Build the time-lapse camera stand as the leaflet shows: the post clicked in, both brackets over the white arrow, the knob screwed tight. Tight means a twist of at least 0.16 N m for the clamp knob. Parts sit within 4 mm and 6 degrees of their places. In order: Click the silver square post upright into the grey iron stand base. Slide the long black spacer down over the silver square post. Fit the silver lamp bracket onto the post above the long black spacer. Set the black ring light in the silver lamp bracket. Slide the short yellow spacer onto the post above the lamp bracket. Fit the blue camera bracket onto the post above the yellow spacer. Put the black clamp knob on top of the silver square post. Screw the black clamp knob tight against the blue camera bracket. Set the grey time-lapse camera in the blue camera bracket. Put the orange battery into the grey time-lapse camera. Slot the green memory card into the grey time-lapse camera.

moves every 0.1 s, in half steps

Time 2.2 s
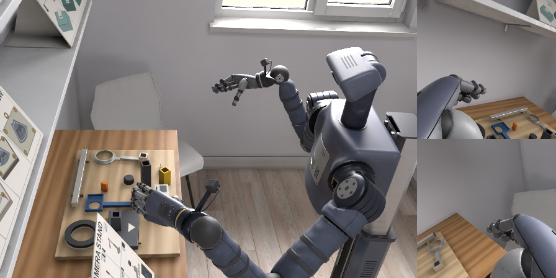C535 R533729649433557452437491577096t515488623i521606624m504606625r487607622l472604602e624771639 L483711482489553584594533492096t515512623i521394624m504394625r487393622l472396602e559758446

hold
L503502500498498497500
L504504502494496492500
L508508504489492488500
L511512504484488485500
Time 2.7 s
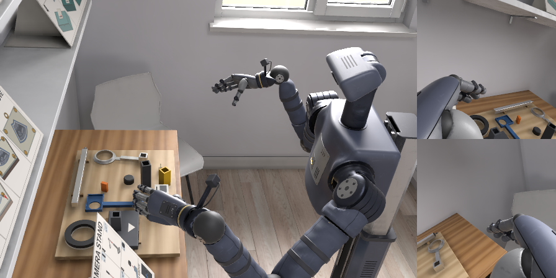C535 R533729649433557452437491577096t515488623i521606624m504606625r487607622l472604602e624771639 L484713483489559580596526495096t515512623i521394624m504394625r487393622l472396602e559757445

L514514505481484482500
L515516504481482482500
L516520501481480482500
L515524496483478480500
L517524492481476482500
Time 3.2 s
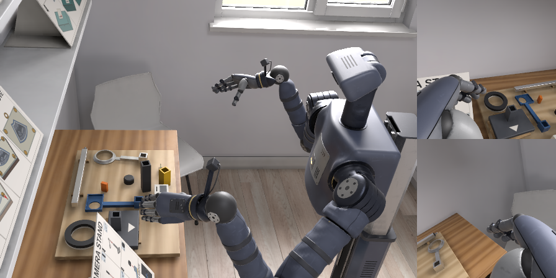C535 R533729649433557452437491577096t515488623i521606624m504606625r487607622l472604602e624771639 L488719482487574566599509510096t515512623i521394624m504394625r487393622l472396602e560754440

L517524490482476483500
L518524487485474486500
L518526484484472489500
L517526482484474489500e515486466
L515522484488476491500e519476456
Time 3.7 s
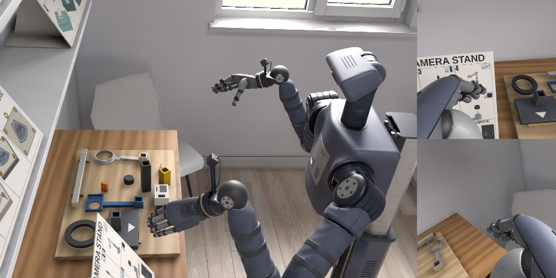C535 R533730649433557452437492577096t515488623i521606624m504606625r487607622l472604602e624771639 L493726478481584551594501534096t515512623i521394624m504394625r487393622l472396602e563752434

L514516485491480494500e519478461
L510512490492486496500e513484473
L505508494e506490485
Le502496493
L500500500500500500500
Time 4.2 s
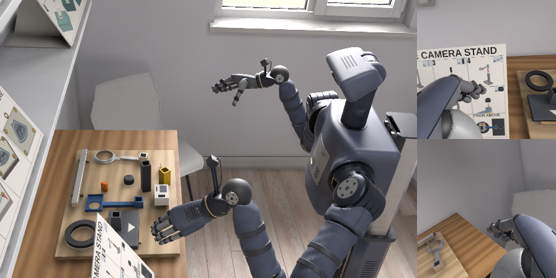C535 R533730649433557452437492577096t515488623i521606624m504606625r487607622l472604602e624771639 L494728476479587545591500542096t515512623i521394624m504394625r487393622l472396602e566748428

hold
hold
R500496500 L501496502
R500484500e500484500 L500484500e500484500
R500470500e502468496 L500470500e502468499
R502458499e502458499 L500458500e500456500
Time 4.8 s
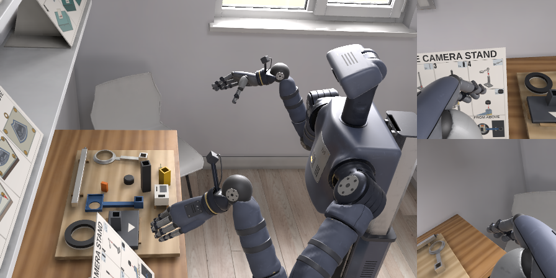C535 R533726649433557452437491577096t515488623i521606624m504606625r487607622l472604602e624767639 L494725476479587545591500542096t515512623i521394624m504394625r487393622l472396602e565745428

R502448499e496454508 L502450499e494452502
R500448500e494454509 L500448500e494452502
R498456501e500458503 L498454501e497456500
R500462500e502460499 L500462500e500460500
R502462499e502462499 L502462499e500462500
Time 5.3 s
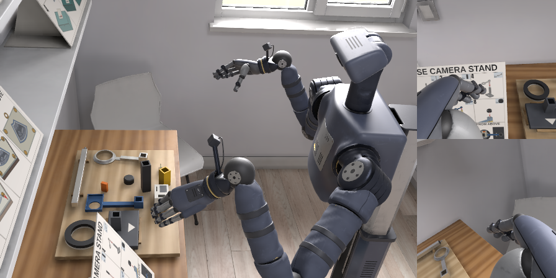C535 R533713649433557452437492577096t515488623i521606624m504606625r487607622l472604602e624755640 L494712476479587545591500542096t515512623i521394624m504394625r487393622l472396602e564732428

R502462499e500462497 L502462499e500462500
R500460500e499460498 L500460500e500460500
R498460501e500458500 L498460501e500458500
R500460500e502460499 L498460501e500460500
R500464500e504462495 L500464500e503462500
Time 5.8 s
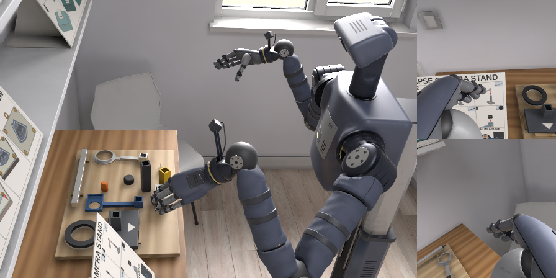C535 R533702649433557452437492577096t515488623i521606624m504606625r487607622l472604602e624744640 L494701476479587545591500542096t515512623i521394624m504394625r487393622l472396602e565722428

R500474500e506470488 L502474499e507470500
hold
hold
R500500500
hold
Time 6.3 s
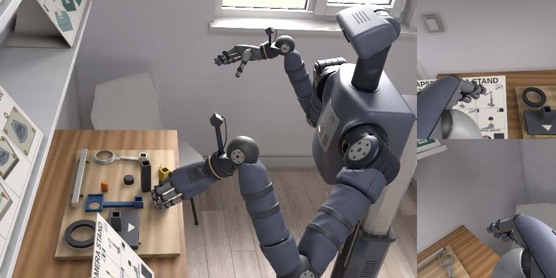C535 R533699648433557452437492577096t515488623i521606624m504606625r487607622l472604602e625741639 L494698475479587545591500542096t515512623i521394624m504394625r487393622l472396602e566718428

hold
hold
B500500495
B500500485
B500500474
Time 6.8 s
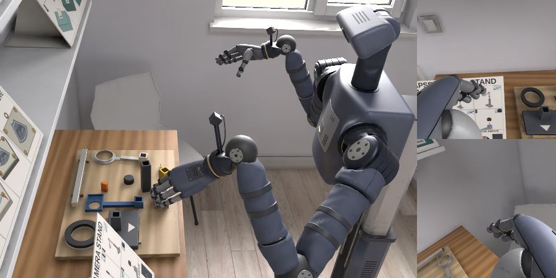C535 R535699650433557454439491579096t515488623i521606624m504606625r487607622l472604602e626741639 L493698478479586546591500541096t515512623i521394624m504394625r487393622l472396602e564718429

R502500503 L499500506 B500500464
B500500454
R502500503 B500500446
B500500439
B500500433
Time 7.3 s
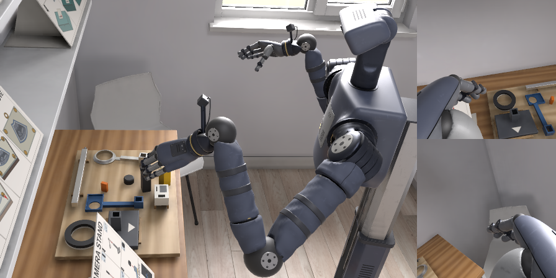C535 R557699666425557466454492588096t515488623i521606624m504606625r487607622l472604602e645741638 L485698504488586549597500524096t515512623i521394624m504394625r487393622l472396602e545718443

L501498502 B500500427
B500500423
R503500500 B500500421
L500500500 B500500421
L500500500 B500500421
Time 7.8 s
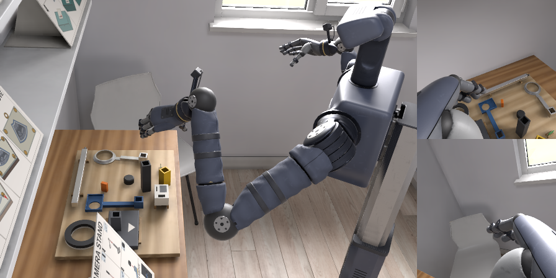C535 R598699681419557489481492598096t515488623i521606624m504606625r487607622l472604602e673741629 L482698547502587550600500495096t515512623i521394624m504394625r487393622l472396602e522718471

B500500423
B500500426
B500500431
B500500438
B500500445
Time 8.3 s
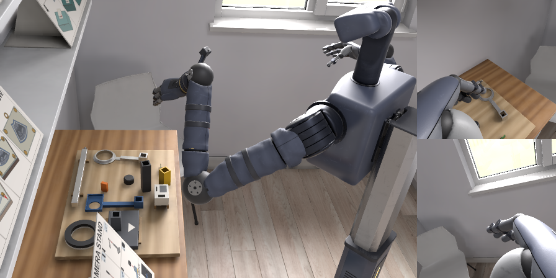C535 R638699684419557511508492599096t515488623i521606624m504606625r487607622l472604602e697741614 L490698586516587548595500468096t515512623i521394624m504394625r487393622l472396602e509718502

R497498500 B500500453
L498500497 B500500462
R497500500 L498500497 B500500473
B500500483
R497500500 L499500496
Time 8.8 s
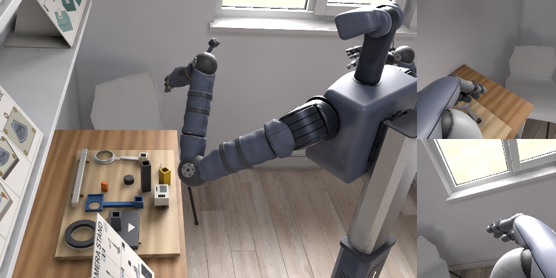C535 R656699682421557522521492598096t515488623i521606624m504606625r487607622l472604602e706741605 L498698603522587545590500456096t515512623i521394624m504394625r487393622l472396602e505718518

B505500499
L499500498 B515500501
R497500502 B526500501
B535500501
B544500500
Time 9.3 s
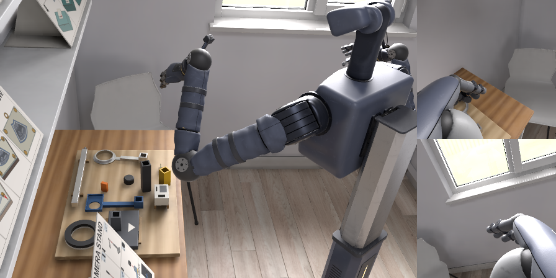C535 R650699689421557522521491597096t515488623i521606624m504606625r487607622l472604602e700741612 L492698610522586545590501456096t515512623i521394624m504394625r487393622l472396602e499718525

B552500500
B559500500
B563500500
B566500500
B567500500
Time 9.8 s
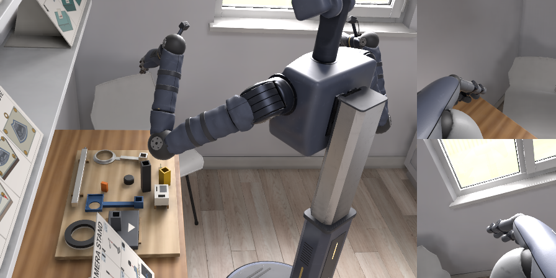C535 R630699714421557522521491597096t515488623i521606624m504606625r487607622l472604602e680741637 L471698636522586545590500456096t515512623i521394624m504394625r487393622l472396602e479718550

B567500500
B564500500
B560500500
B555500500
B548500500
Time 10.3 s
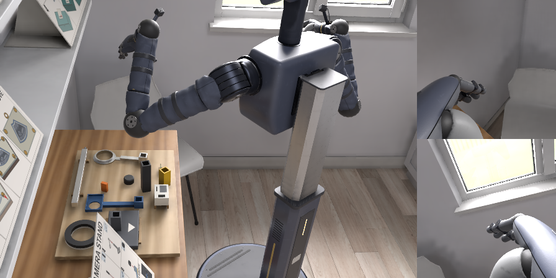C535 R608699741421557522521492597096t515488623i521606624m504606625r487607622l472604602e659741664 L450698662522587545590500456096t515512623i521394624m504394625r487393622l472396602e457718577

B539500500
B529500500
B519500500
B509500500
B502500502
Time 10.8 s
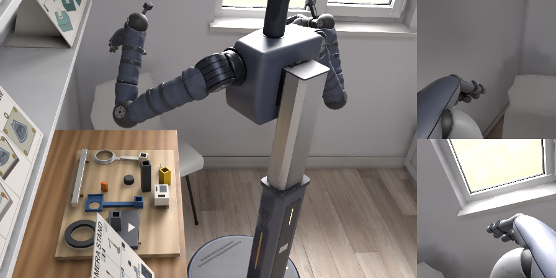C535 R599699752421558522521492597096t515488623i521606624m504606625r487607622l472604602e650741675 L441698674522587545590500456096t515512623i521394624m504394625r487393622l472396602e448718588

B500500507
B500500515
B500500522
R494500502 L496502501 B500500528
B500500533
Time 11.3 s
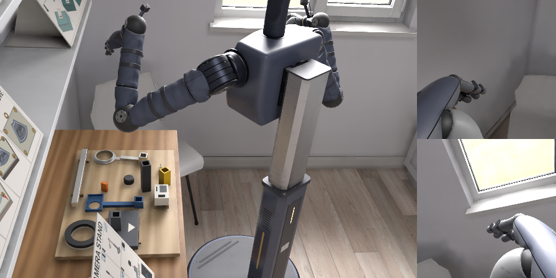C535 R590699753420557517515492599096t515488623i521606624m504606625r487607622l472604602e645741679 L437698665519587546592500462096t515512623i521394624m504394625r487393622l472396602e450718580

L499498496 B499500539
B499500545
B500500550
R497500500 B500500555
B500500560
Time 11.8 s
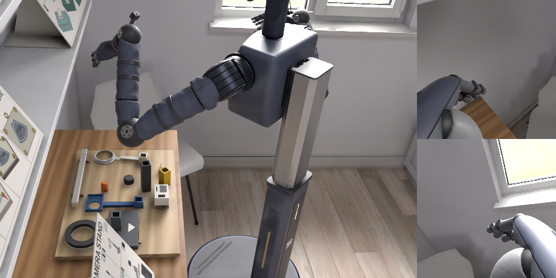C535 R565699754418557503497492600096t515488623i521606624m504606625r487607622l472604602e631741691 L429698640511587549598500478096t515512623i521394624m504394625r487393622l472396602e456718558

B500500565
L500500497 B500500569
B500500572
B500500575
B500500578
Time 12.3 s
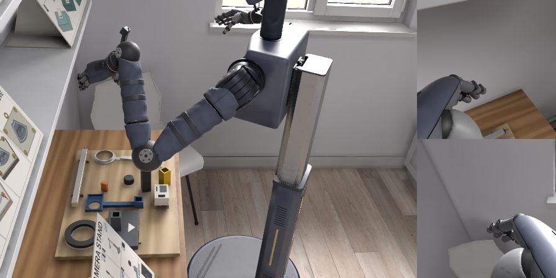C535 R526699746420557481471491595096t515488623i521606624m504606625r487607622l472604602e607741703 L425698601497586550600500505096t515512623i521394624m504394625r487393622l472396602e473718529

B500500581
R500500500 L502500499 B500500583
L502500499500498500500 B500500584
B500500585
B500500585
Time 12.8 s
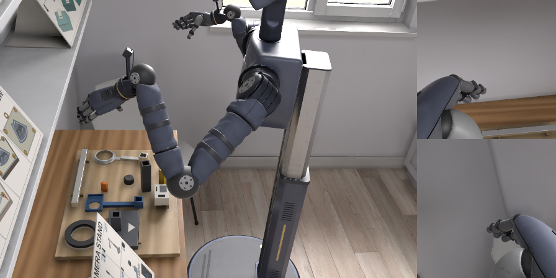C535 R484699725430557457443492582096t515488623i521606624m504606625r487607622l472604602e575741709 L434698555482586547593500536096t515512623i521394624m504394625r487393622l472396602e501718502

B500500585
B500500584
B500500583
B500500582
B500500580
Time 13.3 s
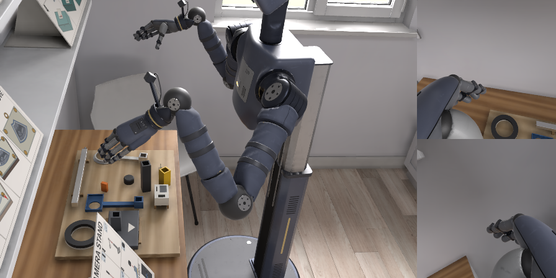C535 R452699691447557438420492560096t515488623i521606624m504606625r487607622l472604602e543741705 L457698514468586539577500563096t515512623i521394624m504394625r487393622l472396602e537718485

B500500577
B500500574
B500500570
B500500566
B500500562
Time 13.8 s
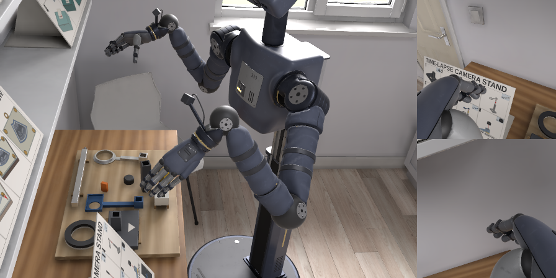C535 R433699655466557426407491536096t515488623i521606624m504606625r487607622l472604602e517741693 L486698486459586529557500582096t515512623i521394624m504394625r487393622l472396602e572718480

B500500557
R501500502 B500500552
B500500547
B500500541
L498500501 B500500535
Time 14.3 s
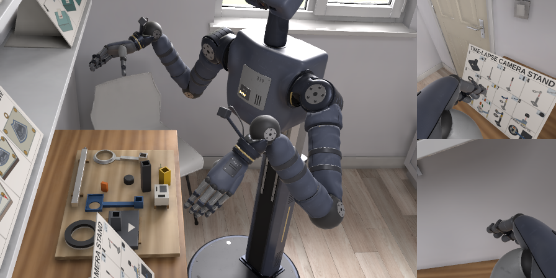C535 R426699627481557420402491518096t515488623i521606624m504606625r487607622l472604602e502741680 L511698472454586520540500592096t515512623i521394624m504394625r487393622l472396602e596718482

B500500529
R500500503 L498498501500502500500 B500500524
L498498501 B500500517
R500500503 L498500501 B500500510
B500500504
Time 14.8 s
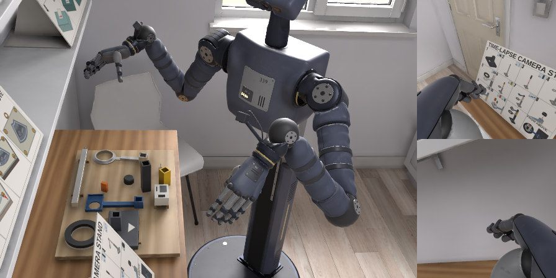C535 R425699616487557419401491510096t515488623i521606624m504606625r487607622l472604602e496741674 L521698467453586517534500594096t515512623i521394624m504394625r487393622l472396602e605718484

hold
hold
hold
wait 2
Ri501500500r500492501l500499501
Ri502500500m501500500r500462496l502480507
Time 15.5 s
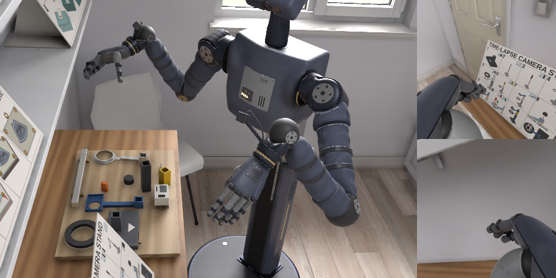C535 R425699616487557419401491510096t515488623i522605624m504606625r487602622l472603603e496741674 L521698467453586517534500594096t515512623i521394624m504394625r487393622l472396602e605718484

Rm502500500r502437471l505448498
Ri502500500m502500500r502446450l507437471
Rr502473451l505458452
Rr501495473l502487461
Rl500500482
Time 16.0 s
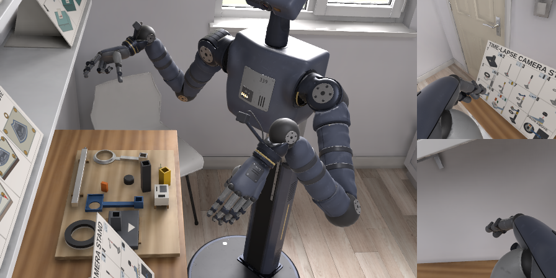C535 R425699616487557419401491510096t515488623i524605624m506606625r490540568l478539563e496741674 L521698467453586517534500594096t515512623i521394624m504394625r487393622l472396602e605718484

Rr500501497
R498508497503498500500t500508501i500489501m500492500l501500498
R493524490504496499500t500512501i500485501m500488500
R486542481507496500500t500512501i500487500m500488500
R480558473513494500500t500512500i500489500m500488500
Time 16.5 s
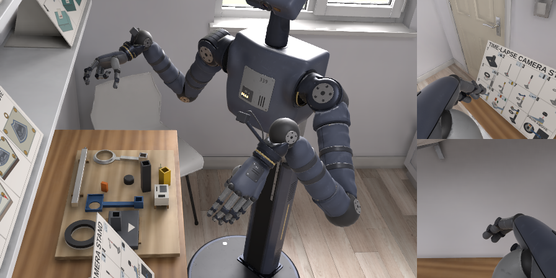C535 R423706613490561421401491506077t515500624i524590625m506594625r490541566l479539560e497741674 L521698467453586517534500594096t515512623i521394624m504394625r487393622l472396602e605718484

R475572466517492500500t500513500i500488500m500488500
R473582460519490498500t500513500i500488500m500488500
R473586457519492498500t500511500i500495500m500488500
R474584455520492500500t500504500i500496500m500495500
R474584455522494499500t500503500m500496500
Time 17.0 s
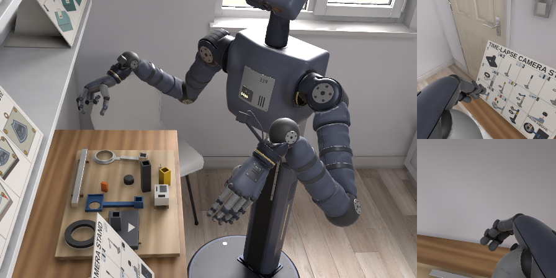C535 R416729602497574433400492496048t515515624i524578625m506578625r490541566l479539560e497742672 L521698467453586517533500594096t515512623i521394624m504394625r487393622l472396602e605718484

R474584455522496499500t500502500
R475584454520496497500t501517498i499491499m500490498r500500498l500501498
R476582451520498497500t500505499i500497499m500497499r500500499l500500499
R476584451523498498500t500498500i500501500m500501500r500499500l500500501
R477584450523498498500l500500501
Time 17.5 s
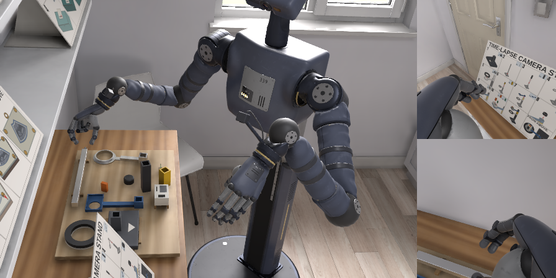C535 R409753590501587450400497492039t515521624i524574625m506575625r490540566l479539559e490743665 L521698467453587517533500594096t515512623i521394624m504394625r487393622l472396602e605718484

R480576453520500497500r500500501
R482566459518500497500i500501500
R485552466514500499500
R490536477510500500500
R494520489506500498500
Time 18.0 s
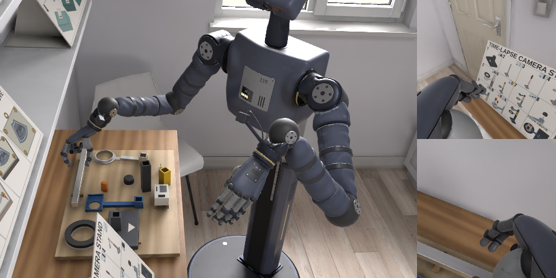C535 R405768581503593462400500491043t515517624i524576625m506576625r490540566l478539560e485745655 L521698467453587517533500594096t515512623i521394624m504394625r487393622l472396602e605718484

R498508497
hold
hold
R504512492
R505524484
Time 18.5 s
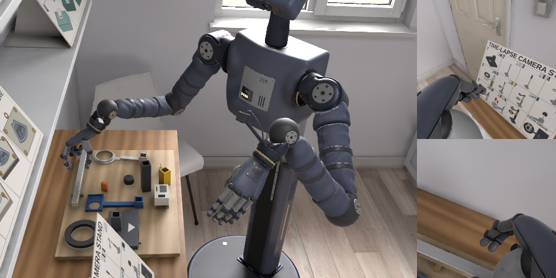C535 R405770580504593463400501491043t515517624i524576625m506576625r490540566l478539560e485745654 L521698467453586517534500594096t515512623i521394624m504394625r487393622l472396602e605718484

R506530481500500503500
R506532481
R505530486
R504526489t500504500i500496500m500496500
R501524492t500505500i500495500
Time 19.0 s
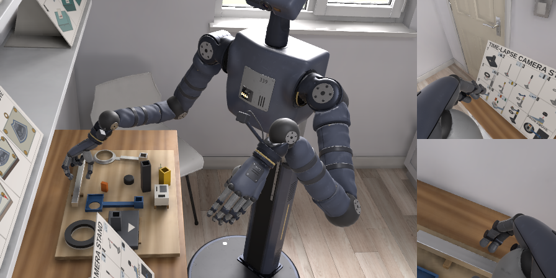C535 R406778576503593463400499491040t515519624i524574625m506574625r490540566l478539560e488747651 L521698467453586517534500594096t515512623i521394624m504394625r487393622l472396602e605718484

R500524493t500505500m500495500
R500520493t500505500m500498500r500500499
R501518494t500501500r501500500
Rt500506499i500497499m500497499r500500499
Rt500499500i500499500m501500500r500500501
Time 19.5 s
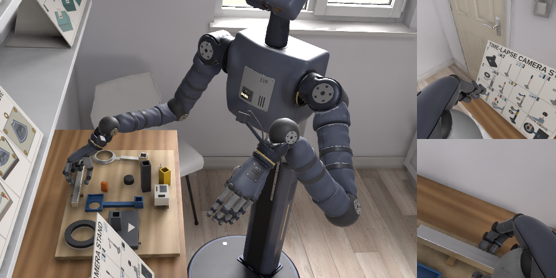C535 R406782574503593463400499491029t515525624i524570625m506570625r490540566l478539560e489748649 L521698467453586517534500594096t515512623i521394624m504394625r487393622l472396602e605718484

Ri500500501r499500500
Rt500502501i500497501m500496501
Ri500495500m500496500
Rt500505500i500494500m500495500
Rt500506500i500494500m500495500r501500500
Ri500499500m500495500
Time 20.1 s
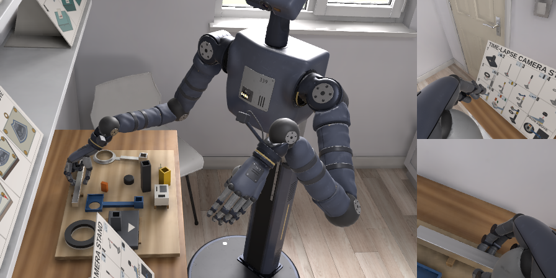C535 R406782574503593463400499491021t515529625i524565626m507565625r490540566l478539560e489748649 L521698467453586517534500594096t515512623i521394624m504394625r487393622l472396602e605718484

Rt500505500m500495500
Rt500501499i500497499m500499499
Rt500509497i499493498m499496498r500500499l500500499
Rt501517494i499489497m499492496r500500497l501500497
Rt502522492i498489497m499490496
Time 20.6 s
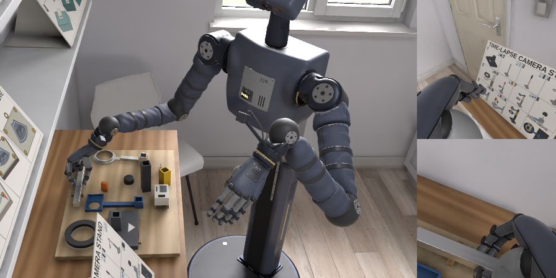C535 R406782574503593463400499491015t515531624i524562625m506562625r490540565l479539558e489748649 L521698467453586517534500594096t515512623i521394624m504394625r487393622l472396602e605718484

R500500500r500500497
Rr500500497l500500498
Rt502520493l500500498
Rr500500497l500500498
Rr499500497l501501498
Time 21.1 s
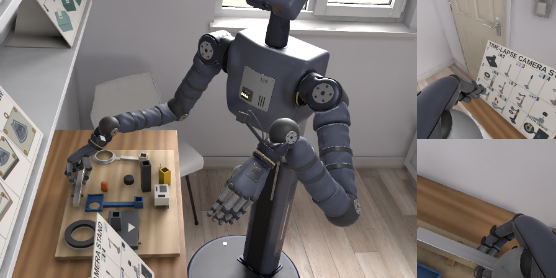C535 R406782574503593463400499491015t515532624i523562625m506562625r491540560l479540555e489748649 L521698467453586517534500594096t515512623i521394624m504394625r487393622l472396602e605718484

R500490500
R500470500r500501497l500501498
R503448498501500502500
R508434494504496505500
R519434486508490511500r499501499l500501499
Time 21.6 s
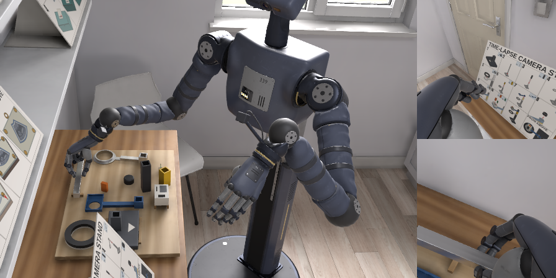C535 R407771573501593464401497489015t515532624i523562625m506562625r491541557l479541552e487747649 L521698467453586517534500594096t515512623i521394624m504394625r487393622l472396602e605718484

R532446476513484518500
R541456472515480524500
R543460471516478525500r500502499l500500499
R543462471519478526500
R543464471519478526500
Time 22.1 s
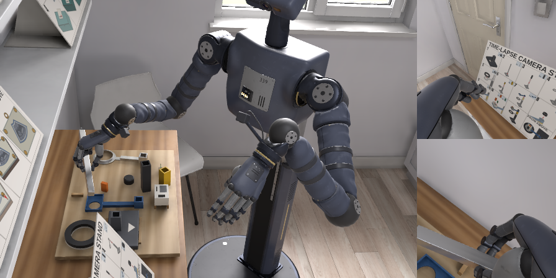C535 R418759566485596478408478469015t515532624i523562625m506562625r490543556l478542551e486747650 L521698467453586517534500594096t515512623i521394624m504394625r487393622l472396602e605718484

R543466468516478525500
R543466468516478525500
R542466469518480524500e484494495
R539468469518480524500
R536470468519478526500
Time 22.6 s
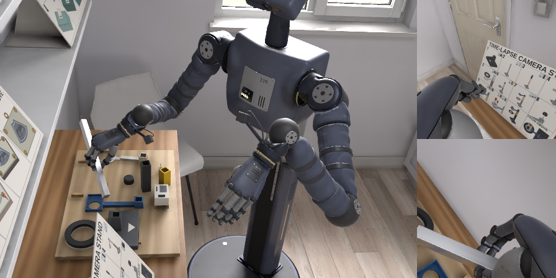C535 R428750558465593489423465447015t515532624i523562625m506562625r490543556l478542551e483746649 L521698467453586517534500594096t515512623i521394624m504394625r487393622l472396602e605718484

R533472468519478526500
R533474468520478523500
R532476466520478523500
R529478466520478523500
R526480468520480523500
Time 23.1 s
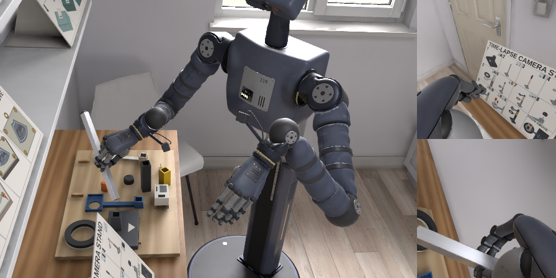C535 R436743549446584497445462426015t515532624i523562625m506562625r490543556l478542551e478744644 L521698467453586517534500594096t515512623i521394624m504394625r487393622l472396602e605718484

R523480468521480524500
R524482465521480524500
R521484464521480522500
R519486466521480522500
R519486466522478523500
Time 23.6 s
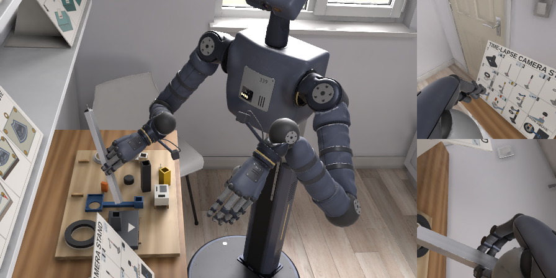C535 R441738540429570501468469411015t515532624i523562625m506562625r490543556l478542551e474742636 L521698467453586517533500594096t515512623i521394624m504394625r487393622l472396602e605718484

R518486467521478524500
R517486465520480523500
R518488467521480522500
R519488466522480523500
R519488466522480523500e479480471
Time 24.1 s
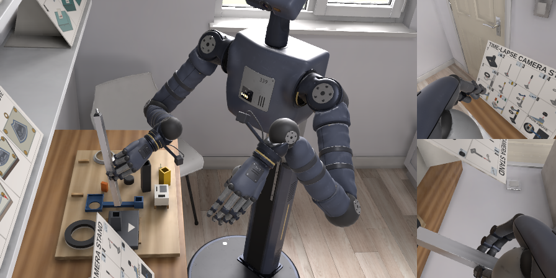C535 R445734530415553498492484402015t515532624i523562625m506562625r490543556l478542551e469738628 L521698467453586517533500594096t515512623i521394624m504394625r487393622l472396602e605718484

R518486467520480523500
R515488469520482523500
R514498475518484517500
R511514482512488513500t501519493i499488496
R506526488509492508500
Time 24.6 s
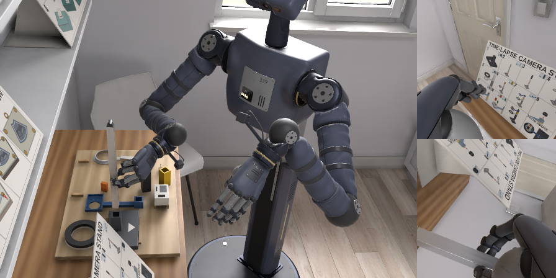C535 R448734523408538493507499400014t515532624i524562625m506562625r490543556l478542551e466735623 L521698467453586517534500594096t515512623i521394624m504394625r487393622l472396602e605718484

R504532495
R502524499500498500500
hold
hold
R500500500
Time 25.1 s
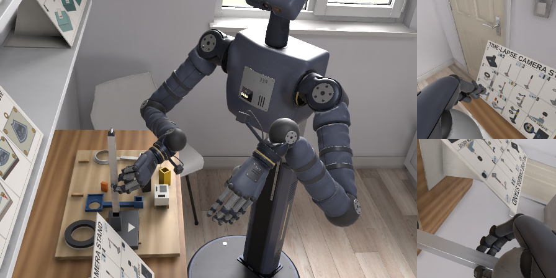C535 R449738523408538492509500400014t515532624i524561625m506562625r490543556l478542551e467736624 L521698467453586517534500594096t515512623i521394624m504394625r487393622l472396602e605718484

hold
R500502503498500501500
R500506503496500501500
R500510503493500500500
R500510503493502500500
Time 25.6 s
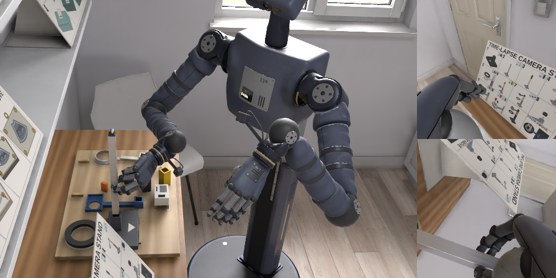C535 R449740523408537491508497400014t515532624i524561625m506562625r490543556l478542551e467737625 L521698467453586517534500594096t515512623i521394624m504394625r487393622l472396602e605718484

R500506503494502499500
R500504500497500500500
hold
hold
R501498502
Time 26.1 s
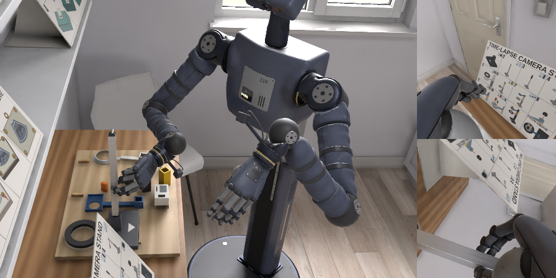C535 R448741523408537491508495400014t515532624i524561625m506562625r490543556l478542551e468737626 L521698467453586517534500594096t515512623i521394624m504394625r487393622l472396602e605718484

R501500502t503520494i497489496
R498504501
R498506501
R500508500
R502510499
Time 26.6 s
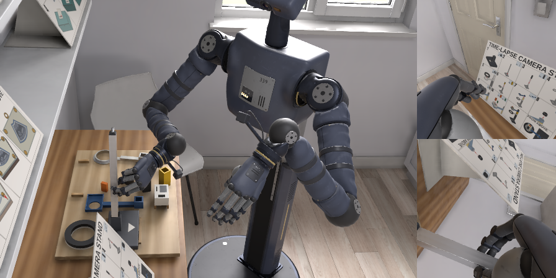C535 R448742523407537490508494400014t515532624i523561625m506562625r490543556l478542551e468737627 L521698467453586517534500594096t515512623i521394624m504394625r487393622l472396602e605718484

R501512502
R498498501
hold
hold
R500500500
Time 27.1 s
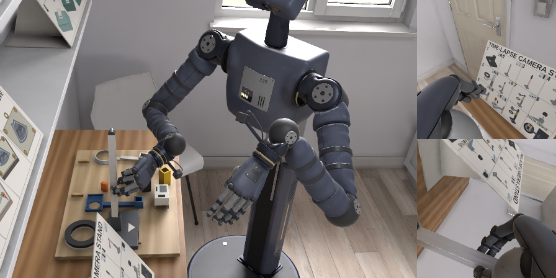C535 R448742523408537491508495400014t515532624i523561625m506562625r490543556l478542551e468737627 L521698467453587517534500594096t515512623i521394624m504394625r487393622l472396602e605718484

hold
hold
R500498500
R500494500
R502494499503502500500
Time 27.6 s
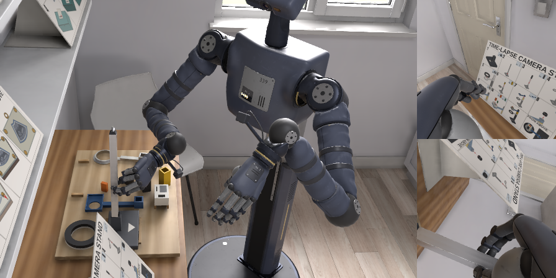C535 R448741523408537491508495400014t515532624i523561625m506562625r490543556l478542551e468737627 L521698467453586517534500594096t515512623i521394624m504394625r487393622l472396602e605718484

R503496500506502501500
R503498500506502501500
R504498499506500501500
hold
hold
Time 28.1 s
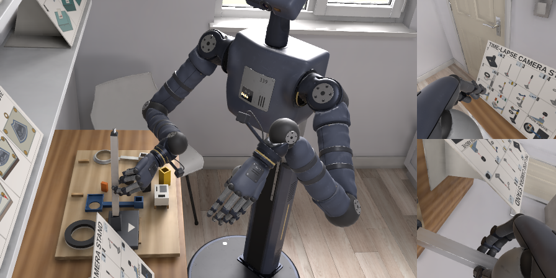C535 R449741523407537493507500400014t515532624i523561625m506562625r490543556l478542551e468737624 L521698467453586517534500594096t515512623i521394624m504394625r487393622l472396602e605718484

hold
Rt501520493m500492497
R500502503
R498506504
R500508503
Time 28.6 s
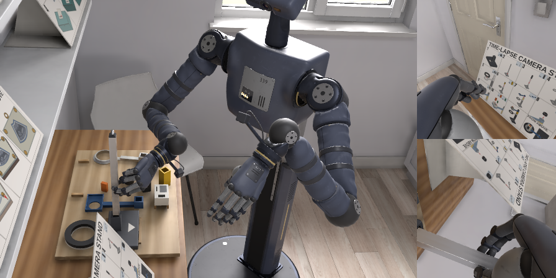C535 R449742523407537493507499400015t515532624i523561625m506562625r490543556l478542551e468737625 L521698467453586517534500594096t515512623i521394624m504394625r487393622l472396602e605718484

R500510500
R500512500
R500498500
R501498502
hold
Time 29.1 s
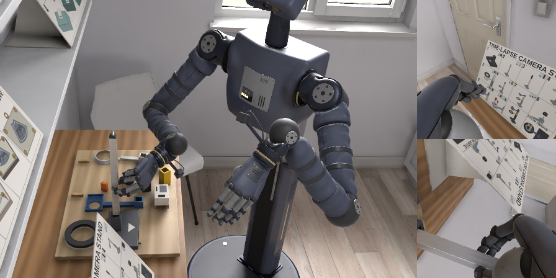C535 R449742523407537493507499400014t514532624i523561625m506562625r490543556l478542551e469737625 L521698467453586517534500594096t515512623i521394624m504394625r487393622l472396602e605718484

hold
hold
hold
R498496501497502500500
R497494500
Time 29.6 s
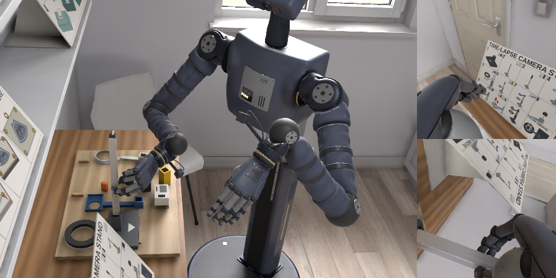C535 R449741523407537494506498400014t514532624i523561625m506562625r490543556l478542551e469738625 L521698467453586517534500594096t515512623i521394624m504394625r487393622l472396602e605718484

R499494498496502501500t504520493
R500494500493502500500
hold
hold
hold
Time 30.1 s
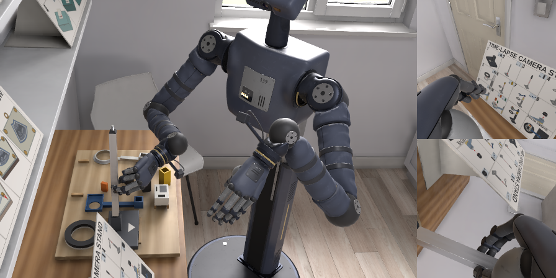C535 R449741523407537493505495400015t515532624i523561625m506562625r490543556l478542551e469738625 L521698467453586517534500594096t515512623i521394624m504394625r487393622l472396602e605718484

R499500498503498500500
R500500497506498501500
R502500499506498501500
R502498499506498501500
R500498500
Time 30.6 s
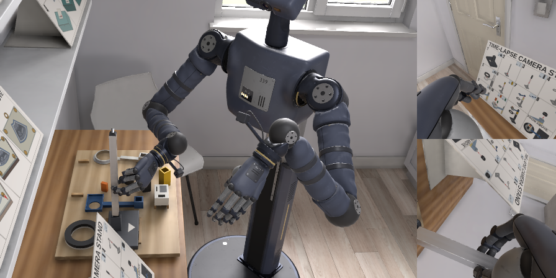C535 R449741523407537493507500400014t515532624i523561625m506562625r490543556l478542551e468737625 L521698467453586517534500594096t515512623i521394624m504394625r487393622l472396602e605718484

hold
hold
hold
R501500502
R501504502t501520493
R501506502
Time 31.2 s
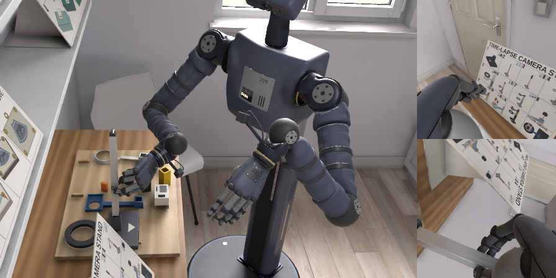C535 R449741523407537493507500400014t515532624i523561625m506562625r490543556l478542551e469737625 L521698467453586517534500594096t515512623i521394624m504394625r487393622l472396602e605718484

R501508502
R500510500
R500512500
R500500500500500500500
hold
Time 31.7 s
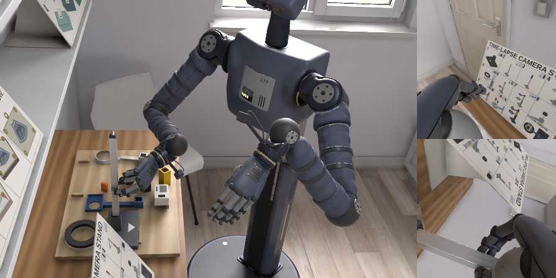C535 R449742523407536493507499400014t514532624i523561625m506562625r490543556l478542551e469738625 L521698467453586517534500594096t515512623i521394624m504394625r487393622l472396602e605718484

R498500501
hold
hold
hold
R501498502
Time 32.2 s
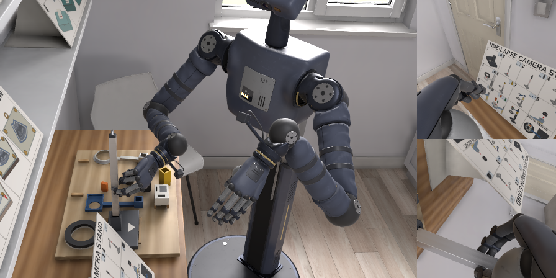C535 R449742523407536493507499400014t514532624i523561625m506562625r490543556l478542551e469738625 L521698467453586517534500594096t515512623i521394624m504394625r487393622l472396602e605718484

R500494500t504520493i499489496
R500494500497502500500
R500496500494502499500
R501498502
hold
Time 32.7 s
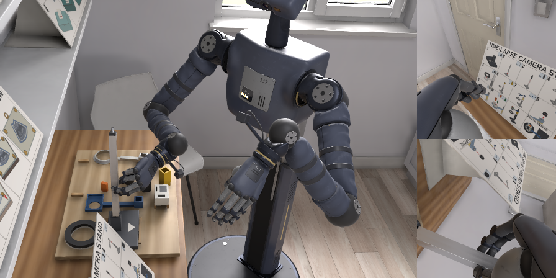C535 R449741523407537493506497400015t515532624i523561625m506562625r490543556l478542551e469738625 L521698467453586517534500594096t515512623i521394624m504394625r487393622l472396602e605718484

hold
hold
R500502500
R500502503
R500504503
R501506502
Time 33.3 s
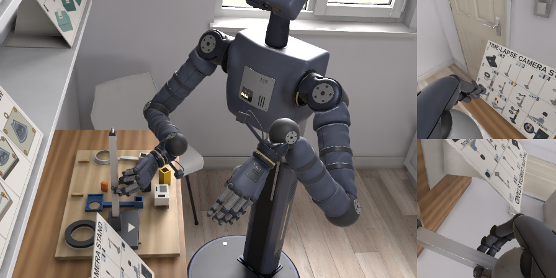C535 R449742523407537493506497400015t515532624i523561625m506562625r490543556l478542551e469738626 L521698467453586517534500594096t515512623i521394624m504394625r487393622l472396602e605718484

R500510500
R500510500
R500510500
R500510500
R500508500
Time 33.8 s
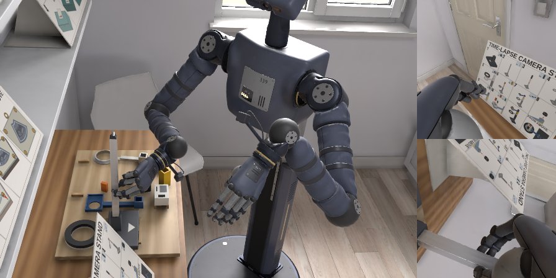C535 R449744523407537493506497400014t515532624i523561625m506562625r490543556l478542551e470739626 L521698467453586517534500594096t515512623i521394624m504394625r487393622l472396602e605718484

hold
hold
hold
R498514501t504531486i498483493m499486493
R498528501503500500500t505541478i497478490m499481490
R498534501t506541478
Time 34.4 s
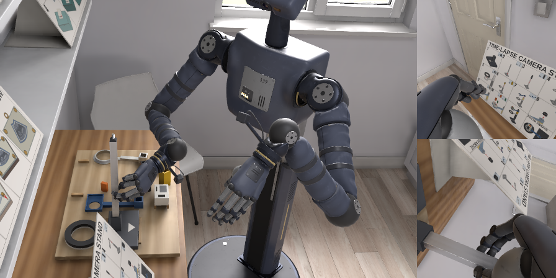C535 R449748523407536493507498400013t515532624i525561625m506561625r490543556l478542551e471739627 L521698467453586517534500594096t515512623i521394624m504394625r487393622l472396602e605718484

R498536501t506542477i495477490m499480490
R500534503
R501530504503500500500t504542477
R502520503
hold
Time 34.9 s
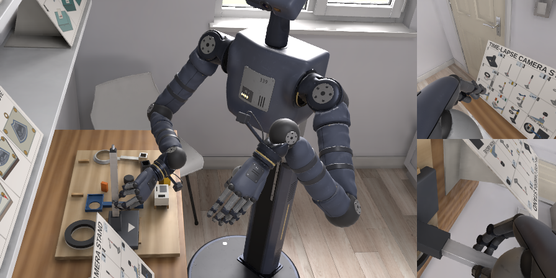C535 R448754523407536493506498400013t518532624i530560625m511561625r490543556l478542551e473741628 L521698467453586517533500594096t515512623i521394624m504394625r487393622l472396602e605718484

R502506506
hold
Rt503543476i489477489
R502510506
R502514506
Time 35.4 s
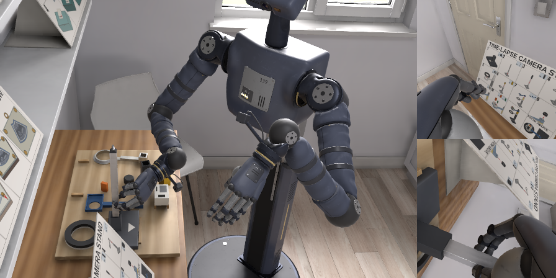C535 R448755523407536493506498400013t517533624i528561625m511561625r490543556l478542551e473741628 L521698467453586517534500594096t515512623i521394624m504394625r487393622l472396602e605718484

R501516504
R501516504t505542477
R501520504
R501522504
R501524504
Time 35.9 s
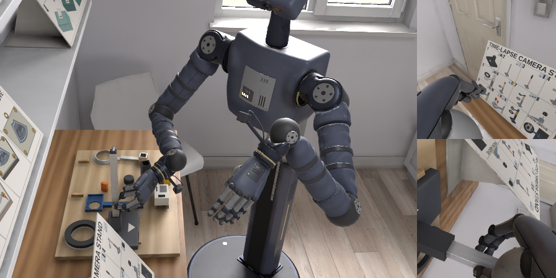C535 R448756523407535493506497400013t516533624i527560625m510561625r490543556l478542551e474741628 L522698467453586517534500594096t515512623i521394624m504394625r487393622l472396602e605718484

R501524504t508542476i493476489
R501526504t506543476i493478491
R501524504
R499522506
hold
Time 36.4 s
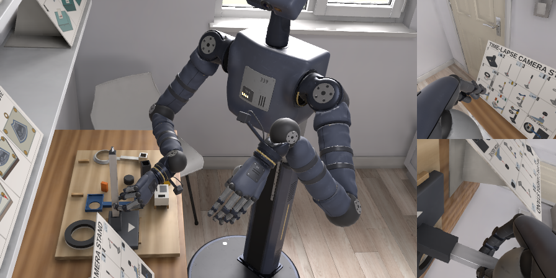C535 R449758523407535493507497400013t511533624i519561625m509562625r490543556l478542551e474742628 L522698467453586517534500594096t515512623i521394624m504394625r487393622l472396602e605718484

R498522504i500476489
R498524504
R498526504
R499528506505500496500t509542476i493478490
hold
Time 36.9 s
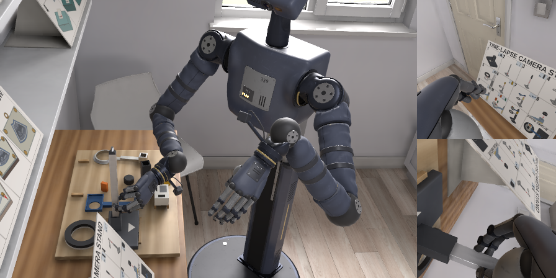C535 R449757523406535493507496400013t511532624i529560625m510561624r490543556l478542551e474742628 L522698467452586517534500594096t515512623i521394624m504394625r487393622l472396602e605718484

hold
R499526506
R499520506
R499514506
R498508504
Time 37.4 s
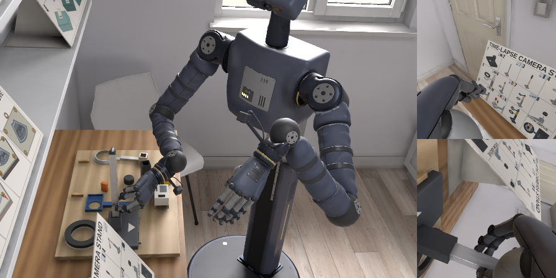C535 R449757523407535493507497400013t511533624i528560625m510561625r490543556l478542551e474742628 L522698467453586517534500594096t515512623i521394624m504394625r487393622l472396602e605718484

R498504504
R499498506
R498494504
R498490504
R500488503
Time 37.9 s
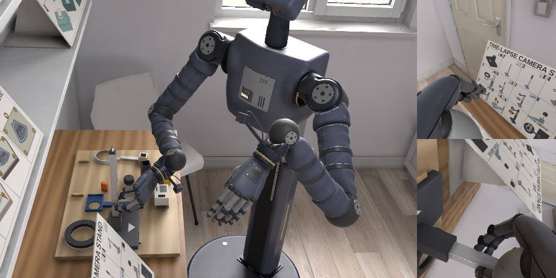C535 R448757523407537493507498400013t514533624i529561625m511561625r490543556l478542551e474742628 L521698467453586517533500594096t515512623i521394624m504394625r487393622l472396602e605718484

hold
R500492503
Rt506542477
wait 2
Rt502523491i495489496m496489495
R501490502t501500500i500499500m500499500
Rt500498500i500501500m501501500
Rt500497500i501502500m501502500
Rt499497499i500503499m500503499
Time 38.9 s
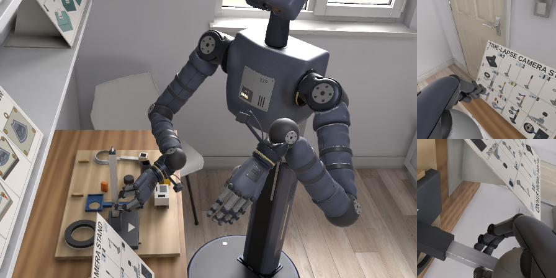C535 R448756523407536493507499400018t514530624i529563626m512564625r490543556l478542551e473741628 L521698467453586517534500594096t515512623i521394624m504394625r487393622l472396602e605718484

Rt500493499i500507499m500507499r500499502l500499501
Rt500488500i498512499m498513499r500496504l501497503
Rt501490501i498510500m498509500r500499505l501498505
Rt501494501i497505501m497505501r500499503
R503498500i496501501m497500501r500501505
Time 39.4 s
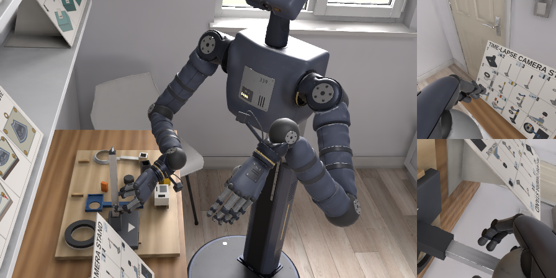C535 R448756523407536493507499400042t515518624i527575625m509576625r490541561l479539555e473741628 L521698467453586517534500594096t515512623i521394624m504394625r487393622l472396602e605718484

R521494502i497500500l500501503
R540488503m498500500
R555482507499500498500r500500502l500500502
R560474510495504496500l500500501
R545466524487510492500r500499501l500500501
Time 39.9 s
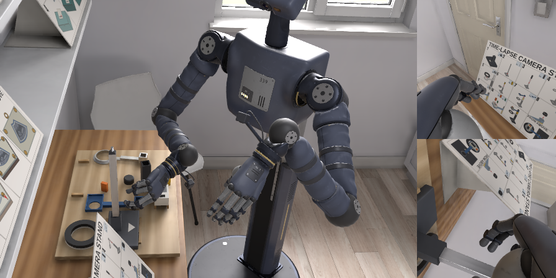C535 R459752524408538494506497400042t515518624i524575625m507576625r490541565l478540558e478744627 L521698467453586517534500594096t515512623i521394624m504394625r487393622l472396602e605718484

R523458538480516490500r500499501l501500501
R507458547474520489500
R501458549472522486500e516510521
R499458546472522486500e513508518
R497460542474522485500
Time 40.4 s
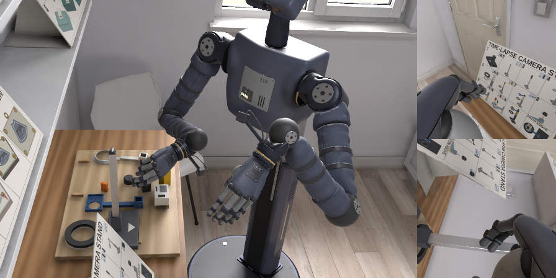C535 R462741536412548499487474404042t515518624i524575625m506576625r490540566l479540559e483747632 L521698467453586517534500594096t515512623i521394624m504394625r487393622l472396602e605718484

R493464540476520481500
R489466538476518478500
R486472535479518476500
R481476532480516473500
R476482525483512470500
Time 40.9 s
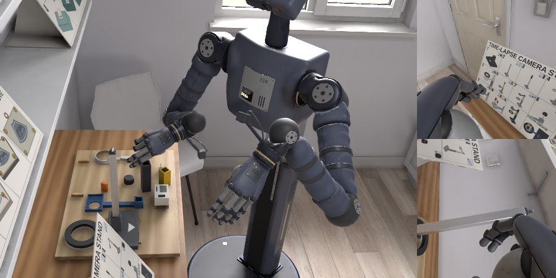C535 R460733546425566501464460416042t515518624i524575625m506576625r490540566l479540559e487749634 L521698467453586517534500594096t515512623i521394624m504394625r487393622l472396602e605718484

R476488521485508469500
R473490517485508466500e496498501
R470492517485508466500e493496500
R470490517485508466500
R472492519486508468500
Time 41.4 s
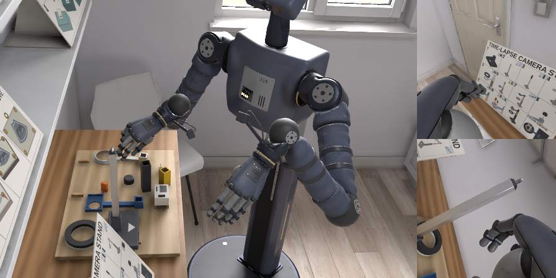C535 R453731551449586495445463425042t515518624i524575625m506576625r490540566l479540559e486749635 L521698467453586517534500594096t515512623i521394624m504394625r487393622l472396602e605718484

R470492520485508469500
R468492521483510468500
R466492525483512468500
R465492526485514469500
R465492526484516472500
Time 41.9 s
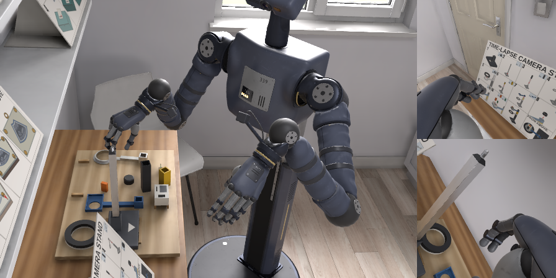C535 R445729557476596484428471436042t515518624i524575625m506576625r490540566l479540559e486749633 L521698467453586517534500594096t515512623i521394624m504394625r487393622l472396602e605718484

R463490527484516472500
R463490530483518473500
R462490533483520473500
R462490533484522475500
R462490536484522475500
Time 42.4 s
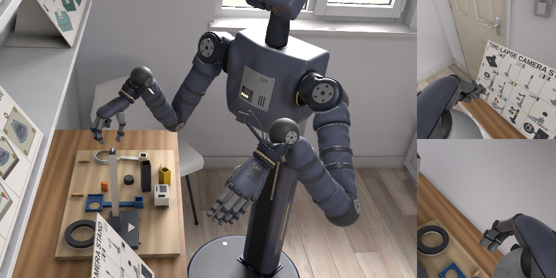C535 R436727565497596471413483454042t515518624i524575625m506576625r490540566l479540559e486749630 L521698467453586517534500594096t515512623i521394624m504394625r487393622l472396602e605718484

R460490537485524476500
R460490537486526478500
R463490535486524481500
R468490531487522482500
R478494524492516486500
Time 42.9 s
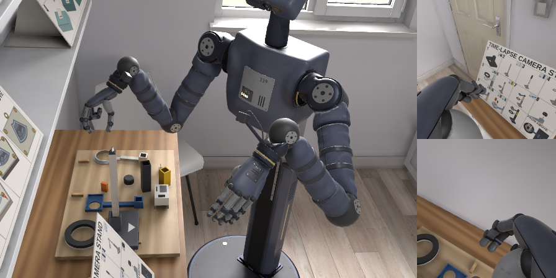C535 R426724574508590457403497476042t515518624i524575625m506576625r490540566l479540559e484747626 L521698467453586517534500594096t515512623i521394624m504394625r487393622l472396602e605718484

R485494516494512492500
hold
hold
R500500500
hold
hold
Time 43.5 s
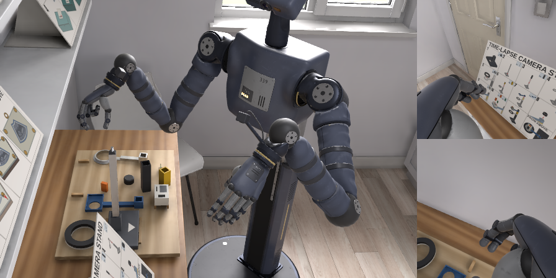C535 R424723576509588454402500482042t515518624i524575625m506576625r490540566l479540559e483747626 L521698467453586517534500594096t515512623i521394624m504394625r487393622l472396602e605718484

L494502505500502500500
L480510517500506500500
L461522534500512497500e482508503
L442534553500518497500e474508505
L428542574499526498500e464514509
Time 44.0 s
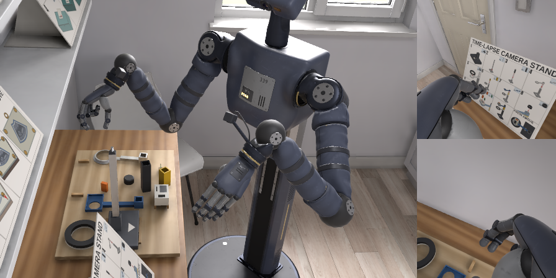C535 R424723576509588454402500482042t515518624i524575625m506576625r490540566l479540559e483747626 L512704476456587522544499590096t515512623i521394624m504394625r487393622l472396602e601719485

L417548596499532498500e457516512
L413554617502536499500e449516515
L416558635502538499500e446516518
L424560649500542500500e444516522
R500500500 L435556661498544501500e444514522
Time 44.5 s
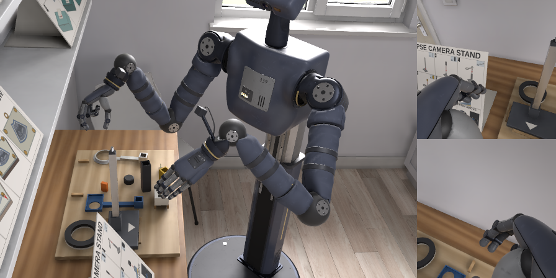C535 R424723576509588454402500482042t515518624i524575625m506576625r490540566l479540559e483747626 L490719512468588535573499569096t515512623i521394624m504394625r487393622l472396602e587724489

L449554663498542501500e445512523
L465550658500542500500e449510525
L481544646500538500500e455508523
L494538626500534500500e463506520
L502530603501528502500e472506519
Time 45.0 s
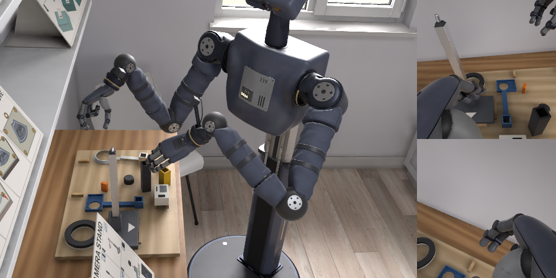C535 R424723576509588454402500482042t515518624i524575625m506576625r490540566l479540559e483747626 L484731551482588543592499539096t515512623i521394624m504394625r487393622l472396602e574726496

L503522575501520502500e480504513
L505514546500512500500e488502507
L503506520500506500500
hold
hold
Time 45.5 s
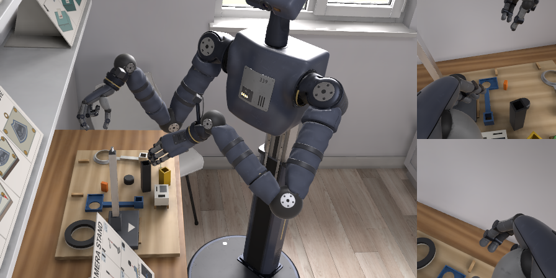C535 R424723576509588454402500482042t515518624i524575625m506576625r490540566l479540559e483747626 L485734560485588544595500532096t515512623i521394624m504394625r487393622l472396602e571726498

hold
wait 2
Lr500504501
Li501500500m501500500r500524499l501512505
Li502500500m502500500r501558481l504543504
Li502500500r502560455l507563481
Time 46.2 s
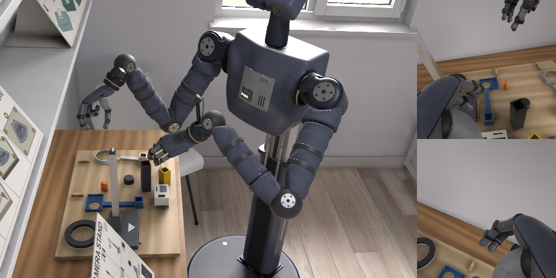C535 R424723576509588454402500482042t515518624i524575625m506576625r490540566l479540559e483747626 L485734560485588545595500532096t515512623i522395624m505394625r487422620l473412608e571726498

Lr503538450l506550456
Lr502511467l503522459
Lr501501489l500501477
Lr500500498l500500494
L497504502t500495501i501509501m500506500r500499495l500500495
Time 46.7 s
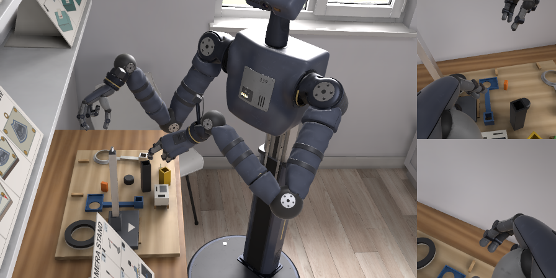C535 R424723576509588454402500482042t515518624i524575625m506576625r490540566l479540559e483747626 L485734560485588545595500532096t515512623i523394624m506394625r490460571l478461563e571726498

L486516508t500488501i501515501m500512500
L471532514i500514500m500512500r500500497
L454550522t500487500i500511500m500512500
L444562529t500487500i500505500m500512500
L443562527t500493500i500506500m500511500
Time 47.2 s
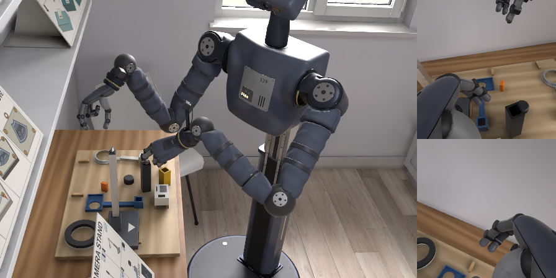C535 R424723576509588454402500482042t515518624i524575625m506576625r490540566l479540559e483747626 L475744565486588545595499531068t515495624i524413625m506411625r490460566l478461560e566730504

L451554524500500503500t500494500i500505500m500505500
L463540517i500501500
L477526512t501484499i499507500m500506499r500500498l501499498
Lt500499500i500501500m500501500r500500499l501500500
L498502501t500501500
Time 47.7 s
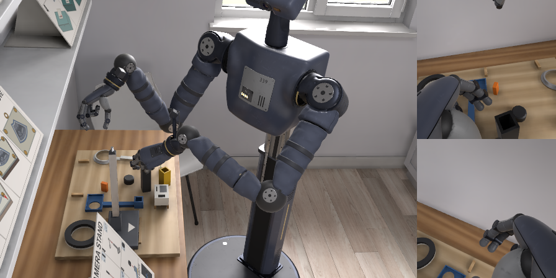C535 R424723576509588454402500482042t515518624i524575625m506576625r490540566l479540559e483747626 L467754569485588545595500531047t516482624i523420625m506420625r490460565l479461559e562733511

Lr500500501l500500501
hold
L500504503
L496514515
L492522526t500495500i500505500m500505500
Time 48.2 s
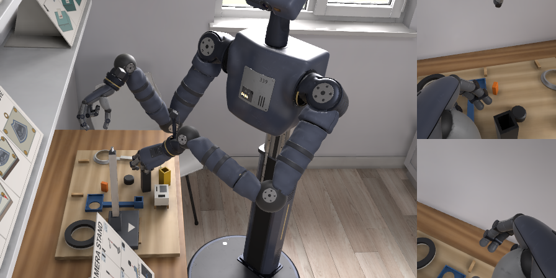C535 R424723576509588454402500482042t515518624i524575625m506576625r490540566l479540559e483747626 L466755570485588545595500531055t515488624i524418625m506418625r490460566l479461560e562733512

L492526526e490506517
L494528519i500505500m500505500
L497526512500498500500t500492499i500503499m500503499r500500499l500500499
L499522508t499500500i500501500m501501500r499500500l500501500
Lt500501500r499500500l500501500
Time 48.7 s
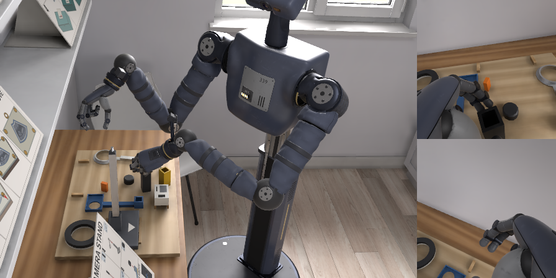C535 R424723576509588454402500482042t515518624i524575625m506576625r490540566l479540559e483747626 L465762575485588545595500532041t515480624i524424625m506424625r490460566l479461559e561735516

Lr500500501l500500501
Lt500499500i500501500m500501500
Lt500495500i500505500m500505500
hold
Lt500496500i500505500m500505500
Lt500497500i500505500m500505500
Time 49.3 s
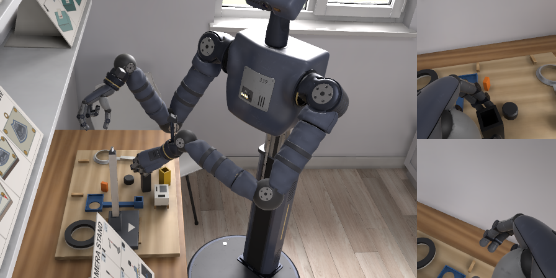C535 R424723576509588454402500482042t515518624i524575625m506576625r490540566l479540559e483747626 L465763575485588544595500532034t515478624i524429625m507428625r490460567l478461560e561736516

Lt500497500i500505500m500505500
Lt500497500i500505500m500505500
Lt500496500i500505500m500505500
Lt500497499i500501499m500501499r500500499l501500499
Lt502479494i499509497m499509496r500500498l501500498
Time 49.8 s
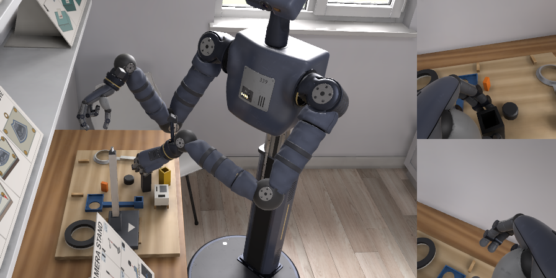C535 R424723576509588454402500482042t515518624i524575625m506576625r490540566l479540559e483747626 L465762575485588544595500532028t515477625i524434626m507434626r490460566l479461560e561736516

Lt504463485i497517494m499516492r500500497l501500497
L500500500t505457480i497522492m499521490r500500497
Lr500500497l501500497
Li497523491m498522490r500500497
Lr500500497l500500498
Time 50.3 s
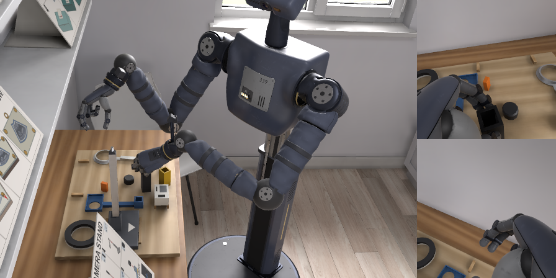C535 R424723576509588454402500482042t515518624i524575625m506576625r490540566l479540559e483747626 L465763575485588544595500532024t515473624i524434625m508434625r490460562l479461556e561736516

Lr500500497l500500498
hold
Lt505458480m500521490r500499497l500499498
L500486500
L500468500
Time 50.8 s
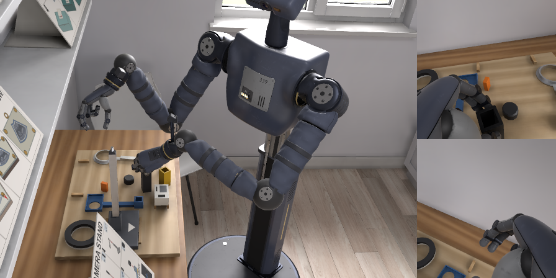C535 R424723576509588454402500482042t515518624i524575625m506576625r490540566l479540559e483747626 L465762575485588544595500532024t515474624i523434625m506434625r490460558l479460553e561735516

L496446495500504500500r499499498l500499498
L493430490500510500500
L490416483499516498500e468450467
L485406476500520497500r500498499l500499499e464438462
L481402472502522499500
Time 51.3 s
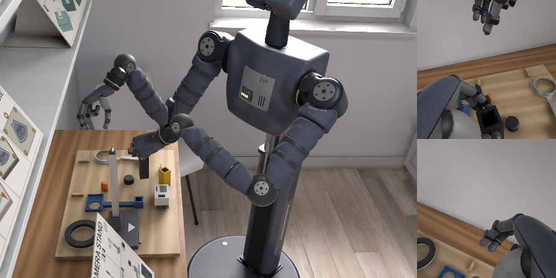C535 R424723576509588454402500482042t515518624i524575625m506576625r490540566l479540559e483747626 L463742572490588546598500522024t515474624i523434625m507434625r490458556l478459551e554725509

L482402469500522500500
L482402469500518500500
L481402467499514498500
L481404467499512498500
L479404466500512500500
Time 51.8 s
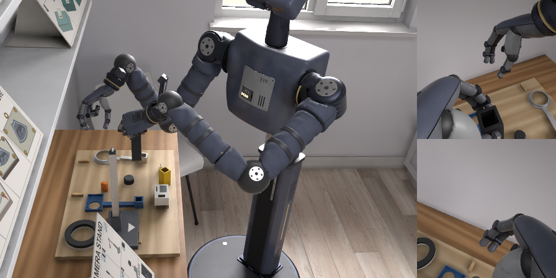C535 R424723576509588454402500482042t515518624i524575625m506576625r490540566l479540559e483747626 L458716563498589546600499506024t515474624i523434625m507434625r490457556l478458551e545708504

L481404464500510500500
L481406464500510500500e480416480
L480406463498510501500e483408480
L481406457498508501500e486414488
L483412450e494420489
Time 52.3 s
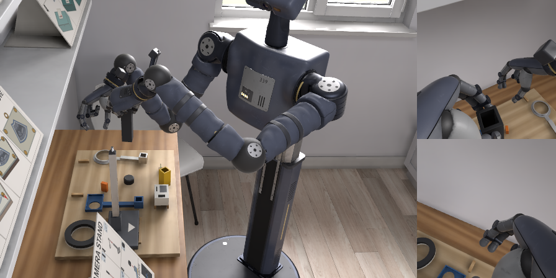C535 R424723576509588454402500482042t515518624i524575625m506576625r490540566l479540559e483747626 L452690553502589546600499496024t515474624i523434625m507434625r490457556l478458551e539686500

L483420440e497428492
L484432425501494502500e500444493
L485444416501488502500e506458491
L488454414501486502500e510464490
L492464422501488502500e508468491
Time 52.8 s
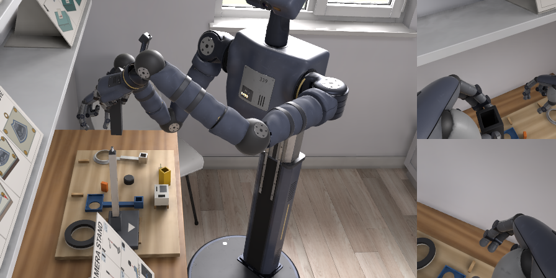C535 R424723576509588454402500482042t515518624i524575625m506576625r490540566l479540559e483747626 L448672533499588547600500503024t515474624i523434625m507434625r490457556l478458551e540672498

L493486438500490500500
L493506458500492500500
L496524475500494500500
L499528488
L500520497
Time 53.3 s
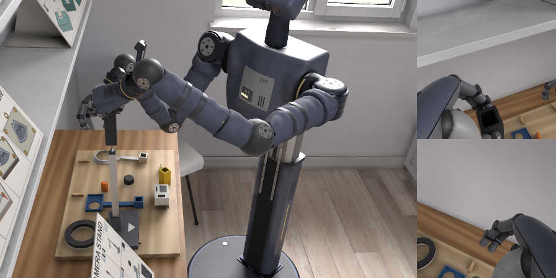C535 R424723576509588454402500482042t515518624i524575625m506576625r490540566l479540559e483747626 L446674522496588547600500509024t515474624i523434625m507434625r490457556l478458551e542672496

hold
hold
hold
L501500502
L501502502
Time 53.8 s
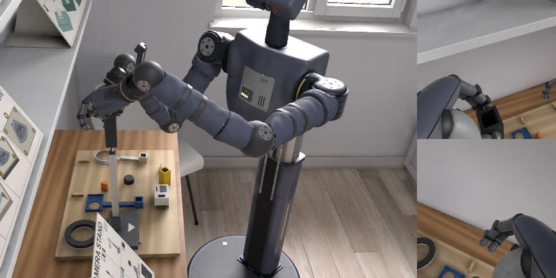C535 R424723576509588454402500482042t515518624i524575625m506576625r490540566l479540559e483747626 L446675522496588547600500509024t515474624i523434625m507434625r490457556l478458551e542673496

L500506500
L500508500
L500510500502500499500
L501510502
L501508502503500500500
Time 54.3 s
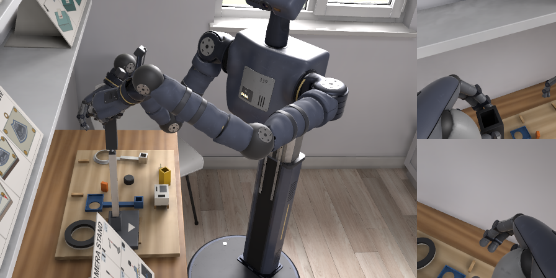C535 R424723576509588454402500482042t515518624i524575625m506576625r490540566l479540559e483747626 L446678522496588547600499509024t515474624i523434625m507434625r490457556l478458551e542674496

L502508499
L502510499
L500510500
L500510500
L500510500
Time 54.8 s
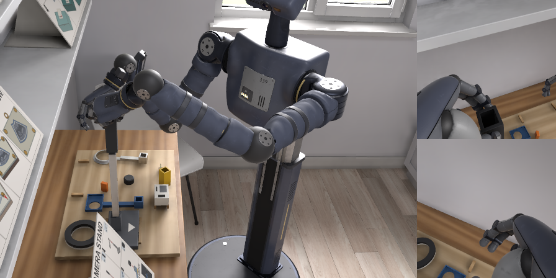C535 R424723576509588454402500482042t515518624i524575625m506576625r490540566l479540559e483747626 L446680522496587548600499509024t515474624i523434625m507434625r490457556l478458551e543677495

L500510500
L502508499
L503510500
L501510502
L500510500
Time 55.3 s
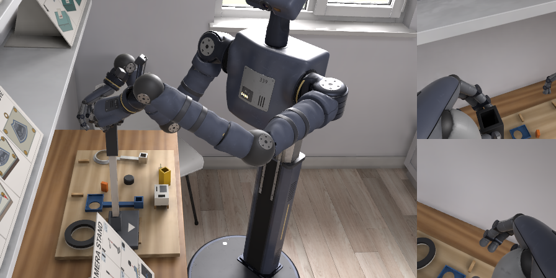C535 R424723576509588454402500482042t515518624i524575625m506576625r490540566l479540559e483747626 L446683522496588548600499509024t515474624i523434625m507434625r490457556l478458551e543679495

L500508500
L500508500
L501506502
hold
L502500499
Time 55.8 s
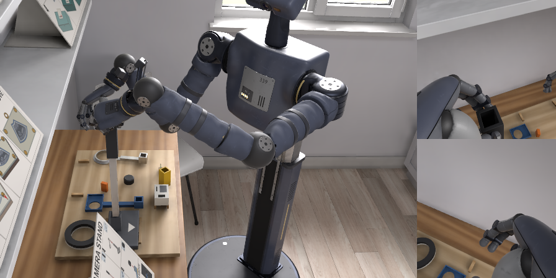C535 R424723576509588454402500482042t515518624i524575625m506576625r490540566l479540559e483747626 L446685523496588548600499509024t515474624i523434625m507434625r490457556l478458551e544680495

hold
L500500500t504458480i498522492
L500506500
L501522502
L501540502
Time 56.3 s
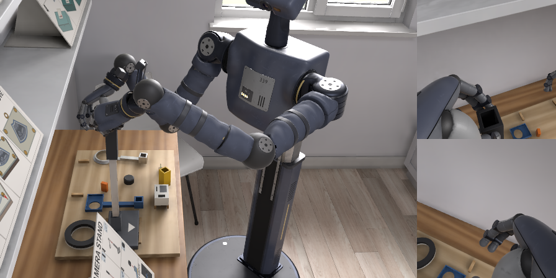C535 R424723576509588454402500482042t515518624i524575625m506576625r490540566l479540559e483747626 L446687522496588548600499509024t514474624i524435625m507434625r490457556l478458551e544681494

L500554500
L502562499502502499500
L502564499
L500564500
L501564502e513532498
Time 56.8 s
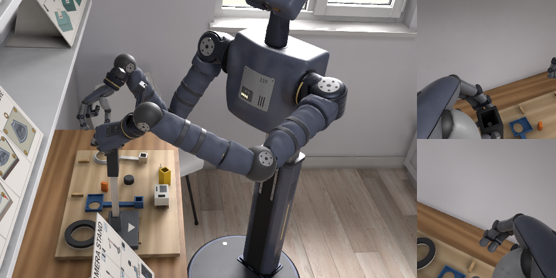C535 R424723576509588454402500482042t515518624i524575625m506576625r490540566l479540559e483747626 L446704522497587549600499508024t514474624i524435625m507434625r490457556l478458551e546692494

L503564500
L503564500
L503566500
L504566502
L504566502
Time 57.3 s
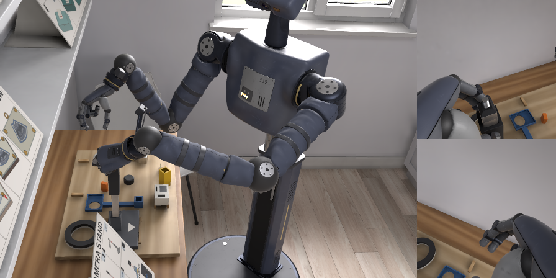C535 R424723576509588454402500482042t515518624i524575625m506576625r490540566l479540559e483747626 L446721522497587549600499508024t514473624i524434625m507434625r490457556l478458551e549701495

L504566502
L504566502
L504564502t506458480
L504556502
L504542502
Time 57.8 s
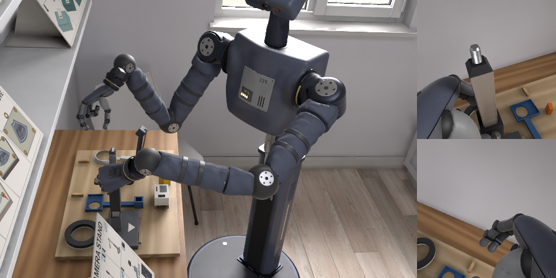C535 R424723576509588454402500482042t515518624i524575625m506576625r490540566l479540559e483747626 L446738522497587549600499508024t515473624i524434625m507434625r490457556l478458551e551709498

L504530502
L504522502
L504516502
hold
hold
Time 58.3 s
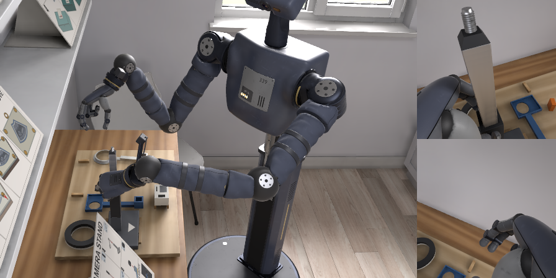C535 R424723576509588454402500482042t515518624i524575625m506576625r490540566l479540559e483747626 L446743522497587549600499508024t515473624i524434625m507434625r490457556l478458551e552711499

L503498500500500500500
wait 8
Lt504473491i498514496m499513495
L503500500t501495499i500502499m500503499
L504502502t500501500i500499500m500499500
L504502502500500497500t499502500i500498500m500498500
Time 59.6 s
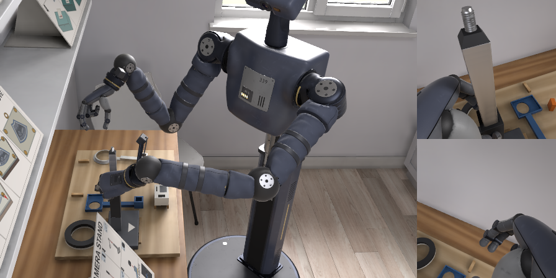C535 R424723576509588454402500481042t515518624i524575625m506576625r490540566l479540559e483747626 L447743522496587549600499509028t515475624i524432625m507432625r490457556l478458551e552711499

Lt499503500i500497500m500497500
Lt500507500i500495500m500495500r500501501l500501501
Lt500513500i499486500m499486500r500501502l501503503
Lt500510500i499488500m499488500r500501505l500501504
L500498500i500494500m499494500r500501504l501501503
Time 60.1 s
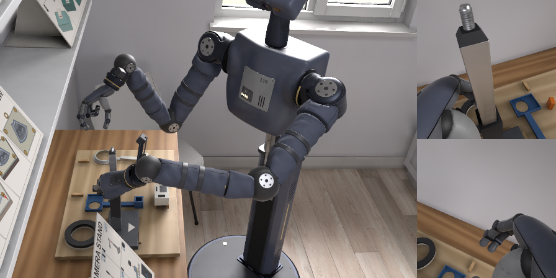C535 R424723576509588454402500481042t515518624i524575625m506576625r490540566l479540559e483747626 L447744522497587549600498509053t515487624i524418626m506418625r490459559l478460554e552711499

Lr500501507l501500506
Li500501500r500501505l501501504
Lr500501505l500500504
Lr500500502l500500502
hold
hold
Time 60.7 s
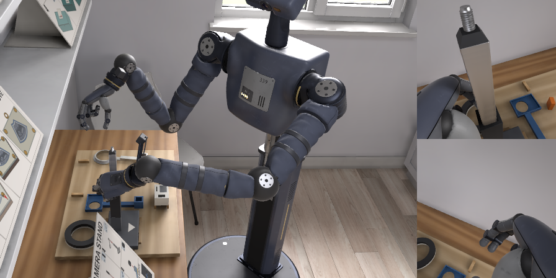C535 R424723576509588454402500482042t515518624i524575625m506576625r490540566l479540559e483747626 L447743522497587549600498509054t515488624i524419626m506419625r490460566l479461560e552711499

R500502497503494500500t500494500i499506500m500506500 L499488486
R502504496506486501500 L502476469
R501506494508478504500 L504468455500500503500
R500506490509470506500i500502500 L507464450500498503500
R502508489511466504500 L523458448500492500500
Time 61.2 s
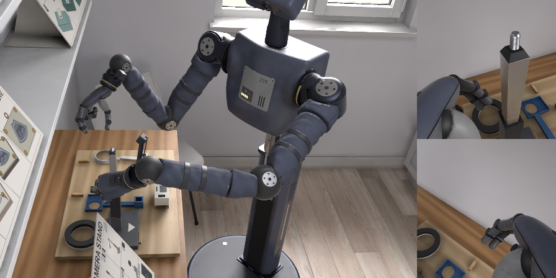C535 R425725574514592462407499463054t515512624i523581625m506582625r490540566l479540559e480746628 L448736513496587549599499510054t515488624i524419626m506419625r490460566l479461560e552708496

R503508488512466506500e473484527 L541456452500484500500
R503508488512466506500e463478550 L562456456500476500500
R504508489514466505500e459472558 L579458459500468500500
R504508489511466504500e462470546 L585464460500466500500
R503506490511466504500e465468541 L585472460500466500500
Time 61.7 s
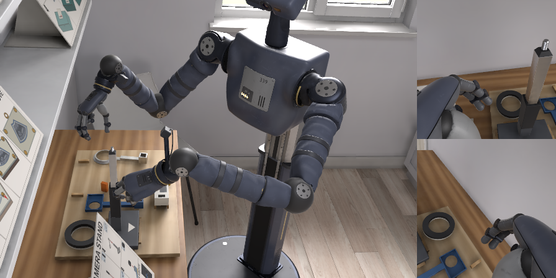C535 R426728572519596479424501435054t515512624i523582625m506582625r490540566l479540559e471739639 L466725500482587545593500536054t515488624i524419626m506419625r490460566l479461560e572708484

R502508489511466504500e469472525 L585482460500466500500
R502510489512466506500 L583492461500466497500
R504510489512466506500 L583498461500466497500
R504508489511466504500 L585500460500466500500
R504510489511464504500e477478500 L585502460500466500500
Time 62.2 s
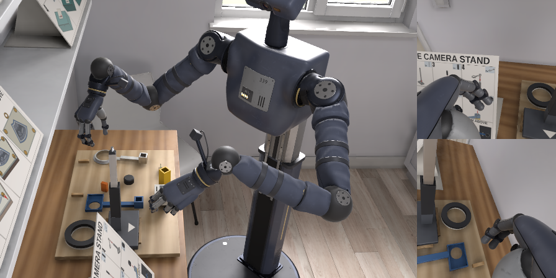C535 R426730569519598497449507415054t515512624i523582625m506582625r490540566l479540559e464733642 L489723489469588537577500564054t515488624i524419626m506419625r490460566l479461560e597709479

R504510489511464504500e471468511 L583500461500466497500
R506510491511466504500e474470509 L583500461500466497500
R506512495511466504500 L583502461500466500500
R508514497510466503500e483482498 L583502461500466500500
R509516498510464500500e479474508 L581500462499466498500
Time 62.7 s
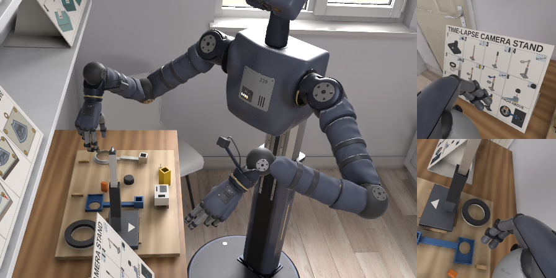C535 R428734568514598513479515403054t515512624i523582625m506582625r490540566l479540559e458726643 L511723478459588525552500586054t515488624i524419626m506419625r490460566l479461560e620706480

R511516502510464500500e482476509 L575500467499468498500
R511518504508464501500 L563500471499474498500
R512520506507464500500e493488500 L546500478502480499500
R513520508508464497500e487478510 L531500485502486499500
R513522510508466497500e487482510 L517502492
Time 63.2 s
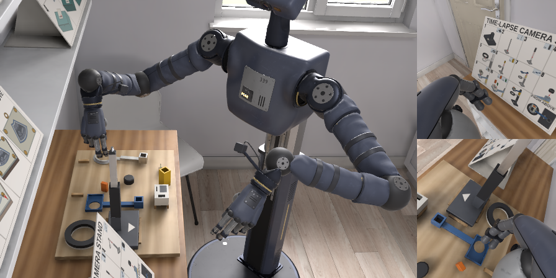C535 R431739570508597525513524404054t515512624i523582625m506582625r490540566l479540559e454721644 L525723471455588516533500594054t515488624i524419626m506419625r490460566l479461560e633700483

R515524514508466497500e494492505 Le504492499
R518524517506464495500e492486509
R517524520505464494500e491482512
R518526521505464494500e494486512
R520528523507464492500e492484513 L500500500
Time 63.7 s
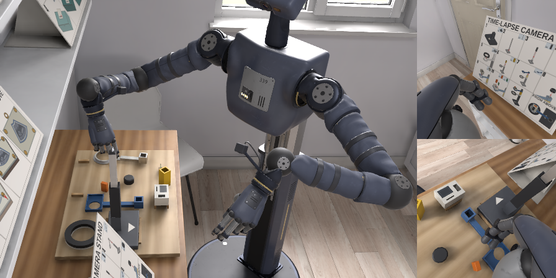C535 R436746575502595532545528415054t515512624i523582625m506582625r490540566l479540559e452717647 L525723471455588516534500594054t515488624i524419626m506419625r490460566l479461560e634699483

R522530526506464491500e496488511
R521530529506466491500e497488512
R523532530506466488500e495486514
R522532533506466488500e497492512
R525532536505466486500e498490514
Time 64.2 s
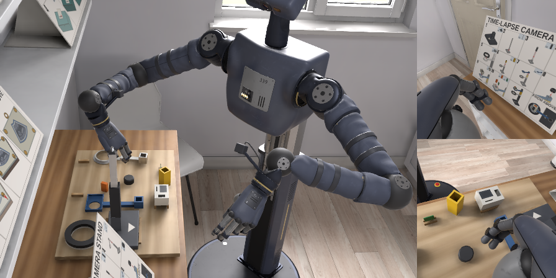C535 R442754584500593538573526437054t515512624i523582625m506582625r490540566l479540559e450714650 L525723471455588516534500594054t515488624i524419626m506419625r490460566l479461560e634699483

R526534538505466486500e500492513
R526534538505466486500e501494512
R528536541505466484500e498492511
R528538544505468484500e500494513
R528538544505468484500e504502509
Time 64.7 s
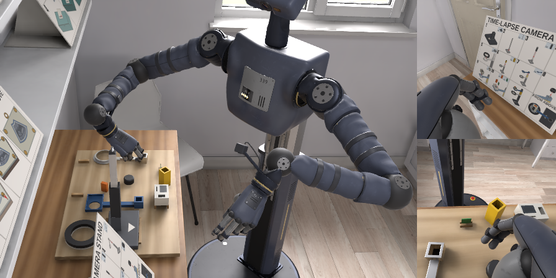C535 R449764595500591542592516464054t515512624i523582625m506582625r490540566l479540559e450712654 L525723471455588516534500594054t515488624i524419626m506419625r490460566l479461560e634699483

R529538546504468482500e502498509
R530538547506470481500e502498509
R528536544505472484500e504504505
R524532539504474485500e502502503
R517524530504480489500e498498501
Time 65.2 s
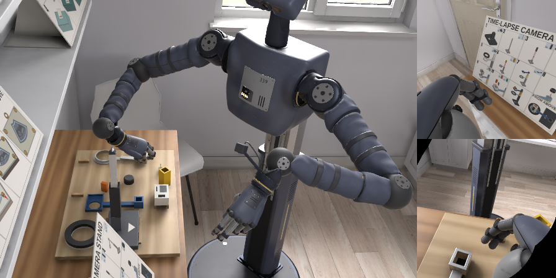C535 R457774607502589546600502491054t515512624i523582625m506582625r490540566l479540559e451712656 L525723471455588516534500594054t515488624i524419626m506419625r490460566l479461560e634699483

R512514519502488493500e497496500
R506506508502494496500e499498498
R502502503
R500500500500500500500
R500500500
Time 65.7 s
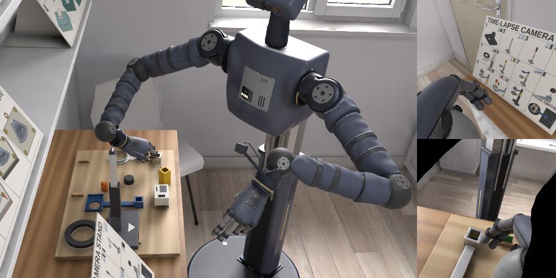C535 R458775609503588547600500495054t515512624i523582625m506582625r490540566l479540559e451711656 L525723471455588516534500594054t515488624i524419626m506419625r490460566l479461560e634699483

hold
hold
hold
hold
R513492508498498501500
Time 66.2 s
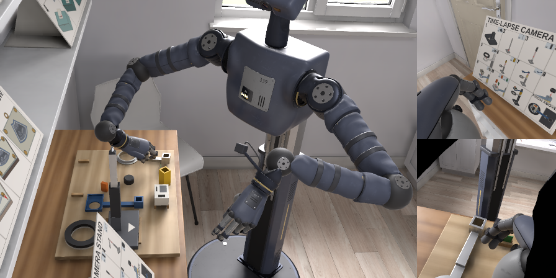C535 R458775609502588547600500495054t515512624i523582625m506582625r490540566l479540559e451711656 L525723471456588516534500594054t515488624i524419626m506419625r490460566l479461560e634699483

R528482514497496502500
R544476519494496502500
R558480517494498502500
R561498505500500500500
R554516489503504498500
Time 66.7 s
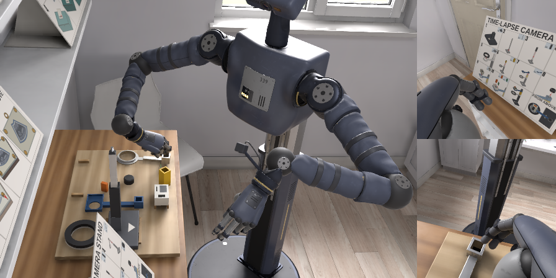C535 R471772612500589545600501497054t515512624i523582625m506582625r490540566l479540559e452709663 L525723471455588516534500594054t515488624i524419626m506419625r490460566l479461560e634699483

R538522481505506496500
R521518484
R510510493502502499500
R504504499502502499500
R501500502
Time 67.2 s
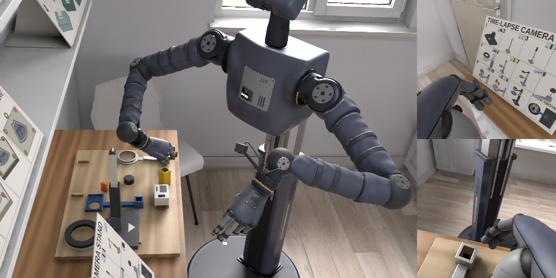C535 R476775609503588547600500494054t515512624i523582625m506582625r490540566l479540559e453713660 L525723471455588516534500594054t515488624i524419626m506419625r490460566l479461560e634699483

hold
R501500502
R512500509
R520500517
R518510524
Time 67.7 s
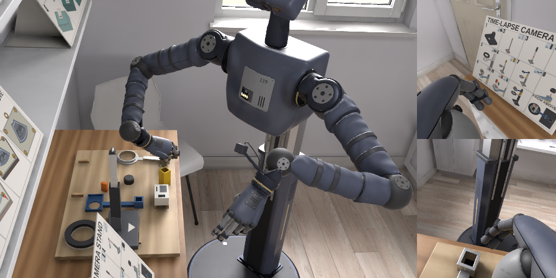C535 R479775612503588547600500494054t515512624i523582625m506582625r490540566l479540559e453712661 L525723471455588516534500594054t515488624i524419626m506419625r490460566l479461560e634699483

R513520528500498500500t500505500i500496500m500496500
R507524522i500495500m500495500
R502522516t500501500i500499500m500499500
R498520511t501512499i500495500m500495499r500500499l500500499
R499518508t500502500i500498500m500499500r499500500l500499500
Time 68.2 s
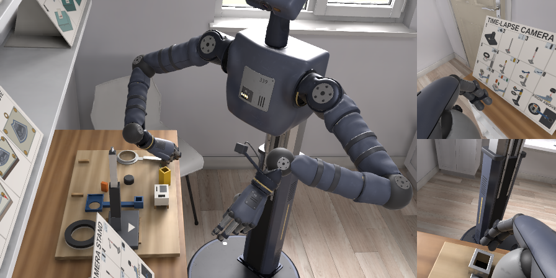C535 R480781617503588547600500495041t515520624i523576625m506576625r490540566l479540559e455712665 L525723471455588516534500594054t515488624i524419626m506419625r490460566l479461560e634699483

R501510504t501512498i500493499m500493499r500500499l500500499
Rt499496500i500501500m500501500r500500501l500500501
R500500500
Rt499501501i500497501m500496501
Rt500503500i500496500m500496500
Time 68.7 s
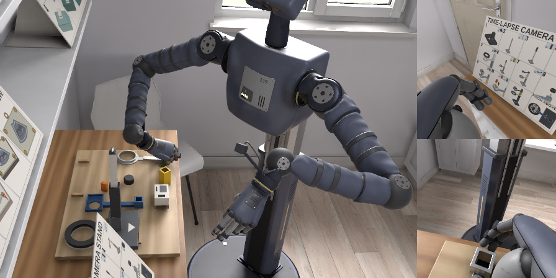C535 R480782617503588547600500495037t515521624i523574626m506573625r490540566l479539560e455713665 L525723471455588516534500594054t515488624i524419626m506419625r490460566l479461560e634699483

Rt500504500i500495500m500495500
Rt500504500i500494500m500495500
hold
Rt500503500i500497500m500498500
Rt501506499i500495499m500497499r500500499
Rt502524492i499487496m499489495r500500497l500500498
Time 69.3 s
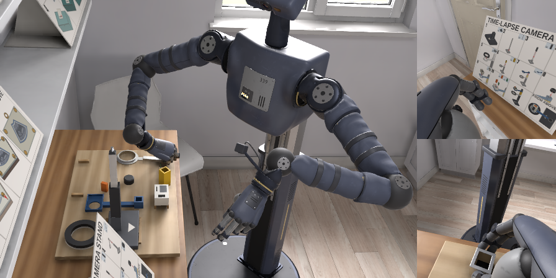C535 R480782617503588547600500495027t515525624i524568626m507568625r490540566l479539560e455713665 L525723471455588516534500594054t515488624i524419626m506419625r490460566l479461560e634699483

Rt504538484i497479493m499481492
Rt505542479i497477491m499479490r500500497l501500497
Rt505542480i497476491m499478491r500500497
Rr500500497l501501498
Rr500500497l501501498
Rr500500497l500500498
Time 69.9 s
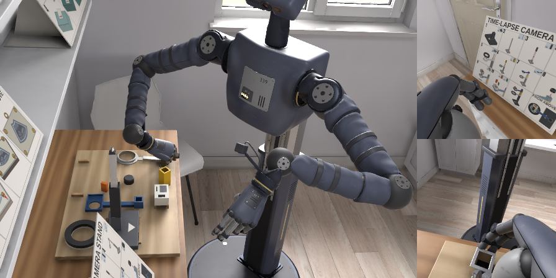C535 R480782617503588547600500495024t515527624i524567625m506567625r490540561l479540555e455713665 L525723471455588516534500594054t515488624i524419626m506419625r490460566l479461560e634699483

Rt506542479m499479490l500500498
R500490500r500501497l500500498
R499470498
R494450489500508500500l500501498
R488436474500518500500
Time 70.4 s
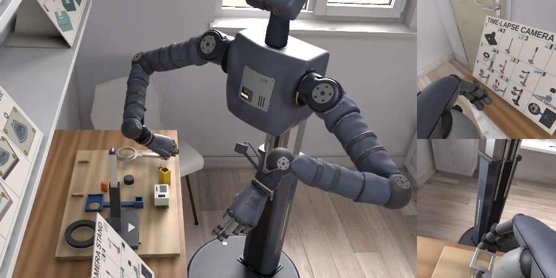C535 R479775616505588547600500491024t515527624i525566625m506567625r490541557l478541552e454710666 L525723471455588516534500594054t515488624i524419626m506419625r490460566l479461560e634699483

R481432462500526500500r499501499
R477432452500534500500
R473434447500538500500
R472434446500538497500r500501499l500501499
R475438449500536497500
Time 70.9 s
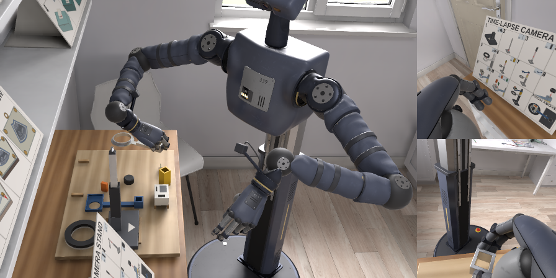C535 R473756602521588543591498459024t514527624i525566625m506567625r490542556l478542551e451705665 L525723471455588516534500594054t515488624i524419626m506419625r490460566l479461560e634699483

R477442452500536500500e489480496
R478446457500538500500e490476500
R479450461500538500500
R482456466500538500500
R483460470500538500500
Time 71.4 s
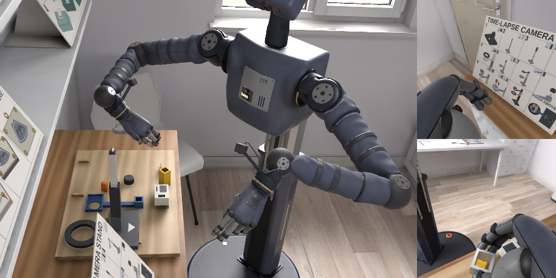C535 R468743591534588533571498430024t514527624i525566625m506567625r490542556l478542551e449700665 L525723471456588516534500594054t515488624i524419626m506419625r490460566l479461560e634699483

R483466473500536500500
R485470476500536500500
R487474480501538502500
R488476484501538502500
R488476484500538500500
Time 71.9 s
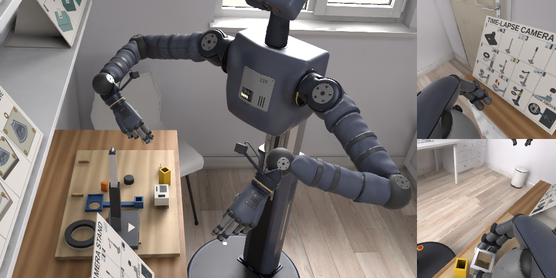C535 R464735584543588519543499410024t514527624i525566625m506567625r490542556l478542551e450695671 L525723471455588516534500594054t515488624i524419626m506419625r490460566l479461560e634699483

R488478484500536500500
R488478484500536500500
R488478484498538501500
R488478484501538502500
R489476486501538502500
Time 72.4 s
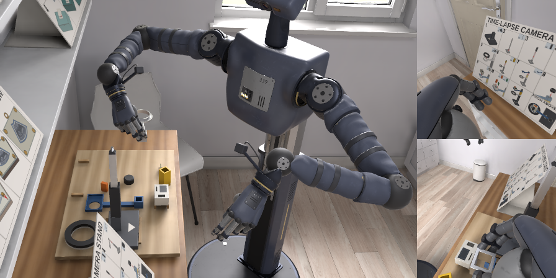C535 R461730579547588503509499400024t514527624i525566625m506567625r490542556l478542551e453688678 L525723471455588516534500594054t515488624i524419626m506419625r490460566l479461560e634699482

R490476483500538500500
R490476483500536500500
R488476484500536500500
R488476484498538501500t508543479r500501500
R491478484501538502500
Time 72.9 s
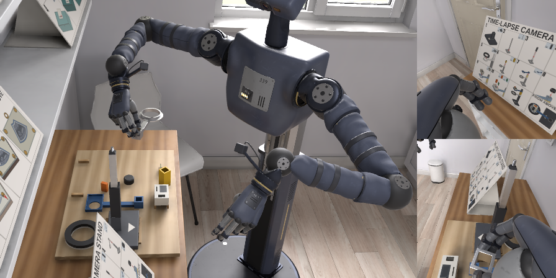C535 R457723574545588486474498404024t515527624i525566625m506567625r490543556l478542551e455681682 L525723471456588516534500594054t515488624i524419626m506419625r490460566l479461560e634699482

R491478484501538502500
R490476480500538500500
R489474476500536500500
R490470470500536500500
R492470466502538499500
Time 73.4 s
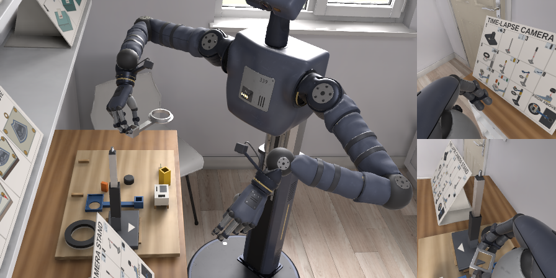C535 R454716567537589472443498418024t515527624i525566625m506567625r490543556l478542551e454681682 L525723471456588516534500594054t515488624i524419626m506419625r490460566l479461560e634699482

R490466460502538499500
R491464454500538500500
R490462450499538498500e467536425
R491458444499538498500
R489454438500538500500
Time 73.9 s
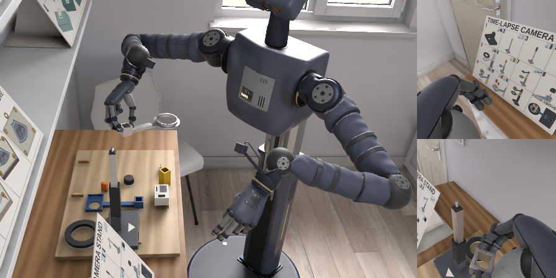C535 R451706553525588460418498443024t515527624i525566625m506567625r490543556l478542551e446691665 L525723471456588516534500594054t515488624i524419626m506419625r490460566l479461560e634699482

R490454433502538499500
R492452429502538499500
R492452426502538499500
R491452427502536499500
R490454430499536498500
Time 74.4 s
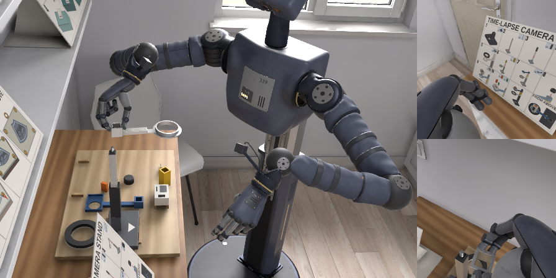C535 R448693533511588454403499475024t515527624i525566625m506567625r490543556l478542551e440692630 L525723471456588516534500594054t515488624i524419626m506419625r490460566l479461560e634699482

R493468440499530498500
R497492455500524500500
R497512472500516500500
R499524488t506543478i496476491m499480492
R499522498
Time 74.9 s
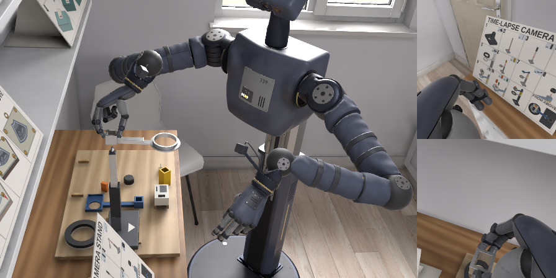C535 R446694524504588453400500491024t515527624i524566625m506567625r490543556l478542551e442691614 L525723471455588516534500594054t515488624i524419626m506419625r490460566l479461560e634699482

R500510503500500500500
hold
hold
hold
hold
R500500500
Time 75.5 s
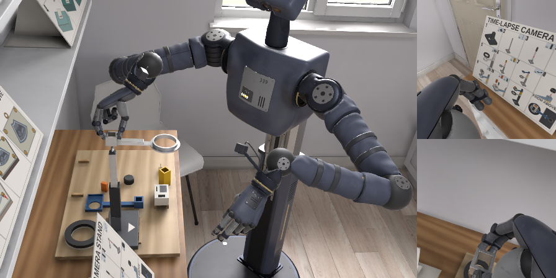C535 R446695524504588453400499491024t515527624i524566625m506567625r490543556l478542551e442692615 L525723471455588516534500594054t515488624i524419626m506419625r490460566l479461560e634699482

R500504500
R502508499500500497500e500498503
R500508497502500496500
R500508497
R502510499
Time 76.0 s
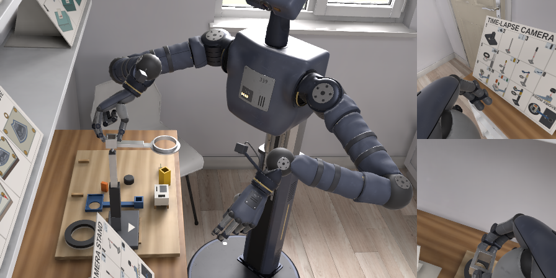C535 R446697524505588453400501491024t515527624i524566625m506567625r490543556l478542551e442692615 L525723471456588516534500594054t515488624i524419626m506419625r490460566l479461560e634699483

R502510499500500497500
R502508499
R500508497502500499500
R502510499
R500510500
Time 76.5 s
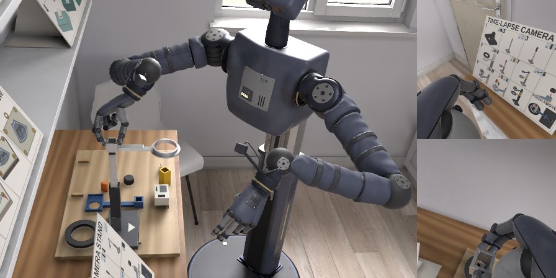C535 R447700523506589454400502491024t515527624i524566625m506567625r490543556l478542551e442693615 L525723471456588516534500594054t515488624i524419626m506419625r490460566l479461560e634699483

R500508500
R501508502
R501510502
R500510500
R500510500
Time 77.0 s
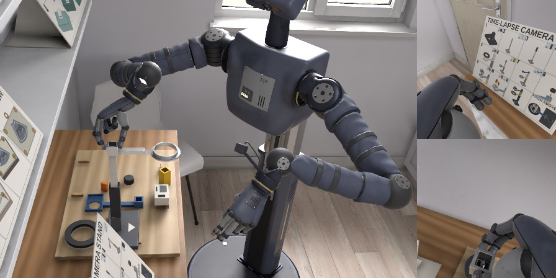C535 R447702523506589454400502491024t515527624i524566625m506567625r490543556l478542551e443695615 L525723471455588516534500594054t515488624i524419626m506419625r490460566l479461560e634699483

R501510502
R501508502
R500508500
hold
hold
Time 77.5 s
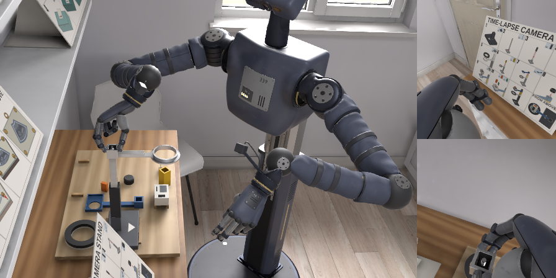C535 R447705523506589454400502491024t515527624i524566625m506567625r490543556l478542551e443696616 L525723471456588516534500594054t515488624i524419626m506419625r490460566l479461560e634699483

R501498502
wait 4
R501498502
hold
hold
R501516502
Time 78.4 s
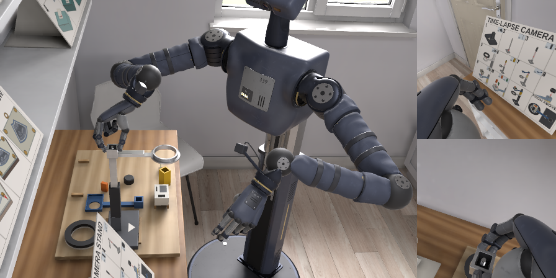C535 R447705523506589454400502491024t515527624i524566625m506567625r490543556l478542551e443696616 L525723471456588516534500594054t515488624i524419626m506419625r490460566l479461560e634699483

R501536502
R501552502
R501558502e504524519
R501562502e504524519
R502562503e506526518
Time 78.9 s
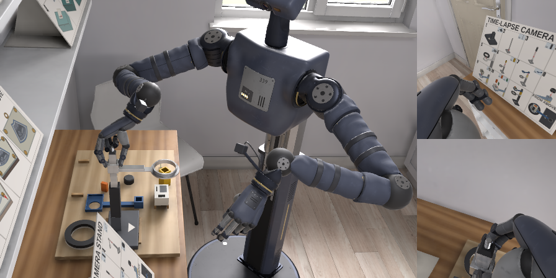C535 R447720523506589454400502491024t515527624i524567625m506567625r490543556l478542551e444702620 L525724471456588516534500594054t515488624i524419626m506419625r490460566l479461560e634699483

R502558503500498497500i496475490m500479490e508526517
R501554502e508522514
R502542503e506518511
R502528503m498480491e505512506
R501518502500500500500e504508502
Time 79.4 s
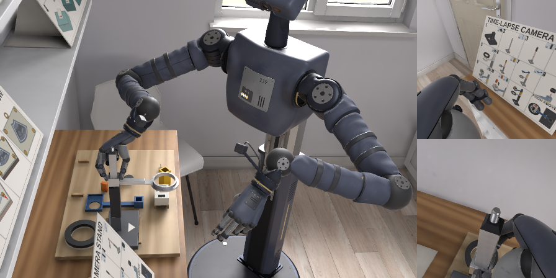C535 R447732523507589454401503490024t515527624i523567625m506567625r490543556l478542551e446707623 L525723471456588516534500594054t515488624i524419626m506419625r490460566l479461560e634699483

R501514502e502506503
R502508503e501502502
hold
hold
R502502503
R501498502500500500500
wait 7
Rt505541480i498476491
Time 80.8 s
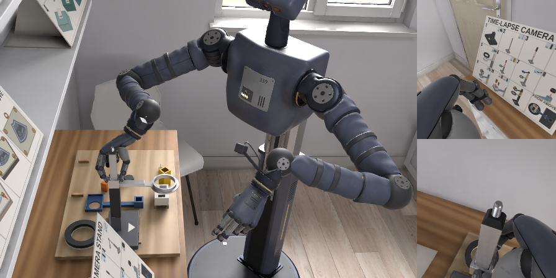C535 R447733523506588454401502490024t515527624i523567625m506567625r490543556l478542551e446708624 L525723471456588516534500594054t515488624i524419626m506419625r490460566l479461560e634699483

R501500502t502521494i499488497m500490497
R502502503t500499500i499500500m500500501
Rt500499500i499502500m500502500
R501502502502500499500t500498500i499503500m500503500
R501502502t500497500i500503500m500503499
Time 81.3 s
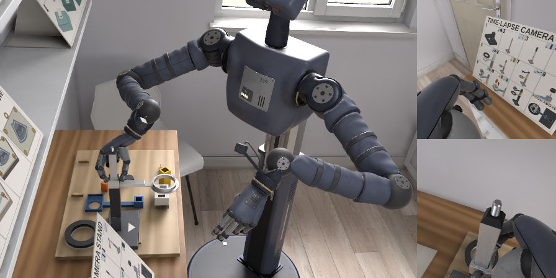C535 R447733524506589454401502490029t515525624i523570626m506570626r490543556l478542551e446708624 L525723471455588516534500594054t515488624i524419626m506419625r490460566l479461560e634699483

Rt500490500i500508500m500508500r500498502l500499502
Rt500487500i501512500m500513500r500497504l500499503
Rt500490500i501509500m500509500r500498507l501498506
Ri501504500m500504500l501499503
Rt500499500r500500503l501498504
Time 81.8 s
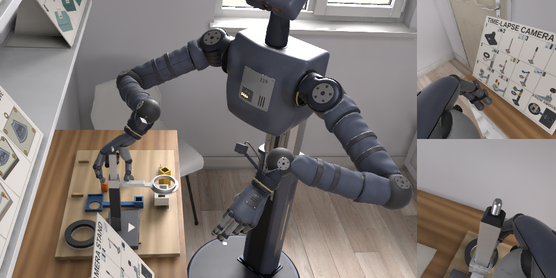C535 R447733524507589454401502490054t515513624i523581626m506582626r490540562l478540556e446708624 L525723471455588516534500594054t515488624i524419626m506419625r490460566l479461560e634699483

Rr500500502l501499503
Rr500500502
Rr500500502l500500502
Rr500500502
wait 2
R498486514
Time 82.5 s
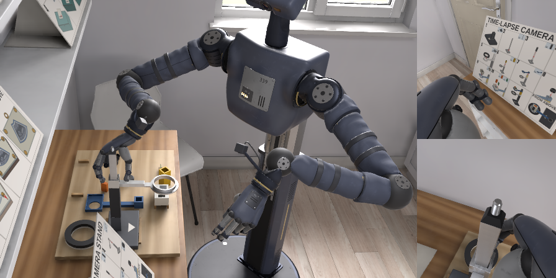C535 R447733524507589454401502490054t515512624i524581626m506581626r490540566l479539559e446708624 L525723471455588516534500594054t515488624i524419626m506419625r490460566l479461560e634699483

R496470528
R493458540
R493456545
R494462539
R496474525
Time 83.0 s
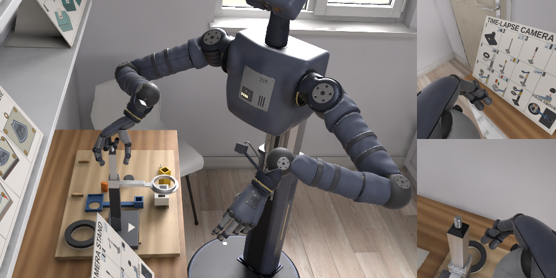C535 R445723533506589454401502490054t515512624i524581626m506581626r490540566l479539560e444704632 L525723471455588516534500594054t515488624i524419626m506419625r490460566l479461560e634699483

R497486512
R500496503500500500500
hold
hold
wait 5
R498500501t500499500i500503499
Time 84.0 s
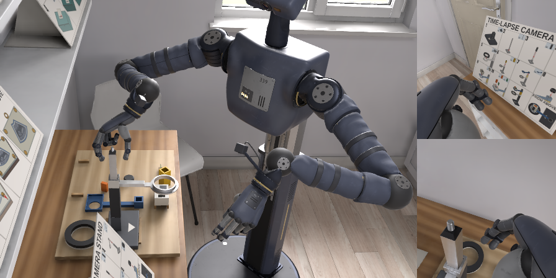C535 R445722535506589454400502490054t515512624i524581626m506581626r490540566l479539560e443703633 L525723471455588516534500594054t515488624i524419626m506419625r490460566l479461560e634699483

Rt500487500i500515497m500508499r500499505l500500501
Rt499471496i499529493m500522496r498509529l501500515
Rt500460487i498537487m499539488r496544547l497520541
Rt500464482i497533484m498537486r496580535l492562539
Ri498521488r496574513l489584508
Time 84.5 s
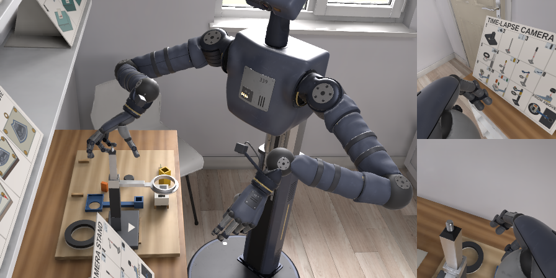C535 R445722535506589454401502490096t515473615i522620614m505617616r486579614l475558601e443703633 L525723471455588516534500594054t515488624i524419626m506419625r490460566l479461560e634699483

Rt501492492m499513492r502544494
Rt500497497r502517493l498529480
Rr502511494l501508491
R500500500500498500500t500504504i500495504m500495504r501500502l503497503
R500498500501490502500i500494505m500495505
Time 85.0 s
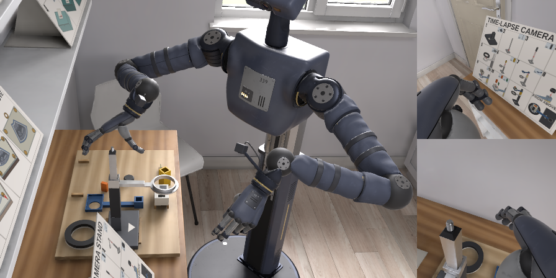C535 R445722535507589454401502490096t515464607i521629608m504629609r487629607l470623586e443703633 L525723471455588516534500594054t515488624i524419626m506419625r490460566l479461560e634699483

R500500500504482505500m500495504
R497500500506474508500t500504503i500496503m500496503
R494504499507470510500t500503503r500499501e494480522
R493506498507466510500i501500500m499500500
R493512498506466508500t500506504i500496503m500498501
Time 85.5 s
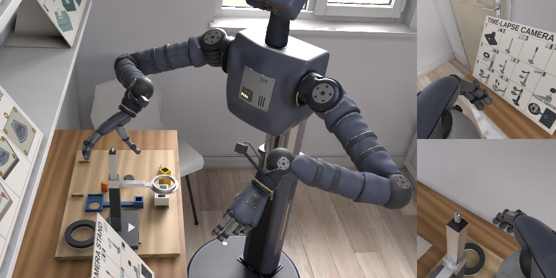C535 R444723535511592461406496466096t515471613i521622613m504623614r488623611l471619590e442699638 L525723471455588516534500594054t515488624i524419626m506419625r490460566l479461560e634699483

R494516495506466508500t500500499i500500501m500500501
R491520492507466510500t500506503i499496502m500497501
R488524491507466510500t500498499i500501499m500501500
R486528491506466511500
R484532489506466511500m500501500
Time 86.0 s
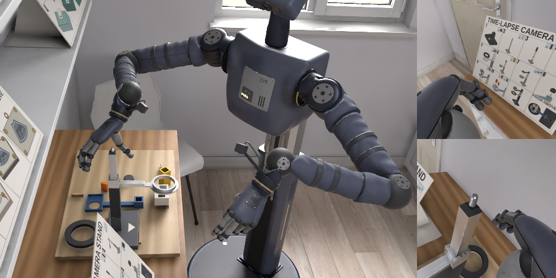C535 R442729533513595472423492437096t515473614i521621614m504622615r488623611l471619590e442699642 L525723471455588516534500594054t515488624i524419626m506419625r490460566l479461560e634699483

R485538486507466510500
R482542483507466510500
R480546483507466510500
R478550481507466510500
R477554480507464510500
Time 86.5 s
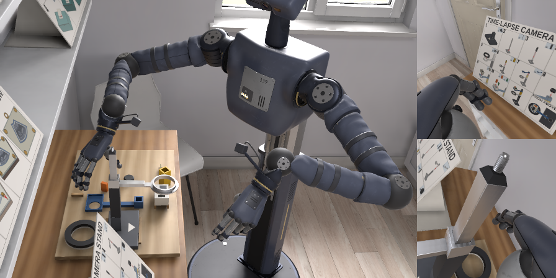C535 R436741529512598483448492415096t515471614i521621614m504622615r488623611l471619590e442700639 L525723471455588516534500594054t515488624i524419626m506419625r490460566l479461560e634699483

R476558478507464510500
R473562477506466511500
R473566477506466511500
R474572475508466511500
R471576471508466511500
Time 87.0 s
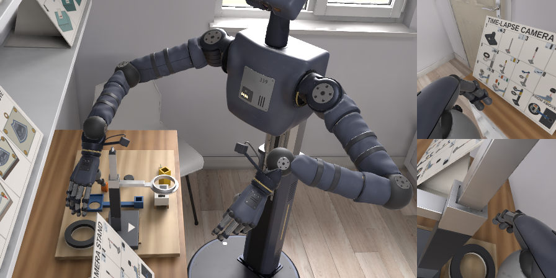C535 R429759523507599493479495402096t515471614i521621614m504622615r488623611l471619590e444704628 L525723471456588516534500594054t515488624i524419626m506419625r490460566l479461560e634699482

R470576473506468511500
R470574473504470509500
R474562479504474509500
R482544486503482508500
R490524493501490504500
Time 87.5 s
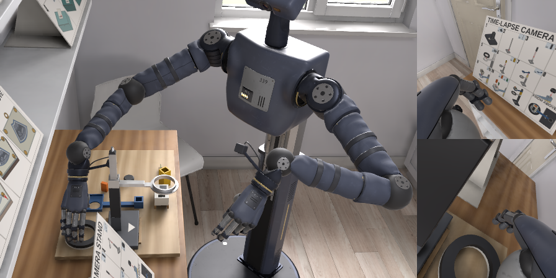C535 R422776516501600499505499400096t515471614i521621614m504622615r488623611l471619590e450710611 L525723471456588516534500594054t515488624i524419626m506419625r490460566l479461560e634699482

R496510498501496502500
hold
R500498500
hold
R500506500
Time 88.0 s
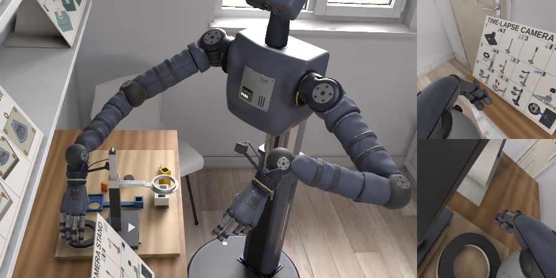C535 R421777516501600500507500400096t515471614i521621614m504622615r488623611l471619590e450710609 L525723471455588516534500594054t515488624i524419626m506419625r490460566l479461560e634699482

R498516501
R500524503501500502500t500505503i500496503m500495504r500495504l501497503e504504495
R500524500e507504492
R499522498i500496503m500495503r500495503l500496503e508504491
R500522500m500498501l500497503
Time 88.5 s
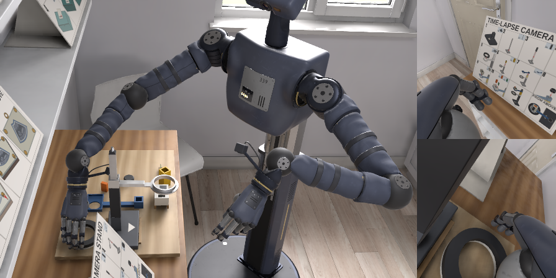C535 R421783516500600500507500400096t515476616i521618617m504618619r488618615l472616593e452712607 L525723471455588516534500594054t515488624i524419626m506419625r490460566l479461560e634699483

R500516500
R500506500t500501501i500498501m500499501
Rt500510503i500492503m500496501
Rt500501501i500496503m500496503r500496503l500496503
Rt500503502i500498502m500495503l500495504
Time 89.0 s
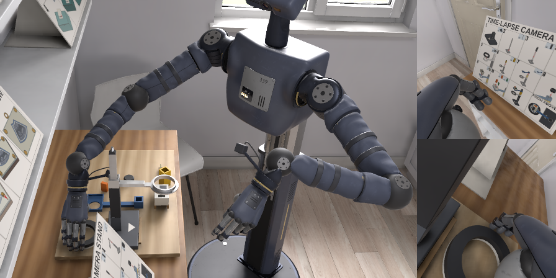C535 R421785516500600500507500400096t515482619i521612620m504614620r488616616l472613596e453713606 L525723471455588516534500594054t515488624i524419626m506419625r490460566l479461560e634699483

Ri500499502r500496503l500495504
Rt500502501i500495503m500495503r500495503l500496503
Rt500504502i500494503m500495503r500495503l500493504
Rt500505502i500494503m500495502r500494503l500493504
Rt500504502i500499500m500495501r499494502l500496503
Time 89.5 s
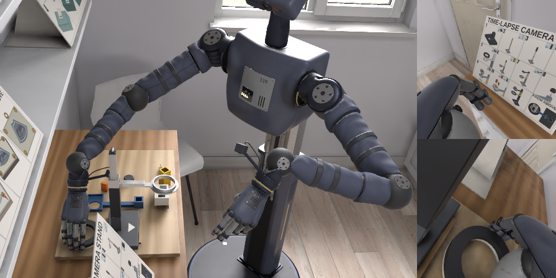C535 R421785516500600500507500400096t515483621i521609623m504607625r488608621l472603603e453713606 L525723471455588516534500594054t515488624i524419626m506419625r490460566l479461560e634699483

Rt500499499m500495500r499494501l500500501
Rt500510503i500492503m500497501l500499501
Rt500529505i500484504m500494501
R500502503500500500500t501548503i499476505m500489501
Rt502550502i499474505m500487501
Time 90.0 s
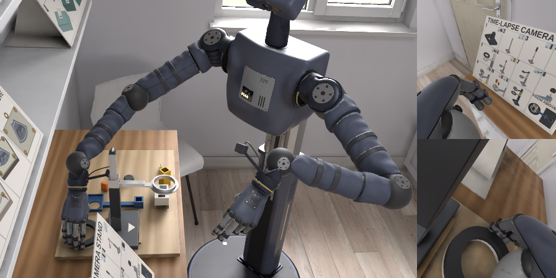C535 R421785516500600500507500400096t515486622i522607624m504606625r487603622l472601604e452713607 L525723471455588516534500594054t515488624i524419626m506419625r490460566l479461560e634699483

Rt501549501i499471505m500484501r500498500l500499501
Rr501493501
Rm501483501
hold
hold
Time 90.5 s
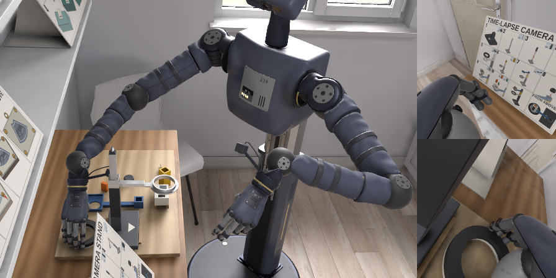C535 R421785517500600501506501400096t516488623i522608623m504606625r487601622l472600605e452712606 L525723471455588516534500594054t515488624i524419626m506419625r490460566l479461560e634699483

R502482499
R502460503500500500500
R498446524
R494444549
R492448573
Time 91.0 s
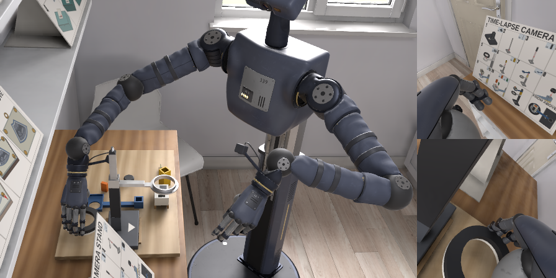C535 R420773524499600501506501400096t516488623i522608623m504606625r487602622l472600605e447708616 L525723471455588516534500594054t515488624i524419626m506419625r490460566l479461560e634699483

R494452586
R507452587500500500500
R526444578e486464598
R547438563e490460584
R561436549500498500500e495462571
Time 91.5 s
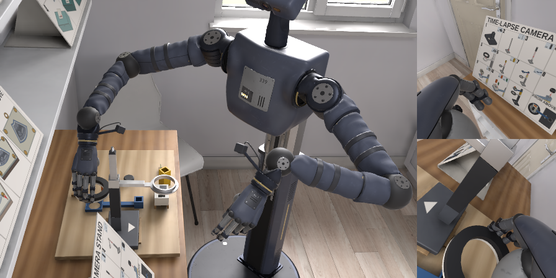C535 R427758544498600500506500400096t516488623i522608623m504606625r487601622l472600605e443700642 L525723471456588516534500594054t515488624i524419626m506419625r490460566l479461560e634699483

R571436539t500547500i498470505m501482501r501494501
R575438534
R577436530
R577436530500498500500
R577436530
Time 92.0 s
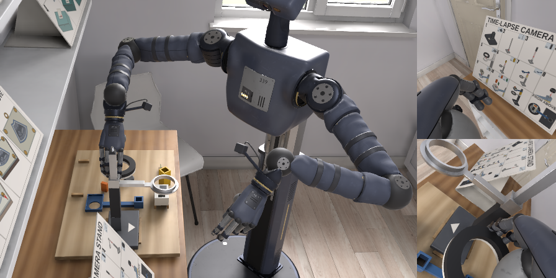C535 R447741554497600500508500400096t516488623i522608623m504606625r487602622l472600605e443692656 L525723471456588516534500594054t515488624i524419626m506419625r490460566l479461560e634699483

R577438530
R576438528t499546501i497470506
R577438520500500500500
R580442500
R579452476500498500500
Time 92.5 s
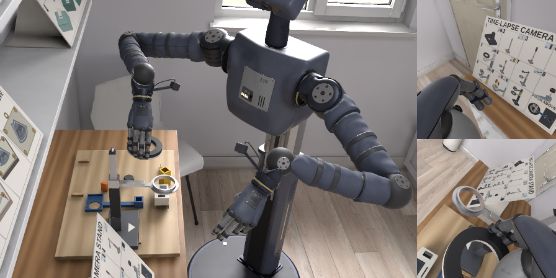C535 R468725558497600499508500400096t514486622i521607624m504605625r487601622l472600605e443687659 L525723471455588516534500594054t515488624i524419626m506419625r490460566l479461560e634699482

R570468443e478506407
R558482420
R544494408t502548501i498472505m501485501
R535502407
R529506419
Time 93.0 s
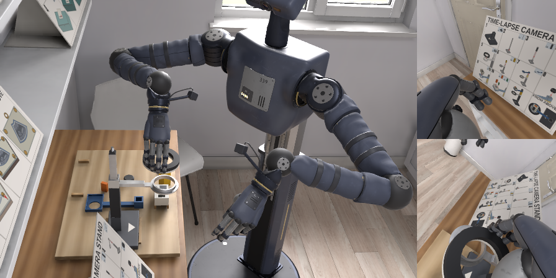C535 R482723535497600500508500400096t515487622i522607624m504606625r487601622l472600605e440691630 L525724471456588516534500594054t515488624i524419626m506419625r490460566l479461560e634699483

R524510432
R517518452
R510528473
R503532488
R500528497t499546501i497470505m501483501r501494501
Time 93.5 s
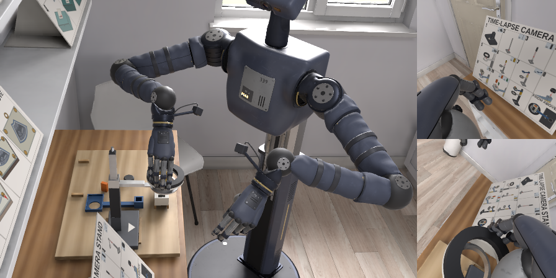C535 R485729526497600500508500400096t516487622i522608624m504606625r487601622l472600605e442695618 L525723471455588516534500594054t515488624i524419626m506419625r490460566l479461560e634699483

R500516500
hold
R500500500
hold
hold
R500504503502498499500
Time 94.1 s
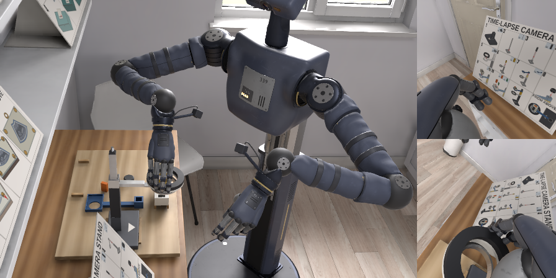C535 R485731526497600500509500400096t516487622i521607624m504606625r487601622l472600605e442697618 L525723471455588516534500594054t515488624i524419626m506419625r490460566l479461560e634699483

R498508504503498498500
R497510502
R498510501500500497500
R498510501t498545501m502483501
R498510501502500499500
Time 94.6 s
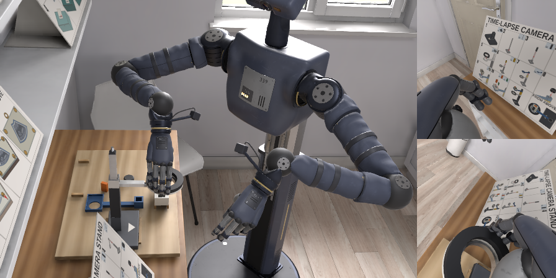C535 R484733526499600501509501400096t515487622i521607624m504606625r487601622l472600605e443698619 L525723471455588516534500594054t515488624i524419626m506419625r490460566l479461560e634699483

R500510500
R502508499
R500504500
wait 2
R500502500t499522504i499485504m501491501r501497501
Rt501500500i500499500m500499500r500499500
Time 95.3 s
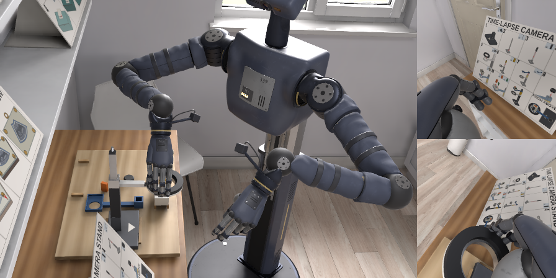C535 R484735526499600502509502400096t515486622i521608623m504606625r487601622l472600605e443698619 L525723471455588516534500594054t515488624i524419626m506419625r490460566l479461560e634699483

Rt500499499i500501499m500501499r500501500l500501499
Rt500498498i500503498m500503498r500503500l500502499
Rt499497498i500504498m500504498r500504500l500504498
Rt499493496i499508495m500509495r500512495l501508495
Rt500490495i500511493m500512492r501512493l501512492
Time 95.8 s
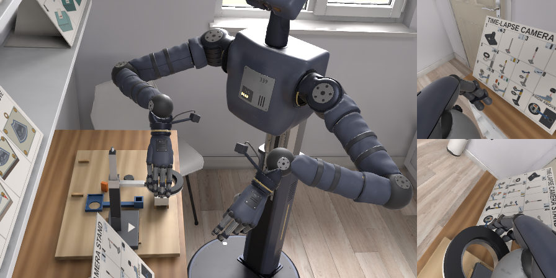C535 R484735526499600502509502400096t515480619i521614619m504614621r487610620l472606601e443699619 L525723471455588516534500594054t515488624i524419626m506419625r490460566l479461560e634699483

Rt501491495i500508494
Rt499495496r500509494l500507494
Rt499498498r500507496l499504496
Rl499504496
Rl499504497
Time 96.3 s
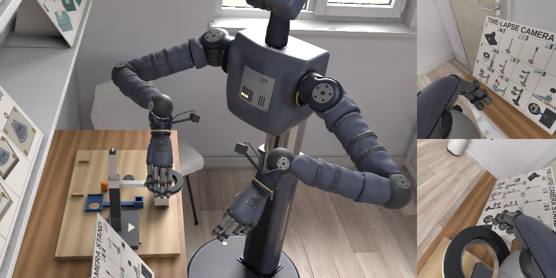C535 R484735526499600502509502400096t514473614i521621615m504621616r488622612l473613596e443699619 L525723471455588516534500594054t515488624i524419626m506419625r490460566l479461560e634699483

hold
Rt501500500l499504496
Rl499503497
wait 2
R500480500e495482496
R500462500
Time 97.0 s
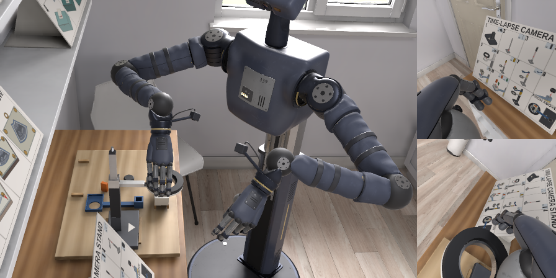C535 R484732526499600501509502400096t515473614i521621615m504621616r488622612l472616594e443697619 L525723471456588516534500594054t515488624i524419626m506419625r490460566l479461560e634699483

R500448500
R503438500
R501426502
R500418500
R500410500
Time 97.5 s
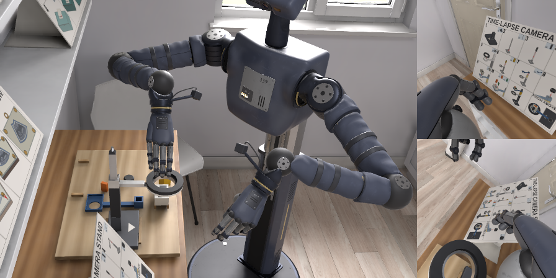C535 R484713526499600501509501400096t515473614i521621615m504621616r488622612l472616594e441688616 L525723471455588516534500594054t515488624i524419626m506419625r490460566l479461560e634699483

R500408500
R500418500
R500432500
R501450502
R500466500
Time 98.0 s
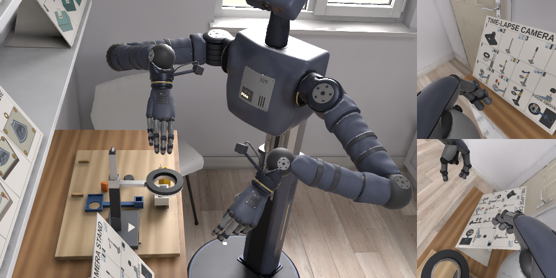C535 R484695526499600501510502400096t515473614i521621615m504621616r488622612l472616594e441678611 L525723471455588516534500594054t515488624i524419626m506419625r490460566l479461560e634699483

R500484500
hold
hold
B500500499
B500500489
B500500472
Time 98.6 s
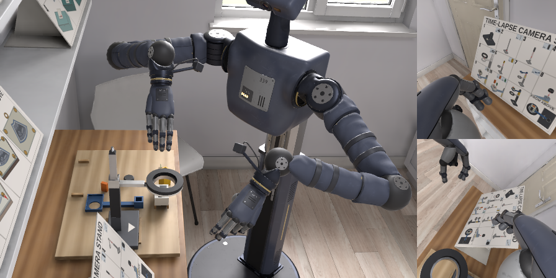C535 R483693528499600502507502400096t515473614i521621615m504621616r488622612l472616594e441677612 L522723472456588517536500593054t515488624i524419626m506419625r490460566l479461560e633699482

R497500502 L497500502 B500500455
B500500448
B500500451
B500500464
B500500483
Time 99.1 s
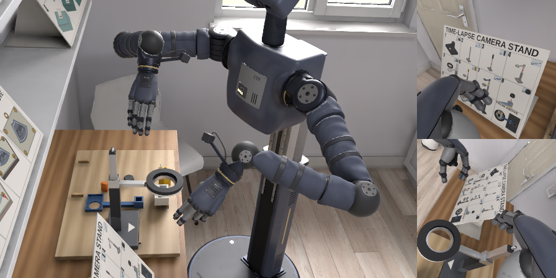C535 R471694544499600502491501400096t515473614i521621615m504621616r488622612l472616594e444677634 L500723482459588524550500586054t515488624i524419626m506419625r490460566l479461560e611699474

R508498494 L506500495
hold
hold
R497500502
hold
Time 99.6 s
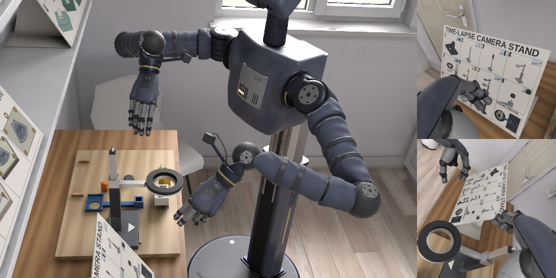C535 R472693543499600502491502400096t515473614i521621615m504621616r488622612l472616594e444677634 L501723482459588524550500587054t515488624i524419626m506419625r490460566l479461560e611699473

hold
hold
hold
R494500505499506498500 L501518512501500504500i500499500m500499500
R484502515496514495500 L501538524502500509500
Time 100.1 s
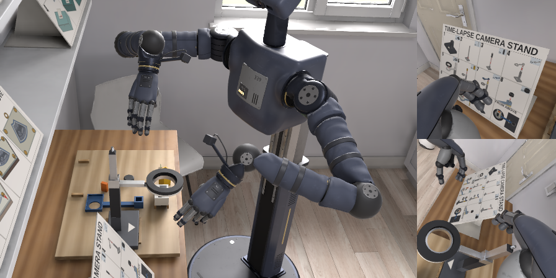C535 R471694544500600501488501401096t515473614i521621615m504621616r488622612l472616594e444677635 L501726483457587524550500587054t515488624i524419626m506419625r490460566l479461560e611699474

R472502523492520493500 L501558539501502514500
R467502527491526492500 L501572549502502519500
R465504531491530492500 L501586554501502522500
R463504530490532490500 L501592559502502523500
R461504531490532490500 L502592563502502523500
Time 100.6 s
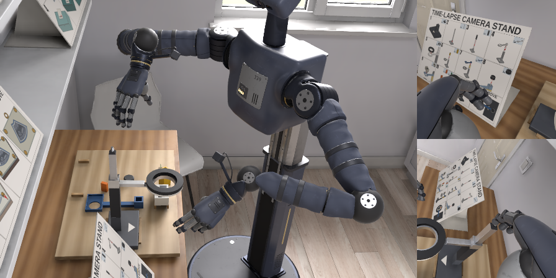C535 R462694551508599491462495408096t515473614i521621615m504621616r488622612l472616594e444680647 L501748497443577527551508586054t515488624i524418626m506418625r490460566l479461560e618710481

R459504533490532490500 L500588567501502522500e518574554
R459506533490532490500 L500578577498502521500e515578564
R461504531490532490500 L500566587497502520500e512582576
R462504533492532489500 L500550597493502518500e508580584
R462504533490532490500 L496534602491502514500
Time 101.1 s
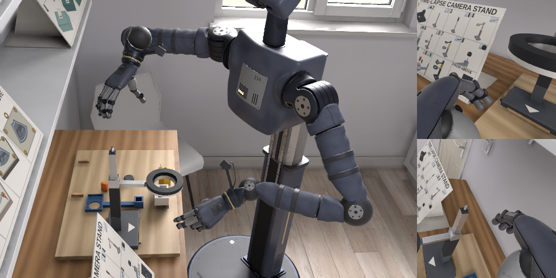C535 R451695560513597479436492424096t515473614i521621615m504621616r488622612l472616594e446683661 L500765520430567526551520584054t515488624i524418626m506418625r490460566l479461560e622731499

R461504531490532490500 L496514608488502511500
R461504531490532490500 L494498609488500507500e489556583
R463506530490532490500 L494484609486500505500e482548576
R461506531490532490500 L493476608487502502500
R462506533490532490500 L489476606489506498500
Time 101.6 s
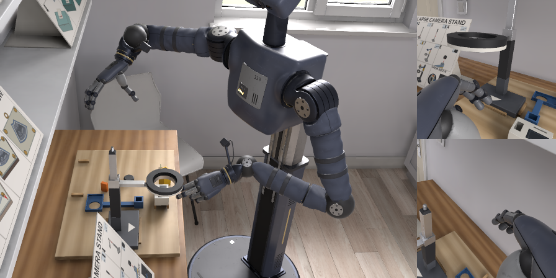C535 R440697568514593465415493448096t515473614i521621615m504621616r488622612l472616594e450684672 L499763550428566519551532580054t515488624i524418626m506418625r490460566l479461560e619746522

R462504533490532490500 L483480605492508493500
R463504530490532490500 L475488601499512486500e443532557
R463504530490532490500 L468496591504516479500e429526543
R465506526493528490500 L463506567510520473500
R470504523494524492500 L463514545514520472500
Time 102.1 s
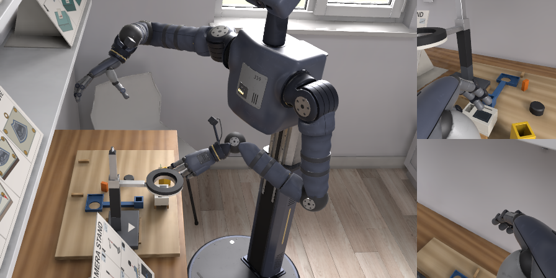C535 R430698576511588454403498474096t515473614i521621615m504621616r488622612l472616594e454684680 L491762574444577530566520573054t515488624i524418626m506418625r490460566l479461560e603754536

R479502516494520495500 L467518527515518474500
R488502511495514496500 L474518515515516476500
R496500505499506498500 L480514507512512483500
R498498501 L486508505509506488500
hold
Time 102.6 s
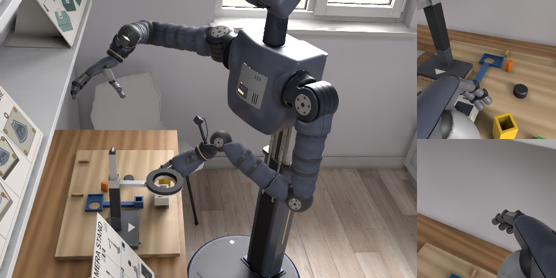C535 R428698578509587451402500483096t515473614i521621615m504621616r488622612l472616594e455684682 L486766578461581544575500567054t515488624i524418626m506418625r490460566l479461560e591755535

hold
L502500499500502500500
hold
L500500500500500500500
L498500501
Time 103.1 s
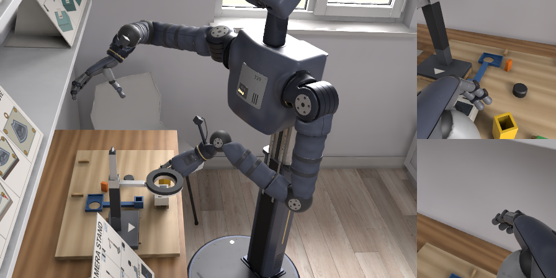C535 R428698577509587451402500482096t515473614i521621615m504621616r488622612l472616594e455684682 L486766578461581544575500566054t515488624i524418626m506418625r490460566l479461560e590755535

L493508508
L487518512
L484524515e489502508
L485524514t500495501i500504500m500504500e490500507
L488522511i500505500m500505500e493500508
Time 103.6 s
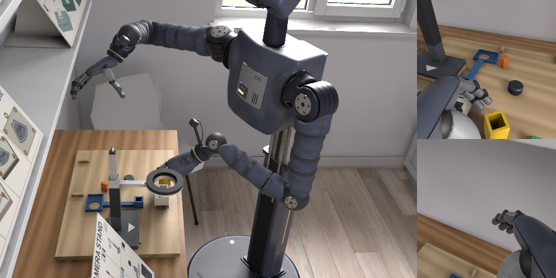C535 R428698578509587451402500482096t515473614i521621615m504621616r488622612l472616594e455684682 L483771581461581544575500566050t515486624i524420626m506420625r490460566l479461560e588755537

L492522509t500496500i500505500m500505500e496502508
L493520508t501490499i500505500m500505499r500500499l500500499e498502507
L495516506t500499500i500501500m500501500r500501500l501500500e496500505
L498510504r500500501
Lr500500501
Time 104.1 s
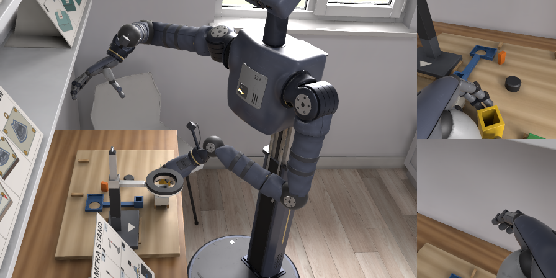C535 R428698578509587451402500482096t515473614i521621615m504621616r488622612l472616594e455684682 L481775583461581544575500566043t515482625i524424626m506424625r490460566l479461560e588755539

Lt500502500
Lt500495500i500505500m500504500
Lm500505500
Lt500494500i500506500m500505500
Lt500495500i500506500m500505500
Lt500495500i500506500m500505500
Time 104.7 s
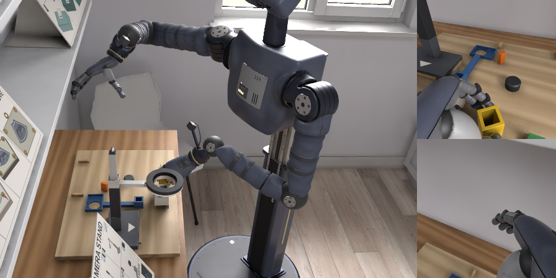C535 R428698578509587451402500482096t515473614i521621615m504621616r488622612l472616594e455684682 L481775583461581544575500566031t515476625i524430626m506430625r490460566l479461560e588755539

Lt500495500i500506500m500505500
Lt500499500i500502500m500501500
Lt501482495i499509497m500507497r500500498l500500499
Lt504465486i498517494m499515493r500500497l500500497
Lt506454477i497523491m499521490
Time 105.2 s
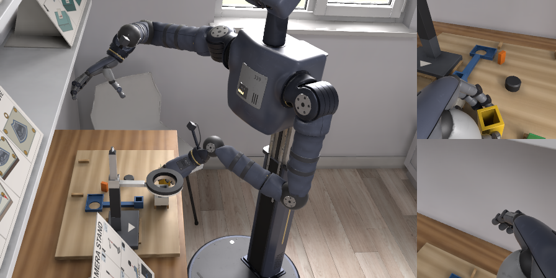C535 R428698578509587451402500482096t515473614i521621615m504621616r488622612l472616594e455684682 L481775583461581544575500566025t515473624i524433625m506433625r490460564l479461558e588755539

Lt506456478r500500497l500500497
Li496524491m499522490r500500497l500500498
Lr500500497l501500498
Lr500500497l501499498
hold
L500496500i497525490r500499497l500500498
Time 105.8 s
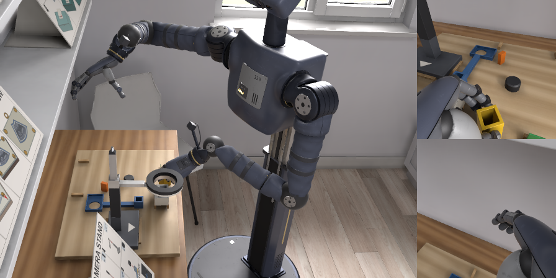C535 R428698578509587451402500482096t515473614i521621615m504621616r488622612l472616594e455684682 L481775583461581544575500566024t515472624i523433626m505433625r490460560l479460554e588755539

L500480500
L498460497l500500498
L489440488500504500500
L476426478498510501500t505457478r499499499l500499499e453492473
L463418467498514501500e436484458
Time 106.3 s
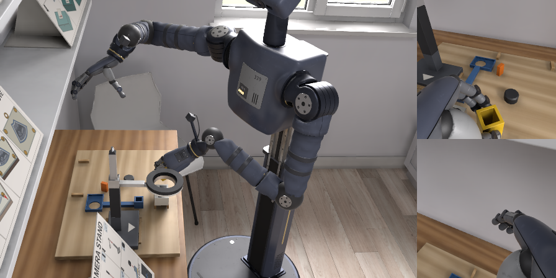C535 R428698578509587451402500482096t515473614i521621615m504621616r488622612l472616594e455684682 L479763580462581545577501564024t516472624i521433625m504434625r490459557l479460552e582755537

L456416461500518500500
L453412457500520500500t504457478r500499499l500499499
L455410456501520502500e425464446
L456410458501518502500e420444420
L455412459498518501500e420424402
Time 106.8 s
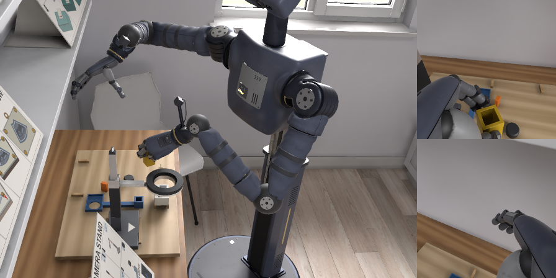C535 R428698578509587451402500482096t515473614i521621615m504621616r488622612l472616594e455684682 L467739570470580551587501549024t516472624i521433625m504434625r490458556l478458551e561745521

L453412457498518501500e427412405
L455412456501518502500e439412421
L456412458501520502500t503457478r500499499e448412434
L456412458501520502500e454410445
L458410454500518500500e460418460
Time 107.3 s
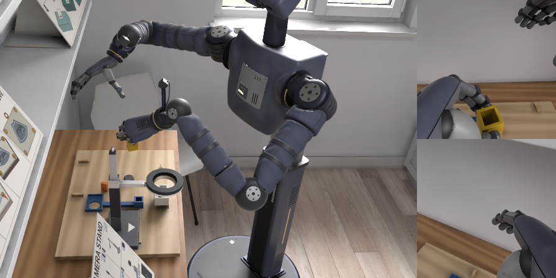C535 R428698578509587451402500482096t515473614i521621615m504621616r488622612l472616594e455684682 L454716558479580555594502533024t515472624i521433625m504433625r490457556l478458551e545721500

L462414446500516500500e467430472
L469418438500516500500
L476422431500516500500
L485428424500516500500
L494434418499514498500
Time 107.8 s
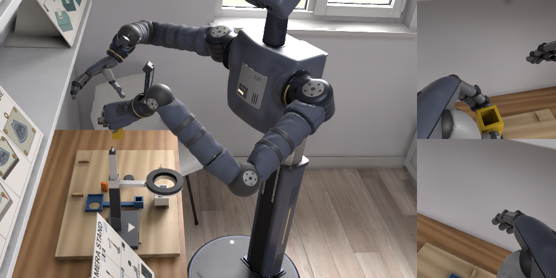C535 R428698578509587451402500482096t515473614i521621615m504621616r488622612l472616594e455684682 L447694541488581558598502518024t514472624i521433625m504433625r490457556l478458551e538703494

L498442420500510497500
L499452426500510497500
L500476440499508498500
L499498456499506498500t503457478
L500518477
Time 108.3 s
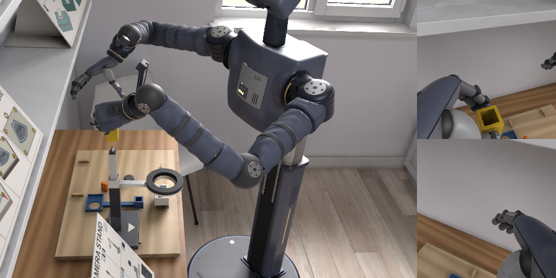C535 R428698577509587451402500482096t515473614i521621615m504621616r488622612l472616594e455684682 L447684523495581558600500509024t514472624i521433625m504433625r490457556l478458551e537694490

L500524493
L500518500
L500506500
hold
hold
L500502500
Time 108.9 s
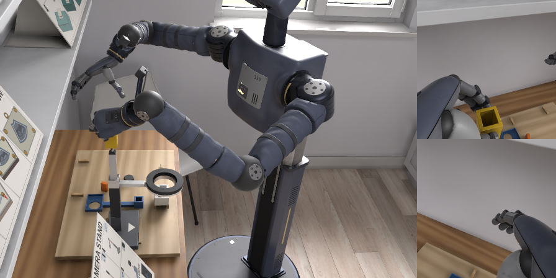C535 R428698578509587451402500482096t515473614i521621615m504621616r488622612l472616594e455684682 L447688522495581558600500509024t512473624i521434625m504433625r490457556l478458551e538696490

L500506500502498499500
L501510502
L501510502502498499500
L500510500502496499500
L498510501
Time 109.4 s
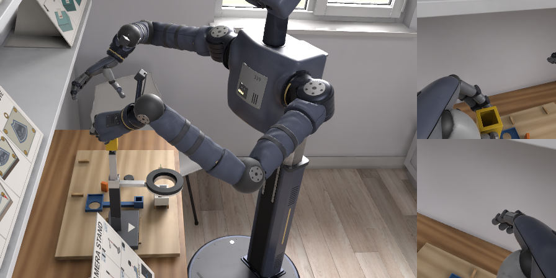C535 R428698578509587451402500482096t515473614i521621615m504621616r488622612l472616594e455684682 L447690522495580559599498511024t512473624i521434625m504433625r490457556l478458551e539697490

L500510503501498502500
L501508502503498500500
L502508499
L500510500
L500510500
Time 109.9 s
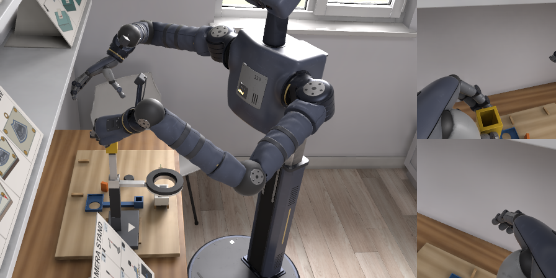C535 R428698578509587451402500482096t515473614i521621615m504621616r488622612l472616594e455684682 L446693523494579560599498512024t512473624i521434625m504433625r490457556l478458551e540700490

L500510500
L500510500
L501510502
L501510502t507456478i499524491
L500510500
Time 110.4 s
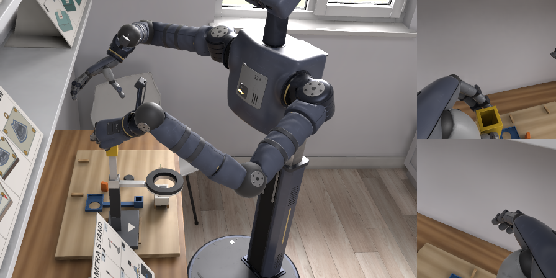C535 R428698578509587451402500482096t515473614i521621615m504621616r488622612l472616594e455684682 L446696523494580560599498512024t512473624i522434625m504433625r490457556l478458551e541701490

L500508500
L502508499
L500506500
L500504500
hold
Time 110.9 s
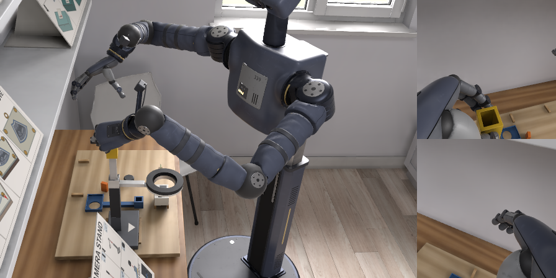C535 R428698578509587451402500482096t515473614i521621615m504621616r488622612l472616594e455684682 L446698523494580560599498512024t512473624i522434625m504433625r490457556l478458551e541703490

hold
hold
L500516500
L502534499
L502550499
L502556499
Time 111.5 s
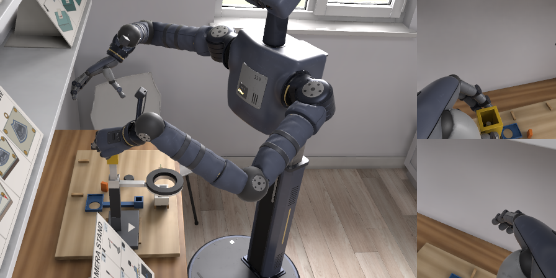C535 R428698578509587451402500482096t515473614i521621615m504621616r488622612l472616594e455684682 L446704523494580560599498512024t513473624i522434625m504433625r490457556l478458551e543706491

L502556499
L502550499
L500538500497498500500
L500528500
L502518499500500500500
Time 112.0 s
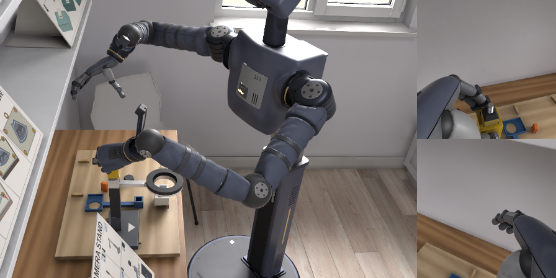C535 R428698578509587451402500482096t515473614i521621615m504621616r488622612l472616594e455684682 L446716522494580559599498513024t513473624i522434625m504433625r490457556l478458551e546712492

L502514499
hold
L500502500
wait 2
Lt503476492i499512496m501511496
Lt499500500i500501500m500501500
Lt500501500i500499500m500499500
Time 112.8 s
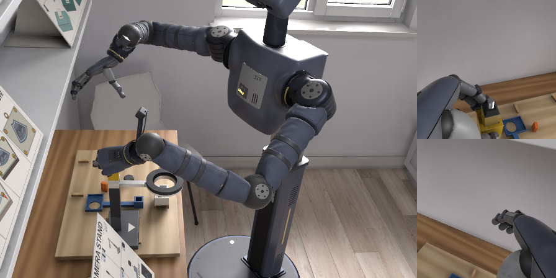C535 R428698578509587451402500482096t515473614i521621615m504621616r488622612l472616594e455684682 L447718522494580560599498513026t513474624i523433625m505432625r490457556l478458551e547713492

Lt500502500i500497500m499498500
Lt500503500i500496500m499497500
Lt500508499i500492500m500492500r500501502l500501501
Lt501514499i500487500m501486500r500502506l500502505
Lt502510500i501491500m502490500r500501504l500501504
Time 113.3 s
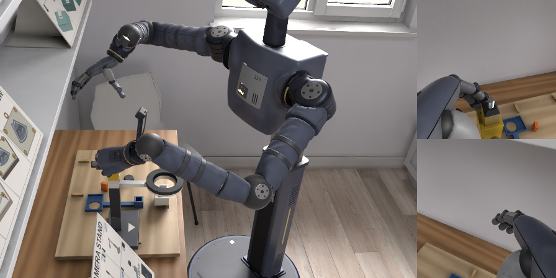C535 R428698578509587451402500482096t515473614i521621615m504621616r488622612l472616594e455684682 L447718522494580560599498513044t513483624i523424626m505423625r490458558l478460552e547713492

Lm501496500r500503504l501502504
Lm501500500r500501505l501501504
Lt501499500l501501504
hold
Lr500500502
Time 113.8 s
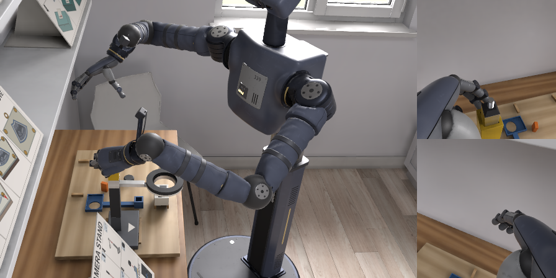C535 R428698578509587451402500482096t515473614i521621615m504621616r488622612l472616594e455684682 L447718522494580560599498513053t515487624i524419625m506419625r490460566l479461559e547713492

Ll500500501
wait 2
Ri500499501
Rt500503503i501496504m501498502r500491503l500501499
Rt500508506i502491507m501493505r500457504l501481511
Rt500512507i502487508m502488508r501426480l504443507
Rt500512506i501489506m502488508r502432455l507427479
Rt501508503r501464455l505446454
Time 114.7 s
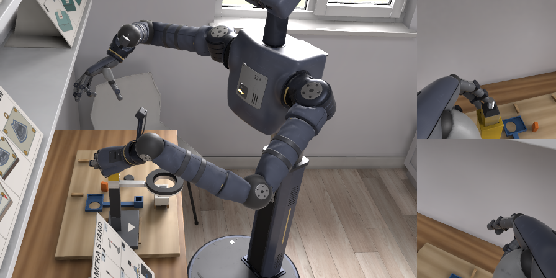C535 R428698578509587451402500482096t515484621i523609623m506610623r489549595l476558602e455684682 L447718522494580560599498513053t515487624i524419625m506419625r490460566l479461560e547713492

Rt500504502r501491473l502481459
Rr501499494l500498483
Rr501500498
R502504499500496500500t500514502i500491502m500491500r500500497l501501497 L502492493
R505510496500490503500t500517502i500488502m500488500l501501497 L503480480
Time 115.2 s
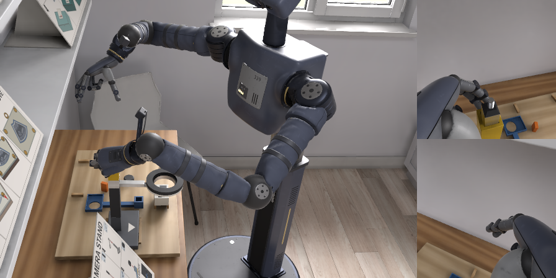C535 R428698577509587451402500481096t515490624i523604625m506605626r490540568l478538562e455684682 L447718522494580560599498513053t515487624i524419625m506419625r490460566l479461560e547713492

R507518492499482506500i501488501m500489500r500500498 L505468466
R510524490499474508500t500510500i501490500m500489500 L509460456
R512530489498468511500t500509499i500491499m500488499 L520464450498492501500
R513532488498464511500t500511499i500491499m500488499e512500519 L540482450496482498500
R515532486498464511500t500504500i500490500m500488500 L558498454496474498500
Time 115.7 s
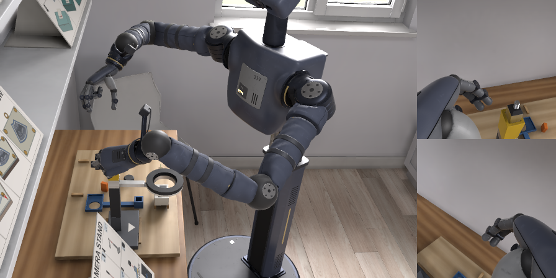C535 R431705575514587453410492457059t515511624i524585625m506585625r490540566l479539560e457686686 L451710510490581558598498519053t515487624i524419625m506419625r490460566l479461560e551709487

R515530486497466510500t500504500i500495500m500495500 L569510459496468498500e582518466
R515532486497466510500t500503500i500495500m500496500 L574518462495466496500
R513532488498464511500t500505500r500500499 L575520464495466496500
R512534486498464511500t501519497i499490499m500491498r500500497l500500498 L573520463495466496500
R512532486498464511500t500505500i500497500m500497500r500500499l500500499 L571520462495466496500
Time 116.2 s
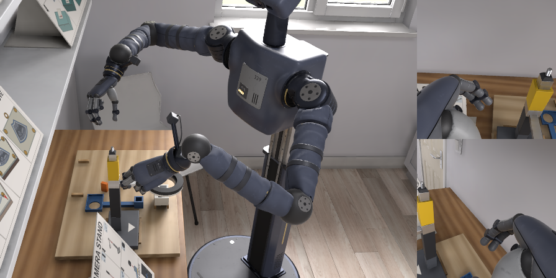C535 R435714571521588458430483430041t515520624i524576625m506576625r490540565l479539559e458688687 L470714499475584548587498549053t515487624i524419625m506419625r490460566l479461560e574714480

R512532486498464511500t500496500i500501500m500501501r500500501l500500501 L573520463495466496500
R515532486498464511500t499490501 L573520463495466496500
R515532486498464511500r500500501l500500501 L573520463495466496500
R513532488498464511500 L573520463495466496500
R512532486498464511500 L569520466495468496500
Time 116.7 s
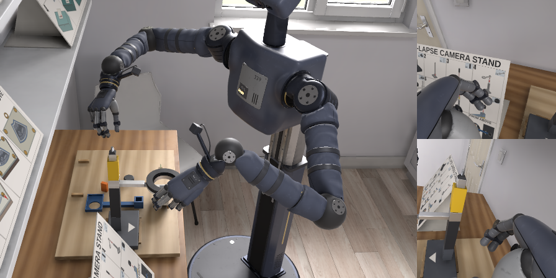C535 R438723568525590464460476412045t515517624i524577625m506577625r490540566l478539560e457692683 L490720488463587534566499575053t515487624i524419625m506419625r490460566l479461560e596714478

R514534485498464511500 L562518469495470496500
R514532485498464511500 L548514474498476497500
R513532488500466510500 L534508482498484497500
R513534488500466510500 L520504490499490498500
R514532485498464511500
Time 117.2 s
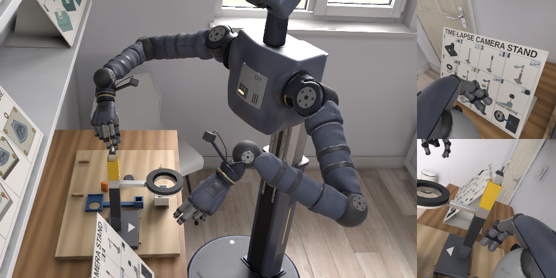C535 R442732564526592472493473404045t515517624i524577625m506577625r490540566l478539560e455700675 L501723482459588524550500587053t515487624i524419625m506419625r490460566l479461560e608712478

R514532485498464511500
R515534486498464511500 L499500498
R515534486498464511500
R515532486498464511500e492514459 L500500500
R515530486498464511500
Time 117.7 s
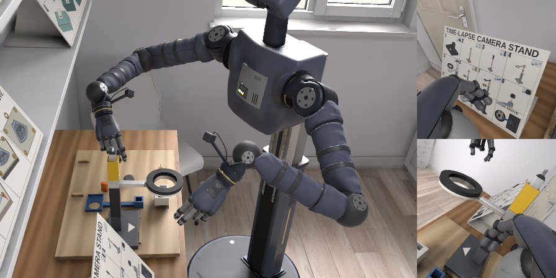C535 R446741560525595479529472408045t515517624i524577625m506577625r490540566l478539560e454706665 L501723482459588524550500587053t515487624i524419625m506419625r490460566l479461560e608712478

R515532486498464511500
R515532486500464510500
R514532485500466510500
R514532485498466511500
R515532486498464511500
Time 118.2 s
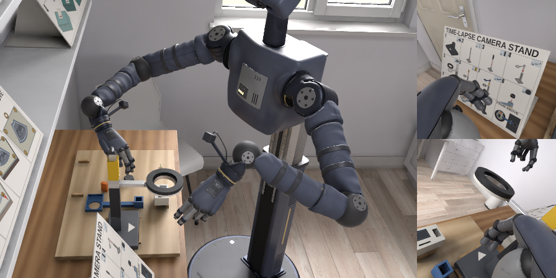C535 R450750557521597486560475424045t515517624i524577625m506577625r490540566l478539560e453710652 L501723482459588524550500587053t515487624i524419625m506419625r490460566l479461560e608712478

R515532486498464511500
R515532486498464511500
R515532486500464513500
R515532486500466513500
R516532488500466510500e501498454
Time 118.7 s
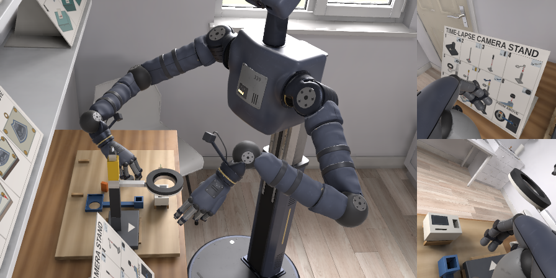C535 R454759553514598490584483449045t515517624i524577625m506577625r490540566l478539560e453712639 L501723482459588524550500587053t515487624i524419625m506419625r490460566l479461560e607712478

R516532488500464510500
R515532486498464511500
R516532485498464511500
R515532486498464511500
R515532486498464511500
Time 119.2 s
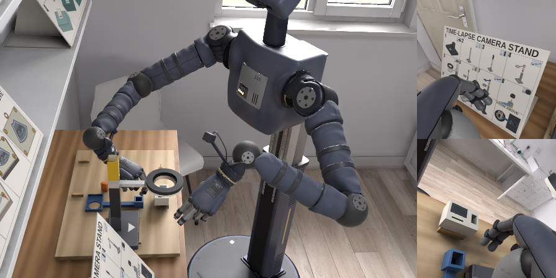C535 R458768550508599493598491481045t515517624i524577625m506577625r490540566l478539560e455712627 L501723482459588524550500587053t515487624i524419625m506419625r490460566l479461560e608712478

R514530489498466511500
R514528489500470510500
R511524492499476508500
R507516492499482506500
R505508496500490503500
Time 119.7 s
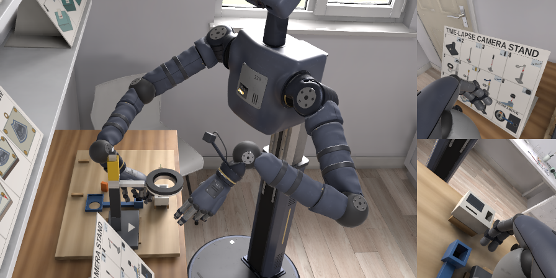C535 R460775547501600493600499507045t515517624i524577625m506577625r490540566l478539560e457713618 L501723482459588524550500587053t515487624i524419625m506419625r490460566l479461560e608712478

hold
hold
hold
R499508516
R498516531500498500500t500501500i500499500m500499500
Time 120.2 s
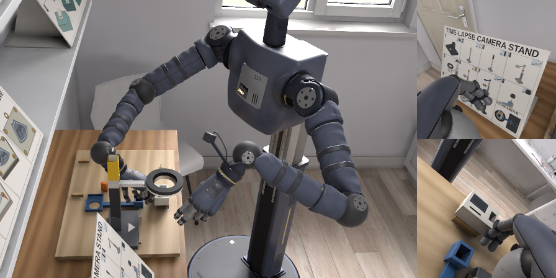C535 R461777549501600493600500508045t515517624i524577625m506577625r490540566l478539560e457713618 L501723482459588524550500587053t515487624i524419625m506419625r490460566l479461560e608712478

R497522537
R497524530
R499526516e500504510
R501524504501500502500
R501514502
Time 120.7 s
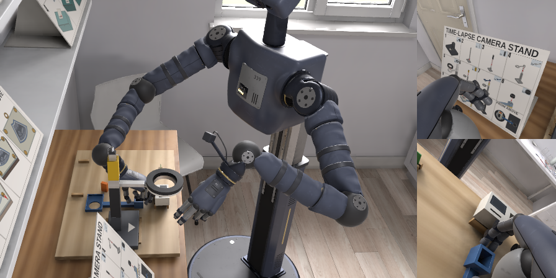C535 R460783554501600493600500509043t515518624i524576625m506575625r490540566l478539560e457715623 L501723482459588524550500587053t515487624i524419625m506419625r490460566l479461560e608712478

Rm500501500
Rt500505500i500496500m500495500
R503504500
R503504500i500496500m500495500
Rt500505500i500496500m500499500
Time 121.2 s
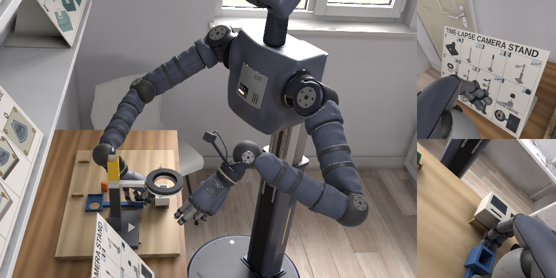C535 R460783554500600493600501509037t515520624i524572625m506571626r490540566l478539560e457715623 L501723482459588524550500587053t515487624i524419625m506419625r490460566l479461560e608712478

Rt500505500i500496500
Ri500496500m500501500
Rt500505500i500501500
Rt500506500
hold
Rt500507500
hold
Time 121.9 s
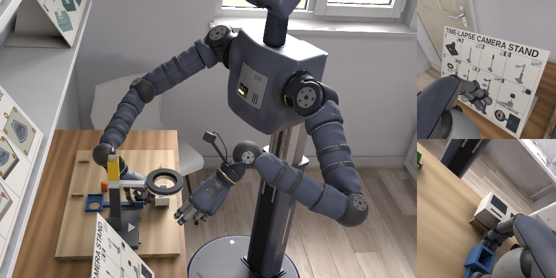C535 R460783554500600493600501509033t514524625i524572625m506572626r490540566l478539560e457715623 L501723482459588524550500587053t515487624i524419625m506419625r490460566l479461560e608712478

Rt501507499
Rt501508499
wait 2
Rt502516495i499492498m500491497r500500498l501500499
Rt504532487i498483496m499483494r500500497l501500497
Rt506543477i498477493m499477490
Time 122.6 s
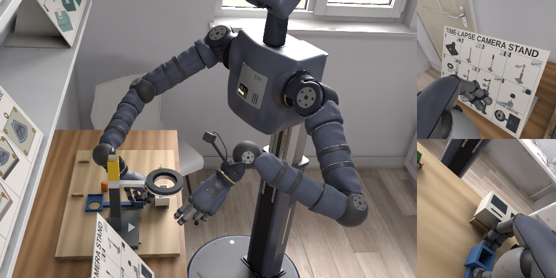C535 R460783554500600493600501509025t514530624i523570625m506570625r490540564l479539558e457715623 L501723482459588524550500587053t515487624i524419625m506419625r490460566l479461560e608712478

Rr500500497l501500497
Ri498478493r500500497l501500497
Rm499478491
Rr500500497l500500498
Rl500500498
R503492500
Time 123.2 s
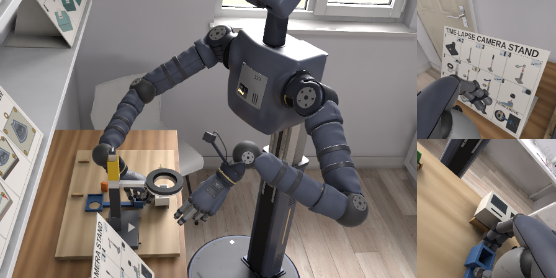C535 R460783554500600493600501509024t515531624i524570625m506570625r490540560l479539554e457715623 L501723482459588524550500587053t515487624i524419625m506419625r490460566l479461560e608712478

R502470499500500500500r500501497l500501498
R498444497500508500500
R496428495500518500500
R497424492501526502500
R496424488501534502500r499501499l500501499
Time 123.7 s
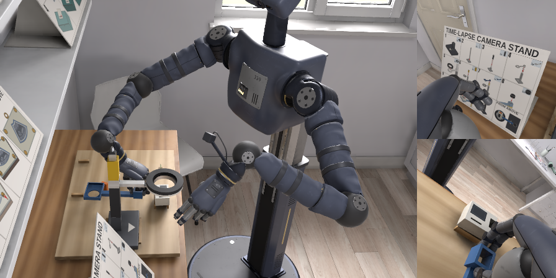C535 R460769553499600494600501497024t515531624i524570625m506570625r490541557l479540552e454711627 L501723482459588524550500587053t515487624i524419625m506419625r490460566l479461560e608712478

R498426487500538500500e481474529
R496426488498538501500
R495426486498536501500r500502499l500501500
R496426488500536500500
R496426488500538500500
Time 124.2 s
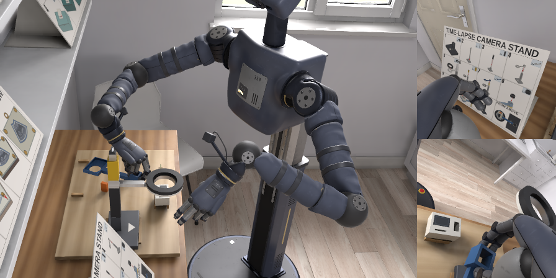C535 R458749549497600494593501463024t515531624i524570625m506570625r490543556l478542551e450705634 L501723482459588524550500587053t515487624i524419625m506419625r490460566l479461560e607712478

R496428488500538500500
R496428488500538500500
R495426486500538500500e488466511
R495426486500538500500e487460510
R496430488500536500500
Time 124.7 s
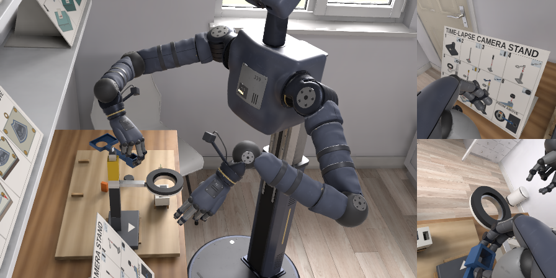C535 R457729546495600496574501432024t515531624i524570625m506570625r490543556l478542551e447696638 L501723482459588524550500587053t515487624i524419625m506419625r490460566l479461560e608712478

R498434487500536500500
R496436488501538502500
R496438488501538502500
R496442488500538500500
R496446488500538500500
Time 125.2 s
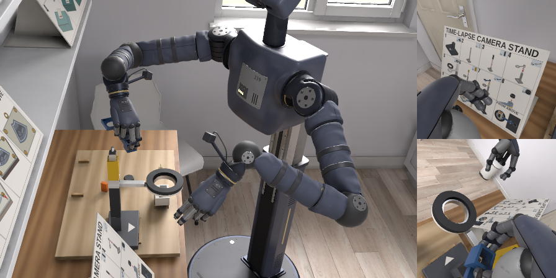C535 R456712542494600498546501411024t515531624i524570625m506570625r490543556l478542551e445688638 L501723482459588524550500587053t515487624i524419625m506419625r490460566l479461560e607712478

R495450486501538502500
R495452486501536502500
R496456488500536500500
R496460488500538500500
R498462487501538502500
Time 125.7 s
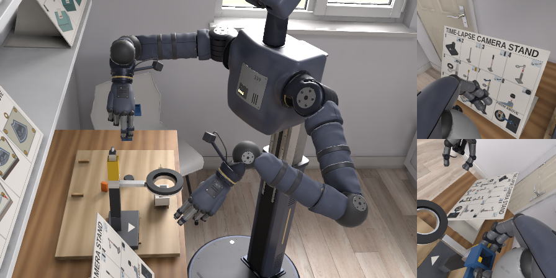C535 R454700539493600500512501401024t515531624i524570625m506570625r490543556l478542551e444680636 L501723482459588524550500587053t515487624i524419625m506419625r490460566l479461560e607712478

R498464487501538502500i496477492
R496468488500538500500
R496472488500536500500e501470482
R495474486500536500500e503466478
R496478488500538500500 Le502498499
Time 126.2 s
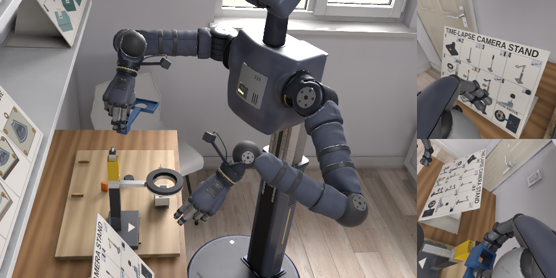C535 R453691535493600502477501403024t515531624i522570625m505570625r490543556l478542551e444672631 L501723482459588524550500587053t515487624i524419625m506419625r490460566l479461560e607712478

R496482488500538500500
R496484488501538502500
R496490488503538500500
R495492486500536500500
R495494486500536500500
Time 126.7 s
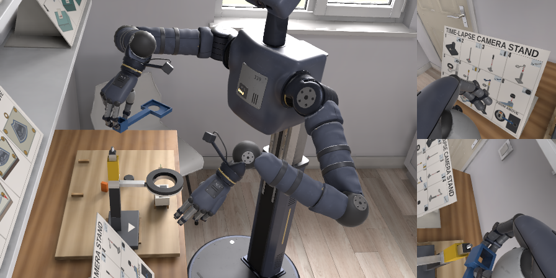C535 R452688532494600504444500417024t515531624i522570625m505570625r490543556l478542551e446667623 L501723482459588524550500587053t515487624i524419625m506419625r490460566l479461560e608712478

R494496489500538500500
R496498488500538500500
R496498488502538499500
R496498488503538500500
R496500488501536502500t504541478
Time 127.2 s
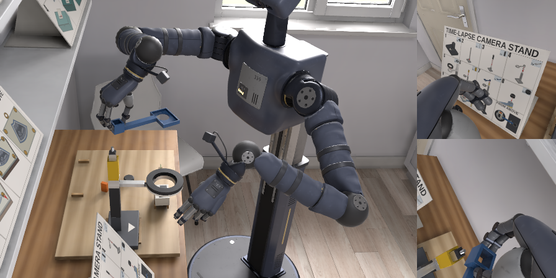C535 R450688529497600506418501442024t515531624i522570625m505570625r490543556l478542551e449664614 L501723482459588524550500587053t515487624i524419625m506419625r490460566l479461560e608712478

R495500486500536500500e517482465
R496498488500538500500e519468468
R496498488500538500500e521456472
R496498488500536500500e523456473
R497498490500534500500e524460475
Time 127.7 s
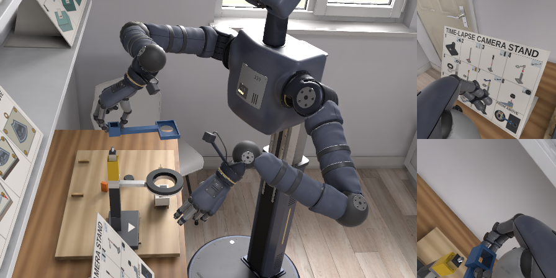C535 R449688525498600507403500474024t514531624i522570625m505570625r490543556l478542551e454655605 L501723482459588524550500587053t515487624i524419625m506419625r490460566l479461560e608712478

R497508492500528500500e520470477
R497522492500520500500e515480484
R498530497500512497500e507494492
R500530500e500504497
R498524501500502500500
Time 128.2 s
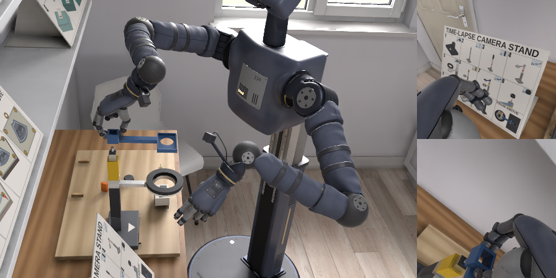C535 R449694523500600507400501491024t514531624i522570625m505570625r490543556l478542551e457651602 L501723482459588524550500587053t515487624i524419625m506419625r490460566l479461560e608712478

hold
hold
hold
hold
R501500502499500498500
R498504501498500497500
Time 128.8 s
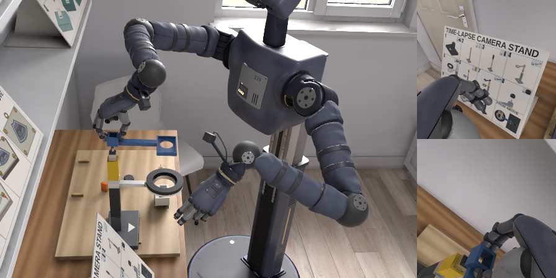C535 R448695523499600507400500491024t514531624i522570625m505570625r490543556l478542551e457652602 L501723482459588524550500587053t515487624i524419625m506419625r490460566l479461560e608712478

R498508501498498497500
R498508501498498497500
R500508500498498497500
R499508498498498497500
R499510498498498497500
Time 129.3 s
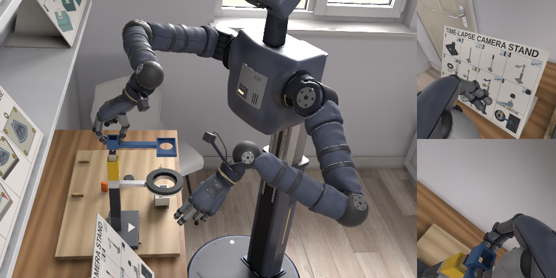C535 R448698523502600505401502489024t514531624i522570625m505570625r490543556l478542551e456654603 L501723482459588524550500587053t515487624i524419625m506419625r490460566l479461560e608712478

R498508501498500497500
R498508501
R498508501499500498500
R501510502
R501510502
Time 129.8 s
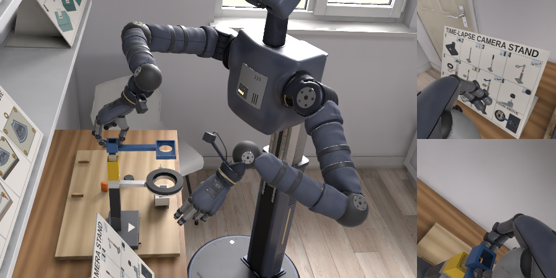C535 R448700523503600503401503489024t514531624i522570625m505570625r490543556l478542551e455656604 L501723482459588524550500587053t515487624i524419625m506419625r490460566l479461560e608712478

R500510500
R500508500
R501508502t504541479i499477493
R501508502
R503510500
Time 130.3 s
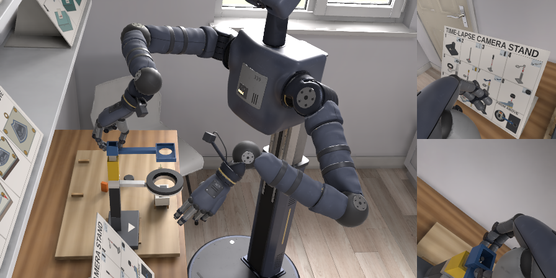C535 R447703523503600503401503489024t513531624i523570625m506570625r490543556l478542551e454657604 L501723482459588524550500587053t515487624i524419625m506419625r490460566l479461560e608712478

R503510500
R503508500
R503504500
hold
hold
R503506500
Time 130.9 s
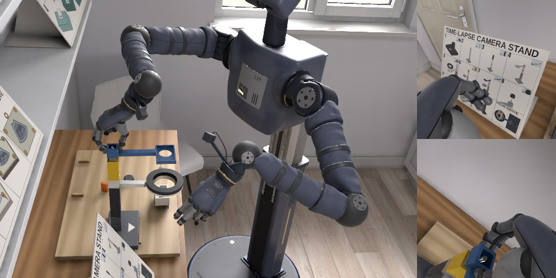C535 R447705523503600503401503489024t513531624i524570625m506570625r490543556l478542551e454658604 L501723482459588524550500587053t515487624i524419625m506419625r490460566l479461560e608712478

R503510500
R501512502
R502510503
R502510503
R502510503502498499500
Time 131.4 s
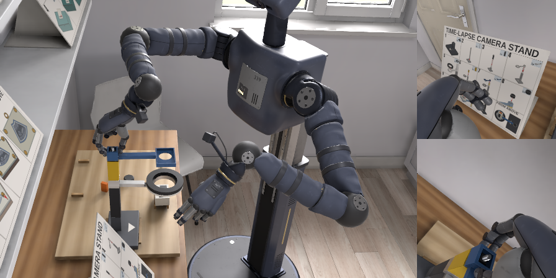C535 R447708523503600503401503489024t513531624i524570625m506570625r490543556l478542551e454660604 L501723482459588524550500587053t515487624i524419625m506419625r490460566l479461560e608712478

hold
hold
R503502500500500500500t502522492i499488497m500489496
Rt499500500i500499500m500499500
R503500500t500499500i500501500m500501500
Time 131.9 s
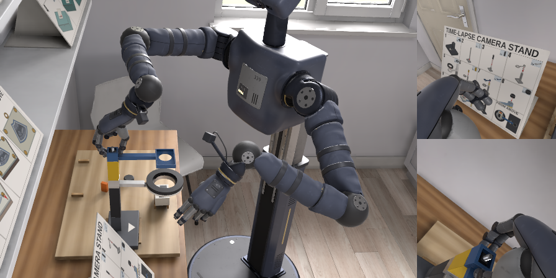C535 R447708523502600503401502489027t514529624i524571625m506571625r490543556l478542551e454660604 L501723482459588524550500587053t515487624i524419625m506419625r490460566l479461560e608712478

Rt500498500i500503500m500502500
Rt500497500i500503500m500503500
Rt500489500i500507500m500508500r500499502l500499501
Rt501484500i500514500m500514500r500496503l501498505
Rt501487500i500510500m500509500r500499505l500499503
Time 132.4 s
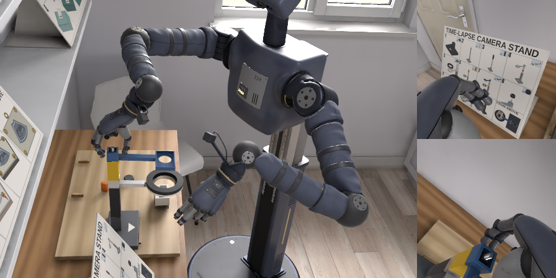C535 R448708523503600504401503489051t514516624i524583625m506583625r490541558l478540554e454660604 L501723482459588524550500587053t515487624i524419625m506419625r490460566l479461560e608712478

Rt501493500i500503500m500502500r500499503l501499506
R498496501i500496500m500497500r500501505
R498480501m500497500l501499504
R497460502t500497500i500501500m500502500r500501503
R490448517500496500500i500503500r500500502e496472521
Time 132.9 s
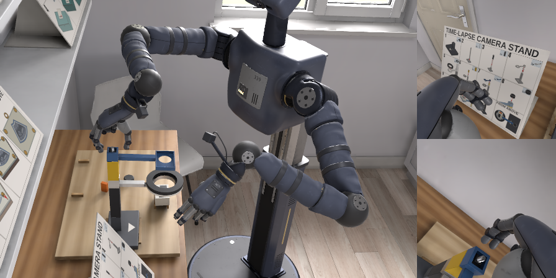C535 R447703524503600504401503488056t515511624i524582625m506583625r490541564l479539559e454658604 L501723482459588524550500587053t515487624i524419625m506419625r490460566l479461560e608712478

R480450537499490498500e485470546
R469470565497484500500
R462496590497478502500r500499501
R467528597498478501500
R477554590497482500500
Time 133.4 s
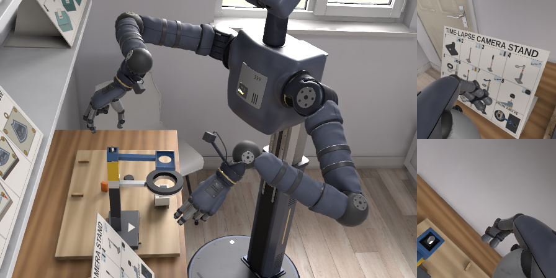C535 R439701544501600502404502472060t515509624i524584625m506585625r490540566l479539559e447657626 L501723482459588524550500587053t515487624i524419625m506419625r490460566l479461560e608712478

R494576572500488500500e482540586
R506588558500492500500e490536567
R511594552500492500500
R512596553500494500500
R511596554500494500500
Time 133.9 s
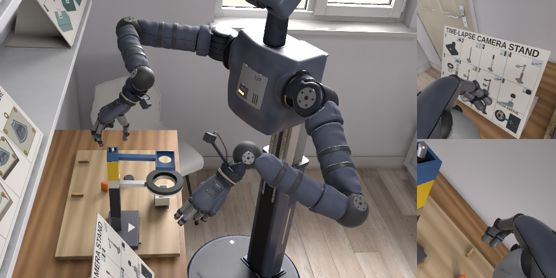C535 R441726560501600501407501464060t515509624i524584625m506585625r490540566l479539559e444669646 L501723482459588524550500587053t515487624i524419625m506419625r490460566l479461560e608712478

R509596556500494500500
R511594554500494500500e505538551
R511594552500494500500e507534547
R511594552498494501500
R512596553498494501500
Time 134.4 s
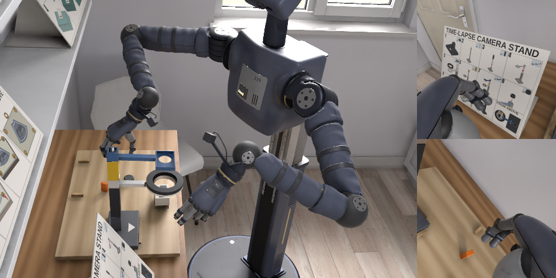C535 R444752574500600501409500458060t515509624i524584625m506585625r490540566l479539559e446680659 L501723482459588524550500587053t515487624i524419625m506419625r490460566l479461560e607712478

R511596554500494500500
R509594553499494498500e517536540
R509586548499494498500e516528535
R508574541498496501500e514526529
R505554531498496501500e510518517
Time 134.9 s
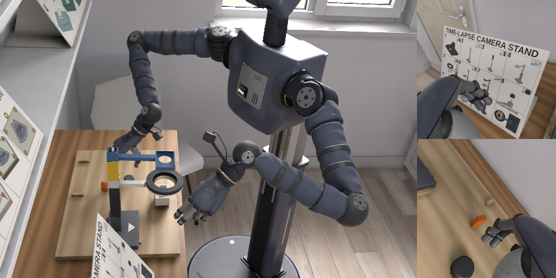C535 R446775587501600500411500454060t515509624i524584625m506585625r490540566l479539559e450690669 L501723482459588524550500587053t515487624i524419625m506419625r490460566l479461560e608712478

R504534519e507512512
R503518510
hold
hold
hold
R503506490501500502500
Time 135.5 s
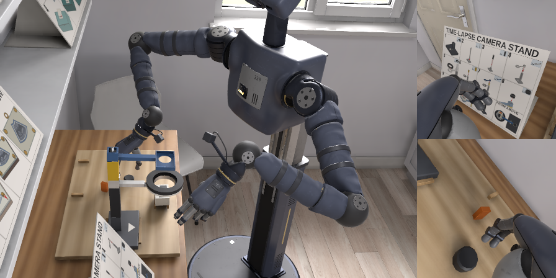C535 R447778589501600500412500453060t515509624i524584625m506585625r490540566l479539559e451692671 L501723482459588524550500587053t515487624i524419625m506419625r490460566l479461560e608712478

R507516480t500504500i500496500m500496500
R507522480500502500500t500505500i500495500m500495500
R505522486500502500500t501500500i500499500m500499500
R502522493t501512499i500495500m500495499r500500499
R502520499t500502500i500498500m500498500r500500501
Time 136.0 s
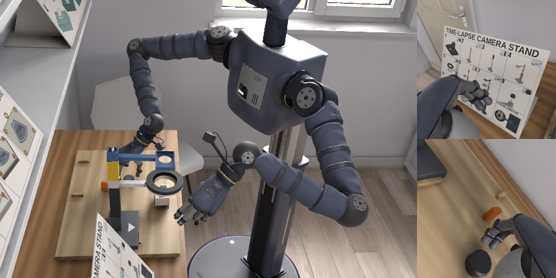C535 R448783585500600500411500454052t515514624i524581625m506581625r490540566l479539559e450696665 L501723482459588524550500587053t515487624i524419625m506419625r490460566l479461560e608712478

Rt500513498i499493499m500493498r500500499l500500499
Rt500496500i500501500m500501500r500500501l500500501
R502500499t500496500
Rt500501501i500496500m500497501l500500501
R500500500t500504501i500495500m500496501
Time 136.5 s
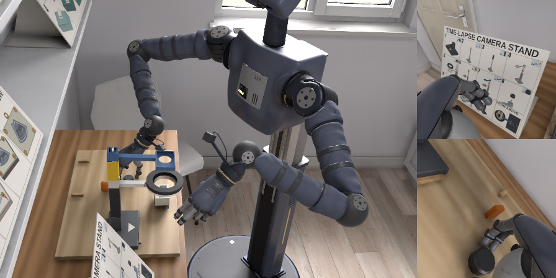C535 R448785585500600500411500454046t515517624i524578625m506578625r490540566l479539560e450697665 L501723482459588524550500587053t515487624i524419625m506419625r490460566l479461560e608712478

Rt500505500i500495500m500496500
Rt500505500i500496500m500495500
Rt500505500i500495500m500495500
Ri500495500m500495500
Rt500499500i500501500m500495500
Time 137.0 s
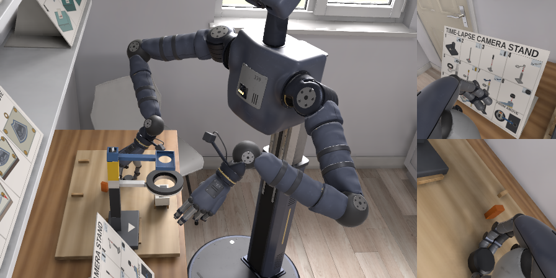C535 R448785585500600500411500454033t515523625i524571626m506571625r490540566l479539560e450697665 L501723482459588524550500587053t515487624i524419625m506419625r490460566l479461560e608712478

Rt501517495i499493498m500493497r500500498l500500499
Rt503534487i498484495m500486494r500500497l501500497
Rt504540483i498481494m500483492
Rt502530489i498484496m500486494r500500497l501501497
Rt502530489m499485494r500500497l501500497
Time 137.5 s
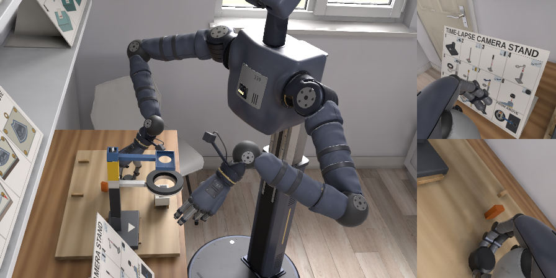C535 R448785585500600500411500454028t516527624i524570625m506570625r490540563l479539557e450697665 L501723482459588524550500587053t515487624i524419625m506419625r490460566l479461560e608712478

Ri498483496m499484494r500500497
Rt502532488i498483495r500500497l500500498
Rt503532487i498482494m500483493r500500497l500500498
R500490500t503534486l500500498
R500472500i498482494m500482493r500501498l500501498
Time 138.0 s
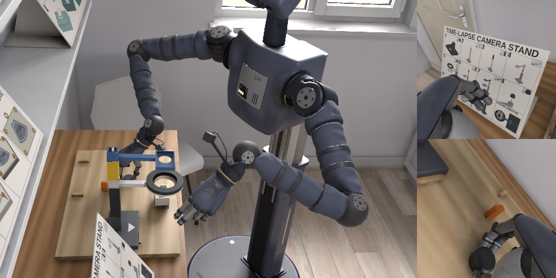C535 R448784585500600500411500454028t516526624i524570625m506569625r491540559l479540553e450697665 L501723482459588524550500587053t515487624i524419625m506419625r490460566l479461560e608712478

R501448494500502500500t503535485i498481494e494472502
R500430487500506500500t503536484r499501498l500501499e490466497
R502418476502508499500t504538483i497480494m499480492r499501499l500501499e489468488
R503408468502510499500t504540481i496479493m499479491e486466478
R501402462502512499500i496478493r500502499l500501499e485462469
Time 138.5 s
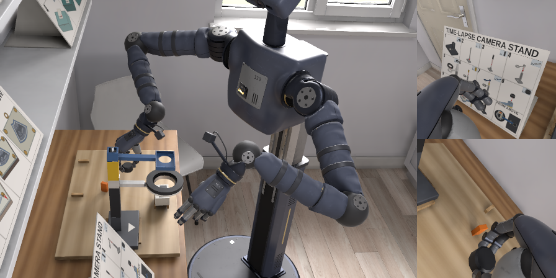C535 R449765580500600500409500459027t516527624i524570625m505570625r490541557l478541551e448689663 L501723482459588524550500587053t515487624i524419625m506419625r490460566l479461560e608712478

R500402460502512499500e485462464
R502402459499508498500e488462464
R499402458500506500500e488460467
R496402458e490454460
R492404456500502500500e491450462
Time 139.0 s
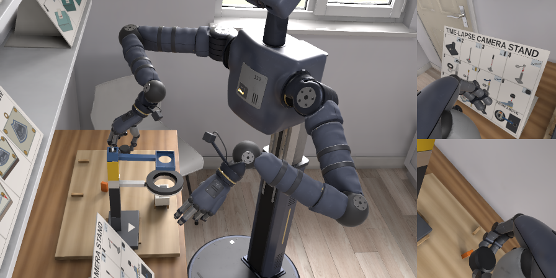C535 R448738569501600500406501466027t516527624i523570625m505570625r490543556l478542551e444677653 L501723482459588524550500587053t515487624i524419625m506419625r490460566l479461560e608712478

R492404456
R495404456
R495406454
R495408449498498501500e502452456
R494412442498494501500
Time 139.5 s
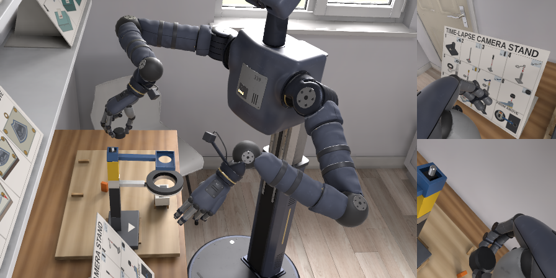C535 R446713557501600500406500466027t516527624i523570625m505570625r490543556l478542551e444665643 L501723482459588524550500587053t515487624i524419625m506419625r490460566l479461560e608712478

R497420432500490500500
R500434420500486500500
R502444412498480501500
R503456410498478501500
R502464416501478502500e518480437
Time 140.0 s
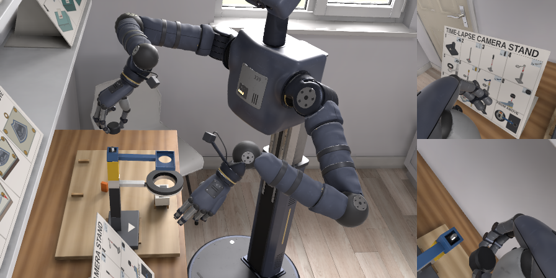C535 R446695535501600500412501452027t516527624i523570625m505570625r490543556l478542551e447657625 L501723482459588524550500587053t515487624i524419625m506419625r490460566l479461560e608712478

R503480430501482502500t503539482i498477492e516488448
R503504450498488501500e511500462
R501522472498492501500
R499528488
R499524498
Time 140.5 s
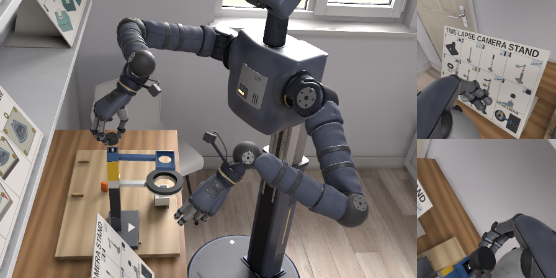C535 R447696523500600501418500443027t515527624i524569625m505570625r490543556l478542551e449657616 L501723482459588524550500587053t515487624i524419625m506419625r490460566l479461560e608712478

hold
hold
hold
R500502500
R501506502498502504500
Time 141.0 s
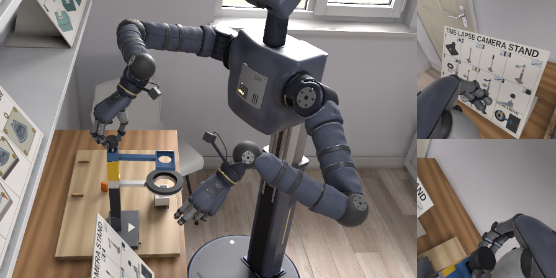C535 R447698523500600500418500443027t515527624i524569625m505570625r490543556l478542551e449658616 L501723482459588524550500587053t515487624i524419625m506419625r490460566l479461560e608712478

R501508502500504507500
R502508503500504507500
R503508500499502506500
R501508502500502503500
R500508500
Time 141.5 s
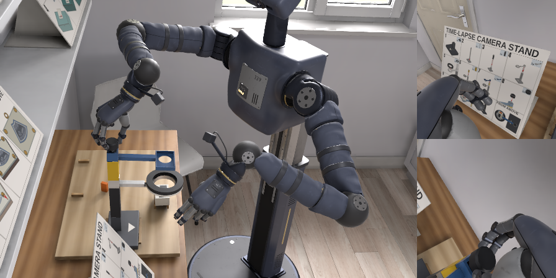C535 R447700523495600500416495445027t515527624i524569625m505570625r490543556l478542551e449659615 L501723482459588524550500587053t515487624i524419625m506419625r490460566l479461560e608712478

R500510500
R500510500
R501508502
R500504500
Rm500478490
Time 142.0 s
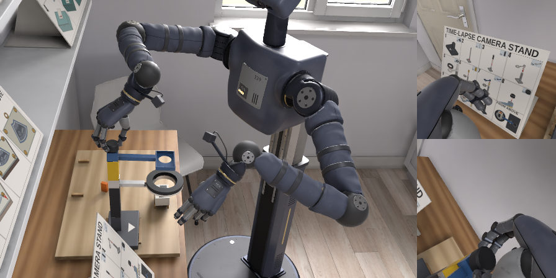C535 R447702523495600500416495446027t515527624i525569625m505570625r490543556l478542551e449660615 L501723482459588524550500587053t515487624i524419625m506419625r490460566l479461560e608712478

hold
hold
R496504501501500494500t502533486i497482494m501482492
R491504502502506489500t501526491i497485496m501486494
R493504500501534492500t500522494i497488497m501488496
R496504501500566497500t500520495i497490498m500490497e522490449
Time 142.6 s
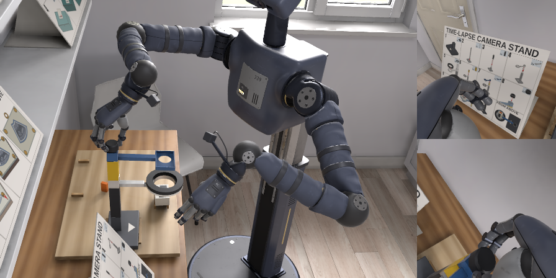C535 R447702523500600500411500454028t515525624i524568625m506569624r490543556l478542551e450660613 L502723482459588524550500587053t515487624i524419625m506419625r490460566l479461560e608712478

R497506502500582500500t500519495i498492498m500492498
R497506502503584500500t501517495i498493498e537490430
R498506504503584500500t501516496m500493498e546472428
R498506504500586500500t502515497i499494499e553460431
R497504502500586500500t501514497m500494498e554478432
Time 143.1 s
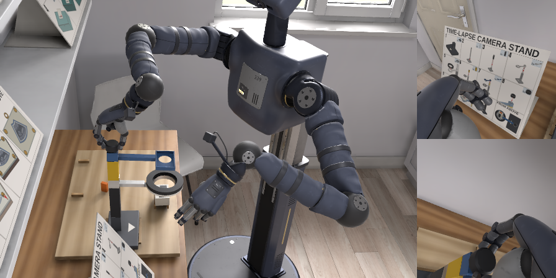C535 R447702523500600500404500529029t514525624i524569625m506569624r490543556l478542551e460654596 L502723482459588524550500587053t515487624i524419625m506419625r490460566l479461560e608712478

R498504504502580499500t501511498i499496499m500495499
R498506504502550499500t500504499i499499499m500499499
Rt500500499i500501500m500501500
R498504504500500500500t500498500i500502500m500502500
R498502504500490500500t500498500i500504500m500504500
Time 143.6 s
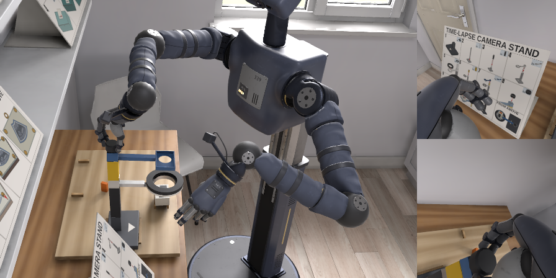C535 R446703523500600500421500562033t514522624i524570625m506570624r490543556l478542551e467655588 L501723482459588524550500587053t515487624i524419625m506419625r490460566l479461560e608712478

R498500501500460500500t500497500i500505500m500505500e483472530
R500500500500428500500t500494500i500506501m500506501r500500503l500498504e469458555
R501500504500412500500t500494500r500499504l500499503
R501500504500408500500i500503501r500498507l501498506
R500498503500406500500t501499500m500501500l500500503
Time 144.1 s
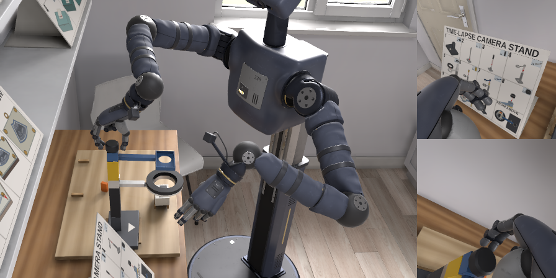C535 R446703523499600501400499503047t514515624i524577626m506577625r490542560l478540555e458649602 L501723482459588524550500587053t515487624i524419625m506419625r490460566l479461560e608712478

R500498500502404499500i500501500m500501500r500500503l500500503
R500500500500404497500r500500502l500500502
R500500500499406498500t500501500r500500502
R498500501499406498500e472530566
R498500501499406498500t500504500i500495500m500496500r500499502l501499502
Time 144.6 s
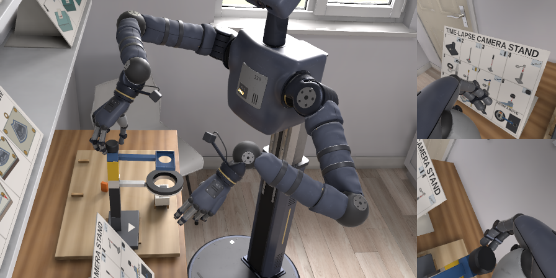C535 R447703523499600501436501423047t515516624i524578626m506578625r490541565l478540558e448654622 L501723482459588524550500587053t515487624i524419625m506419625r490460566l479461560e608712478

R499500498499408498500t500505500m500495500
R499502498499412498500t500505500i500494500m500495500
R499500498500414497500t500504500i500494500m500495500
R497500500500414497500t500504500i500494500m500495500
R500500500499436498500t500504500i500499500m500499500e502524479
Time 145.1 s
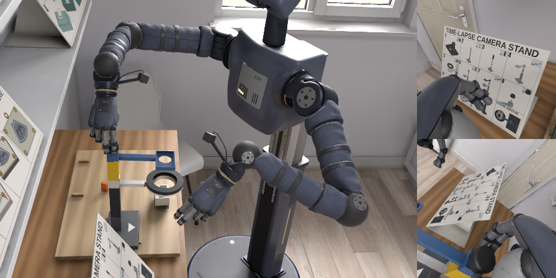C535 R446703523500600501513501401034t515522624i524572626m506571625r490540566l479539560e446665625 L501723482459588524550500587053t515487624i524419625m506419625r490460566l479461560e608712478

Rt500504500m500501500
Rt500501500i500496499m500499500
R501500504500504500500t500506499i499492499m500495499r500500498l500500499
R498500501501526502500t501510498i499489498m500492498r500500497l500500497
R498500501501558502500t501512497i499491498l501500497
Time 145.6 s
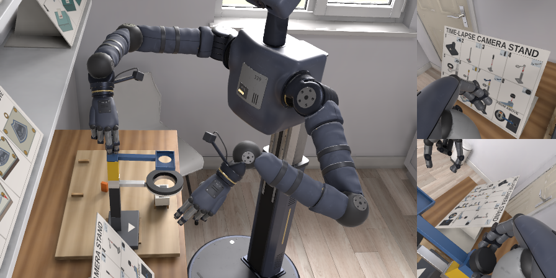C535 R447703523500600501518501402031t515524624i524570626m506570625r490540565l479539559e446665624 L501723482459588524550500587053t515487624i524419625m506419625r490460566l479461560e608712478

R500500503500580500500t501513497i499491498m500493498r500500497
R500500503498586501500r500500497l501501497
R500500503498588501500e508472487
R498500501500594500500r500500497l500500498
R498500501501602502500r500500497l500500498
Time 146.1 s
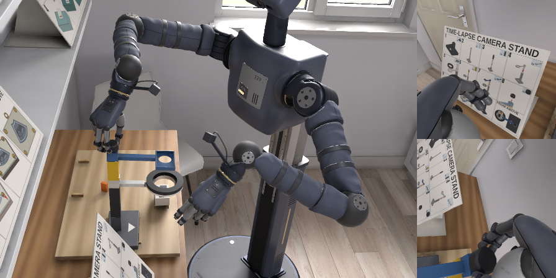C535 R447703523500600500442501419030t515525624i525569626m507570625r490540561l479540555e447657623 L501723482459588524550500587053t515487624i524419625m506419625r490460566l479461560e608712478

R498500501501606502500
R498500501500606500500t501511497i498492498m499494498r500501497l500501498
R498500501500606500500t501510497i498493498m499495498l500501498e544478412
R498500501501604502500t501509498i499495499m500496499
R500500503501604502500m500497499r499501499l500501499e553498411
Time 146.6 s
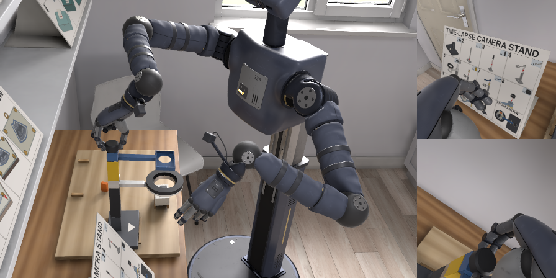C535 R446703523500600500400500504030t515523624i524568625m506568625r491541557l479541552e457651602 L501723482459588524550500587053t515487624i524419625m506419625r490460566l479461560e608712478

R500500503501600502500t501508498i499496499m500498499e558496417
R500500503501564502500t500503500i499498500m500499500r500501500
Rt500499500i500501500m500501500r501499500l500499501
Rt500498500i500502500m500502500
R500500503500492500500t501497500i500503500m500503500e501490504
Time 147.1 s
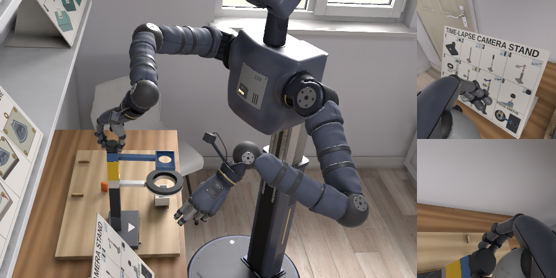C535 R446703523500600501413499550034t515521624i524570626m506570625r491540557l478540552e465651591 L501723482459588524550500587053t515487624i524419625m506419625r490460566l479461560e608712478

R500500500500460500500t500496500i500504500m500504500
R499500498500424500500t500494500i500507500m500507500r499500503l500500502
R500498500499402498500t500496500r499499504
R501498504499396498500t500498500r499500507l501499505e451492589
R501498504500396500500r500500505l500500503
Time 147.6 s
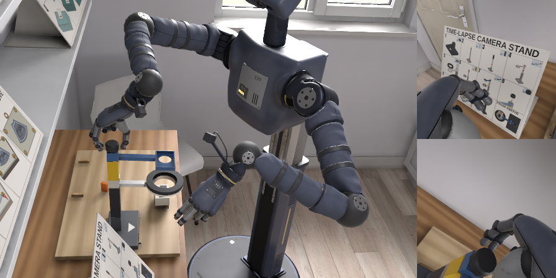C535 R446703523500600501401500484047t515515624i524577626m506578625r490539561l478540555e456648607 L501723482459588524550500587053t515487624i524419625m506419625r490460566l479461560e608712478

R501500502500394500500r500500503l500500503e460514587
R500500497499394498500r500500502l500500502
R499500498499396498500t500504500i500496500m500497500r500500502l501499503
R498500501499402498500t500505500i500494500m500495500e477536550
R498500501499408498500t500505500i500494500m500495500
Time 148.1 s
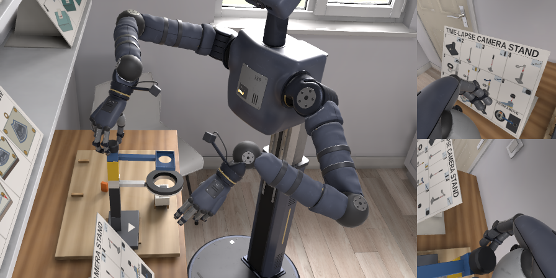C535 R446703523499600501457501410042t515518624i524574626m506575625r490540566l479539559e447655625 L501723482459588524550500587053t515487624i524419625m506419625r490460566l479461560e608712478

R500498500499412498500t500504500i500494500m500495500
R499500498499412498500t500504500i500496500m500495500
R499500498499420498500t500504500i500499499m500495500e498556477
R500502500499454498500t500504500m500495500
R501500502500486500500t500504500m500501500
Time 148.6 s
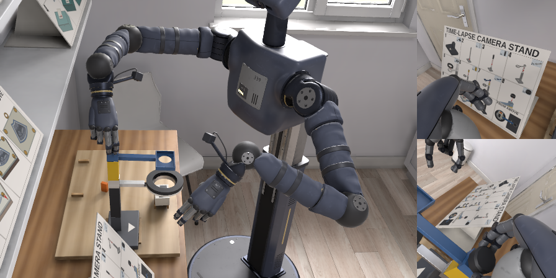C535 R446703523500600500524500403032t515523624i524571625m506568625r490540566l479539560e446667624 L501723481459588524550500587053t515487624i524419625m506419625r490460566l479461560e608712478

R502498503t500502500i499497500m500499500
R502500503500502500500t500507498i499494499m500496498r500501498l500501498
Rt501511497i499491498m500492497r500500497l501500497
R501500502500502500500t501512497m500492497l501500497
Rt501512497i499492499m500492498r500500497l501500497
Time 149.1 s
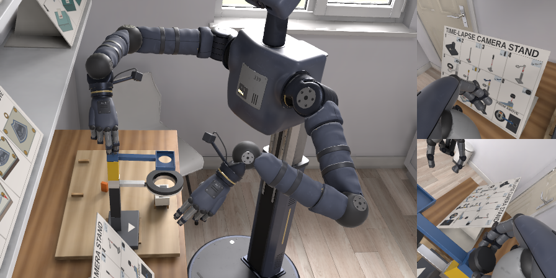C535 R446703523500600500524500403029t515525624i524570625m506568625r490540563l479539557e446667624 L501723482459588524550500587053t515487624i524419625m506419625r490460566l479461560e608712478

Rm500493498r500500497
R501498502500508500500r500500497l500500498
R501498502500540500500r500500497l500500498
R501500502501574502500
R502500503500586500500t502508499i499495499m500495499r500501497l500501498
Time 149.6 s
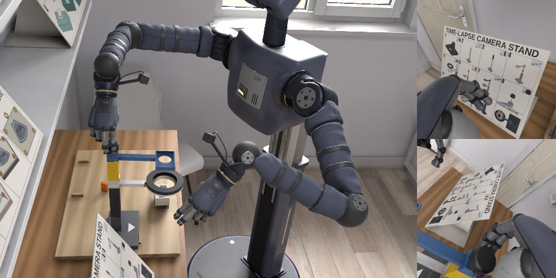C535 R446703523500600501495501400029t514525624i524570625m506568625r490540559l479539554e446663626 L501723482459588524550500587053t515487624i524419625m506419625r490460566l479461560e608712478

R501500502500588500500t502510498m500494498l500501498e504482492
R501500502500592500500t503511498i499494499
R500500500501600502500t503512497i499492498m500492497r499501499l500501499
R500500500501604502500
R502500499501606502500t502513497i499493498m500493498r499501499l500501499
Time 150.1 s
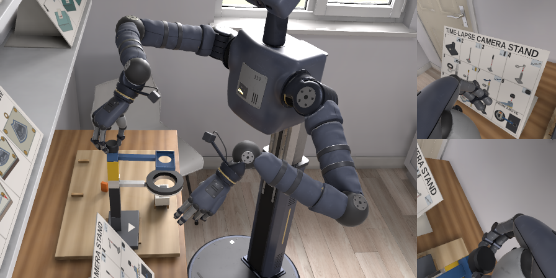C535 R446703523501600500419501441029t515524624i524569625m506567625r490541557l478541551e449657618 L501723482459588524550500587053t515487624i524419625m506419625r490460566l479461560e608712478

R502500499501606502500m500494498r500502499e541472415
R500500500501606502500
R500498500501606502500e553492411
R500500500501606502500e564480412
R499500498501582502500t501507499i500497500m500497499e559474431
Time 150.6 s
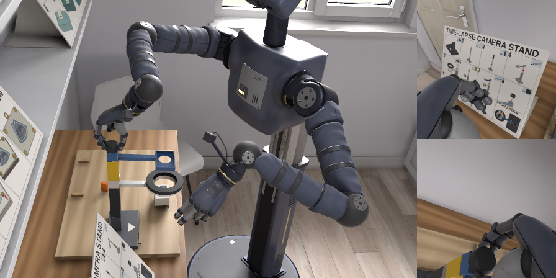C535 R447703523500600500406500535029t514524624i524569625m506567625r490543556l478542551e462652595 L501723482459588524550500587053t515487624i524419625m506419625r490460566l479461560e608712478

Rt501500500i500501500m500500501
Rt501498500i500502500m500501500
Rt502497500i500503500m500502500
R497500500502476499500t501497500i500504500m500504499
R499500498502438499500t501494500i500507500m500509500r500499502l500499501
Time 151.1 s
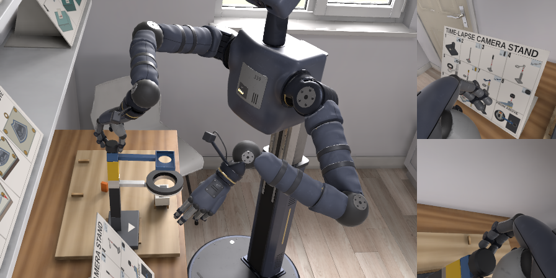C535 R446703523499600501410499543036t514520624i524572625m506570625r490543556l478542551e465650592 L501723482459588524550500587053t515487624i524419625m506419625r490460566l479461560e608712478

R500498500500410500500t501494500i500505500r500497503l501497503e456480575
R501498504499398498500t501496500r500498506l501498505
R501500504500394497500t501499500i500501500r500499504e454496592
R500500503500394500500r500500503l500500502
R500500500500396500500r500500502l500501503
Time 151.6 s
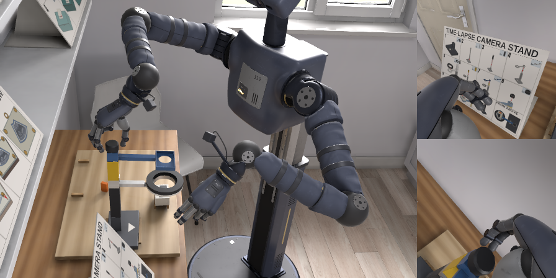C535 R446703523499600501411500454047t515515624i524577625m506577625r490540562l479539556e453648614 L501723482459588524550500587053t515487624i524419625m506419625r490460566l479461560e608712478

R502502499500396497500r500500502
R500500500499398498500t500505500i500495500m500495500r500500504l500500503e474536559
R498500501499406498500
R498500501499410498500t500505500i500495500m500495500
R499500498499412498500t500504500i500495500m500495500
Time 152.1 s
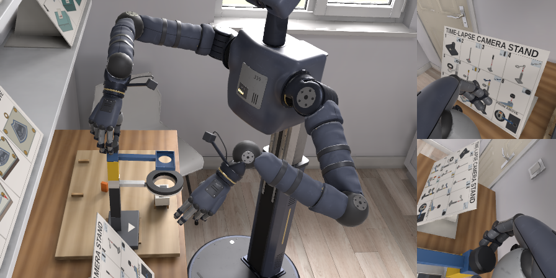C535 R446703523499600501482501402038t515520624i524573625m506573625r490540566l478539559e446658627 L501723482459588524550500587053t515487624i524419625m506419625r490460566l479461560e608712478

R499500498499414498500t500504500i499500500m500495500e495558484
R500502500499440498500t500504500i500501500m500495500
R500502500t500504500i500502500m501500500e500524487
Rt500504500m500501500e500510497
R502500503500504500500t500502500i500498500m500498500
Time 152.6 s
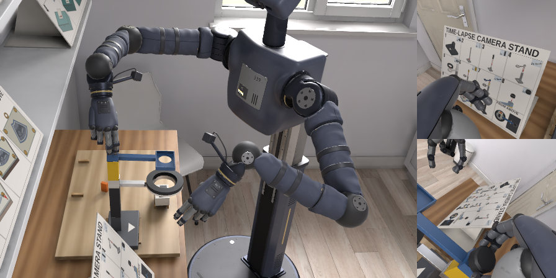C535 R446703523500600500525500403032t515524624i524573625m506570626r490540566l478539559e446667623 L501723482459588524550500587053t515487624i524419625m506419625r490460566l479461560e608712478

R501500502501530502500t500507498i499495499m500494498r500500498l501500499
R500500500501564502500t501511497i499493499m500491497r500500497l501500497
R501500502500584500500t502512497i499494499m500491497
R503498500498588501500t502511498r500500497e508446501
R502498499498590501500t502512497r500500497l501500498
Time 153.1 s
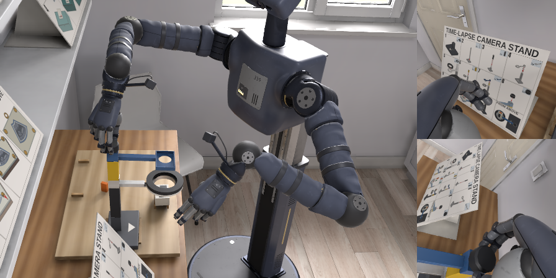C535 R446703523499600501469501405029t515525624i524571625m506568625r490540563l479539556e446659626 L501723482459588524550500587053t515487624i524419625m506419625r490460566l479461560e608712478

R502498499500596500500l501501498e520450463
R502498499500602500500r500500497l500500498
R500498497500604500500l500500498e532466426
R499498498501606502500r500501497l500500498
R499498498501606502500
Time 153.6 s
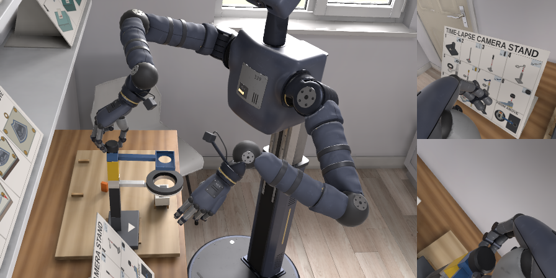C535 R446703523500600500405501469029t515525624i523570625m506567625r490540559l479540553e453649611 L501723482459588524550500587053t515487624i524419625m506419625r490460566l479461560e608712478

R499498498501606502500e550496410
R499498498501606502500t503514497r499501498l500501499
R499498498501596502500t502510498i500498499m500496498r500501499
R497498500501558502500t501503500i500499500m500499500r500500501l501500500
R497498500500518500500t500499500i500501500m500501500r500499501l500499501
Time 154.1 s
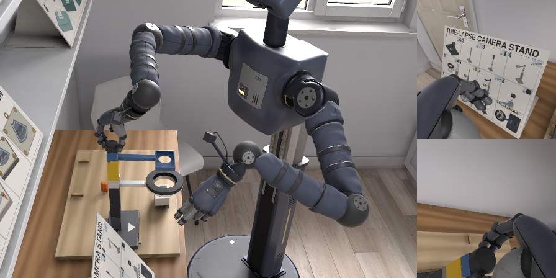C535 R447703523499600500413499549030t513524624i524569625m506568625r490541557l479541552e465652591 L502723482459588524550500587053t515487624i524419625m506419625r490460566l479461560e608712478

R497500502t501498500i500503500m500502500
R497500502502488499500t502497500i500504500m500503500
R498500501502452499500t502497500i500505500m500505500e477484537
R500500500500418500500t502494500i500505500m500508500r500500503l501499503
R501500502500402500500i500504500l501499504
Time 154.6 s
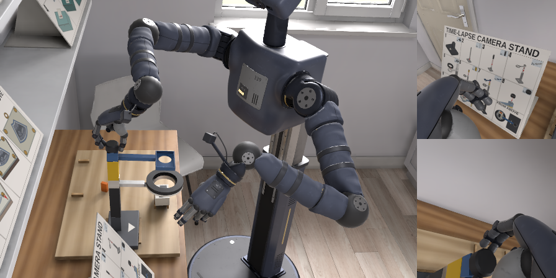C535 R446703523499600501402499519041t514518624i523575625m506574625r490540559l478539553e460649598 L501723481459588524550500587053t515487624i524419625m506419625r490460566l479461560e608712478

R500498503500396497500t501497500r500500503l500500503e454494586
R500498503500394497500r500500502l500500502
R501500502499394498500r500500502l500500502
R502502499500396500500r500500502e466528578
R500500500500398500500t500506500i500496500m500495500r500500504l500500503
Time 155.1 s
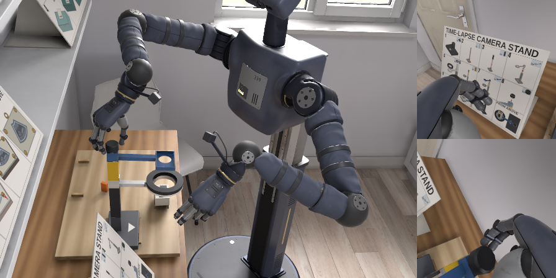C535 R446703523499600501430500429047t515515624i524577625m506578625r490540563l479539558e449652620 L501723482459588524550500587053t515487624i524419625m506419625r490460566l479461560e608712478

R500500500499402498500t500505500
R498500501500410497500t500505500i500496500m500495500
R497500500500414497500t500504500i500496500m500495500
R500500497499412498500t500504500i500501500m500495500
R502502499499426498500t500504500m500501500e499550478
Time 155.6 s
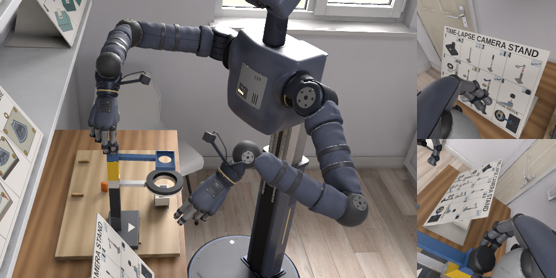C535 R446703523499600501508501400034t515522624i524573625m506570625r490540566l478539560e446664625 L501723482459588524550500587053t515487624i524419625m506419625r490460566l479461560e608712478

R500500500499460498500t500504500m500502500
R501500502500490500500t500503499i500498500m500497499l501500499
R501500502500502500500t500508498i500494499m500493498r500500497l501500498
R500500500500504500500t500511497i500493499m500492498l501500497
Rt501508499i500496500m500494499r500500497
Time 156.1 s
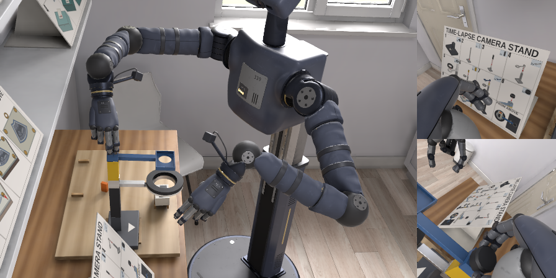C535 R446703523500600500524500403030t515525624i524571625m506570625r490540564l479539558e446668623 L501723482459588524550500587053t515487624i524419625m506419625r490460566l479461560e608712478

Rr500500497l501500497
Rr500500497
Rt501510498i499496499m500493498r500500497l501500498
Rr500500497l500500498
R500500500500502500500
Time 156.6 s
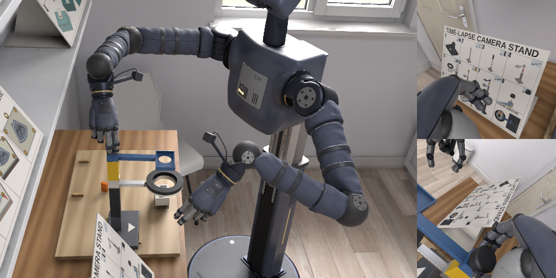C535 R446703523500600500524500403030t515525624i524570625m507569626r491540560l479539554e446668623 L501723482459588524550500587053t515487624i524419625m506419625r490460566l479461560e608712478

R502500499500516500500r500501497l500500498
R500500500500550500500
R500500500500578500500
R502500499498588501500t502511497r499501499l500501499
R502500499500590500500t502513497i500495499m499493498e506478488
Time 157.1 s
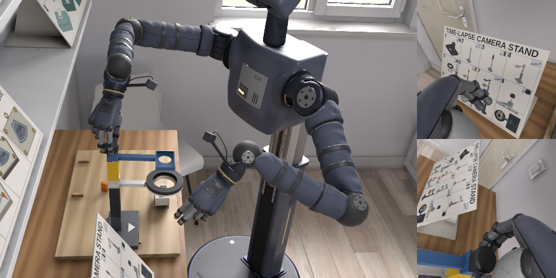C535 R446703523499600501466500406030t515525624i524570625m507569625r490541557l479540552e446661626 L501723482459588524550500587053t515487624i524419625m506419625r490460566l479461560e608712478

R500500500500594500500t502514497m499492498r499501499
R500500497500600500500t502515496i499494499r500501499l500501499
R500500497500606500500
R500500497500606500500r500502499l500501499e535474417
R499500498501606502500l500501500e543476411
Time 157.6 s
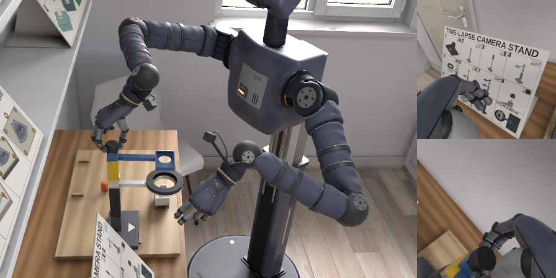C535 R447703523500600500404500472029t516524624i523570625m506568625r490543556l478541551e451656612 L501723482459588524550500587053t515487624i524419625m506419625r490460566l479461560e608712478

R498500497501606502500
R499500498500606500500e555492409
R497500500502604499500t502513497i500496499m500494498e564480415
R497500500503570500500t501505499i500499500m500498499
Rt501500500i500501500m500501500e525486476
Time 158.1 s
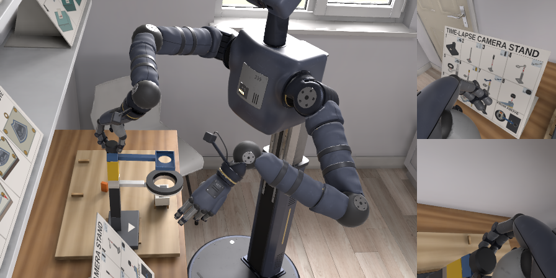C535 R447703523499600501413499549030t514523624i524569625m506568626r490543556l478542551e464652591 L502723482459588524550500587053t515487624i524419625m506419625r490460566l479461560e608712478

Rt501498500i500502500m500502500
R497500502499496498500t502497500i500503500m500503500e502486503
R498500501500466497500t502497500i500505500m500504500e486480528
R500500500500426497500t502495500i500506500m500508500r500498503l501498502
R501500502502404499500t501495500r500499503l500499503
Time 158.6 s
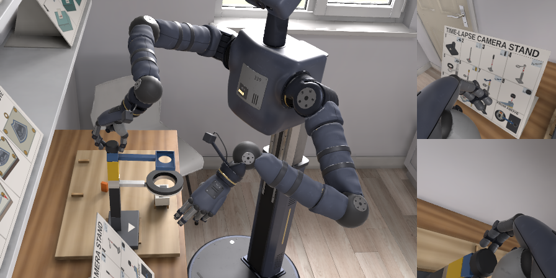C535 R446703523500600501401499515043t516517624i524576625m506575626r490542557l478541552e462648597 L501723481459588524550500587053t515487624i524419625m506419625r490460566l479461560e608712478

R501498502500398500500t500497500i500503500r500498506l501498506
R501498502499396498500r500499504
R501500502500394497500l500500502
R500500500500394497500r500500502l500500502e462526580
R500502500499396498500t500503500i500498500m501497499r500499504l500500503
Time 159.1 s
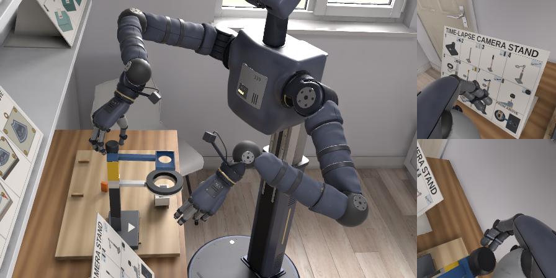C535 R446703523500600501433501426047t515515624i524577625m506578626r490541563l478539558e450651619 L501723482459588524550500587053t515487624i524419625m506419625r490460566l479461560e608712478

R500500500499402498500t500505500i500496500m501494499
R500500500499408498500m500495500
R499500498499410498500t500504500i500496500m500496500
R499500498499412498500t499504500i500496500m500496500
R499500498499420498500i500496500m500495500e498554477
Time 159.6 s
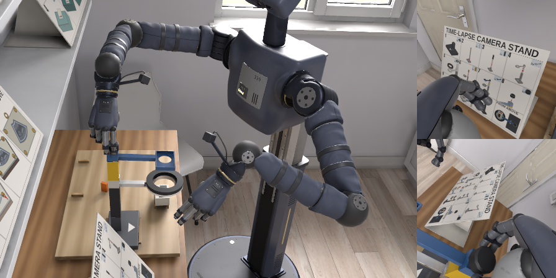C535 R446703523499600501511501401034t515522624i524572625m506570625r490540566l478539560e446663626 L501723482459588524550500587053t515487624i524419625m506419625r490460566l479461560e608712478

R500500500499450498500t500504500i500496500m500495500
Rt500499500i500496500m500495500
R501500502500500500500t500502500i500500501m500499500
R501500502500510500500t500508499i500498500m500498499r500500499l501500499
R500500503501540502500t501514497i499496499m500496498r500500497l501500497
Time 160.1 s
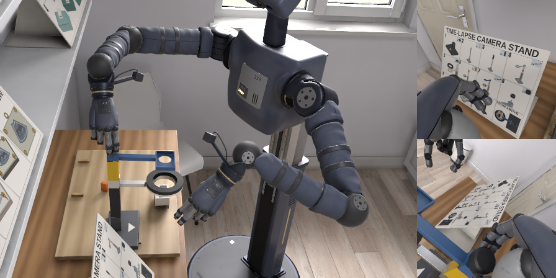C535 R446703523500600500519500402031t514523625i524570626m506568625r490540565l479539559e446667624 L501723482459588524550500587053t515487624i524419625m506419625r490460566l479461560e608712478

R500500503500572500500t502515497i499494498m500494498
R501500502500586500500t502515497i499492498m500491498r500500497l501500497
R502500499500588500500r500500497l501500497e509450496
R502500499500592500500m499491497
R502500499500598500500r500500497l500500498e522450456
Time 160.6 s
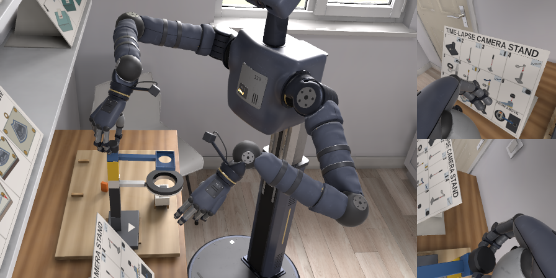C535 R446703523500600501441501419029t515524624i524569625m506567625r490540561l479539555e447656624 L501723482459588524550500587053t515487624i524419625m506419625r490460566l479461560e608712478

R502500499500604500500r500501497l500500498
R502500499500606500500
R500500497500606500500r500501498l500501498e540482413
R499500498501606502500
R499500498501606502500
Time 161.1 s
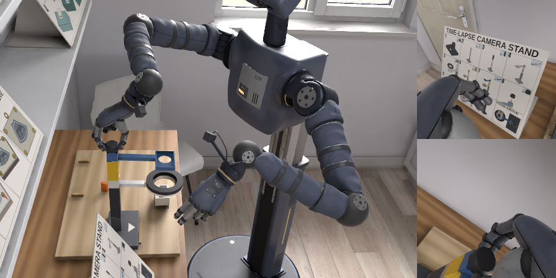C535 R446703523500600500400500504029t514523625i524568625m506567625r490541557l479540552e456650604 L502723482459588524550500587053t515487624i524419625m506419625r490460566l479461560e608712478

R499500498501606502500t503516496m500494498r499501499l500501499e555514409
R499500498500586500500t502509498i500497499m500496499r500501499
R499500498500544500500t501501500i500499500m500499500r500500501l500499500e528502464
R498500501502510499500t501499500i500502500m500501500r500499501l500499501
R498500501t501498500i500503500m500502499e508486497
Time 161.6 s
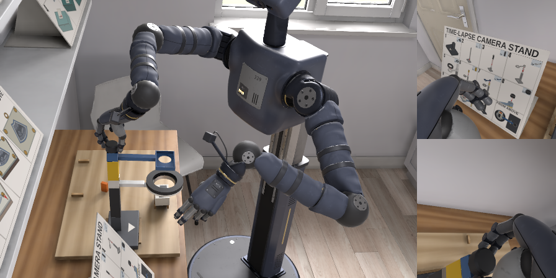C535 R446703523499600501413499549032t513521625i524569625m506568625r490541558l478540552e465651591 L501723482459588524550500587053t515487624i524419625m506419625r490460566l479461560e608712478

R499502498500478497500t501497500i500505500m500504500e495480516
R500500497500440500500t502495500i500507500m500508500r500500501l501500501
R500500503500412500500t502494500i500506500m500508500r500500503l501499504
R501500504500400497500t501497500i500504500r500500503l500499503
R500498503500396497500m501503500
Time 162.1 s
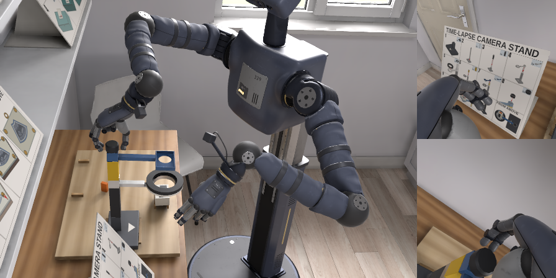C535 R446703523500600501401500484047t515515625i524577625m506577625r490540561l478539556e458647604 L501723482459588524550500587053t515487624i524419625m506419625r490460566l479461560e608712478

R501500502499394498500r500500502l500500502
R500500500499394498500r500500502
R500500500500396500500r500500502e468530574
R500500500499400498500t500506500i500495500m500495500r500500504l501500503
R500500500499406498500
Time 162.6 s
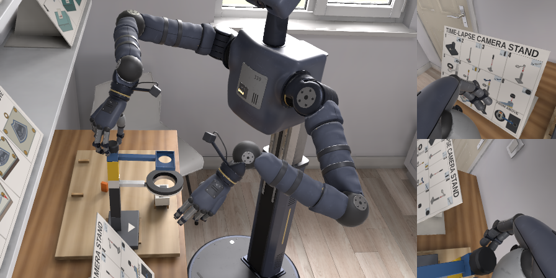C535 R447703523499600501457501410042t515518625i524575625m506575625r490540565l479539559e448654624 L501723482459588524550500587053t515487624i524419625m506419625r490460566l479461560e608712478

R497500500499410498500i500495500m500495500
R499500498500412497500t500505500i500495500m500495500
R499500498500412497500t500505500i500495500m500495500
R502500499499436498500t500505500i499500500m500495500e500546480
Rt500502500i500499500m500499500
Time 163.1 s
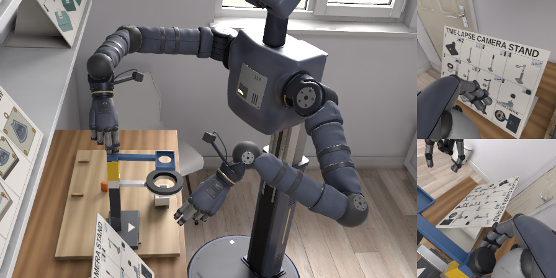C535 R446703523500600500524500403032t515522625i523571626m506569625r490540566l479539560e446667623 L501723482459588524550500587053t515487624i524419625m506419625r490460566l479461560e608712478

Rt500508498i500497499m500499499r500500499l500500499
Rt500513497i500494499m500496498r500500497l500500497
R500500500500502500500t500511497l501500497
R500500500i499494499m500494499r500500497
Rr500500497l501501497
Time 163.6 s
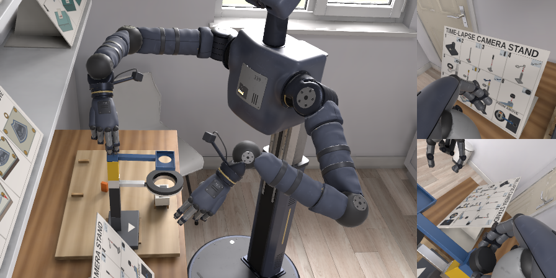C535 R446703523500600500524500403030t516524624i524570625m506569625r490540563l479539557e446667623 L501723482459588524550500587053t515487624i524419625m506419625r490460566l479461560e608712478

Rt500511498
Rm500495498r500500497
R500500500500524500500t500512497r500500497l500500498
R500500500500560500500i499494499l500500498
R498500501501582502500t500513497m500494498r500501497l500500498
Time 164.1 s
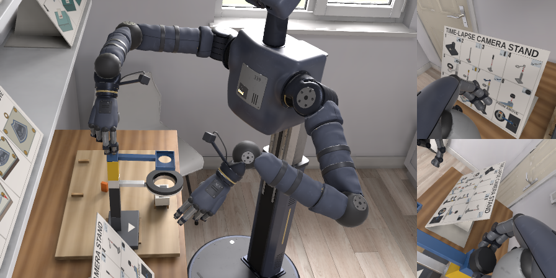C535 R446703523500600501495501400030t515524624i524569625m507569625r490540559l479540553e446665626 L501723482459588524550500587053t515487624i524419625m506419625r490460566l479461560e608712478

R500500500500586500500t501514497l500501498
R500500500498588501500t501514497i499493499m499493498e505484484
R500500500500596500500r499501499
R499500498500604500500i499493498l500501499
R499500498500606500500r499501499
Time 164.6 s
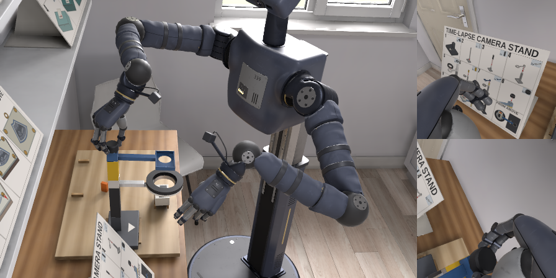C535 R447703523500600500419500441030t515524624i524569625m506569625r490542556l478541551e448658619 L501723482459588524550500587053t515487624i524419625m506419625r490460566l479461560e608712478

R499500498500606500500e536474421
R497500500501606502500e546472414
R497500500501606502500
R498500501501604502500e557488413
R498500501500598500500t502512497i499496499m500495498r500501500e562480422
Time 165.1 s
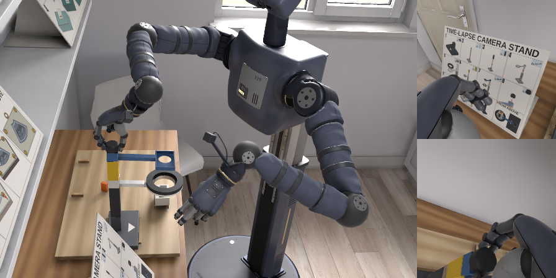C535 R447703523499600500406499534030t514524624i524568625m506569625r490542556l478542551e460653597 L501723482459588524550500587053t515487624i524419625m506419625r490460566l479461560e608712478

R498500501500560500500t501504500i500499500m500498500
Rt500499500i500501500m500501500r500499500
Rt501498500i500502500m500502500r500499500
R498500501500490500500t501497500i500504500m500503500
R500500500500456500500t501497500i500505500m500505500
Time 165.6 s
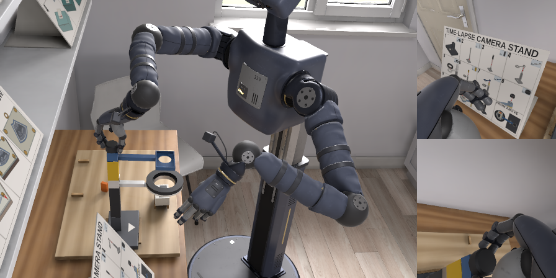C535 R446703523499600500410499543036t514520625i524572625m506571625r490542556l478542551e465652591 L501723482459588524550500587053t515487624i524419625m506419625r490460566l479461560e608712478

R500500500500420500500t501494500i500506500m500507500r500500503l500499503e459480565
R500500503502402499500i500505500r500499503
R501500504500398497500t500497500r500499507l501498506
R500500503499396498500l500499503e456504588
R500500500499394498500t500501500
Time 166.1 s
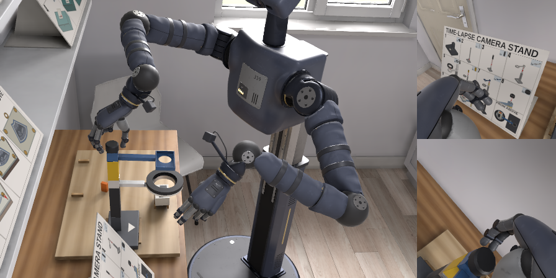C535 R446704523499600501411500454047t515515625i524577625m506578625r490540563l478540556e453650611 L501723482459588524550500587053t515487624i524419625m506419625r490460566l479461560e608712478

R502498499499394498500r500500502l500500502
R502500499499396498500t500505500i500496500m500496500r500500503l501499504e473530567
R500500500499402498500t500506500m500495500
R498498501499408498500i500495500m500495500
R499500498499412498500t500505500i500496500m500495500
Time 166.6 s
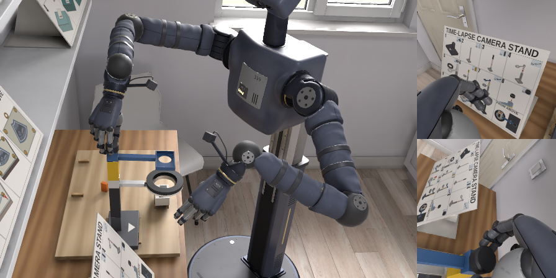C535 R446703523499600501483501402037t515521625i524573625m506573625r490540566l479539560e446658626 L501723482459588524550500587053t515487624i524419625m506419625r490460566l479461560e608712478

R499500498499414498500t500505500i500496500m500495500
R499500498499424498500i500496500m500495500e499556478
R502500499499456498500t500505500i499500500m501500500
R503502500500488500500t500504499i499499500m500499499
R502500503t501510497i499497499m500497498r500500498l500501498
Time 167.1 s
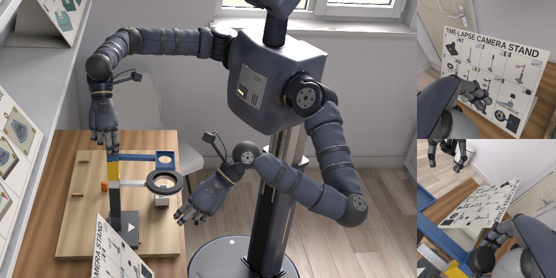C535 R446703523500600500525500403031t515524625i523572625m506570625r490540566l479539560e446668623 L501723482459588524550500587053t515487624i524419625m506419625r490460566l479461560e608712478

R501500502500514500500t501514496i500493499m500493498r500500497l501500497
R502500499500548500500t501514497l501500497
R503500500500576500500t502513497i499493499r500500497l501501497
R503500500500586500500r500500497l501500497
R502500499500588500500t504513497l500500498e510448493
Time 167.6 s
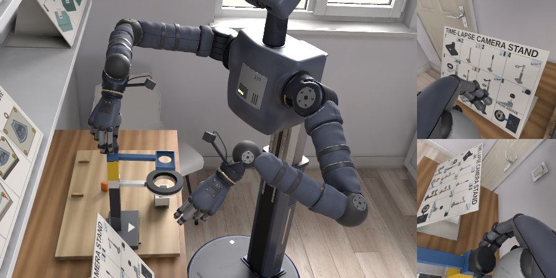C535 R446703523500600501470501405029t513525624i524570625m506570625r490540561l479539555e446662626 L501723482459588524550500587053t515487624i524419625m506419625r490460566l479461560e608712478

R502500499501592502500r500500497l500500498
R500500500501600502500
R500500497501606502500r500501497l500501498e529466431
R500500497501606502500
R500500497500606503500e542482412
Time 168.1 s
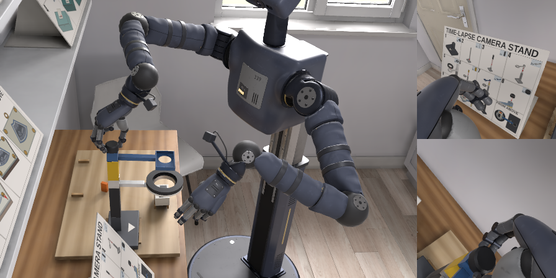C535 R447704523500600500405500469029t514525624i523570625m506568625r490541558l479540552e452652613 L501723482459588524550500587053t515487624i524419625m506419625r490460566l479461560e608712478

R498500497501606502500t504514497r500501498l500501499
R498500497501606502500e552502409
R498500497501606502500t504514497e559504411
R499500498501578502500t502507499i500498499m500498499
R497500500502534499500t501500500i500501500m500499500r500499501l500499501
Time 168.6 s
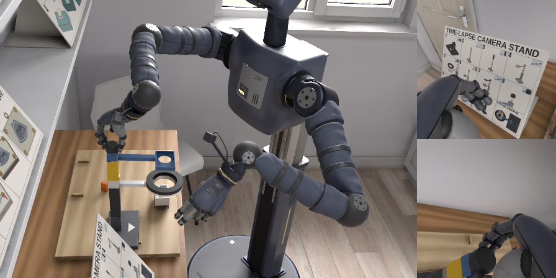C535 R447704523499600500413499549030t512525624i524570625m506569625r490542556l478541552e464652591 L502723482459588524550500587053t515487624i524419625m506419625r490460566l479461560e608712478

Rt501498500i500502500m500501500
R496500501500498500500t501497500i500503500m500503500
R497500500500472500500t501497500i500504500m500504500
R499500498502434499500t502493500i500507500m500508500r500500502l501500502e468480551
R501500502502408499500t502493500i500505500l501499504
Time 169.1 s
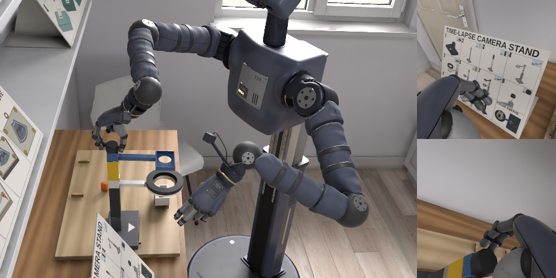C535 R446704522500600501402500519043t514518624i523576625m506575625r490541559l478540553e461650596 L501723481459588524550500587053t515487624i524419625m506419625r490460566l479461560e608712478

R501500504500398500500t502496500r500501504l500499503
R501498504499394498500r500500504e454500589
R500500503499394498500l500500502
R500500500500394500500
R502500499502396499500t500502500i500499500m500499500r500499503l501500504e471526571
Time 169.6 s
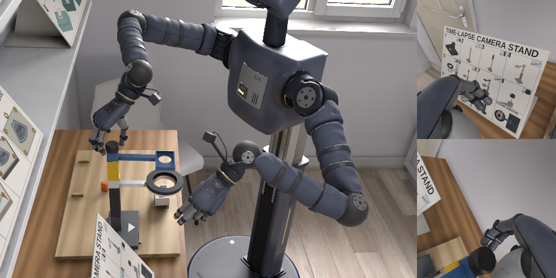C535 R446704523499600501430500429047t515515624i523578625m506578625r490541563l478539557e450652618 L501723482459588524550500587053t515487624i524419625m506419625r490460566l479461560e608712478

R500500500500400497500t500505500i500495500m500495500
R499498498499406498500t500505500
R497500500499410498500t500505500i500495500m500495500
R497500500499412498500t500504500i500495500m500495500
R499500498499416498500t500504500i500495500m500495500e497556480
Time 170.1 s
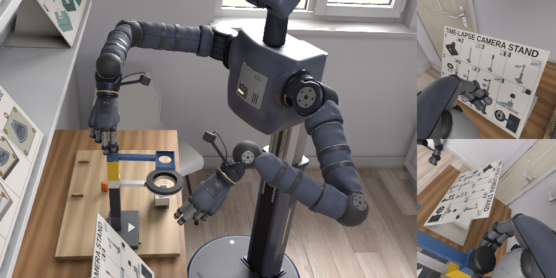C535 R446703523499600501508501400034t515522624i524571625m506571625r491540566l479539560e446663626 L501723482459588524550500587053t515487624i524419625m506419625r490460566l479461560e608712478

R502500499499444498500t500504500i500495500m500495500
Rt500504500i500501500m500495500
Rt500504499i500498499m500499499l500500499
R501500504500502500500t500509498i500496499m500497499r499501498l500500498
Rt501513497i499493499m500495498r500500497l500500497
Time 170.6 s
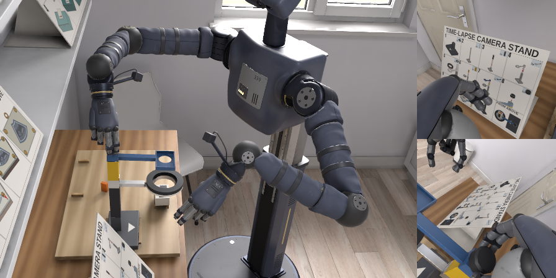C535 R446703523500600500524500403030t515525624i524570625m506569625r490540565l479539559e446668623 L501723482459588524550500587053t515487624i524419625m506419625r490460566l479461560e608712478

R500500500t501513497i499492499m500493498l501500497
Rm500493497r500500497
Rr500500497l501501498
R501500502500504500500i499493498m500494498l500500498
R501500502500532500500r500500497l500500498
R501500502501566502500l500500498
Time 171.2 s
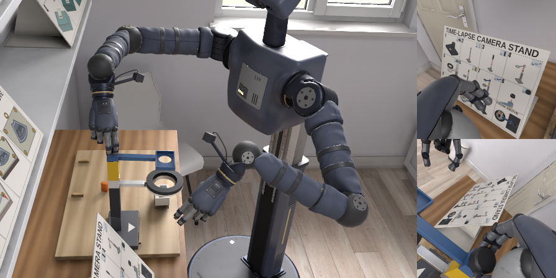C535 R446704523500600501514501401029t514525624i524569625m506568625r490540560l479539555e446667624 L501723482459588524550500587053t515487624i524419625m506419625r490460566l479461560e608712478

R501500502500584500500
R501500502498586501500r500501498l500501498e503476498
R500500500500590500500e506490478
R500500500500598500500
R500500500500604500500t504512497r499501499l500501499
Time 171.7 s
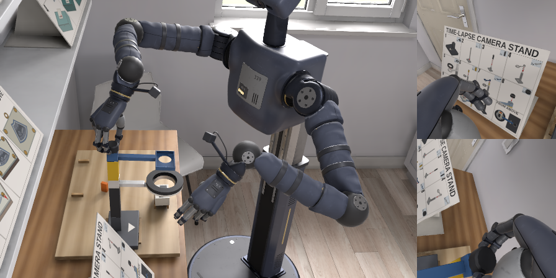C535 R446704523500600501437501422029t514525624i524569625m506568625r491541557l479540552e447660622 L501723482459588524550500587053t515487624i524419625m506419625r490460566l479461560e608712478

R499500498501606502500e529472426
R500500497501606502500e540468416
R500500497501606502500t503513497i499494499r500502499l500501499
R499500498501606502500e550492410
R499500498500606500500e560482413
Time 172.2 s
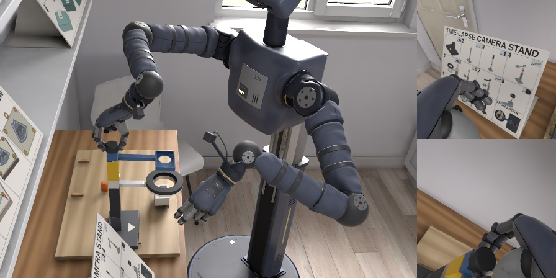C535 R446704523500600500400500510029t514524624i524568625m506567625r490543556l478542551e457655600 L501723482459588524550500587053t515487624i524419625m506419625r490460566l479461560e608712478

R500500500500592500500t502509498i499497499m500497498e561474425
R500500500501552502500t501503500i500499500m500499500r500499500
Rt501499500i500502500m500499500
R498500501500500497500t501498500i500503500m500501500
R498500501500484497500t502497500i500504500m500502500
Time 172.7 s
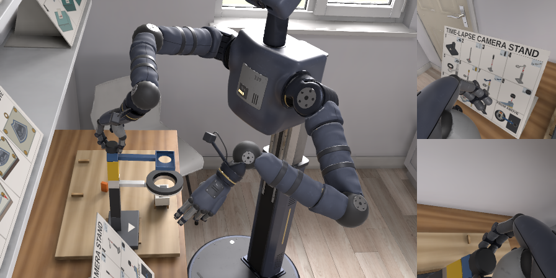C535 R446704523499600500413499549033t513522624i523570625m506569626r490542556l478542551e465652591 L501723482459588524550500587053t515487624i524419625m506419625r490460566l479461560e608712478

R499500498500450500500t501495500i500506500m500506500r500500501l500499501e475482541
R500500500500416500500t502493500i500506500m500507500r500499502l501497503
R500498503502400499500t501496500r500499506l501497504
R501498504502396499500r500499505l501499505e453498587
R500500503499396498500l500500504
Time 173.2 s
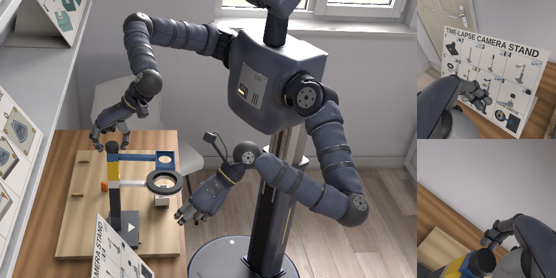C535 R446704523499600501402500478047t515515624i523577625m506577626r490541561l479539555e455649607 L501723482459588524550500587053t515487624i524419625m506419625r490460566l479461560e608712478

R500500500499394498500r500500502l500499503e460518584
R502500499499394498500r500500502l500499502
R502498499499398498500t500505500i500495500m500494500r500499504l501500503e474532562
R498500501499404498500
R498500501499410498500t500505500i500495500m500494500r500500502
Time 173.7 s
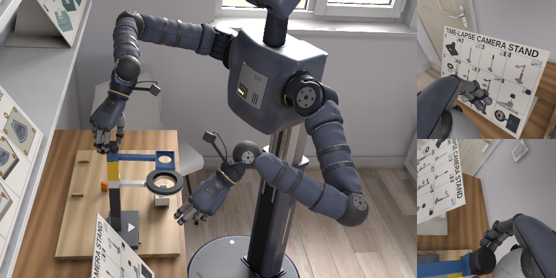C535 R447703523499600501462501408039t515519624i523574625m506573626r490540565l479539560e447656625 L501723482459588524550500587053t515487624i524419625m506419625r490460566l479461560e608712478

R497502500499412498500t500504500i500495500m500494500
R499500498499412498500t500504500i501500500m500499499
R500500500499430498500t500504500i500501500e499550478
R503500500500466500500t500504500
R501500502t500502500i500498500m500497500l500500499
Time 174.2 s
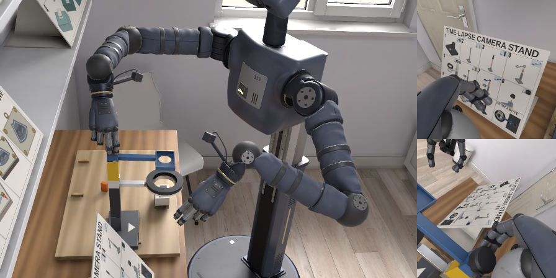C535 R446704523500600500525500403033t515523624i524573625m506571625r490540566l479539560e446668623 L501723482459588524550500587053t515487624i524419625m506419625r490460566l479461560e608711478

R500500500500502500500t500507498i500494499m500495499r500500498l500500498
R500500500500520500500r500500497l500500497
R500500500500554500500t500505499i499497500
R500500500500580500500t501507499m500496499r500500497l501500497
R501498502500588500500t502509498i499497499r500500497
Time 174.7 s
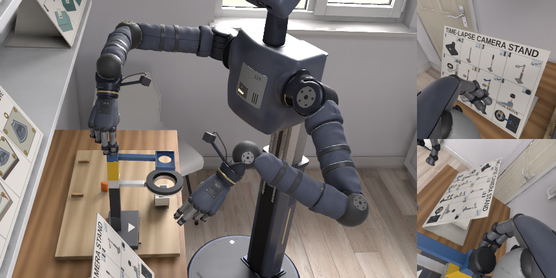C535 R446704523500600501490501400030t514524624i524570625m507569625r490540563l479539557e446663626 L501723482459588524550500587053t515487624i524419625m506419625r490460566l479461560e608711478

R500500500498588501500t502511498i499496499m499495499l501501498e512446489
R502500499500594500500t502512498i499495499m499493498r500500497l500500498
R502500499500600500500t502508498i500497499m499494498l500500498
R499500498500604500500t502509498i500495499r500500497l500500498e530466430
R499500498500606500500t502511498m500495498l500501498
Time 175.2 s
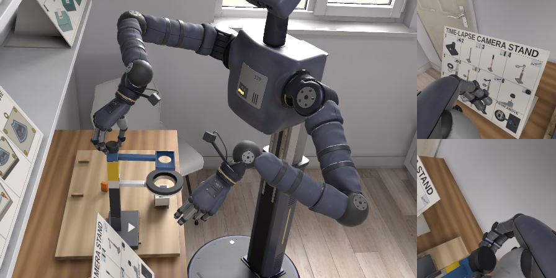C535 R446704523500600500416500445030t515524624i524570625m506568625r491540559l479540553e451652616 L501723482459588524550500587053t515487624i524419625m506419625r490460566l479461560e608712478

R499498498501608502500t502513497i499495499m500494498r499501498
R499498498501606502500l500501499e548494407
R499500498500606500500m500495499r499501499l500501499
R499500498500604500500t502511498i499496499m500496499e557508413
R499500498502570499500t502505499i500499500m500498499
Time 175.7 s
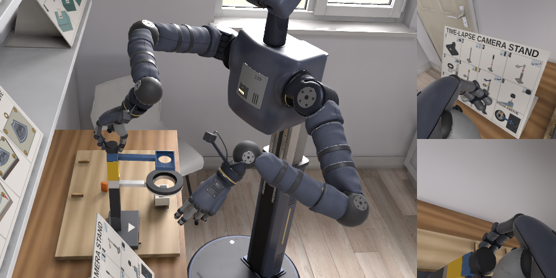C535 R446704523499600500408500539030t513523624i523568625m506569625r490541557l478541551e463651593 L502723482459588524550500587053t515487624i524419625m506419625r490460566l479461560e608712478

Rt501500500i500501500m500499499l500499501
R500500503t502498500i500503500m500500499
R500500503500496500500t502497500i500504500m500501499
R500500500500464500500t502497500i500505500m500503500
R499502498500426497500t502495500i500506500m500507500r500500503l501500502e464478559
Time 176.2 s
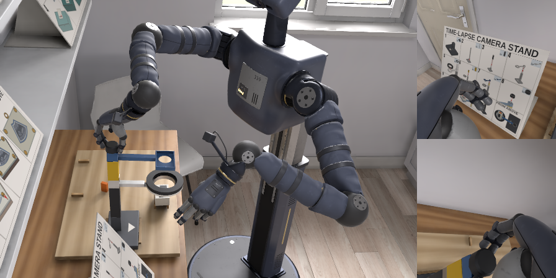C535 R446704523499600500408499540037t513520624i523573625m506571625r490541557l478540552e464651593 L501723482459588524550500587053t515487624i524419625m506419625r490460566l479461560e608712478

R501500502500404497500m500507500r500499504
R501498504502398499500t501497500m500505500l501499505
R501500504500396500500r500499506
R501500502499396498500i500501500l500500503e458512588
R502500499500394497500r500501503l500500502
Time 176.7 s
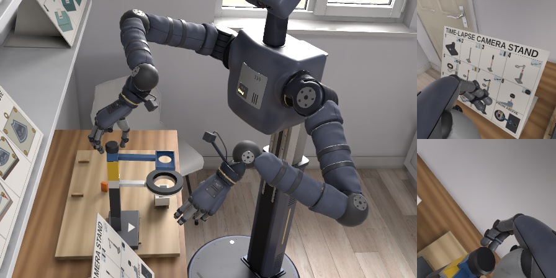C535 R446704523499600501414500449047t515516624i523577625m506577625r490540564l479539557e452650615 L501723482459588524550500587053t515487624i524419625m506419625r490460566l479461560e608712478

R502500499500394497500t500503500i500499500m500498500r500501502l500500502
R500502500499400498500t500505500i500496500m500496500
R498500501499408498500r500500501e483538535
R497500500499412498500t500504500i500496500m500496500
R499500498499414498500t500504500i500496500m500496500
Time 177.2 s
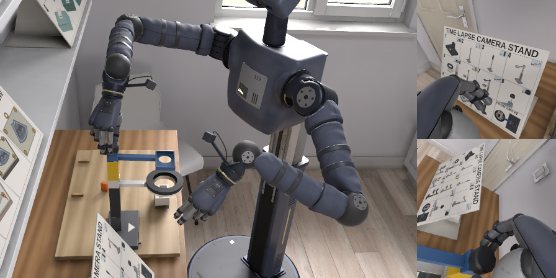C535 R446704523499600501487501401038t515520624i523574625m506573625r490540566l478539559e446660626 L501723482459588524550500587053t515487624i524419625m506419625r490460566l479461560e608712478

R499500498499420498500m500496500e497560480
R500500500499450498500t500503500i500501500m500496500
R500502500t500499500m500496500
Rm500499500
R501500502500502500500t500504499i500498500
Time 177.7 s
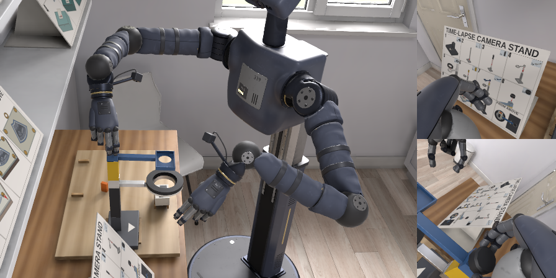C535 R446704523500600500525500403035t515521624i523574625m506569625r490540566l478539559e446668623 L501723482459588524550500587053t515487624i524419625m506419625r490460566l479461560e608712478

Rt500507499i500496500m500499499r500500497l501500498
R500500500500502500500
R500500500m500497500r500500497l501500497
Rt501506499i500497499m500496499r500500497
R500500500500506500500t501509499m500495499l501500498
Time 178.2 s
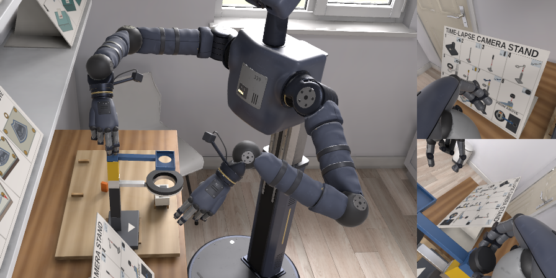C535 R446704523500600500524500403031t515524624i524571625m506569625r490540562l479539556e446667624 L501723482459588524550500587053t515487624i524419625m506419625r490460566l479461560e608712478

R500500500500538500500i500496499r500500497l501501498
R500500500501572502500l500500498
R501500502500586500500r500501497l500500498
R503500500500588500500i499496500m500495499l500500498e504480492
R502500499500590500500
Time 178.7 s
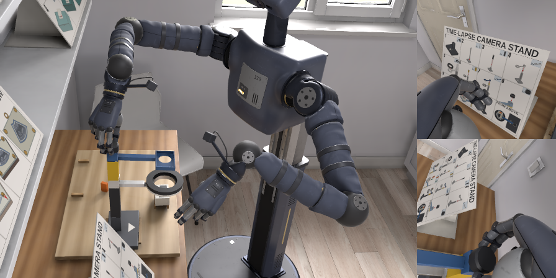C535 R447704523500600501465501406031t514524624i524570625m507571626r490541559l479540553e446661626 L501723482459588524550500587053t515487624i524419625m506419625r490460566l479461560e608712478

R499502498500598500500t503510498m499492497r500501498l500501498
R499500498498604501500t504512497i499495499
R499500498498606501500t504513497
R499500498500606500500t503514497i499495499m500494498r499501499l500501499e540474413
R499500498503606500500e549474409
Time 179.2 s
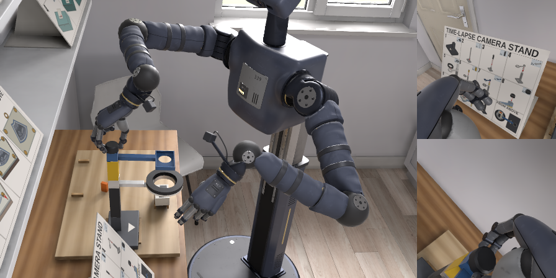C535 R447704523500600500403500474030t515524624i524569625m506568625r490542557l478541551e452655609 L502723482459588524550500587053t515487624i524419625m506419625r490460566l479461560e608712478

R499500498503608500500r500501499
R499500498501608502500e564486408
R497500500500586500500t502508498i500497499m500497499e556480431
R498500501500544500500t501501500i500500499m500498500
R498500501502510499500t502499500i500502500m500499499r499500500
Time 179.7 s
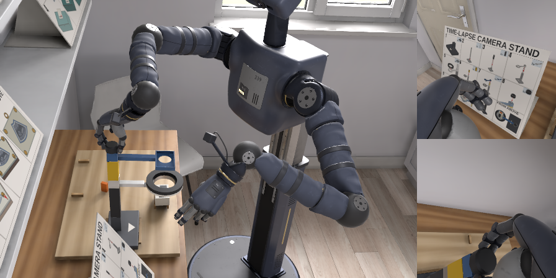C535 R447704523499600500413499549032t512522624i524569625m506570626r490543556l478542551e465652591 L502723481459588524550500587053t515487624i524419625m506419625r490460566l479461560e608712478

Rt503498500i500504500m500501499
R498500501500480500500t502497500i500505501m500503499
R500500500500442500500t502495500i500507500m500507500r500499502l500499501
R500500500502412499500t501495500i500505500m500506500r501497503l500499504e457482572
R500500503500398497500i500503500m500505500r500498506l501498506
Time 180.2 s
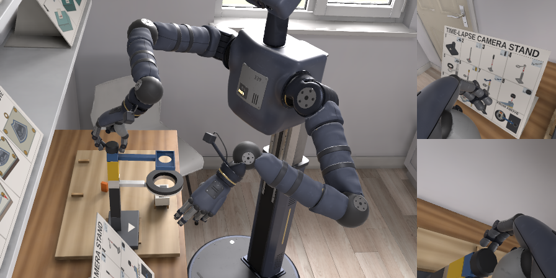C535 R446704522499600501401499513044t514516624i524577625m506576625r490541557l478541552e459650599 L501723481459588524550500587053t515487624i524419625m506419625r490460566l479461560e608712478

R501498504499396498500t501499500r500499504
R500500503499396498500r500500503l500500502e457508589
R500500500500396500500t500501500r500500502l500500502
R502500499500394500500r500500502
R502500499500398497500t500505500i500495500m500496500r500500504l501499503
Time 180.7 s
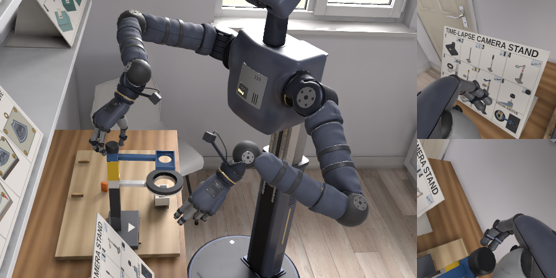C535 R446704523499600501434500425047t515516624i524578625m506578625r490540563l478540558e449653621 L501723482459588524550500587053t515487624i524419625m506419625r490460566l479461560e608712478

R498500501500406497500t500505500e483536540
R498500501499410498500t500505500i500495500m500496500
R500500500499412498500t500504500i500495500m500496500
R499500498499414498500t500504500i500496500m500496500
R499500498499436498500t500504500i500501500m500496501e500550473
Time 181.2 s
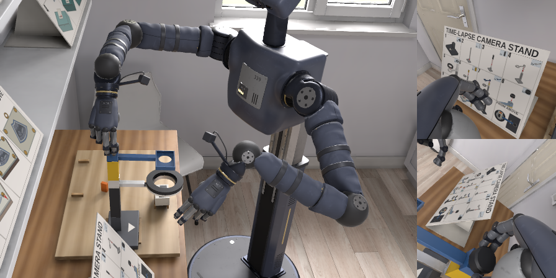C535 R446704523499600501513501401034t515522624i524572626m506572625r490540566l479539560e446665625 L501723482459588524550500587053t515487624i524419625m506419625r490460566l479461560e608712478

Rt500504500i500501500m500496501
Rt499500500i500501500m500496500
R501500502500502500500t499502500i500499500m500499500
R500502500500522500500t500507498i500496499m500496498r500500499l500500499
R500500500500554500500t501512497i499494499m500494498r500500497l501500497
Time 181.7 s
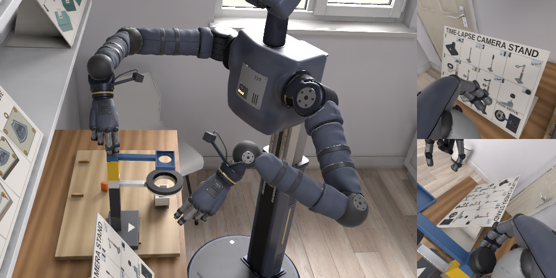C535 R446704523500600500519501402032t515523625i524571625m506570626r490540566l479539560e446668624 L501723482459588524550500587053t515487624i524419625m506419625r490460566l479461560e608712478

R501500502500574500500t501508498i499496499m500496498
R500500500498580501500t502509498m499495498r500500497
R500500500500584500500t502510498r500500497l501500497
R500500500500584500500i500496499e512458476
R499498498500562500500m500493498r500500497
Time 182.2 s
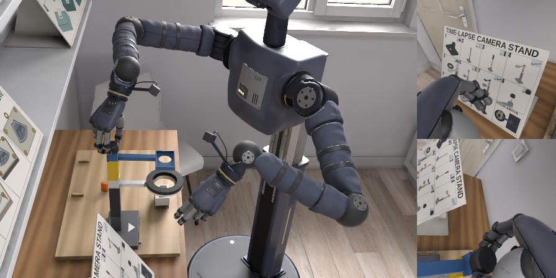C535 R447704523500600501448500415031t515524624i524570625m506570625r490540561l480539555e447658624 L501723482459588524550500587053t515487624i524419625m506419625r490460566l479461560e608712478

R497498500498530501500t502511498r500501497l500500498
Rl500500498
Rt503514497i499495499m500494498r500501498l500501498
Rm500493498r500501498
R500498500500508500500t504527491i498489497m499487495
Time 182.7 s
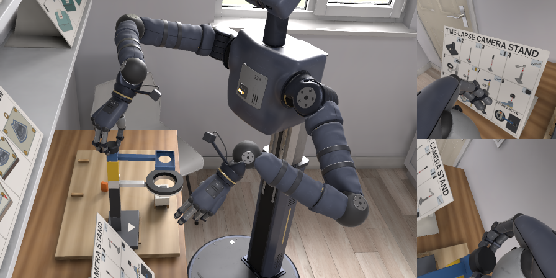C535 R446704523499600500437500422030t515524624i524570625m507569625r490541558l479540552e448657622 L501723482459588524550500587053t515487624i524419625m506419625r490460566l479461560e608712478

R500498500500522500500t505541483i497481495m499480492r499502499l500501500
R500498500500532500500t506543480i497479494m499479491l500501499
R499498498500536500500t506543479i497479493m499478490
R499498498500536500500t506544479i497479493r500501499l500501499
R497498500500534500500m499478490
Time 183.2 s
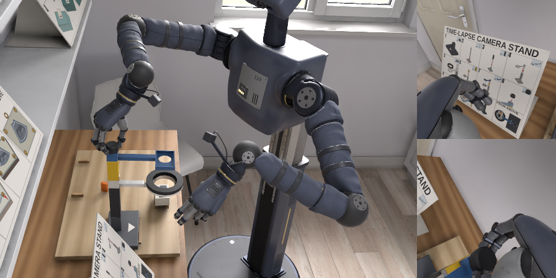C535 R447704523500600500418500442028t516526624i523569625m505568625r490543557l478541551e450655617 L501723482459588524550500587053t515487624i524419625m506419625r490460566l479461560e608712478

R497498500500534500500e513486473
R497498500500536500500
R497500500500536500500
R497498500501536502500
R498498501501534502500
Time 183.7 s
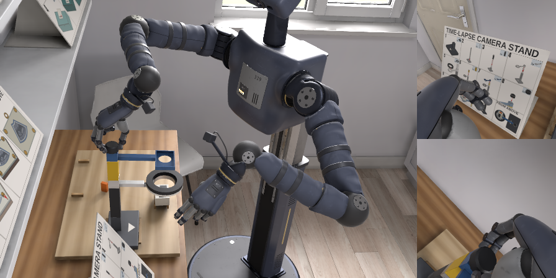C535 R447704523500600500404500472028t516526624i523569625m505568625r490543556l478542551e453653609 L501723482459588524550500587053t515487624i524419625m506419625r490460566l479461560e608712478

R497500500500534500500
R497500500500536500500
R498498501500536500500
R498498501500536500500e519494471
R497500502500536500500
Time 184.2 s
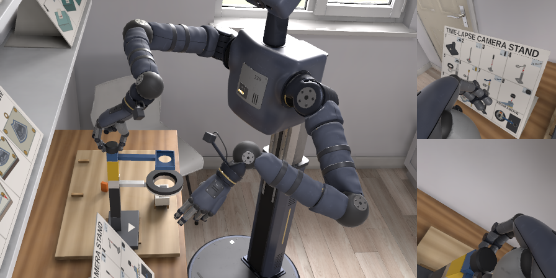C535 R447704523500600500400500503028t513526624i523568625m505568625r490543556l478542551e457653602 L501723482459588524550500587053t515487624i524419625m506419625r490460566l479461560e608712478

R497498502501536502500
R498498504502536499500
R498500504502530499500
R498500504500522500500
R499498506500516500500t514544479m500476489
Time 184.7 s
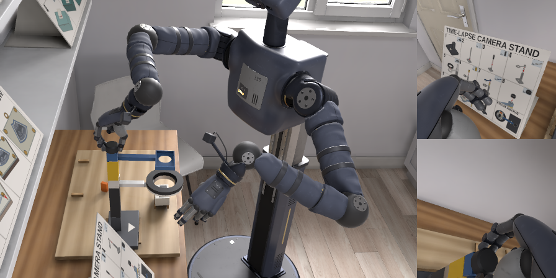C535 R446704522499600500405499530027t508526624i524567625m506569625r490543556l478542551e461654595 L501723481459588524550500587053t515487624i524419625m506419625r490460566l479461560e608712478

R501498504500494500500
hold
Rt515544478m497476489
R498500501
hold
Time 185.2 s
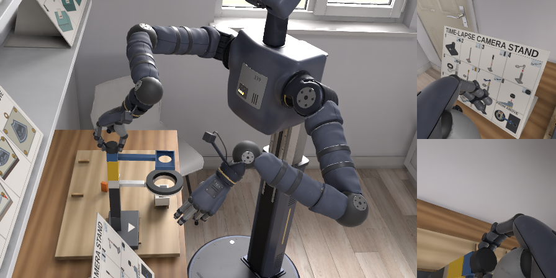C535 R447704523499600500404499527028t512526624i524568625m508569625r490543556l478542551e460654596 L501723482459588524550500587053t515487624i524419625m506419625r490460566l479461560e608712478

R498498501t508524492i498490497m498487495
R497494502500502497500t500499500i500500501m501500500
Rt500498500i500502500m501501500
R500494503t500498500i500503500m501503500
Rt501499500i500504500m500504500
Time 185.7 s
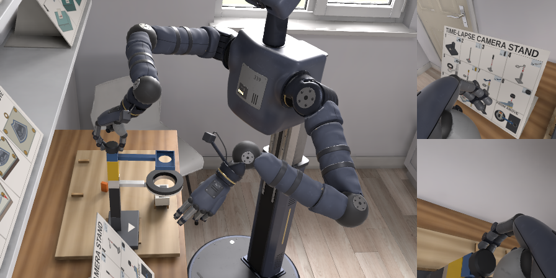C535 R446703523501600500404500528034t511521624i524569625m509570625r490543556l478542551e460654596 L501723482459588524550500587053t515487624i524419625m506419625r490460566l479461560e608712478

Rt502493500i500508500m500508500r500499502l500499501
Rt503491500i499508500m499507500r500498504l501497503
Rt503494500i499505500m498504500r500499503l501498505
Rt502499500r500499506
R500500500500478500500l500500502
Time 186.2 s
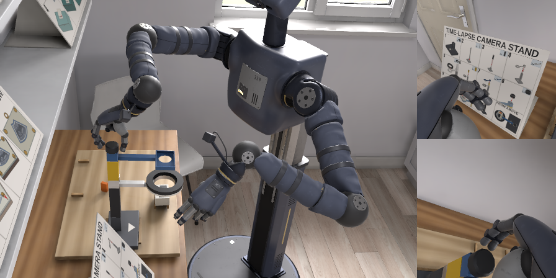C535 R446703523501600500404500528049t514514624i524578625m507578625r490541561l479539555e460654596 L501723482459588524550500587053t515487624i524419625m506419625r490460566l479461560e608712478

R500500500500440500500r500499505l500500502
R500500503500416500500t500501500r500500502e461494571
R500500503499408498500r500500502l500500502
R500500503499406498500
R500500500499406498500l500500502e468514574
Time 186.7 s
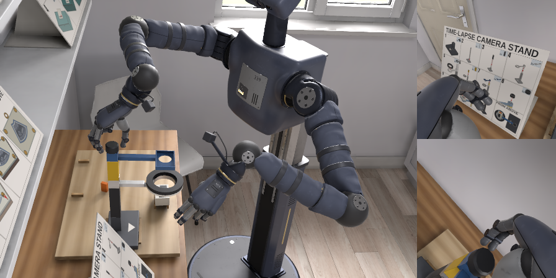C535 R446703523501600501410501457048t515515624i524578625m507578625r490540566l478539558e451655613 L501723482459588524550500587053t515487624i524419625m506419625r490460566l479461560e608712478

R500500500499406498500
R500498500499406498500
R500500500497408500500t500505500i500495500m500495500
R498500501497410500500
R498500501499412498500t500505500i500495500m500495500
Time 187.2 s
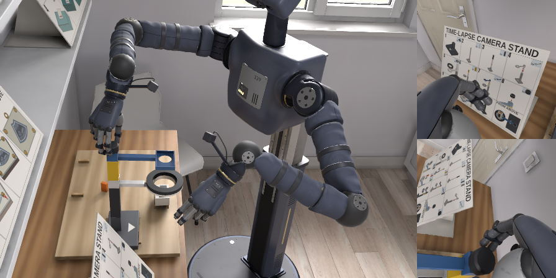C535 R446703523500600501474501403041t515518624i524574625m507575625r490540566l478539559e446662626 L501723482459588524550500587053t515487624i524419625m506419625r490460566l479461560e608712478

R499500498499412498500t500504500i500495500m500494500
R500500497499424498500t500504500i500499500m500495500e503526480
R502500499499460498500t500504500i500501500m500494500
Rt500504500m500499500
R501500502500502500500t500504499i500497499m500498499
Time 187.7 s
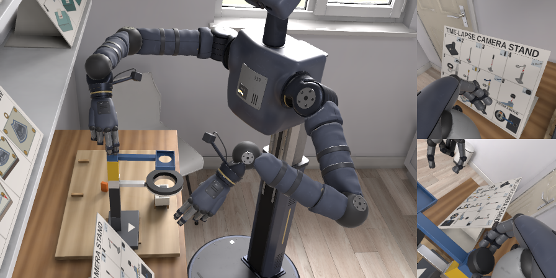C535 R446703523501600501524500403033t515523625i524573625m507569626r490540566l478539559e446668623 L501723482459588524550500587053t515487624i524419625m506419625r490460566l479461560e608712478

R501500502500506500500t502519495i499489498m499491496r500500498l501500498
R501500502500514500500t503532488i498482495m499483493r500500497
R500500500500516500500t505538484i498480494m499479491l501501497
R500498500t505533487i498484495m499482493r500500497
Rt507538484i497481494m499479491r500500497l501500498
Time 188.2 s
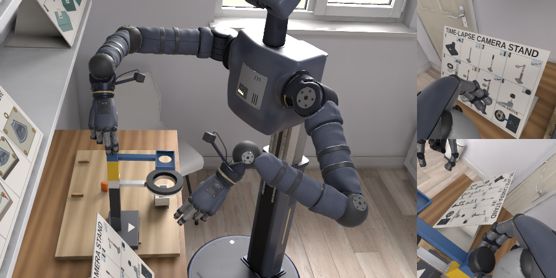C535 R446703523501600500516500401027t512526624i524568625m506568625r490540563l479540556e446667624 L501723482459588524550500587053t515487624i524419625m506419625r490460566l479461560e608712478

Rt508541481i497479493m499477490l500500498
Rt509542480r500500497l500500498
Rl500500498
Rr500501497l500501498
hold
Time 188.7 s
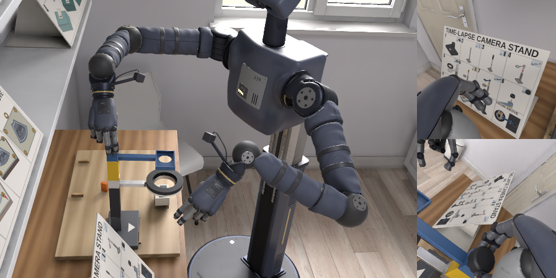C535 R446703523501600500516500401027t513526624i525568625m508568625r490541558l479540553e446667624 L501723482459588524550500587053t515487624i524419625m506419625r490460566l479461560e608712478

R503496500
Rt509542480i496478493r499501498l500501498
hold
hold
R503496500500516500500
R503496500500532500500
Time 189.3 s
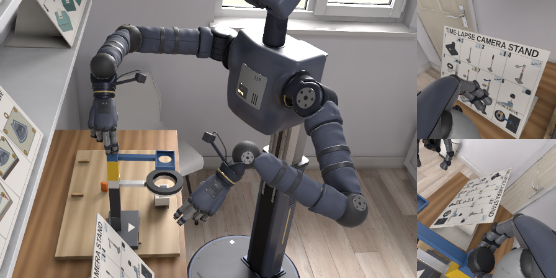C535 R446703523501600500508500400027t511526624i525568625m508568625r490542556l478542551e446667625 L501723482459588524550500587053t515487624i524419625m506419625r490460566l479461560e608712478

R503496500501536502500
R500496500501534502500t513542480m497476489r500501500
R500496500500528500500t516542479
R498496501500520500500
R497496500500514500500
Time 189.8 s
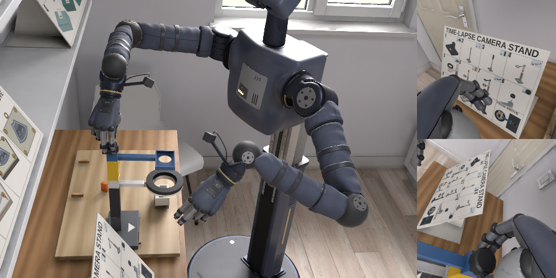C535 R447703523501600500485500401026t508526623i525567625m507568626r490543556l478542551e446664627 L501723482459588524550500587053t515487624i524419625m506419625r490460566l479461560e608712478

R500500500500498500500t518543479
hold
Rt520543478
hold
hold
R500498500501504502500t517536485i496483494m499480491
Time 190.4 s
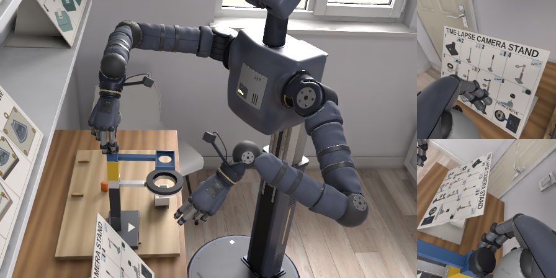C535 R447703523501600499488500401026t509526623i525567625m506568626r490543556l478542551e445664627 L501723482459588524550500587053t515487624i524419625m506419625r490460566l479461560e608712478

Rt507514497i498493498m500492497
Rt500499500i500501500m500501500
Rt500498500i500502500m500502500
R498498501501502502500t501498500i500503500m500503500
Rt501497500i500504500m500504500
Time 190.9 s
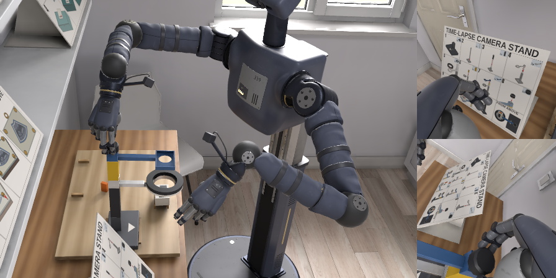C535 R446703523500600500487500401033t508523624i525570625m507571626r490543556l478542551e446664627 L501723482459588524550500587053t515487624i524419625m506419625r490460566l479461560e608712478

Rt504490500i499511500m500509500r500499504l500499501
Rt505491500m500506500l501498505
Rt505495500i499504500r500497505l500499504
Rr500499505l500499503
Rr500499505l500500502
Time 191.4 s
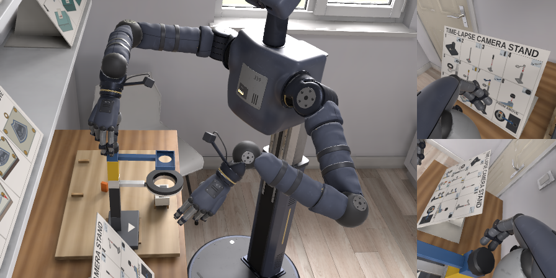C535 R446703523500600500486500401048t514515624i524578625m507578626r490540563l478540555e446664626 L501723482459588524550500587053t515487624i524419625m506419625r490460566l479461560e608712478

R501502502r500501503
Rr500500502l501500502
hold
R500500500r500500501l500500502
Rl500500502
R500490500t501496500i500505500m500505499
R502472499
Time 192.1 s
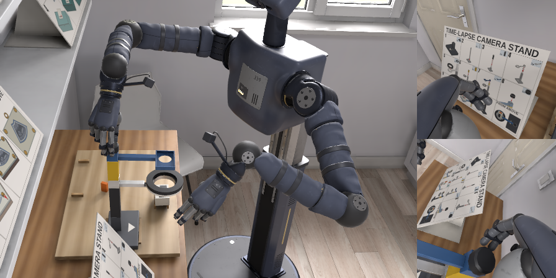C535 R446703523500600500486500401049t514514624i524579625m507579626r490540566l478540559e446663626 L501723482459588524550500587053t515487624i524419625m506419625r490460566l479461560e608712478

R502454503t501493501i500508500m500508500
R501442512t500486500i500513500m500513500
R498440534500500497500t500481500i500518500m500518500
R494446562499498496500e496478555
R492460583501496494500t500492500
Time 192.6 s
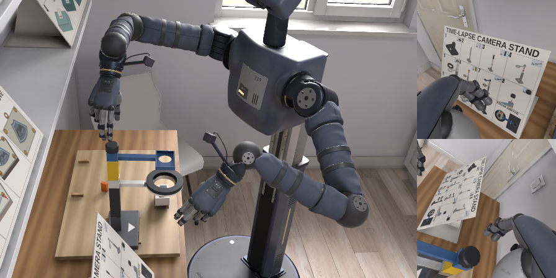C535 R446689530501600500487500401090t515494624i524600625m507599625r490540566l478540559e446658632 L501723481459588524550500587053t515487624i524419625m506419625r490460566l479461560e608712478

R496474595501496492500
R504506586500496490500
R517550562500494487500
R525582536501492484500
R529596519502492486500e498544531
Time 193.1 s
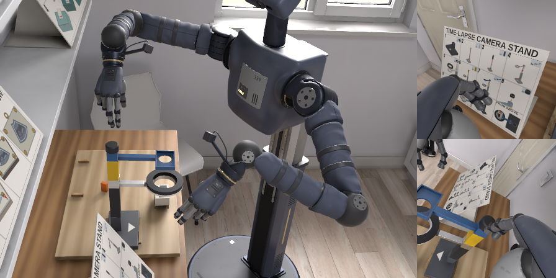C535 R449695549511599500492501400094t515492624i524601625m507601625r490540566l478540559e445665651 L501723482459588524550500587053t515487624i524419625m506419625r490460566l479461560e608712478

R530598513500494487500
R531596512500494487500
R530596513500494487500
R528598511499494488500
R528598511498494487500e504544509
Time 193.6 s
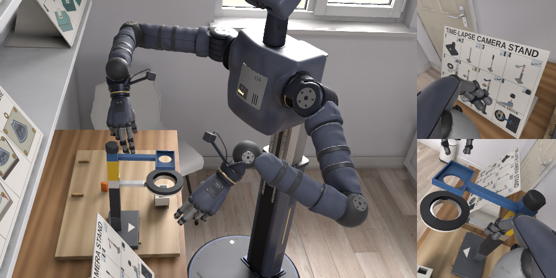C535 R458722552522597501498502400094t515492624i524601625m507601625r490540566l478540559e445678656 L501723482459588524550500587053t515487624i524419625m506419625r490460566l479461560e607712478

R528598511499494486500
R530596513500494487500
R530598513499494488500
R528596511499494488500
R528596511500494487500e509548496
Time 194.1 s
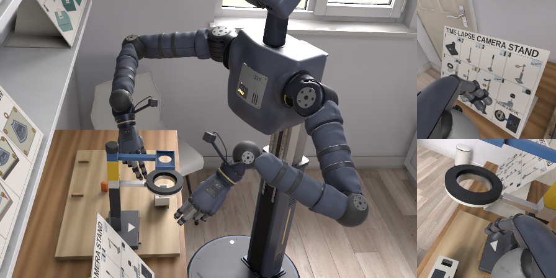C535 R466748556534594502504501400094t515492624i524601625m507601625r490540566l478540559e447691657 L501723482459588524550500587053t515487624i524419625m506419625r490460566l479461560e608712478

R528590511499494488500e510544497
R524580509500496490500e511542494
R519562508500496493500e509532496
R514544505499498496500
R507526502
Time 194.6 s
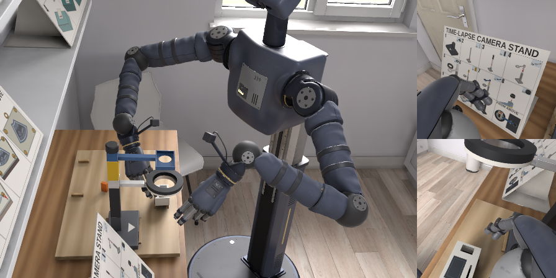C535 R472767558542591504508500400094t515492624i524601625m507601625r490540566l478540559e449701656 L501723482459588524550500587053t515487624i524419625m506419625r490460566l479461560e608712478

R503510500499500498500
hold
hold
hold
hold
R515510504501496502500
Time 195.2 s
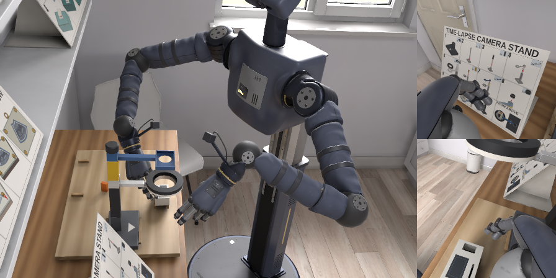C535 R473769558542590503508500400094t515492624i524601625m507601625r490540566l478540559e450702656 L501723482459588524550500587053t515487624i524419625m506419625r490460566l479461560e608712478

R528520504501494502500t500504500i500495500m500495500
R530524503500494500500t500505500
R524526502500496500500
R517528502t500505501i499498501m500497501
R511524502t500515501i499492501m499492500r500500498l501500498
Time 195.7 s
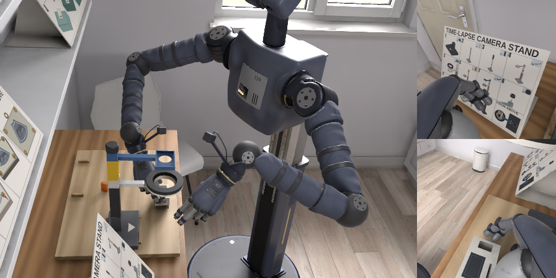C535 R479775559542591506513500401083t515497625i524596626m507596625r490540566l478540559e451705654 L501723482459588524550500587053t515487624i524419625m506419625r490460566l479461560e608712478

Rt500501500i500499500m499500500r500499500l501499501
R501504502t500497499i500502499m500502500
R500500500t500492499r500500501
Rt500502500i500497500m500495500
Rt500504500i500495500m500495500
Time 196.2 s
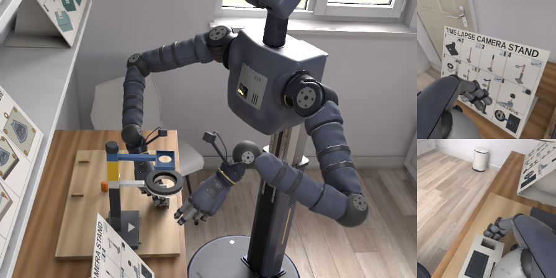C535 R480777559542591506512500401080t515499625i523595625m506594626r490540566l479539560e451706654 L501723482459588524550500587053t515487624i524419625m506419625r490460566l479461560e608712478

Ri500495500m500495500
Rt500503500i500496500m500495500
Rt500503500i500495500m500495500
Rt500503500i500495500m500499500
Rt500503500i500495500m500501500
Rt500508500i500497500m500495499l500500499
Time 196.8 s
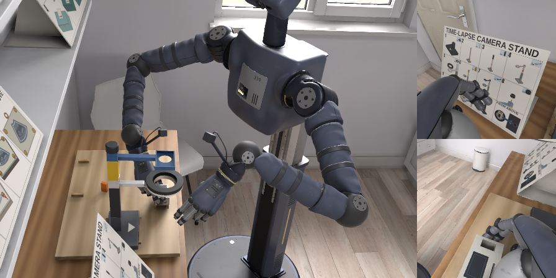C535 R480777559542591506512500401068t515505625i524587625m506588626r490540566l479539560e451706654 L501723482459588524550500587053t515487624i524419625m506419625r490460566l479461560e608712478

Rt501527498i499488500m500486498r500500497l500500498
Rt503543491i499479498m500478495l501500497
Rt504547489i498476497m499477495r500500497
Rt504548487i498474496m499475494r500500497l501500497
Rr500500497
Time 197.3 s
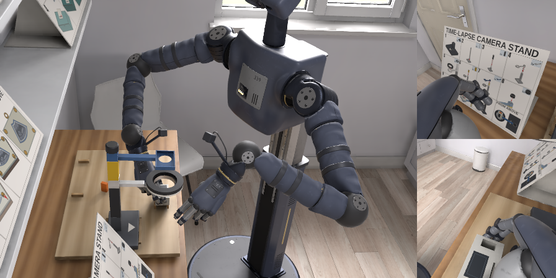C535 R480777559542591506513500401063t515508625i523586625m506586625r490540562l479539556e451706654 L501723482459588524550500587053t515487624i524419625m506419625r490460566l479461560e608712478

Rr500500497l500500497
Rr500500497
R500490500
R500472500r500501497l500501498
R500452500
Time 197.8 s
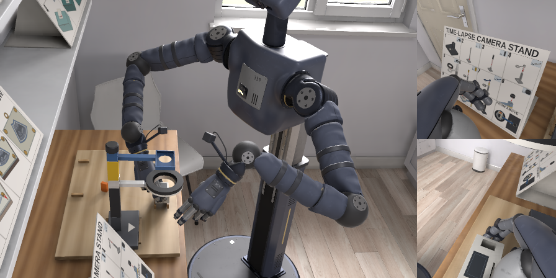C535 R480773559542591506512500401063t515508625i523586625m506586625r490540558l479539553e451705655 L501723482459588524550500587053t515487624i524419625m506419625r490460566l479461560e608712478

R501438502
R504430502500502500500e488462511
R508428504502504499500r499501499l500501499e490460513
R516426511502508499500e493460520
R526420518502512499500e495458531
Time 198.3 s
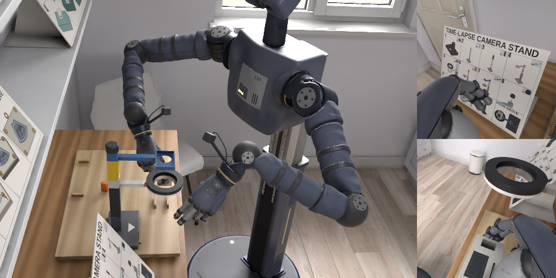C535 R482754560542591504508501400063t515508625i523586625m506586625r490541556l478541551e448695659 L501723482459588524550500587053t515487624i524419625m506419625r490460566l479461560e608712478

R534414522503516498500r500502499l500501499e497456532
R538408521502520496500e500458530
R532404509500518497500e499460518
R518400491502510499500e492458496
R505402474500502500500e489460471
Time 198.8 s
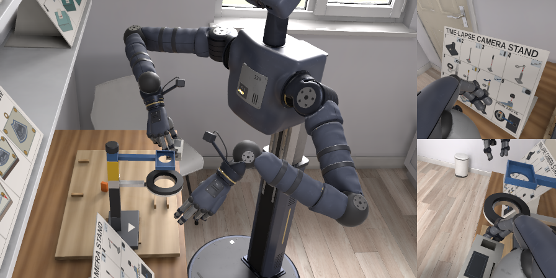C535 R489728562543590499494502400063t515508625i523586625m506586625r490543556l478542550e447684665 L501723482459588524550500587053t515487624i524419625m506419625r490460566l479461560e608712478

R495404459498496501500e486460458
R488406454498494501500e487462450
R488406454498492501500e487460450
R489408451497492502500
R488412447498492504500
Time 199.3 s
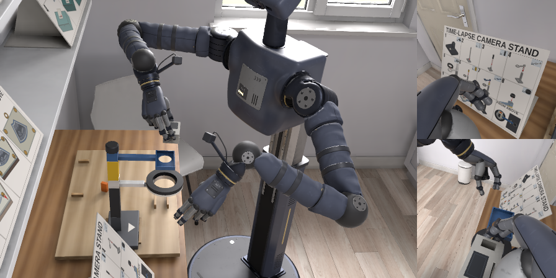C535 R486703549541591500500500400063t515508625i523586625m506586625r490543556l478542550e444673652 L501723482459588524550500587053t515487624i524419625m506419625r490460566l479461560e607712478

R488424434500494503500
R491446417500492500500
R493468410500492500500
R494486415500494500500
R495502434500496500500
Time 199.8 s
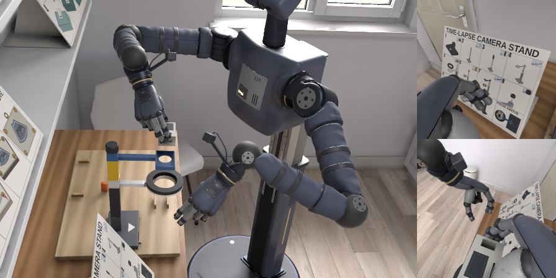C535 R484693528541591504507501400063t515508625i523586625m506586625r490543556l478542550e445668628 L501723481459588524550500587053t515487624i524419625m506419625r490460566l479461560e607712478

R498520457e507504460
R499530478e504504479
R500530493498500501500e501508494
R499520498e500510497
R500508500e500506500 Le501496502
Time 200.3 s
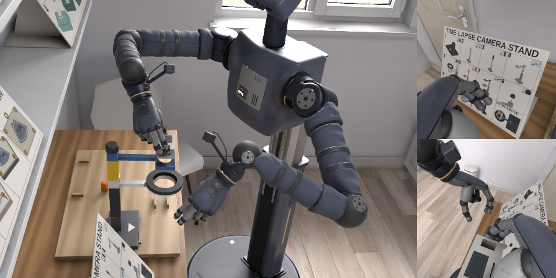C535 R484699523541591504508501400063t515508625i523586625m506586625r490543556l478542550e446670622 L501723482459588524550500587053t515487624i524419625m506419625r490460566l479461560e607713478

R500502500t502547487
hold
hold
hold
hold
R498498501
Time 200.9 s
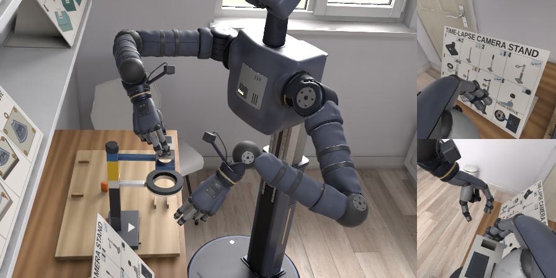C535 R484699523541591504508501400063t513508624i523586625m506586625r490543556l478542550e446670623 L501723482459588524550500587053t515487624i524419625m506419625r490460566l479461560e608712478

hold
Rt505547487
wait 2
R503506500500502500500t505540492i499479498m500479496
R504514499t504531495i499483498m500483497r500501499l500501500
R503516500500502500500t503523498i499488499m500487498
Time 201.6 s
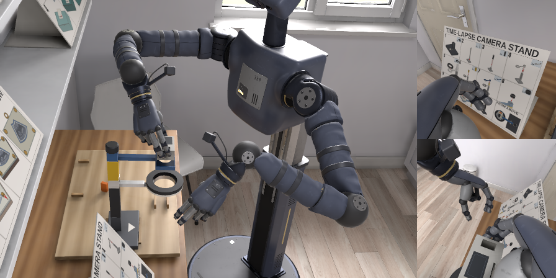C535 R484701523541591503507501400064t515507625i523586625m506586625r490543555l478542550e446671623 L501723482459588524550500587053t515487624i524419625m506419625r490460566l479461560e608712478

R501514502t501515499i500492500m500491499
R500512500t501512500i500493500m500493500
R500510500t501510500i500495500m500495500
R500506500t501508500i500496500m500496500r500500501l501499501
Rt501507500i500497500r500499501
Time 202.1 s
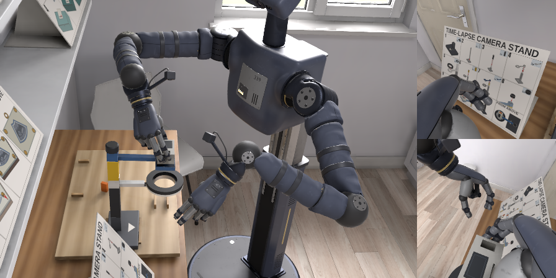C535 R484704523541591503506501400066t515505624i524586625m506586626r490544555l478542550e446672623 L501723482459588524550500587053t515487624i524419625m506419625r490460566l479461560e608712478

Rt500506500m500497499r500499502l501499502
Rr500499502
Rt500505500i500498500m500498500r500499503l501499502
R500502500498498501500l501499502
R500506500498498504500t501505500r500499502l500499502
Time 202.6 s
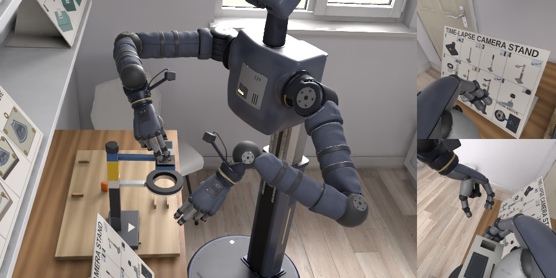C535 R484704523540591503507500400067t515505624i524586625m506587626r490542559l479541553e446673623 L501723482459588524550500587053t515487624i524419625m506419625r490460566l479461560e608712478

R500508500r500499502
R500506500l500500502
R500506500
R500506500
R501506502r500500501
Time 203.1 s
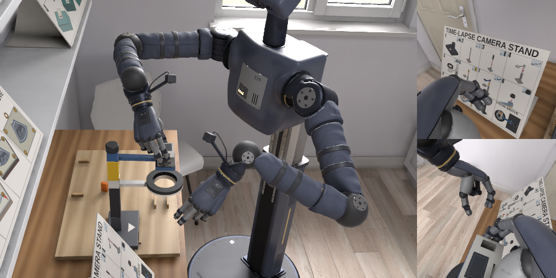C535 R484706523539592503507500400067t515504624i524586625m506586626r490541561l478540556e446674623 L501723482459588524550500587053t515487624i524419625m506419625r490460566l479461560e608712478

hold
R501502502
hold
hold
R500500500
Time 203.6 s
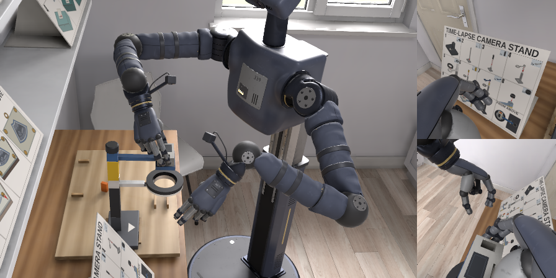C535 R484707523539592503507500400067t515504624i524586625m506586626r490541562l478540556e446674623 L501723482459588524550500587053t515487624i524419625m506419625r490460566l479461560e608712478

R500504500t501503500i500498500
Rt500501500i500499500m500499500
Rt500499500i500501500m500501500
R500498500t500498500i500503500m500503500
Rt500497500i500504500m500504500
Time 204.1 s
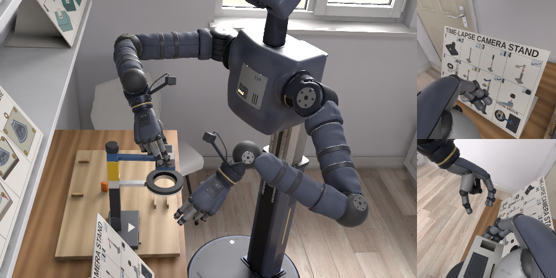C535 R484708523539592503507500400069t515503624i524587625m506588626r490541562l478540556e446674623 L501723482459588524550500587053t515487624i524419625m506419625r490460566l479461560e608712478

Rt500496500i500505500m500505500
Rt500490500i500512500m500512500r500500502l500500501
Rt500492500i500510500l500500502
Rr500500502
Rm500502499r500500502l500500502
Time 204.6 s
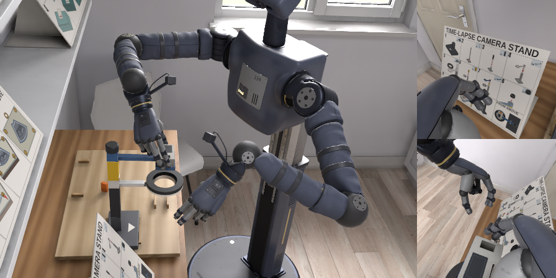C535 R484708523539592503507500400092t515493624i524600625m507601626r490541564l478540558e446674623 L501723482459588524550500587053t515487624i524419625m506419625r490460566l479461560e608712478

hold
Rr500500502
Rl500499501
Rl501499501
hold
R500498500
R496486501
R491472502
R487462502
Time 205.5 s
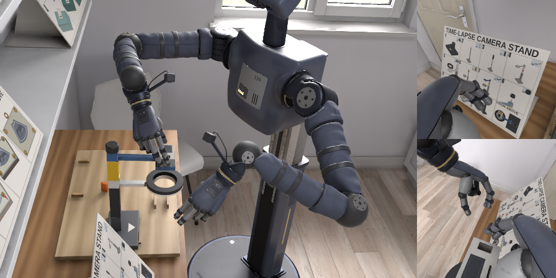C535 R483705523539592503507500400093t515493624i524600625m507601625r490541566l479539560e446673623 L501723482459588524550500587053t515487624i524419625m506419625r490460566l479461560e608712478

R487460502
R488464501
R493474500
R497488500
hold
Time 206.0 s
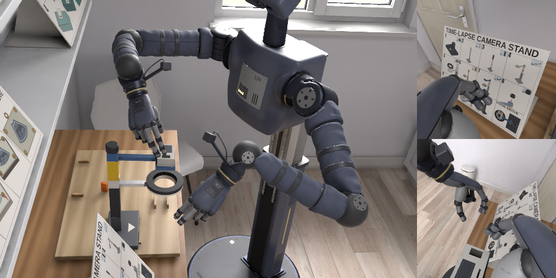C535 R480697523539592503507500400093t515493624i524600625m507601625r490541566l479539560e446670623 L501723482459588524550500587053t515487624i524419625m506419625r490460566l479461560e608712478

hold
hold
Ri498501500m499493500
Rt500498500i496503500m498470493
Rt500496499i493504499m499449471
Rt500496499i493504499m500454455
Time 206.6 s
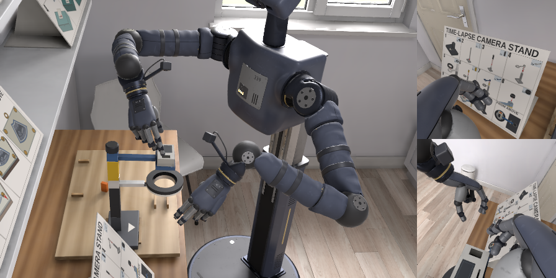C535 R480697523539592503507500400076t515490624i519604625m504558608r490541566l479539560e446670623 L501723482459588524550500587053t515487624i524419625m506419625r490460566l479461560e608712478

Rt500497499m502474462
hold
Rm500498493
Rm500500495
hold
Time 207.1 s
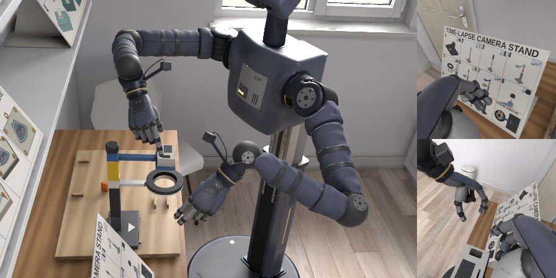C535 R480697523539592503507500400071t515488623i515604624m506543576r490541566l479539560e446670623 L501723482459588524550500587053t515487624i524419625m506419625r490460566l479461560e608712478

hold
R488498514t500506502i500498501e498490517 L513500488500496500500
R471498529501502502500t500516501i499489501e494492532 L528500474500492500500
R456500545501504504500t500516501i499488501 L546500461500488500500
R449506558501504504500i500488500 L557500450500486500500
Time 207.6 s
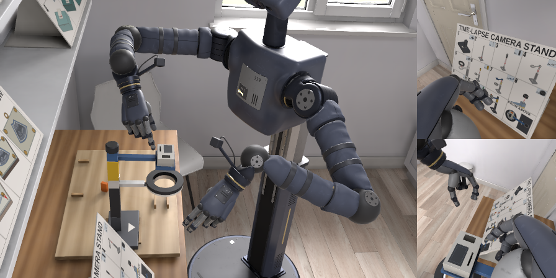C535 R473697530537593502506500400050t515503625i515593626m506544575r490541566l479539560e445669629 L509723475458588521544500590053t515487624i524419625m506419625r490460566l479461560e615708478

R440520567502506506500t500510500i500489500 L561500447500484500500
R436530565502508509500t500514500i500489500 L556500451500484500500
R437546559502508509500t500514500i500488500e499514568 L540500463499488498500
R441558554502508509500t500510500i500489500 L525500476499494498500
R446570548501510512500t500501500i500497500m500500499r500500499l500500499 L510500487
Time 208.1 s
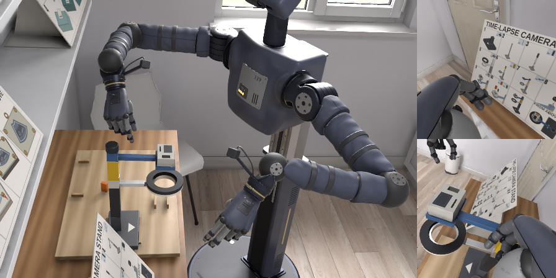C535 R457709546530595501498502400025t515519625i515576626m506543574r490541566l479539560e444674647 L520723464456588516535500594053t515487624i524419625m506419625r490460566l479461560e629695480

R451578541501512512500t500501500i500497500m500500498r500500498l500500498
R454582539503512510500t500502500i500497500m501500500r500499500l500499500 L502500499
R455582536501510512500t500502499i500495499m500500499r500499500l500499500
R456582535502510513500t500502500i500498500m500500501r500500501l500500501e508520534
R458584534502512513500t500503500i500496500l500501500e508518531
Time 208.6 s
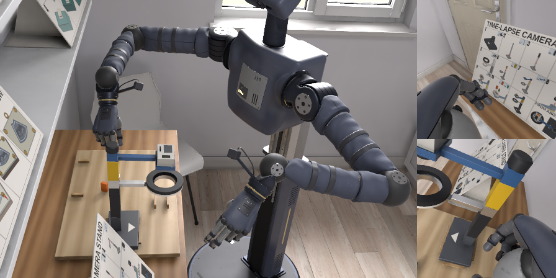C535 R444731557519598500487503401022t515521624i515572625m506543573r490540566l479539559e446681659 L520723464456588516535500594053t515487624i524419625m506419625r490460566l479461560e630694480

R458582534501512512500t500501500i500500501l500501501e509520528
R456582535501512512500
R456582535501510512500i500501500
R457584537501510512500
R456584535501512512500
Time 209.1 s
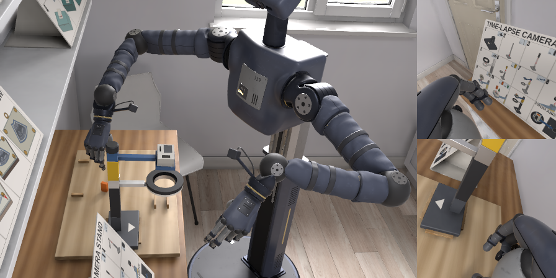C535 R432754566509600500477502403021t515522624i515572626m506543574r490540566l479539560e448688666 L520723464456588516535500594053t515487624i524419625m506419625r490460566l479461560e630694480

R456582535501512512500
R461572531501510512500
R467560527500508510500e505514504
R477544520500506507500
R487530512501504504500
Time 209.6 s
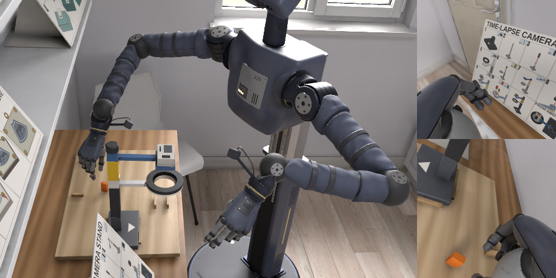C535 R423771573501600500469500405021t515522624i515572626m506543574r490540566l479539560e450693667 L520723464456588516535500594053t515487624i524419625m506419625r490460566l479461560e630693480

R494516505
hold
hold
hold
R515506496
R530512490t500504500i500495500
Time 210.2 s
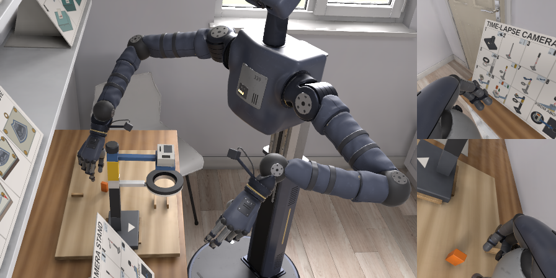C535 R423772573500600500468500405021t515522624i515572626m506543574r490540566l479539560e450694667 L520723464456588516535500594053t515487624i524419625m506419625r490460566l479461560e630694480

R533520488501500502500
R527524490t500504500
R517524492i500496499
R508522497t501506499i501492498m500500498r500500498l500500498
R500514500t500501500i500498500m500500501r499500500l500499500
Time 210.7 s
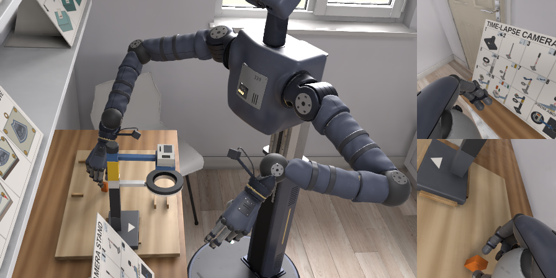C535 R429778571500600501468501405012t515527624i516565625m506543574r490540566l479540560e451698665 L520723464456588516535500594053t515487624i524419625m506419625r490460566l479461560e630694480

Rt500504499i500496499m500500499r500500499l500500499
Rt499498501i499504501m500500501r500500501l500500501
Rt500502501i500498501
Rt500502501i500498501
Rt500505500i500495500
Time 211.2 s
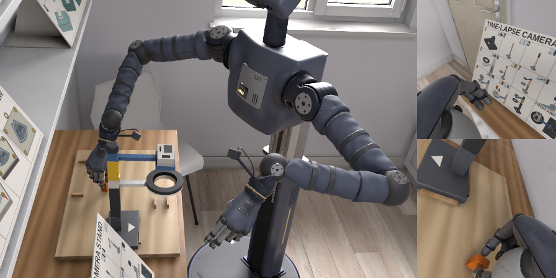C535 R429779571500600501468500405007t515530625i516562626m506543574r490540566l478539560e451698665 L520723464456588516535500594053t515487624i524419625m506419625r490460566l479461560e630694480

Rt500506500i501493500
Rt500505500
Rt500505500i501494500
Rt500502499i500496499
Rt500507498i501492497m500500499r500500499l501500499
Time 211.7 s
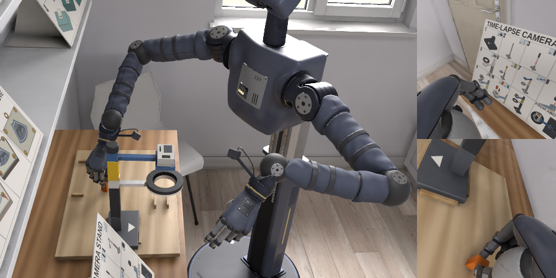C535 R429779571500600501468500405002t515534625i516557626m506543574r490540566l478539560e451698665 L520723464456588516535500594053t515487624i524419625m506419625r490460566l479461560e630694480

Rt501511496i502488495m500500497r500500497l501500497
Rt501513496
Ri502488496m500500497r500500497
Rm500500497r500500497l501500498
Rm500500497l501500498
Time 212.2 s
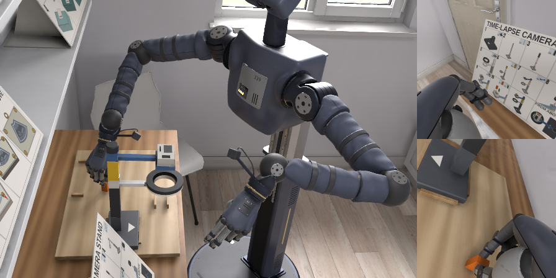C535 R429779571500600501468500405000t515535624i517557626m506544569r490540561l479539556e451698665 L520723464456588516535500594053t515487624i524419625m506419625r490460566l479461560e630694480

Rm500500497r500500497l500500498
Rm500500497r500500497l500500498
R500496500t502511497i501489496m500500497l500500498
R502482499t502508497i501492497m500500497r500501498l500501498
R503462498t502507498i501494498m500501498
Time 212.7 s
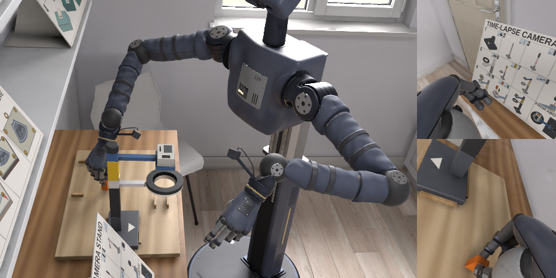C535 R429777571500600501468500405001t515534624i516557626m506544565r491541558l479540553e451698666 L520723464456588516535500594053t515487624i524419625m506419625r490460566l479461560e630694480

R513442490498500501500t501506498i501495498m500501500r499502500
R524428482t500505499i500495499m500500502r499501501l500500501
R536422471498498501500t500504499i500496499m500500503r500500502l500500502e492472499
R543416463498496501500m500499503r500500503
R549416461500496500500m500500503l501500502
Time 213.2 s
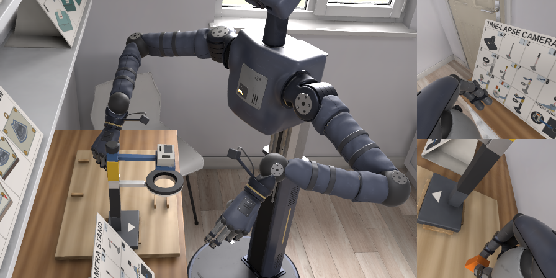C535 R437756564498600499470498405001t515534624i516557626m506544568r490541560l478540554e449691666 L520723464456588516535500594053t515487624i524419625m506419625r490460566l479461560e630694480

R549416461498496501500t501503499i501496499r500500502l501499502
R549416461498496501500m500500502r500499502
R547414463498496501500
R546414461498496501500i500497499m500500502l500500501e487468462
R547416460r500500501e487466455
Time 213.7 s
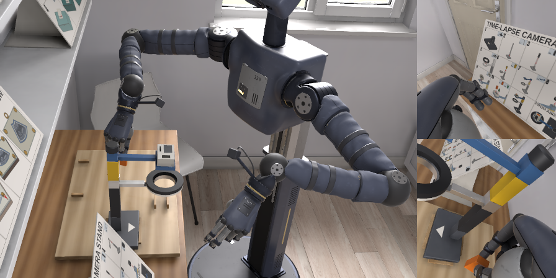C535 R450733553497600497473496404002t515534624i516557626m506544571r490541563l479539557e446685659 L520723464456588516535500594053t515487624i524419625m506419625r490460566l479461560e630694480

R547416460500496503500e487462452
R549416461
R547414463498496501500t500503500
R547414463498494501500
R546416461496490505500l500500501
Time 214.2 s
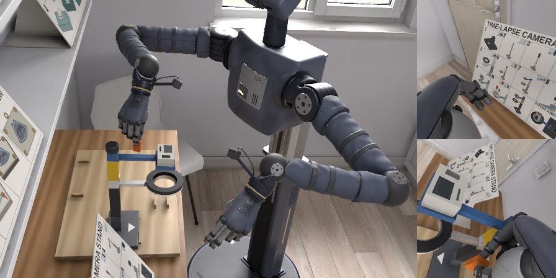C535 R463710543495600496478495403002t515533625i516557626m506544571r490541563l479539557e444675646 L520723464456588516535500594053t515487624i524419625m506419625r490460566l479461560e630694480

R543416458494484509500
R539420459492476513500
R538426457491472514500e507460455
R547438450491474514500e507464450
R558452444491476512500e512468439
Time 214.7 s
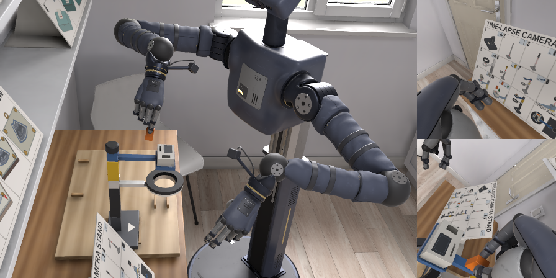C535 R475690530484598486501486401002t515534625i516557626m506544571r490541563l478539558e445664632 L520723464456588516535500594053t515487624i524419625m506419625r490460566l479461560e630694480

R563470443492482509500e515478434
R556488448494490505500
R543510463497494502500
R526524478497496502500
R511530492
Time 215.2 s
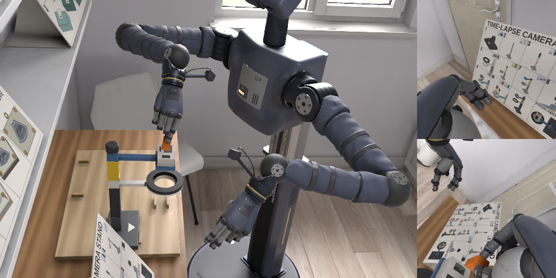C535 R486691519481596481510483402002t515534625i516557626m506544571r490541563l478539558e448662618 L520723464456588516535500594053t515487624i524419625m506419625r490460566l479461560e630694480

R504528499
R501518502
hold
hold
hold
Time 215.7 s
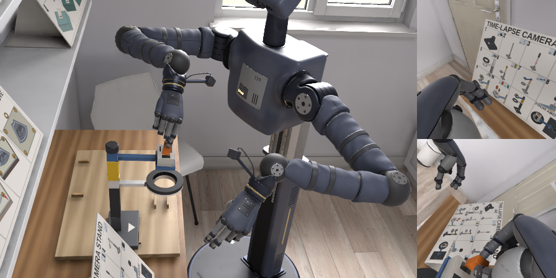C535 R487694519482596481510482402002t515534625i516557626m506544571r490541563l478539558e448665618 L520723464456588516535500594053t515487624i524419625m506419625r490460566l479461560e630694480

R500504500500502500500
R499508498498504501500
R502508499
R502506499
R501504502
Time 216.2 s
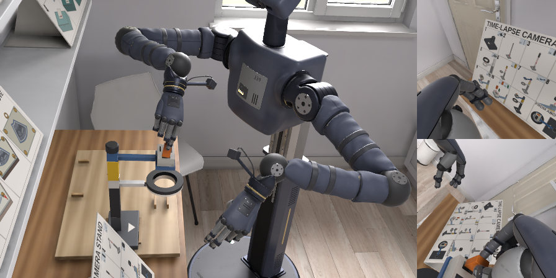C535 R487696518481596481508482402002t515534625i516557626m506544571r490541563l478539558e448666617 L520723464456588516535500594053t515487624i524419625m506419625r490460566l479461560e630694480

R501504502
R501502504
R502502503
R502500503
R502500503
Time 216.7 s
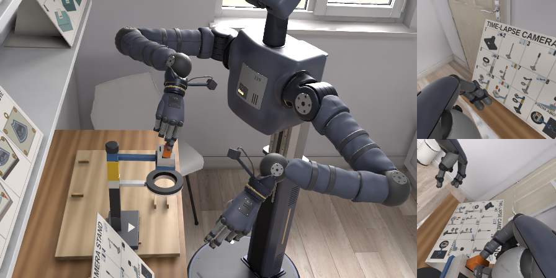C535 R487697519481596480508482402002t515534625i516557626m506544571r490541563l478539558e448666618 L520723464456588516535500594053t515487624i524419625m506419625r490460566l479461560e630694480

R501502502502500499500
R499502498505500496500
R498502497505500496500
R498500497505500496500
hold
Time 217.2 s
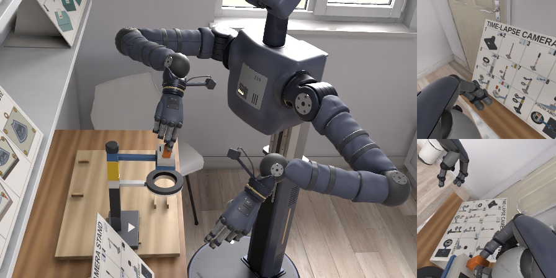C535 R487697519483597484508485401002t515534625i516557626m506544571r490541563l478539558e448666617 L520723464456588516535500594053t515487624i524419625m506419625r490460566l479461560e630694480

R500500500
hold
hold
hold
R497500500505502496500
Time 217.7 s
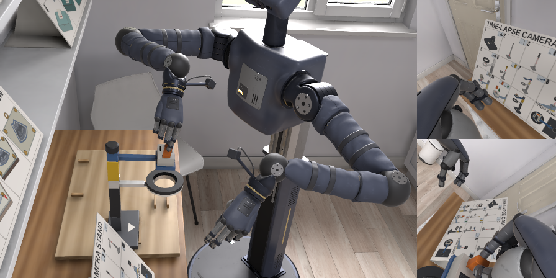C535 R487697519484597485507486401002t515534625i516557626m506544571r490541563l478539558e448666617 L520723464456588516535500594053t515487624i524419625m506419625r490460566l479461560e630694480

R496500498507502492500
R496500495510502490500t500503499
R495502494510500490500r500500501
R494502495510500490500m500500501
R495502496509502488500
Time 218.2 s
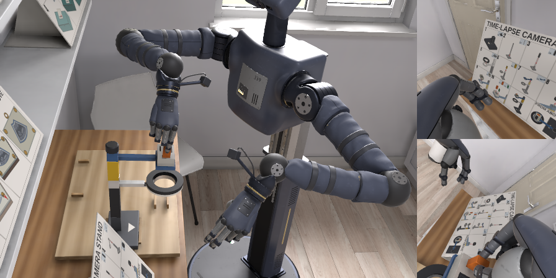C535 R486698518493600494505494400002t515534625i516557626m506544572r490541564l478539558e449666614 L520723464456588516535500594053t515487624i524419625m506419625r490460566l479461560e630694480

R495502496509502488500
R495502496508500491500
R498504497506500495500
R499506498
R500510500502500499500
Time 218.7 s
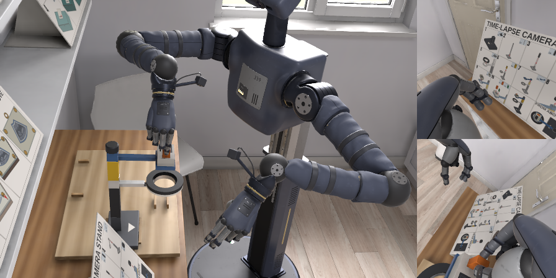C535 R485699517498600499504499400002t515534625i516557626m506544572r490541564l478539558e449667613 L520723464456588516535500594053t515487624i524419625m506419625r490460566l479461560e630694480

R498510501
R498510501
R500510500e498498507
hold
R501502502
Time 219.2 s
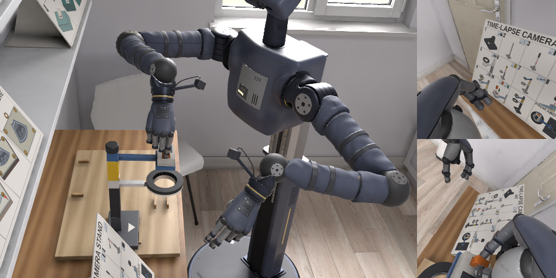C535 R485701517499600500504500400002t515534625i516557626m506544572r490541564l478539558e449667613 L520723464456588516535500594053t515487624i524419625m506419625r490460566l479461560e630694480

hold
hold
Rt500502499i500498499
Rt500501500i500499500
Rt500499500i500501500
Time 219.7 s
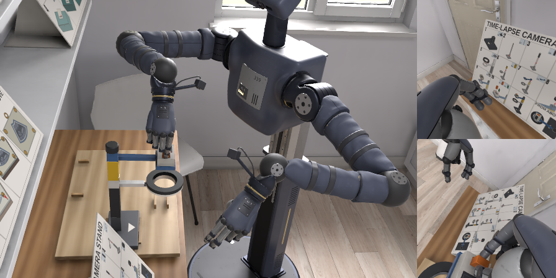C535 R485702517499600500504500400003t515533625i516558626m506544572r490541564l478539558e449667613 L520723464456588516535500594053t515487624i524419625m506419625r490460566l479461560e630694480

R500498500t500498500i500502500
Rt500496500i500503500
Rt500495500i499505500
Rt500492500i499510500m500500501r500500501l500500501
Rt500495500
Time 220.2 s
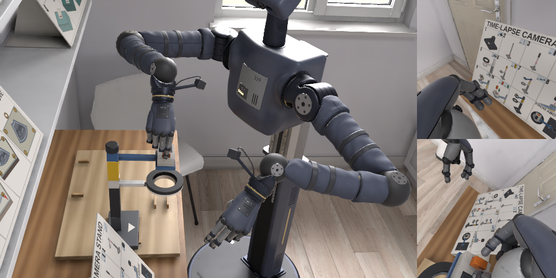C535 R485701517499600500504500400014t515526625i515565626m507544573r490541565l478539558e449667613 L520723464456588516535500594053t515487624i524419625m506419625r490460566l479461560e630694480

Rt500498500i500505500m500500501r500500501
Rm500500501r500500501l501500501
hold
hold
Ri500500499
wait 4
R498482501
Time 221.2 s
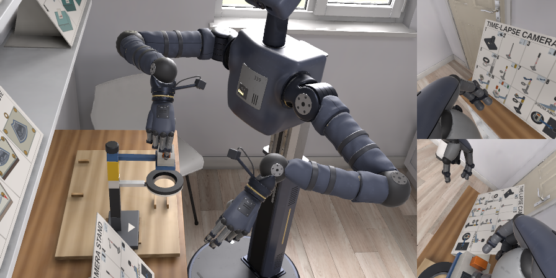C535 R485701517499600500504500400016t515525625i515568625m507544574r490541566l479539560e449667613 L520723464456588516535500594053t515487624i524419625m506419625r490460566l479461560e630694480

R501462504t500501499i500501500
R507454520497494500500t500503499i499500500l500500499
R516458538496486501500t500501500i500499501l500499500
R523478565494478502500t500501500i500500501
R530502585491470502500i500499500m500499499r500500499l500500499
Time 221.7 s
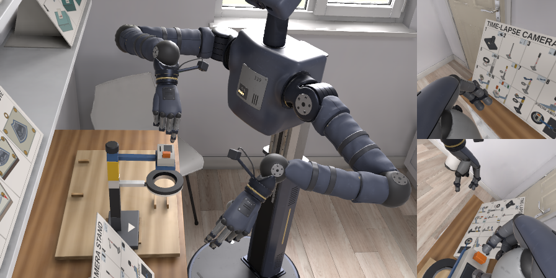C535 R489692528498600495517496402014t515527624i515569626m507544574r490541566l479539559e447664619 L520723464456588516535500594053t515487624i524419625m506419625r490460566l479461560e630694480

R530518590491466502500t500499500m500499500r500499500l500501500
R526526588493464500500
R516536582493464500500r500500501l500500501
R506546575496464501500e494544582
R489558568496464501500e502542580
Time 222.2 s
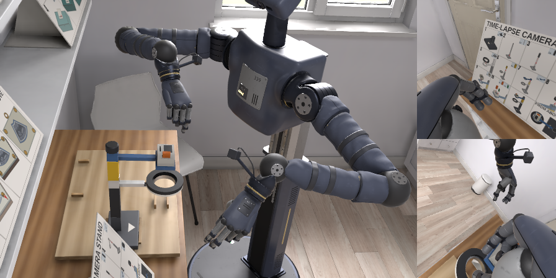C535 R494701549499599488548490413014t515526624i515567625m507543574r490540566l479539560e444675641 L520723464456588516535500594053t515487624i524419625m506419625r490460566l479461560e630694480

R475568564498466501500e507550577
R466576558498466501500e513554570
R462580553501466502500e513544565
R463582550501466502500
R465584551502464503500
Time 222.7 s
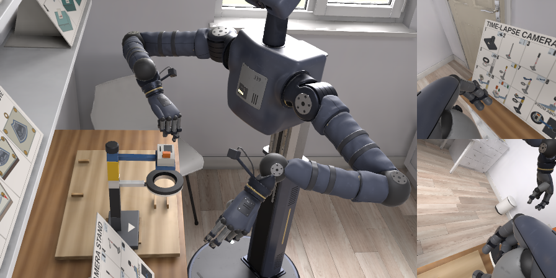C535 R484723565502599487573490433014t515526624i515567625m507543574r490540566l479539560e447688660 L520723464456588516535500594053t515487624i524419625m506419625r490460566l479461560e630694480

R471586551502464503500
R475586551502464503500
R480586550505464504500
R483584548506464505500
R487584547506466505500
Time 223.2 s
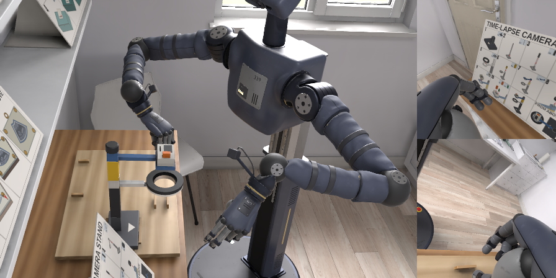C535 R479746578502600491592494461014t515526624i515567625m507543574r490540566l479539560e451696667 L520723464456588516535500594053t515487624i524419625m506419625r490460566l479461560e630694480

R491586549508466504500e507518502
R494584549508466504500e504516499
R493582548507466502500e505520496
R494576542505468504500
R495566536505472504500
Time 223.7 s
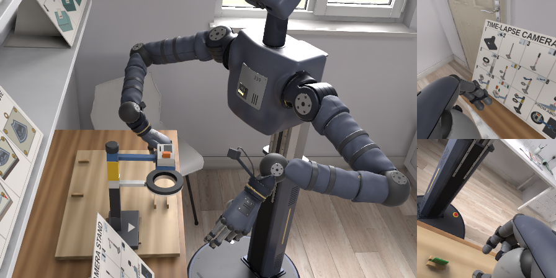C535 R477768591501600498600499490014t515526624i515567625m507543574r490540566l479539560e453702667 L520723464456588516535500594053t515487624i524419625m506419625r490460566l479461560e630694480

R496548528505480504500
R499532518504488502500
R500516510501494502500
hold
R500500500500500500500
hold
R501500502
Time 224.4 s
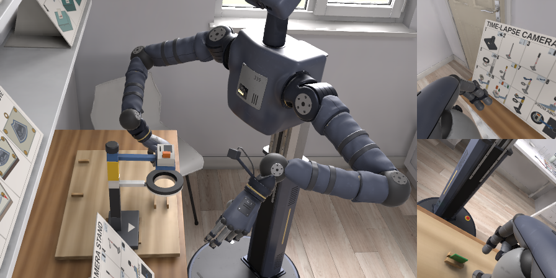C535 R476774595500600500600500499014t515526624i515567625m507543574r490540566l479539560e453704666 L520723464456588516535500594053t515487624i524419625m506419625r490460566l479461560e630694480

R501504514500498500500
R499512528t500504500i500496500
R498520531500498500500t500505500i500495500
R499524526i500495500
R499524516t500503499i500497499
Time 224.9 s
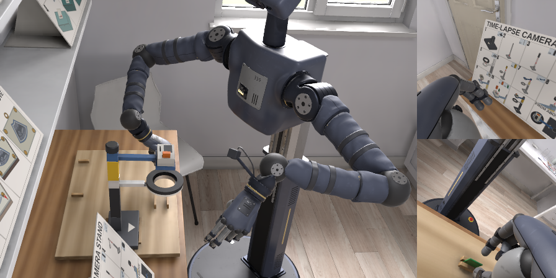C535 R476778601500600500600500500007t515530624i515563625m507543574r490540566l479539560e455704670 L520723464456588516535500594053t515487624i524419625m506419625r490460566l479461560e630694480

R498522507t501507498i501493498m500500498r500500498l500500498
R498514501t500501500i500498500m499500500r499500500l501500500
Rt500503499i500496499m500500499r500500499l500500499
Rt500506498i501494498m500500497r500500497l500500498
Rt500500501i500499501m500501501r500500501l500500501
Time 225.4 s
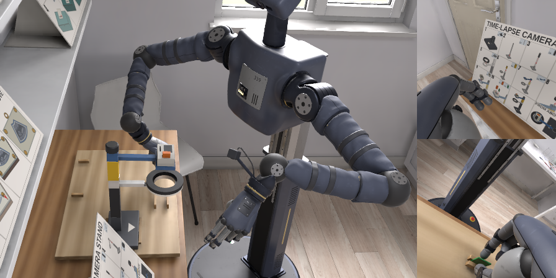C535 R476781601500600500600500500000t515536623i516557624m506543572r490540565l478539558e455705670 L520723464456588516535500594053t515487624i524419625m506419625r490460566l479461560e630694480

Rt500499502i500501502
Rt500499502i500501502
Rt500503500i500496500m500500501
Rt500505500i500495500
Rt500505500i501495500
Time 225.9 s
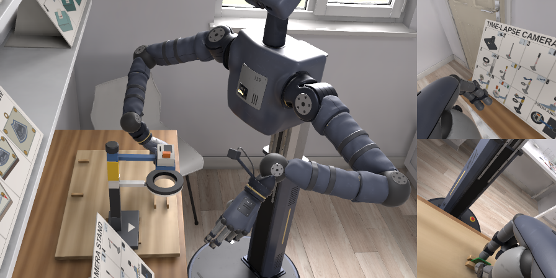C535 R476781601500600500600500500000t515538624i516555626m506544574r490540566l479539560e455705670 L520723464456588516535500594053t515487624i524419625m506419625r490460566l479461560e630694480

Ri501496499
Rt500501500
Rt501505498i501493498m500500499r500500499l500500499
Rt501510496i501490496m500500497r500500497l501500497
Rt501511495i502488495
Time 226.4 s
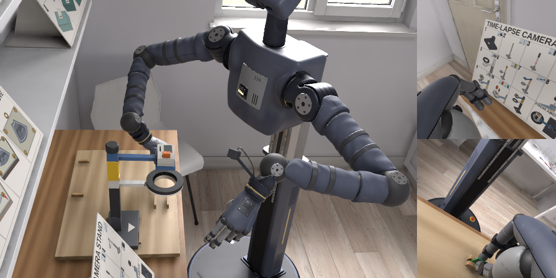C535 R476781601500600500600500500000t515539624i517552626m506544573r490540565l479539559e455705670 L520723464456588516535500594053t515487624i524419625m506419625r490460566l479461560e630694480

R500496500t501509497i502490496m500500497r500500497
R500480500t500506498i501493498m500500497r500500497l501500497
R500462500t500504499i500495498m500500497
R500446497t500503499i500496498m500500497r500500497
R501436494i501497499r500501498l500501499e491470504
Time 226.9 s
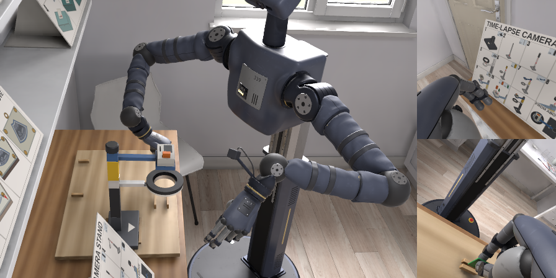C535 R476774601500600500600500500000t515539624i516552625m506544568r490540561l479539555e455703672 L520723464456588516535500594053t515487624i524419625m506419625r490460566l479461560e630694480

R502432489500500503500t501502499
R501430482498498504500i501497499m500500501r500501501l500501501
R502426466495498506500i500497499m500500502
R501420452494500509500t500502500i499498500r500500502l500500502
R503418443493500510500m500500502
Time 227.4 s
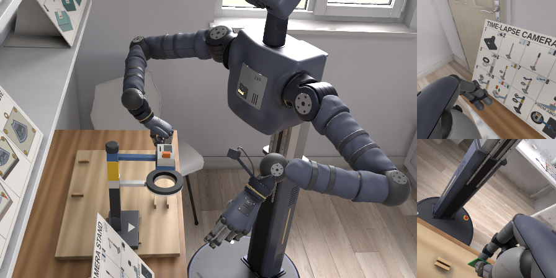C535 R476754594495600496600505501000t515539624i516553626m506544569r490541561l479540556e451696669 L520723464456588516535500594053t515487624i524419625m506419625r490460566l479461560e630694480

R503418440491500512500i500498499m500500502r500500501l500499501
R503418438490500513500r500500501e479472448
R503418438491500512500e479470446
R503418440491500512500m500500501l500500501e483468443
R502420439491498512500e485466439
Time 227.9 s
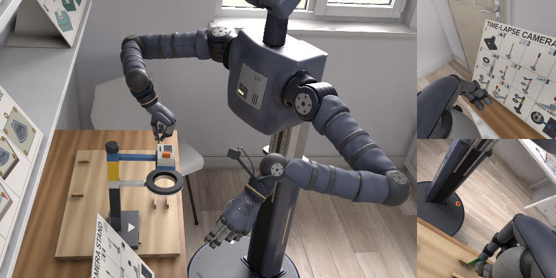C535 R476731577484598488599517500000t515539624i516553626m506544571r490541563l479539557e446689655 L520723464456588516535500594053t515487624i524419625m506419625r490460566l479461560e630694480

R502420439491498514500r500500501e486460438
R503420438491500514500
R507420435491498514500
R510424433491496514500
R516432428490494517500
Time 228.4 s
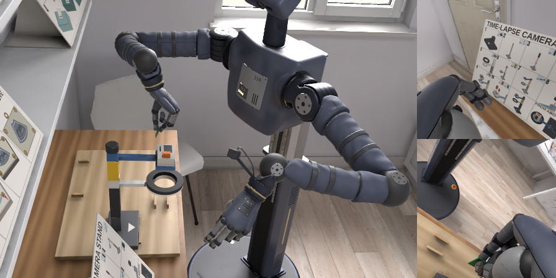C535 R477709559471594480596529500000t515539624i516553626m506544571r490541564l478540557e444677636 L520723464456588516535500594053t515487624i524419625m506419625r490460566l479461560e630694480

R520438423490492520500
R526446418488490521500
R529452419490488523500e526448414
R528460424491488522500e528450424
R526468431492488519500
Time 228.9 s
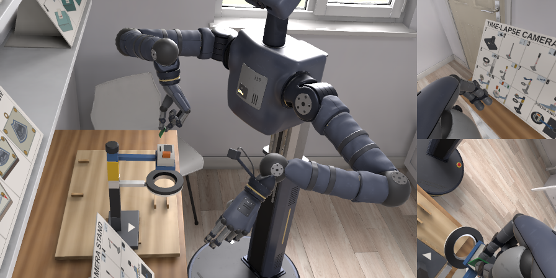C535 R483695537456584468588548506000t515539624i516553626m506544571r490541564l478540557e449664613 L520723464456588516535500594053t515487624i524419625m506419625r490460566l479461560e630694480

R521492447494490515500
R514512465494494512500
R504524482
R501526494498498501500
R498516501
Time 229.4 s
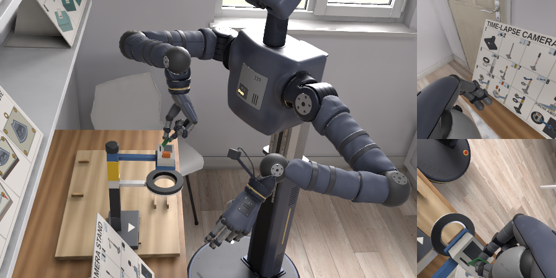C535 R486697528451579463583555508000t515539624i516553626m506544571r490541564l478540557e453664605 L520723464456588516535500594053t515487624i524419625m506419625r490460566l479461560e630694480

hold
R501500502
hold
hold
hold
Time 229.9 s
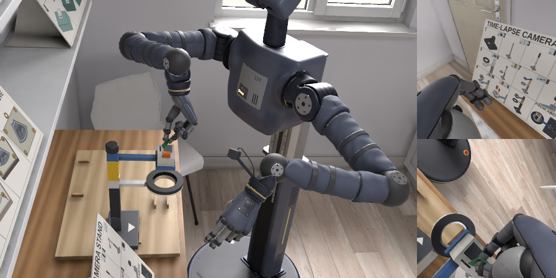C535 R487698528451579463583555508000t515539624i516553626m506544571r490541564l478540557e452664606 L520723464456588516535500594053t515487624i524419625m506419625r490460566l479461560e630694480

R497504502500502497500
R495506504501504494500
R495508504
R498508501
R500508500
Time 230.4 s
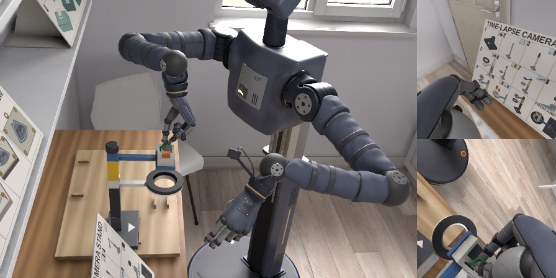C535 R486700528452580464584553507000t515539624i516553626m506544571r490541564l478540557e452666607 L520723464456588516535500594053t515487624i524419625m506419625r490460566l479461560e630694480

R500506500500502497500
R496502501501502492500
R493498500501500484500
R488498501502500479500
R488498501502500476500
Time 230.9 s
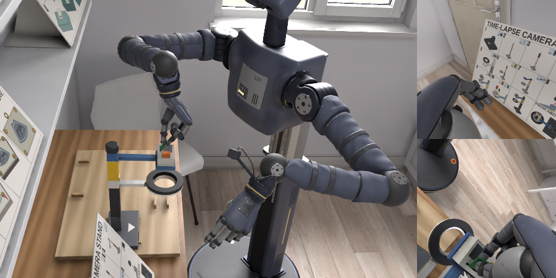C535 R485700529463586465591542507000t515539624i516553625m506544571r490541564l478540557e451669608 L520723464456588516535500594053t515487624i524419625m506419625r490460566l479461560e630694480

R487496500503500473500
R487496500504500472500
R486496501505500474500
R487498502505502474500
R487498502507502472500
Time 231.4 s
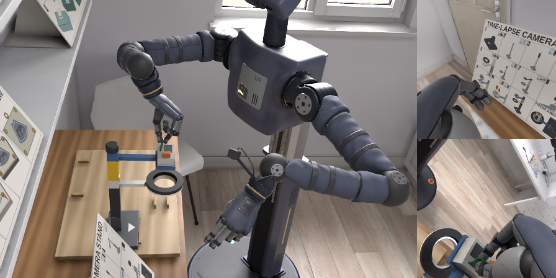C535 R482699529486594469598517507000t515539624i516553625m506544571r490541564l478540557e450675610 L520723464456588516535500594053t515487624i524419625m506419625r490460566l479461560e630694480

R488498501508502474500e500508500
R492498496517502482500e508496481
R496500491526502491500e517486462
R500502487528502494500
R502502489528502497500
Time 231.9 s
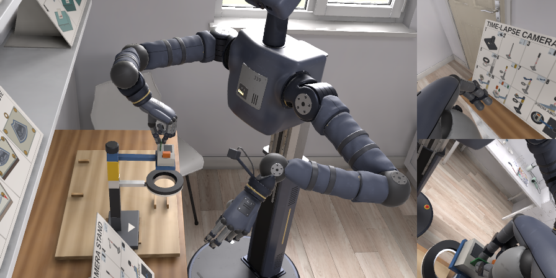C535 R481700528499599488600502507000t515539624i516553625m506544571r490541564l478540557e453674603 L520723464456588516535500594053t515487624i524419625m506419625r490460566l479461560e630694480

R500500493522500499500
R498500497514500499500
R497500500507502500500
hold
R500500500500500500500
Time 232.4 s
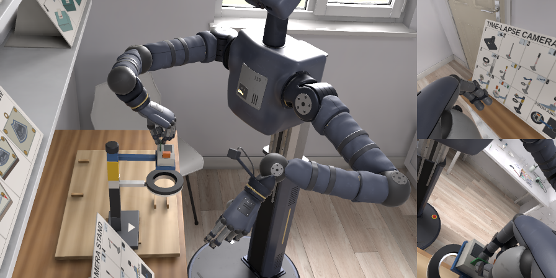C535 R481700527499600498600501507000t515539624i516553625m506544571r490541564l478540557e456672598 L520723464456588516535500594053t515487624i524419625m506419625r490460566l479461560e630694480

hold
hold
R502502499504500499500
R500504497509502498500t500501500e508486487
R499504496512502499500
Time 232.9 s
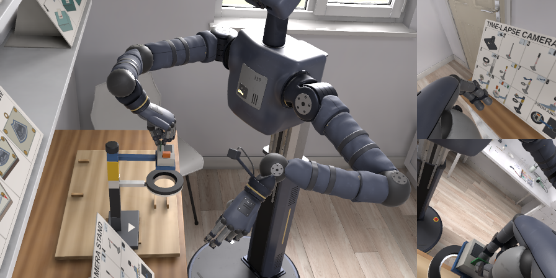C535 R481700527500600502600500506000t515538625i516553625m506544571r490541564l478540557e457671596 L520723464456588516535500594053t515487624i524419625m506419625r490460566l479461560e630694480

R499502496512502499500i500499500e512486483
R500506497509500498500 Le497498500
R500506497
R500504500501500502500
Rm500500501
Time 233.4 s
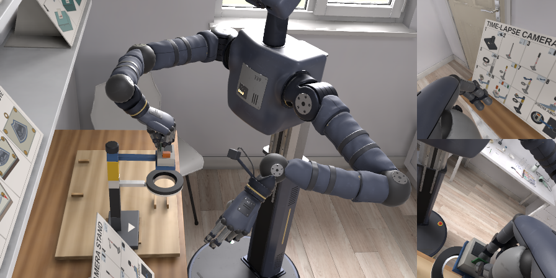C535 R481702526500600508600499506000t515538625i516554626m506544571r490541564l478540557e459669593 L520723464456588516535500594053t515487624i524419625m506419625r490460566l479461560e630693480

hold
hold
hold
Rt500501500i500499500
Rt500499500i500501500
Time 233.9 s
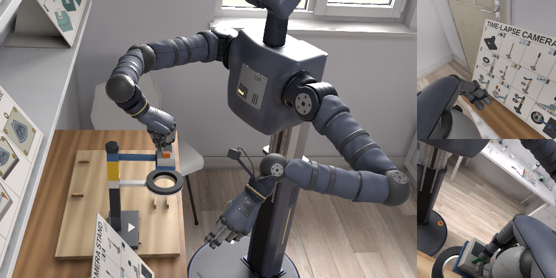C535 R481702526500600508600499506000t515538625i516554626m506544572r490541564l478540557e459669593 L520723464456588516535500594053t515487624i524419625m506419625r490460566l479461560e630693480

Rt500498500i500502500
Rt500496500i500504500
Rt500495500i499505500
Rt500494500i499508500m500500501r500500501l500500501
Ri499506500r500500502
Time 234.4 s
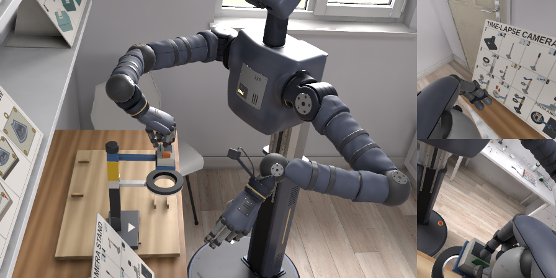C535 R481702526500600508600499506005t515532625i516560626m506544573r490541564l478540558e459669593 L520723464456588516535500594053t515487624i524419625m506419625r490460566l479461560e630693480

Rt500498500m500500501l500500501
Ri500501500m500500501l501500501
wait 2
R500482500
R500464500
R500450510
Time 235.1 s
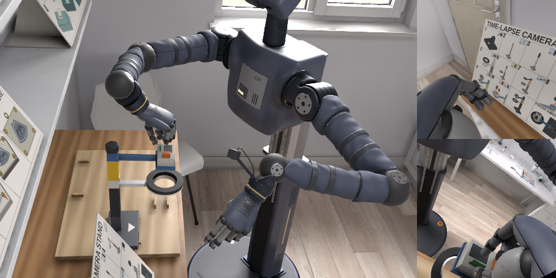C535 R481698526500600508600499506007t515531625i516562626m506544574r490541566l479540559e460667593 L520723464456588516535500594053t515487624i524419625m506419625r490460566l479461560e630693480

R499448526e490466520
R498464554e469468553
R496482582t500498500i499503500e454488579
R494492596t500489500i499511500e452504590
R494496599t500481500i499519500e459508593
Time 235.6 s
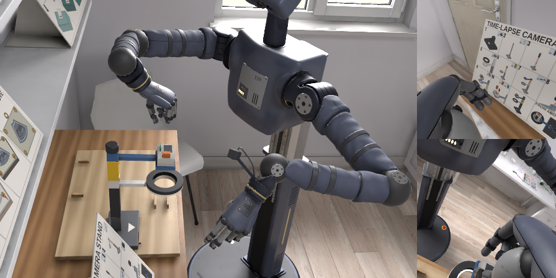C535 R480690542500600507600500506011t515528625i515565626m506544574r490541566l479540559e451662608 L520723464456588516535500594053t515487624i524419625m506419625r490460566l479461560e630693480

R496498588t500476500i500524500
R498498571
R500498550
R499500533t500497499
R500500517
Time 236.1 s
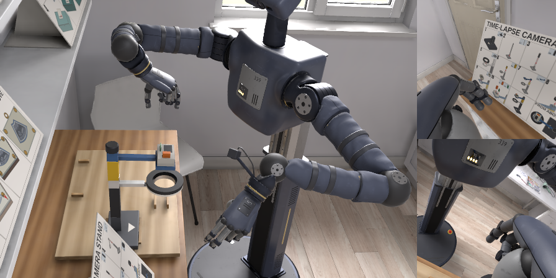C535 R480689560500600508600500506047t515505625i515589626m506544574r490541566l479540559e446665624 L520723464456588516535500594053t515487624i524419625m506419625r490460566l479461560e630694480

R499500506
hold
hold
hold
hold
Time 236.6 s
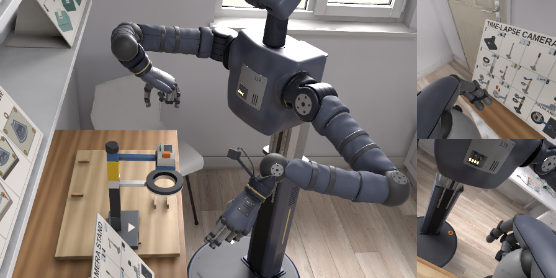C535 R479689560500600508600499506047t515504624i515589626m506544574r490541566l479540559e446665625 L520723464456588516535500594053t515487624i524419625m506419625r490460566l479461560e630694480

hold
hold
hold
hold
hold
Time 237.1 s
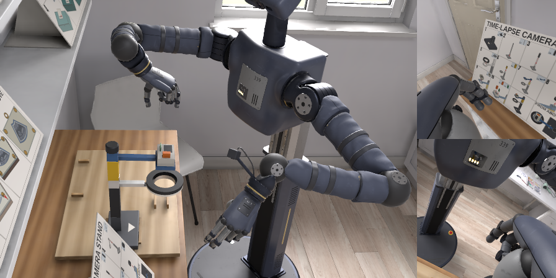C535 R479689560500600508600499506047t515504624i515589626m506544574r490541566l479540559e446665625 L520723464456588516535500594053t515487624i524419625m506419625r490460566l479461560e630694480

hold
hold
hold
hold
hold
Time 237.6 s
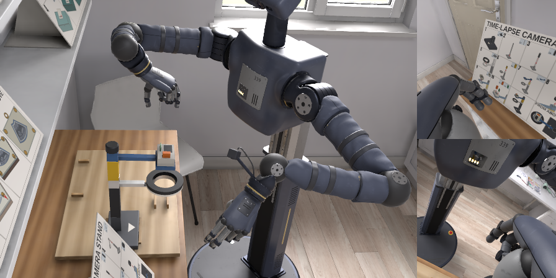C535 R479689560500600508600499506047t515504624i515589626m506544574r490541566l479540559e446665625 L520723464456588516535500594053t515487624i524419625m506419625r490460566l479461560e630694480

done
